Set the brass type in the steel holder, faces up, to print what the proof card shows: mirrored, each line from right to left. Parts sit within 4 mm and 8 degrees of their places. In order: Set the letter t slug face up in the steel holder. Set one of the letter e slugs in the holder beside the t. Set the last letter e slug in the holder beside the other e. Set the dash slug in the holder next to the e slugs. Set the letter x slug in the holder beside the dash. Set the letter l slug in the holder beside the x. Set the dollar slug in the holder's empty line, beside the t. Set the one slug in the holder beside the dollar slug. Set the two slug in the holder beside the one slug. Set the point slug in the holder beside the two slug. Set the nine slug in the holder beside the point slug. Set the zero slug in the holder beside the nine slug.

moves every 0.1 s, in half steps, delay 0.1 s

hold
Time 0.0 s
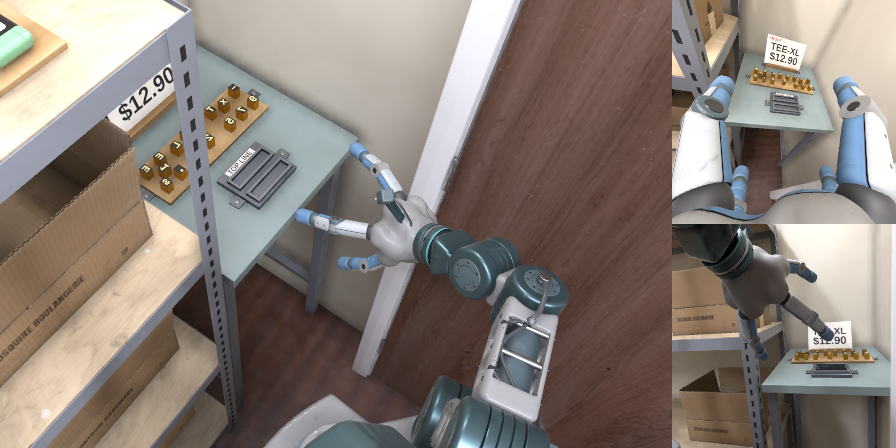C558 R528721393440550563580539546160t500407658i593500658m500593658r407500658e557673290

hold
Re485504504
Re475508509
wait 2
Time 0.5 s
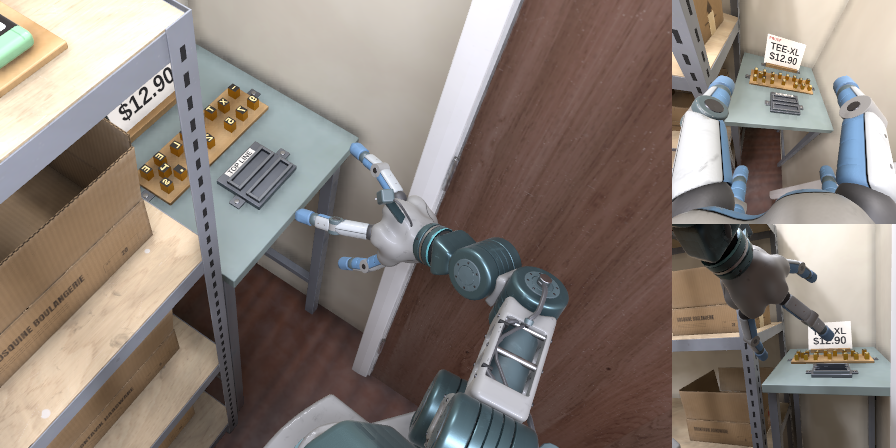C558 R528721393440550563580539546160t500407658i593500658m500593658r407500658e554674290

hold
hold
hold
B499500502
B497500509
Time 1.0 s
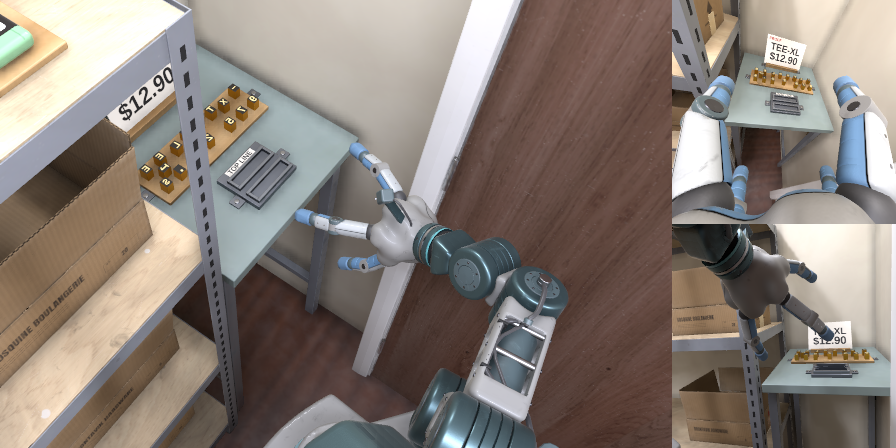C558 R528721393440550563580539546160t500407658i593500658m500593658r407500658e554674291

B493500519
B490500528
B487500536
R498500500 B484499544
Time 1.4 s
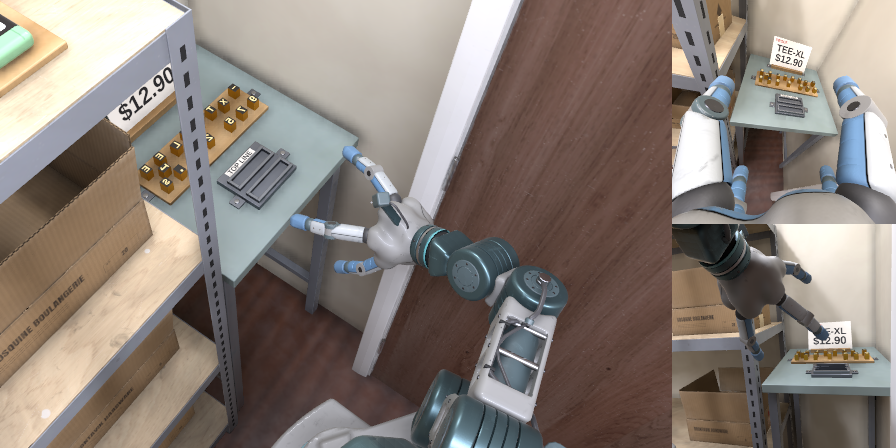C558 R526721391437550560578539550160t500407658i593500658m500593658r407500658e556674290

B481499551
B479499556
B477499562
B475498568
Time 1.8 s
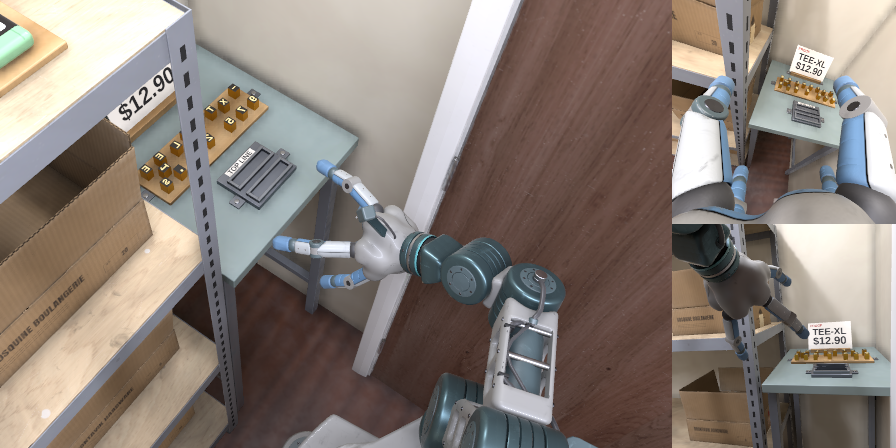C558 R518721383429550550569539561160t500407658i593500658m500593658r407500658e564674288

R500500500 B473498573
B471498575
B471498577
B471498579
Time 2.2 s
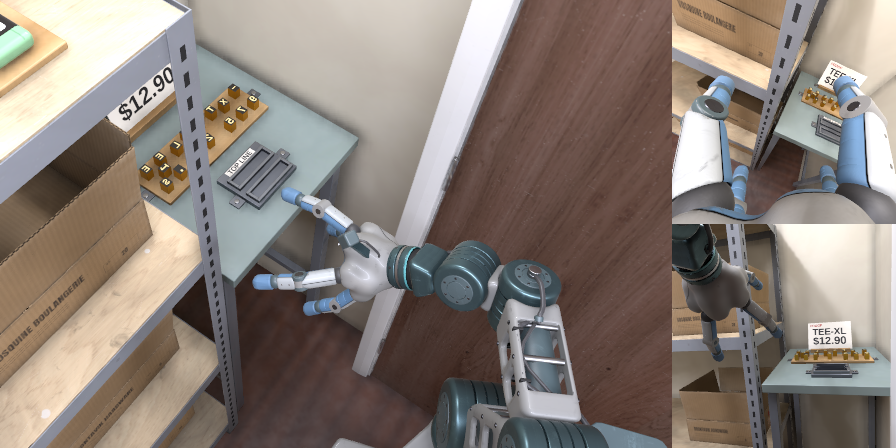C558 R509721370420550533554539575160t500407658i593500658m500593658r407500658e575674287

B470498579
B470498578
B471498577
R498500500 B472498575
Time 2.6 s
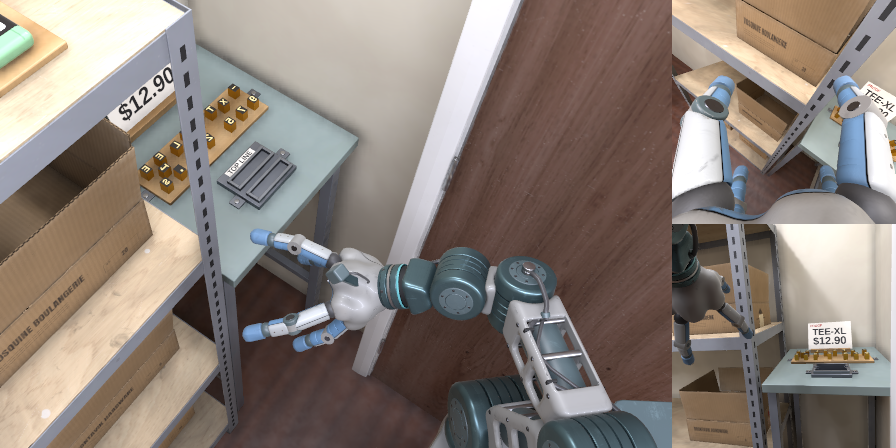C558 R503721354414550512534539586160t500407658i593500658m500593658r407500658e587674290

B474498571
B476498566
B477498560
B479498554
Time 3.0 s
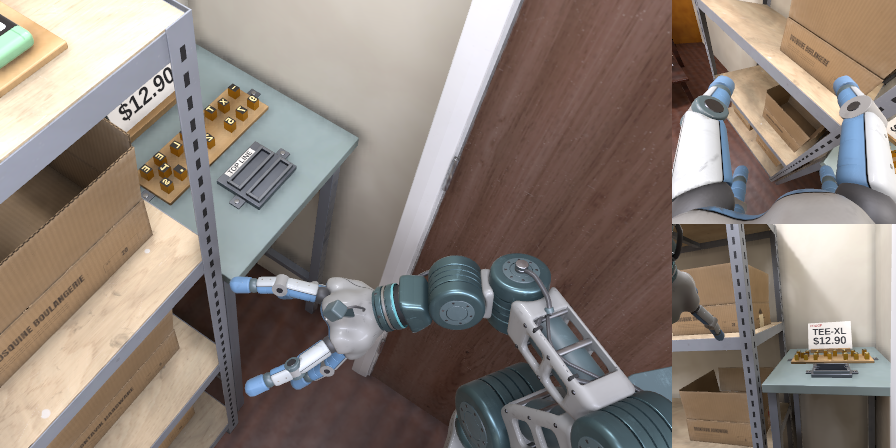C558 R500721338413550492514539591160t500407658i593500658m500593658r407500658e597674294

B482499547
R500500502 B485499539
B488499532
B491499525
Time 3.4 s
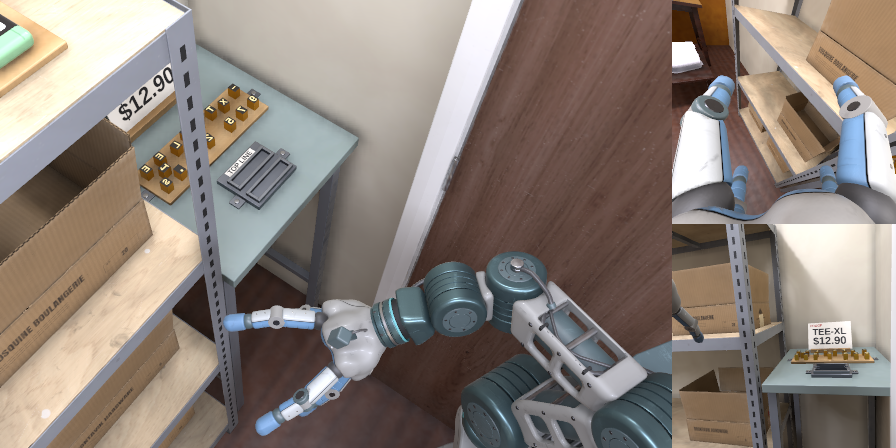C558 R501721327416550479500539592160t500407658i593500658m500593658r407500658e603674298

B494499516
hold
R500500500 B500499497
B500499487
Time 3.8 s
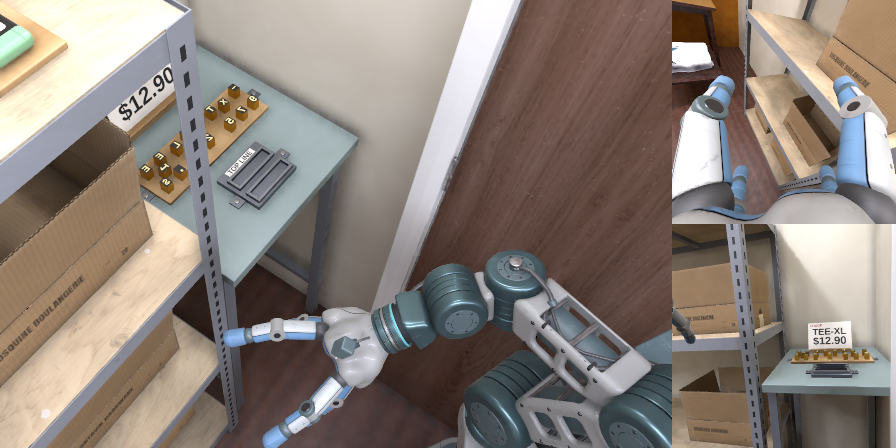C558 R502721324417550475495539592160t500407658i593500658m500593658r407500658e605674300

B500499476
R502500502 B500499464
B500499454
B500499446
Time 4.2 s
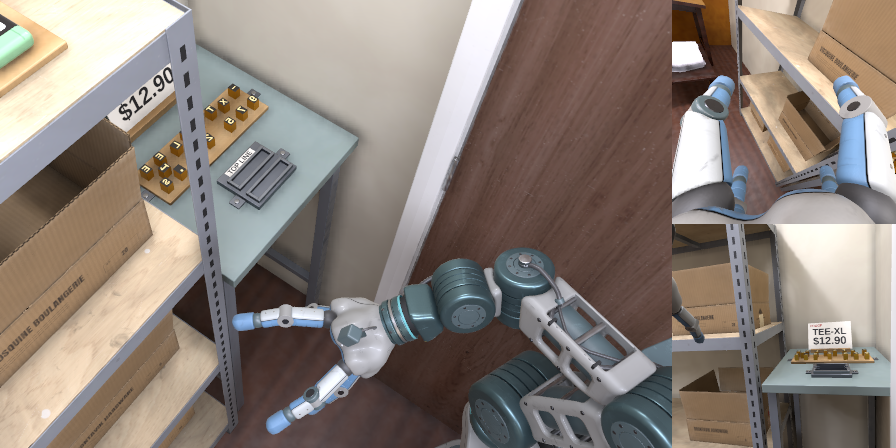C558 R505721330415550481502539592160t500407658i593500658m500593658r407500658e606674300

B500499439
R500500500 B500499433
B500499428
B499499424
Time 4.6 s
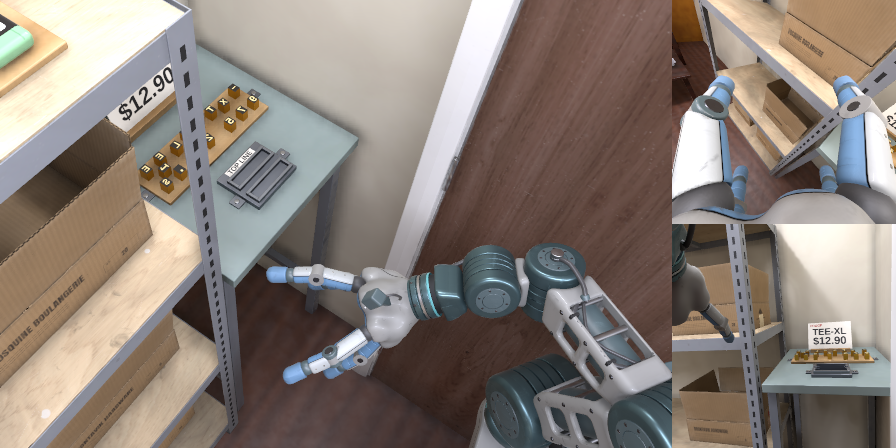C558 R514721346413550497519539590160t500407658i593500658m500593658r407500658e607674298

B499499423
B500499423
R500500500 B500499425
B499499429
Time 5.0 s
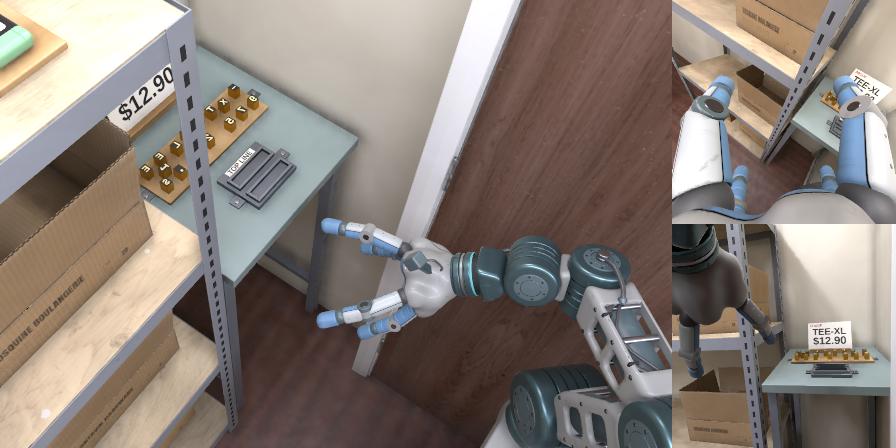C558 R530721364415550517539539583160t500407658i593500658m500593658r407500658e609674294

B499499435
B499499441
B499499449
B499499457
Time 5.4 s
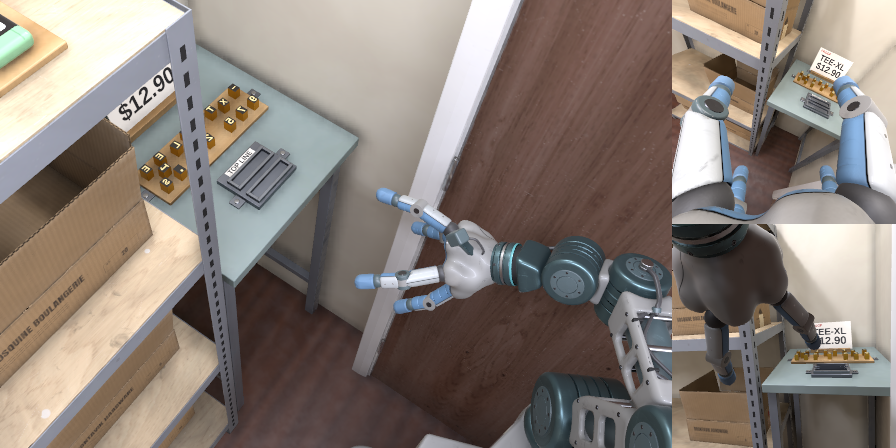C558 R546721376420550534556539574160t500407658i593500658m500593658r407500658e610674291

R498500500 B499499467
B499499478
B500499490
B503499495
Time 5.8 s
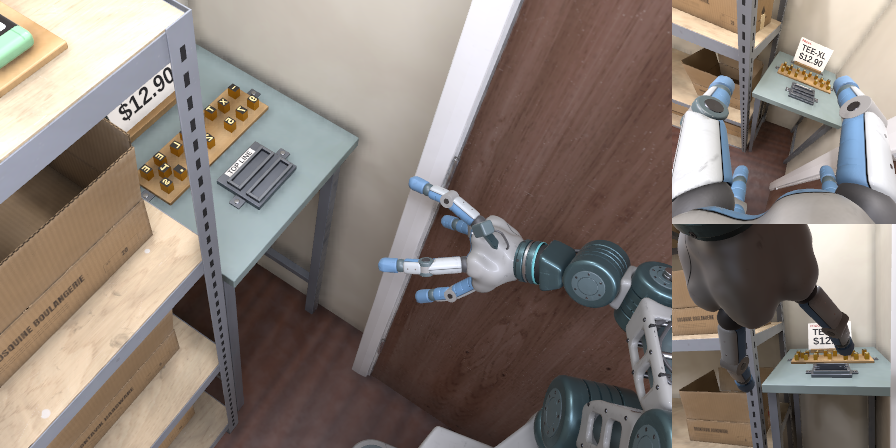C558 R556721380424550543563539567160t500407658i593500658m500593658r407500658e610674290

R498500500 B512499493
B523499487
B535499484
B545499481
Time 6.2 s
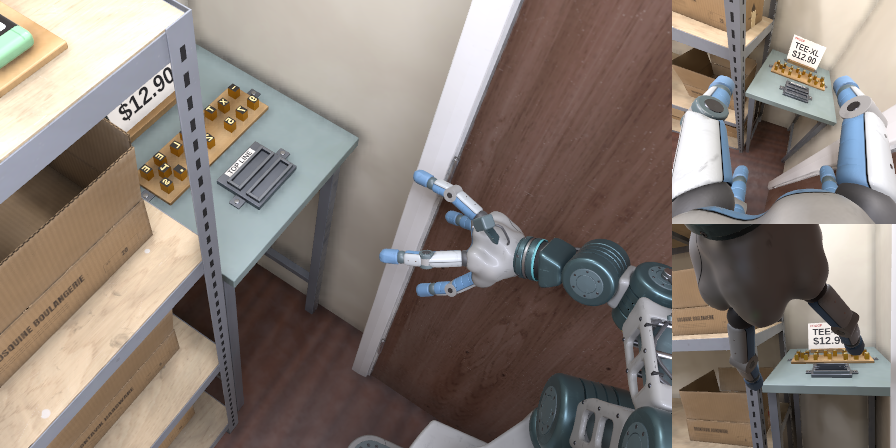C558 R555721384426549546566539564160t500407658i593500658m500593658r407500658e605674291

B553499474
B558499469
B561498466
B563499464
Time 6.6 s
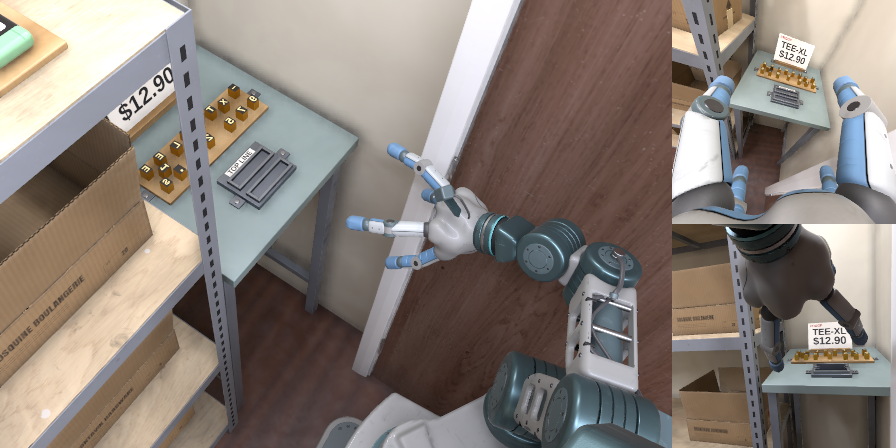C558 R544721397431549553572539557160t500407658i593500658m500593658r407500658e584674299

R502500500 B562499465
B558499465
B551499467
B543500474
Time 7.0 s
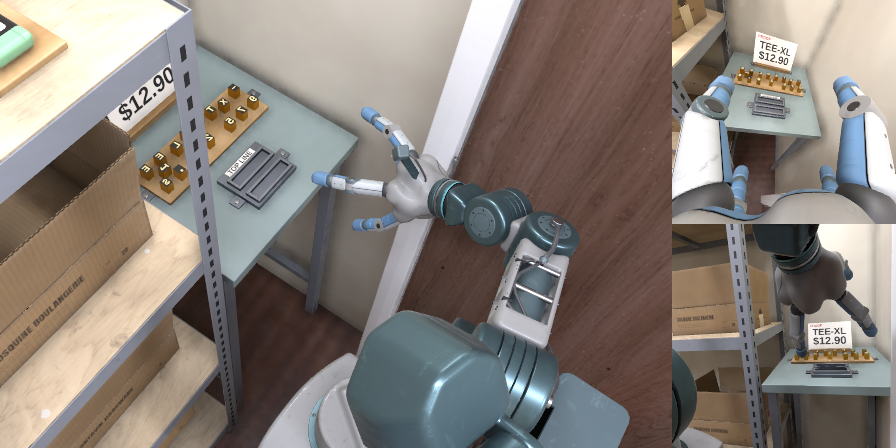C558 R533721414439550562579539548160t500407658i593500658m500593658r407500658e561674312

B534500481
B524501486
R500498498 B512501493
hold
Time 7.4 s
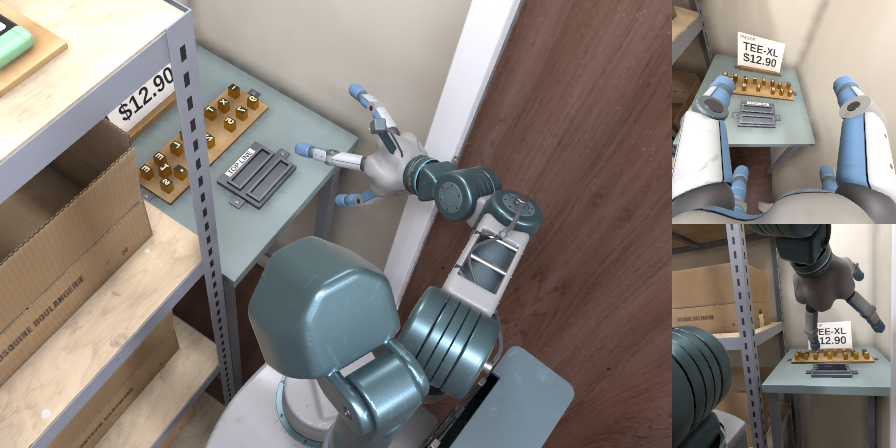C558 R527721424443550566582539542160t500407658i593500658m500593658r407500658e548674321

hold
R500500500
hold
hold
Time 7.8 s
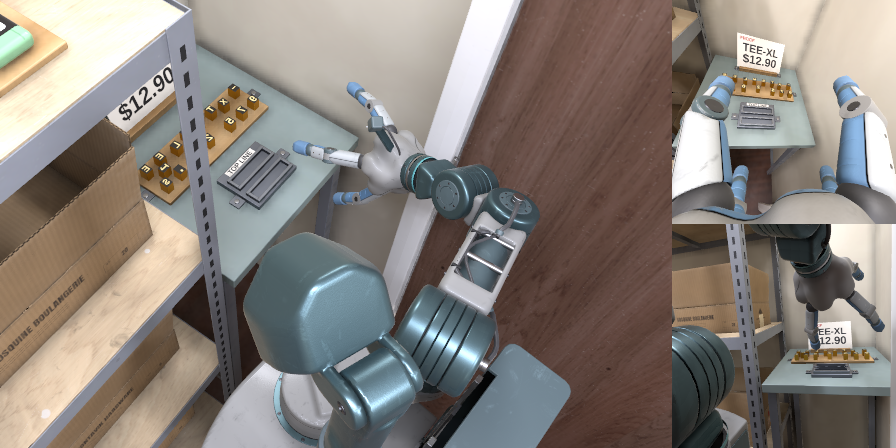C558 R526721425443550566582539542160t500407658i593500658m500593658r407500658e547674321

hold
hold
hold
B500500500
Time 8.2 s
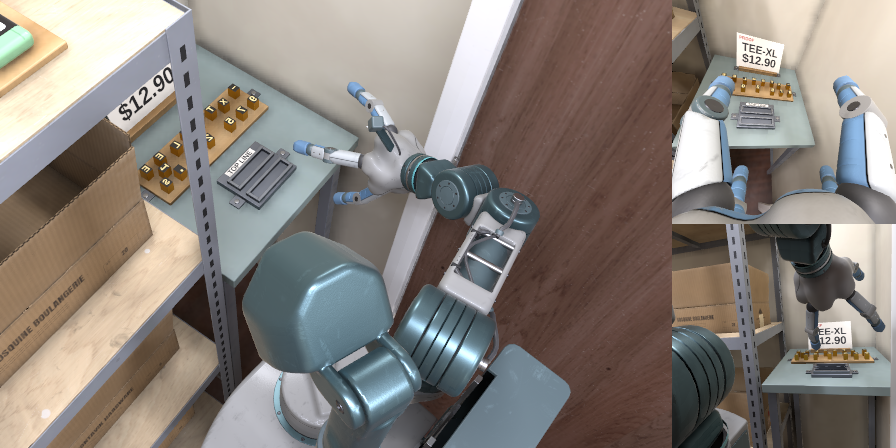C558 R527721425443550566582539542160t500407658i593500658m500593658r407500658e547674321

Ri506500497r494500497
Ri517500491r483500491
Ri519500490r481500490
Ri521500487r479500487
Ri517500488r483500488
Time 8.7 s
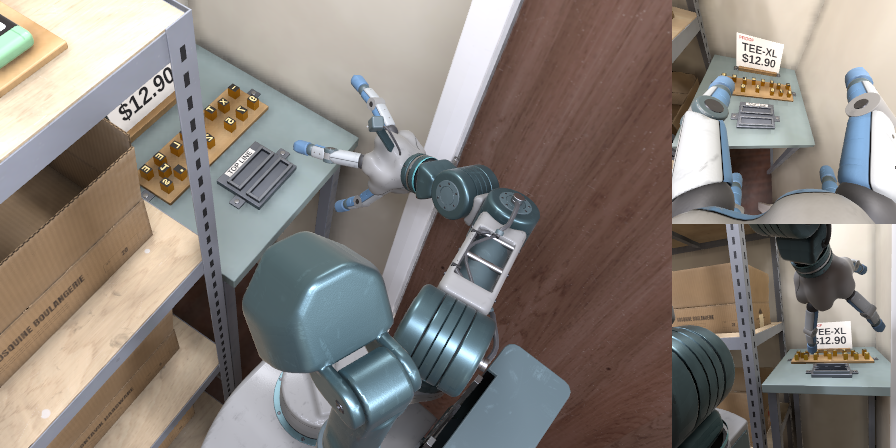C558 R527721425443550566582539542160t500407658i608500650m500593658r392500650e547674321

Ri513500490r487500490
hold
hold
R494502499501494496500t500507500m500493500
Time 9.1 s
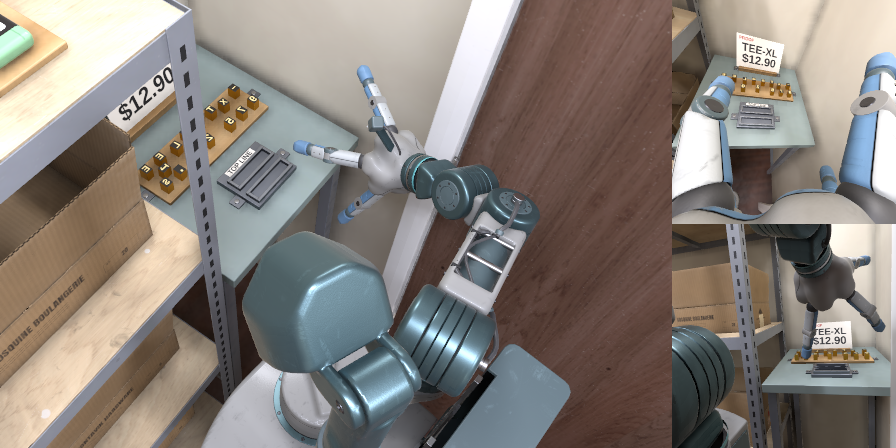C558 R527721425443550566582539542160t500407658i623500639m500593658r377500639e547674321

R486506498503488492500t500512500m500488500e515494506
R478510499504480488500t500511500e527490512
R472512500504474484500t500511499m500489499e532486518
R466514502505468480500t500511500m500489500e533486529
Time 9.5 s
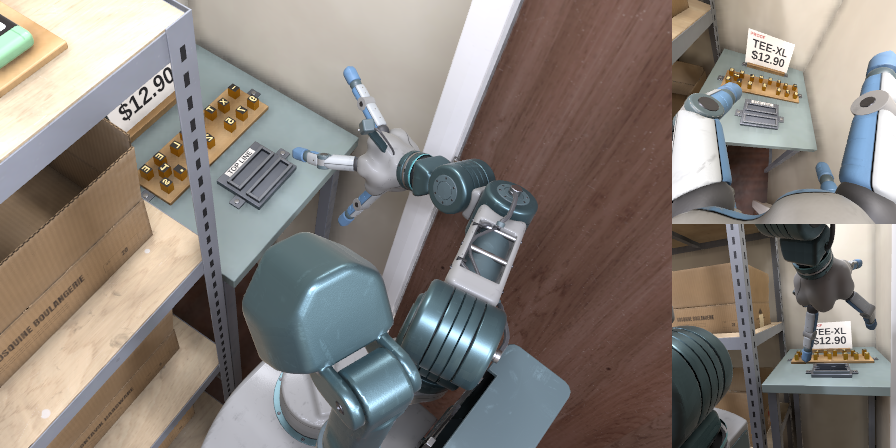C558 R523722424440552560579532551145t500418658i624500638m500582658r376500638e550673322

R461516503507466479500t500511500m500489500e526488536
R461516503507464479500t500512500m500488500
R463516505507464479500t500511500m500489500
R465516507507466479500t500511500m500489500
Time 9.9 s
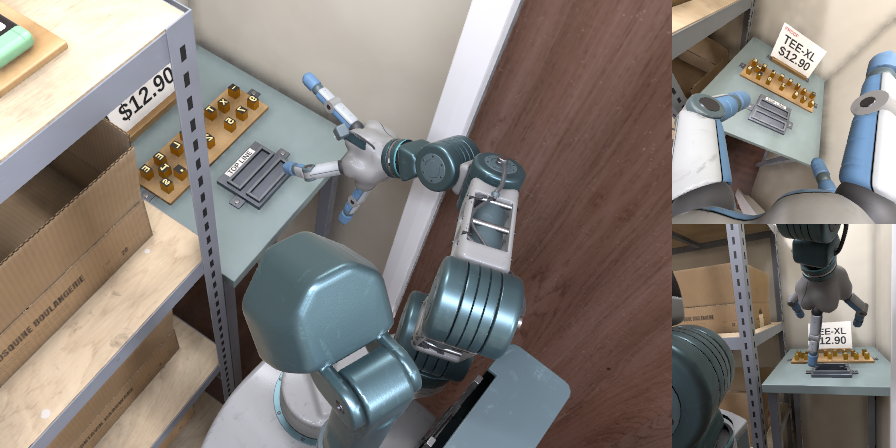C558 R515726424435560547567518572118t500432658i624500638m500569658r376500638e556670330

R465516507507466479500t500512500m500489500
R464516509505464478500t500512500m500489500
R466516512505466478500t500512500m500488500
R468516514507466479500t500512500m500488500
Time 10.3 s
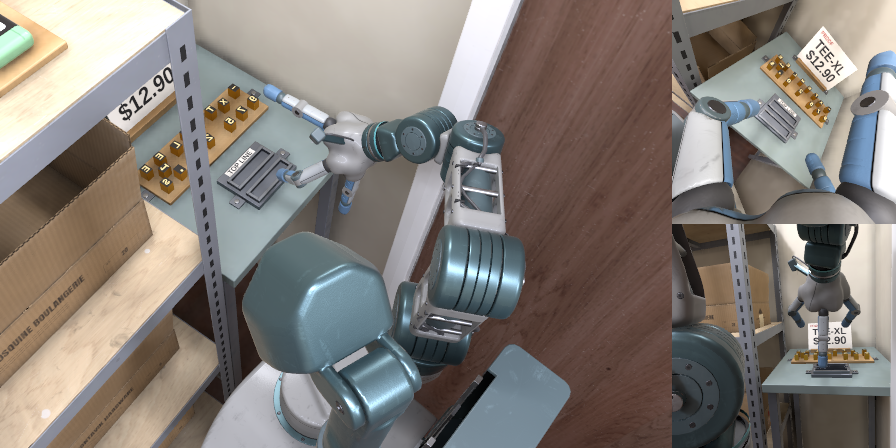C558 R507730426435568532548505588091t500447658i624500638m500557658r376500638e557669340

R468514514507464479500t500512500m500488500
R468514516507464479500t500512500m500488500
R470516516507466479500t500513500m500487500
R470516516507466479500t500513500m500487500
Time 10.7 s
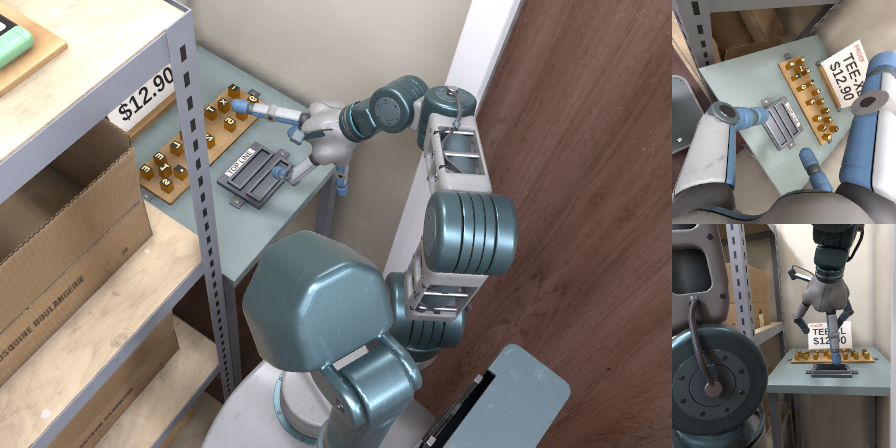C558 R501733429439577519523494597063t500461658i624500638m500543658r376500638e556668352

R471516518507466479500t500513500m500487500
R473516523505466478500t500511500m500487500
R473516523505466478500t500506500m500488500
R473516525507464479500t500504498m500494498
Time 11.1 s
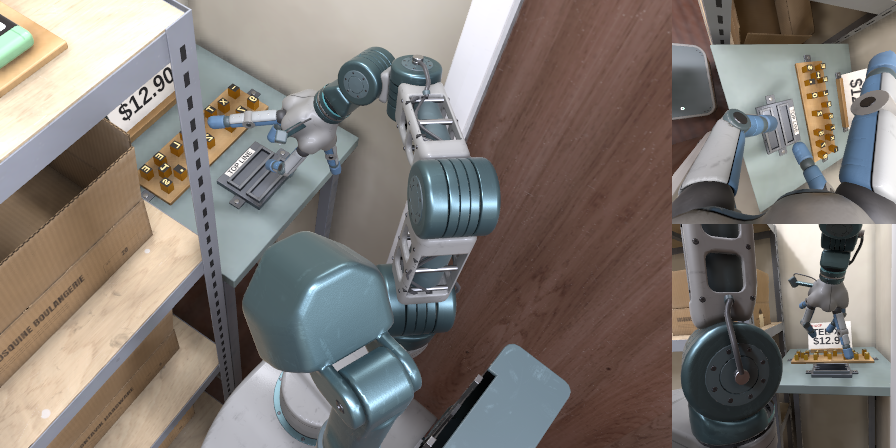C558 R495737433449586508495488599033t500476658i624500638m500528658r376500638e552668364

R475516525507464479500t500512494i498500502m500483492r502500502
R477516525507466479500t500504499i500500499m500494498r500500499
R476516527507466479500t500507497i498500502m500487495r502500502
R476516529507466479500t500508496i495500505m500486493r505500505
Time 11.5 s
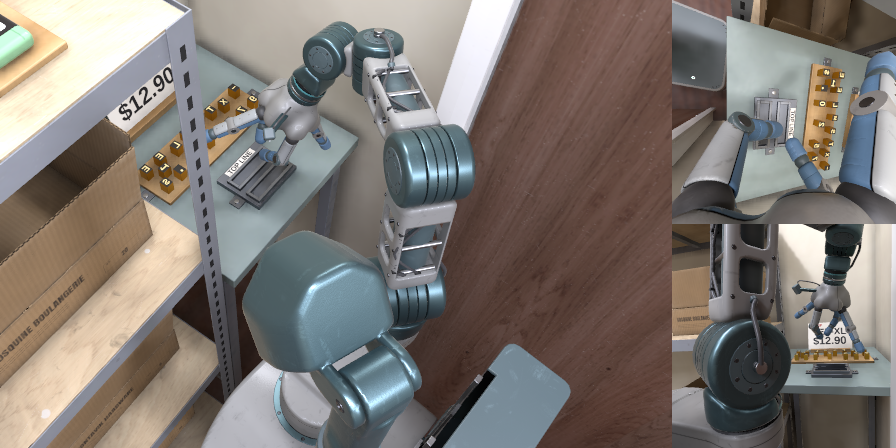C558 R490741438462593500467486594013t500484655i623500639m500516654r377500639e546668376

R476516529507466477500t500495502i501500499m500506503r499500499
R478516529507466477500
R480516532507464479500t500490505m500513507
R481516534507464479500
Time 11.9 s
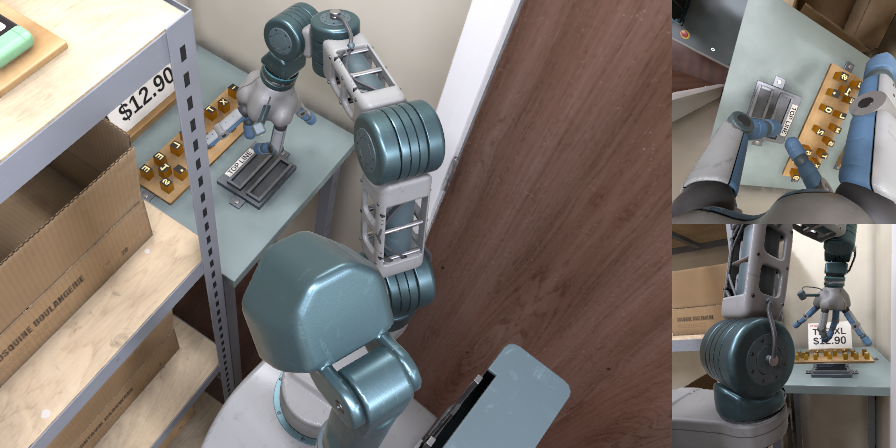C558 R486745444478598497442490581018t500481656i623500639m500518655r377500639e537670386

R481516536509466479500
R481516534509468479500
R486514530507470481500
R491512525506478485500
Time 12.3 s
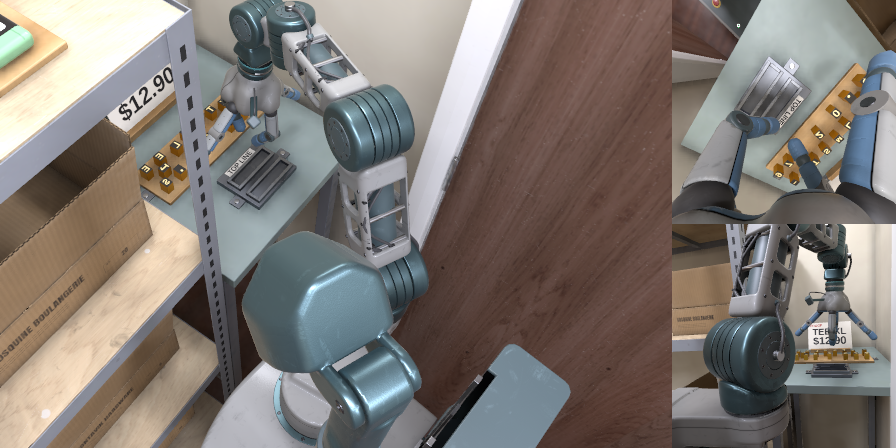C558 R482748452494600498422497563023t500479657i624500638m500521657r376500638e528673394

R494508515505486491500
R497502508
R500500502502498498500
hold
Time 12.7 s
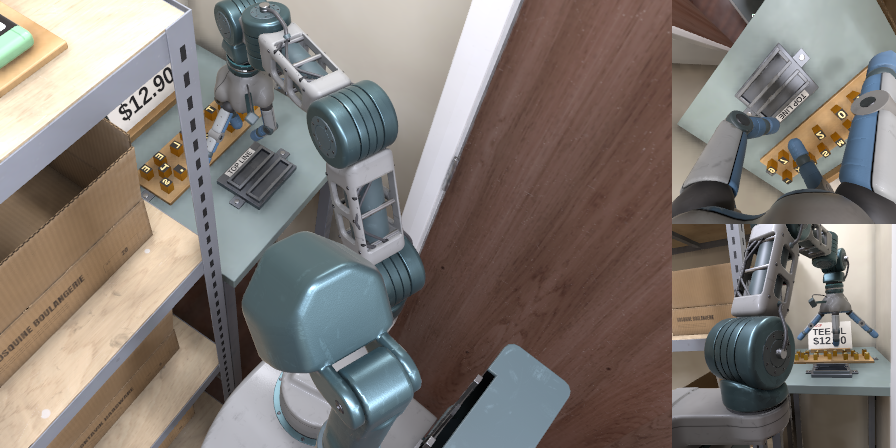C558 R481750455500600500417500556023t500479657i624500638m500521657r376500638e523675396

hold
R497500506
R492500513
R478500527
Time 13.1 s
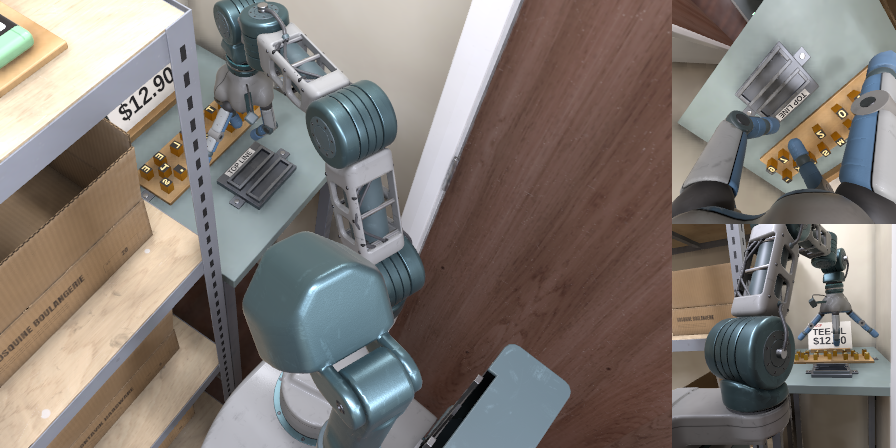C558 R481750455500600500417500555023t500479657i624500638m500521657r376500638e522675396

R466500542
R456502555500498500500
R451502562e448538556
R449508566e446546559
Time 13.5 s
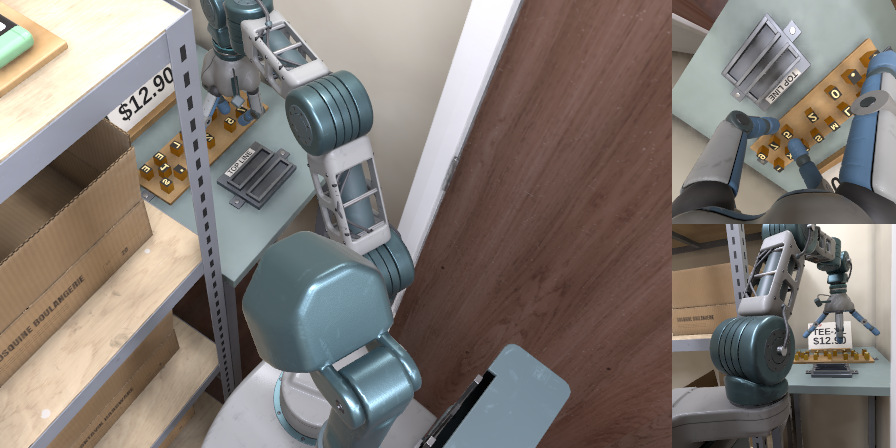C558 R473750465500600500416500555023t500479657i624500638m500521657r376500638e515678404

R451520562502498500500
R459544551
R469560536
R485544520
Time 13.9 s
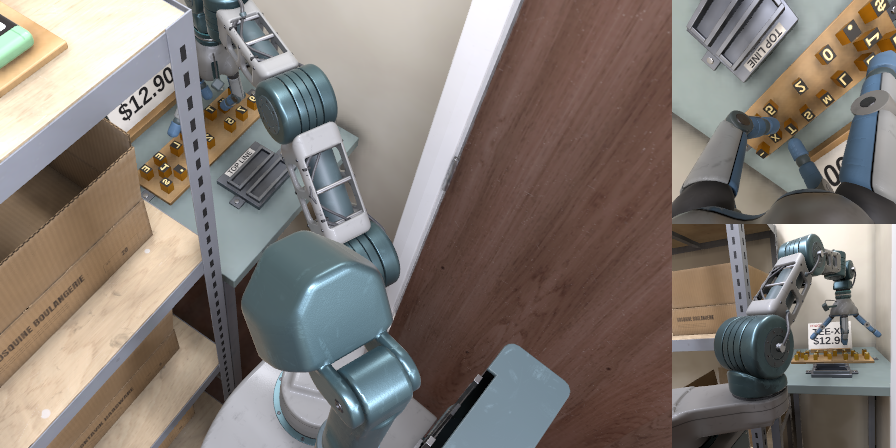C558 R464756477500600500416500554023t500479657i624500638m500521657r376500638e504688416

R495516507
hold
hold
R494508499
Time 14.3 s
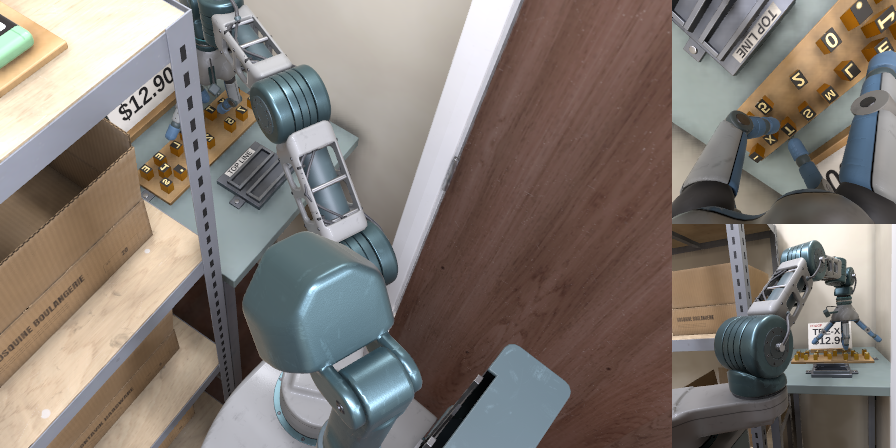C558 R463760479500600500416500554023t500479657i624500638m500521657r376500638e502691418

R488516500
R490522499
R496522499500502500500
R500514500
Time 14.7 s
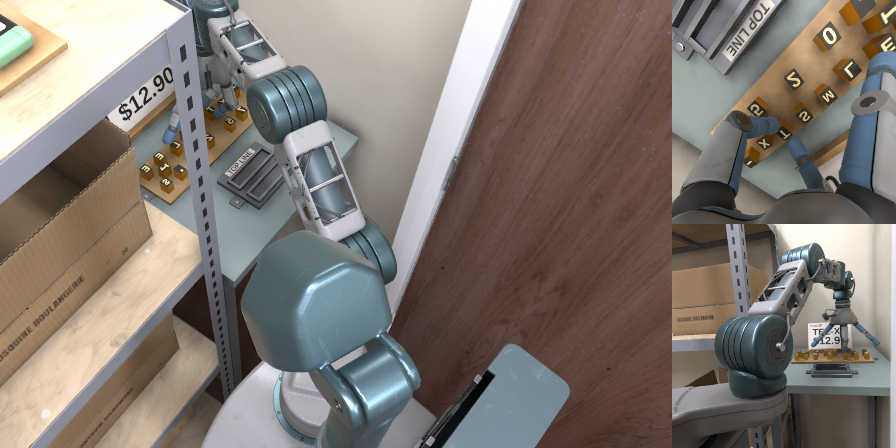C558 R461764479500600500416500554023t500479657i624500638m500521657r376500638e501692418

R500508500
R500504500
R502502500
hold
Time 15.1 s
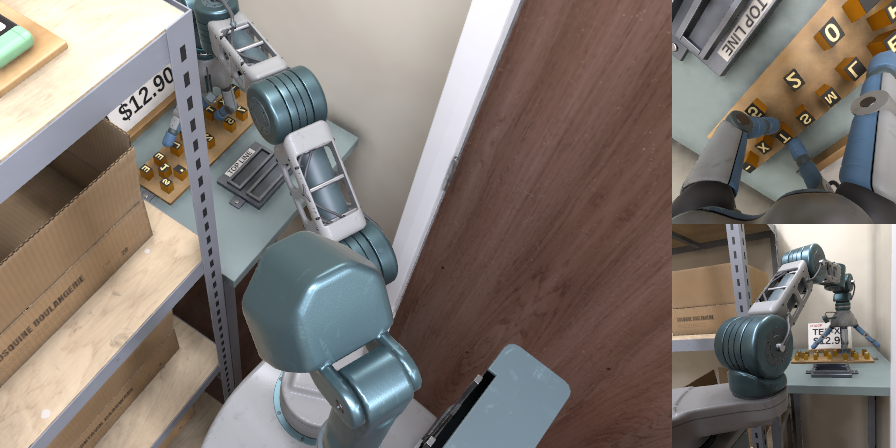C558 R461765479500600500416500555023t500479657i624500638m500521657r376500638e500692419

hold
Rt500505500m500495500
hold
Rt500505500m500495500
Rt500501499m500498499
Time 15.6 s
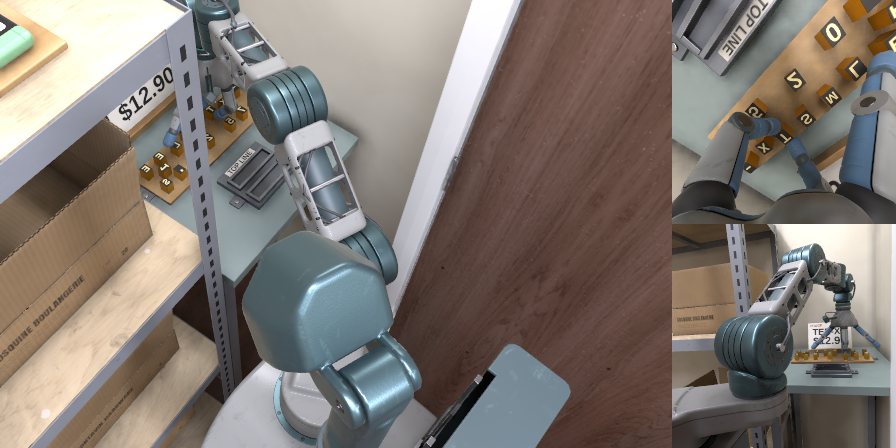C558 R461765479500600500416500555018t500482658i624500638m500519658r376500638e501692419

Rt500505497i499500501m500492495r501500501
Rt500509495i495500504m500485492r505500504
R500496500t500512494i493500506m500482490r507500506
R500482500i493500506r507500506
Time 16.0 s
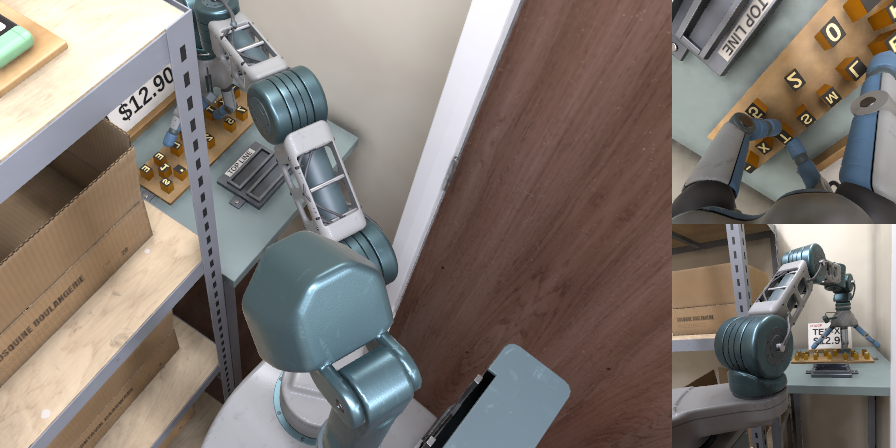C558 R461765479500600500416500555015t500483657i623500639m500517657r377500639e501692419

R500466498i493500505r507500505
R505462495i493500505r507500505
R514466488i493500505r507500505
R532478474502500502500i493500505r507500505
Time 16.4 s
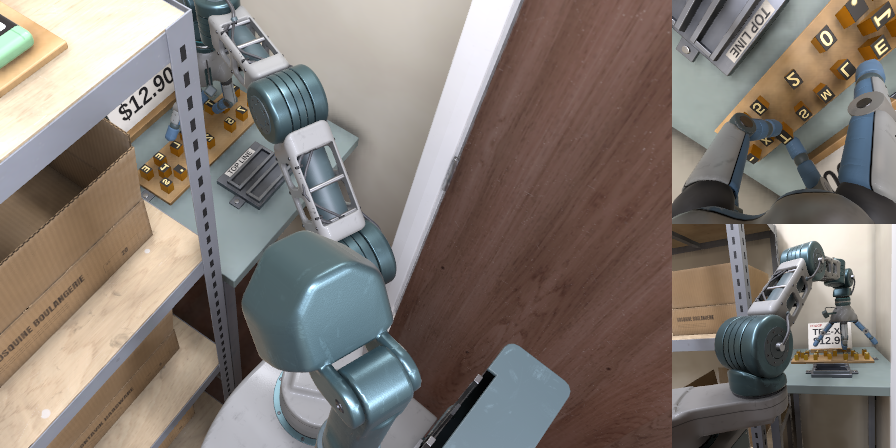C558 R461760478500600500416500555015t500483657i614500646m500517657r386500646e501690418

R552490458503500504500i493500505r507500505
R570496445503500506500i493500504r507500504e582458444
R575498437503500508500e589456435
R577498434503502508500e588458431
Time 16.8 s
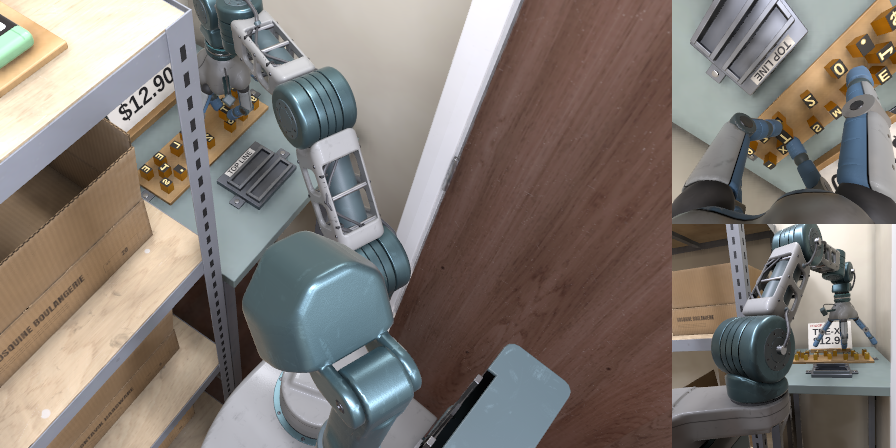C558 R471757470497600503416496554015t500483657i606500652m500517657r394500652e513683409

R575500435503500506500i496500502r504500502e580464432
R563504448501500504500i495500502r505500502
R545506464501500504500
R523506481500500502500i496500502r504500502
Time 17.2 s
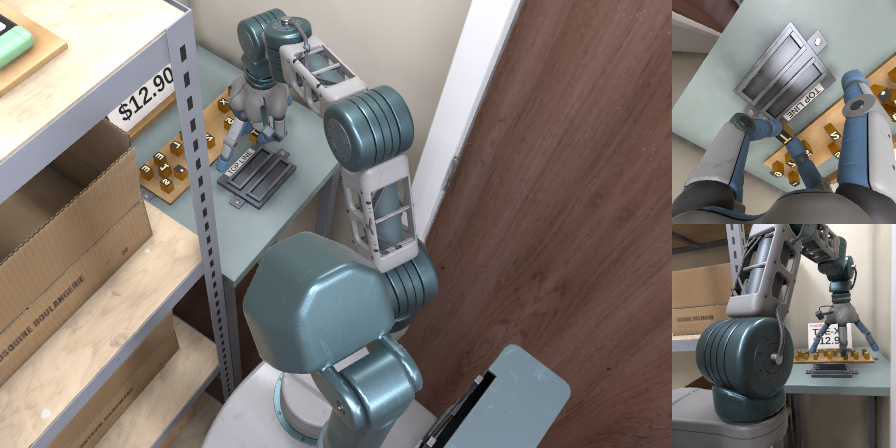C558 R487757457492600506417490555015t500483657i601500654m500517657r399500654e529675395

hold
hold
hold
R500506498500498502500
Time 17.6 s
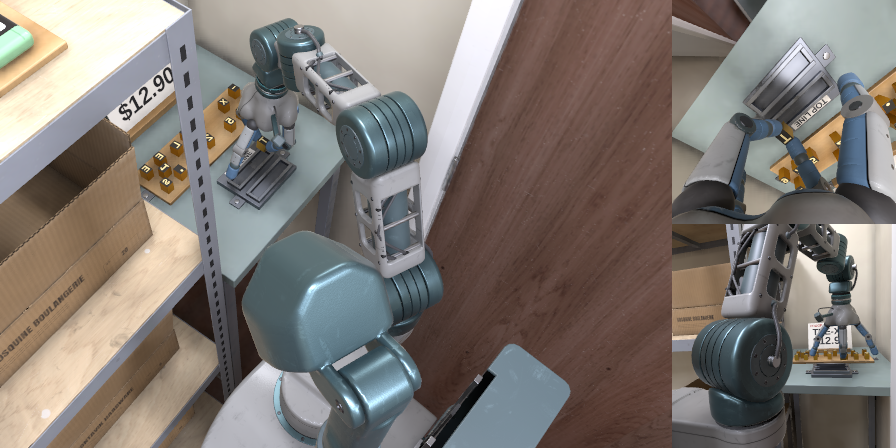C558 R490758455491599506417489555015t500483657i598500656m500517657r402500656e532674392

R500512498501498506500
R502518498501498504500
R502520500
R500518500
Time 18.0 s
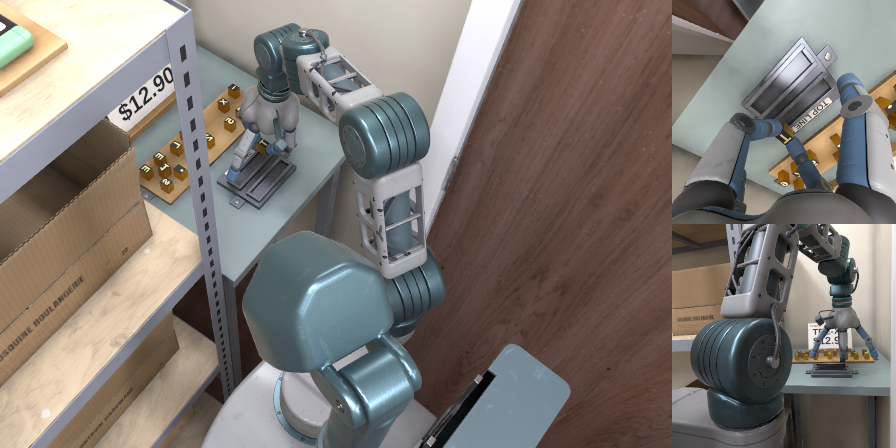C558 R490760455489599507417487554015t500483657i598500656m500517657r402500656e533674392

R500510500
R500506500500500498500
R500506500497500496500
R497508504493500491500
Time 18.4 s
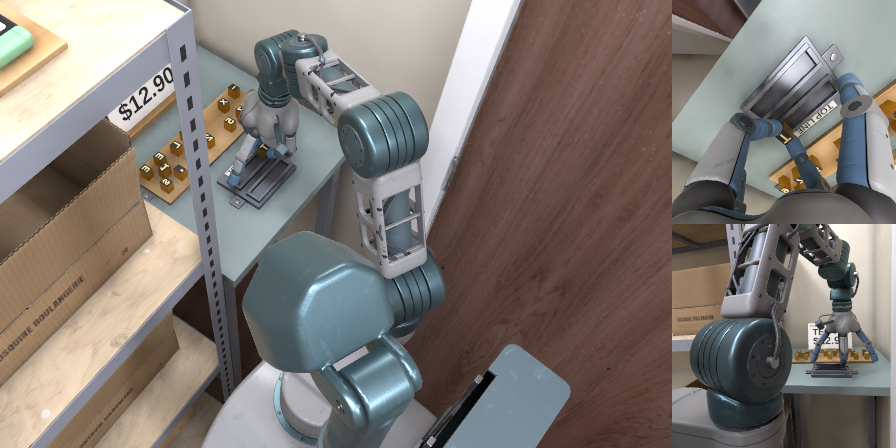C558 R490763455489599507417487554015t500483657i598500656m500517657r402500656e533674393

R497510508490500487500
R497508506493500489500
hold
hold
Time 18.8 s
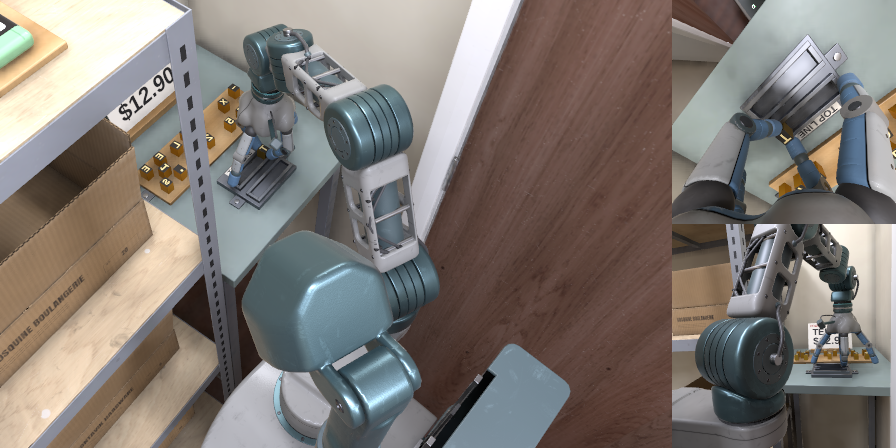C558 R490765455497600501416497554015t500483657i598500656m500517657r402500656e528676397

hold
Rt500505498m500491496
Rt500501500m500501500
Rt500498500m500502500
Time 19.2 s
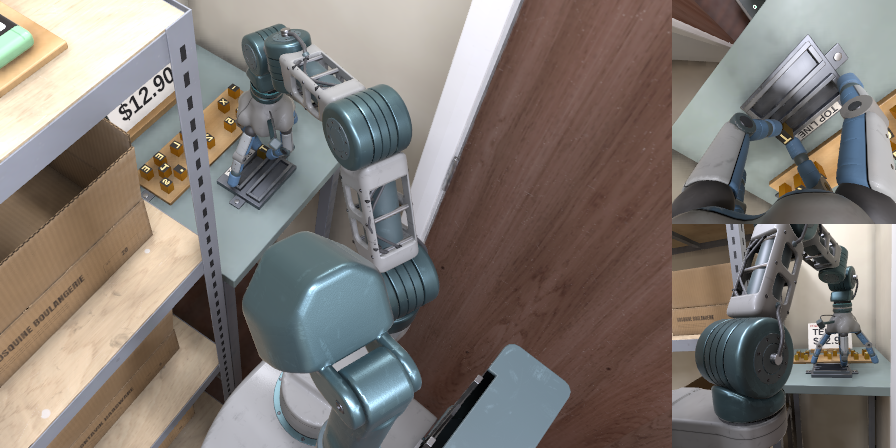C558 R490765455497600501416497554015t500483657i598500656m500517657r402500656e528676397

Rt500497500m500502500
hold
hold
R500496500
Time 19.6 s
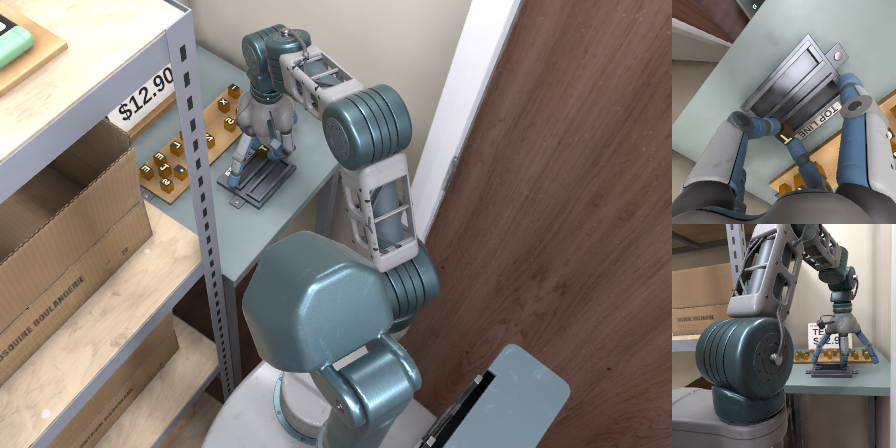C558 R490765456497600501416497554020t500480657i598500656m500520657r402500656e528676397

R500486500
R500476500
R500466500i506500497r494500497
R500470500t500499500i515500491m500501500r485500491
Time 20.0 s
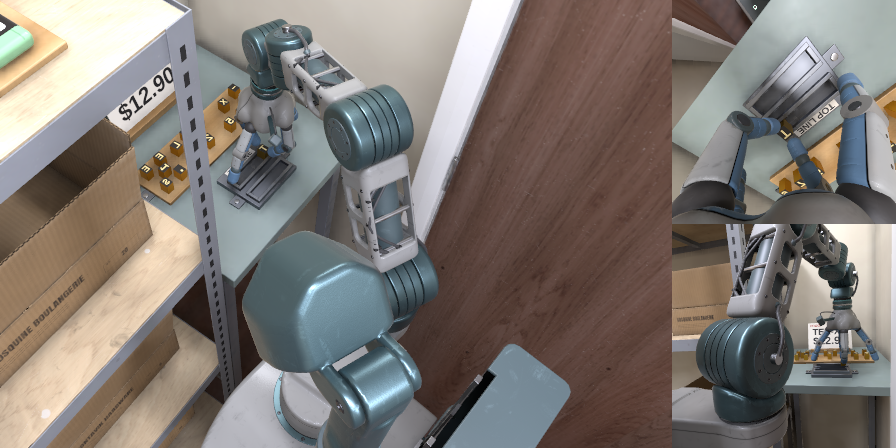C558 R490762456497600501416497554021t500480657i598500656m500520657r402500656e528676396

Ri517500490r482500489
Ri517500489
R500500500i514500490m500501500r488500491
Ri510500492r490500492
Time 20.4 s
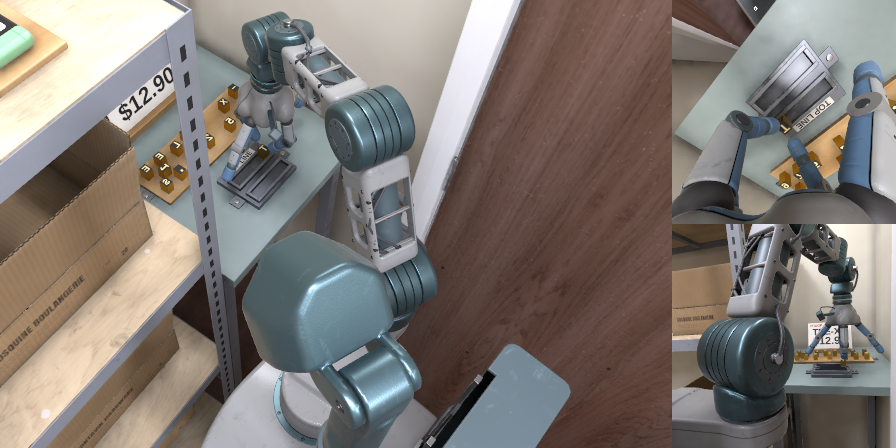C558 R490759456497600501416497554022t500479657i616500645m500521657r386500646e529675395

Ri490500507r490500491
Ri484500511r493500493
hold
Ri487500508
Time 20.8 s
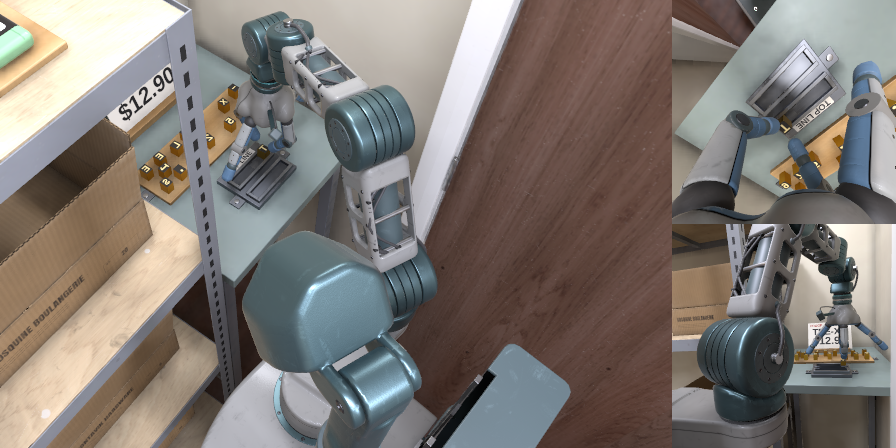C558 R490759456497600501416497554023t500479657i610500649m500521657r375500637e529675395

Ri488500506
Ri490500505
Ri493500503
Ri495500502
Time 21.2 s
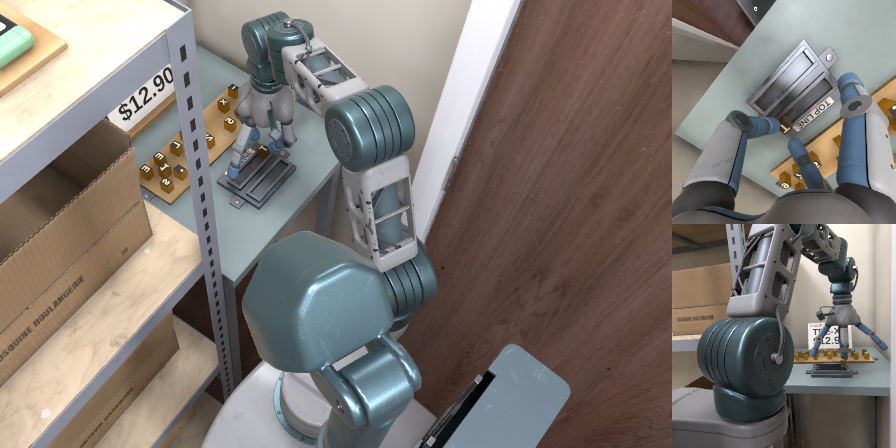C558 R490759456497600501416497554023t500479657i597500656m500521657r377500638e529675395

hold
hold
R494500499
R484500496
R461500489500500498500
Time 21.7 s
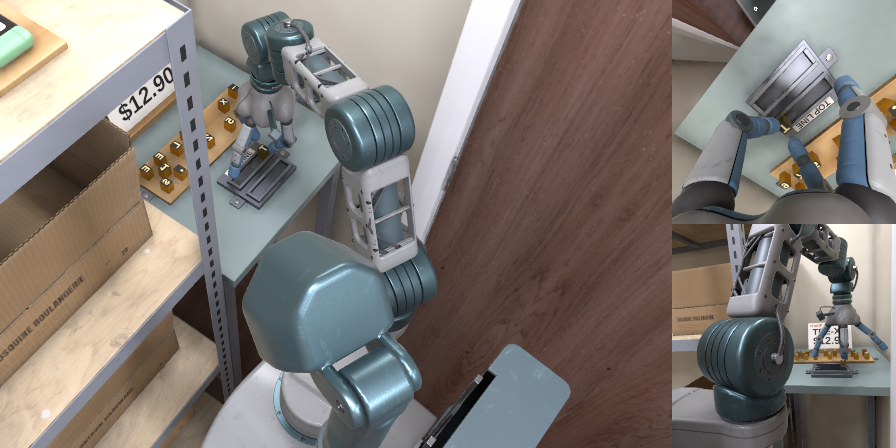C558 R489759455497600501416497554023t500479657i594500657m500521657r377500638e528675396

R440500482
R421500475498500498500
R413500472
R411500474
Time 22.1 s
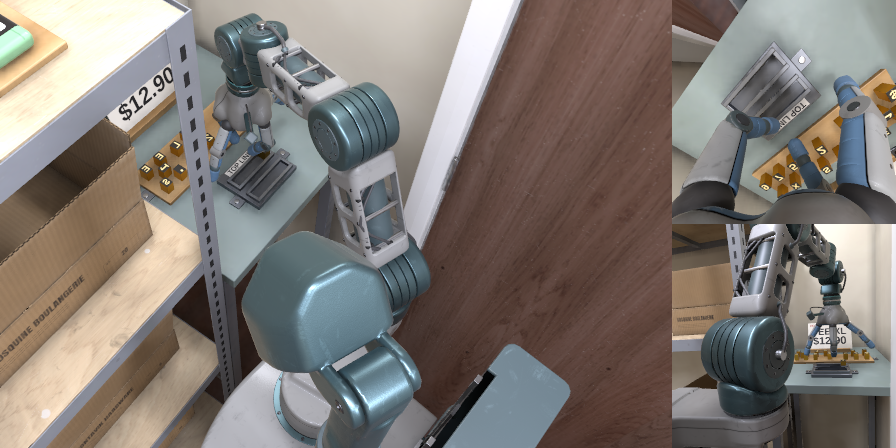C558 R478759452498600501416498554023t500479657i594500658m500521657r377500638e522675396

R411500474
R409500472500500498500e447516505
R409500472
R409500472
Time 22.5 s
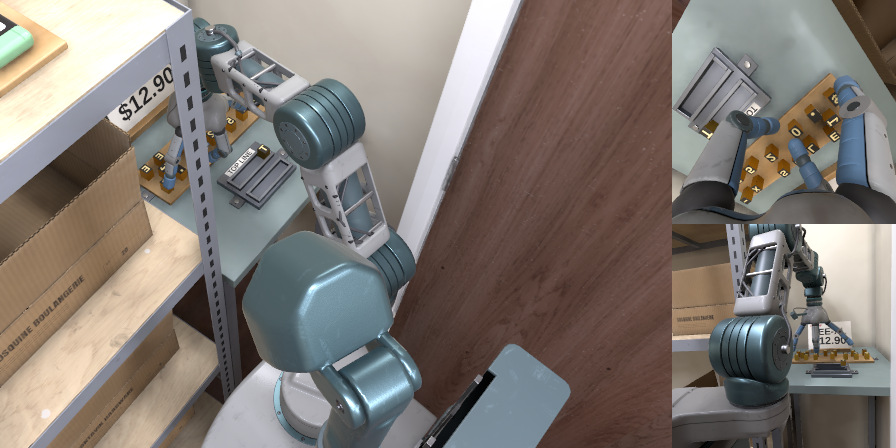C558 R458759446499600501416499554023t500479657i594500658m500521657r377500638e510677398

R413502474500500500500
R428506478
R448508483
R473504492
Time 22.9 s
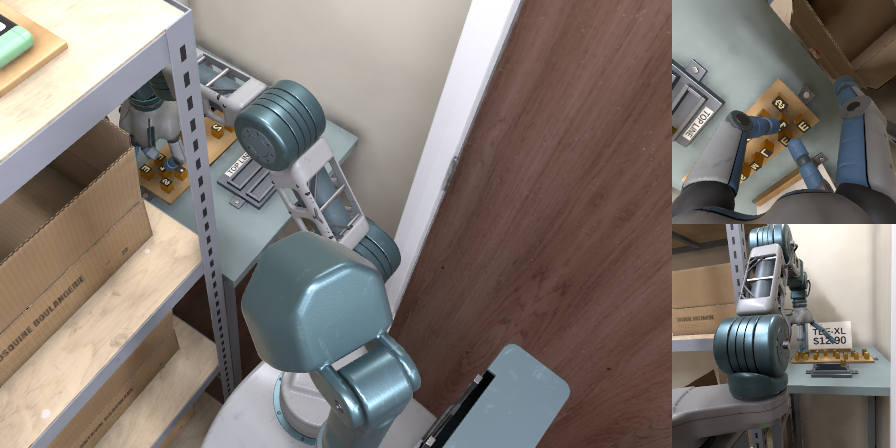C558 R440759441500600500416500554023t500479657i594500658m500521657r377500638e498681399

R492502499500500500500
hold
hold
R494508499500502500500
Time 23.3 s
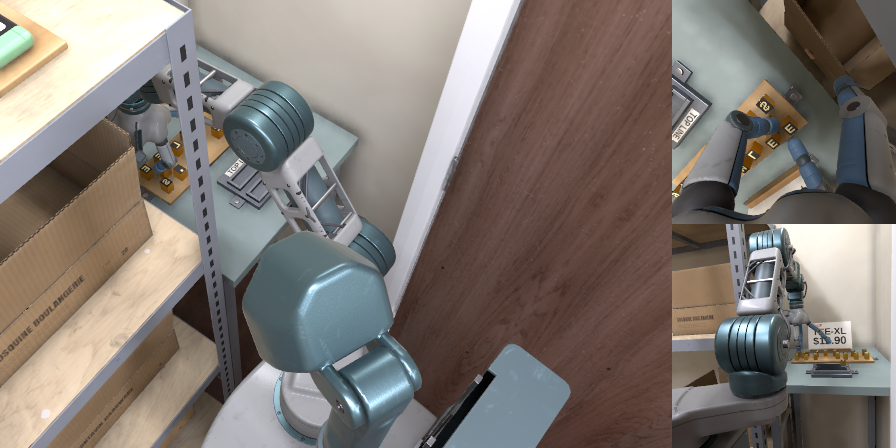C558 R437760440500600500416500554023t500479657i594500658m500521657r377500638e495681399

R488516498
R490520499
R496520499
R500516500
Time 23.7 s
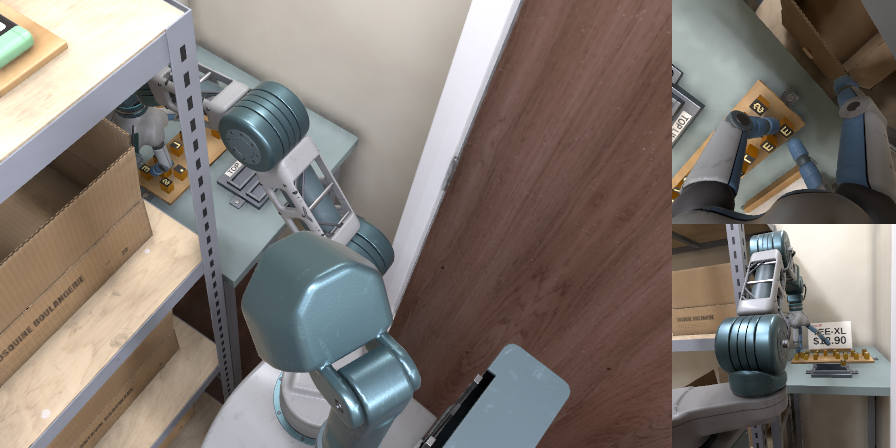C558 R435763439500600500417500555023t500479657i594500658m500521657r377500638e493682399

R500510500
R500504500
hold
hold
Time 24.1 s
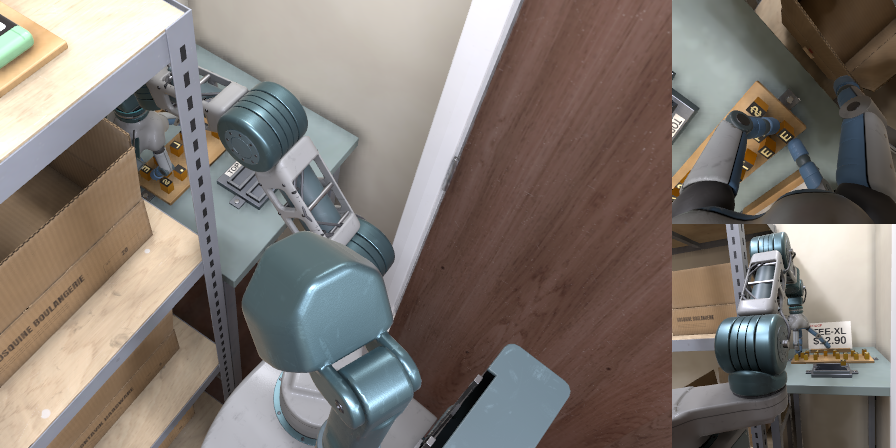C558 R435765439500600500417500555023t500479657i594500658m500521657r377500638e493683400

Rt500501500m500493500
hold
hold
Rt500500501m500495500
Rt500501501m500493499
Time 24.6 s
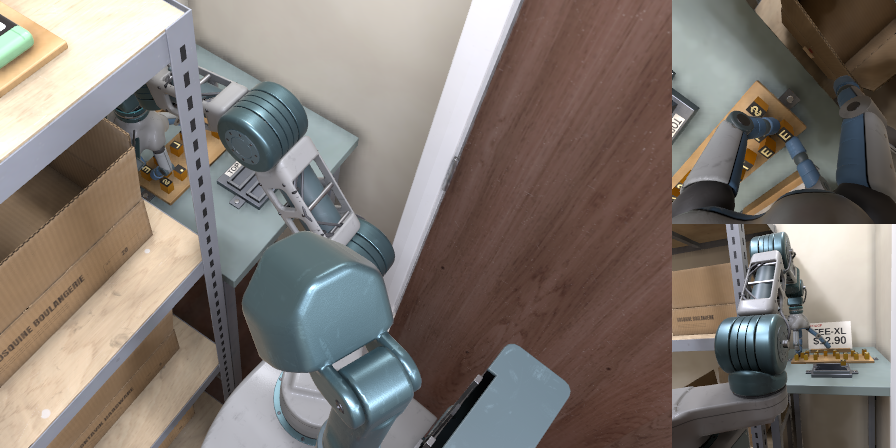C558 R435765440500600500417500555018t500480657i594500658m500516658r377500638e493683400

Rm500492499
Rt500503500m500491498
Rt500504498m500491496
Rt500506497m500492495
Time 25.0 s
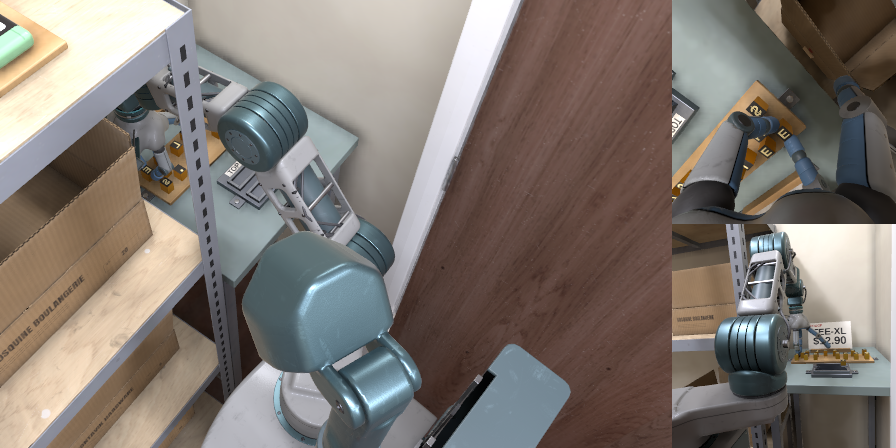C558 R435765440500600500417500555016t500478659i594500658m500514659r377500638e493683400

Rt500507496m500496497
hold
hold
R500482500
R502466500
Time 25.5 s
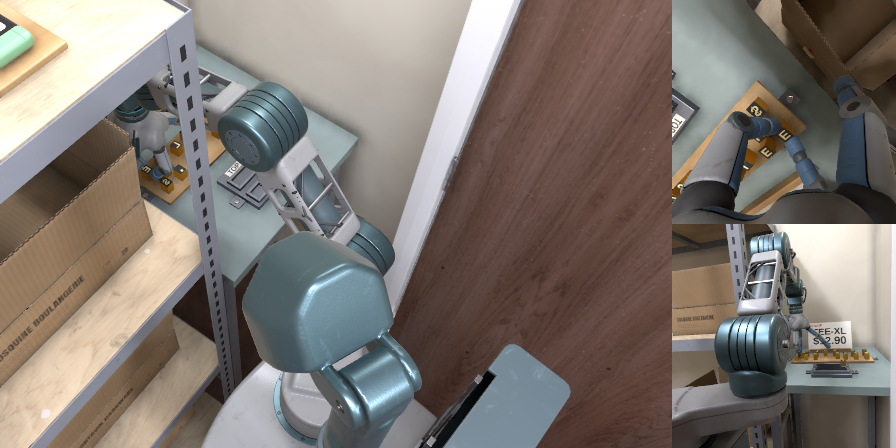C558 R435765439500600500417500555016t500480657i594500658m500515659r377500638e493683400

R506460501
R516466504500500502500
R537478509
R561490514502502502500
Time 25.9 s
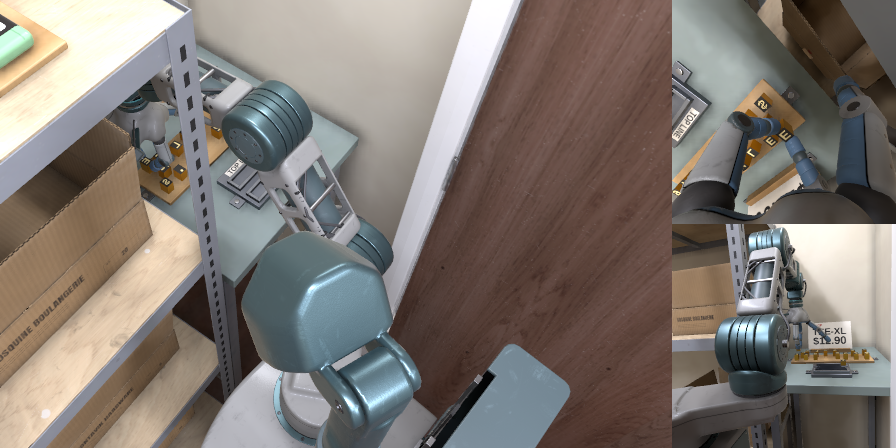C558 R437758440500600500416499555016t500481657i594500658m500516659r377500638e495681399

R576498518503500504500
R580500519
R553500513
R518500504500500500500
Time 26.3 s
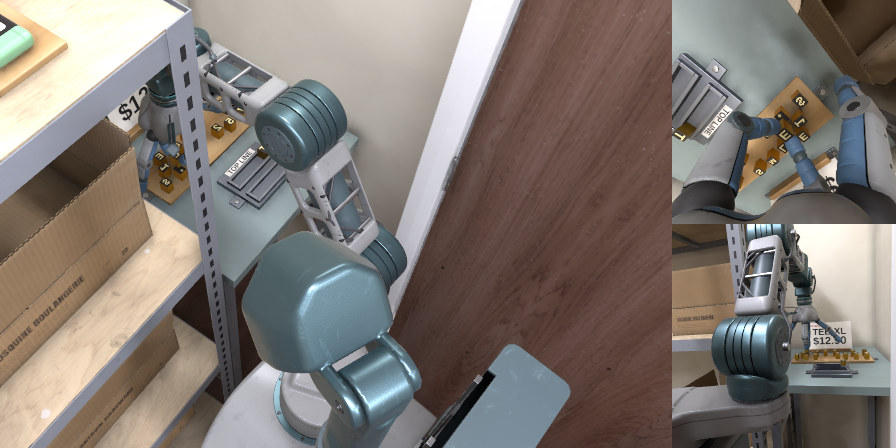C558 R452757443497600502417496555016t500481657i594500658m500516659r377500638e507677397

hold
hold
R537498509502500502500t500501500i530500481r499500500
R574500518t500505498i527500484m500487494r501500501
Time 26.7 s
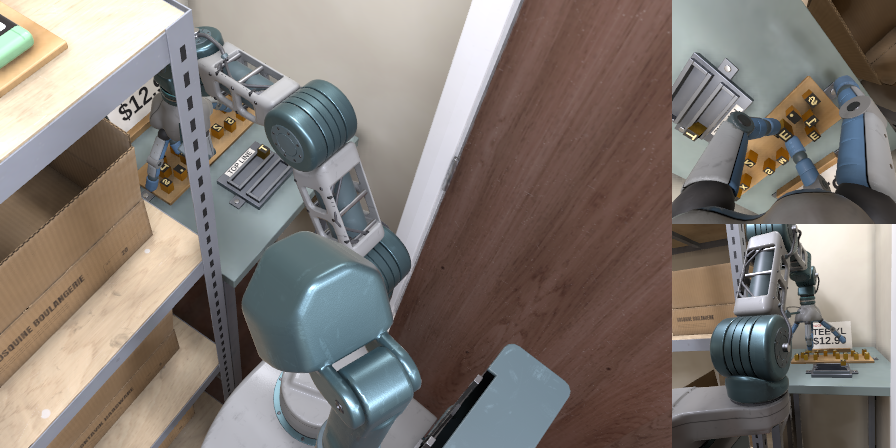C558 R454757444497600502417496555016t500481657i594500658m500516659r377500638e509676396

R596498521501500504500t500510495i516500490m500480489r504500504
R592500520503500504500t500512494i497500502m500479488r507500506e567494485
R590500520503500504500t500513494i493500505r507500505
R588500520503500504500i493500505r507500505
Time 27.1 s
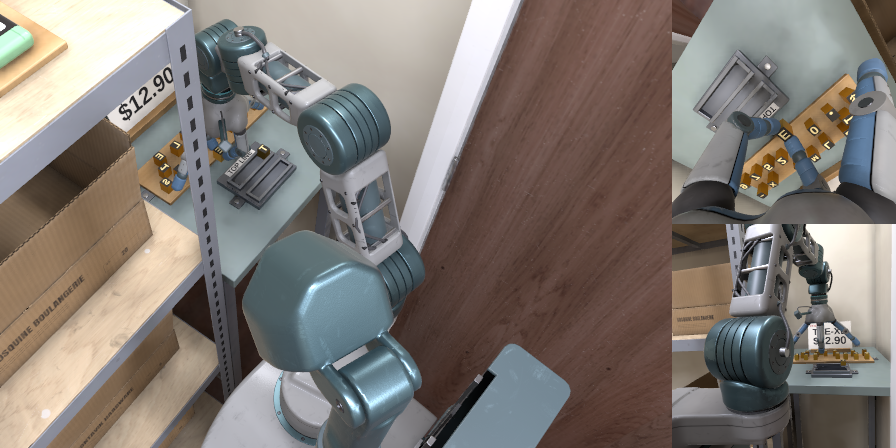C558 R471757448494600504417493555014t500481657i615500646m500514658r379500640e522674393

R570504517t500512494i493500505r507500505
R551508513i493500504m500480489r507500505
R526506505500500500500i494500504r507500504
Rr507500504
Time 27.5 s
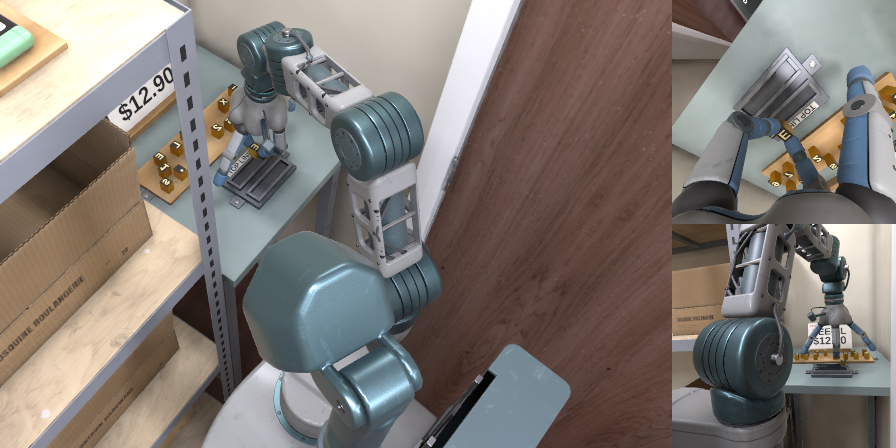C558 R487758452492600506417490554014t500481657i607500652m500514658r387500646e531673391

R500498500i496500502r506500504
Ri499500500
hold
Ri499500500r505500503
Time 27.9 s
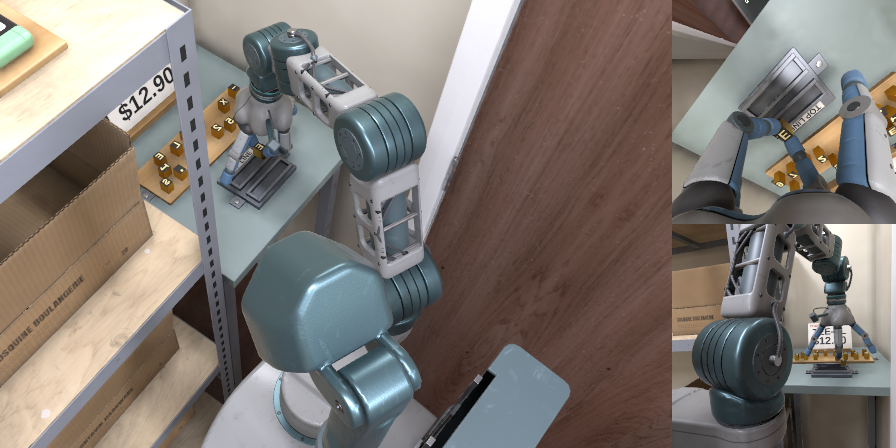C558 R488758452492600506417490554014t500481657i602500654m500514658r394500651e532673391

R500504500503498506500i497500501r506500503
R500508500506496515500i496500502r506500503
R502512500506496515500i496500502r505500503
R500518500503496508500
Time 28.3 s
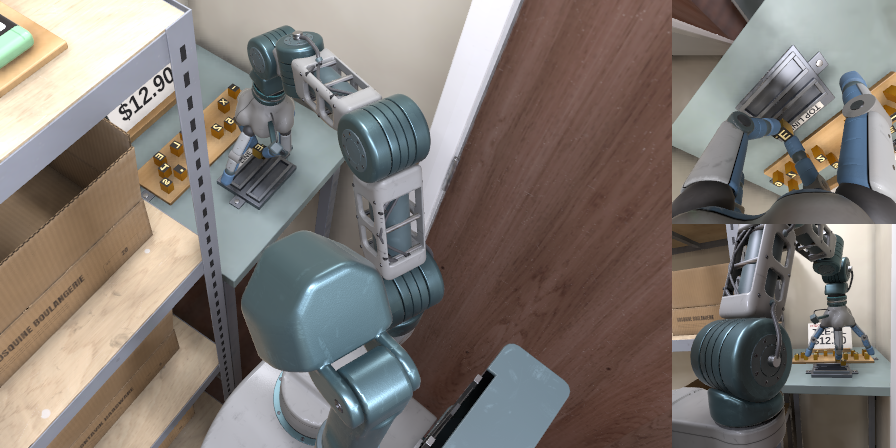C558 R488759452487599508416485553014t500481657i600500655m500514658r399500654e534673390

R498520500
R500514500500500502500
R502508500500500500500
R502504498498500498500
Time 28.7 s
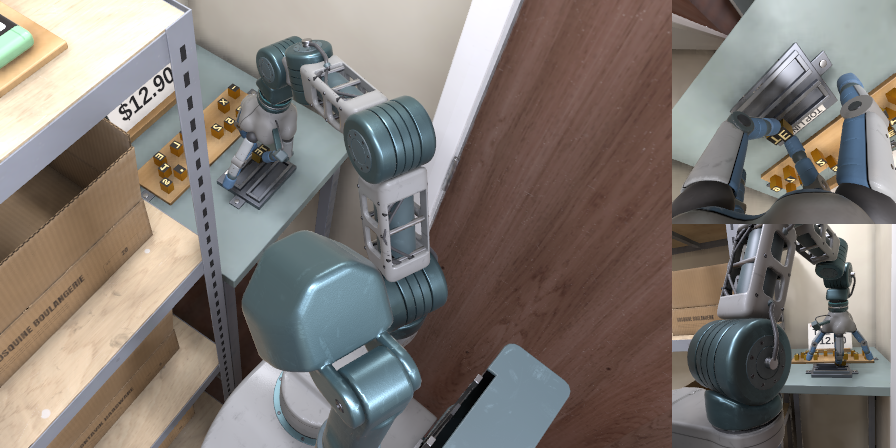C558 R487763452483598509416481551014t500481657i597500656m500514658r402500656e535673390

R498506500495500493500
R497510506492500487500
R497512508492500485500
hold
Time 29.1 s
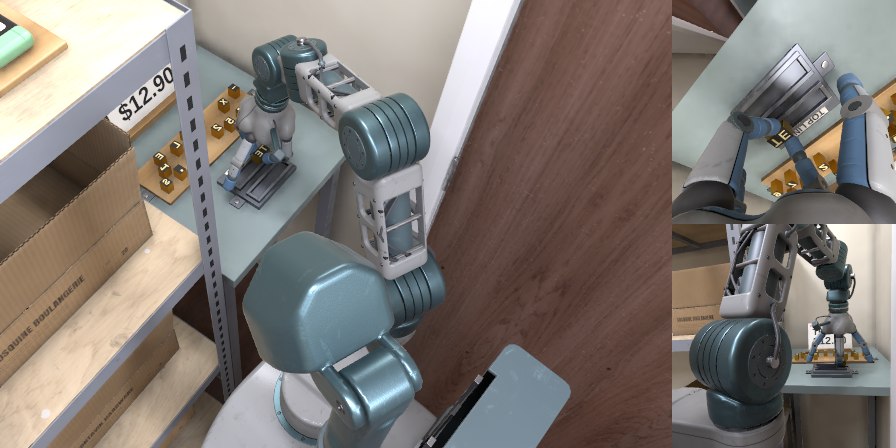C558 R488764452488599505415487552014t500481657i597500656m500514658r402500656e532674392

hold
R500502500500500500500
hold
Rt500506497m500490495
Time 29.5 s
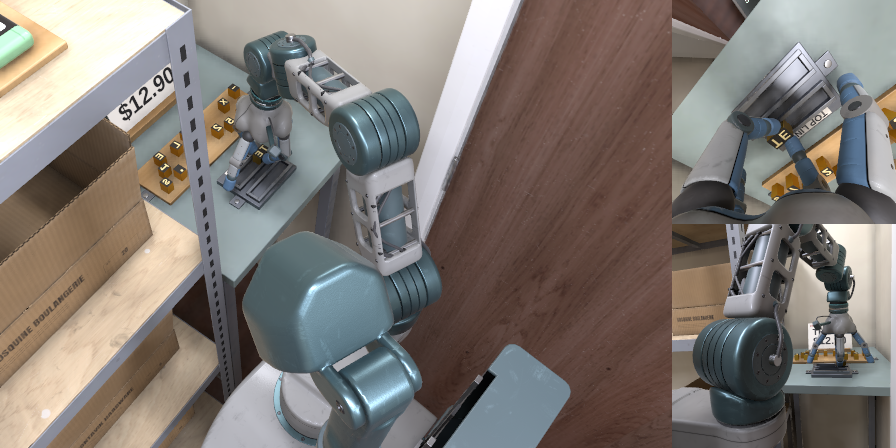C558 R487765453492600503415491552014t500481657i597500656m500514658r402500656e530675394

R500502502t500499500m500499500
Rt500498500m500502500
Rt500496500m500504500
Rt500497500
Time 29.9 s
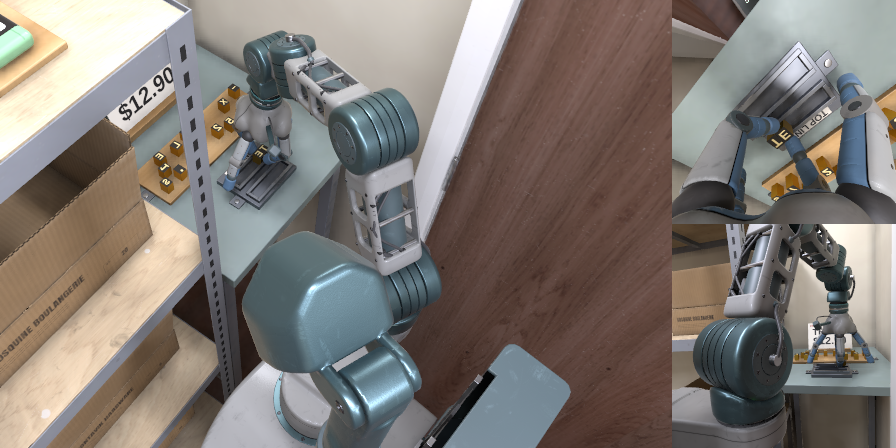C558 R487765453492600503415491552018t500479657i597500656m500516659r402500656e530675394

hold
Rt500501500i510500495m500505499r490500495
Rt500503500i517500490r485500491
R500496500i521500487m500503499r481500488
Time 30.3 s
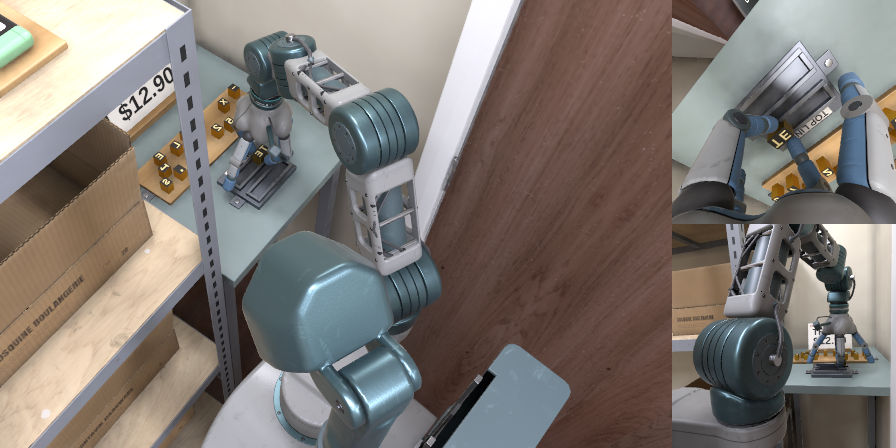C558 R487765453492600503415491552024t500477657i601500654m500520658r398500654e530675394

R500488500i517500488r483500488
R496480499
R490472499
R472474496498502498500
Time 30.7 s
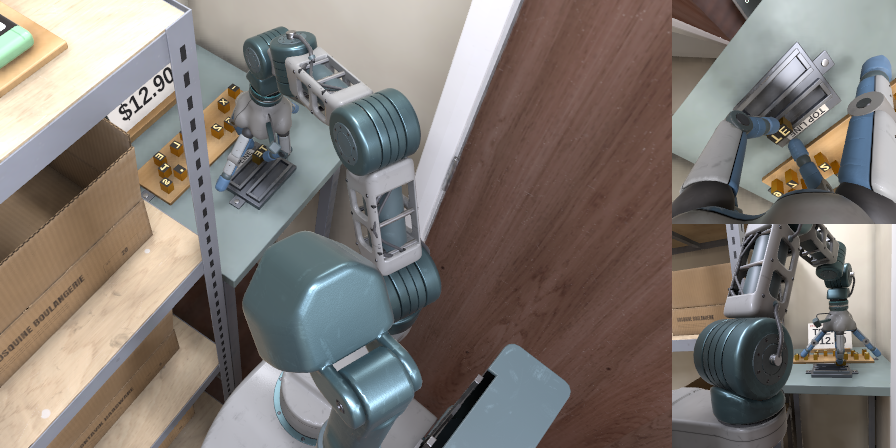C558 R487762453491600503415491552024t500479657i620500642m500522657r380500642e530674394

R448484493i502500498r498500498
R425494490499502496500i502500498r498500498
R411498486499502496500t500499500i502500498r498500498
R403500487499502496500i502500498r498500498
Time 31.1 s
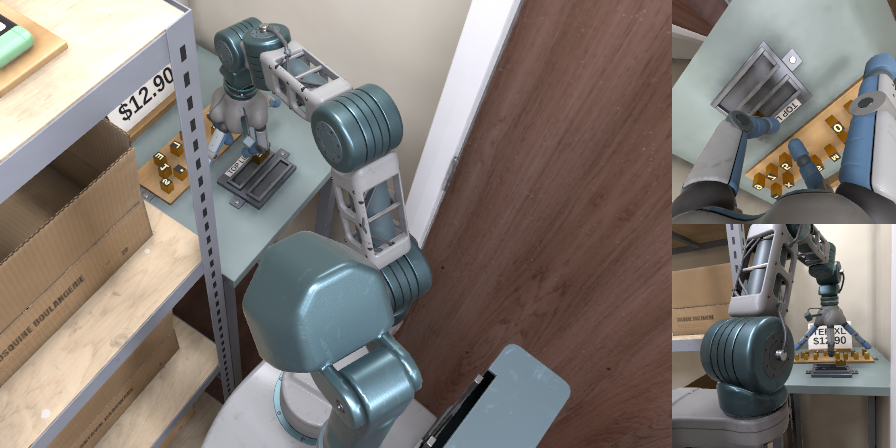C558 R475759451494600502416493554024t500479657i622500640m500522657r378500640e524675395

R403500487499502494500
R403500487497504494500e429524521
R403502485
R415504489499502496500
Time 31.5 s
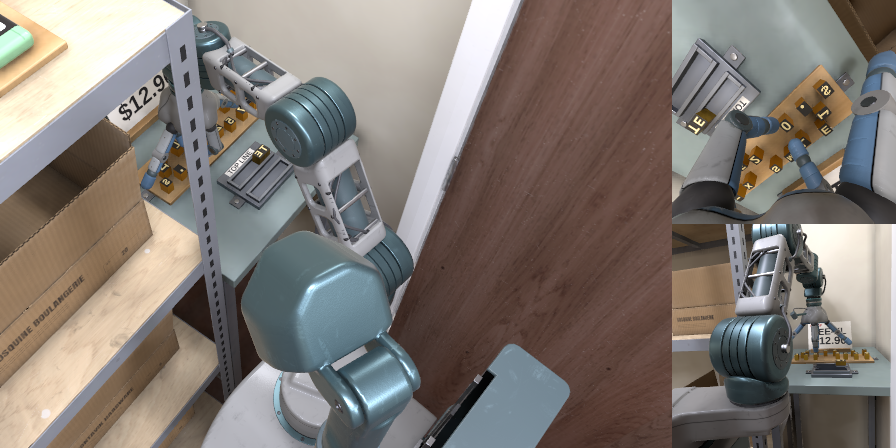C558 R454759448498600501417498555025t500478657i624500638m500522657r376500638e509678399

R433506491
R456506494
R484502498500500500500
hold
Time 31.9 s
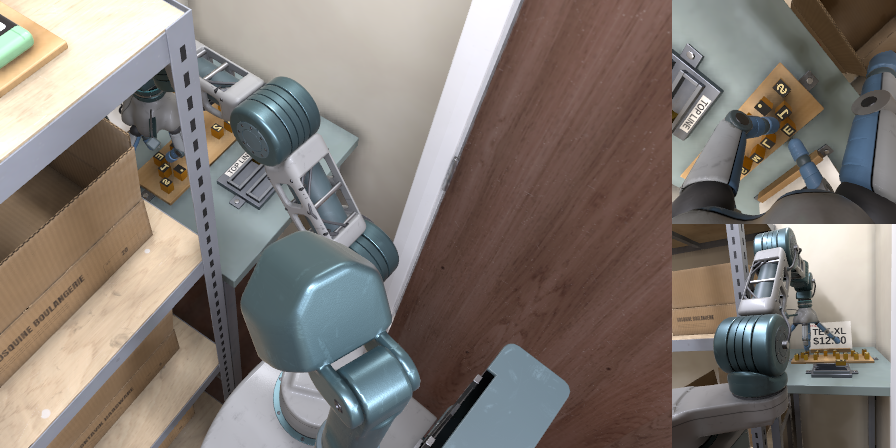C558 R442760447500600500417500556025t500478657i624500638m500522657r376500638e497682402

hold
R500500500
R494502503
R481506508
R479510507
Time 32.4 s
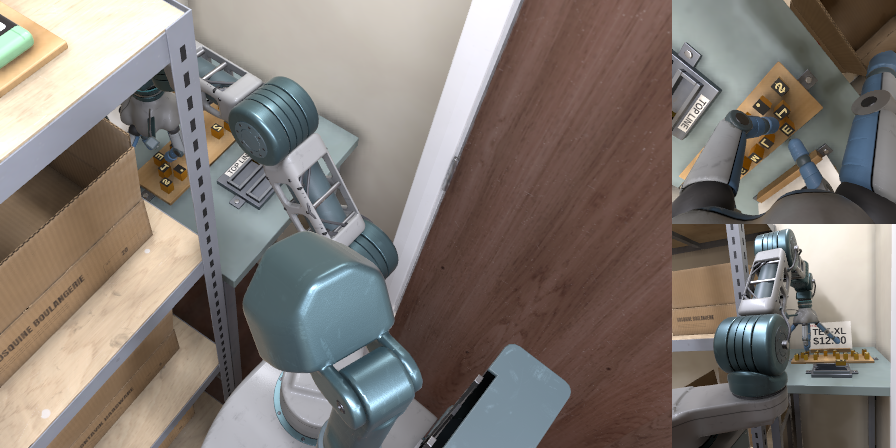C558 R441760447500600500417500556025t500478657i624500638m500522657r376500638e496683402

R490514503
R496512503
R493506505
R487502508
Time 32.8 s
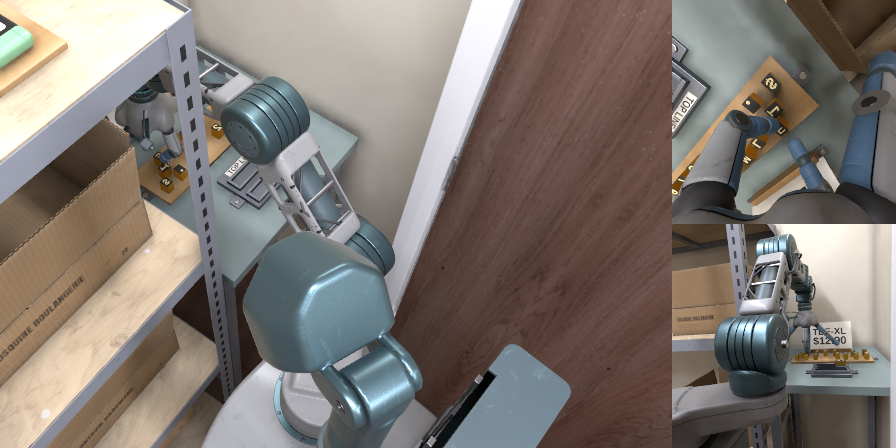C558 R438763448500600500417500556024t500478657i624500638m500522657r376500638e493684404

R487500508
R489502509t500501501
R489500507
R491500505
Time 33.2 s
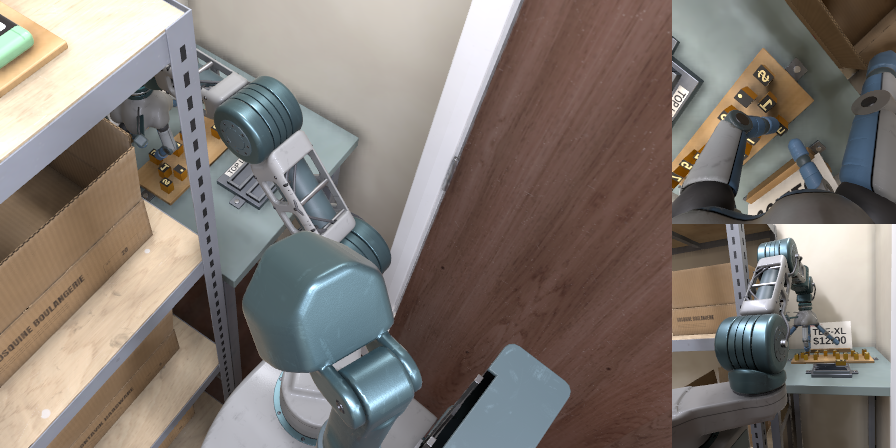C558 R436763450500600500417500556024t500478658i624500638m500522657r376500638e491686405

R496498503
R502496498
R509496493
R511498493
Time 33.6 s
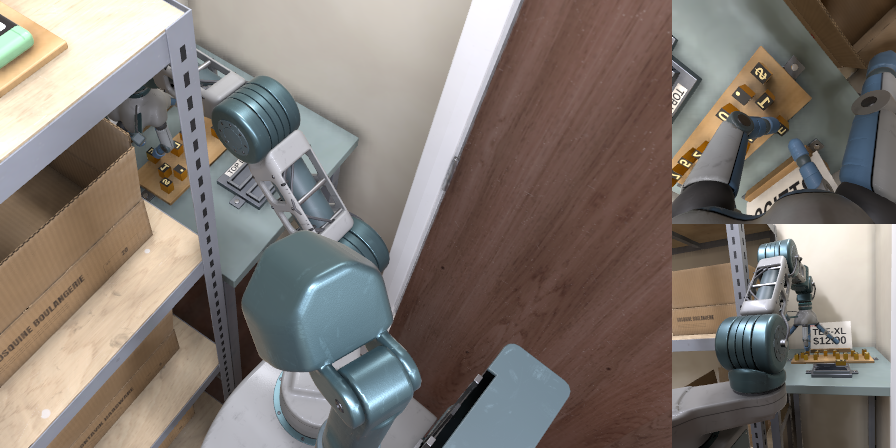C558 R435762450500600500417500556024t500479658i624500638m500522657r376500638e490686405

R506498497
hold
hold
R500510498500496500500
R500520498
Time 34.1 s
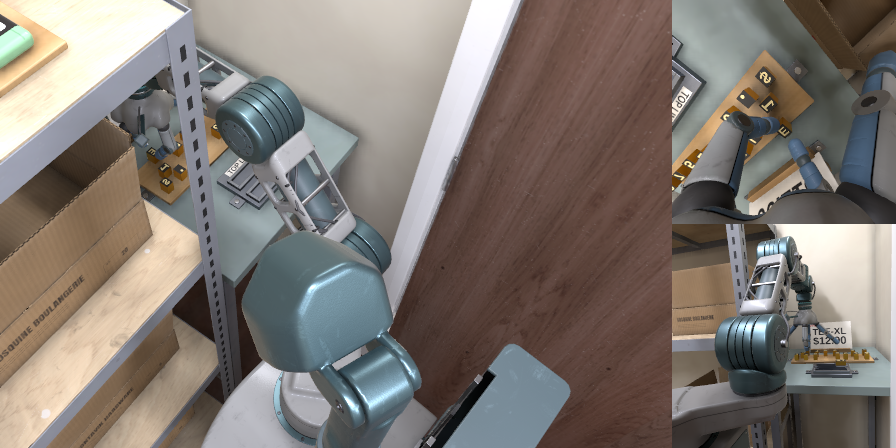C558 R436762449500600500417500556024t500479658i624500638m500522657r376500638e492685404

R500520500500498500500
R500512500
hold
hold
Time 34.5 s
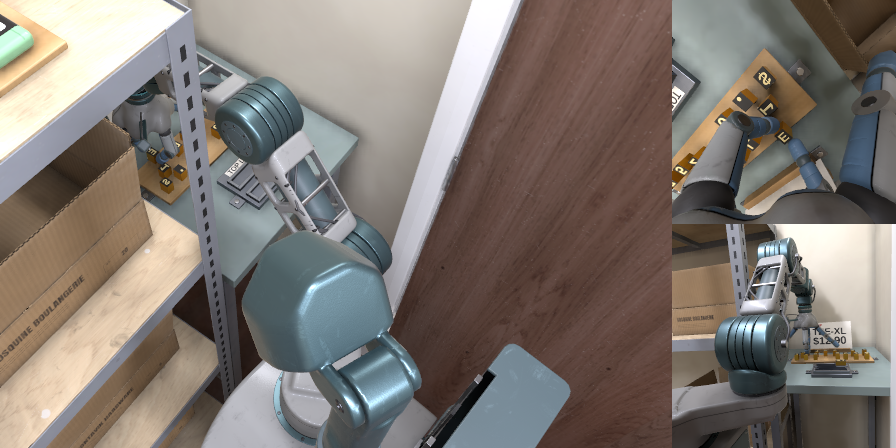C558 R436765449500600500416500554024t500479658i624500638m500522657r376500638e491686405

hold
Rt500506499m500495500
hold
Rt500506500m500495500
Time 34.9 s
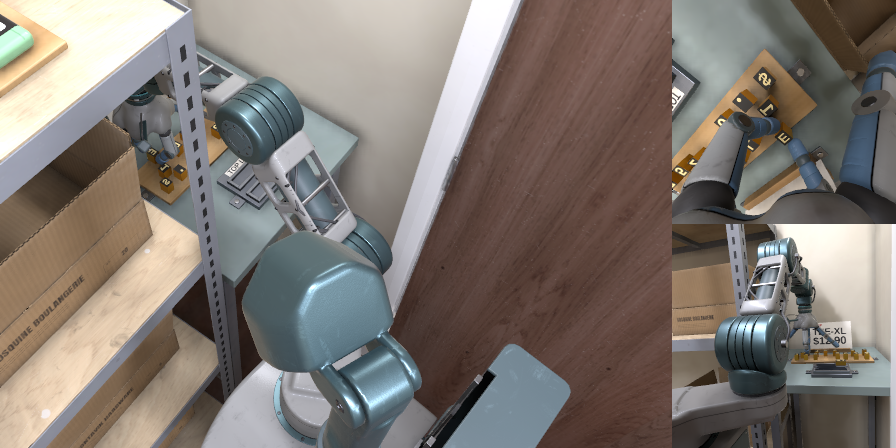C558 R436765449500600500416500554019t500482658i624500638m500520658r376500638e491686405

Rt500502499m500497498
Rt500506497i498500502m500490495r502500502
Rt500510494i495500505m500483491r505500505
R500490500t500511493i493500506m500482490r507500506
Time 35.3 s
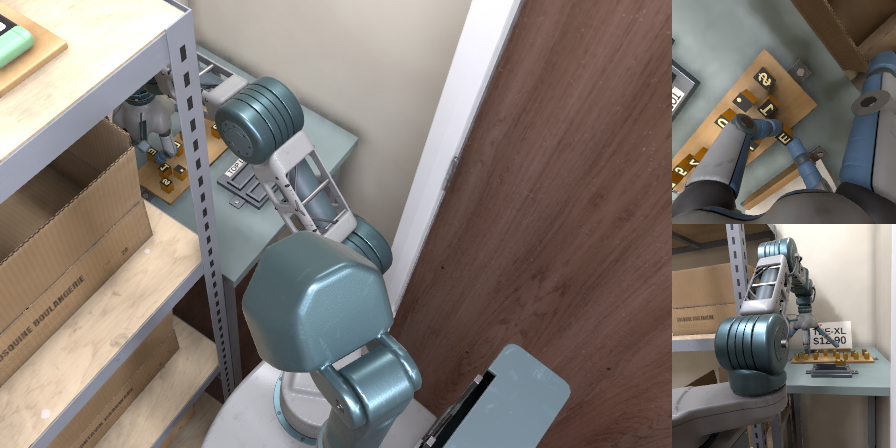C558 R436765449500600500416500554016t500484657i623500639m500519657r377500639e491686405

R500472500t500511494i493500506m500481490r507500506
R504462501i493500506r507500506
R510464499i493500505r507500505
R530474500502500502500i494500505r506500504
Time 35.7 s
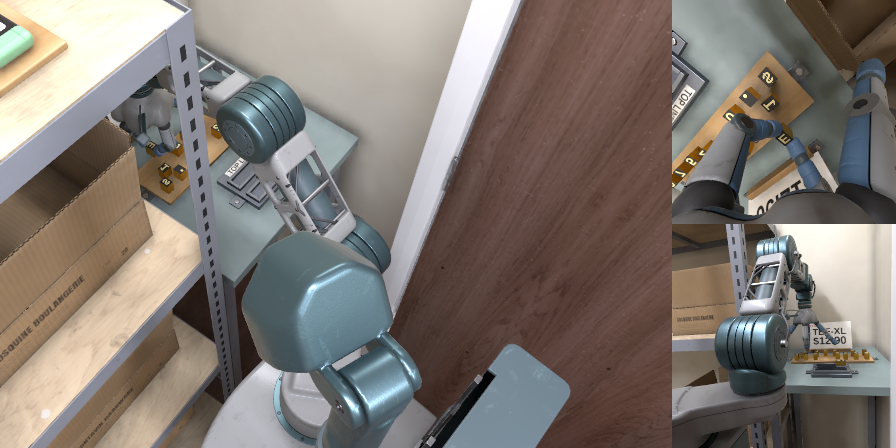C558 R437760449500600500416500554014t500484656i615500646m500518657r385500646e492684404

R557484499
R579492498501500504500i495500504r506500504
R593498496501500504500i498500502r507500504e584478477
R601500497503500504500
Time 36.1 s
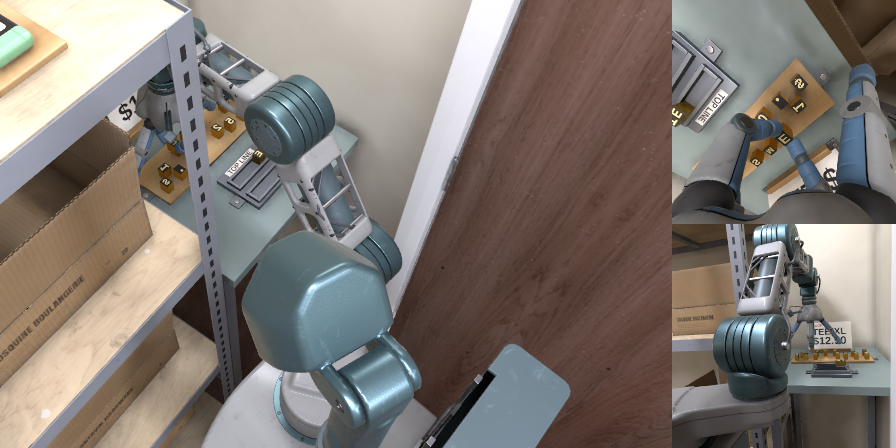C558 R450757449497600502416497554014t500484656i609500650m500518657r391500650e502680401

R603498497503500506500
R601500497503500506500i501500499r505500502
R603502497501502504500r505500502
R593502496501502504500r505500503
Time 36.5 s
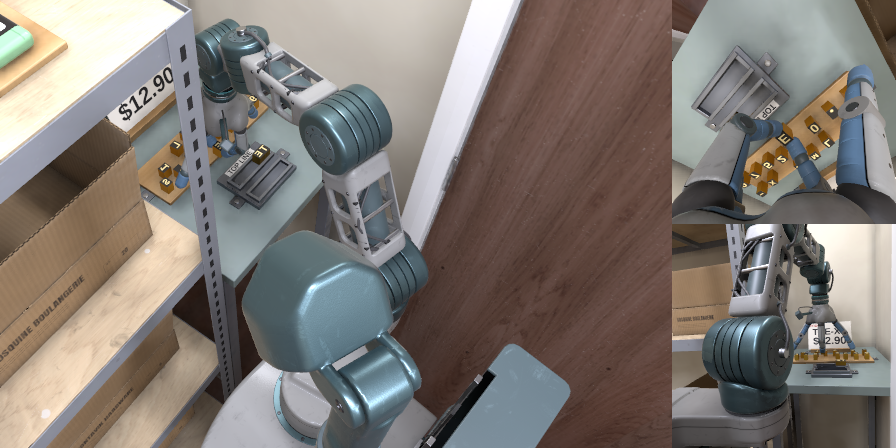C558 R472757448493600505416492554014t500484656i609500650m500518657r398500654e521675394

R571506497
R543506498502500502500
R518504500
hold
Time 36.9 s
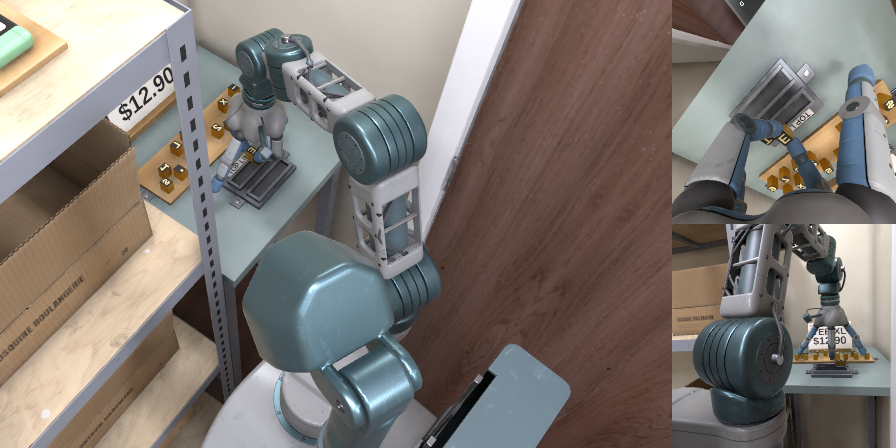C558 R485758448490599506417489555014t500484656i609500650m500518657r402500656e531672389

Rr499500499
hold
R500502500500498500500
R502508498503496504500r501500500
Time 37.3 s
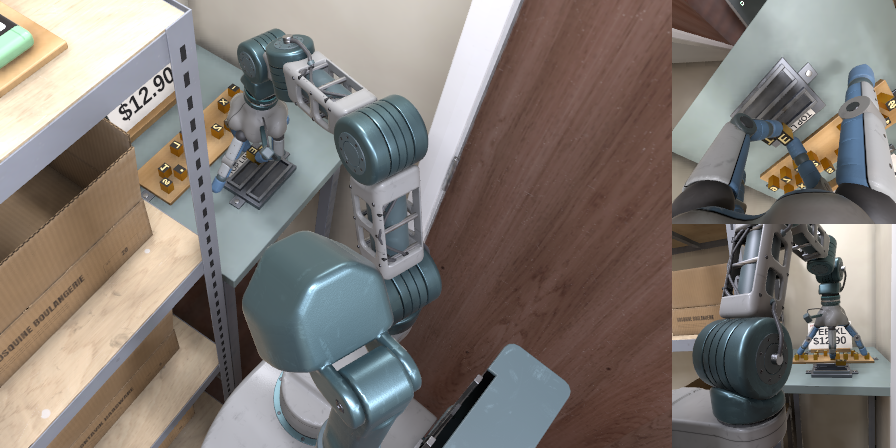C558 R485758448491599506417489555014t500484656i609500650m500518657r401500655e532672389

R502516498503496506500
R503520496
R500520500
R500514500
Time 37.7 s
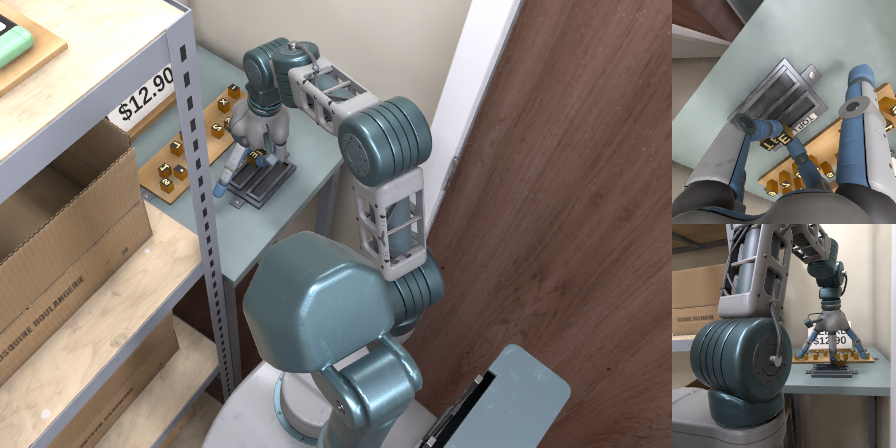C558 R485762448488599507416486552014t500484656i609500650m500518657r402500656e533672388

R500508500
R500504498498500498500
R500506500495500493500
R497510506492500487500
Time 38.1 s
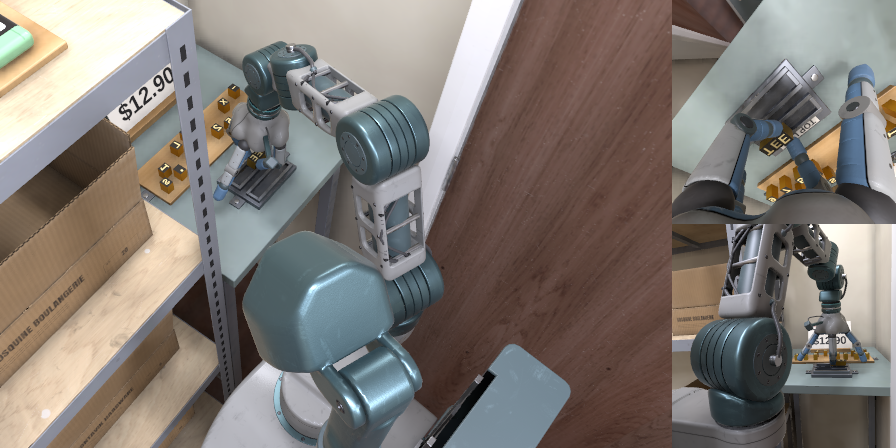C558 R486764448489599506416487553014t500484656i609500650m500518657r403500656e532673389

R497510508492500487500
hold
hold
Rt500508497m500486493
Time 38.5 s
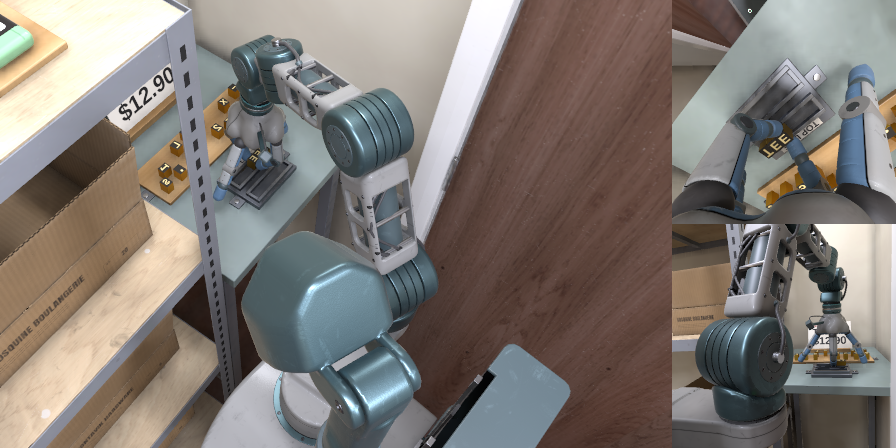C558 R485765448496600501415495553014t500484656i609500650m500518657r403500656e528674393

R500502502t500503499m500495498
Rt500499500m500501500
Rt500497500m500503500
hold
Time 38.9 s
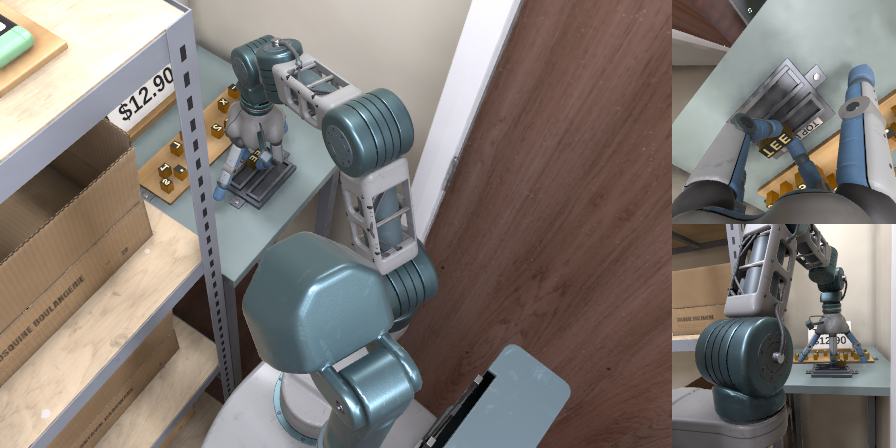C558 R485765448496600502415495553017t500484657i609500650m500520658r403500656e528674393

hold
hold
R500492500
R500482500
R500470500t500499500i505500496r490500495
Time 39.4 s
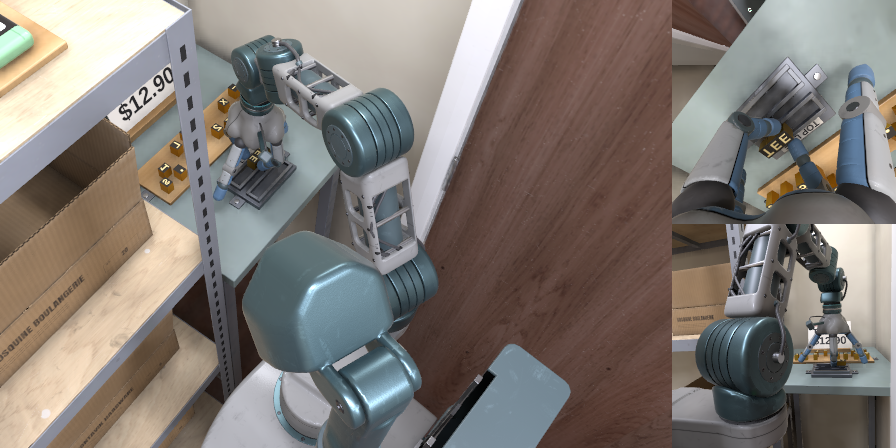C558 R485765449495600502415495553021t500481657i609500650m500521657r403500656e528674393

R500464498
R500476500t500498500i507500495r485500491
R500492500t500498501i509500493r486500490
Ri509500493r486500490
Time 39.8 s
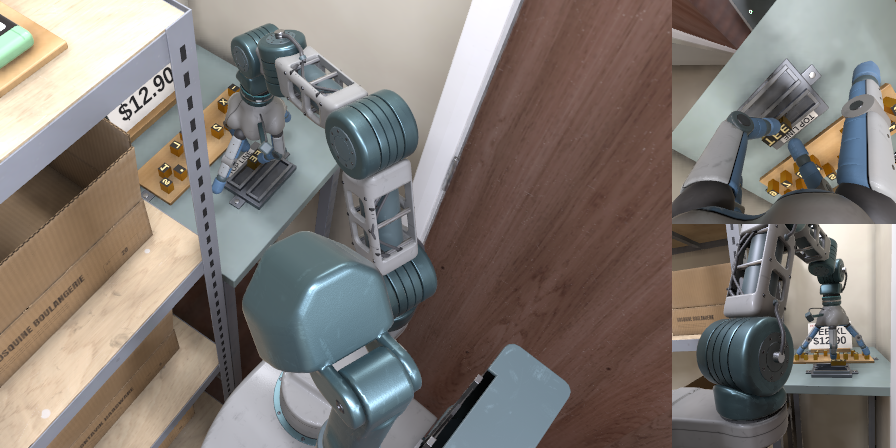C558 R485759449495600502415495553022t500480657i614500647m500521657r393500651e529673391

Ri506500495
Ri505500495r508500505
Ri505500495r516500511
Ri505500495
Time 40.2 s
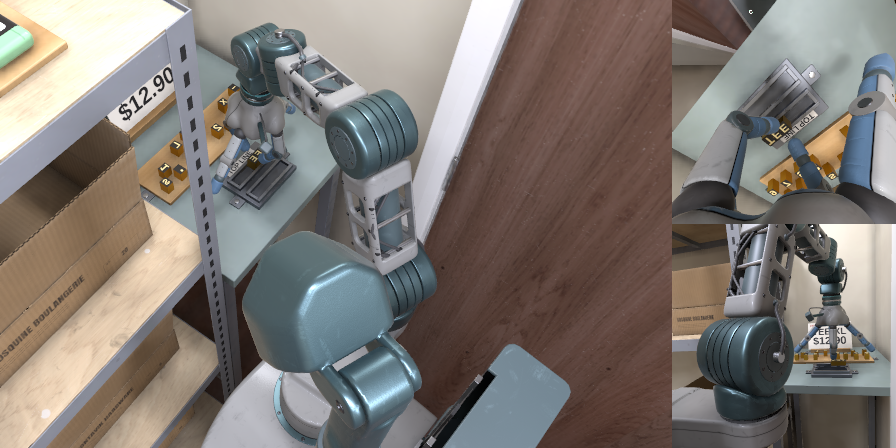C558 R485759449495600502415495553023t500479658i622500640m500521657r381500643e529673391

Ri505500495r517500509
Rr517500508
Rr518500508
Rr518500507
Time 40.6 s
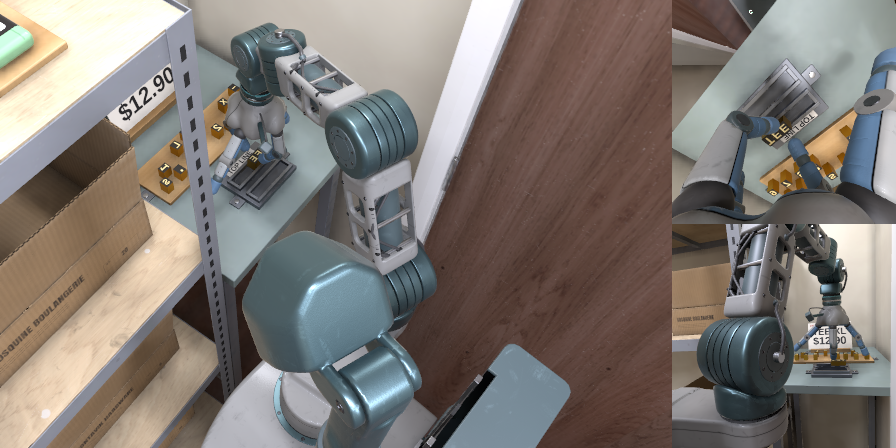C558 R485759449495600502415495553023t500479658i627500635m500521657r402500655e529673391

Rr518500506
Rr518500505
Rr519500504
Rr515500502
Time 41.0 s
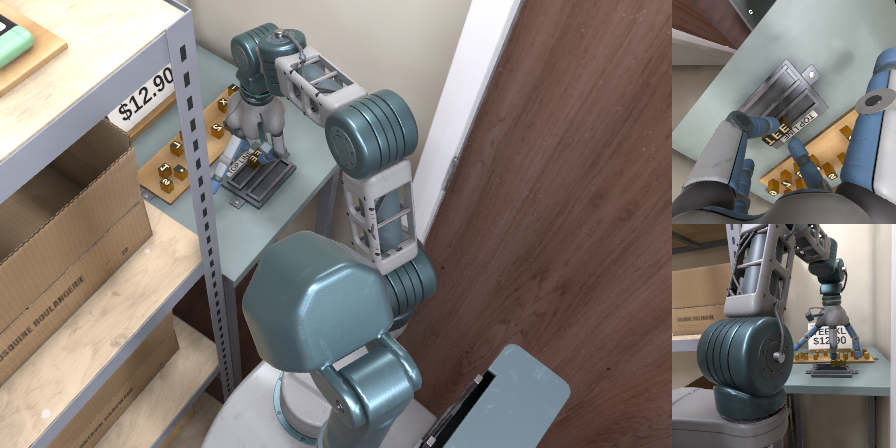C558 R485759449495600502415495553023t500479658i628500634m500521657r423500663e529673391

Rr511500501
Rr507500500
R500500502500500498500r507500500
R497500508r506500499
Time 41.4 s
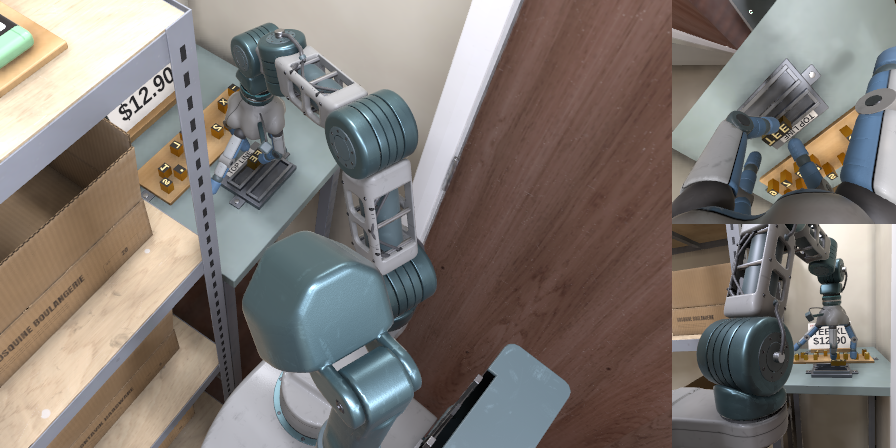C558 R485759449495600502415495553023t500479658i628500634m500521657r438500665e529673391

R494500517r506500499
R489500539500500498500r505500499
R484500562503500496500r506500499
R477500582503502496500r506500499e460534557
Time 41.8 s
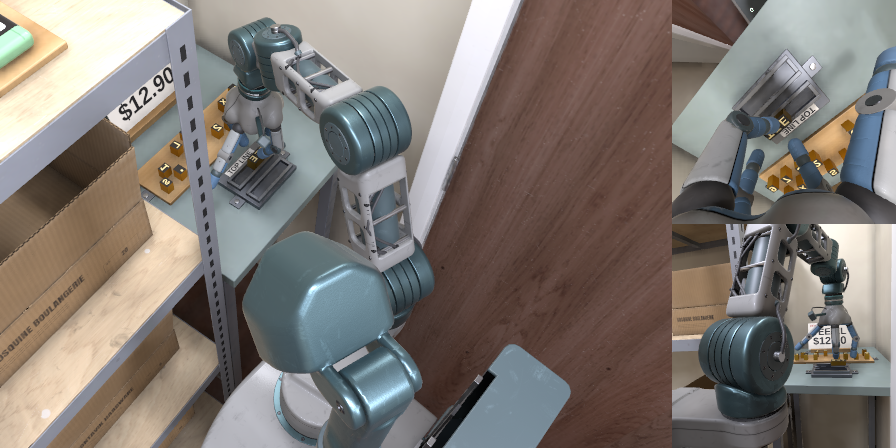C558 R484759453497600502415496553023t500479658i628500634m500521657r445500664e526674395

R474500591504502497500r506500498
R473500595505502495500r505500498
R471502597505502495500r505500498
R471502597505502495500r506500498
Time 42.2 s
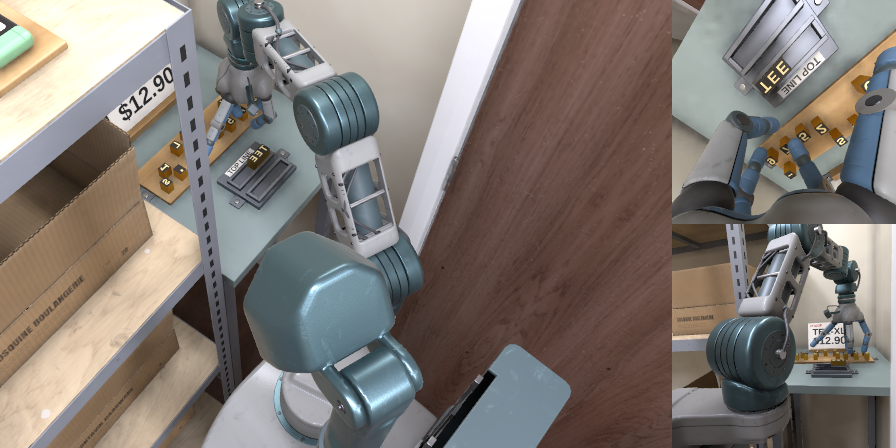C558 R479758472500600504416498554023t500479658i628500634m500521657r452500663e516682408

R474502593505502495500r506500498
R476506575r506500498
R481508554504500497500r505500497
R492504529r505500497
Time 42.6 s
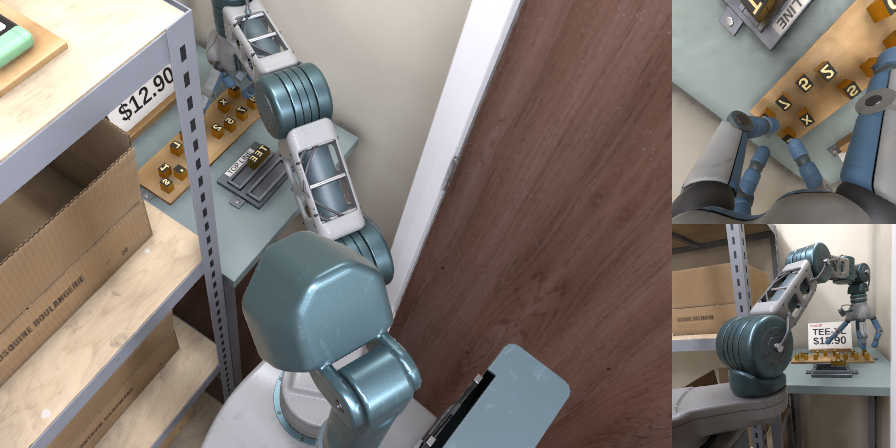C558 R474759491503600505416500555023t500479658i628500634m500521657r458500660e501694422

hold
hold
hold
R494510499
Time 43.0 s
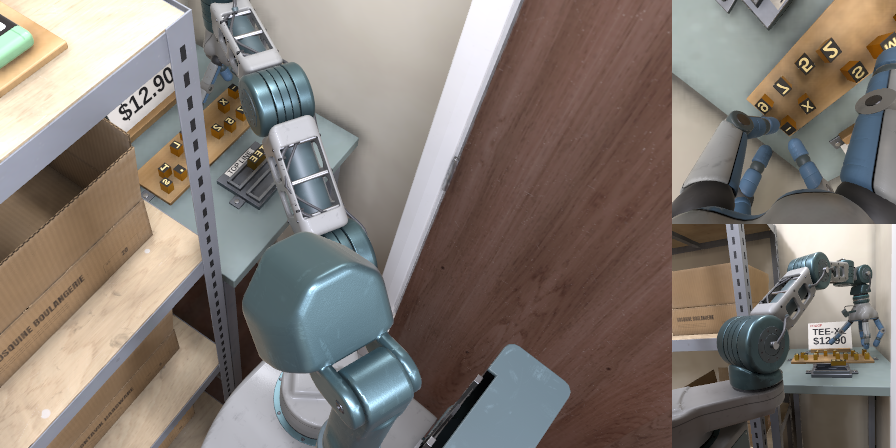C558 R473760495504600506416500555023t500479658i628500634m500521657r463500658e496696424

R490518499
R492522499
R496520499
R500514500
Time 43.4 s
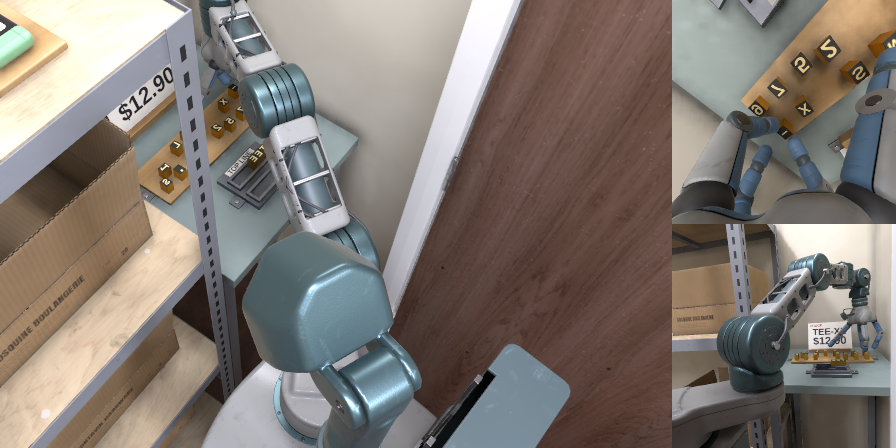C558 R471763494504600506416500555023t500479658i628500634m500521657r463500657e497697425

R500508502
R500504502
R500502500
hold
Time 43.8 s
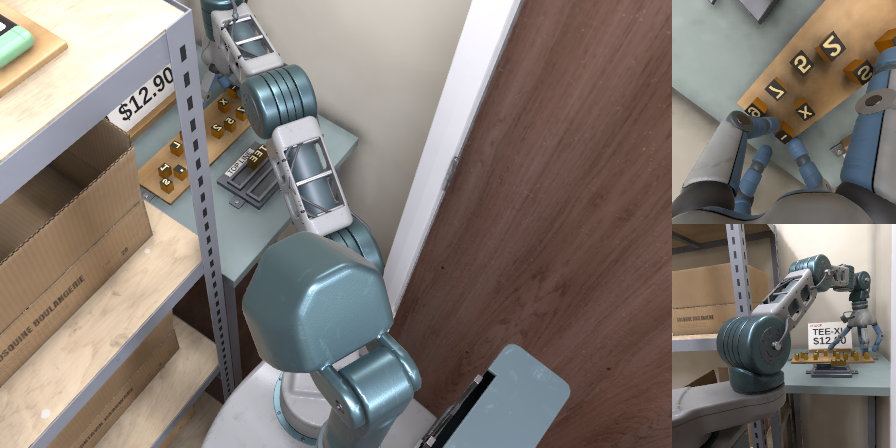C558 R471765495504600507416500555023t500479658i628500634m500521657r463500657e497698425

hold
Rt500501500m500493500
hold
hold
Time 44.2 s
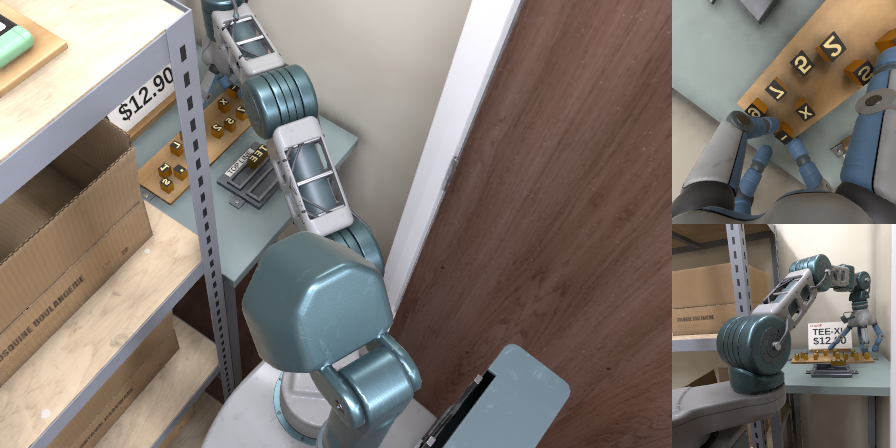C558 R471765494504600507416500555022t500479658i628500634m500520657r463500657e498698425

Rt500501500m500495500
Rt500502499m500494499
Rt500503499m500493499
Rt500504498m500492498
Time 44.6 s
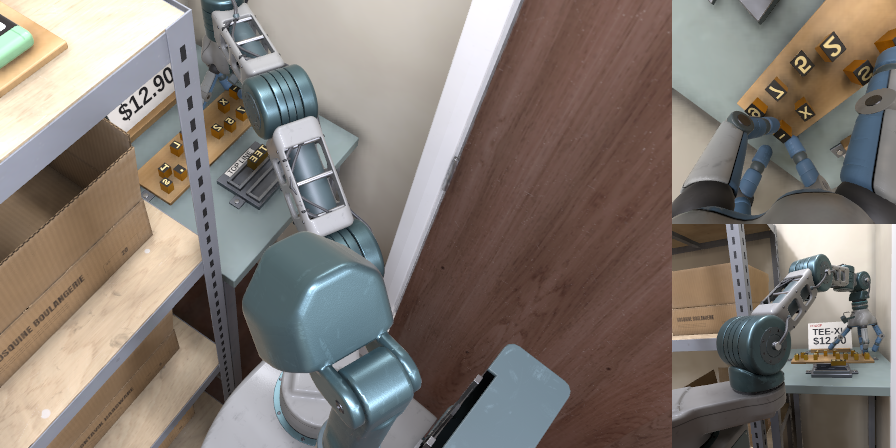C558 R471765494504600507416500555017t500479658i628500634m500515658r463500657e498698425

Rt500505498m500492497
Rt500506497m500492495
Rt500507497m500495496
hold
hold
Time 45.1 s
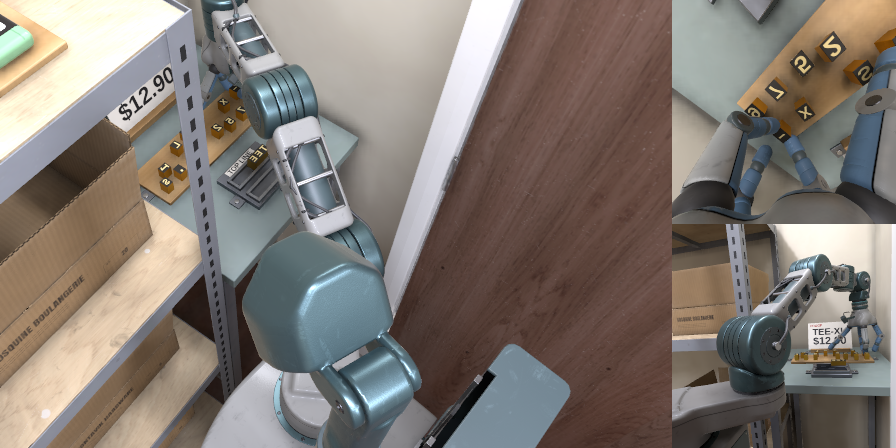C558 R471765494504600507416500555016t500480657i628500634m500514658r463500657e498698425

R500482500
R500464498
R501460494
R504466486
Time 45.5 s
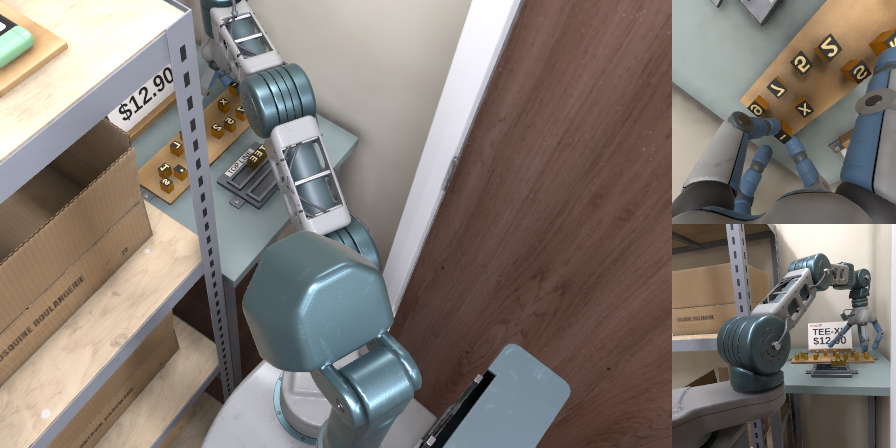C558 R471762494504600506416500555016t500481657i628500634m500516658r463500657e496696424

R509480465502500500500e534478472
R514490443502500502500e566472456
R522494426501500504500
R519498416501500506500
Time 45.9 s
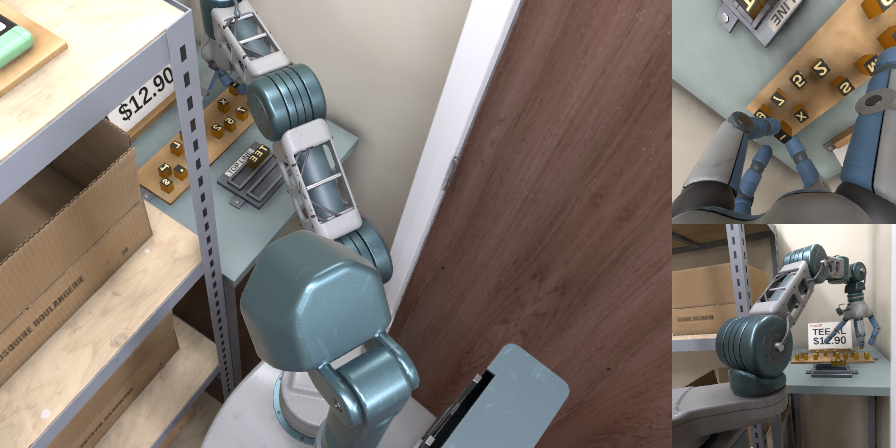C558 R473757488503600508416498555016t500481657i628500634m500516658r463500657e503691419

R518500412501500506500
R521498418501500504500
R513498447
R503500480
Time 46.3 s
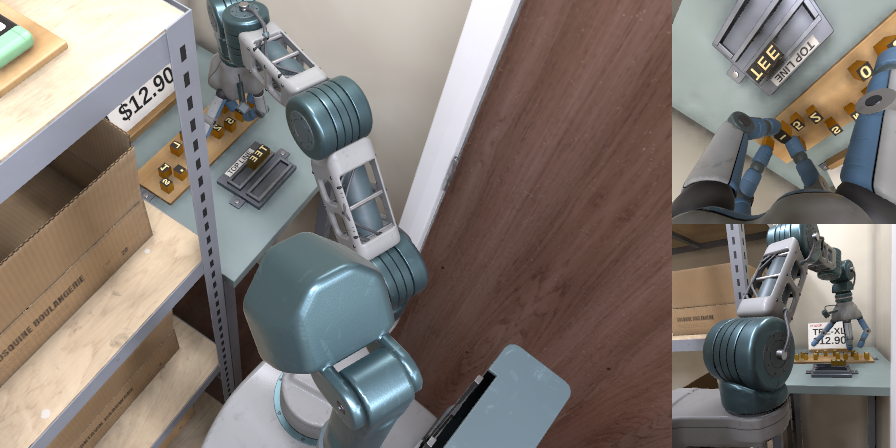C558 R477757470500599510416495555016t500481657i628500634m500516658r463500657e517682404

R498502500498500502500
R500500502
hold
hold
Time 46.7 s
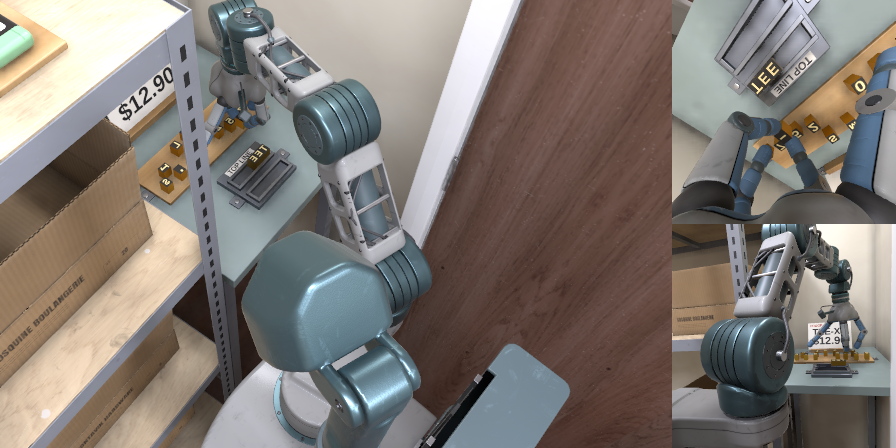C558 R477757468499600510416494554016t500481657i628500634m500516658r463500657e518681403

hold
R509500465502500502500t500503499i495500505m500492496r433500495
R516500427t500507496i493500507m500485492r420500486
R522498410503500504500t500511494m500479488r435500488
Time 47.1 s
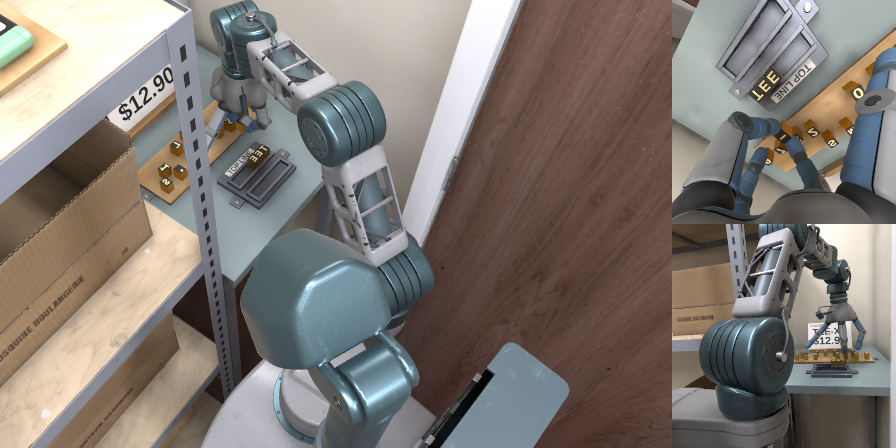C558 R479757463499599510416493555016t500481657i626500636m500516658r436500662e520680400

R519500416501500504500t500512494i493500506m500480489r477500491
R517506432499500504500i493500506r502500502
R512506451499500504500i493500505r506500504
R505504474i493500505r506500503
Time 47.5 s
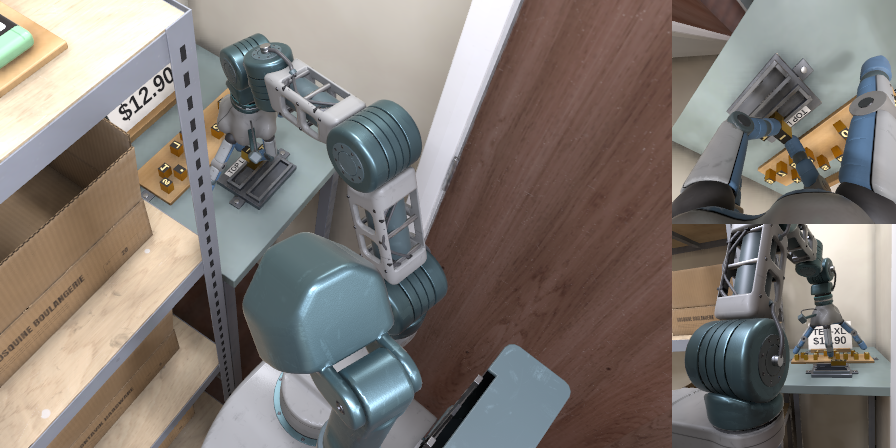C558 R482758447496599512417489554014t500481656i618500643m500515658r395500652e530674387

R501502492i493500505r505500503
Ri493500505r505500502
Ri493500505
Ri493500505
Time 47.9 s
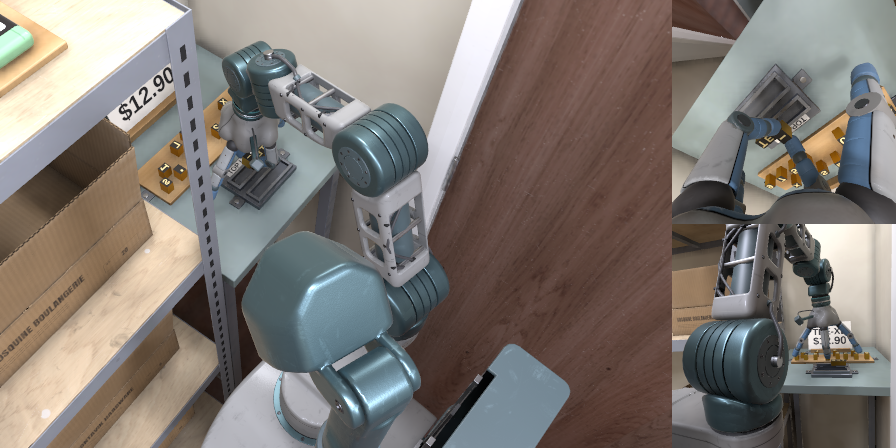C558 R483758445495599512417489555014t500481656i610500649m500515658r401500655e532673385

R500504500503498506500i493500504
R500512500507498511500i497500502
R500516498507500509500
R498520498i499500500
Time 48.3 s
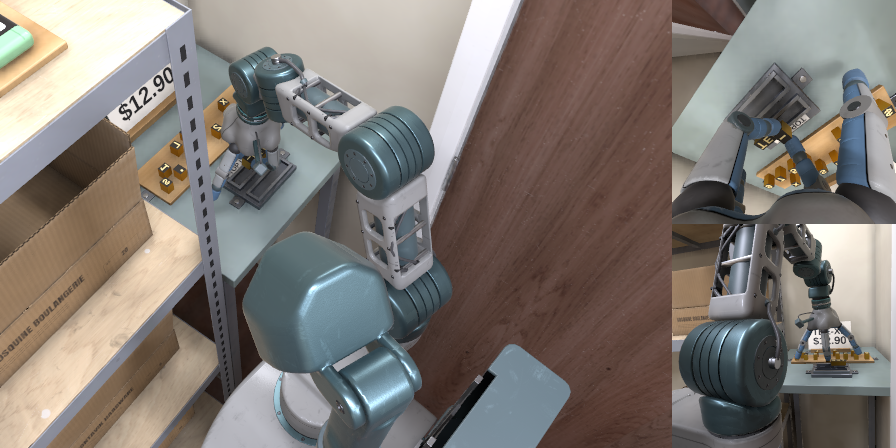C558 R483760445490598515417484554014t500481656i604500653m500515658r402500655e533672384

R498516500i500500499
R502510500
R502506500498500498500i497500501
R500506500497500496500i494500503
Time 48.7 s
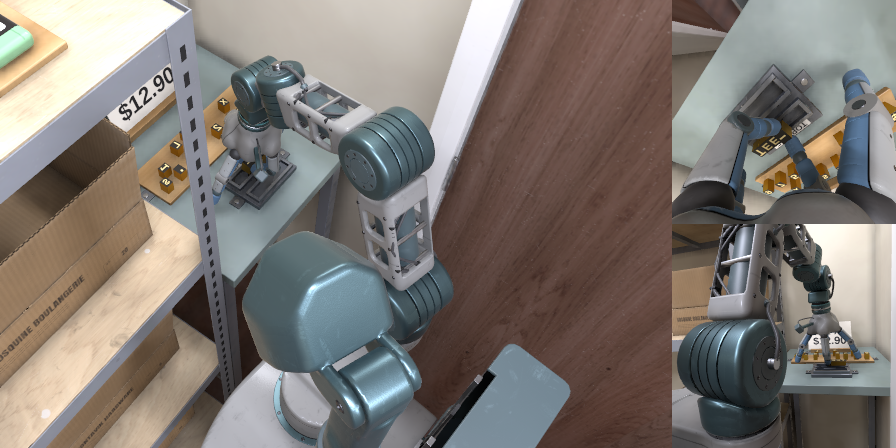C558 R483763445490598516417483554014t500481656i603500653m500515658r402500655e534673383

R497508504493500491500
R497510506490500487500
R497508506493500489500e477518521
Re493512505
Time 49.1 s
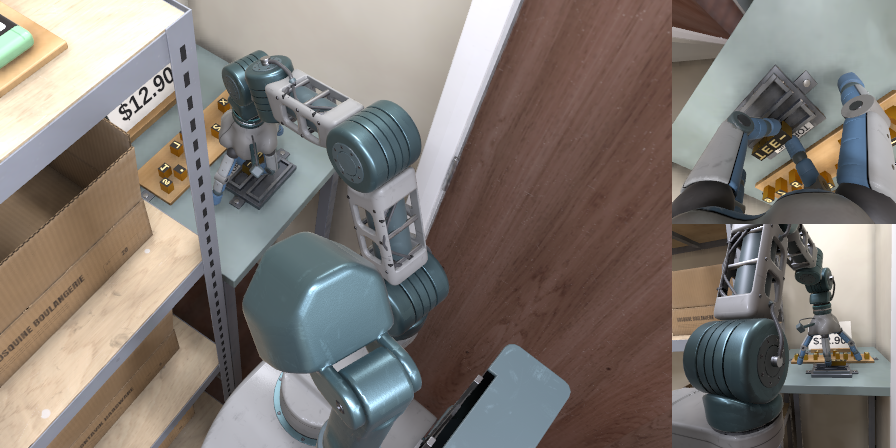C558 R483765445497599510416492554014t500481656i598500656m500515658r402500655e530674387

R500502500
hold
hold
hold
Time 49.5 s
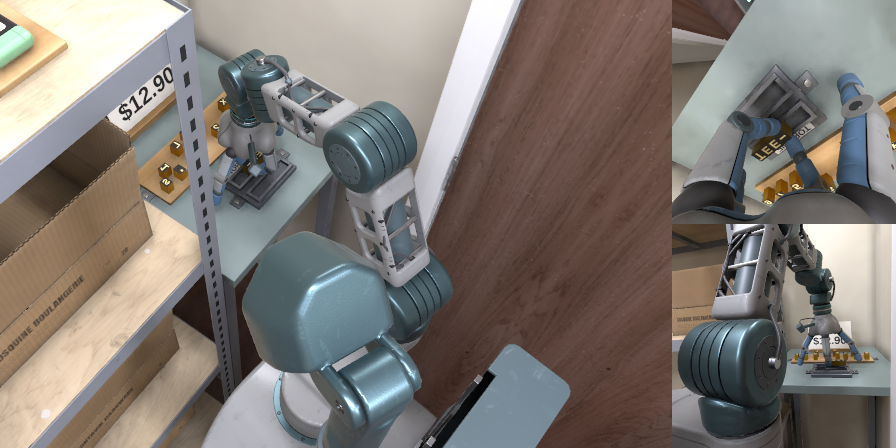C558 R483765445498599510416493554014t500481657i598500656m500514658r402500655e529675388

Rt500506497m500490495
Rt500501500m500501500
Rt500498500m500502500
Rt500497500m500503500
Rt500497500
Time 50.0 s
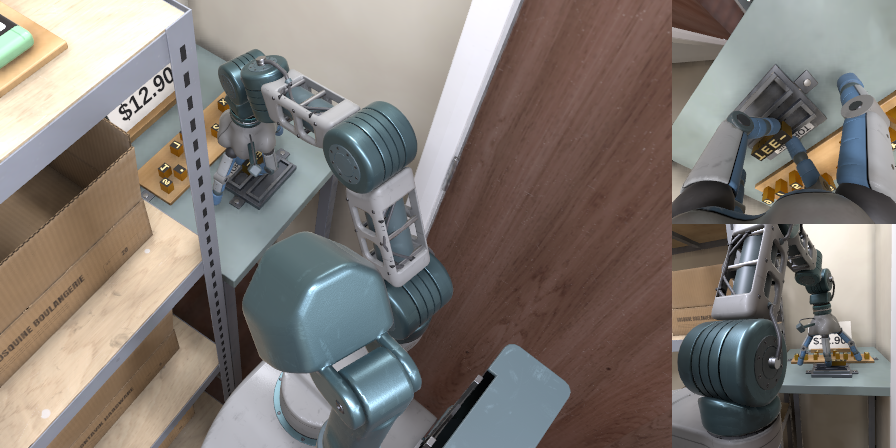C558 R482765445498599510416492554018t500480657i598500656m500517658r402500655e529675388

hold
Ri506500497m500504500r494500497
Rt500502500i515500492r484500491
R502496500i520500487r482500489
R502488500t500501501i519500487r486500491
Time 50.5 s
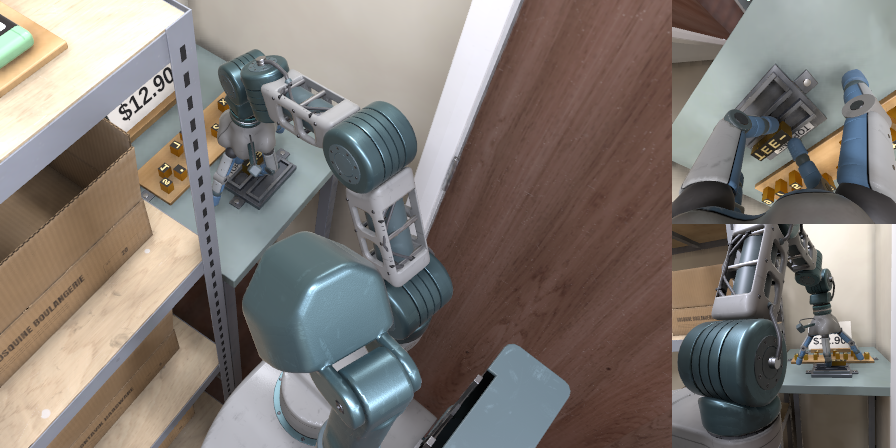C558 R482765445498599510416492554023t500478657i606500652m500521658r394500651e529675388

R500476500i513500490r489500492
R498466500i508500493r492500494
R500472500i504500496r493500494
R502486500r495500496
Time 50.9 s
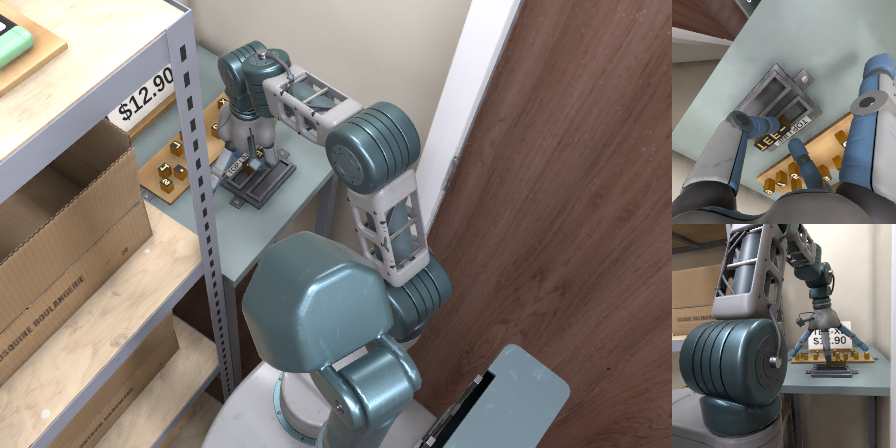C558 R482759445497599510416492554024t500478658i622500640m500521658r380500642e530674387

Ri502500499
hold
hold
Ri502500498r507500506
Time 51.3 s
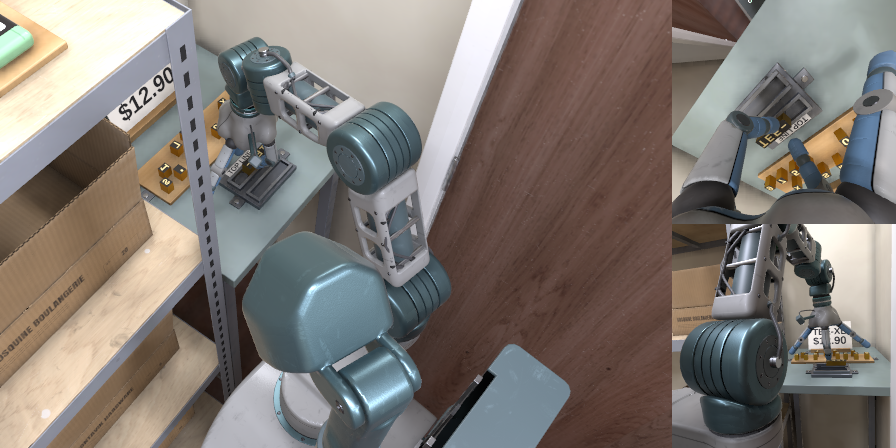C558 R483759445498599510416492554024t500478658i624500638m500521658r376500638e530674387

Ri503500496r515500512
Ri504500496r515500512
Rr516500511
hold
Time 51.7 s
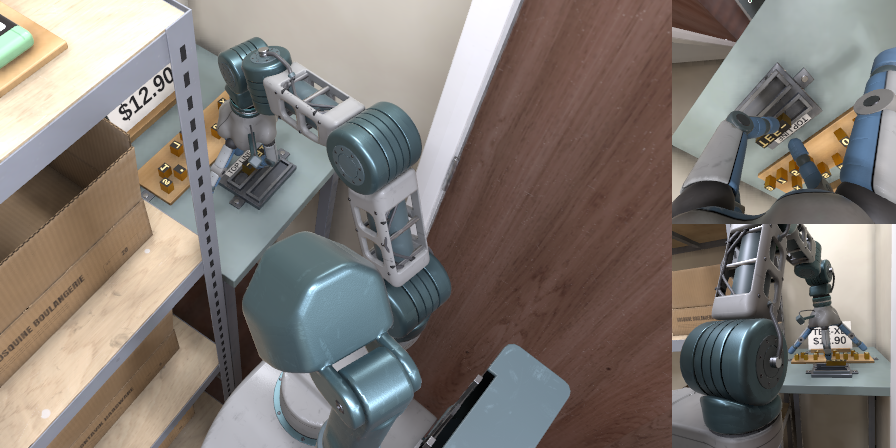C558 R483759445498599510416492554024t500478658i627500635m500521658r389500649e530674387

hold
Rr505500503
Rr505500502
hold
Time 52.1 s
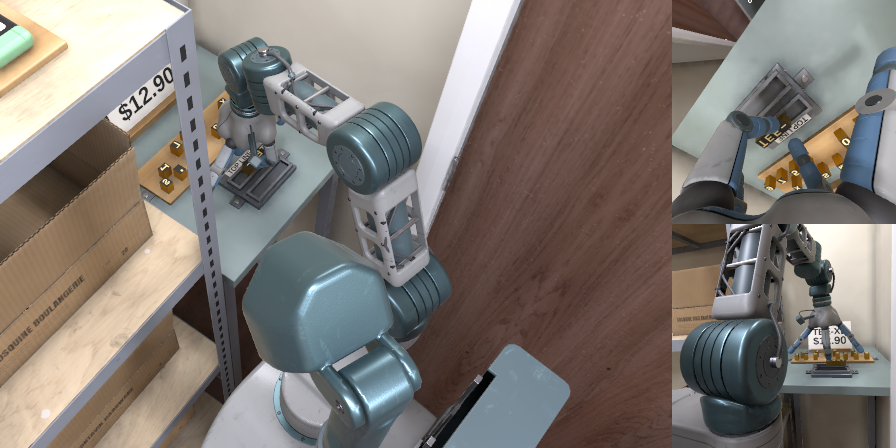C558 R483759445498599510416492554024t500478658i628500634m500521658r398500654e530674387

Rr503500501
Rr505500502
Rr505500502
R498500502
R497500506
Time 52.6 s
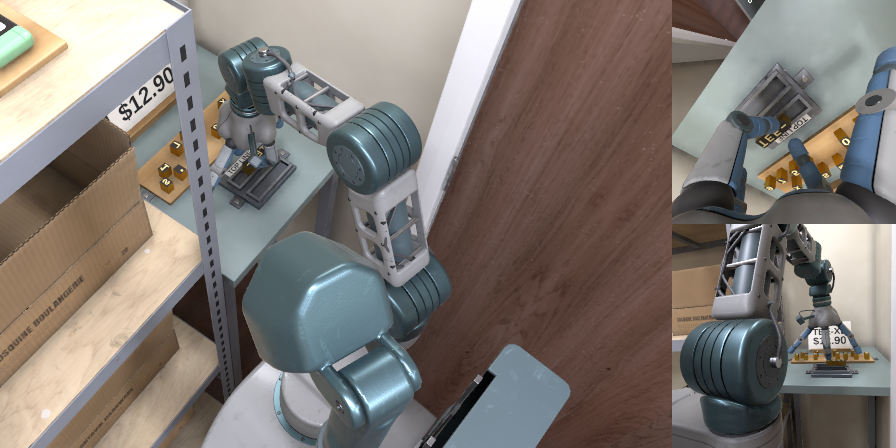C558 R483759445498599510416492554024t500478658i628500634m500521658r405500657e530674387

R494500513498500500500
R488500533496502499500
R481502554496504497500
R474502571496506497500
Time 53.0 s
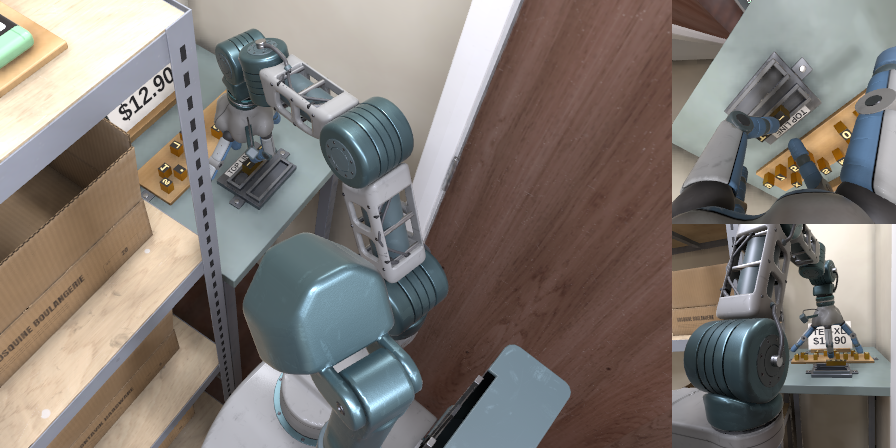C558 R481758450498600508417494555024t500478658i628500634m500521658r406500657e528675390

R471500579494506499500
R471500581494506499500
R471500581496506499500
R469502581496508499500
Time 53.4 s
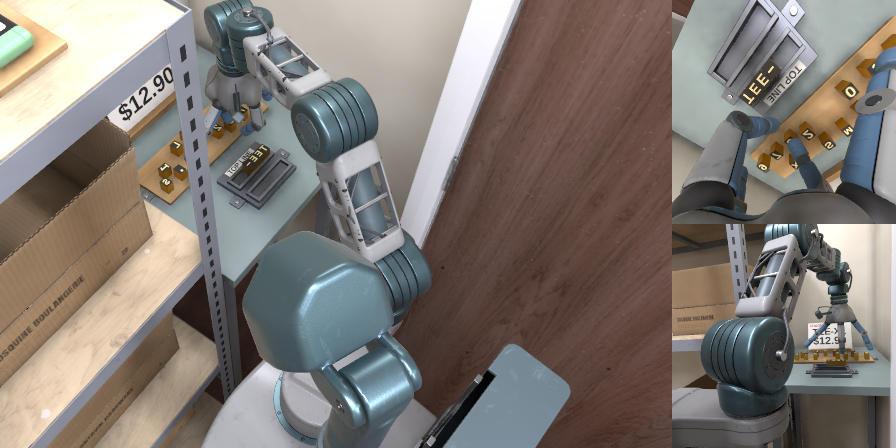C558 R475759467499600504419497559024t500478658i628500634m500521658r406500657e517682404

R471504579496508499500
R475506565496506499500
R482506546
R493504523
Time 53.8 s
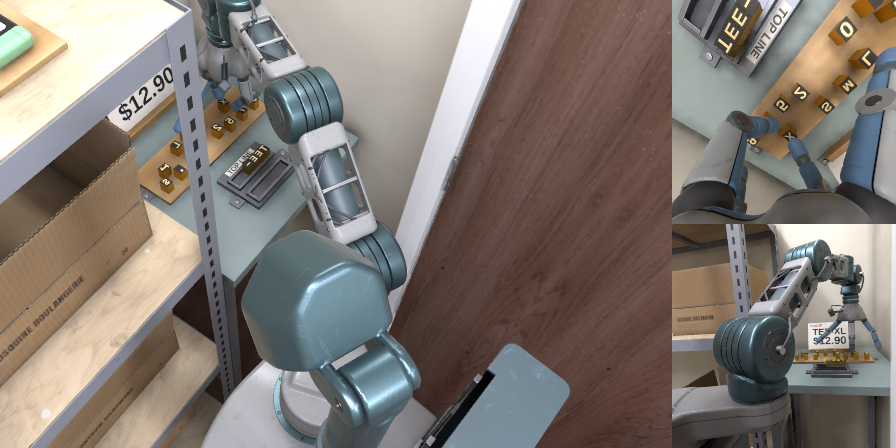C558 R469759482500600500422500563024t500478658i628500634m500521658r406500657e507692419

R499502508
hold
hold
R490508501
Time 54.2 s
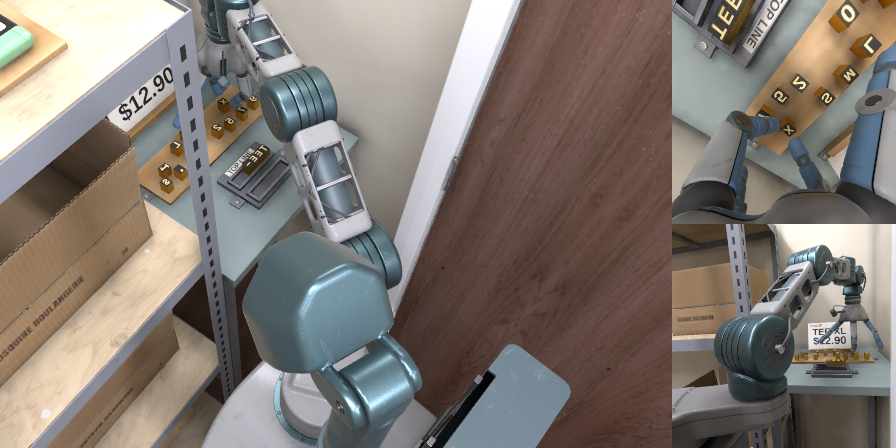C558 R469760484500600500422500563024t500478658i628500634m500521658r406500657e505694421

R485516504
R487520504
R496516503
R498508502e499512506
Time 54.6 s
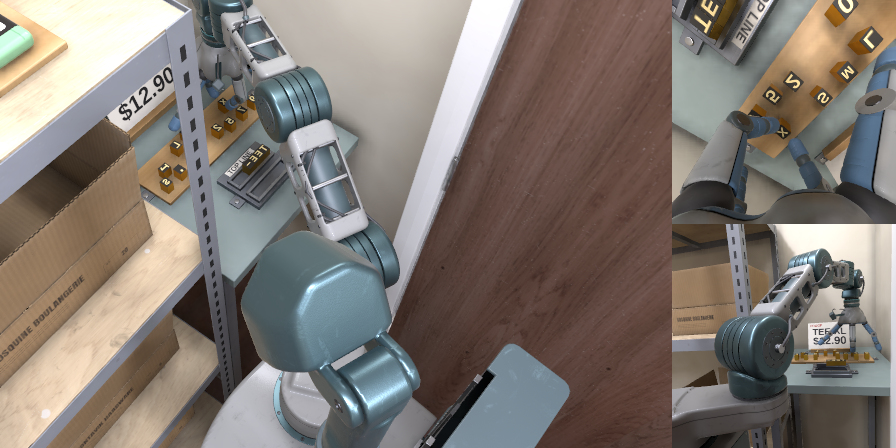C558 R466763485500600500422500563024t500478658i628500634m500521658r406500657e503696422

R496502503
R498502502
R500504498
R502508498
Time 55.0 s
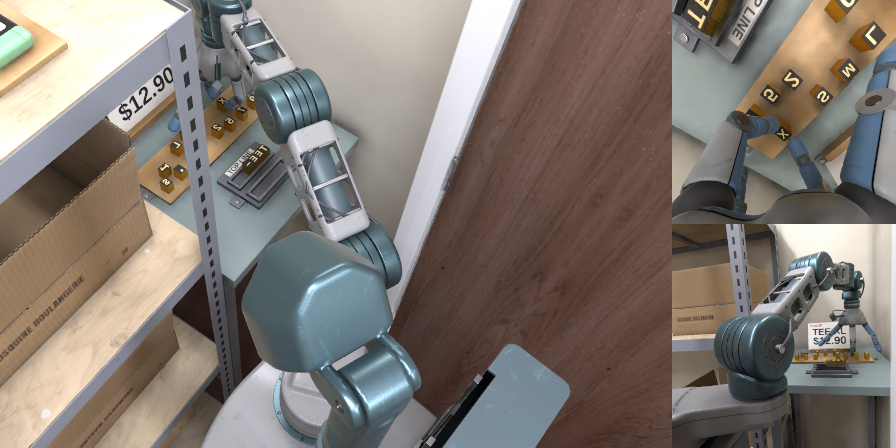C558 R466764485500600500422500563024t500478658i628500634m500521658r406500657e503697423

R502506500
R500504500
hold
hold
Rt500502500m500492500
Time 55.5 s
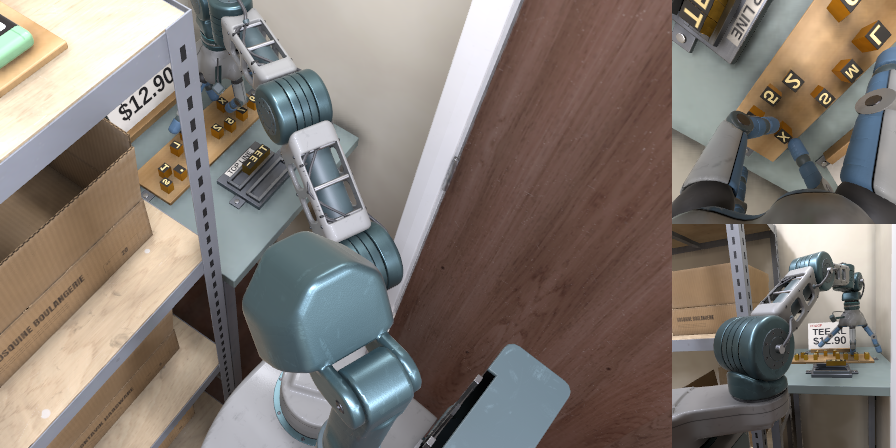C558 R466765485500600500422500563024t500478658i628500634m500521658r406500657e503697423

hold
hold
Rm500495499
Rt500501499m500494498
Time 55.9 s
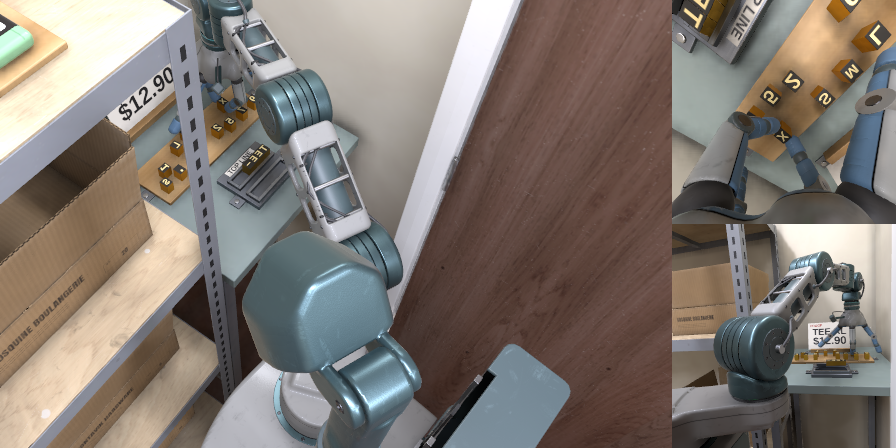C558 R466765485500600500422500563017t500479658i628500634m500516659r406500657e503697423

Rt500502498m500492497
Rt500503497m500491495
Rt500504497
Rt500506497
Rt500507498m500494496
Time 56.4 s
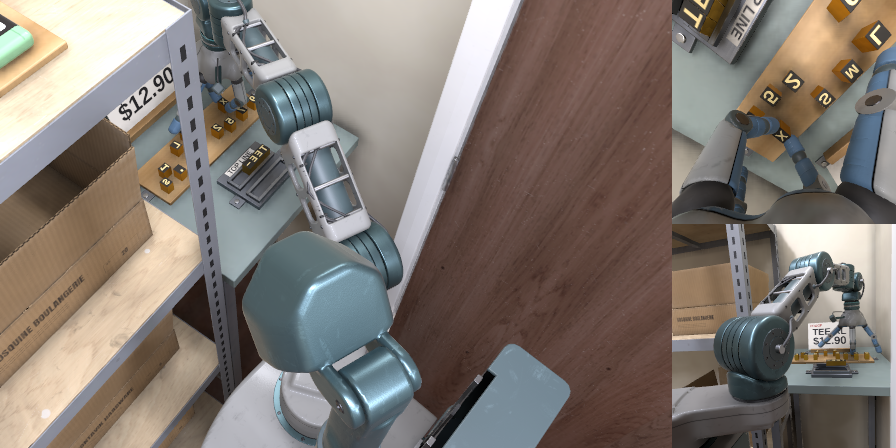C558 R466765485500600500422500563016t500478657i628500634m500513657r406500657e503697423

hold
hold
R500482500
R500464498
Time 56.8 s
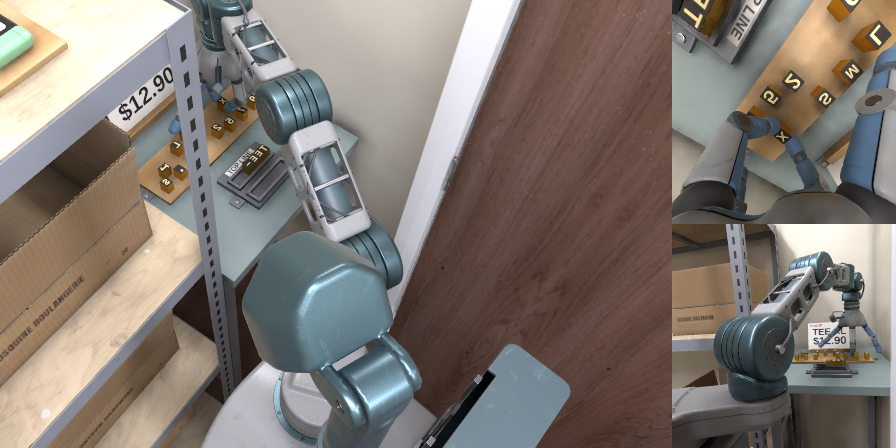C558 R466765485500600500422500563016t500480657i628500634m500515657r406500657e503697423

R503458492
R506466483
R513480463502498502500
R517490446502496502500
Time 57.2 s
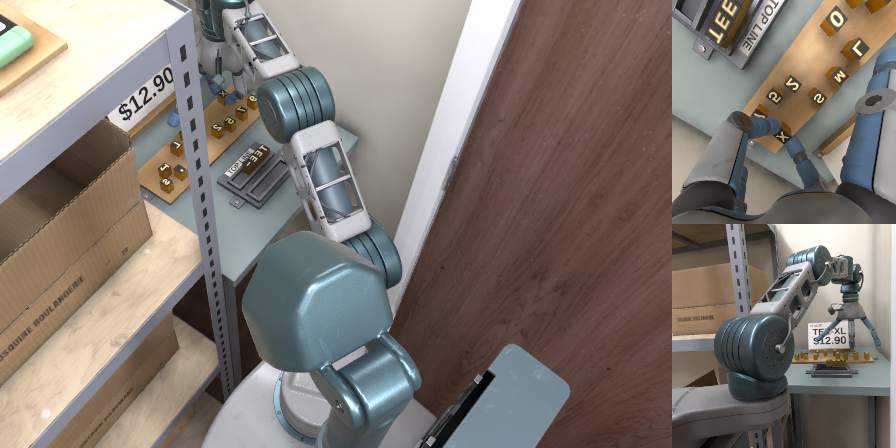C558 R467757482500600501422499563016t500480657i628500634m500515657r406500657e504694421

R516494458
hold
hold
hold
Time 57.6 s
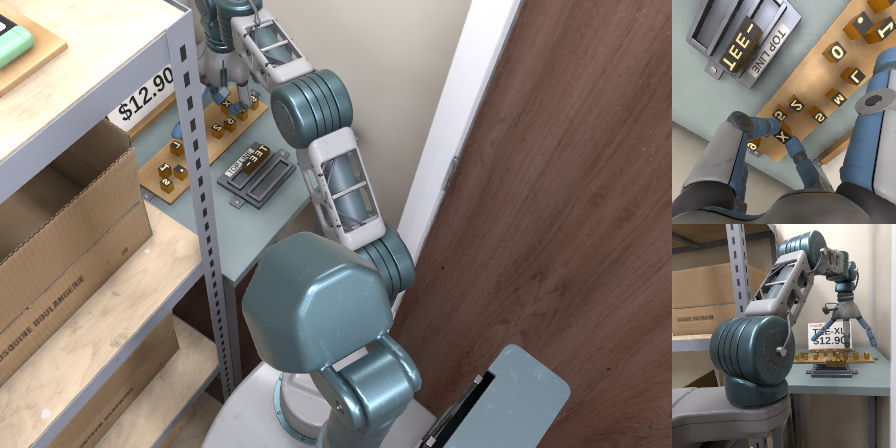C558 R469757476499600501421498561016t500480657i628500634m500515657r406500657e510688414

R513498461501496504500t500501500i496500504m500497499r470500481
R524500425503494506500t500505497i494500506m500490495r474500484
R535496404503494506500t500510495i493500507m500484491r484500491
R533498405503494504500t500512494i494500506m500481489r503500502
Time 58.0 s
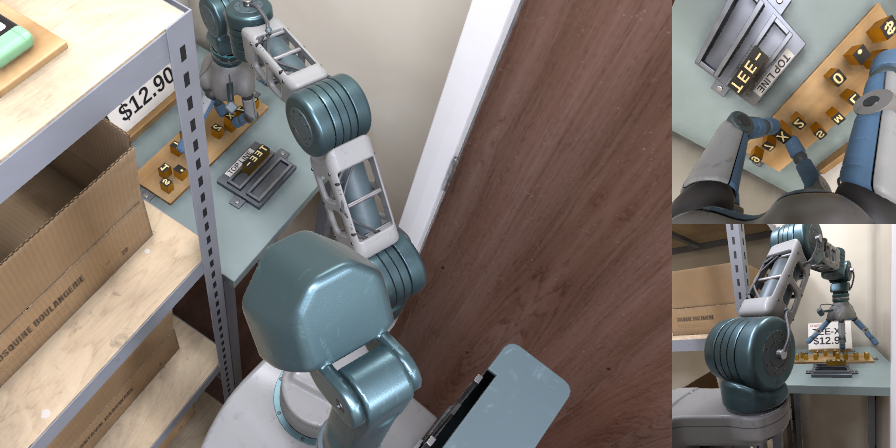C558 R473757466496600503420495559016t500480657i624500638m500515657r384500645e515684408

R530500409503494504500i493500506m500482490
R532500411501494504500i493500506r507500505
R526504427501494504500i493500506r507500504
R517508448499496504500i493500505r507500504
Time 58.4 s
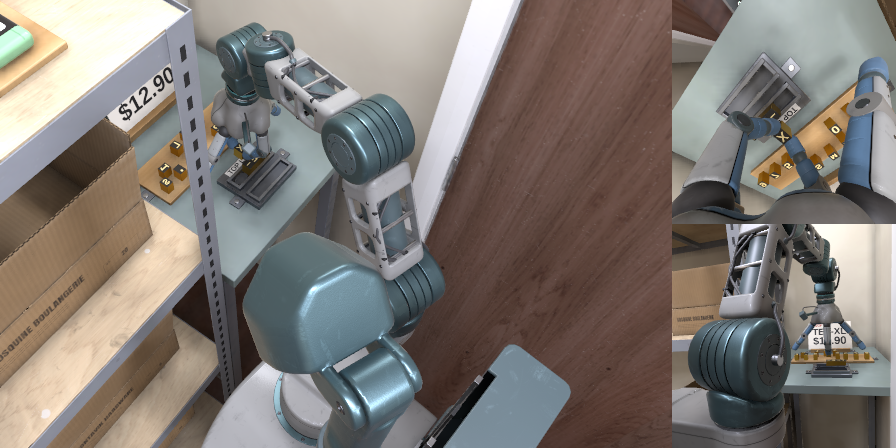C558 R479757447492600506417490555014t500481657i617500645m500514657r390500649e528675391

R510506471i494500504
Ri495500503r506500503
Ri494500504r506500503
Ri493500504r506500503
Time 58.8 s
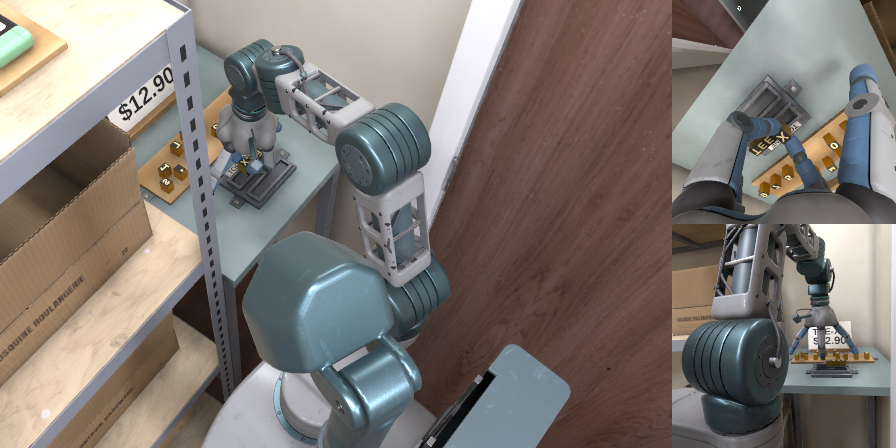C558 R481758441491599506417489554014t500481657i610500650m500514657r397500653e533673385

hold
R498504500502498502500
R496512499503498504500i496500502r502500501
R496518499i496500502e502508500
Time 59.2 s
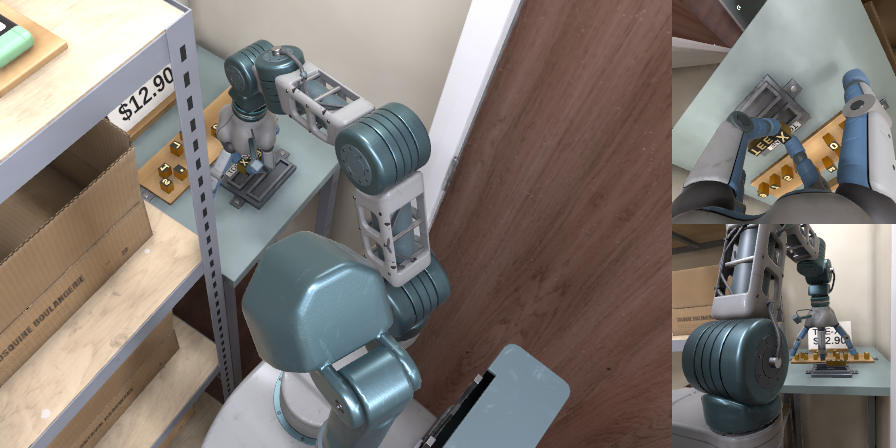C558 R481759441490599506416488554014t500481657i603500653m500514657r401500655e533673385

R498520500
R500516500i496500502
R500510500
R502506500498500498500
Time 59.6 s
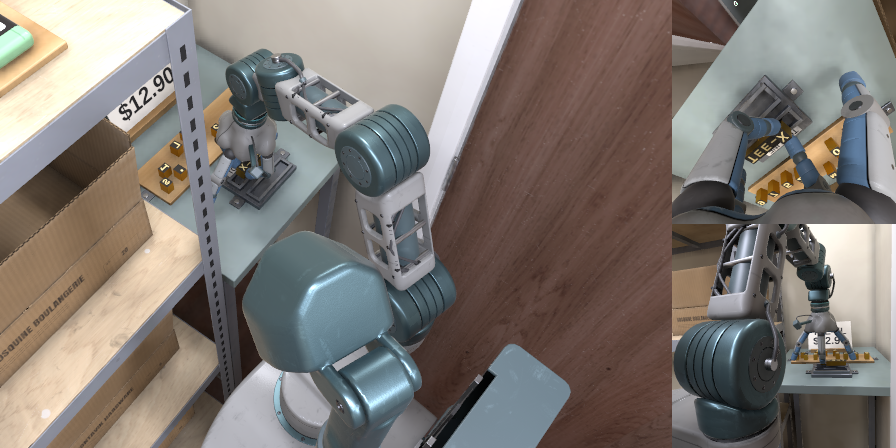C558 R480762441489599507417487554014t500481657i599500655m500514657r402500656e532674386

R502506500497500496500
R497508504493500491500
R497512508492500485500
R497508506493500489500
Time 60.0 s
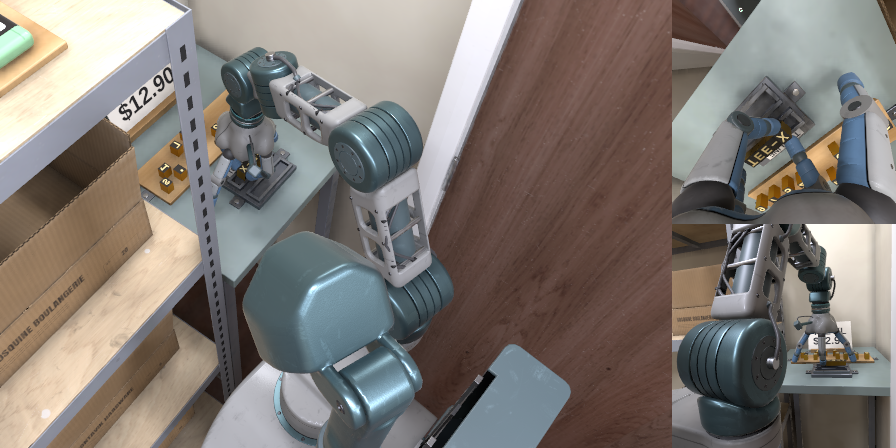C558 R480764442494600503416493554014t500481657i598500656m500514657r403500656e530675388

hold
R500500500
hold
hold
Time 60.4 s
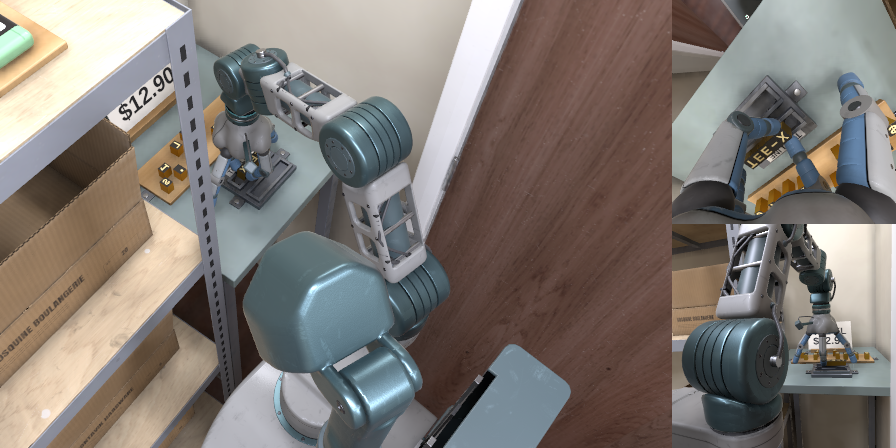C558 R480765442497600501416497554014t500481657i598500656m500514657r403500656e527676391

hold
Rt500505498m500491496
Rt500499500m500499500
Rt500498500m500502500
Rt500497500m500503500
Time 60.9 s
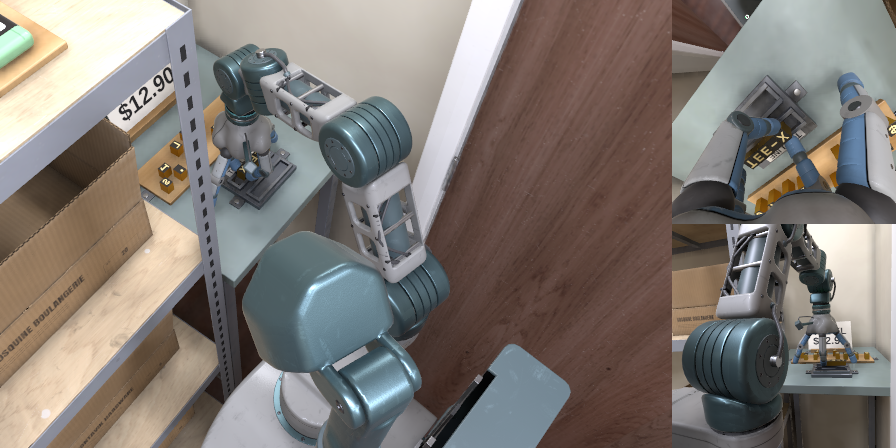C558 R480765442497600501416497554016t500480657i598500656m500515658r403500656e527676390

Rm500502499
hold
R500496500t500501500i509500495m500504500r491500495
R500488500i515500491r483500490
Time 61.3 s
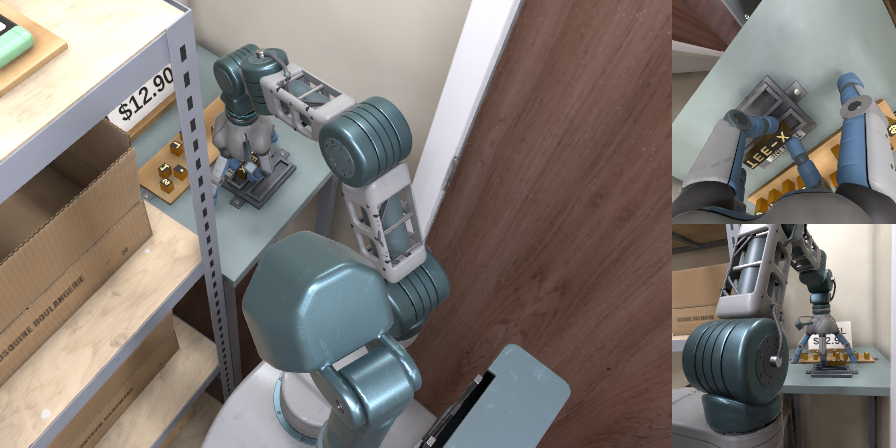C558 R480765442497600501416497554021t500477657i598500656m500517657r402500656e527676390

R498480502i520500487r482500489
R492472503i516500489r483500488
R474472511500498498500t500500501i511500492r489500492
R453482518i507500494r492500493
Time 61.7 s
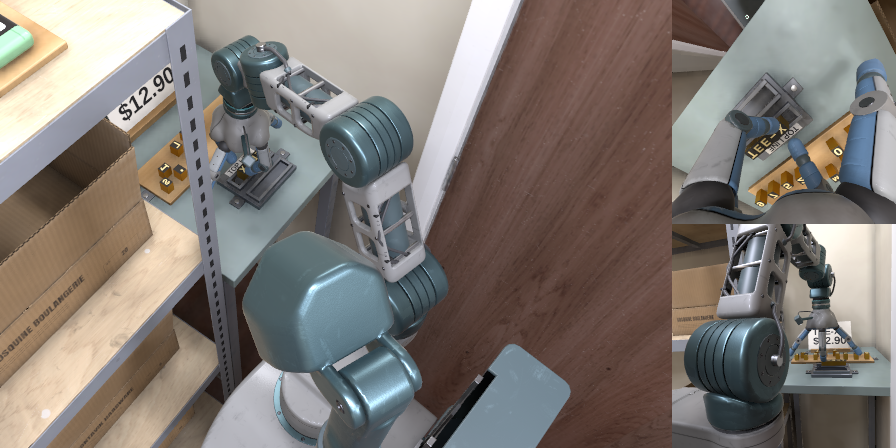C558 R479760443497600501416497554023t500479657i617500644m500521657r383500644e528675390

R434494526498496498500i505500496r495500496
R421500532498496498500
R415502535498496498500i502500498r498500498
R413502535500496498500e426538543
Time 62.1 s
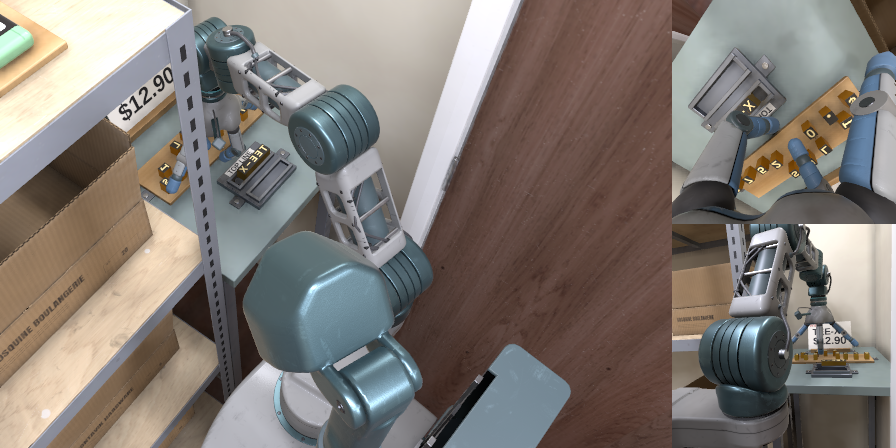C558 R464759449499600500414499552024t500478658i623500639m500521657r377500639e517679397

R423504530
R441508522500498500500
R464506513500498500500
R485504506
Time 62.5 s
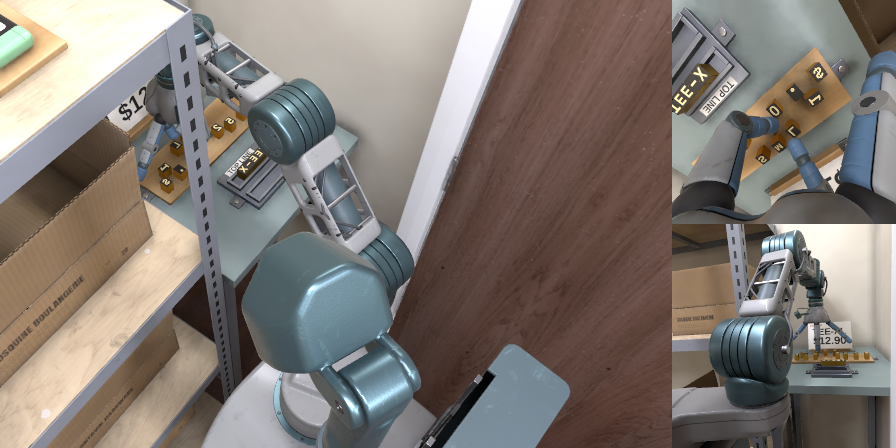C558 R450760454500600499413500550024t500478658i624500638m500521657r376500638e503686405

hold
hold
R492508501
R488516500
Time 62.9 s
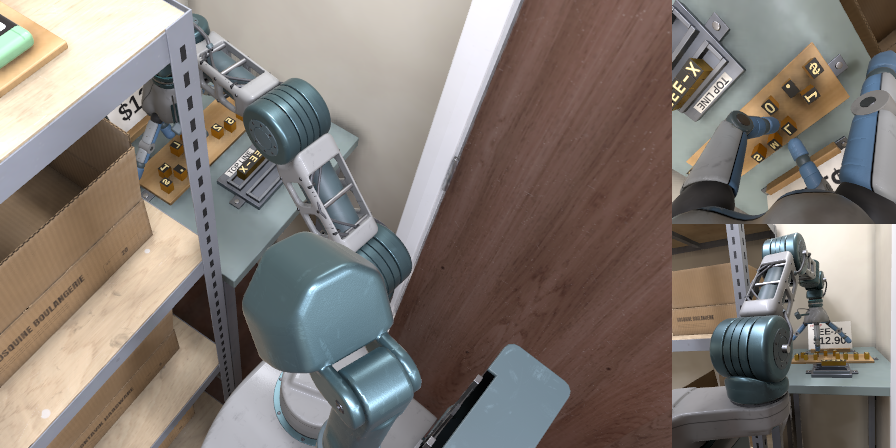C558 R449760455500600500413500550024t500478658i624500638m500521657r376500638e501686406

R490520501
R498520500
R502516500
R500510500
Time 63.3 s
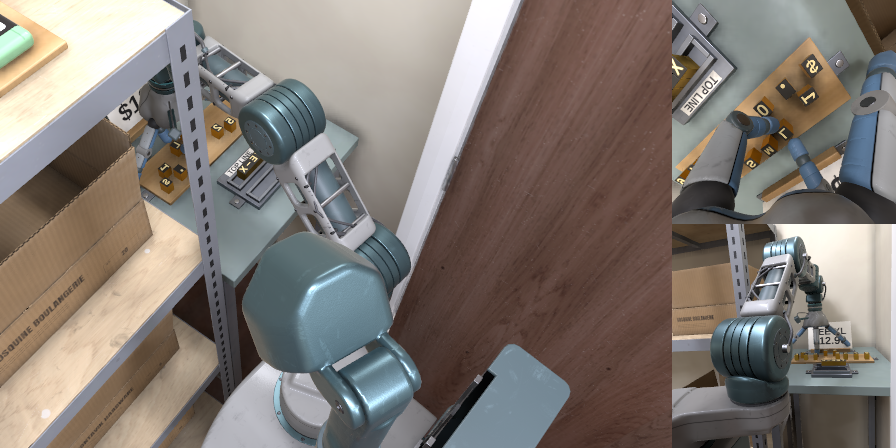C558 R447764455500600500413500550024t500478658i624500638m500521657r376500638e499688407

R500504500
hold
hold
hold
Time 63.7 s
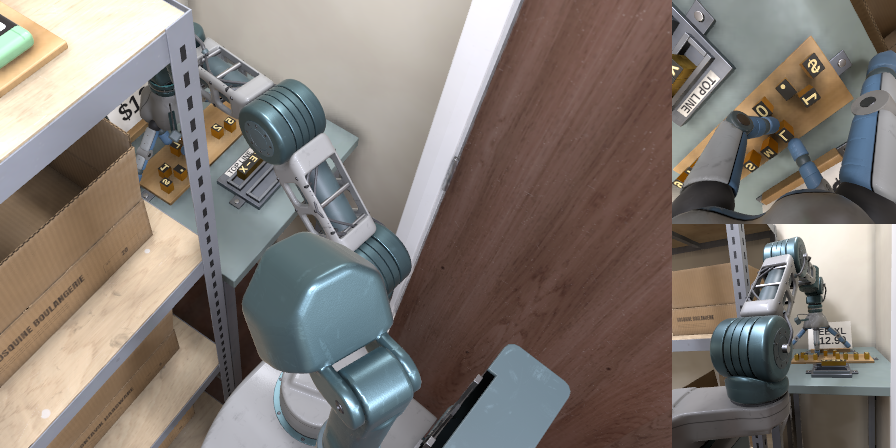C558 R447765455500600500413500550024t500478658i624500638m500521657r376500638e499688407

hold
Rt500506500m500495500
hold
Rt500506500m500495500
Rt500502499m500498499
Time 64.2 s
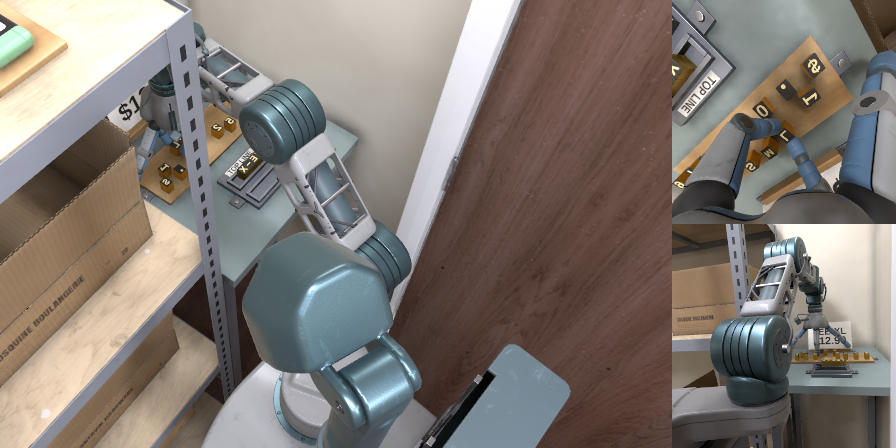C558 R447765455500600500413500550017t500482658i624500638m500519658r376500638e499688407

Rt500506496i499500501m500491495r502500502
Rt500510494i495500504m500484491r505500504
Rt500512493i493500506m500481489r507500506
Rt500511494i493500506m500482490r507500505
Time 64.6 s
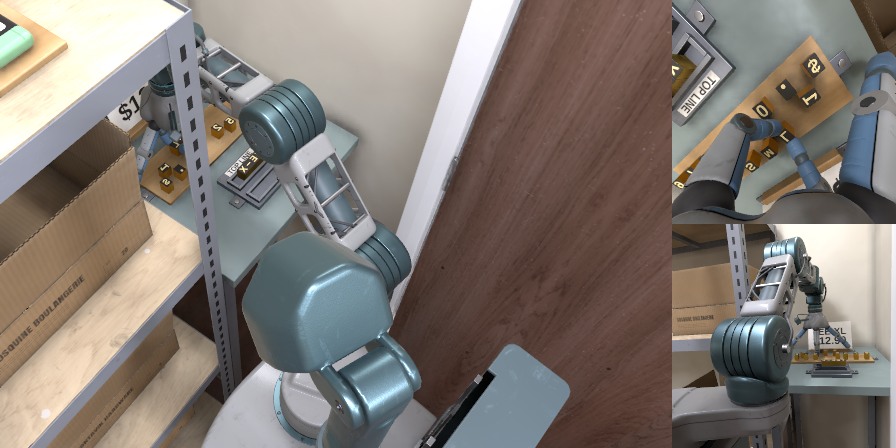C558 R447765455500600500413500550015t500484657i621500641m500518657r379500640e499688407

R500490500i493500505r507500505
R500472500i493500505r507500505
R502462498i493500505r507500505
R509462495i493500505r507500504
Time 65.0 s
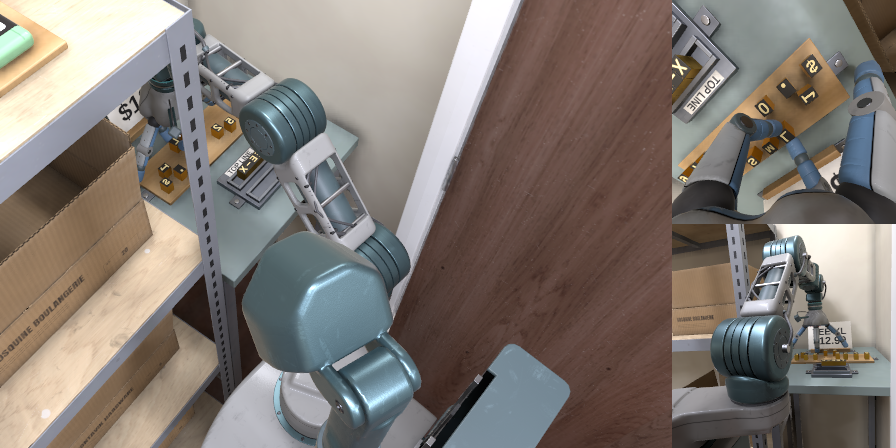C558 R447762455500600500413500550014t500484657i613500647m500517657r387500646e500687407

R526472487502502502500i493500505r507500504
R548484476i493500504r506500504
R567494464503504504500
R580498458503504506500r504500502
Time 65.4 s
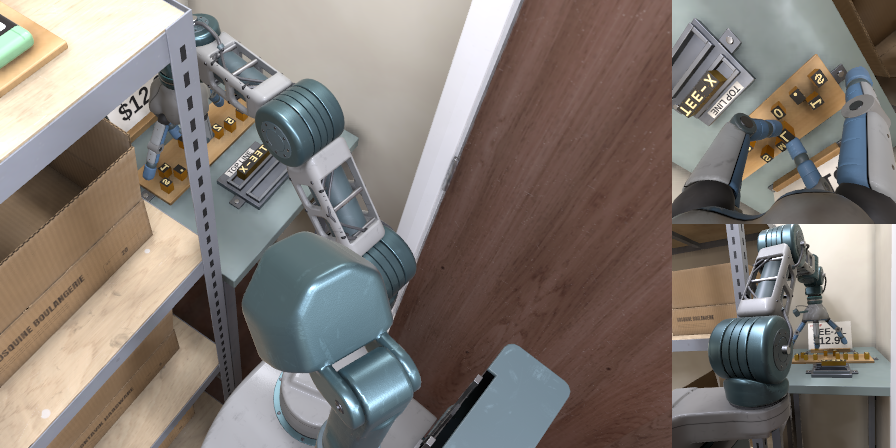C558 R454757451498600501414498550014t500484657i605500652m500517657r394500651e506683403

R587498455503504508500i496500502r505500503
R589500455503504508500i495500502r506500503
R578504460503504506500
R560506470501504504500i496500502m500482490r504500502
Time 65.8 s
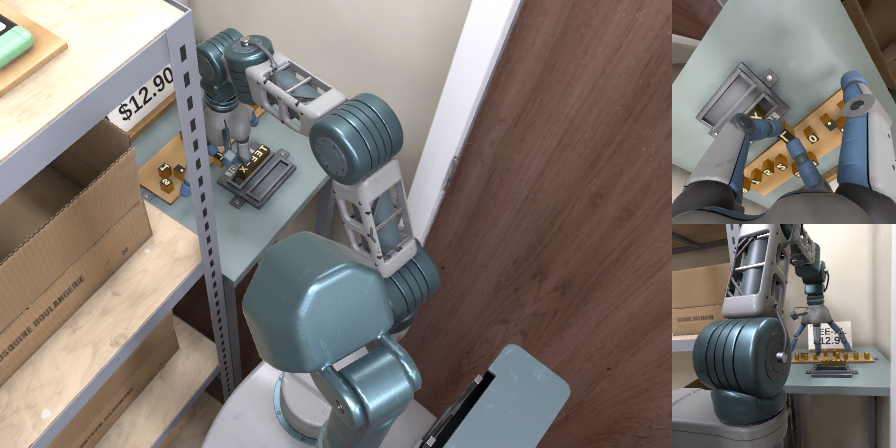C558 R472757442492600505416491553014t500484657i600500654m500517657r400500654e524675391

R537506481
hold
R502500498
hold
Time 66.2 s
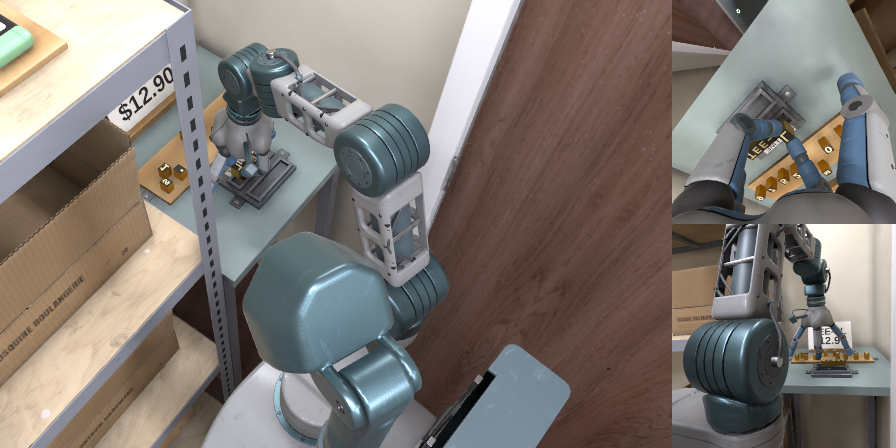C558 R479758439491599505417490554014t500484657i598500656m500517657r402500655e532672385

hold
R502506500501500506500
R502514500501498510500
R504518499501498508500e512508498
R500520498
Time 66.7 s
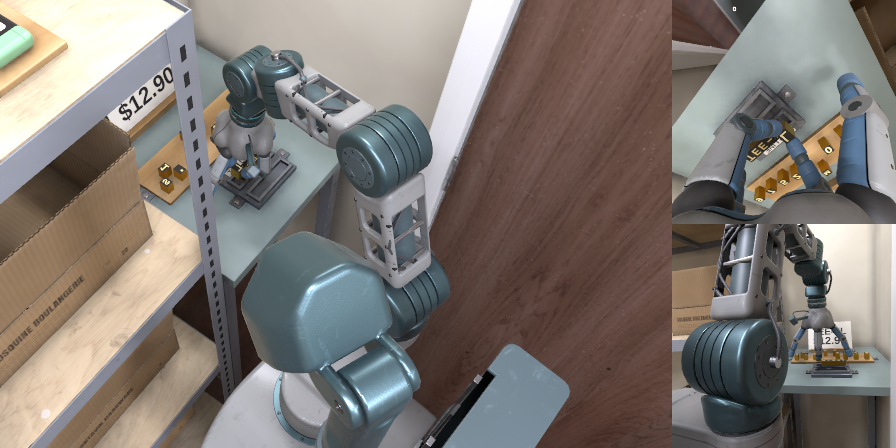C558 R479759439488599506417486554014t500484657i598500656m500517657r402500655e533672384

R500516498
R500510502
R502508500498500498500
R502506498497500496500
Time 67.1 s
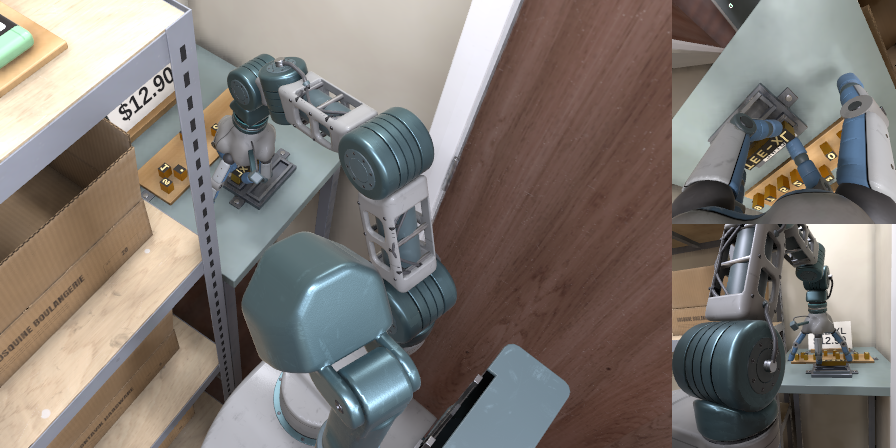C558 R479763439486599506417485553014t500484657i598500656m500517657r402500655e534674384

R496508501493500489500
R494510503492500485500
R496508503493500489500
hold
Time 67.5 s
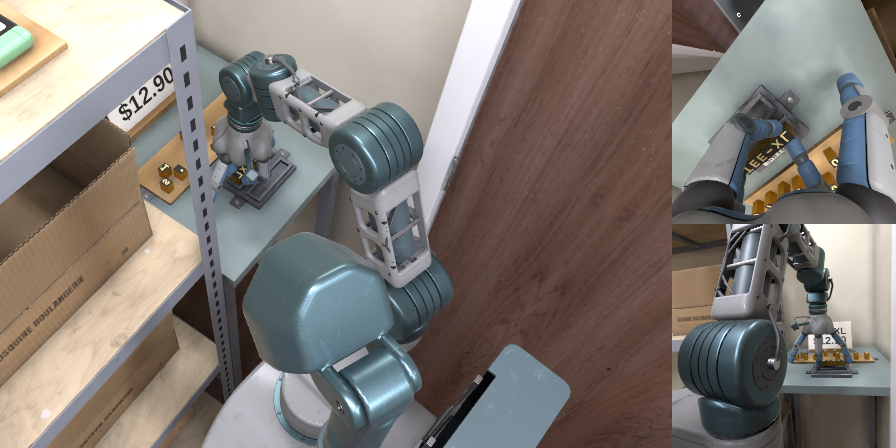C558 R479765439493600502416493554014t500484657i598500656m500517657r402500655e530675388

hold
Rt500507497m500486493
Rt500503499m500495498
Rt500499500m500501500
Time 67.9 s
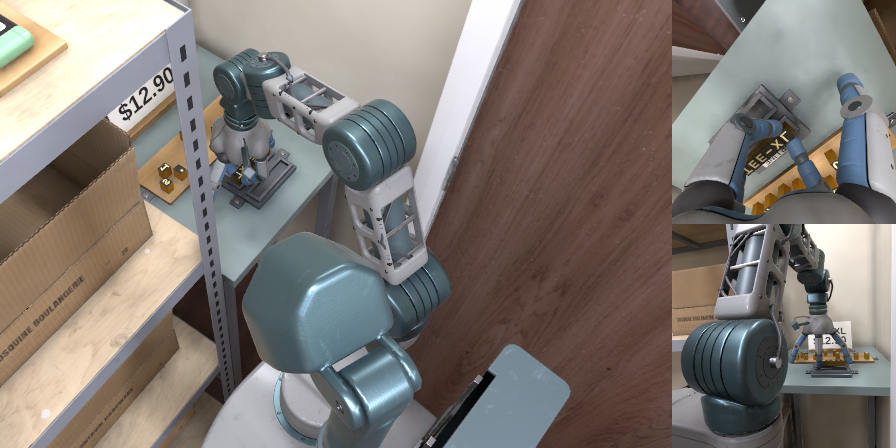C558 R479765439495600500416495554015t500484657i598500656m500517657r402500655e529675389

R500502500t500497500m500503500
hold
hold
R500498500t500499500i503500498r497500498
R500490500t500499500i514500492r485500492
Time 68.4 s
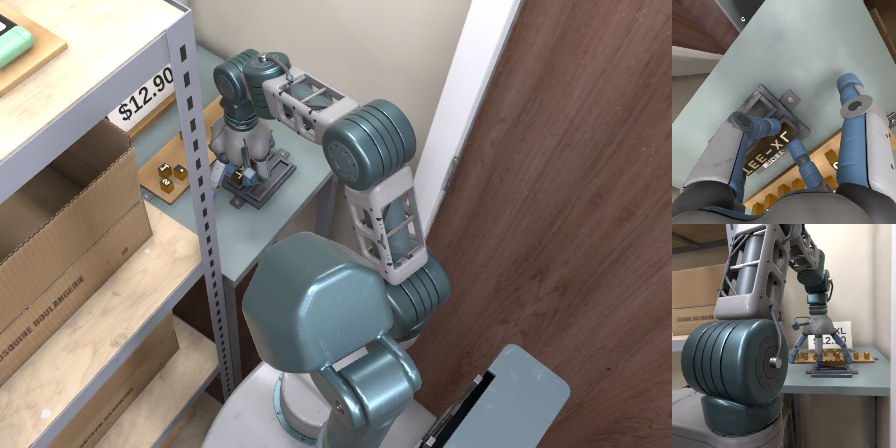C558 R479765439495600500416495554020t500481657i598500656m500520657r402500655e528675389

R500482500t500498500i520500488m500501500r482500489
R500472500i518500489r484500490
R498466500t500499501i514500490r488500491
R500478500i509500493r492500494
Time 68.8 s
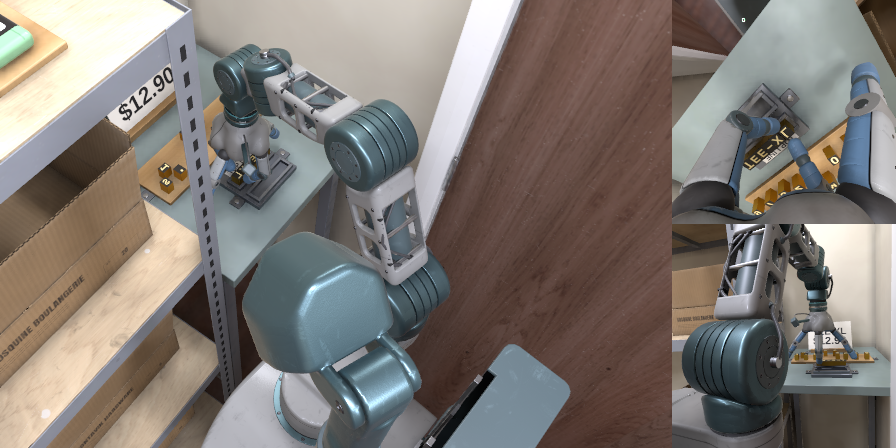C558 R479761439495600501416495554023t500479657i614500646m500521657r387500647e529675388

R500492500r494500495
Ri504500497r495500496
R500500500r496500497
Ri499500500r496500496
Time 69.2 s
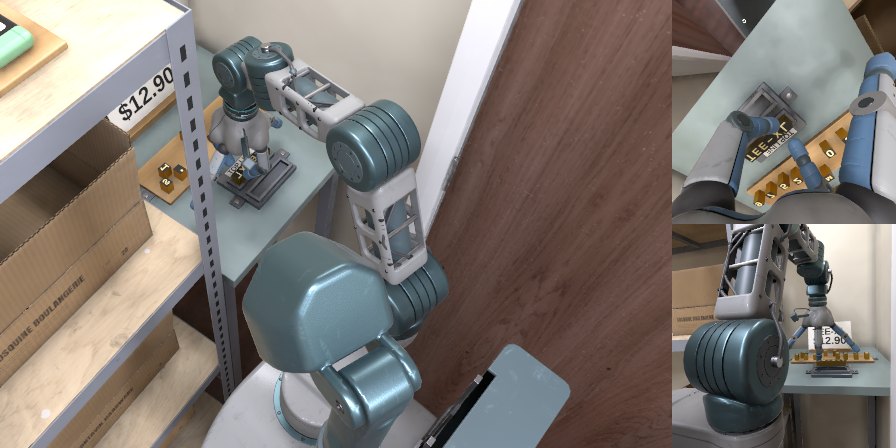C558 R479759439495600500416495554023t500479658i622500640m500521657r379500640e530674388

Ri488500510r497500497
Ri485500512r498500497
Ri484500511r497500497
Ri487500508
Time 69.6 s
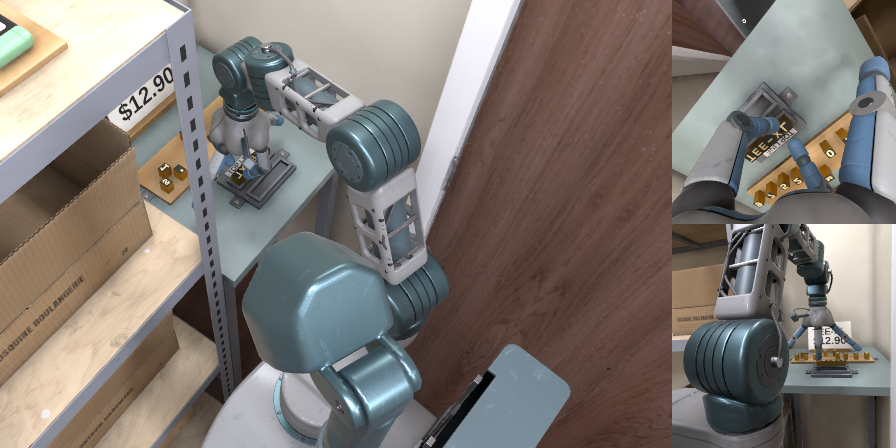C558 R479759439495600500416495554023t500479658i615500646m500521657r374500637e530674388

hold
Ri490500505
Ri490500504
Ri491500504
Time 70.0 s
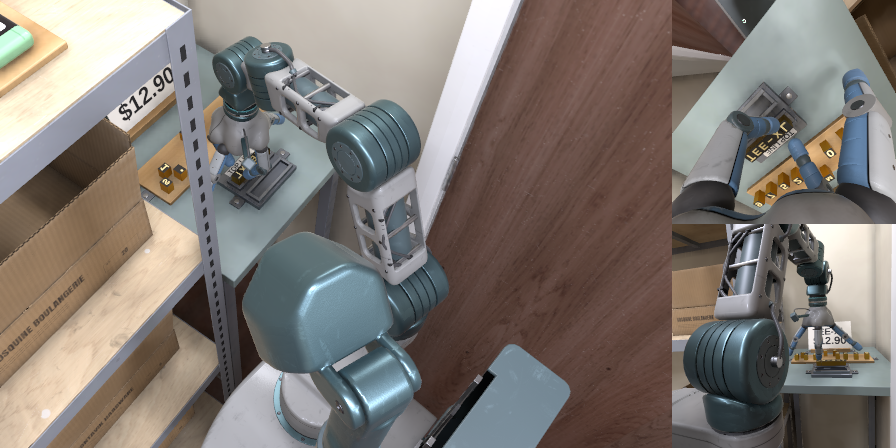C558 R479759439495600500416495554023t500479658i602500654m500521657r372500634e530674388

hold
hold
R494500499
R484500496
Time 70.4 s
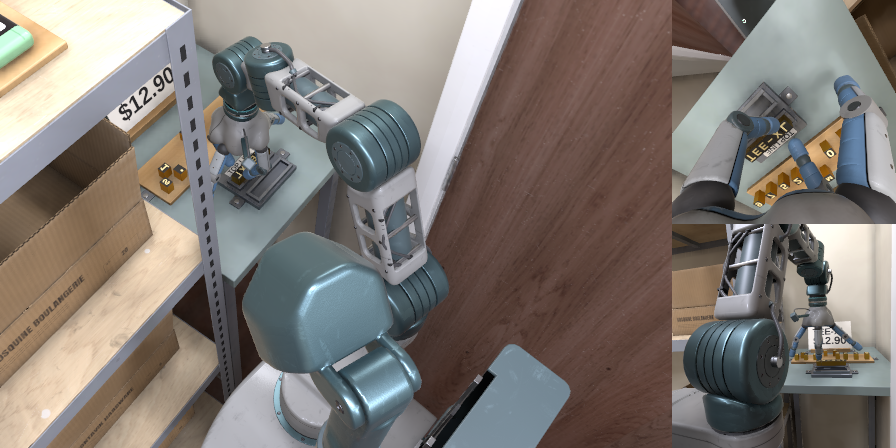C558 R479759439495600500416495554023t500479658i594500657m500521657r372500634e530674388

R463500493500500498500
R441500488501500496500
R425500486499502496500
R418500483499502496500
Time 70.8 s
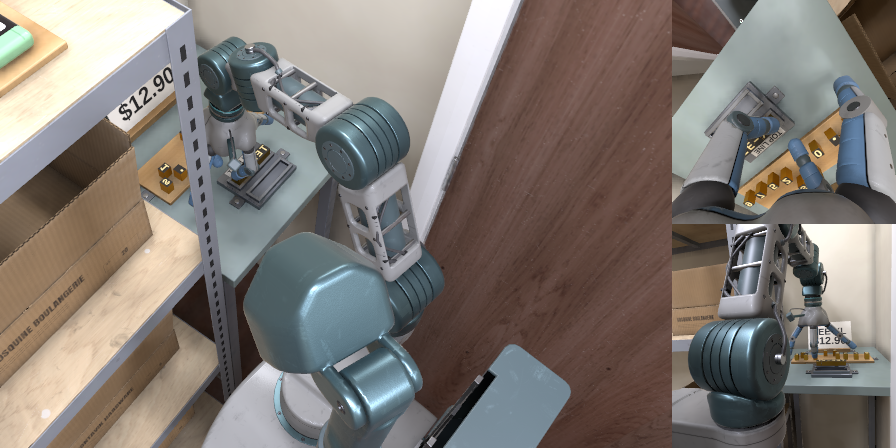C558 R472759437496600501416496554023t500479658i593500658m500521657r372500634e525675389

R414502483501500496500
R416504483501500496500
R431506487
R451508491500500498500e460516509
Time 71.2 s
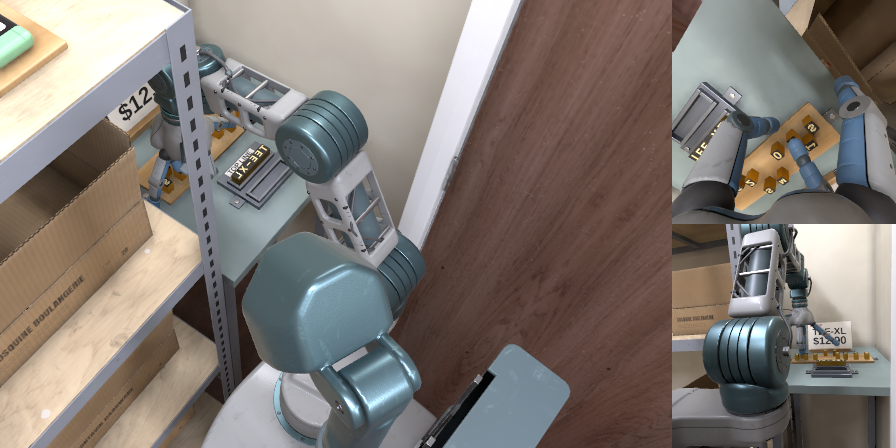C558 R454759434499600500416499555023t500479658i593500658m500521657r372500634e511678393

R474504495e481514504
hold
hold
hold
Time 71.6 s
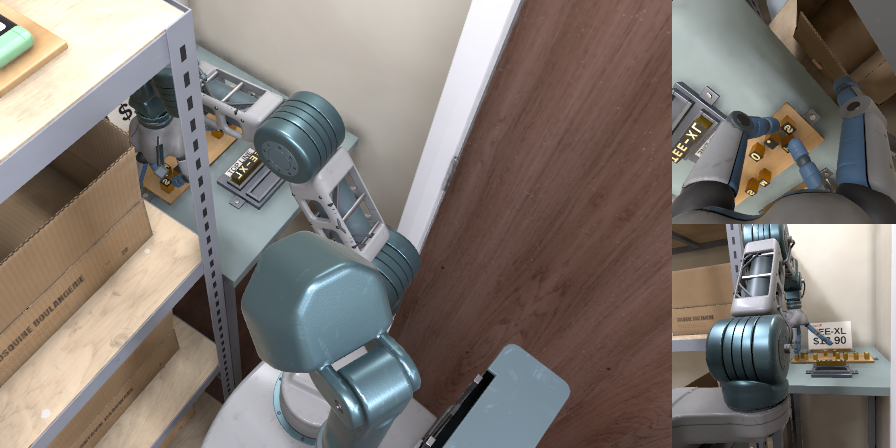C558 R447760433501600500416500555023t500479658i593500658m500521657r372500634e506680394

R496508499
R492516499
R494522501
R498522502
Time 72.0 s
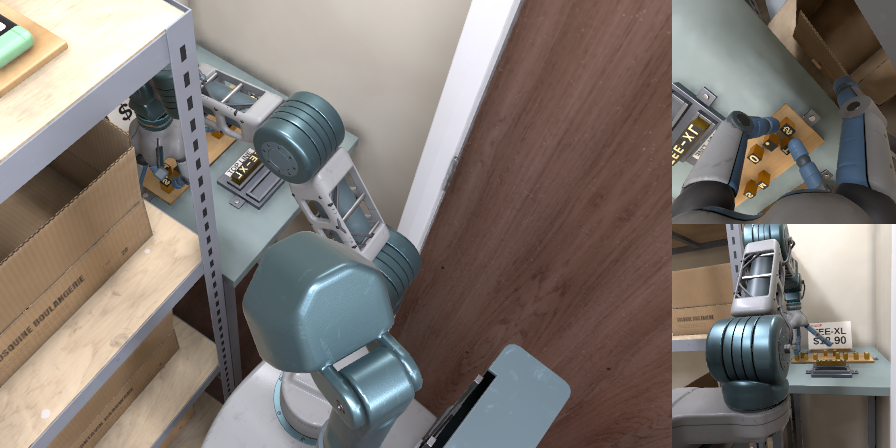C558 R446762432500600500416500555023t500479658i593500658m500521657r372500634e505681394

R500516500
R500510500
hold
hold
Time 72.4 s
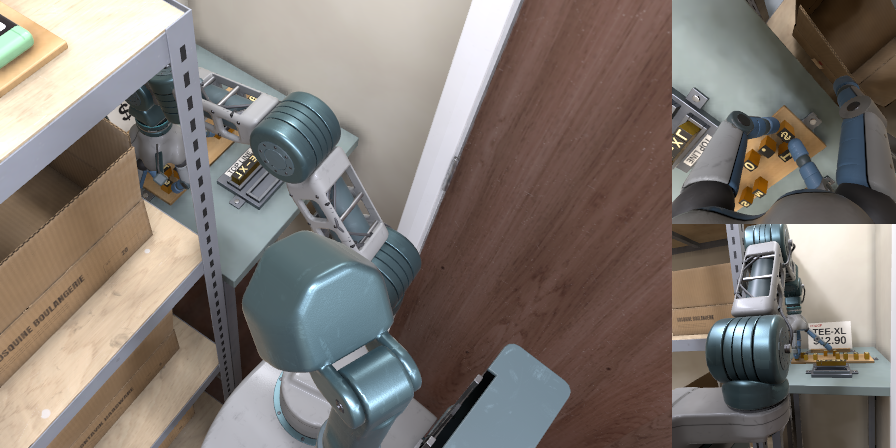C558 R446765433500600500416500555023t500479658i593500658m500521657r372500634e504681395

hold
Rt500501500m500493500
hold
Rm500493500
Rm500493500
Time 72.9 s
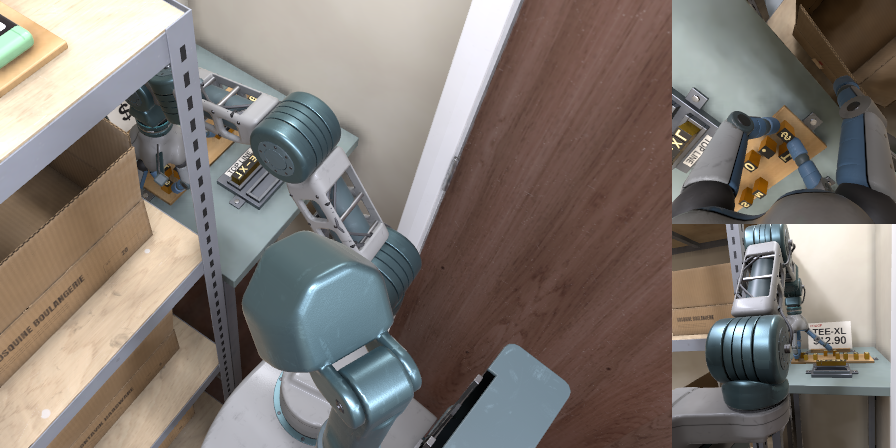C558 R446765433500600500416500555019t500479658i593500658m500518658r372500634e504681395

Rm500493500
Rt500502499m500492499
Rt500503498m500492498
Rt500505498m500492496
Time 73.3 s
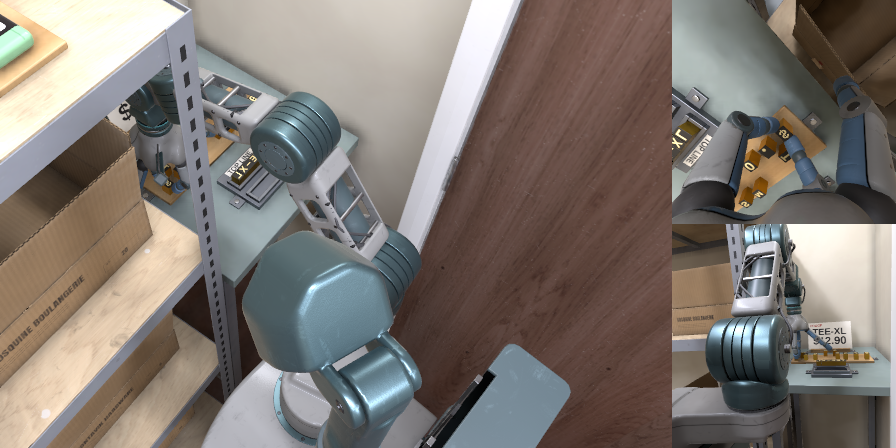C558 R446765433500600500416500555017t500478658i593500658m500514659r372500634e504681395

Rt500507497m500496497
Rt500508496m500501498
hold
hold
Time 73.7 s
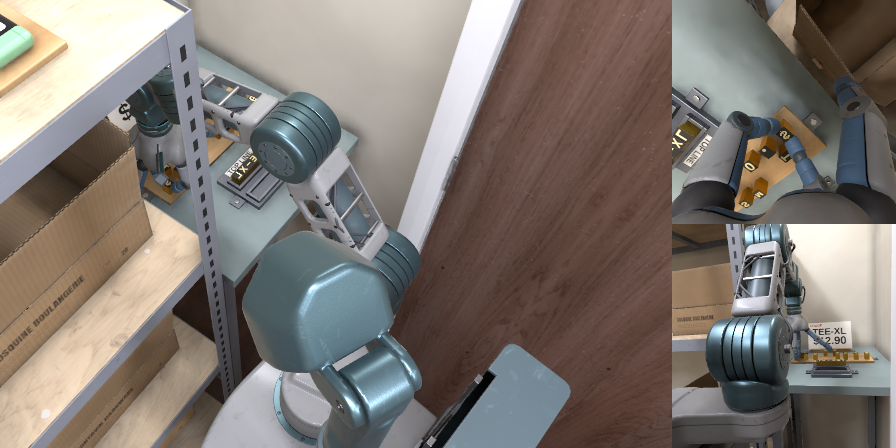C558 R446765433500600500416500555016t500481656i593500658m500516659r372500634e504681395

R500482500
R500466500t500495503m500492497
R506460501t500492505m500488495
R516468504t500490506m500486494
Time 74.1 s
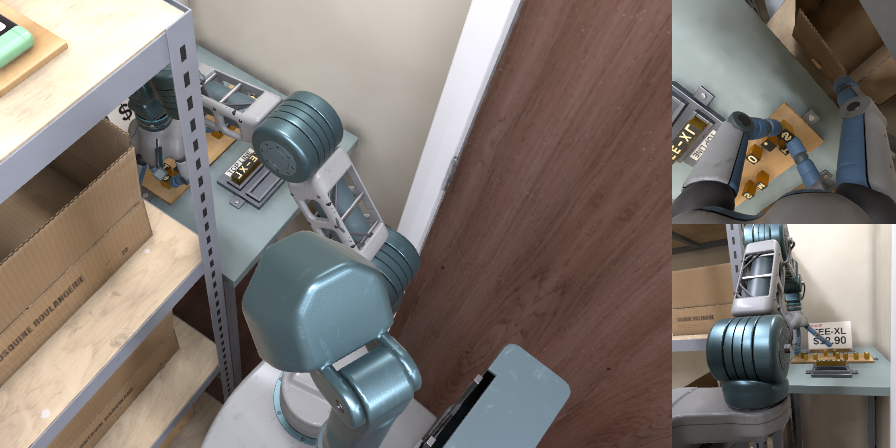C558 R446761433500600500416500555017t500480657i593500658m500517659r372500634e505680394

R537478511502500502500m500486493
R560490518t500502500m500491495
R580496523501500504500t500511495m500498499
R581500525501500504500
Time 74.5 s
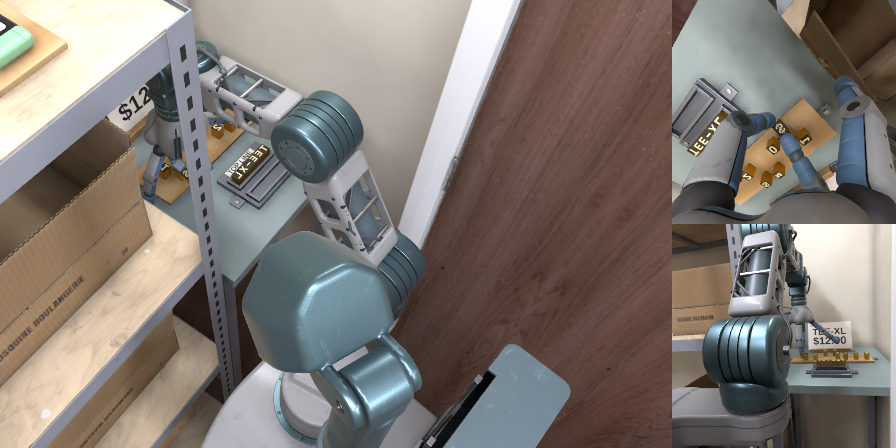C558 R456757436499600501416498555015t500472662i593500658m500506654r372500634e511678393

R554500515t500510494m500510504
Rt500512492m500511504
R500500500t500513491m500511503
Rt500503498m500503501
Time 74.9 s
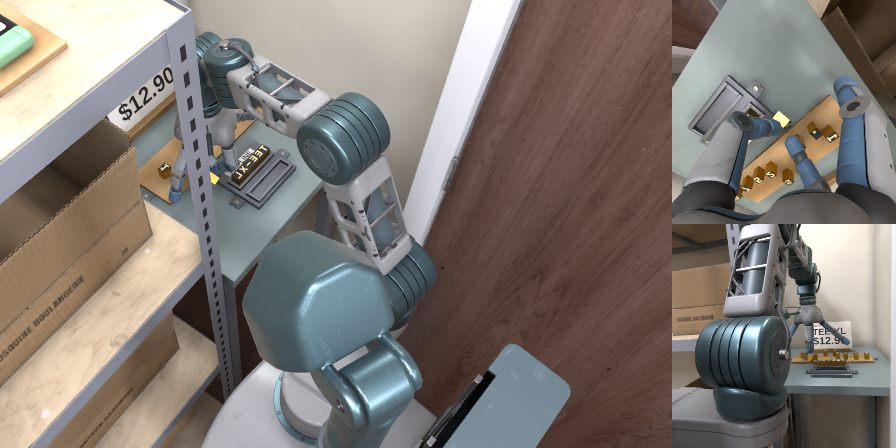C558 R465757438497600502416497555014t500484654i593500658m500517659r372500634e520676391

Rt500496503m500497499
Rt500493506m500493498
Rt500494504
R506500503502500500500t500501502i531500480m500492499r504500504
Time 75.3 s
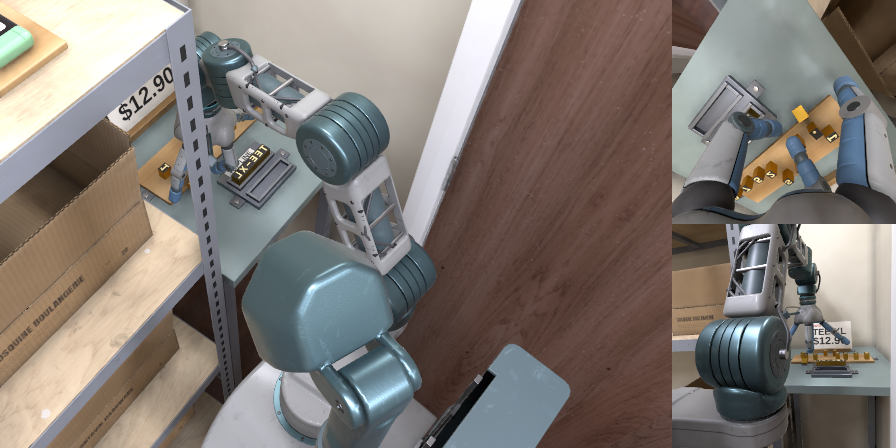C558 R465757438497600502416497555015t500482656i593500658m500516658r372500634e520676391

R537500513502500502500t500504500
R574500522501500504500t500505500m500494499
R595500529503500504500t500505500m500494499
R595500529503500504500t500504501m500496500
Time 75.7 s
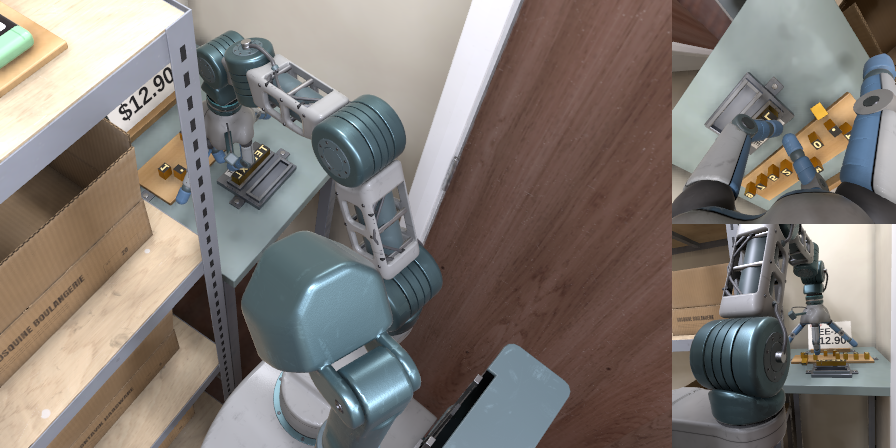C558 R475757442495600503416494555005t500485657i622500640m500509657r376500638e525675390

R591500528503500504500t500505500i501500499m500497500
R589502526t500505500e550504484
R574504522502500502500t500506500e538504491
R552506515502500502500t500503498i499500501m500494497
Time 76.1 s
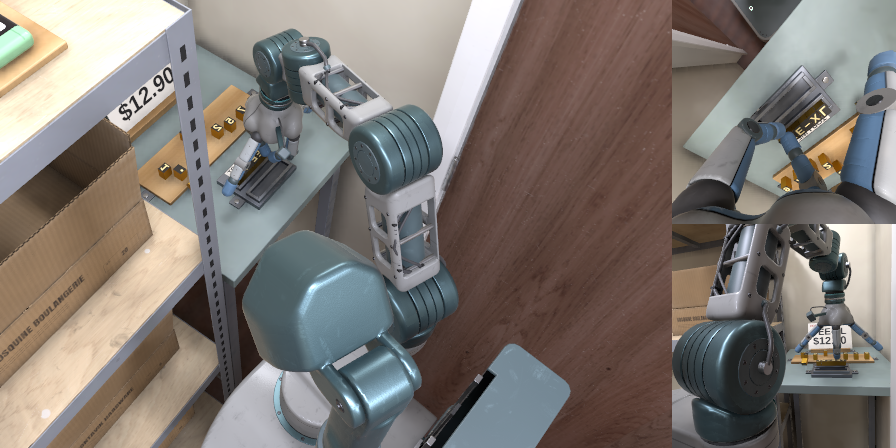C558 R495757447493600505417491554000t500490658i624500638m500507658r376500638e537674386

R525506509t500504498i496500504r503500503
Ri495500504m500494497r505500504
Rt500504498i493500506m500494497r505500504
Ri494500505r505500504
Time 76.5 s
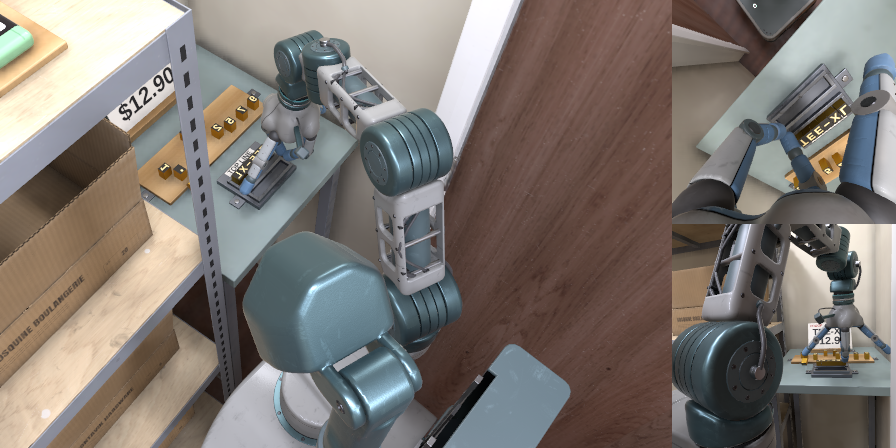C558 R500758449491599506417490554000t500491658i620500641m500506658r379500641e540674385

Ri494500505r507500505
Rt500503498i495500504m500495497r506500505
R496500499500496500500t500501499i497500502m500497498r504500503
R492500497500492500500t500495499i503500497m500505499r497500498
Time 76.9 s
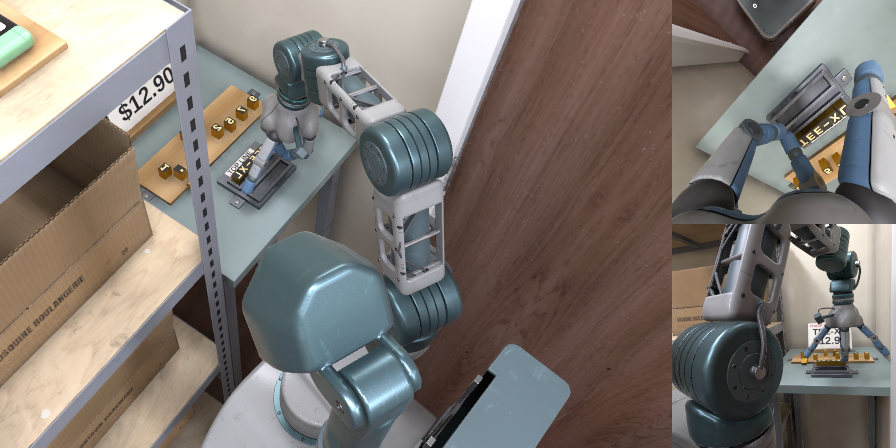C558 R499758449492599506417490554000t500491658i614500647m500506658r386500646e540674385

R481500493500480498500t500489500i509500492m500513500r491500493
R463500487503464496500t500488500i511500491m500516500r490500492
R446500481505448495500i508500494m500512501
R437500476505438493500
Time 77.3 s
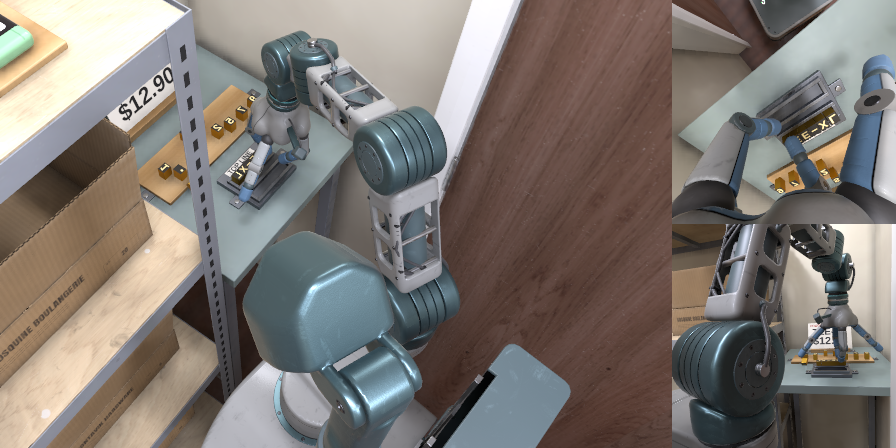C558 R494758447492600505407491536019t500480657i622500640m500518657r378500640e538674386

R433500475505432493500t500499500m500502500
R431500475507430495500
R433500475506430497500
R433500475508430497500
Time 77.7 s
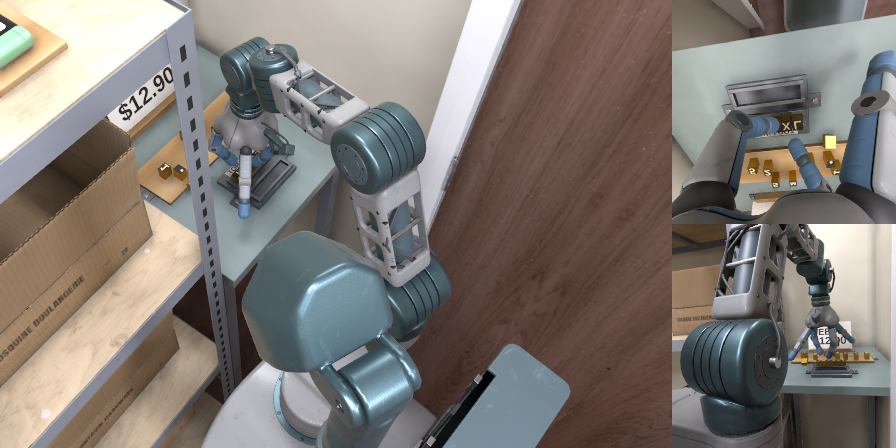C558 R479758442494600506401495486024t500478657i624500638m500522657r376500638e531674386

R431500475508430497500
R431502473508430499500e474510501
R440508478508438499500
R456514484506452501500
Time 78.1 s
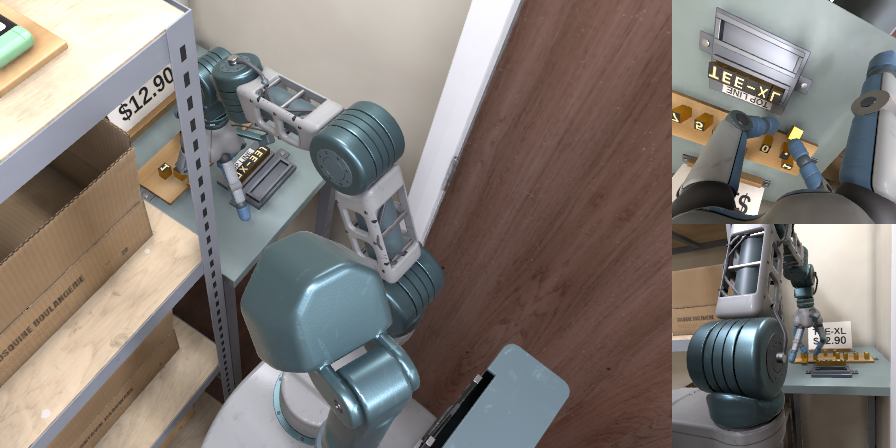C558 R465759436492599509421499439025t500478657i624500638m500522657r376500638e525675386

R469514490504470501500
hold
hold
hold
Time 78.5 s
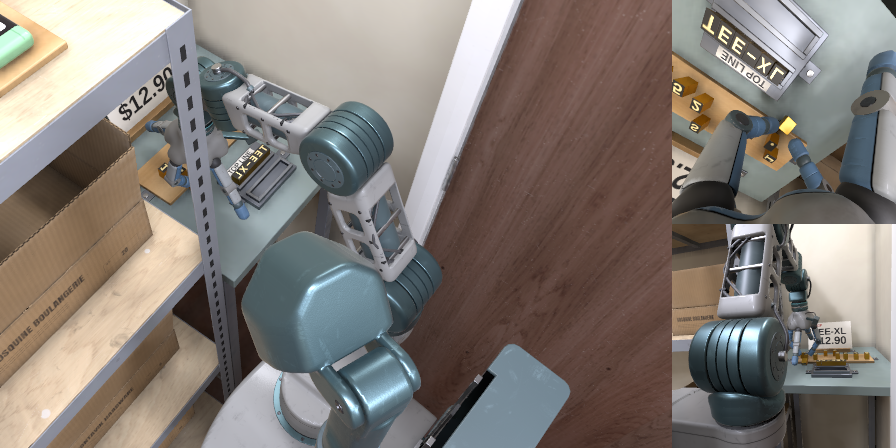C558 R460761435490599509434501425025t500478657i624500638m500522657r376500638e521676387

hold
R501510496500496502500
R499522492500492502500
R499528492500492500500
R499528494500494500500
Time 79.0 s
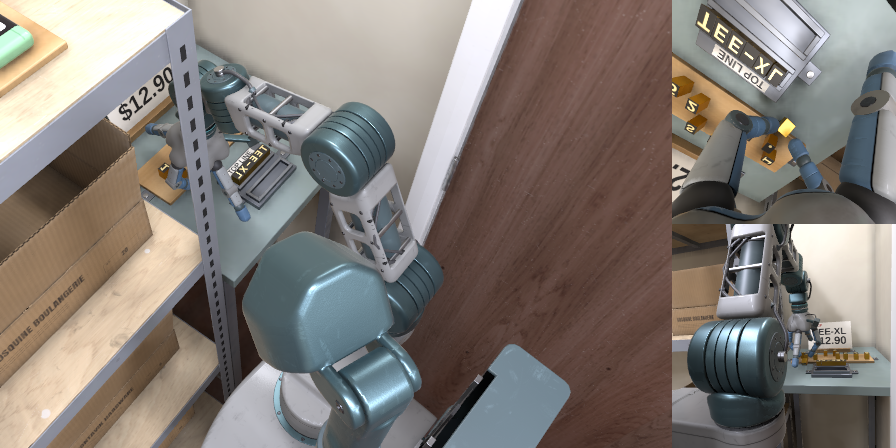C558 R460763434489599509436500423025t500478657i624500638m500522657r376500638e521676387

R500524498
R500522500
R500516500
R500510500
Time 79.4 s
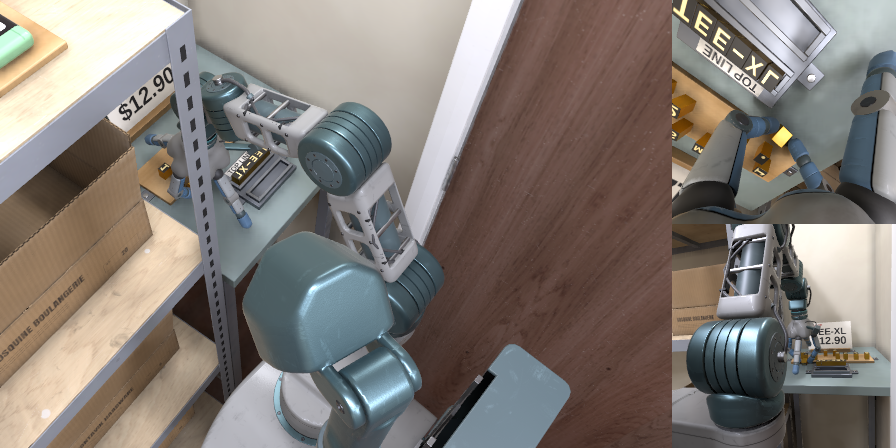C558 R460768433489599509438500422025t500478657i624500638m500522657r376500638e520677387

hold
R500502500
hold
hold
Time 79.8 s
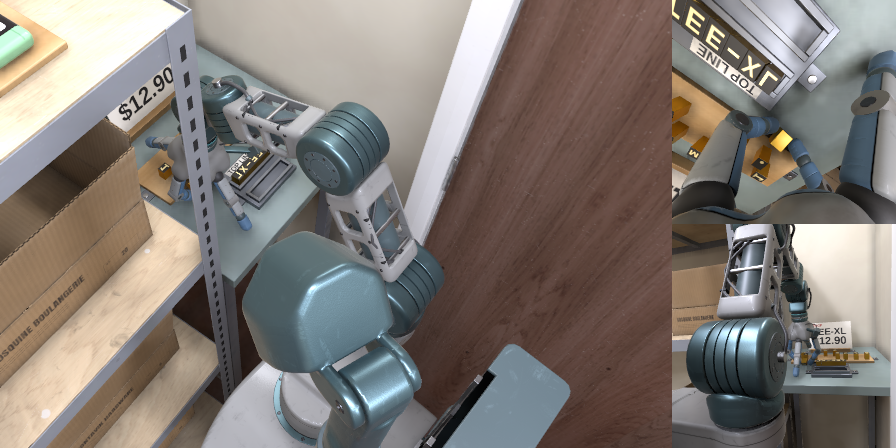C558 R460770433489599509438500422025t500478657i624500638m500522657r376500638e520677388

Rt500503500i502500498m500498500r498500498
hold
Rm500498500
Rt500503500i502500498m500498500r498500498
Rt500503500m500498500
Rm500498500
Rt500503500i502500498r498500498
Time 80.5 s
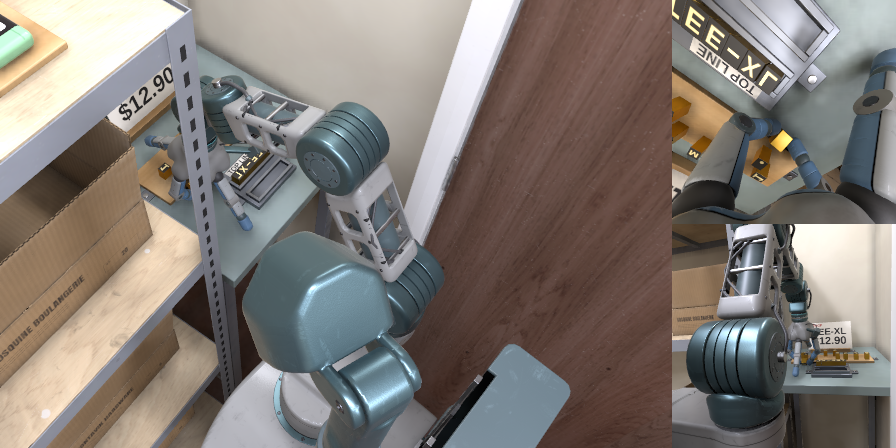C558 R460770433489599509438500422018t500482658i626500636m500519658r374500636e520677388

Rm500498500
Rt500503500
Rt500503500i502500498r498500498
hold
Rt500503500
R500500498
R500486498t500504500i502500498r498500498
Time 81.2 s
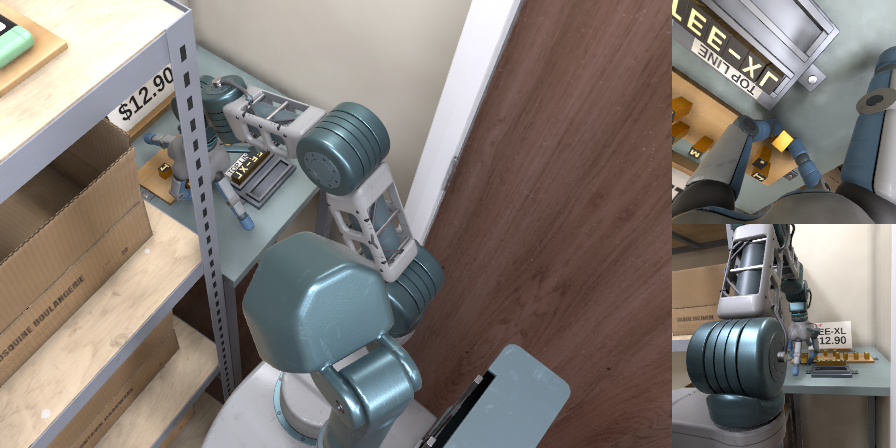C558 R460770433489599509438500422017t500484659i629500633m500520659r371500633e520677388

R500472500
R501466506498500498500t500505499
R506470513497498496500t500507497
R516480530491496489500t500509496r499500499
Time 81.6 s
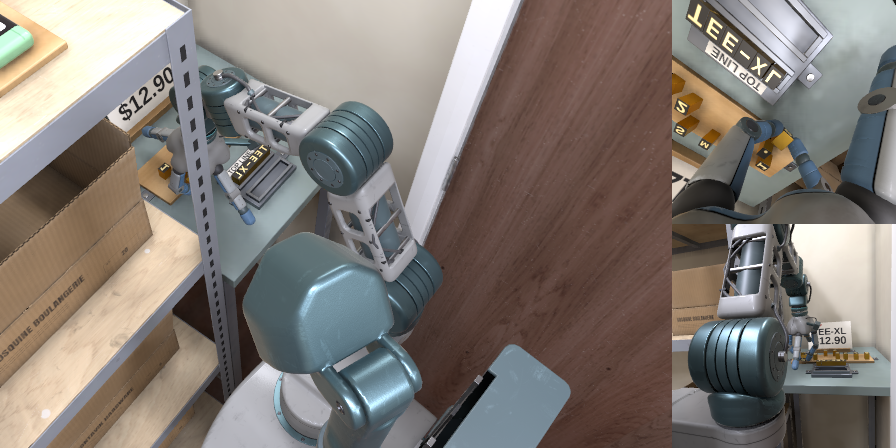C558 R460764434490599508438500421017t500486660i630500631m500521659r370500632e521676387

R528490548486494482500t500509496
R534502563483492478500t500509495
R537508567483490476500
R533518557487492478500
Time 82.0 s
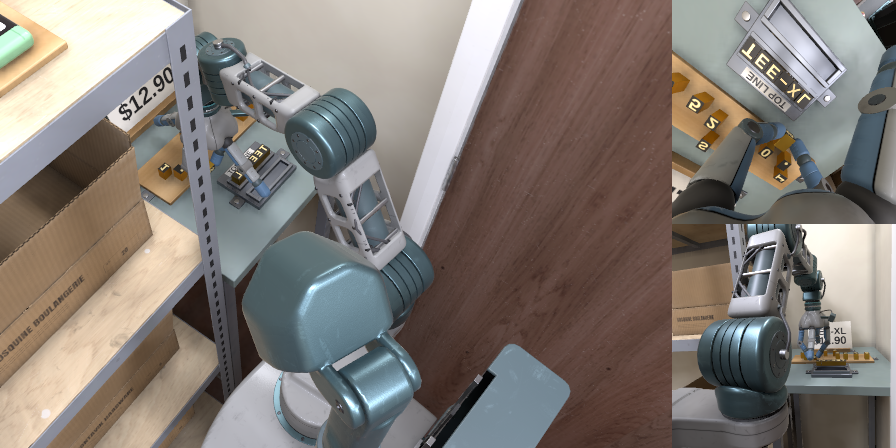C558 R467763444503600497442500418016t500490658i631500631m500525660r369500631e516679396

R523524541490494485500
R512518520495496491500
R503506506
R500500500
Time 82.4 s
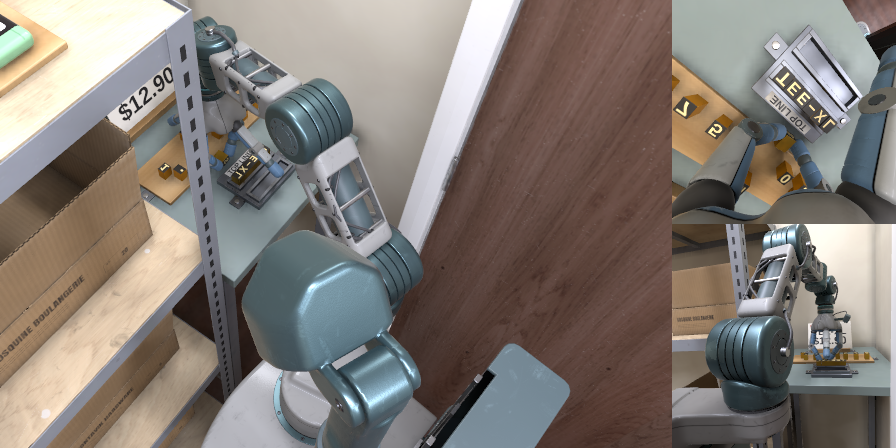C558 R471766452513599491446499416016t500491657i631500631m500526661r369500631e509684405

hold
R500502502500502500500
R505510509491502507500e517518522
R510516515484504512500e526528544
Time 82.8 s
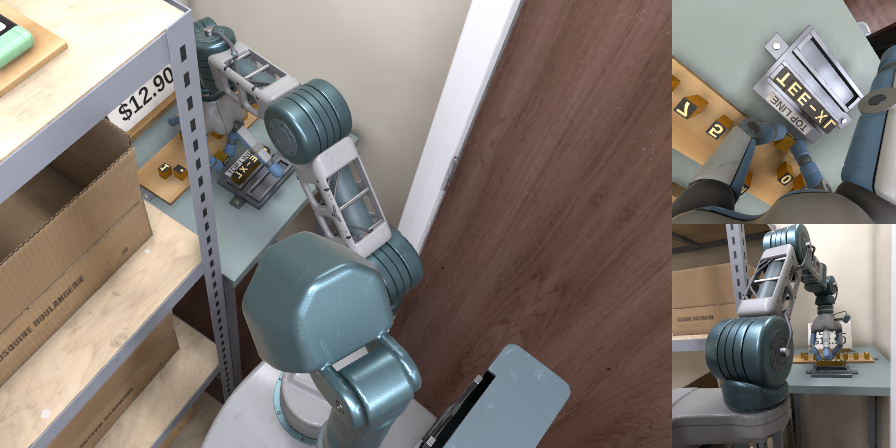C558 R471767452512599490445499416016t500491657i631500631m500526661r369500631e508685405

R510512515487504508500
R499504508
R490496503
R491490507500500502500
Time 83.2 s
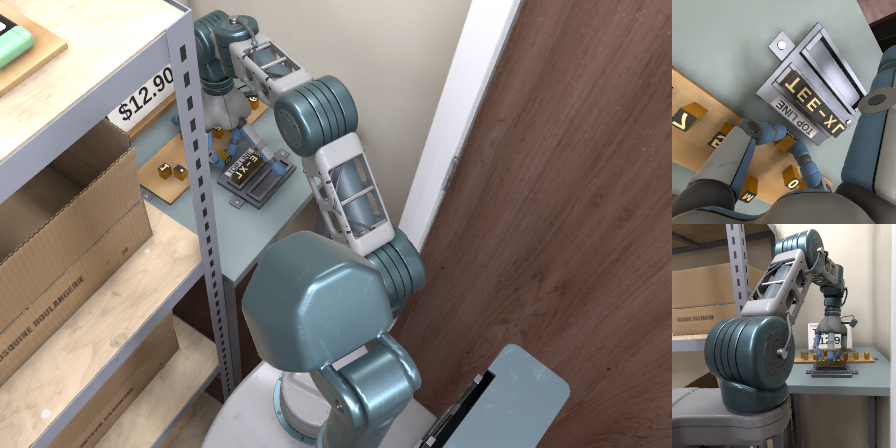C558 R472769454508598483444490418016t500491657i631500631m500526661r369500631e511688411

R489488509
R487490508
R487494508
R487496508
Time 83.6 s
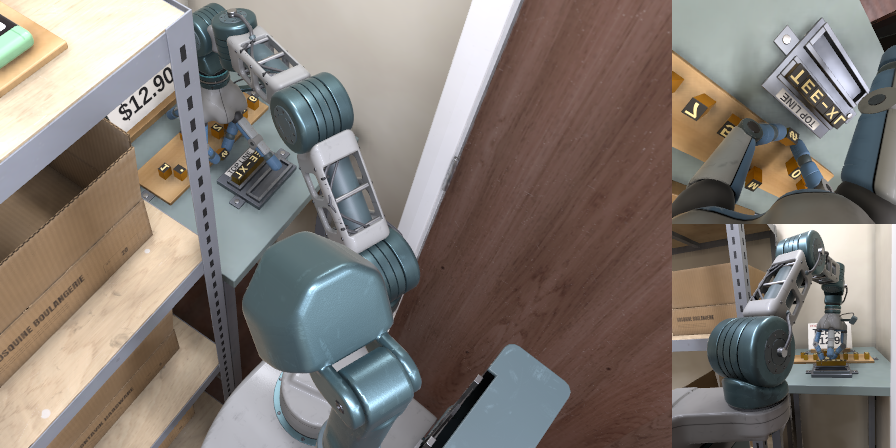C558 R469766456507598483444490418015t500492657i631500631m500526661r369500631e510688412

R487498508
R489502509
R491504507
R491502505
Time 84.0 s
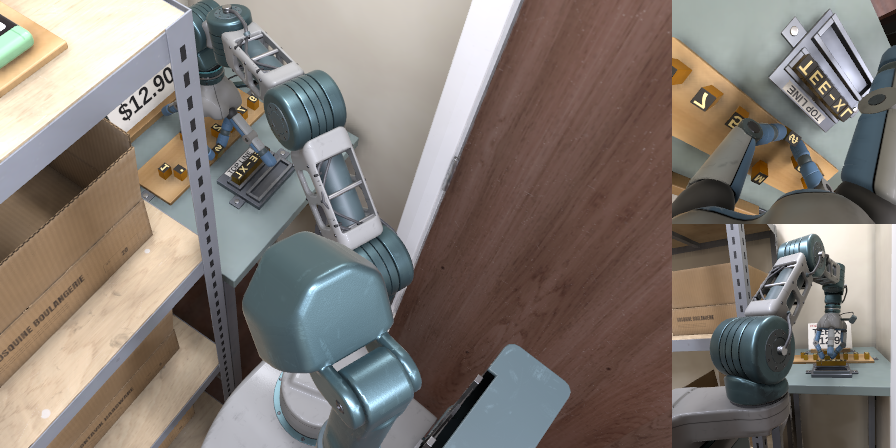C558 R467766457507598483444490418015t500492657i631500631m500526661r369500631e507689414

R494498503
R496494503
R496494503
R494498503
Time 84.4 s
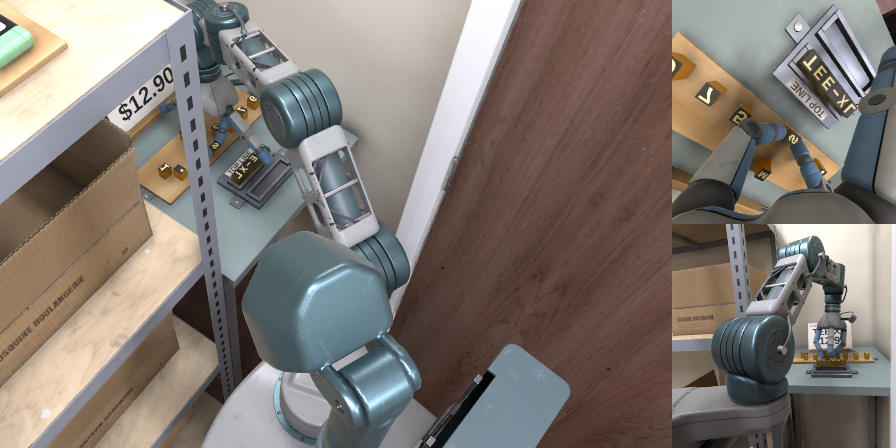C558 R466766458507598483444490418015t500492657i631500631m500526661r369500631e506690415

R496502501
hold
R500502500
hold
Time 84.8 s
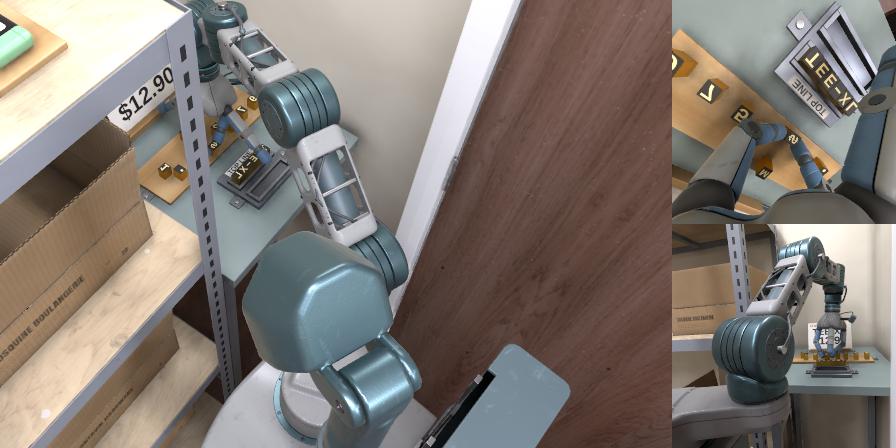C558 R465766458507598483444490418015t500492657i631500631m500526661r369500631e505690415

hold
hold
Rt500497500m500502500
hold
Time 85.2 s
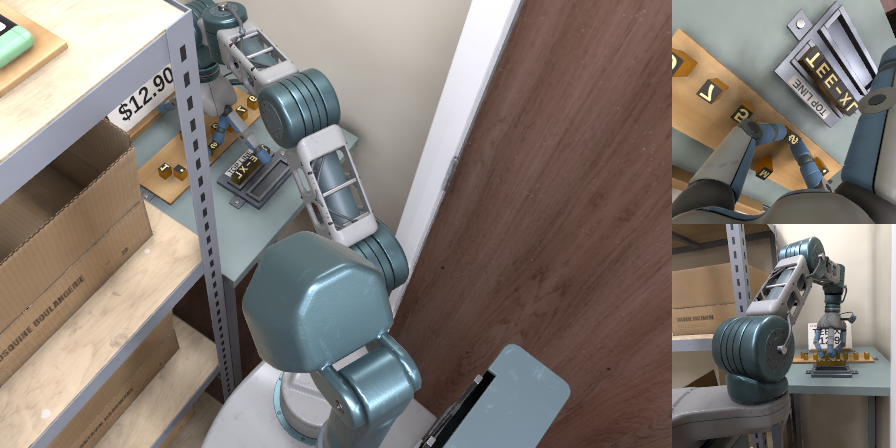C558 R465766458507598483444490418015t500492657i631500631m500526661r369500631e505690416

Rt500497500m500502500
Rt500497500m500502500
Rt500496501m500502500
Rt500495501m500502500
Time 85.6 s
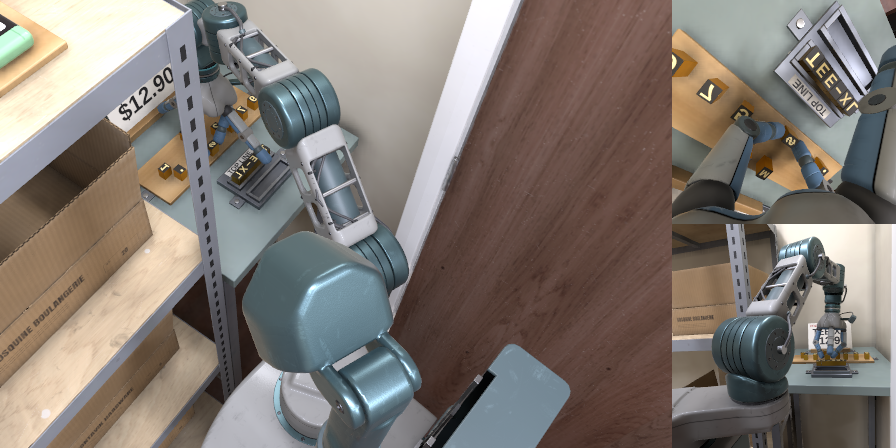C558 R465766458507598483444490418022t500488657i631500631m500529661r369500631e505690415

Rm500502500
Rt500498500m500502499
Rm500502500
Rt500501500m500502500
Rm500502499
Rm500502499
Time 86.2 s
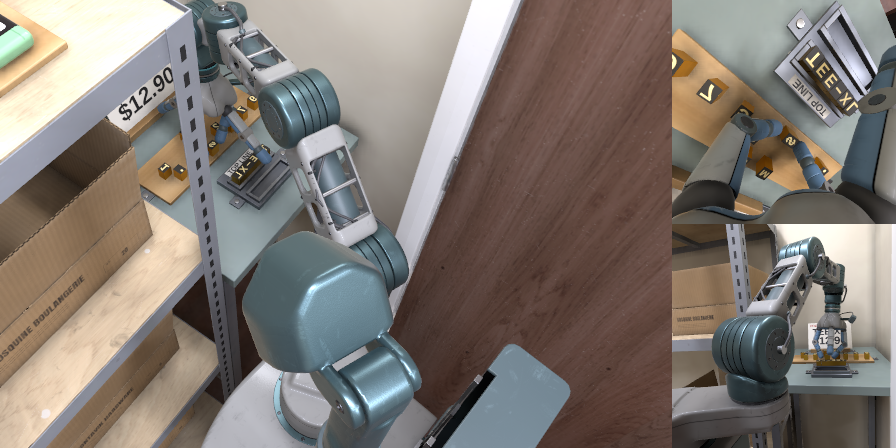C558 R465766458507598483444490418029t500484657i631500631m500532661r369500631e505690415

R500498500m500502499
R500490500m500502499
R500482500m500502499
R500478498508500503500
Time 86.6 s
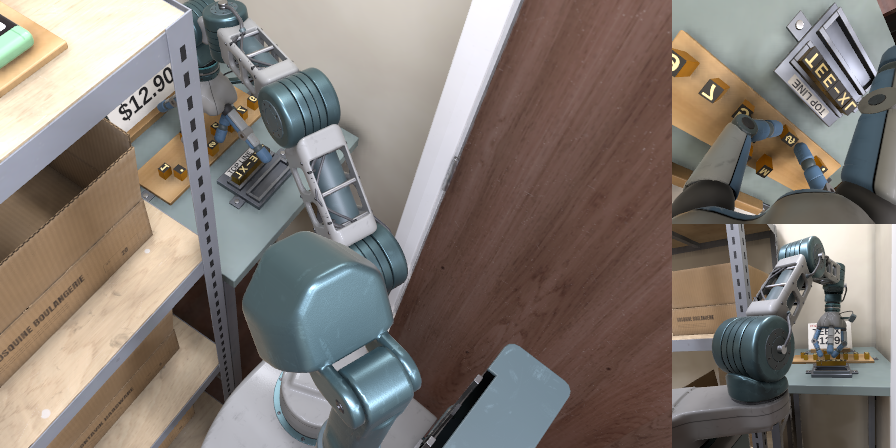C558 R465765459507598483444490418030t500484657i631500631m500534659r369500631e505690415

R502478498515500506500m500500499
R505480495523498509500m500499499
R503486494525498511500m500498499
R503492496517498506500
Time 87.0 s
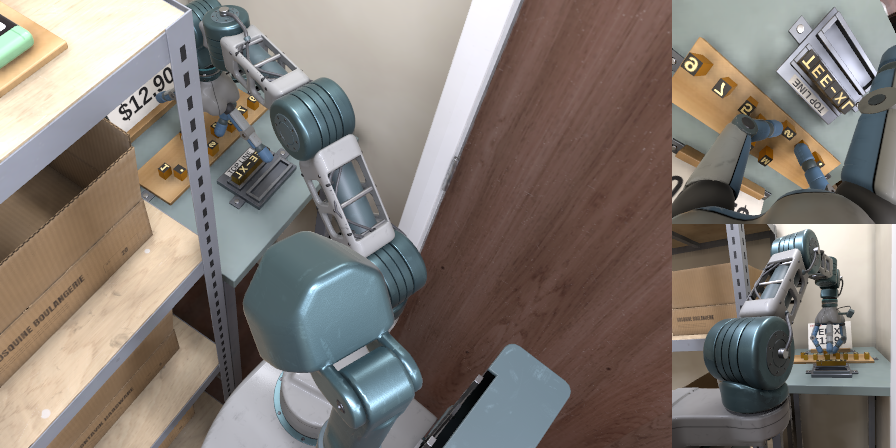C558 R465761458502600495445497416030t500484657i631500631m500534658r369500631e510688409

hold
R498500500500500500500
R498500500
hold
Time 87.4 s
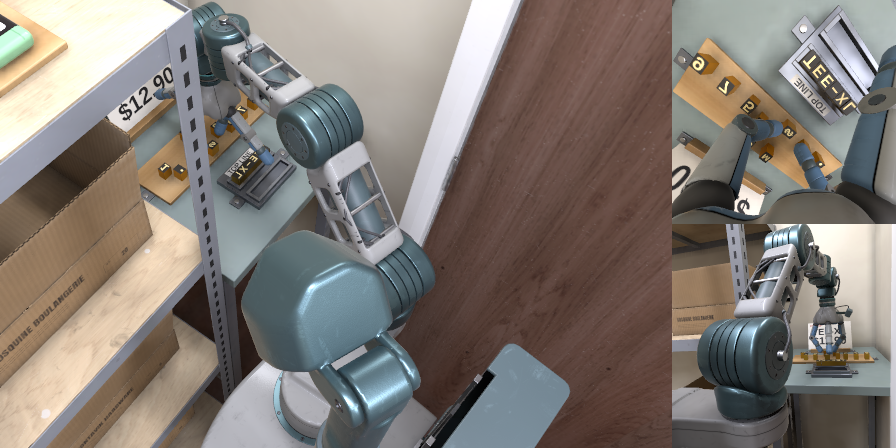C558 R465760458500600500446500416029t500484657i631500631m500533658r369500631e513686404

R500500500500502500500t500494500i494500507m500493500r507500507
R500498500500506500500t500496499m500497499
R500496498500512500500t500501497i493500507m500490496
R500494498500530500500t500498500i497500503m500494500e502502498
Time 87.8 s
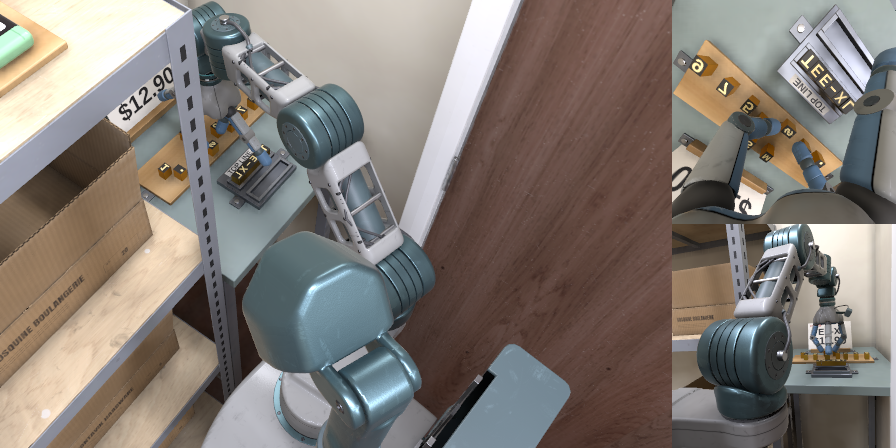C558 R465760458500600500443500418029t500481657i626500636m500529657r374500636e513686404

R500494498500548500500i499500501m500497501
R500496498500562500500m500499502
R498498498500568500500t500499500m500501500
R498500498500572500500t500505498i498500501m500491496r503500503
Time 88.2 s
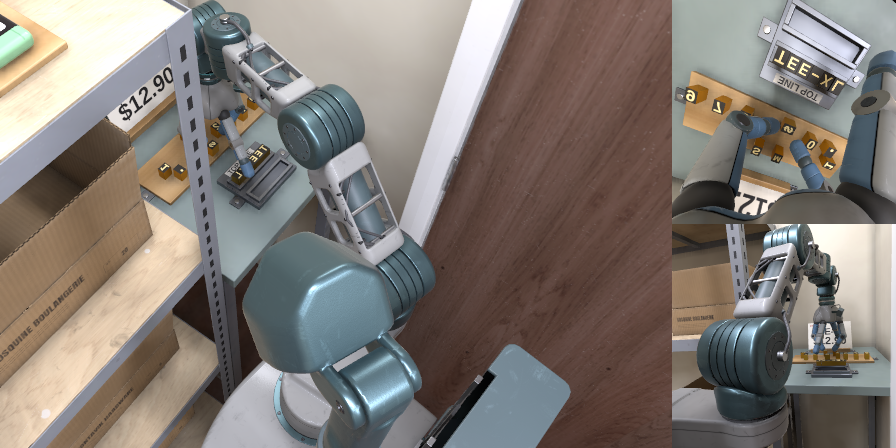C558 R465759458500600500417500445026t500479657i624500638m500525658r376500638e513686404

R498500498500574500500t500499500i499500500m500497500r500500501e500504500
R499500496500574500500t500503499i499500501m500494498r501500501
R501500496500572500500t500506497i496500504m500490496r505500505
R498500498500572500500t500509496i494500505m500487493r507500506
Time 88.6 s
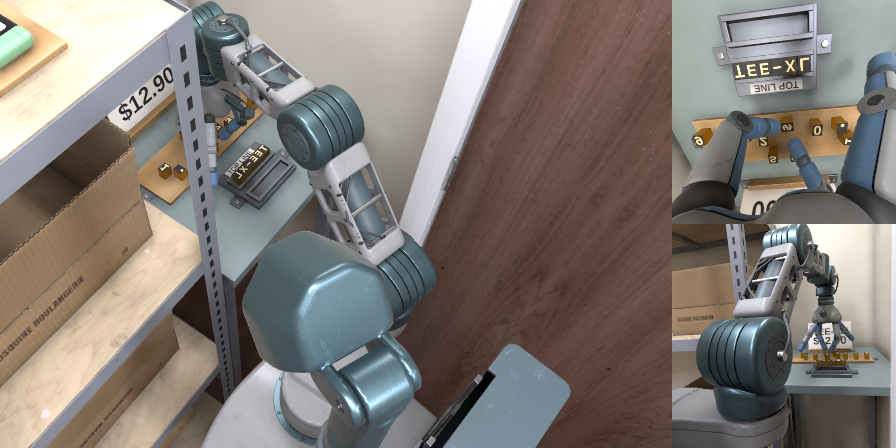C558 R465759457500600500400500496019t500481656i623500639m500520656r377500639e513686404

R498500498500574500500t500496502i501500499m500504502r498500498
R500500498500574500500
R501500496500572500500
R498500498500572500500
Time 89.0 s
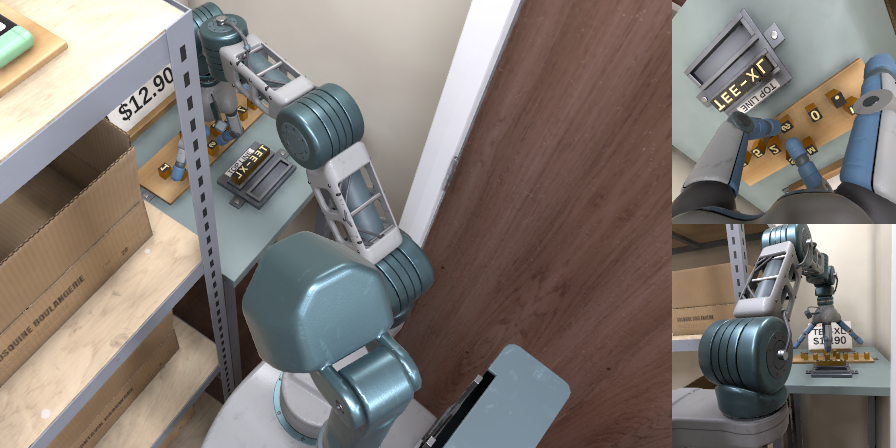C558 R465759457500600500413500549019t500480657i622500640m500519656r377500639e513685403

R498500498500574500500e500504500
R500500498500574502500i501500499
R501500496500574502500
R499498496500572500500
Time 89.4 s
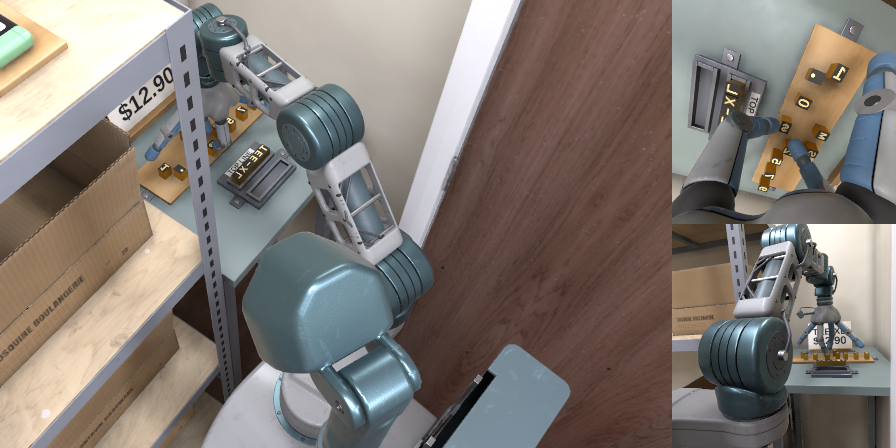C558 R465759456500600500451500587024t500479657i624500638m500522657r376500638e513685403

R499500496500572500500
R500500498500574500500
R500500498500574500500e502504498
R498500498500572500500
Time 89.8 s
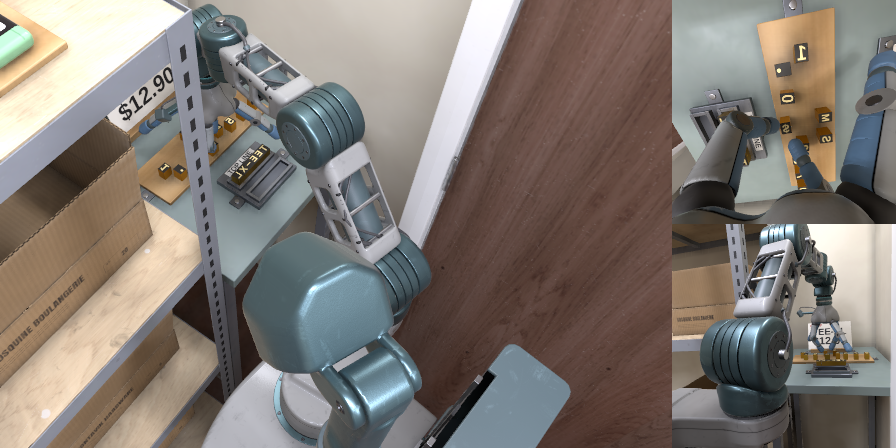C558 R465759455500600500504500600024t500479657i624500638m500522657r376500638e513683402

R499502496500570500500
R498506498500558500500
R498508498500542500500
R500504498500522500500
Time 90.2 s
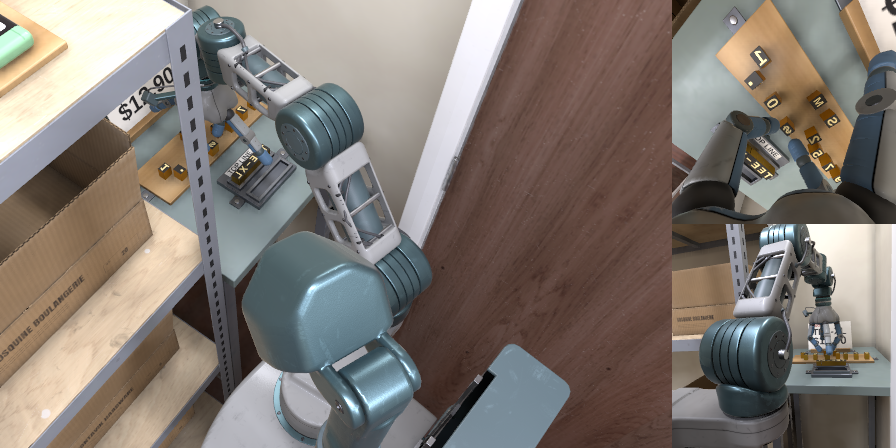C558 R464760455501600500548500588024t500479657i624500638m500522657r376500638e512684402

hold
R500500500
hold
R500502502
R501508506
R501514510500502500500
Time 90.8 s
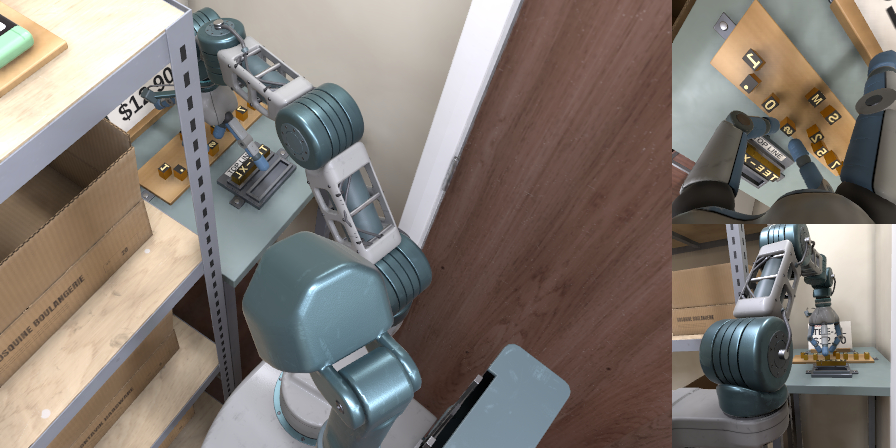C558 R464760455501600500553500585024t500479657i624500638m500522657r376500638e512684402

R499520508
R500522502
R500516500
R500510500
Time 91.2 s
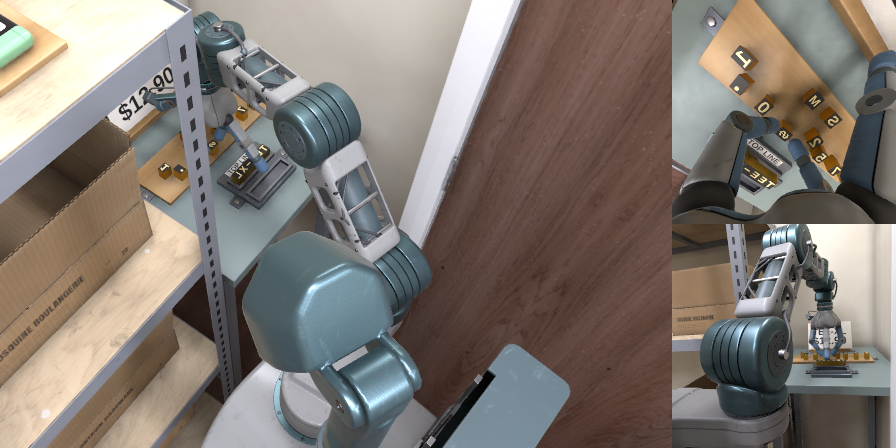C558 R464764456501600500554500584024t500479657i624500638m500522657r376500638e512685404

hold
hold
hold
Rt500505500m500496500
hold
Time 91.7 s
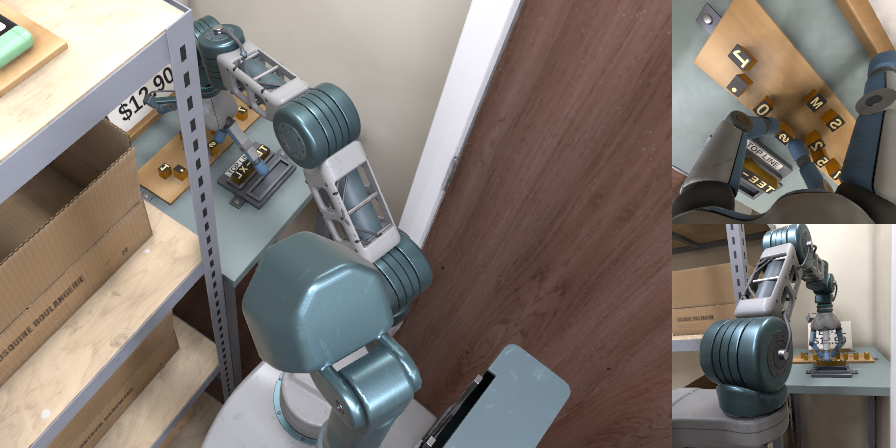C558 R464765456500600500554500584024t500479657i624500638m500522657r376500638e511685404

Rt500505500
Rt500501500
Rt500504498i498500502m500494497r502500502
Rt500508495i494500505m500487493r506500505
Rt500512493i493500506m500482490r507500506
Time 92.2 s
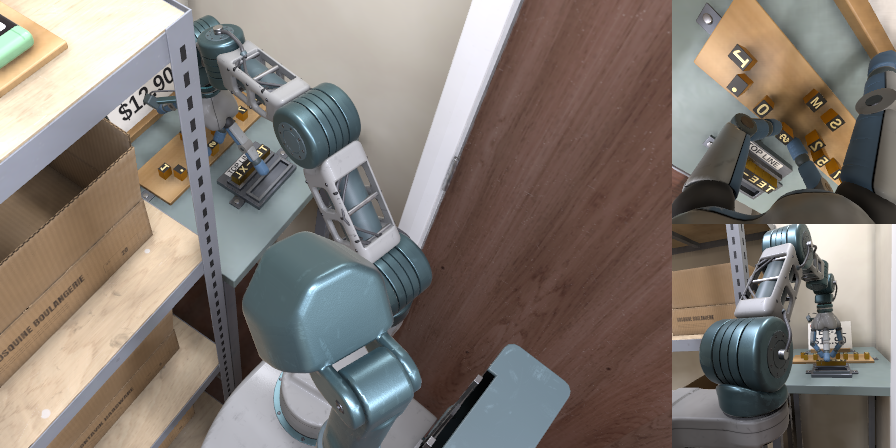C558 R464765456500600500554500584017t500483658i624500638m500519657r376500638e512685404

Rt500511494i493500506r507500506
R500490500i493500505r507500505
R500472500i493500505r507500505
R502462498500498500500i493500505r507500505
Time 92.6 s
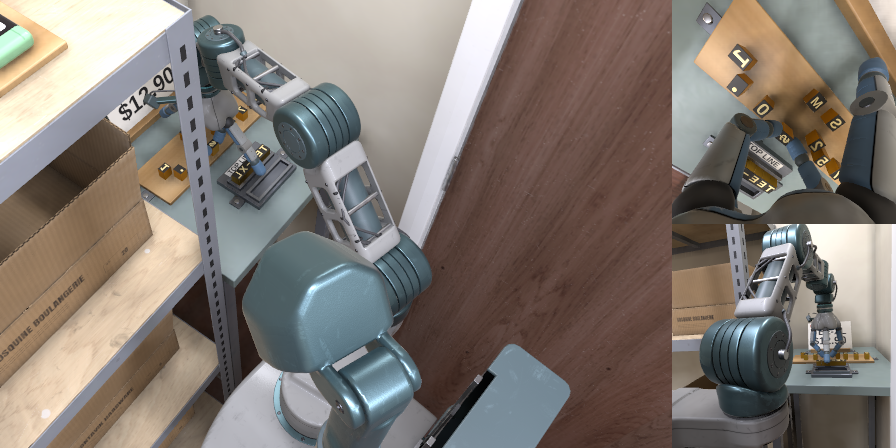C558 R464765456501600500554500584015t500484656i616500645m500518657r384500645e512685404

R504464499500492500500i493500505r507500505
R512472498500480500500i493500505r507500505
R527486493502466500500i493500504r507500504
R540494491504452499500i493500504r507500504
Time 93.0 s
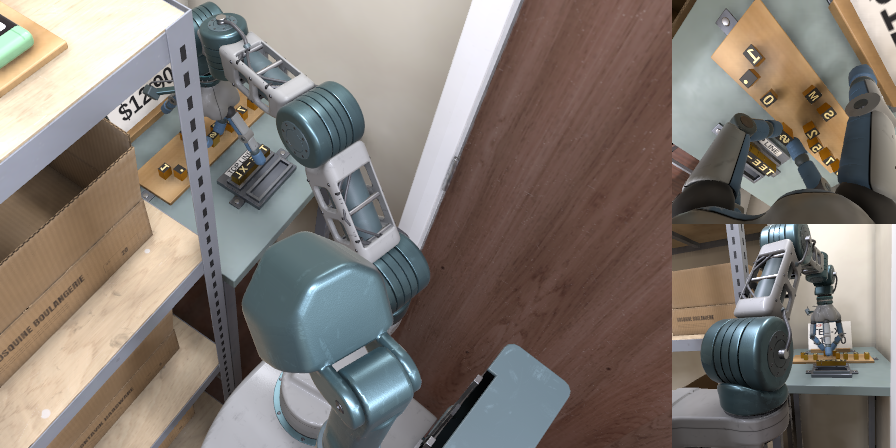C558 R465758456500600500548500588015t500484656i608500650m500518657r392500650e513683402

R546498488504442499500
R548498488504436499500i495500502r505500503
R552500489504436499500e542490471
R552500489504436499500i497500501
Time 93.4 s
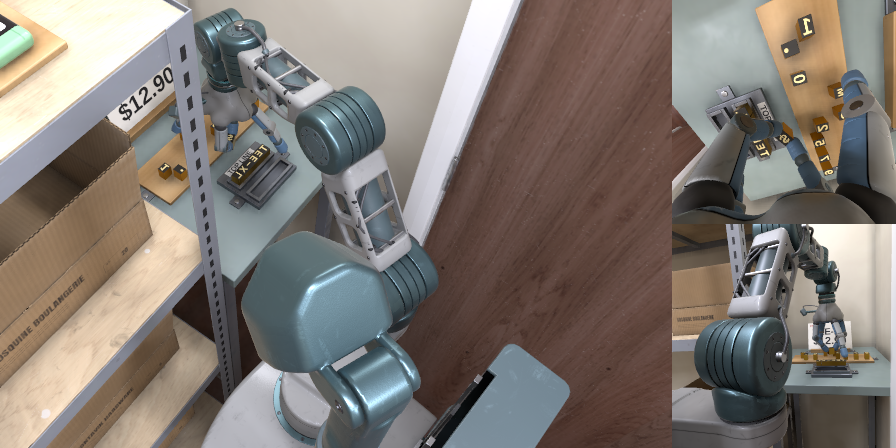C558 R475757454500600504509496600015t500484656i601500654m500518657r398500654e520679397

R552500489504434501500i497500501r501500500
R550498488504434501500
R552498487504436501500
R552500489502436502500m500483491r502500501
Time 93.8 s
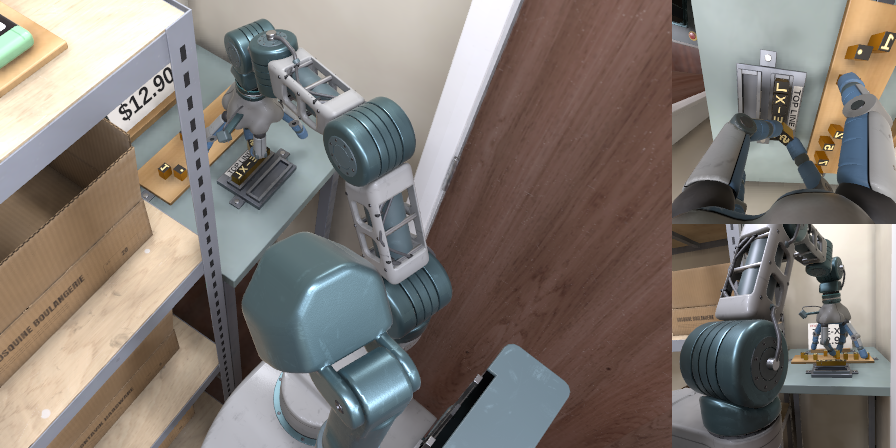C558 R486757451497600507462493592015t500484656i598500655m500518657r401500655e530677391

R552502489502434502500
R545504492502442502500
R535506493502456502500
R523506495502472502500
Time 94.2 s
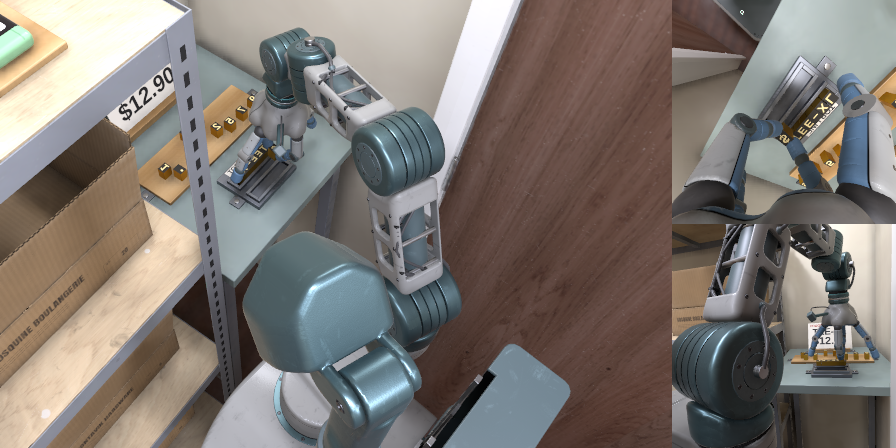C558 R496757449493600507424490565014t500484656i597500656m500518657r403500656e538674386

R508502497500488500500
hold
hold
hold
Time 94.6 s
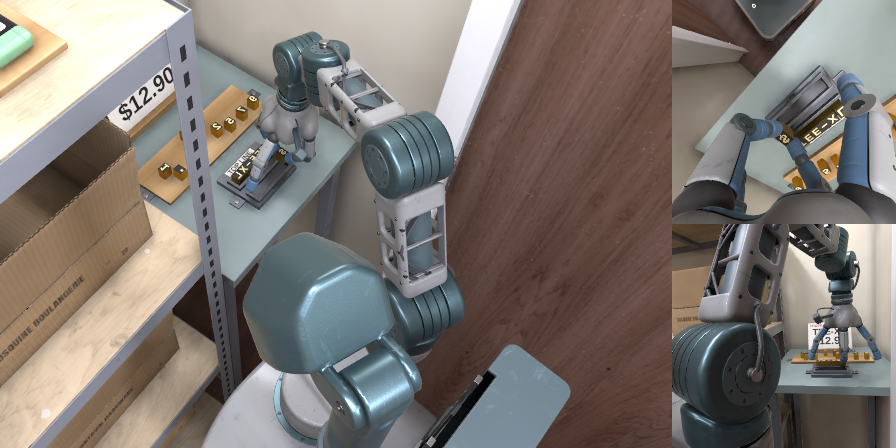C558 R499758448491599506417489554014t500484656i597500656m500518657r403500656e540674385

R502506500501500504500
R502514498503500506500
R504520497
R502520498
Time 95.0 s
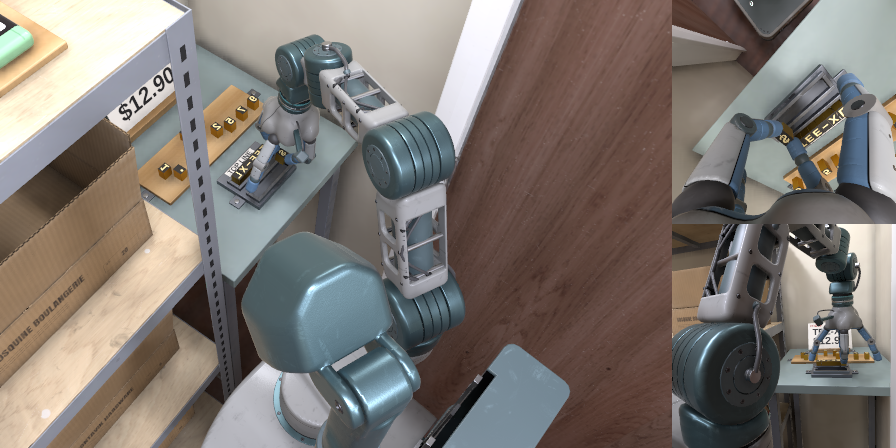C558 R499760448489599507417487554014t500484656i597500656m500518657r403500656e541674384

R500516500
R500510500
R500506500498500500500
R500506500497500496500
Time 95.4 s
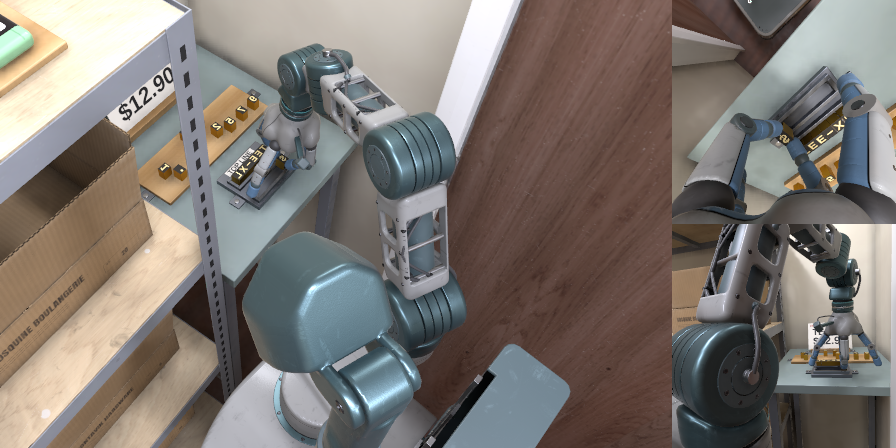C558 R500763448489599507417486554014t500484656i597500656m500518657r403500656e541674385

R499508504493500489500
R497510508492500485500e474518527
R497508506493500489500t500509496m500482491
hold
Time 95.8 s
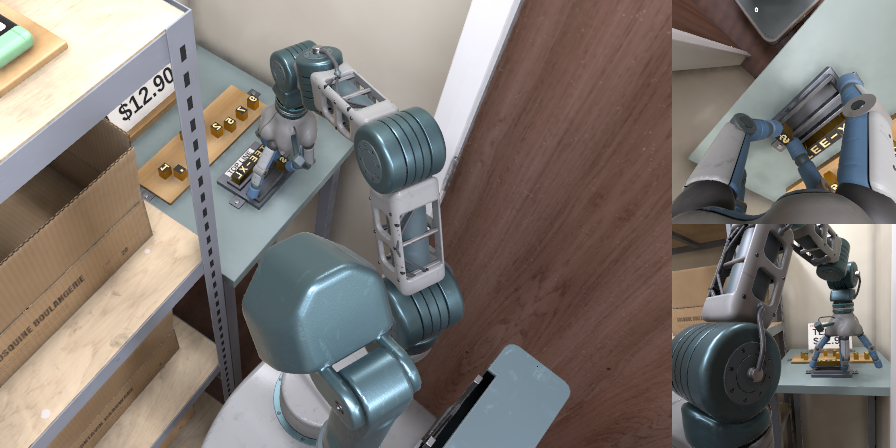C558 R499765449495600503417494555014t500484656i597500656m500518657r403500656e538676388

R500502500
hold
Rt500507497m500486493
Rt500502499m500495498
Rt500499500m500501500
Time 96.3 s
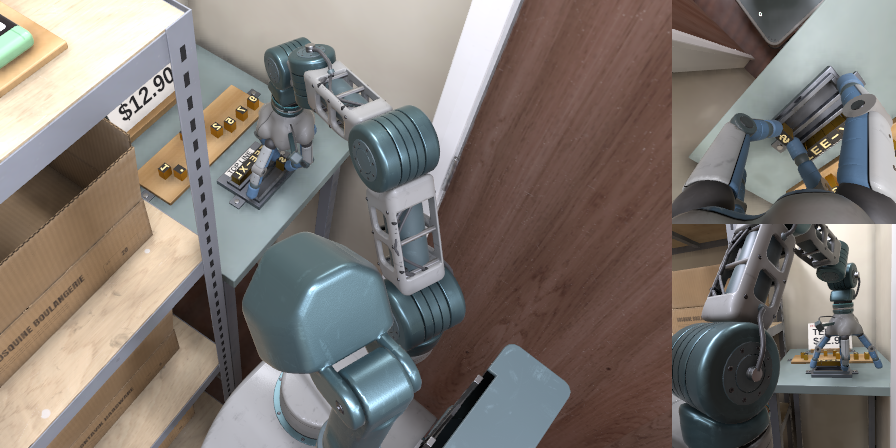C558 R499765449497600502417497555015t500484656i597500656m500518657r403500656e537677389

Rt500497500m500503500
hold
Rt500499500
Rt500499500i503500498r497500498
R500492500t500498500i512500494r487500493
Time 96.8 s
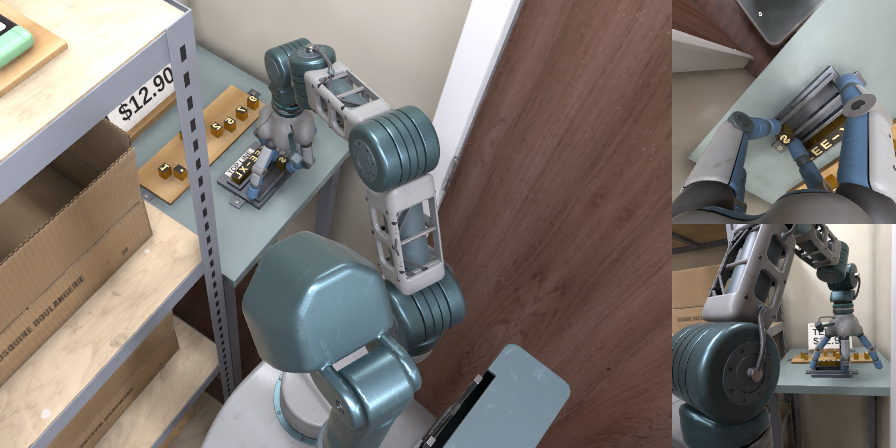C558 R499765449497600502417496555020t500481657i597500656m500521657r403500656e537677389

R500484500500498500500i515500492r483500490
R494474499500494500500t500498501i519500489r483500489
R482468498500486500500r487500490
R458476495500470498500i512500491r489500491
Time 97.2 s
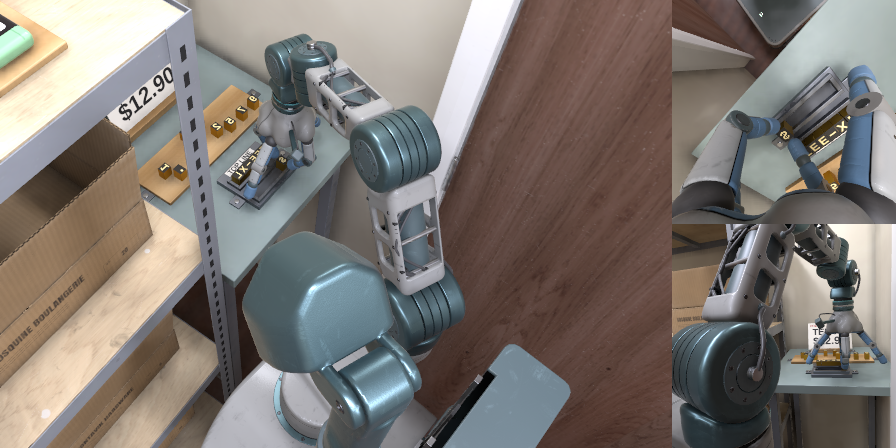C558 R499762449497600502416496553022t500480657i611500648m500521657r388500648e537677389

R436488494500452498500i507500494r492500494
R417496489502436498500i505500495m500501501
R409498488502428498500r497500498
R405500487502426498500i502500498
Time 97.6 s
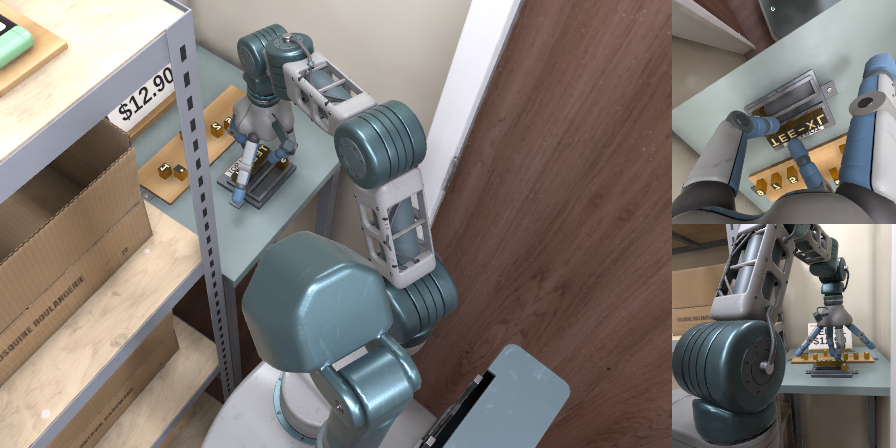C558 R487759447497600501403497523023t500479658i622500640m500521657r377500639e531677391

R403500487504426499500
R403500487504426499500
R403500487504424501500e441522516
R405502487504424501500
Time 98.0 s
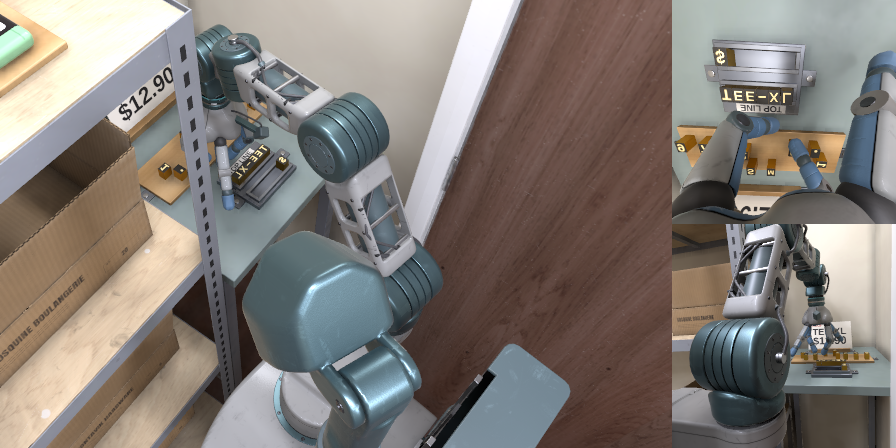C558 R466758445498600502405499468024t500479658i624500638m500522658r376500638e519679394

R409502488504428501500
R423504490504442501500
R444508493502458502500
R474504497502478502500
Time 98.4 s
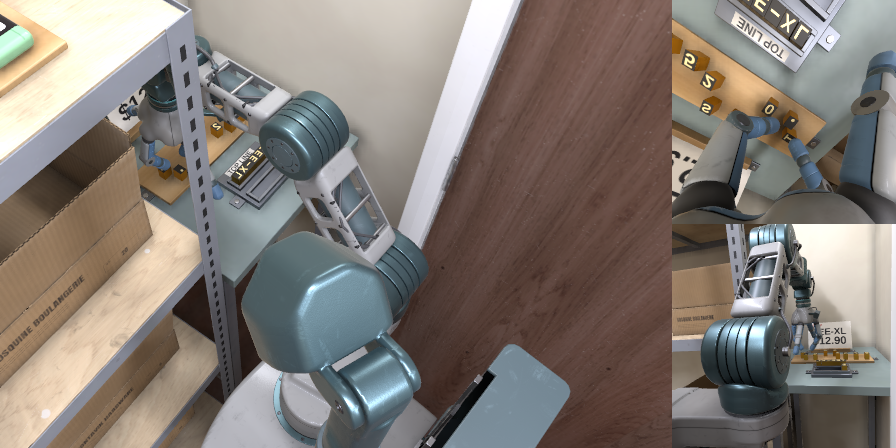C558 R447759442497600503434500425024t500479658i624500638m500522658r376500638e506683397

R494502499
hold
R500500500500500500500
hold
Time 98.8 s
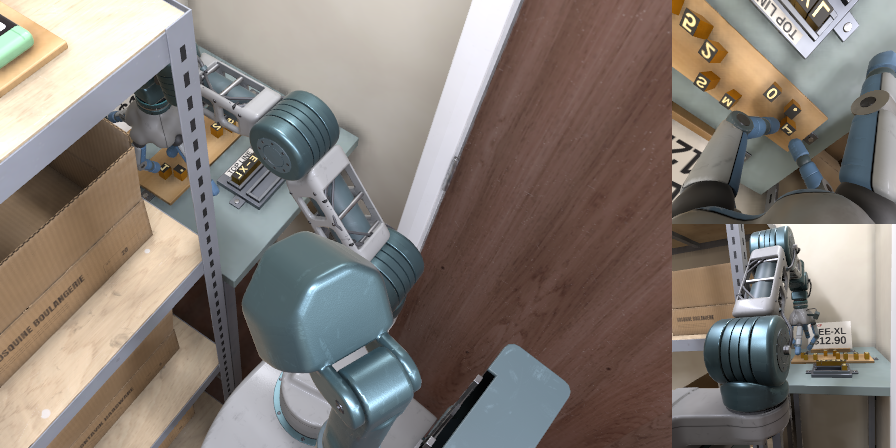C558 R443760442496600503441500419024t500479658i624500638m500522658r376500638e504684398

hold
R501508494500498500500
R499516490500496500500
R499520492
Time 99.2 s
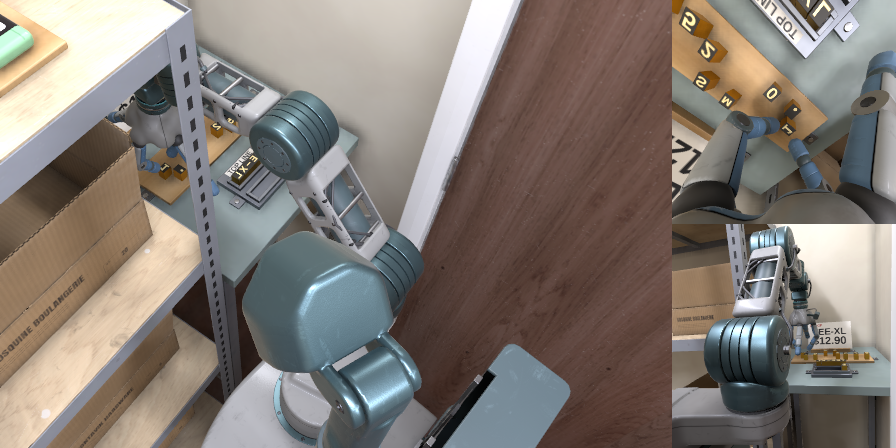C558 R443760441496600503442500418024t500479658i624500638m500522658r376500638e504684398

R500520498
R502516500
R500510500
R500506500
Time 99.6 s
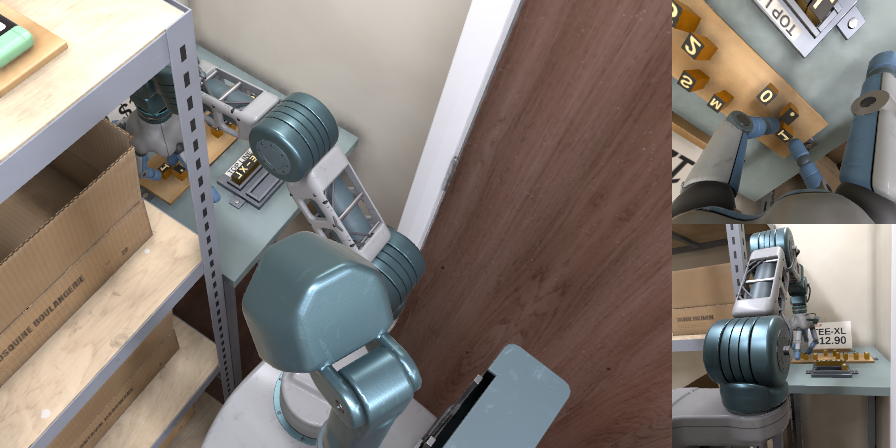C558 R443765440496600503443500418024t500479658i624500638m500522658r376500638e504685397

hold
R500500500
hold
hold
hold
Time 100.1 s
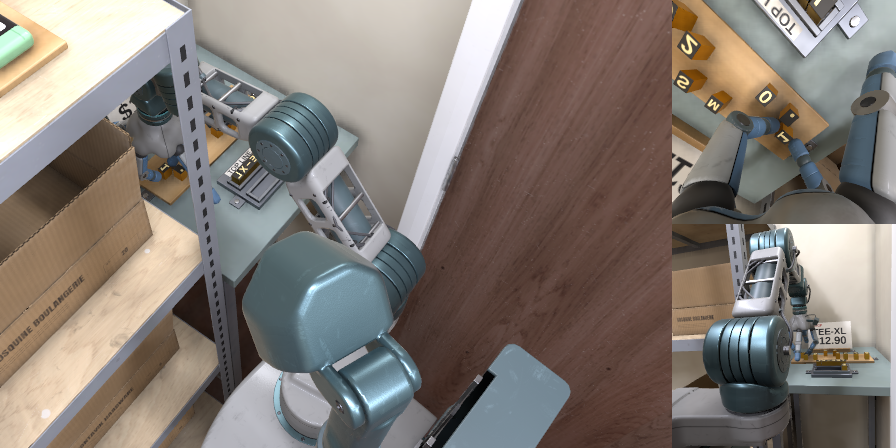C558 R443765440496600503443500418024t500479658i624500638m500522658r376500638e504685398

Rt500505500m500494500
hold
Rt500505500m500494500
Rt500501499m500498499
Rt500505497i499500501m500491495r501500501
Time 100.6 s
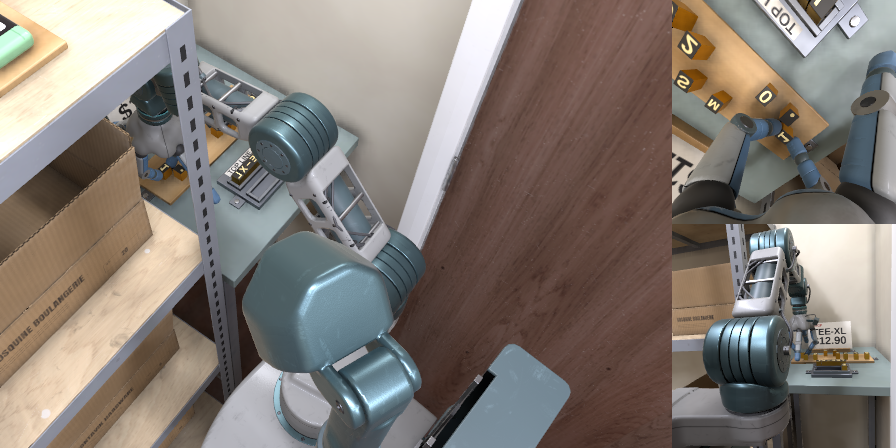C558 R443765440496600503443500418017t500482658i624500638m500518659r376500638e504685398

Rt500510495i496500504m500485492r504500504
Rt500513493i493500506m500481489r507500506
Rt500512494i493500506m500482490r507500506
R500490500i493500506r507500506
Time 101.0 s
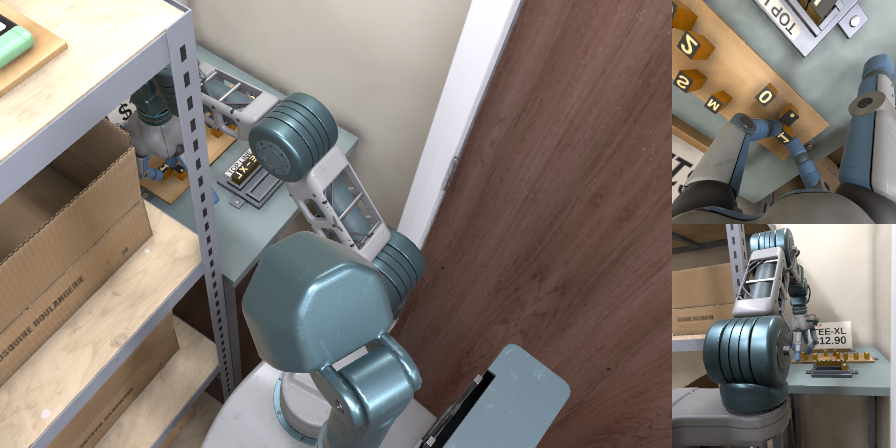C558 R443765440496600503443500418014t500484657i620500642m500517657r380500642e504685398

R500472500i493500505r507500505
R504462501500502500500i493500505r507500505
R508462501500506500500i494500504r506500504
R522472501498518502500i493500505r507500505
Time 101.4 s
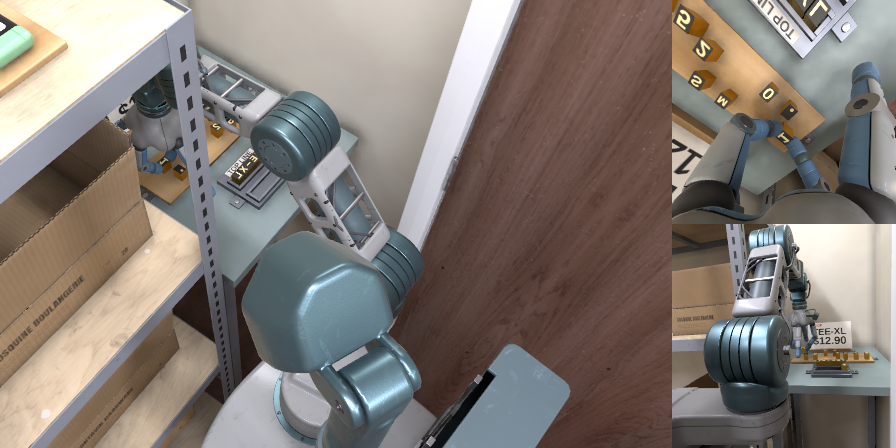C558 R444760440496600503442500418014t500484657i612500648m500517657r388500648e504684397

R540484503498534502500i493500504r507500504
R560494506498548502500e546492488
R570498505497558504500i499500500r501500500
R578500506497564504500i497500501r503500501
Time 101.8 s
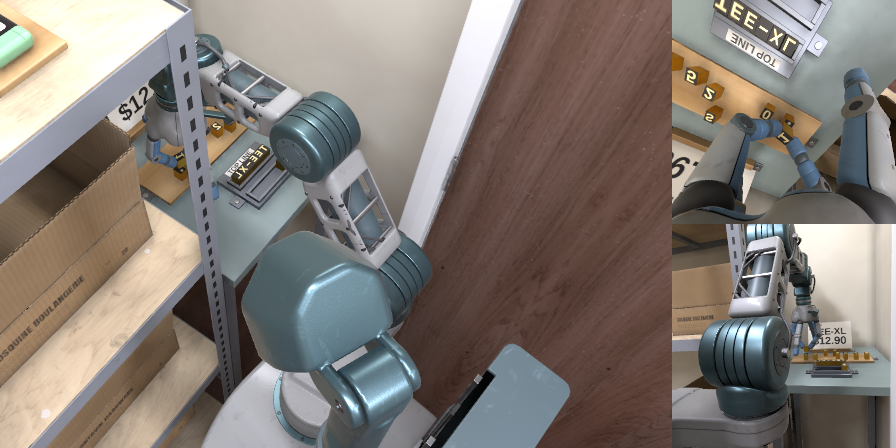C558 R453757441495600503422498438014t500484657i604500653m500517657r396500653e511681395

R578500508497564504500i495500502r505500502
R576500506497564504500
R578500506497564504500i495500503r505500503
R578500506497564504500
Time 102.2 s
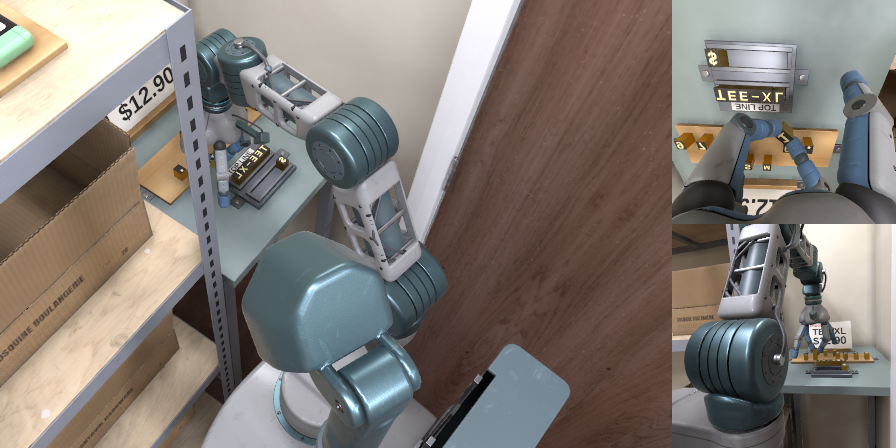C558 R470757443494600505402495481014t500484657i600500654m500517657r400500654e523677391

R578500506499564504500
R578500506499564504500
R578500506499564504500
R568502507502556502500
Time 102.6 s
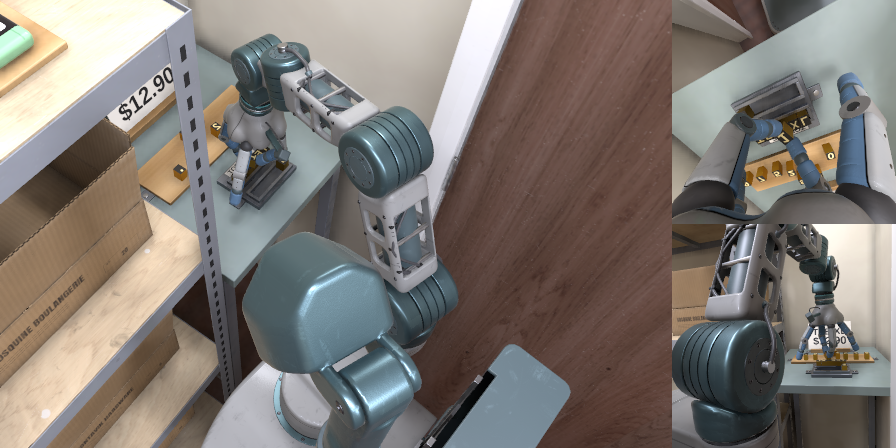C558 R487757444493599507405491529014t500484657i598500656m500517657r402500656e534674385

R554506505502544500500
R532506502500528500500
R514504500
R502500500500502500500
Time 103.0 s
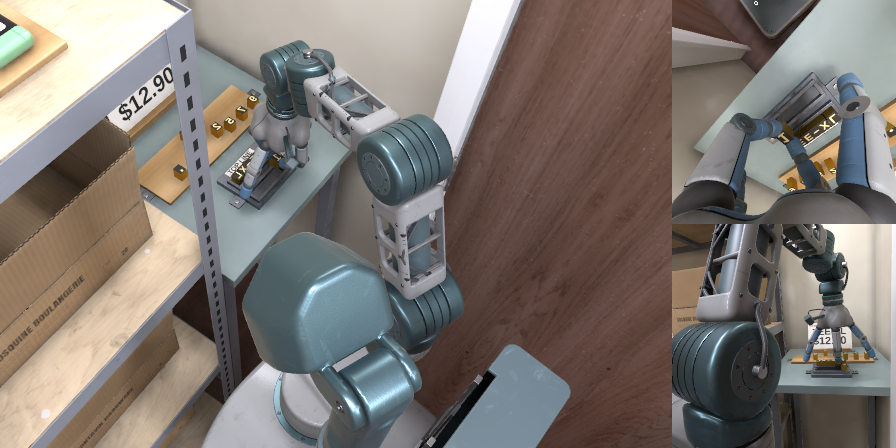C558 R497758445494599510417490554014t500484657i598500656m500517657r402500656e539673382

hold
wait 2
R502506500501498504500
R504514499501496508500e515508496
R504518499501498506500
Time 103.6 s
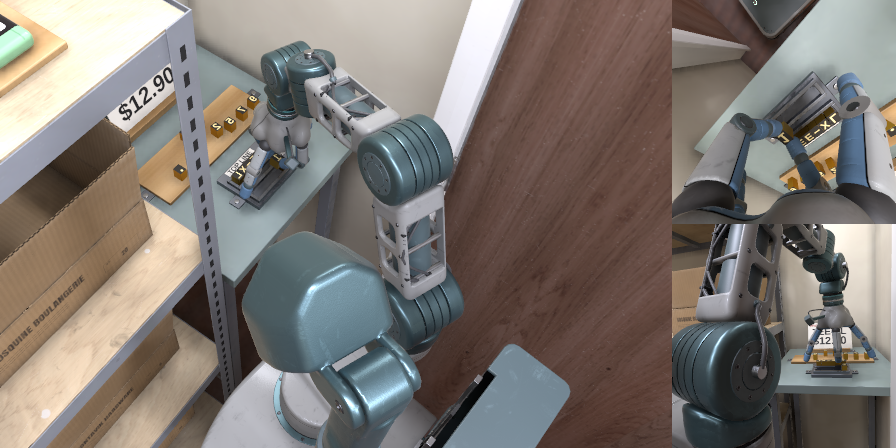C558 R497759445493599510417489554014t500484657i598500656m500517657r402500656e540673381

R502520498
R498518500
R500510500
R502504498498500498500
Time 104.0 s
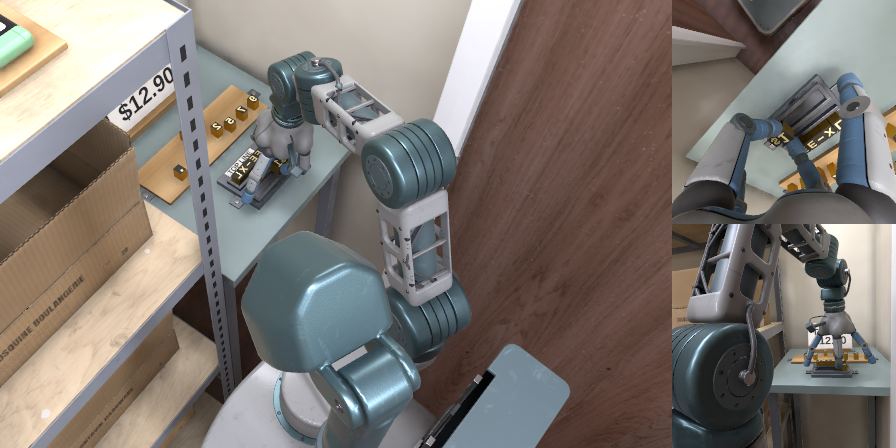C558 R497763445490599510416486553014t500484657i598500656m500517657r402500656e541674381

R500504500497500496500
R497508504493500489500
R497512508490500485500
R497510506
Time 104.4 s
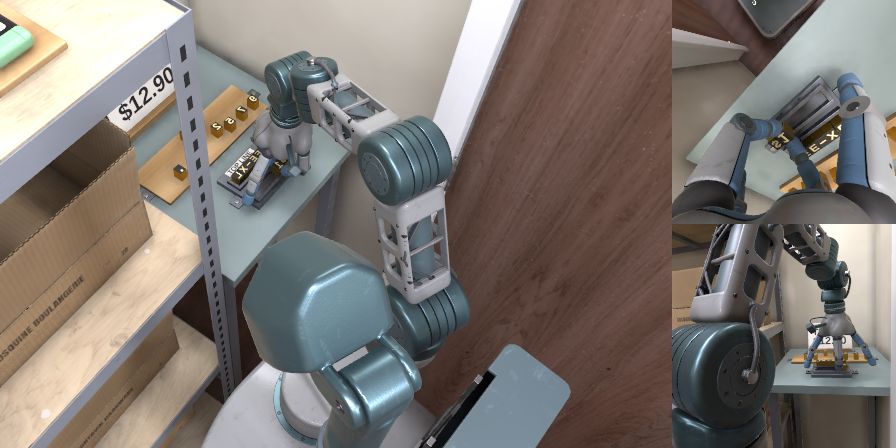C558 R497764445494600508416491554014t500484657i598500656m500517657r402500656e539675383

hold
hold
hold
Rt500506498m500490496
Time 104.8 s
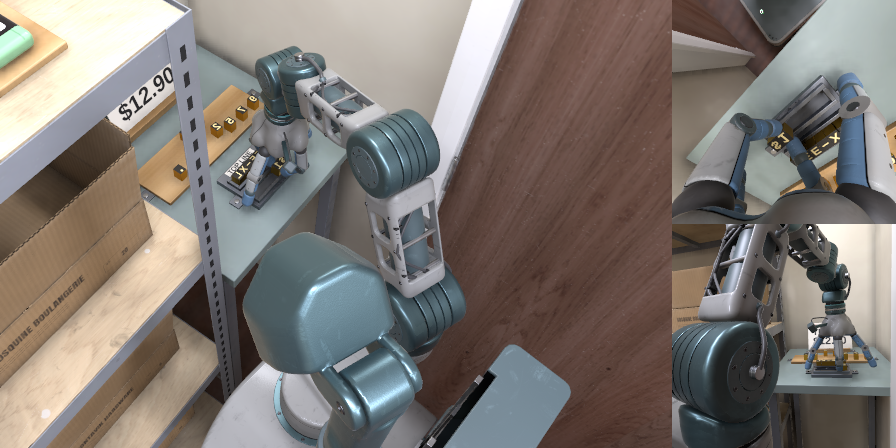C558 R497765446499600505416496554014t500484657i598500656m500517657r402500656e536676386

Rt500500501m500501500
Rt500498500m500502500
Rt500497499m500503499
hold
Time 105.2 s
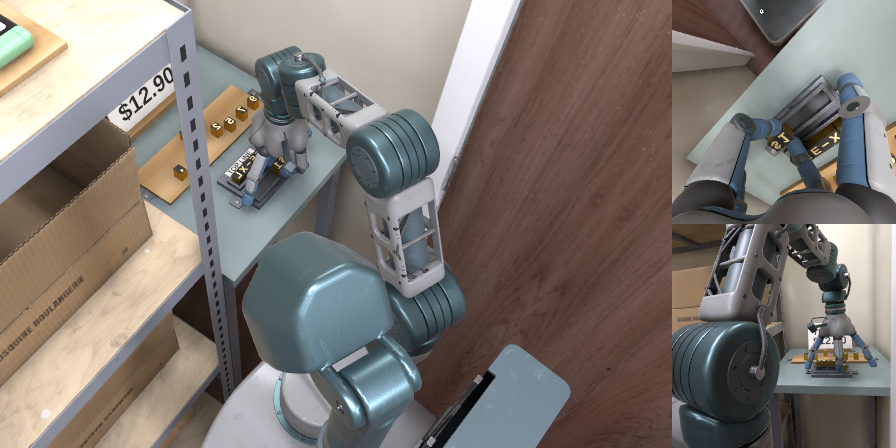C558 R497765446499600505416496554018t500482658i598500656m500519658r402500656e536676386

hold
R500496500t500499500i508500496m500501500r492500496
R500488500t500499501i515500491r485500491
R496478503t500499501i518500488r482500488
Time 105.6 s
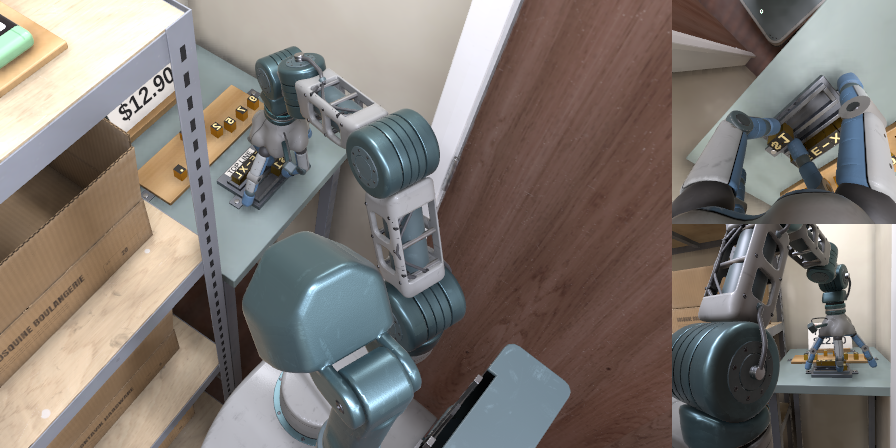C558 R497765446499600505416496554021t500480656i599500656m500521657r401500656e536676386

R491470507t500499501i516500488r483500488
R476472517498502498500i513500490r487500490
R455484532498506498500r491500493
R435494546496508499500i505500496
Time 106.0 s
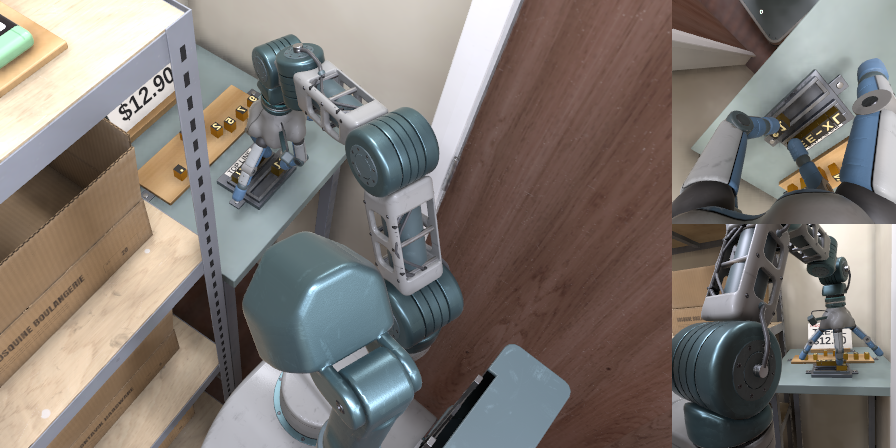C558 R495759447499600505416497554023t500479658i618500643m500521657r381500643e535675387

R424498555496508499500i503500497r497500497
R418500558498508500500
R414504559498508500500e427544567
R424504553498508500500e434546560
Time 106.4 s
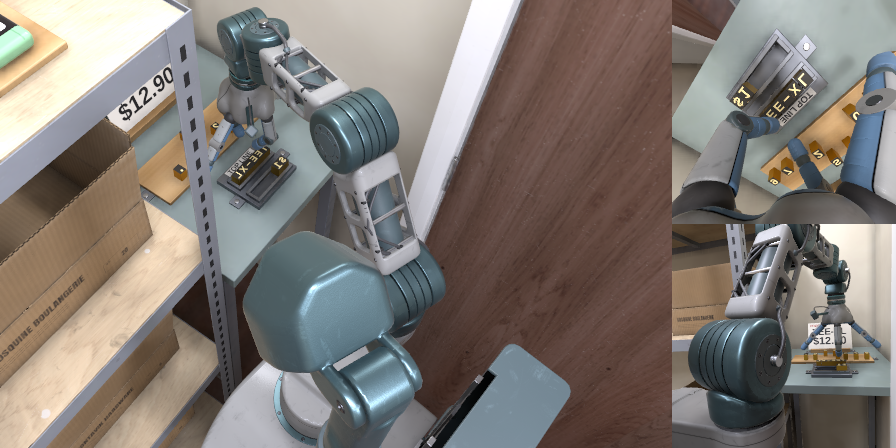C558 R480759458500600502419499559023t500479658i623500638m500521657r376500638e522681400

R444508541498506500500
R464506526500504500500
hold
R498500502
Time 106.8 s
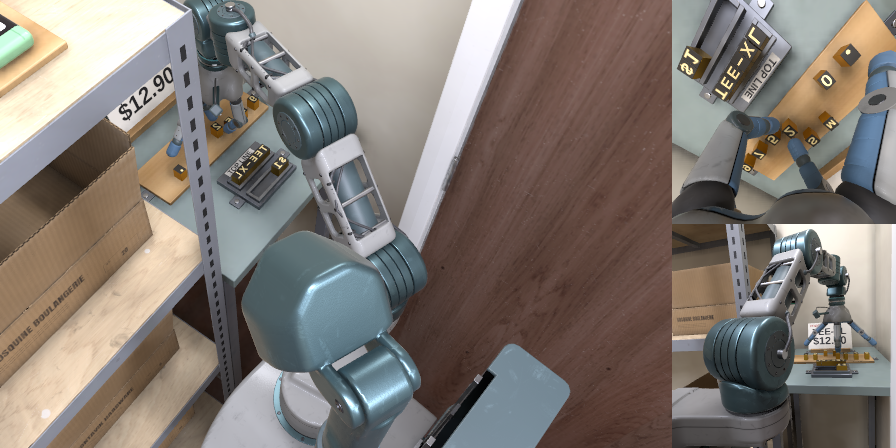C558 R467760467501600499422501563023t500479658i624500638m500521657r376500638e510689410

hold
hold
R496508499
R494516499500498500500
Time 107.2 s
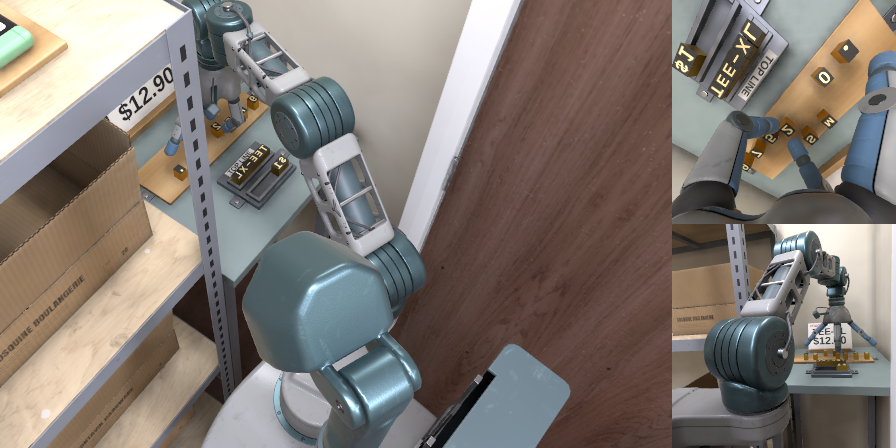C558 R466760468500600500422500563023t500479658i624500638m500521657r376500638e510689410

R494518499
R498516498
R507510495
R511504491
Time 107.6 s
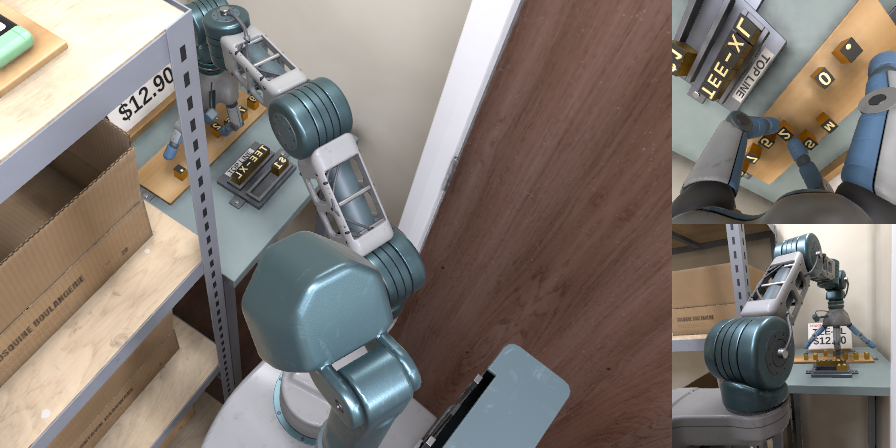C558 R466763467500600500422500562023t500479658i624500638m500521657r376500638e509690411

R505502495m500501501
R498504500
R497506504
R500506502
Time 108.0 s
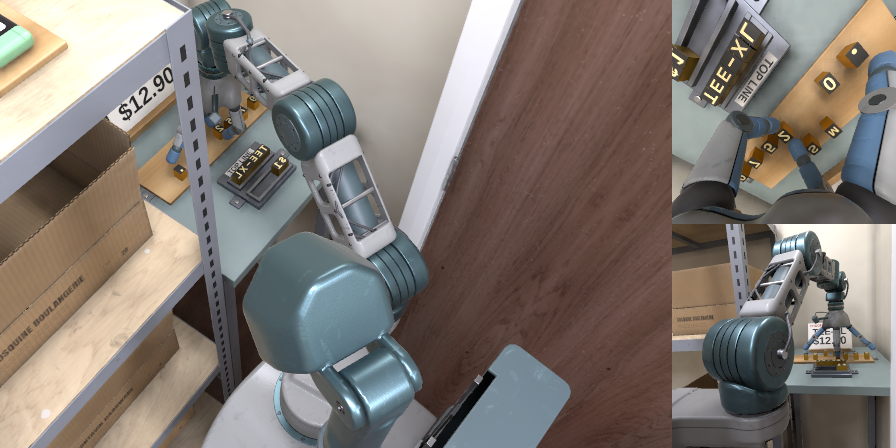C558 R467764466500600500422500562024t500479658i624500638m500522658r376500638e510689410

R500504500
hold
hold
hold
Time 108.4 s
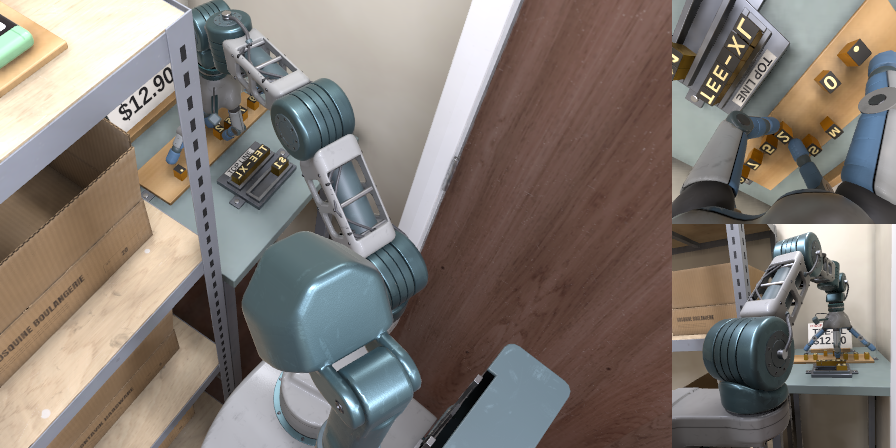C558 R466765467500600500422500562024t500479658i624500638m500522658r376500638e510690410

Rt500505500m500494500
hold
Rt500505500m500494500
Rt500501500m500498499
Rt500505497i499500501m500491495r501500501
Rt500510494i497500503m500484491r504500504
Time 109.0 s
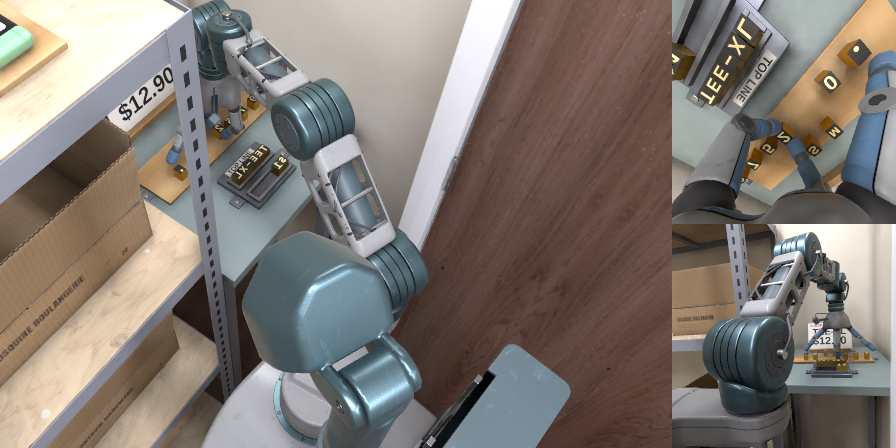C558 R466765467500600500422500562017t500482658i624500638m500518659r376500638e510690410

Rt500513493i494500505m500480489r507500506
Rt500512494i493500505m500482490r507500506
R500490500i493500505r507500506
R500472500i493500505r507500505
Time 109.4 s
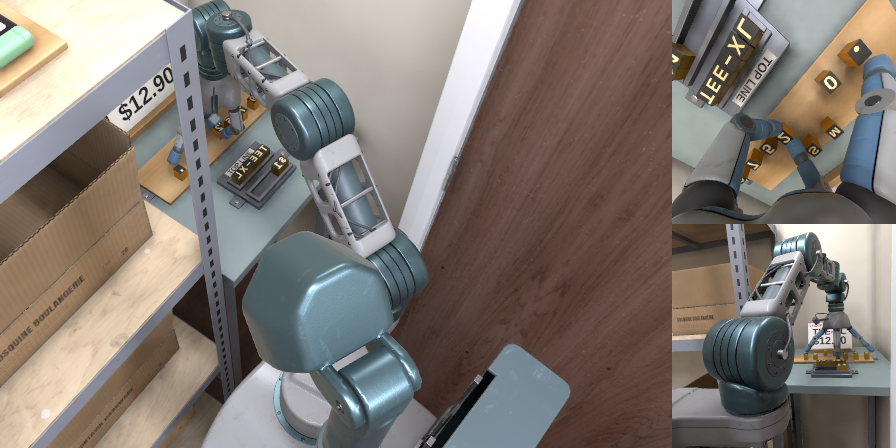C558 R466765467500600500422500562014t500484657i619500642m500517657r382500643e510690410

R503462496i494500504m500482490r507500505
R507464493502498502500i494500504r506500504
R523472481i494500504r507500505
R543484463501496504500
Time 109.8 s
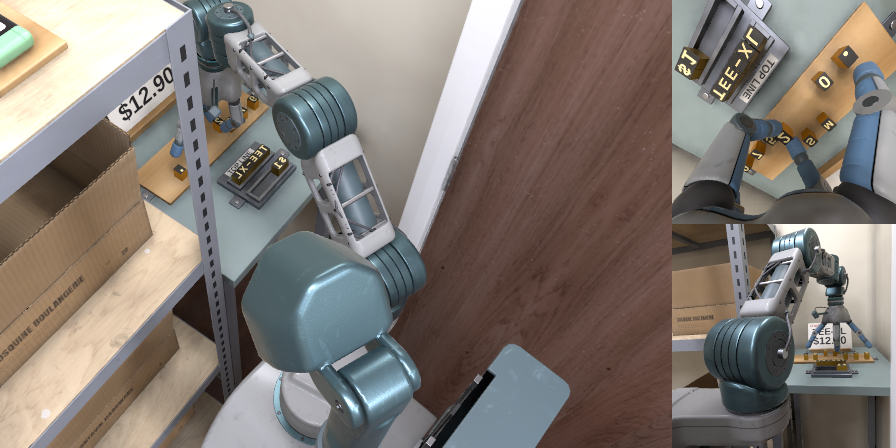C558 R467759466500600501421499562014t500484657i612500647m500517657r389500649e511687409

R559492447503494504500i496500503r505500503
R571496437503494506500i496500503r499500500
R575500433503494506500i495500503
R580502432503494506500i494500503r499500499
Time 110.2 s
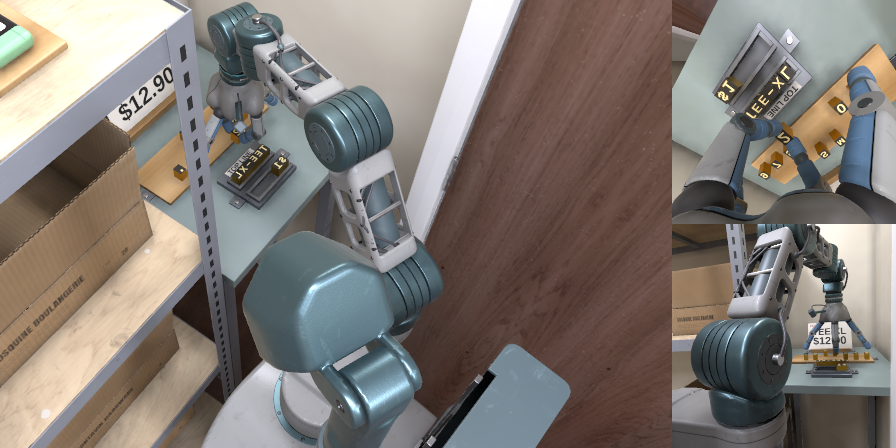C558 R479757456496600503419495559014t500484657i607500650m500517657r395500653e524680398

R571502439503494506500i494500503r499500499e570478431
R553506452501494504500
R532506470502496502500i497500502r502500501
R514504488i497500502r504500502
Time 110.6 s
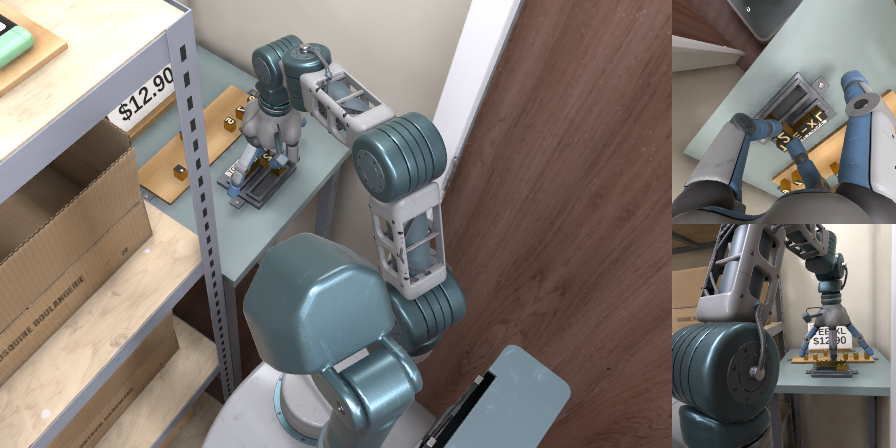C558 R493758443492599506417490555014t500484657i601500654m500517657r393500651e539674383

hold
R500500502498500500500i498500501r504500502
Rr504500502
Rr504500502
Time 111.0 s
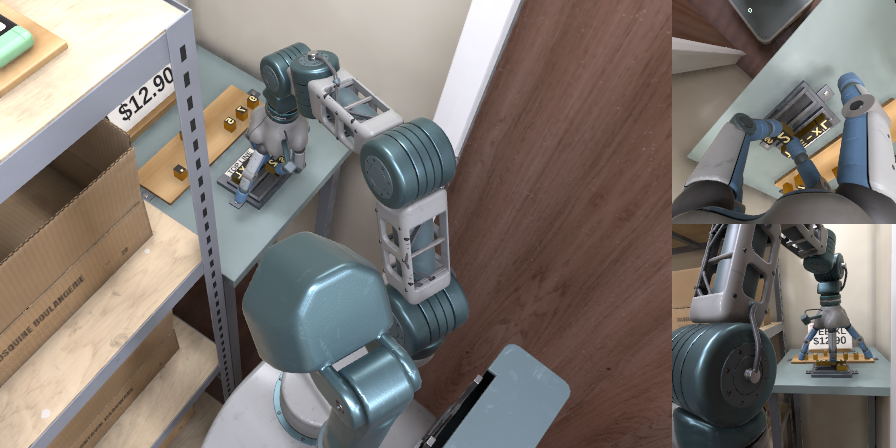C558 R495758442491599506417489554014t500484657i598500655m500517657r397500653e540674381

R500502500
R502508500499498504500r504500502
R502516498
R502520498502498502500
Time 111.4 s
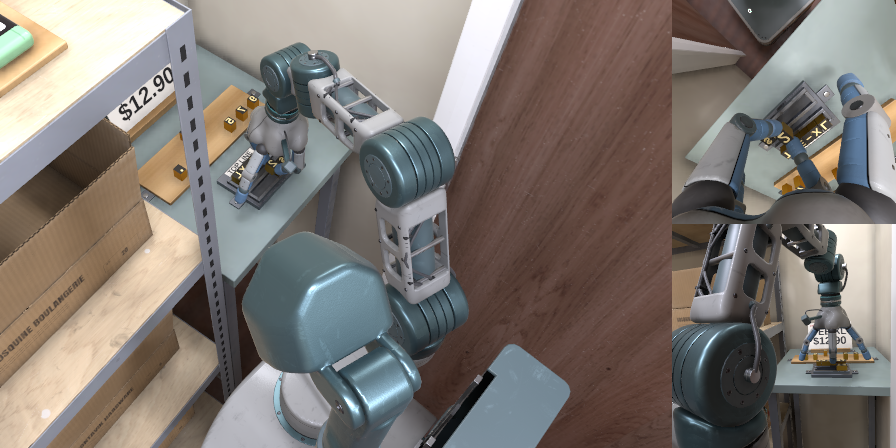C558 R495759442490599506416489554014t500484657i597500656m500517657r400500655e541674381

R498520500
R500514500
R502508500498500500500
R502504498498500498500
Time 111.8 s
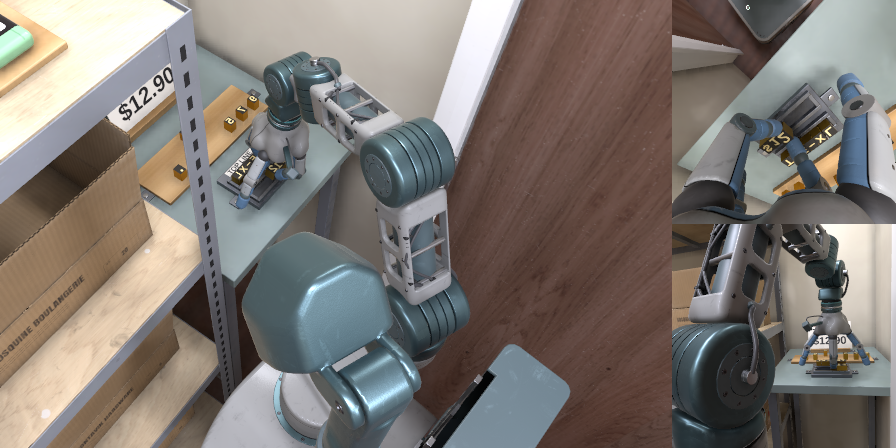C558 R495763442489599506416487553014t500484657i597500656m500517657r402500656e541674382

R498506502495500493500
R495510505492500487500
R497512508492502487500
R497506504495500491500
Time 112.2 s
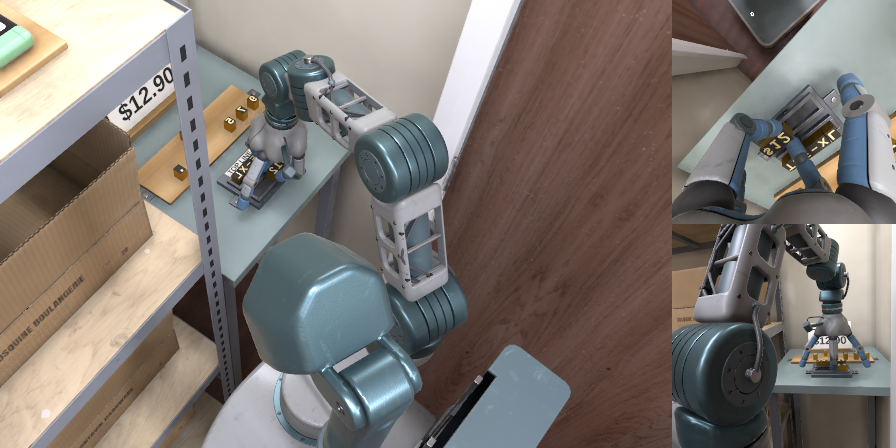C558 R495765442494600502416494553014t500484657i597500656m500517657r402500656e538675385

hold
R500502502500500500500
hold
hold
Rt500506497m500491495
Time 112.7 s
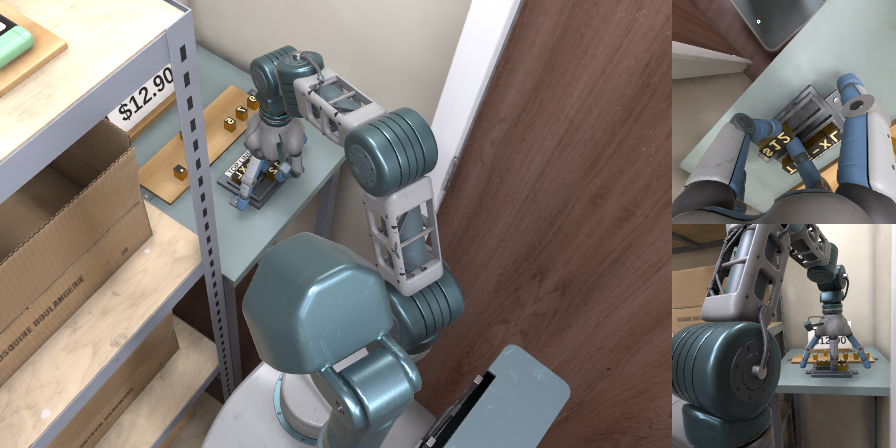C558 R495765442498600500416498554015t500483657i597500656m500517657r402500656e536676387

Rt500499500m500499500
Rt500498500m500502500
Rt500497500m500503500
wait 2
Ri505500498m500501500r495500498
Rt500499500i516500491m500501500r485500491
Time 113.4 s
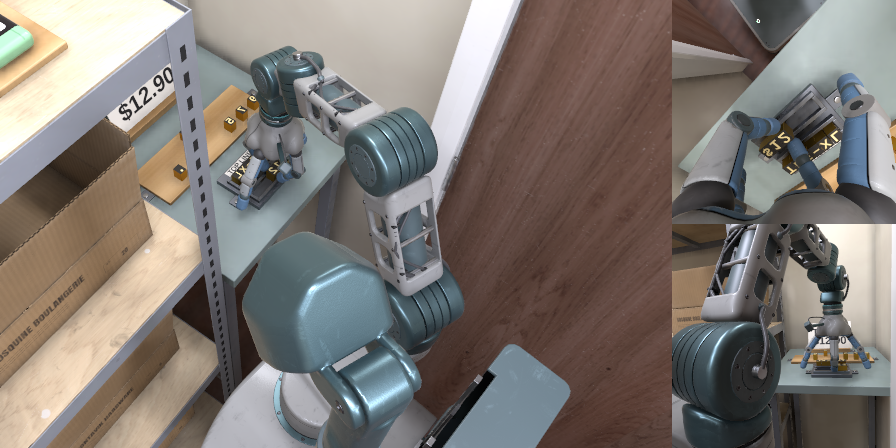C558 R495765443498600500416498554021t500480657i597500656m500520657r402500656e536676387

R500496500i518500489r484500490
R500488500i519500487m500501500r486500491
R496478499i513500491r486500490
R490470499i509500493r489500491
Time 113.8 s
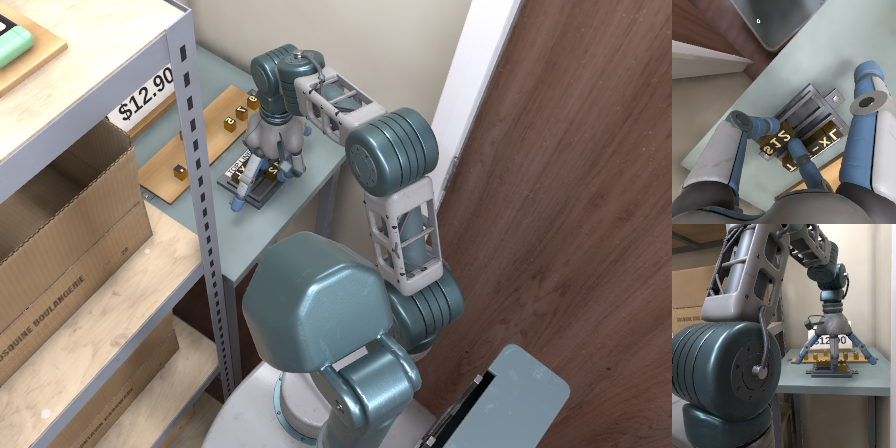C558 R495764443498600500416498554023t500479657i616500644m500521657r386500646e536676387

R474472499i505500495
R452482498r496500496
R432494497500500498500
R416498495i501500499
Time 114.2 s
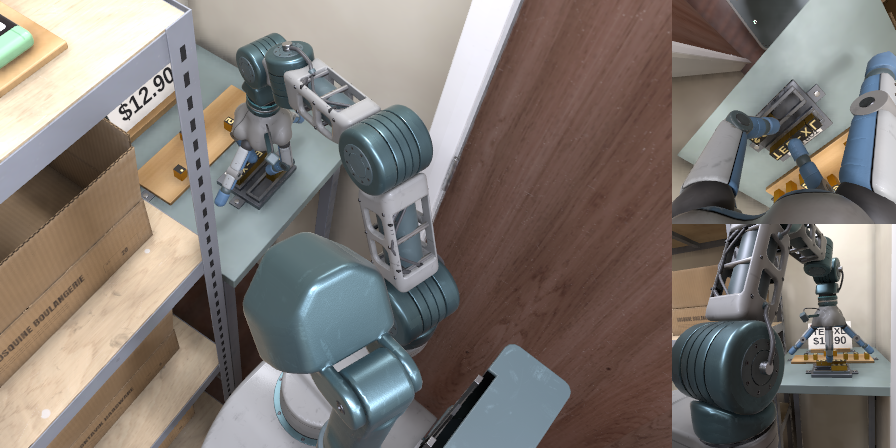C558 R488759442498600500416498554023t500479657i623500639m500521657r377500639e534675387

R410500494500502498500
R410500494e442522525
R410502496
R410502494500500500500
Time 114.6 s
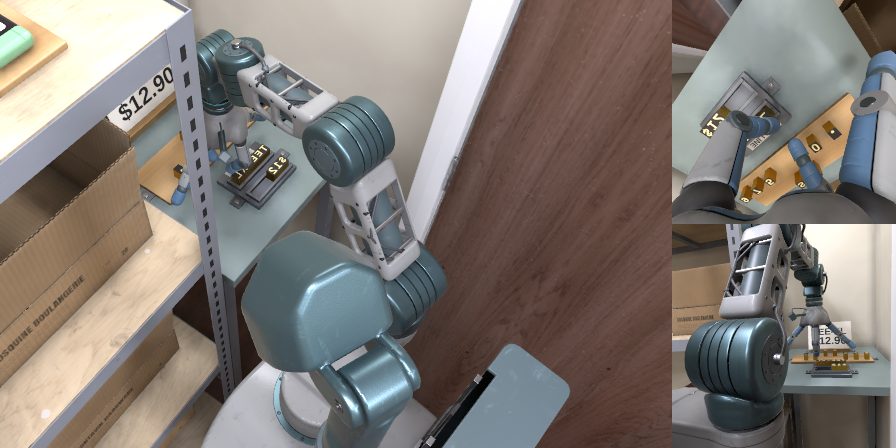C558 R468759441499600500416499555023t500479657i624500639m500521657r376500639e522678392

R418504495
R438508496500500500500
R464506497
R484502500500500500500
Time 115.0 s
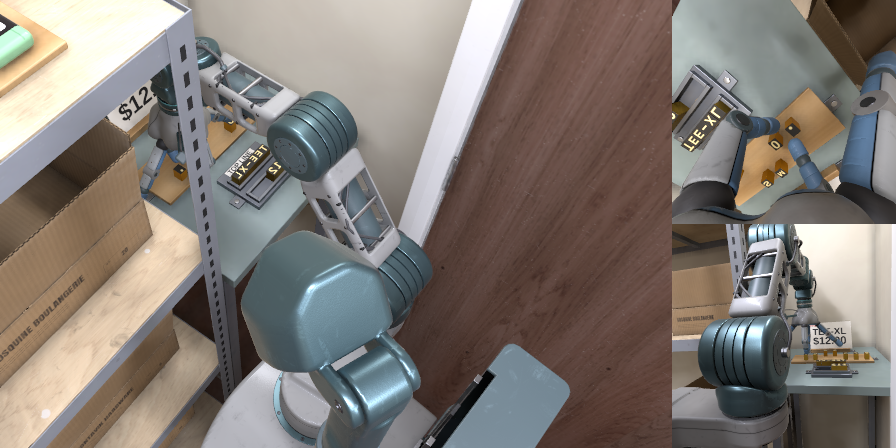C558 R453760440500600500416500555023t500479657i624500639m500521657r376500639e510682396

hold
R500500500
hold
R498504500
R494512499500502500500
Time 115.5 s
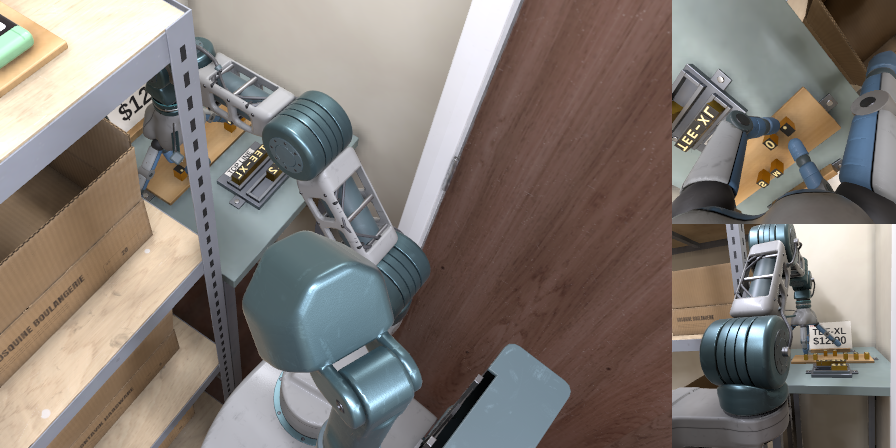C558 R452760440500600500416500555023t500479657i624500639m500521657r376500639e508683397

R492518499
R494522499
R498520500
R500514500
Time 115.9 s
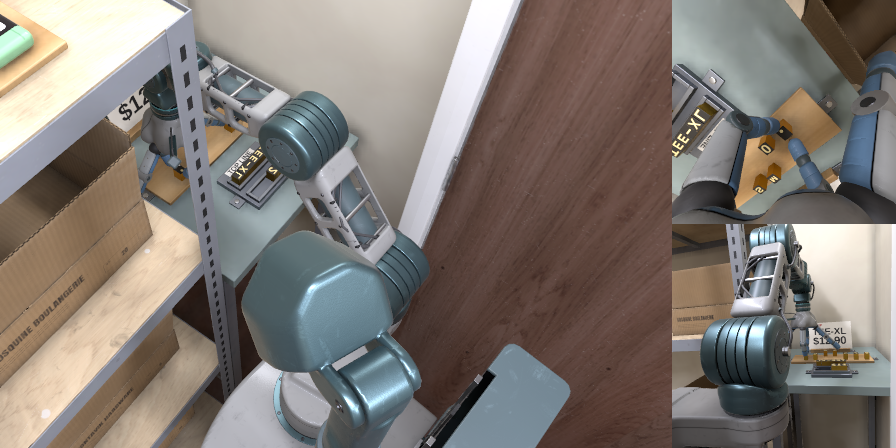C558 R451763440500600500417500555023t500479657i624500639m500521657r376500639e507684397

hold
R500502500
hold
hold
hold
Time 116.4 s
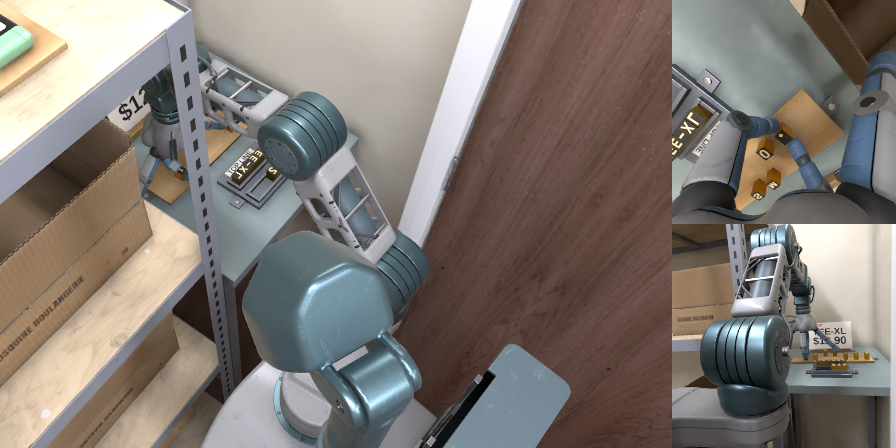C558 R451765440500600500417500555023t500479657i624500639m500521657r376500639e507684398

Rt500504500m500495500
hold
Rm500495500
Rt500499500m500499499
Rt500504498i499500501m500492496r501500501
Rt500509495i496500504m500486492r504500504
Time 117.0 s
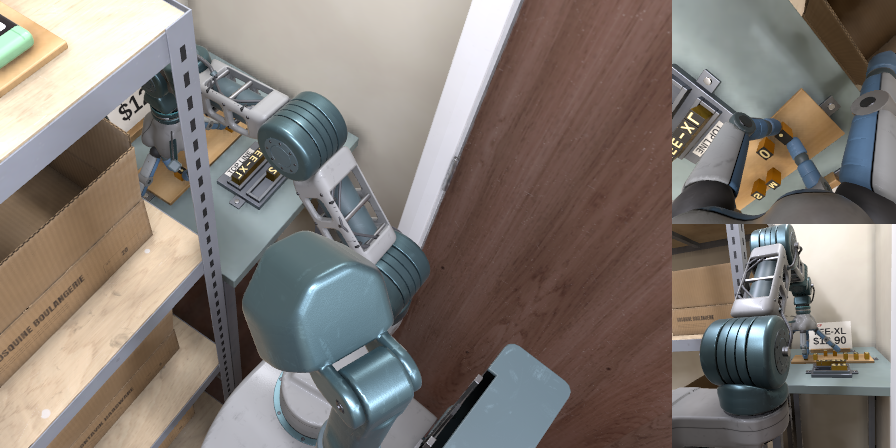C558 R451765440500600500417500555018t500482657i624500639m500518658r376500639e507684398

Rt500512494i493500506m500482491r507500506
Ri493500506m500484491r507500506
R500490500i493500506r507500506
R500472500i493500505r507500505
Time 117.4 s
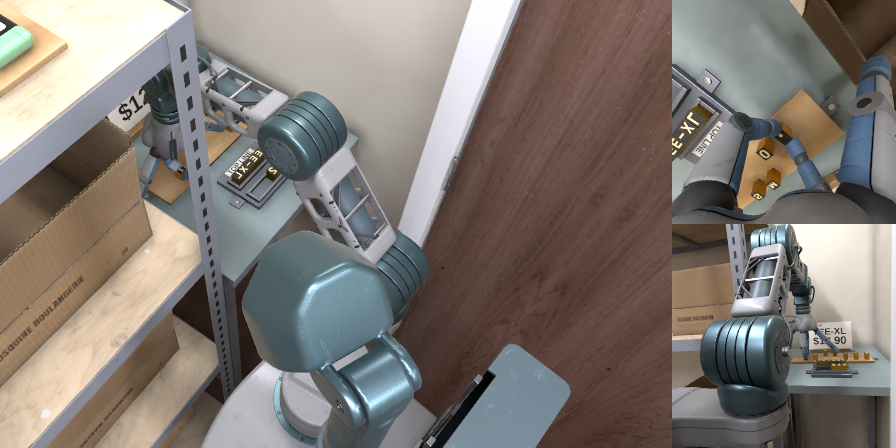C558 R451765440500600500417500555015t500483656i618500643m500516657r382500643e507684398

R504462501i493500505r507500505
R510464499
R524472499502500502500i493500504r507500504
R547484498
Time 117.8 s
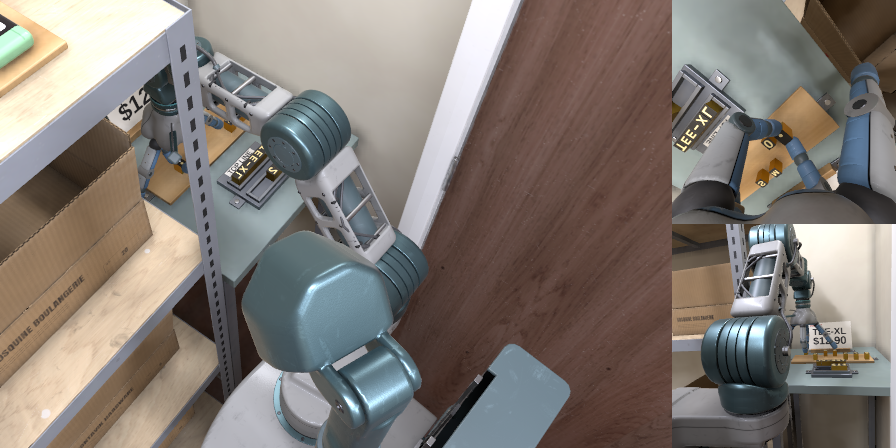C558 R451759440500600500417500555015t500483656i611500649m500516657r389500649e508682397

R569494497503500504500i494500503r506500503
R583498497503500504500i494500503r506500503
R589500496503498504500i494500503r506500503
R587500495501498504500i493500503r507500503
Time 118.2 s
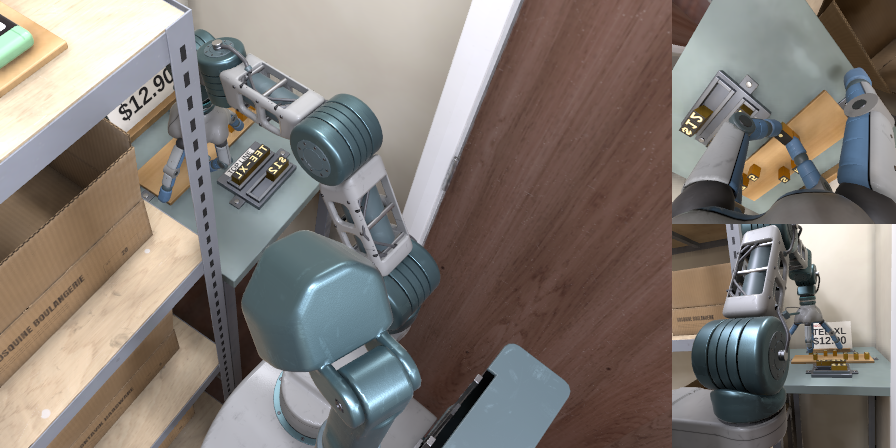C558 R465757440497600502417496555015t500483656i604500653m500516657r396500653e520678391

R587500495501500506500e569490465
R589500498503500506500
R579502496
R561506498502500502500
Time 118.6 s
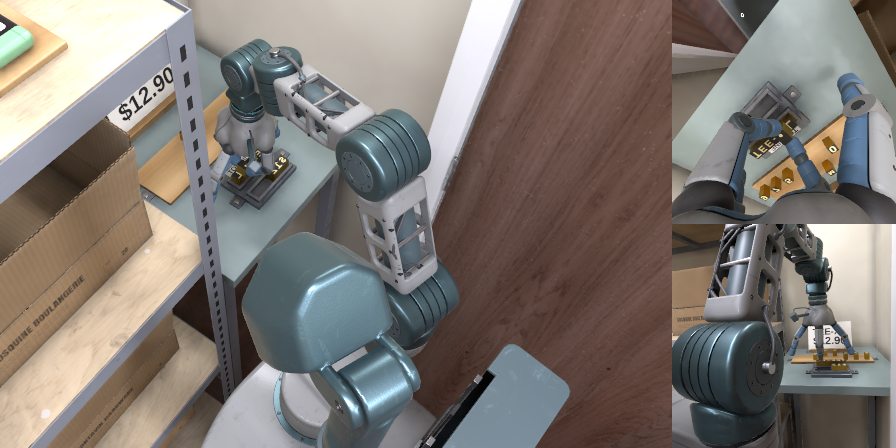C558 R484757439492600505417491555015t500483656i597500655m500516657r403500655e535674383

R536508499
R516502498
hold
hold
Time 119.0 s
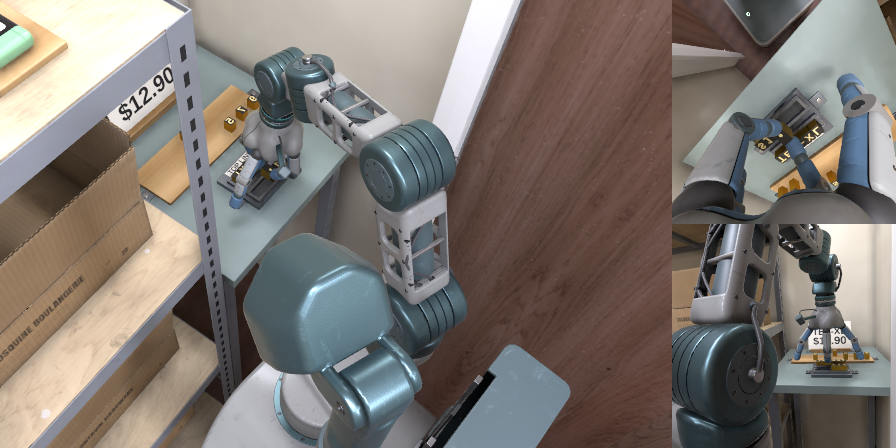C558 R493758438491599506417489554015t500483656i597500656m500516657r403500656e540673380

R500506500500500502500
R500514500500502502500
R500520500
R500520500
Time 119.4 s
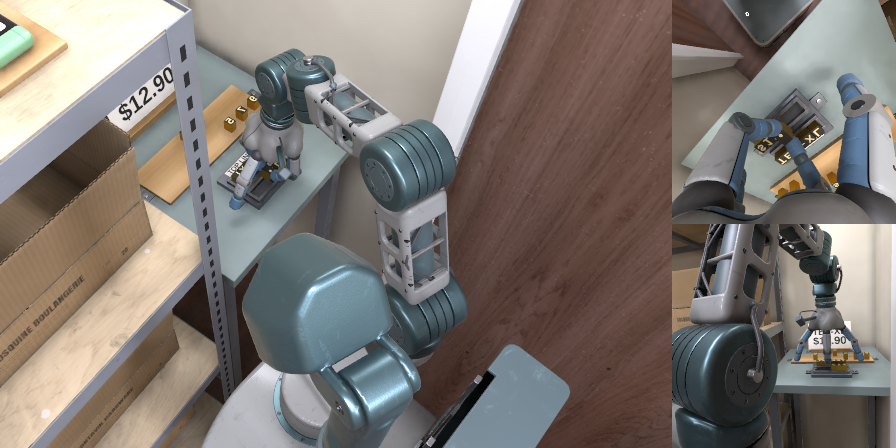C558 R493760438490599505417489555015t500483656i597500656m500516657r403500656e540673380

R500516500
R500510500
R500506498
R500506498497500496500
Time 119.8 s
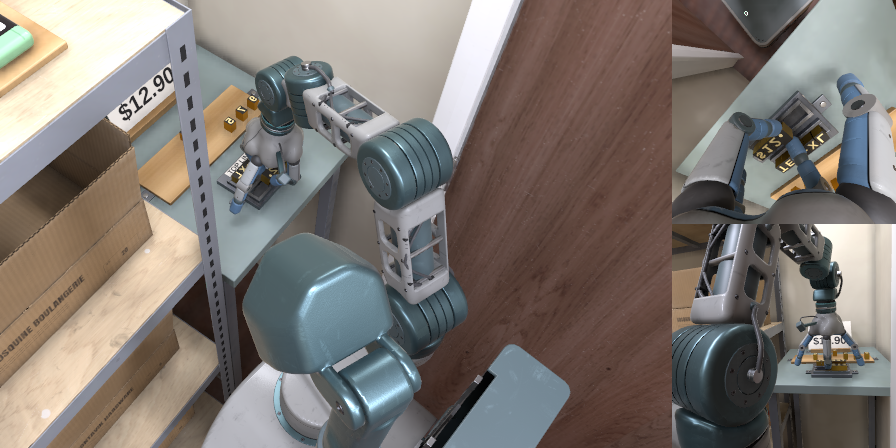C558 R493763438490599505417489555015t500483656i597500656m500516657r403500656e540674381

R499508504493500489500
R497512508490500485500
R497508506493500489500
hold
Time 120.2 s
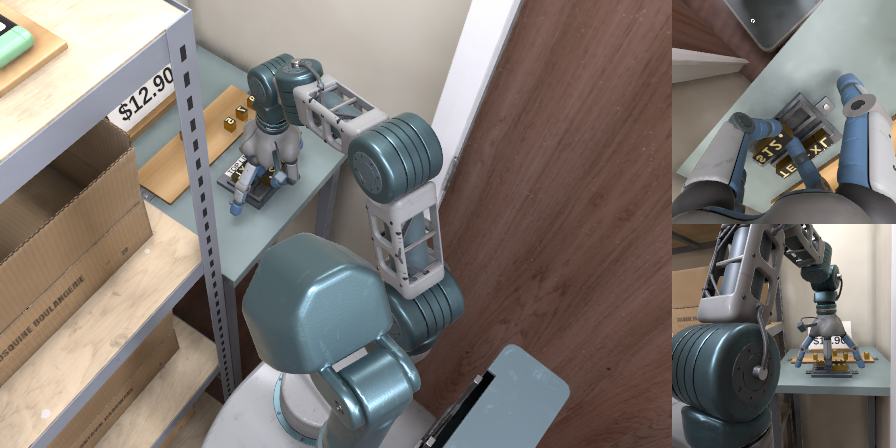C558 R493765439497600501417497555015t500483656i597500656m500517657r403500656e536675385

hold
R500502502t500508496m500488494
Rt500503499m500496498
Rt500499500m500501500
Rt500498500m500502500
hold
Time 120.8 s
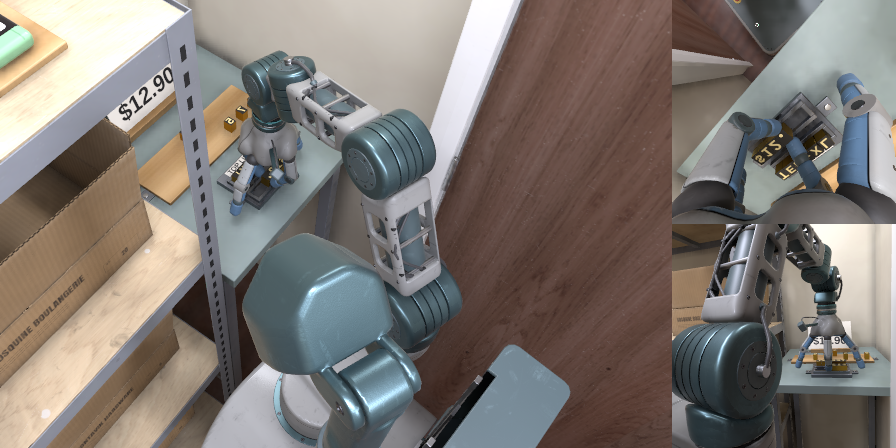C558 R492765439499600500417499555017t500482657i597500656m500518657r403500656e535675386

hold
R500498500i503500498m500501500r497500498
R500490500
R500480500
R500470500
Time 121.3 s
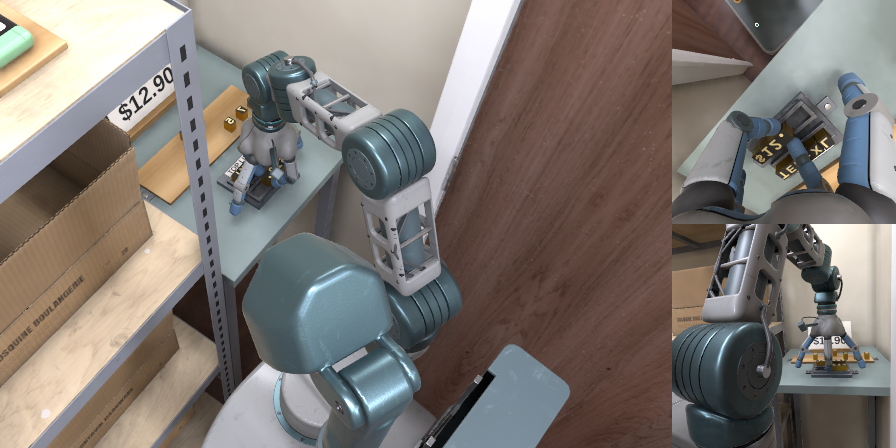C558 R493765439499600500417499555020t500481656i599500654m500519657r401500654e535675385

R500466500i504500499r496500499
R500478500t500499500i513500494m500501500r487500494
R500492500t500498501i518500489r482500489
Ri516500489m500502501r484500489
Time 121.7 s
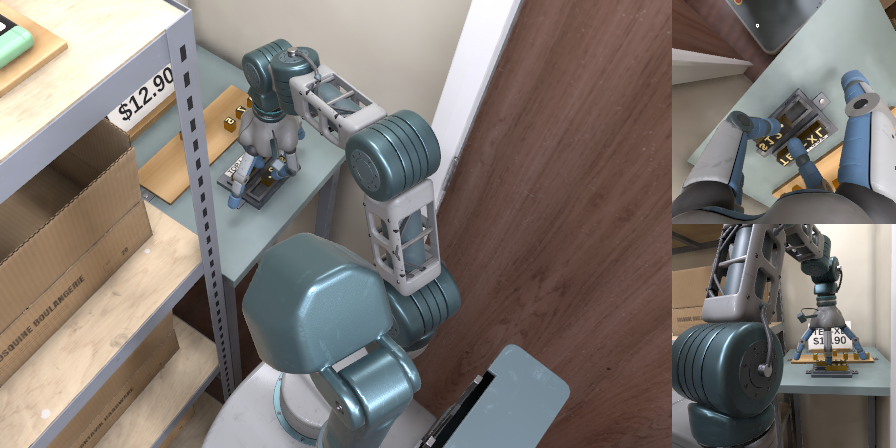C558 R493759439499600500417499555020t500481656i604500652m500520657r396500652e536674384

Ri511500492r489500492
Ri506500495r508500505
Ri508500493r515500510
Ri505500495
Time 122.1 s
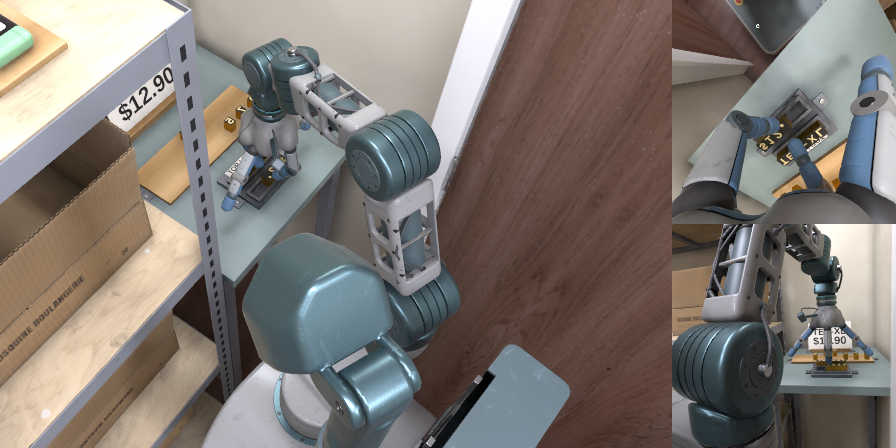C558 R493759439499600500417499555023t500479657i620500641m500521658r382500643e536674384

Ri505500495r517500509
Ri503500496r517500508
Ri501500499r517500508
Rr518500507
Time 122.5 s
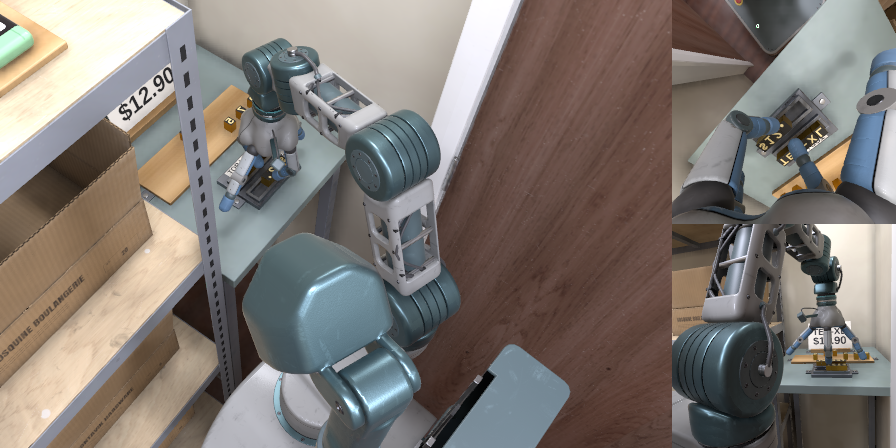C558 R493759439499600500417499555024t500479657i626500636m500521658r402500655e536674384

Rr518500506
Rr518500505
Rr518500504
Rr514500502
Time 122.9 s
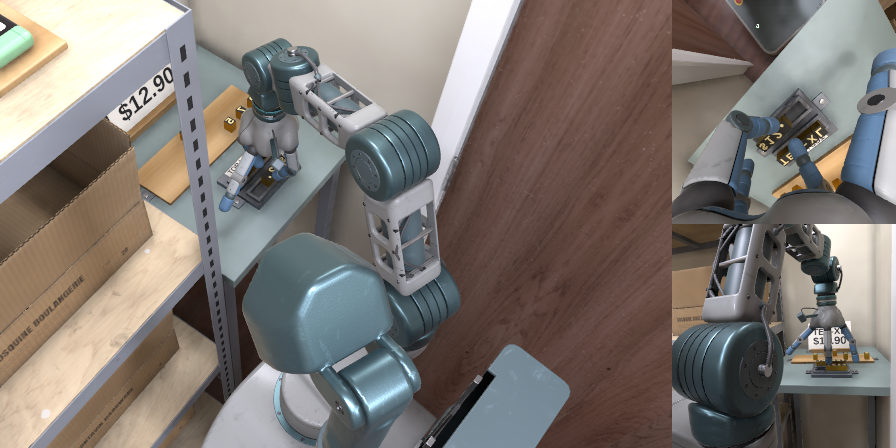C558 R493759439499600500417499555024t500479657i626500636m500521658r422500663e536674384

Rr511500501
Rr507500500
Rr507500500
R497500506r506500499
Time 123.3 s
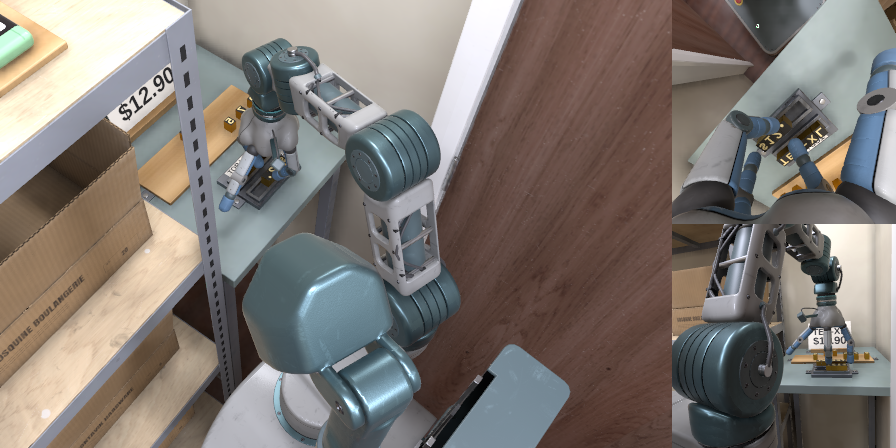C558 R493759439499600500417499555024t500479657i626500636m500521658r437500665e536674384

R496500518r506500499
R492500543500500498500r506500499
R487500567502500498500r506500499
R483500586504500497500r506500499
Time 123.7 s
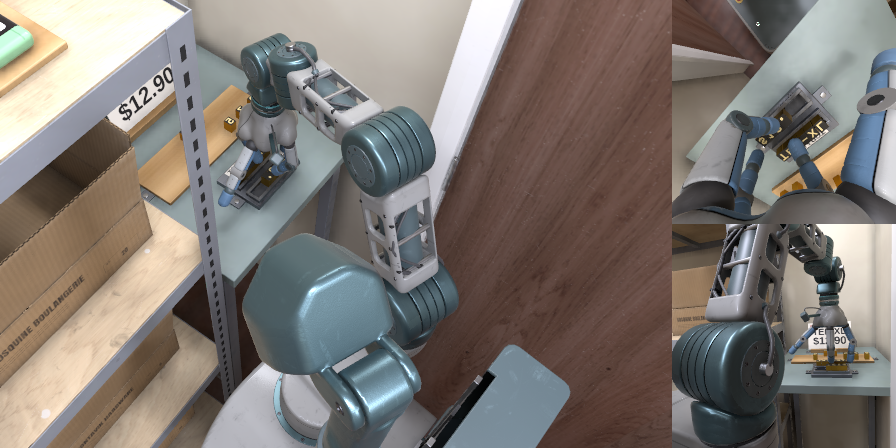C558 R492759444499600500417499555024t500479657i626500636m500521658r444500664e534675388

R481500596504500497500r506500498e459536565
R479500600504500497500r506500498e454544571
R480502602506500497500r505500498
R478502602506498497500r506500498
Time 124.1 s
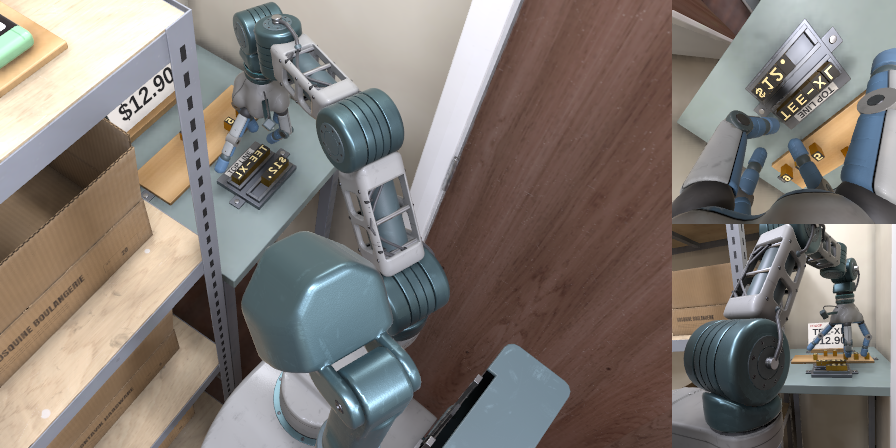C558 R488758463501600502417500555024t500479657i626500636m500521658r451500663e525683402

R479502598506498497500r506500498
R483504581506500497500r506500498
R488508557r506500497
R494504529504500499500r505500497
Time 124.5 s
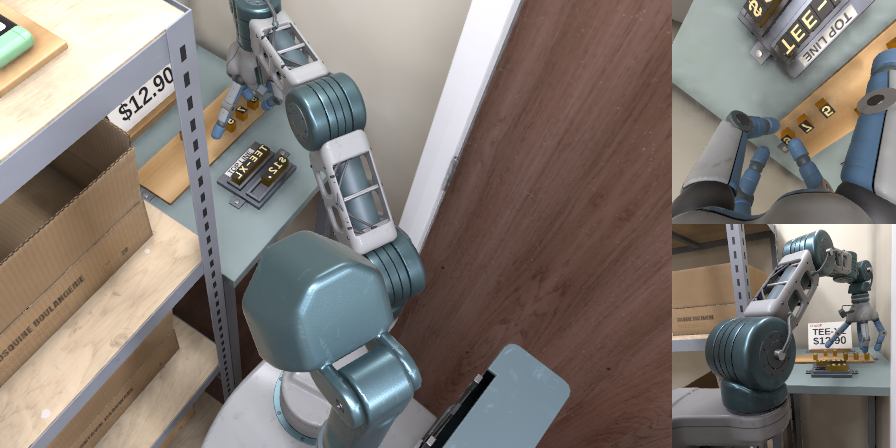C558 R484759484503600505416500554024t500479657i626500636m500521658r458500660e514691416

R499502510r504500498
hold
hold
R494508501
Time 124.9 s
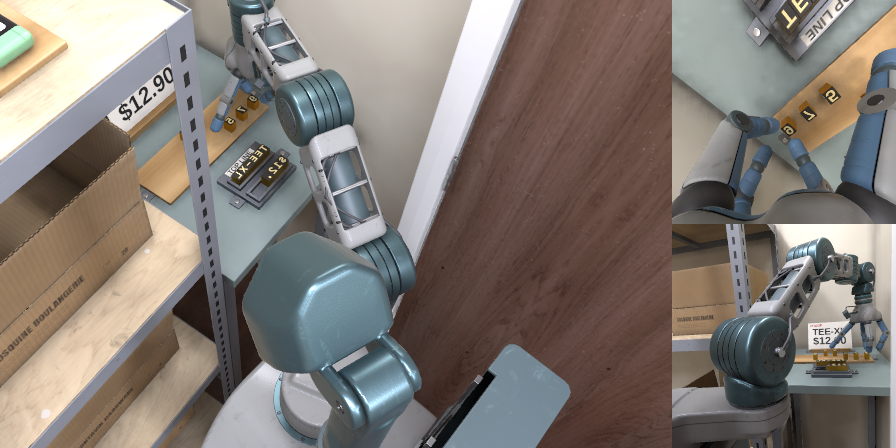C558 R483760487504600506416500554024t500479657i626500636m500521658r463500658e511692418

R488516500
R490520501
R498520500
R502516500
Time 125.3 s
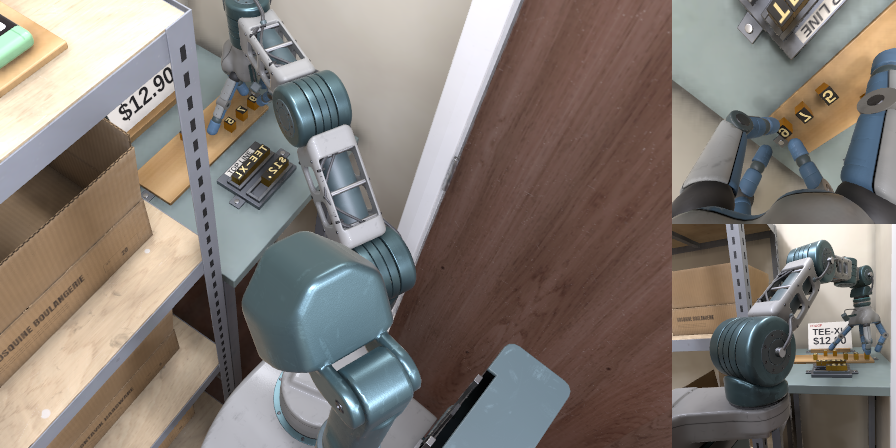C558 R481763488504600507416500554024t500479657i626500636m500521658r463500658e510694419

R500510500
hold
hold
R500500500
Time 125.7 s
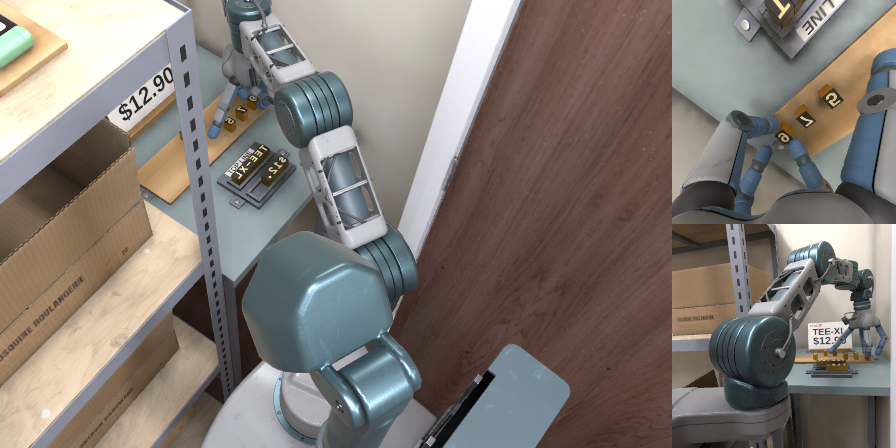C558 R482765488504600507416500554024t500479657i626500636m500521658r463500658e510694419

hold
Rt500501500m500492500
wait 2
Rm500495499
Rt500502500m500494498
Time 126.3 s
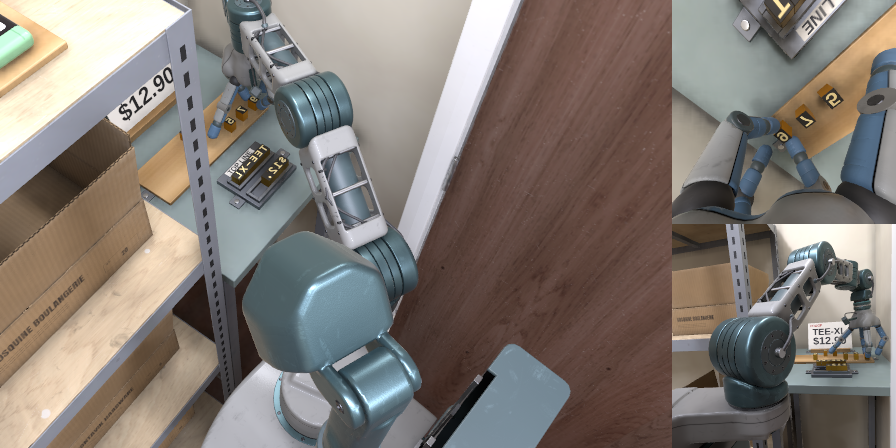C558 R482765488504600507416500554018t500479657i626500636m500516658r463500658e510694419

Rm500493497
Rt500504500m500492497
Rt500505499m500492496
Rt500506498m500491496
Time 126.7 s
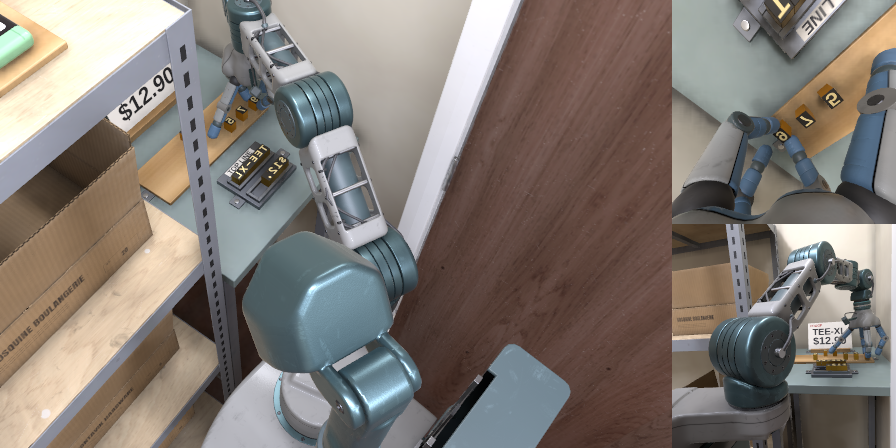C558 R482765488504600507416500554016t500479659i626500636m500514658r463500658e510694419

Rt500506497m500491495
hold
hold
R500482500
R500464498
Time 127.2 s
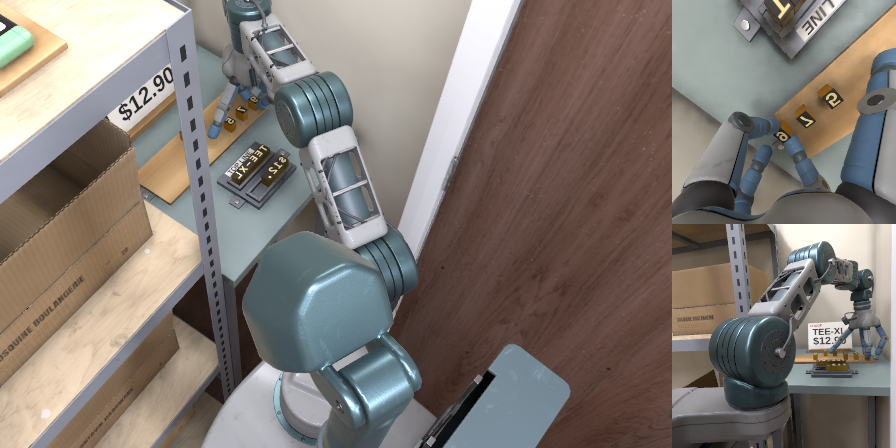C558 R482765488504600507416500555015t500480658i626500636m500514658r463500658e510694419

R501458494
R504466484
R505480462502500502500
R510490441e547478448
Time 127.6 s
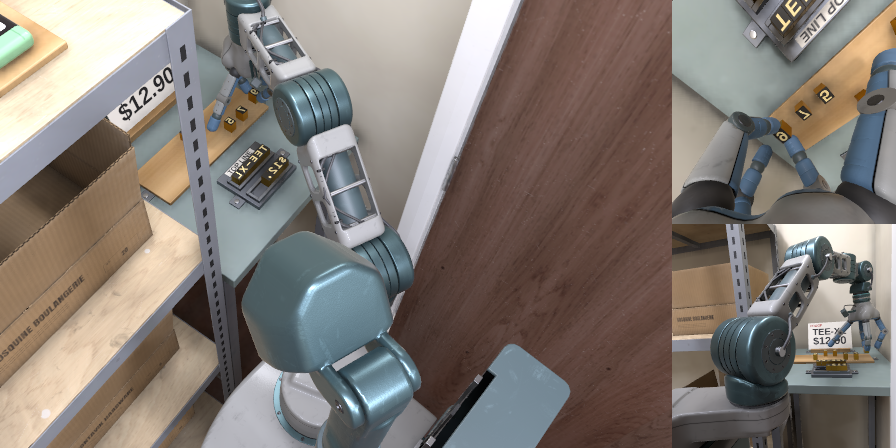C558 R482758486504600507416500554015t500480658i626500636m500514658r463500658e510691417

R516494423501500504500
R513498413501500504500
R514500407501500504500
R513498413501500504500
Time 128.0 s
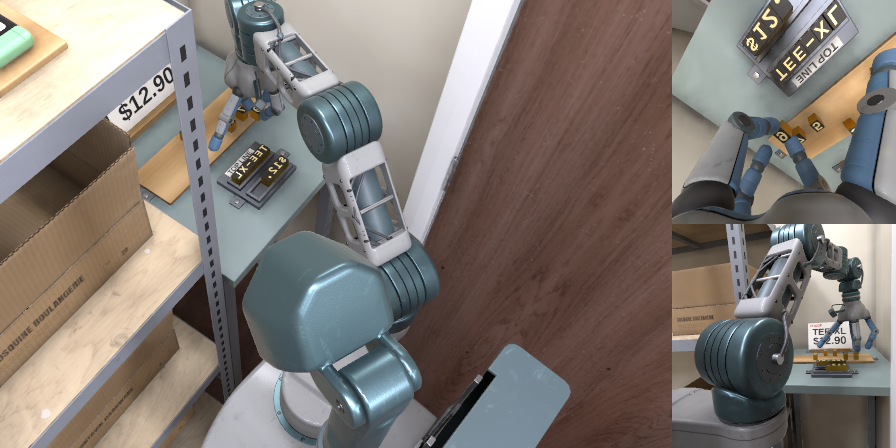C558 R484757471502600509416496555015t500480658i626500636m500514658r463500658e521685404

R509498447
R502500482
R500502500
hold
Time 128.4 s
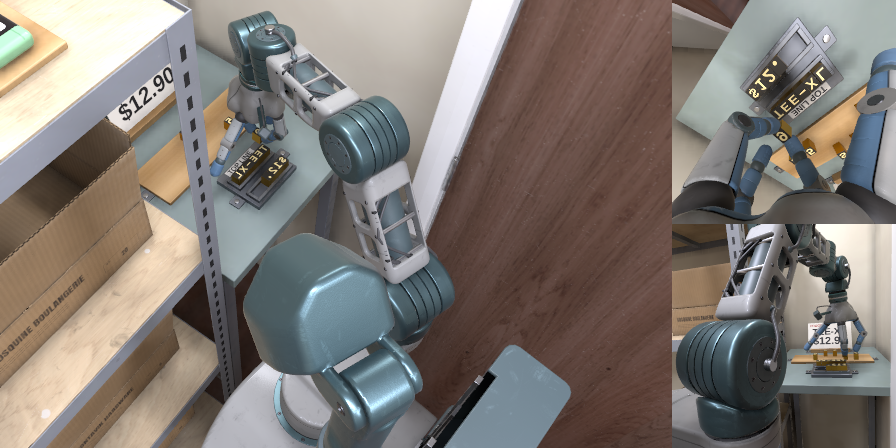C558 R486757459500599510416494554015t500480658i626500636m500514658r463500658e527680394

hold
hold
R507500463502500502500i497500503m500493497r433500494
R512500425503500504500t500510495i494500506m500486493r420500486
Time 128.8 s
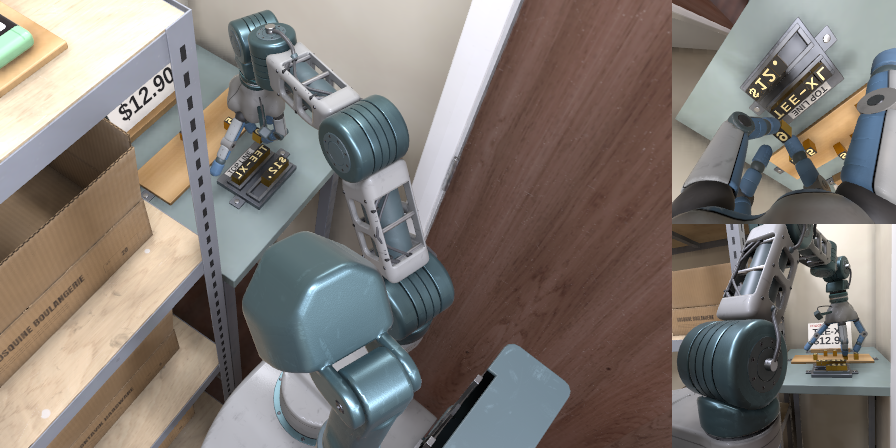C558 R486757459500600510416494554015t500480658i626500636m500514658r463500658e527680395

R517496405503500506500t500514493i494500506m500480489r435500488
R514500411501500504500i493500506r476500492
R511506429t500512494i493500506r502500501
R509506449500498502500i493500505r507500504
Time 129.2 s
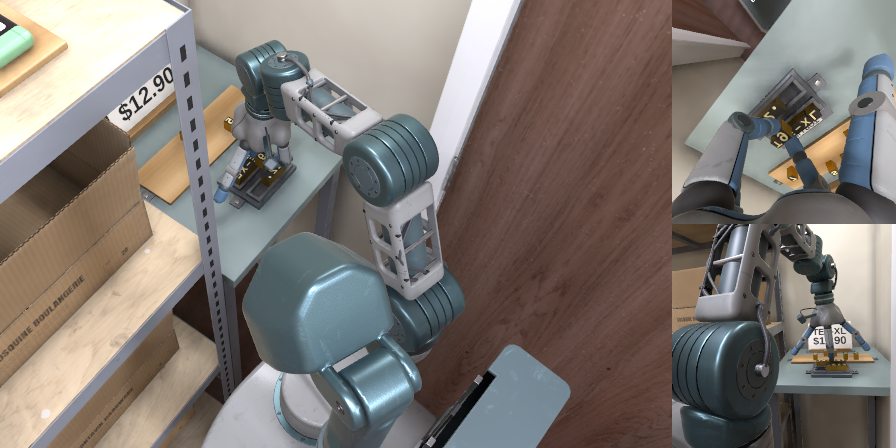C558 R489757442496599512417490555014t500481657i620500642m500514658r391500650e536674381

R505506474i493500505r506500503
R501502490i493500505r506500503
Ri493500505
Ri493500505
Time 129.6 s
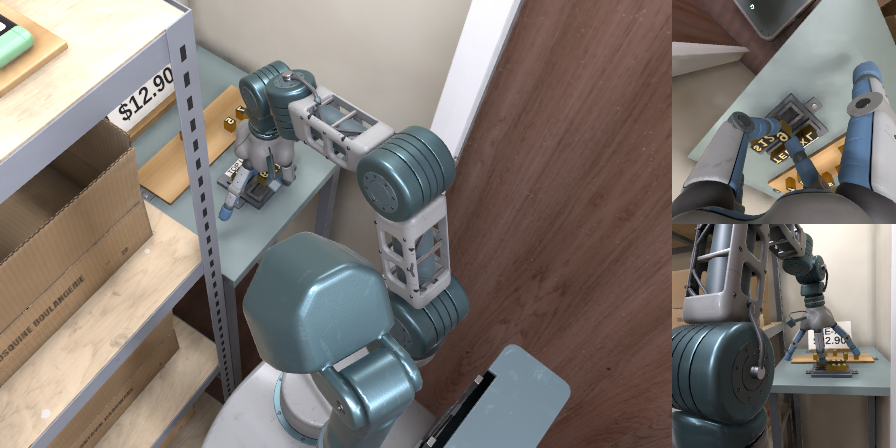C558 R490758435495599513416489554014t500481657i612500648m500514658r399500654e539672375

R502500502500500502500
R500506502503500506500
R498512500505498509500i500500499r501500501
R496516497
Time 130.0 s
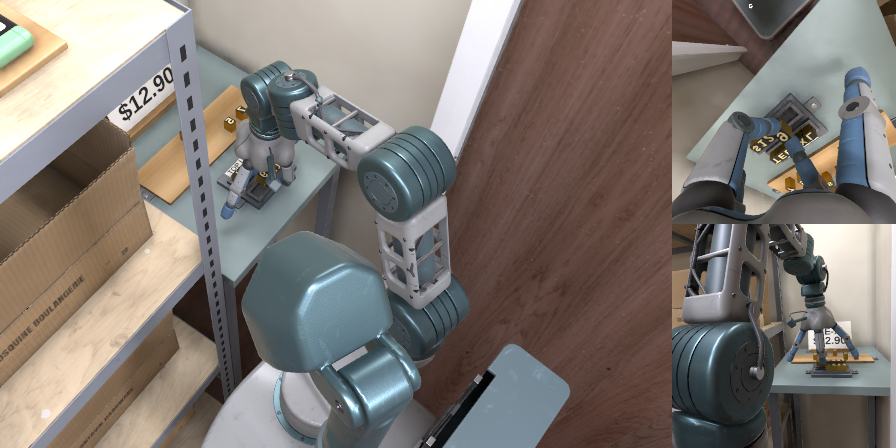C558 R490759435493599513417487554014t500481657i606500652m500514658r402500655e540672375

R500518500
R500516500i495500503m500480488
R500512500i492500504
R500506498
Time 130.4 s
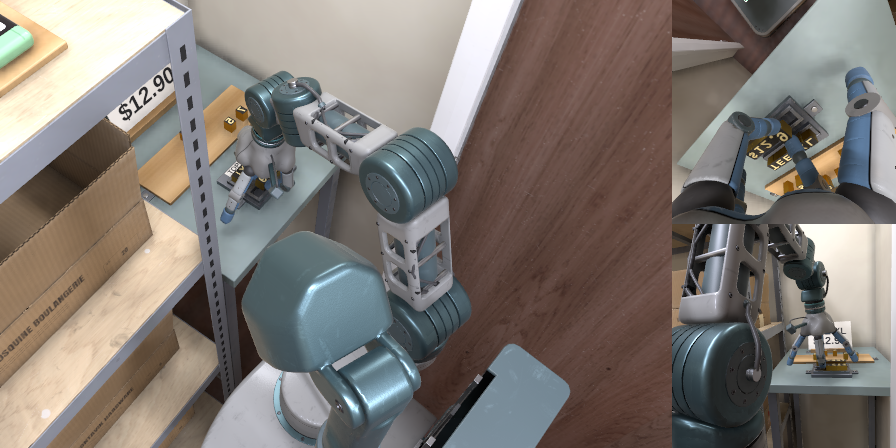C558 R490762435491599514416485553014t500481657i605500652m500514658r402500656e540672375

R502506500497500496500
R499508504493500489500
R497512508490500485500
R497508506493500489500
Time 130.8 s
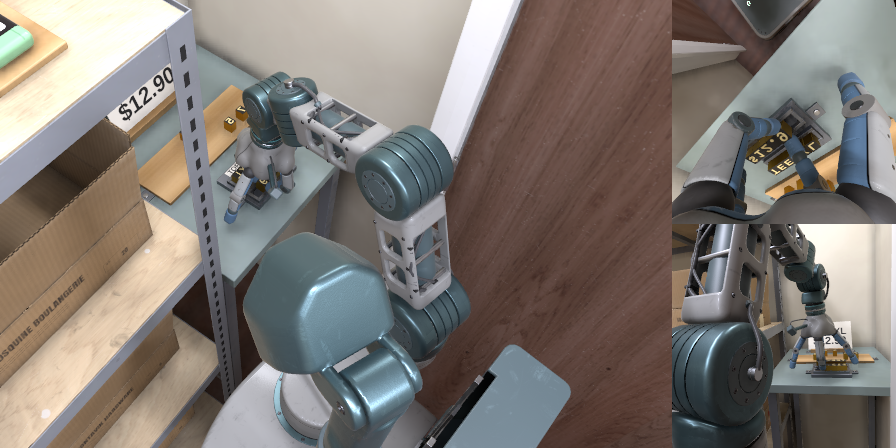C558 R490764435495599512416489553014t500481657i598500655m500514658r402500656e538673377

hold
hold
hold
Rt500509496m500485492
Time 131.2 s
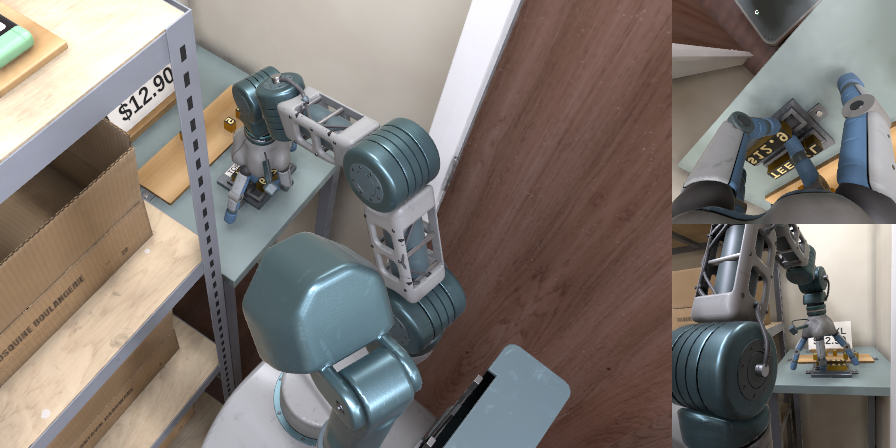C558 R490765436499600509416495553014t500481657i598500656m500514658r402500656e535674380

Rt500503499m500495498
Rt500499500m500501500
Rt500497500m500503500
Rt500496500m500503499
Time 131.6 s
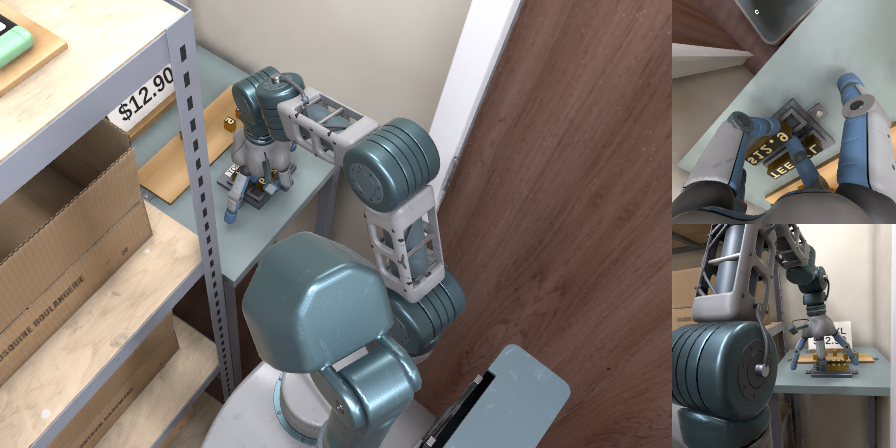C558 R490765436499600509416495553017t500480657i598500656m500516658r402500656e535674380

hold
Rt500499500i502500499m500503500r498500499
Rt500502500i513500493m500504500r486500492
Ri515500491r485500491
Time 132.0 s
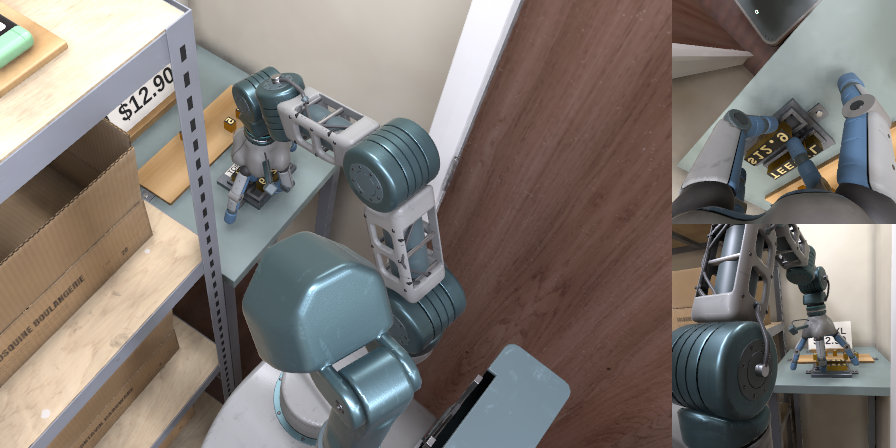C558 R490765436499600509416495553023t500477657i598500655m500519658r402500656e535674380

R500494500i515500491r485500491
R498484500i514500490r486500490
R494474503r488500491
R485470506498502500500i508500493
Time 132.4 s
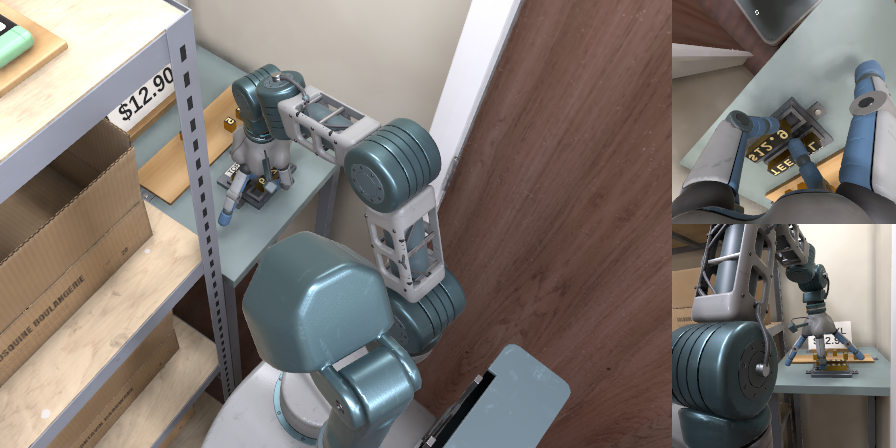C558 R490763436499600509416494553024t500479657i616500644m500521658r383500645e536674380

R464478515496504499500i505500496r495500496e477512519
R443490523496506499500i504500497e459522533
R426498529494506499500r498500498
R415500533494508499500i501500499
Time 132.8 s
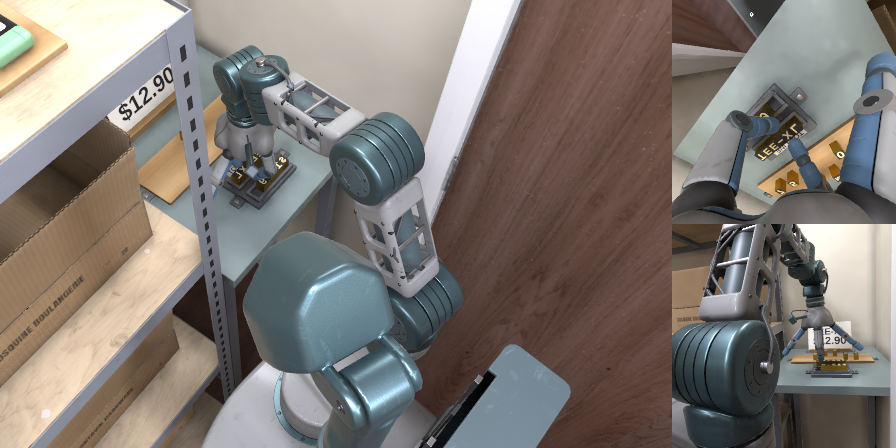C558 R481759439500600506417496556024t500479657i623500639m500521658r377500639e531676384

R413502535494508499500
R415502533494508501500
R430506527496506501500
R451508520498504502500
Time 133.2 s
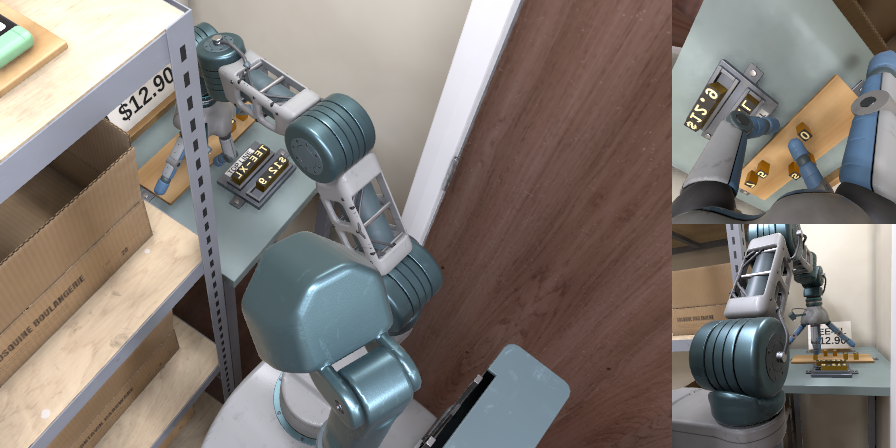C558 R463759446500600501421499561024t500479657i624500638m500521658r376500638e516682396

R474506511
hold
R500498500500500500500
hold
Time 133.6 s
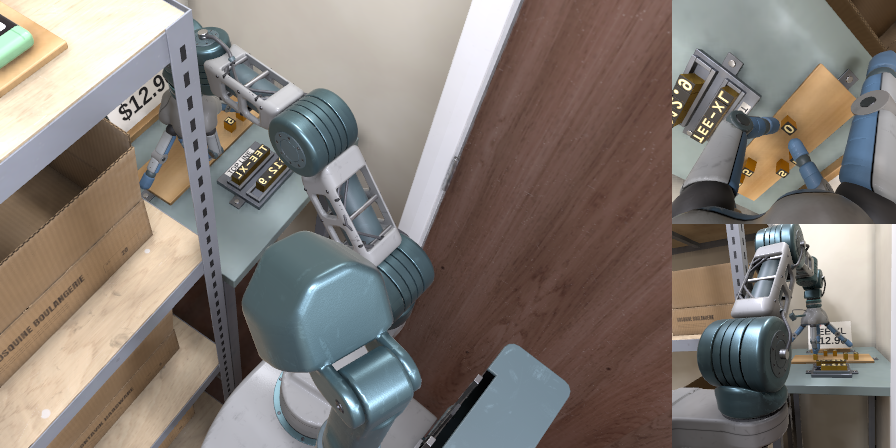C558 R458760448500600500421500562024t500479657i624500638m500521658r376500638e510684400

R500500500
R500502500
R494508501500498500500
R490514501500496500500
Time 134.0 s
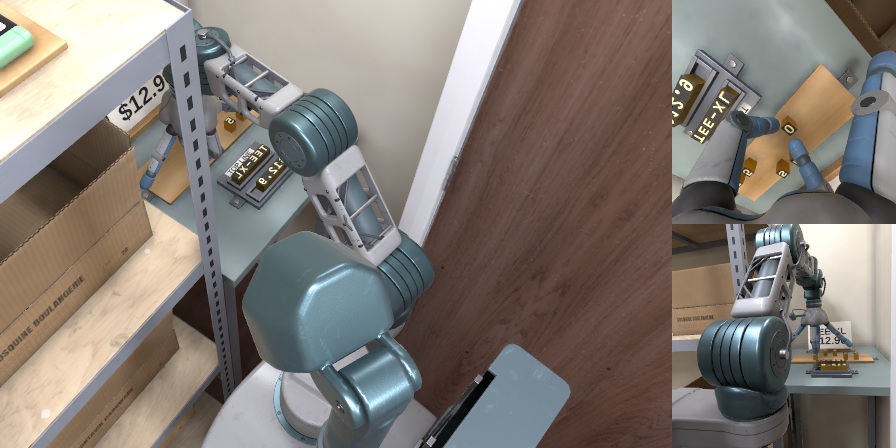C558 R458760448500600500421500562024t500479657i624500638m500521658r376500638e510684400

R492520501
R498522500
R500516500
R500510500
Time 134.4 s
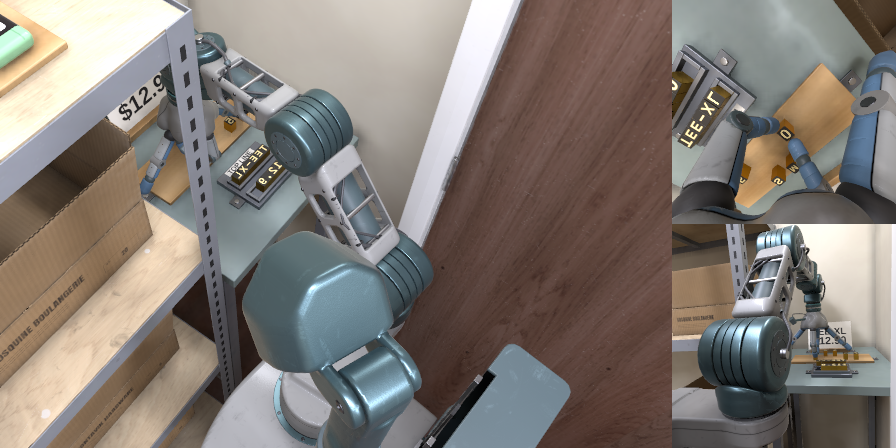C558 R456764448500600500420500561024t500479657i624500638m500521658r376500638e509686401

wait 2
R500500500
hold
Rt500505500m500495500
hold
Rt500505500m500495500
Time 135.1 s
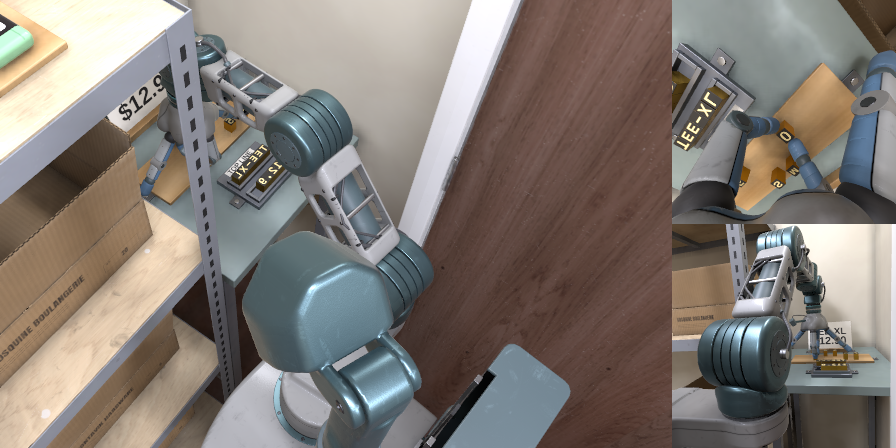C558 R456765448500600500420500561023t500479657i624500638m500521658r376500638e509686401

Rt500501499m500498499
Rt500505498i499500501m500492496r501500501
Rt500509495i496500504m500485492r504500504
R500498500t500512494i493500506m500481490r507500506
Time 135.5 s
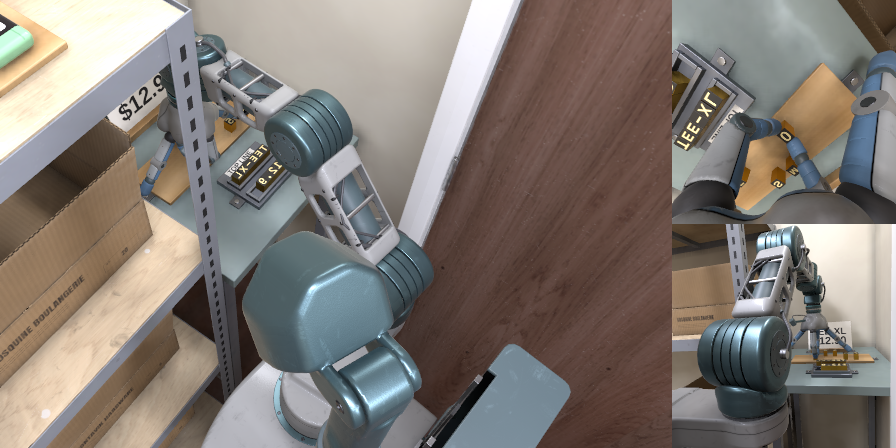C558 R456765448500600500420500561017t500482657i624500638m500518658r376500638e509686401

R500482500i493500506m500482490r507500506
R500464498i493500506m500482490r507500506
R506460497i493500505r507500505e511492491
R515466492500498502500i493500505r507500505e519492490
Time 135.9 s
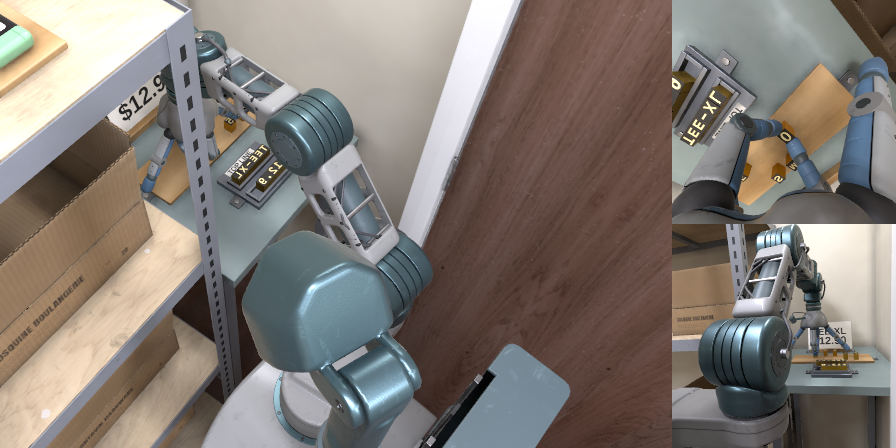C558 R456762448500600500420500560014t500484657i617500645m500517657r383500645e509685400

R537478483501498504500e542482475
R558490471503496504500i493500505r507500504e562474458
R576496462503496504500
R586498459503496506500r506500504
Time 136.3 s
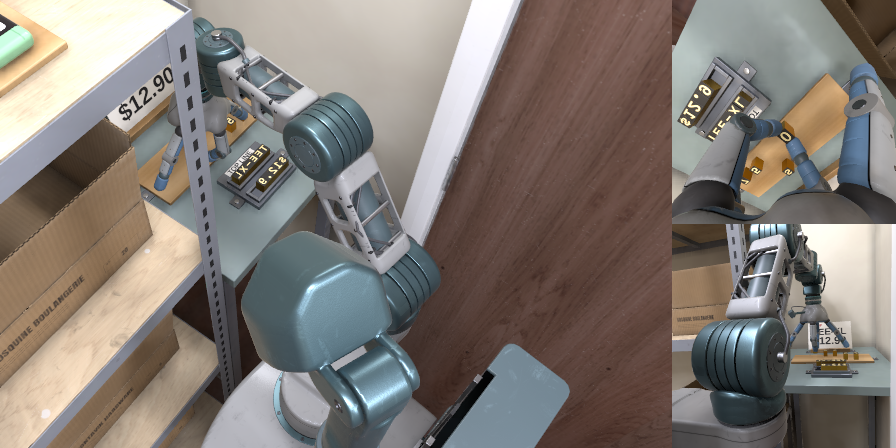C558 R464757445498600502419497559014t500484657i610500650m500517657r390500650e517681395

R588502457505494507500i501500499r506500503
R586502457505494507500
R571504465501496504500
R550506476500498502500i498500501r503500502
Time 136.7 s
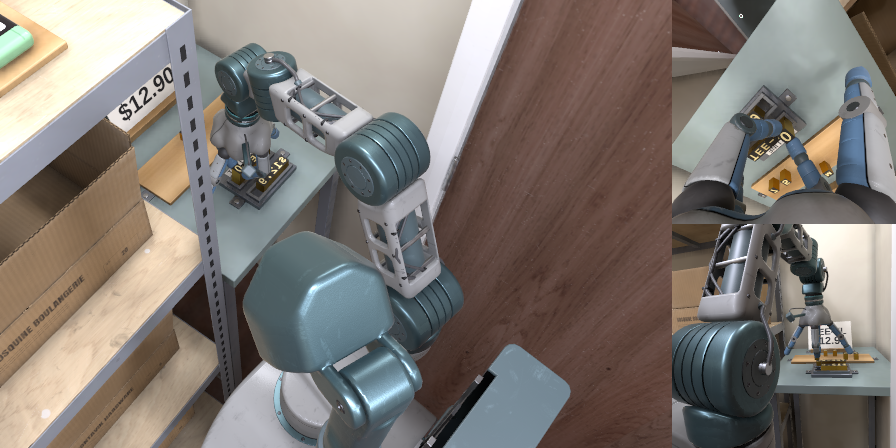C558 R482757436493600506417491555014t500484657i607500651m500517657r398500654e535674381

R526506487500498500500i496500502r504500502
hold
Ri496500502r501500500
Ri495500502r501500500
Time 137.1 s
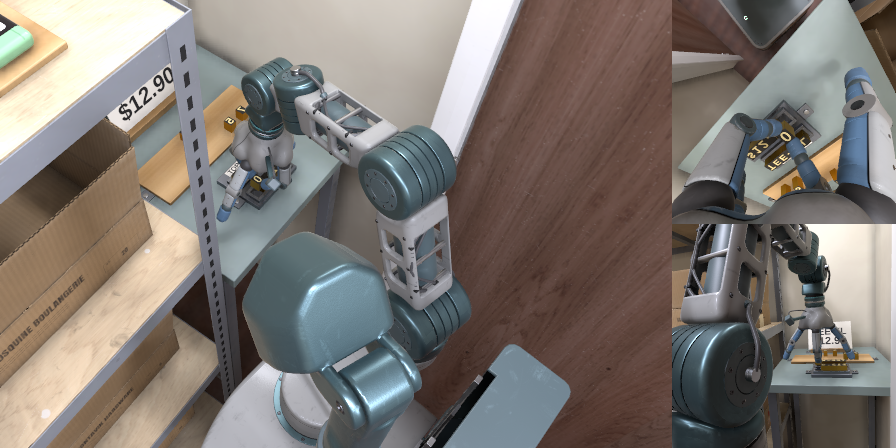C558 R489758432491599506417489554014t500484657i605500652m500517657r402500656e540673376

hold
R500506500499500504500i495500502
R500512498497500506500
R502518498
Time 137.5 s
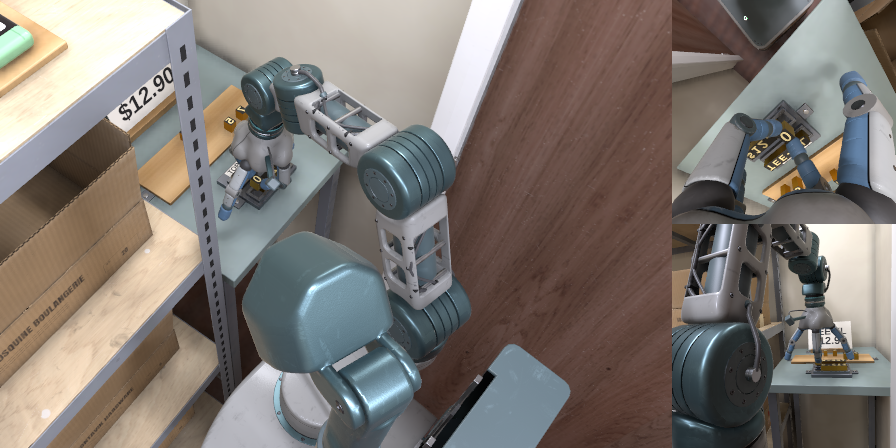C558 R489759432491599506417489554014t500484657i600500655m500517657r403500656e540673377

R502520500
R500518500
R500512500
R500506500500500498500
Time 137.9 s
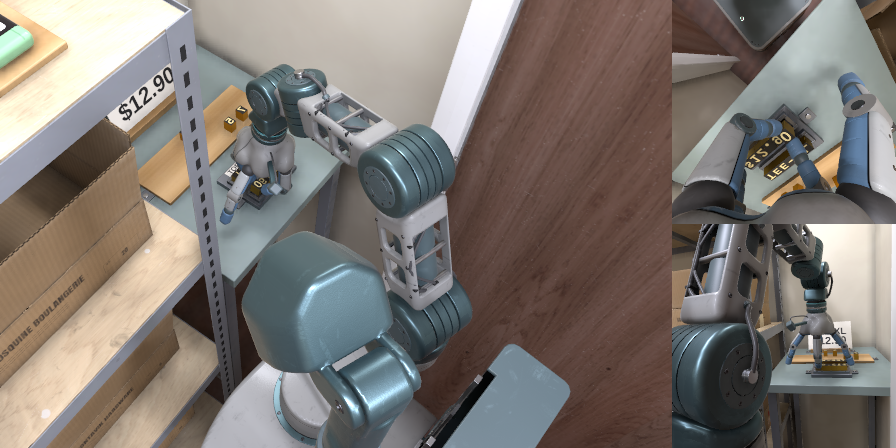C558 R489763432489599505417488554014t500484657i598500655m500517657r403500656e540673378

R500504500499500496500
R498508502493500489500
R496512503490500485500
R496508503493500489500
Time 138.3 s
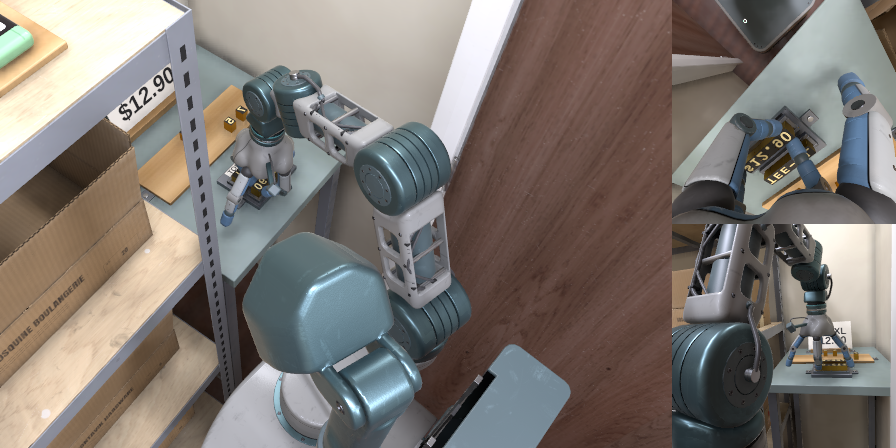C558 R489764432493600503417493555014t500484657i598500655m500517657r403500656e538674380

R498502500
hold
hold
Rt500506498m500491496
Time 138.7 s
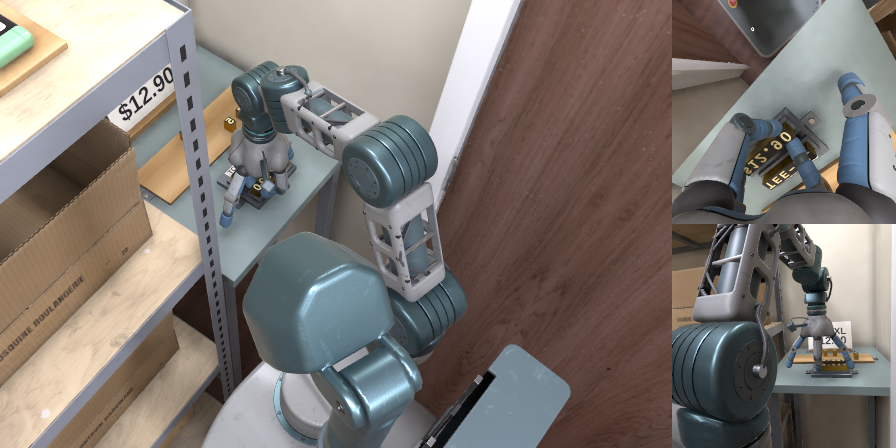C558 R489765433498600500416498555014t500484657i598500655m500517657r403500656e535675382

Rt500501500m500501500
Rt500498500m500502500
Rt500496500m500504500
Rt500489500i507500496m500510500r494500497
Rt500488500i514500492m500511500r482500490
Rt500491500i520500488m500508500r483500490
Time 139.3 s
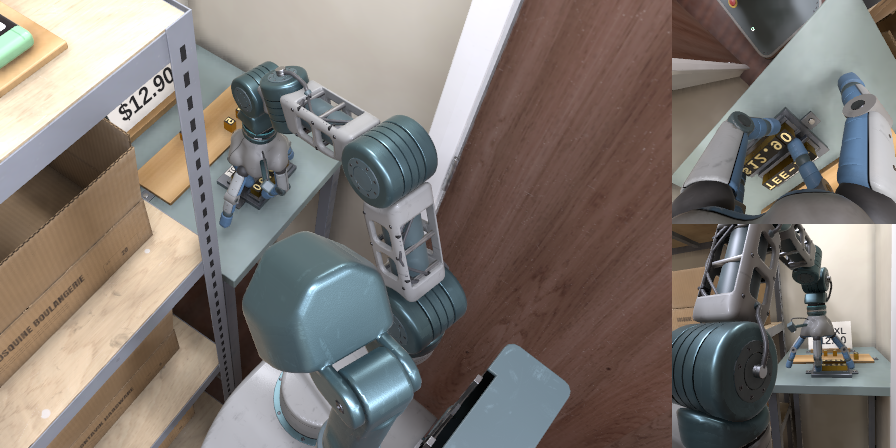C558 R488765433498600500416498555024t500479657i599500655m500522657r402500655e535675382

Rt500497500i517500489m500508501r485500490
Rm500507501r489500492
Ri508500493m500508502r490500492
R498498502m500508502
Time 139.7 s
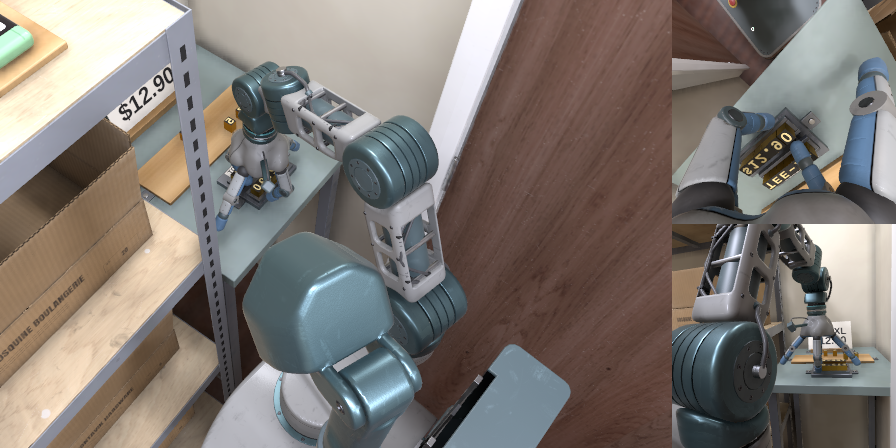C558 R489765432498600500416498555036t500471657i618500643m500526656r383500644e535675382

R498490502m500509502
R498476502i502500498m500509502
R500462500m500508502r499500499
R506448503m500505502
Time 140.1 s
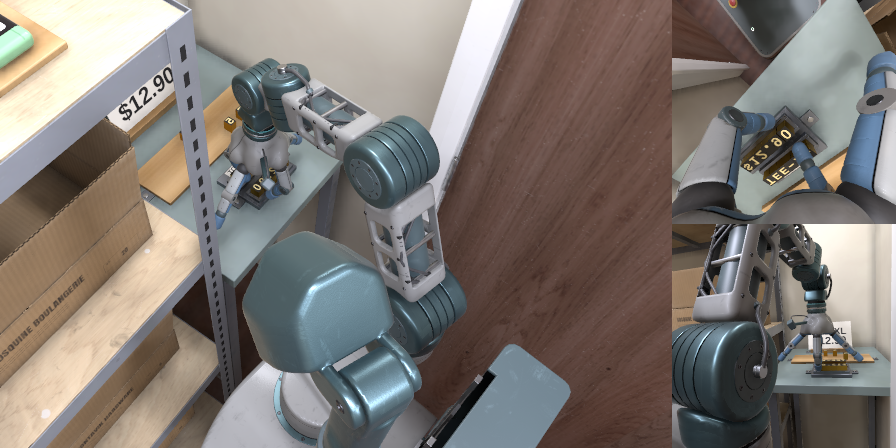C558 R488762433498600500416498555041t500471657i623500638m500531657r377500639e536674381

R513434506m500497500
R523426509m500495499
R535424513m500494499
R543434514
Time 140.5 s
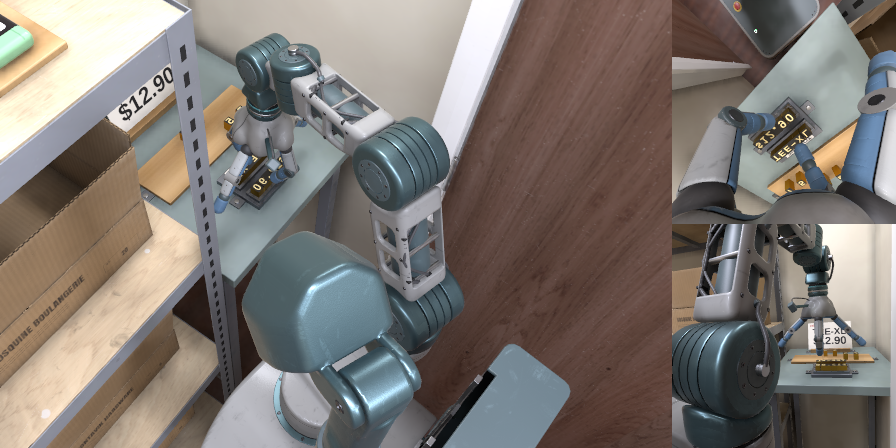C558 R491749434497600500416498555043t500471657i624500638m500533658r376500638e539672379

R541448513
R529468512
R513486506e503506504
hold
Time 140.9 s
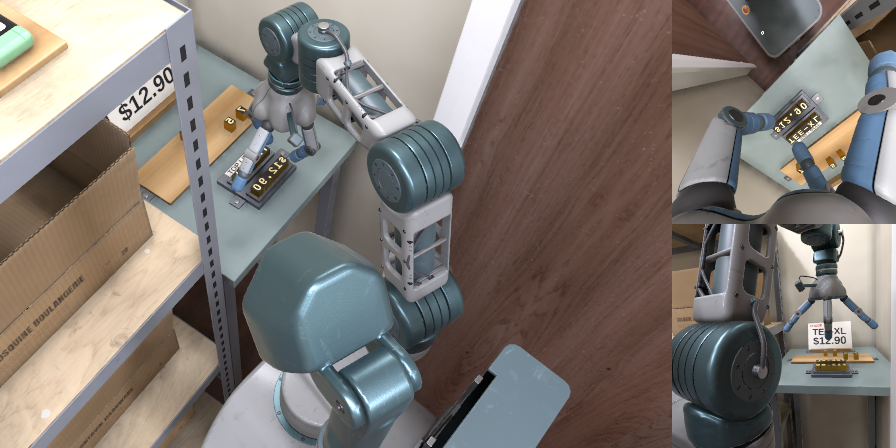C558 R499738436497600500416498555040t500471657i624500638m500530657r376500638e543671378

hold
hold
hold
hold
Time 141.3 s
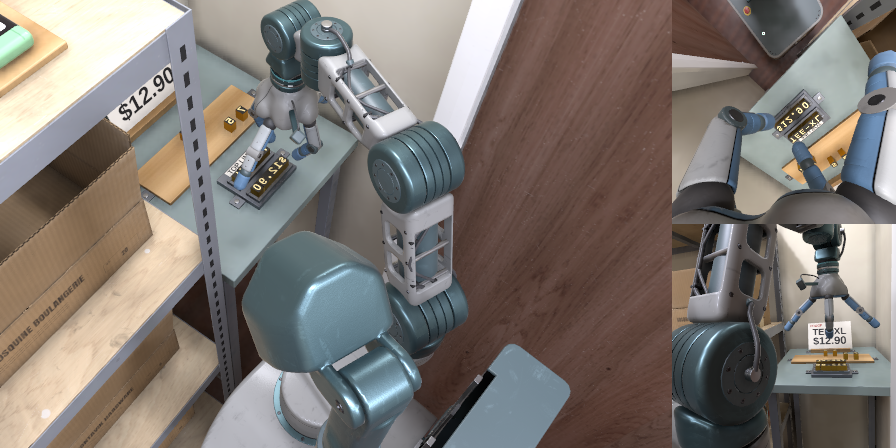C558 R500737437498600500416498555040t500471657i624500638m500529657r376500638e543672378

hold
hold
hold
hold
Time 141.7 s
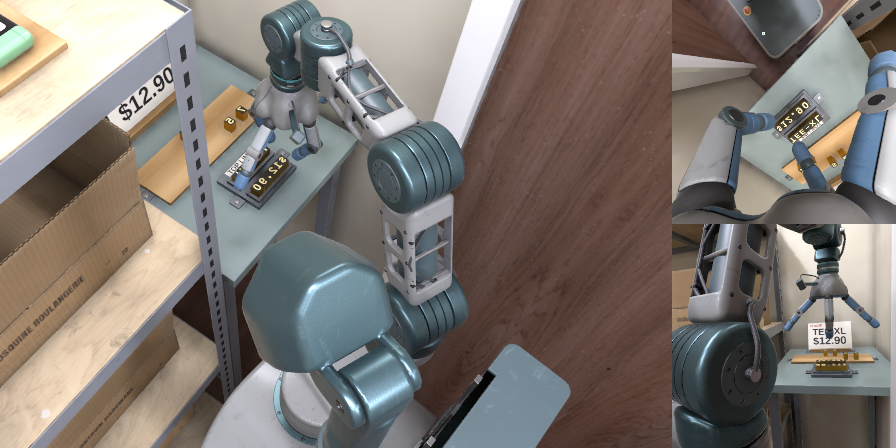C558 R500737437498600500416498555040t500471657i624500638m500529657r376500638e543672378

hold
hold
hold
hold
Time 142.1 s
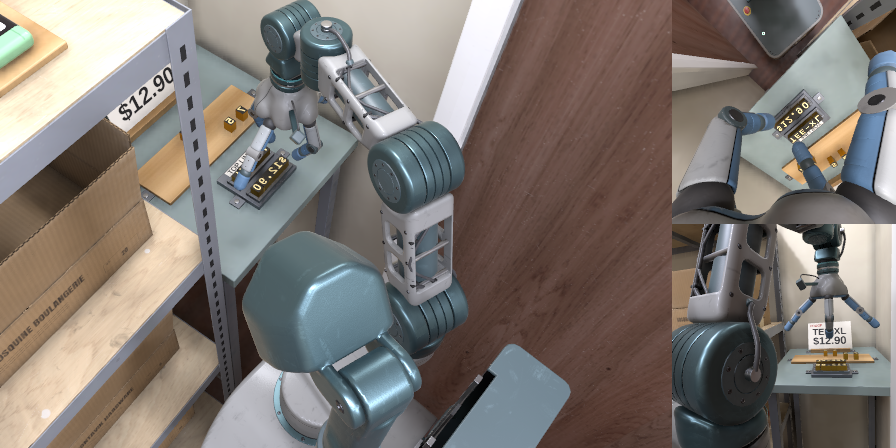C558 R500737437498600500416498555040t500471657i624500638m500529657r376500638e543672378

done
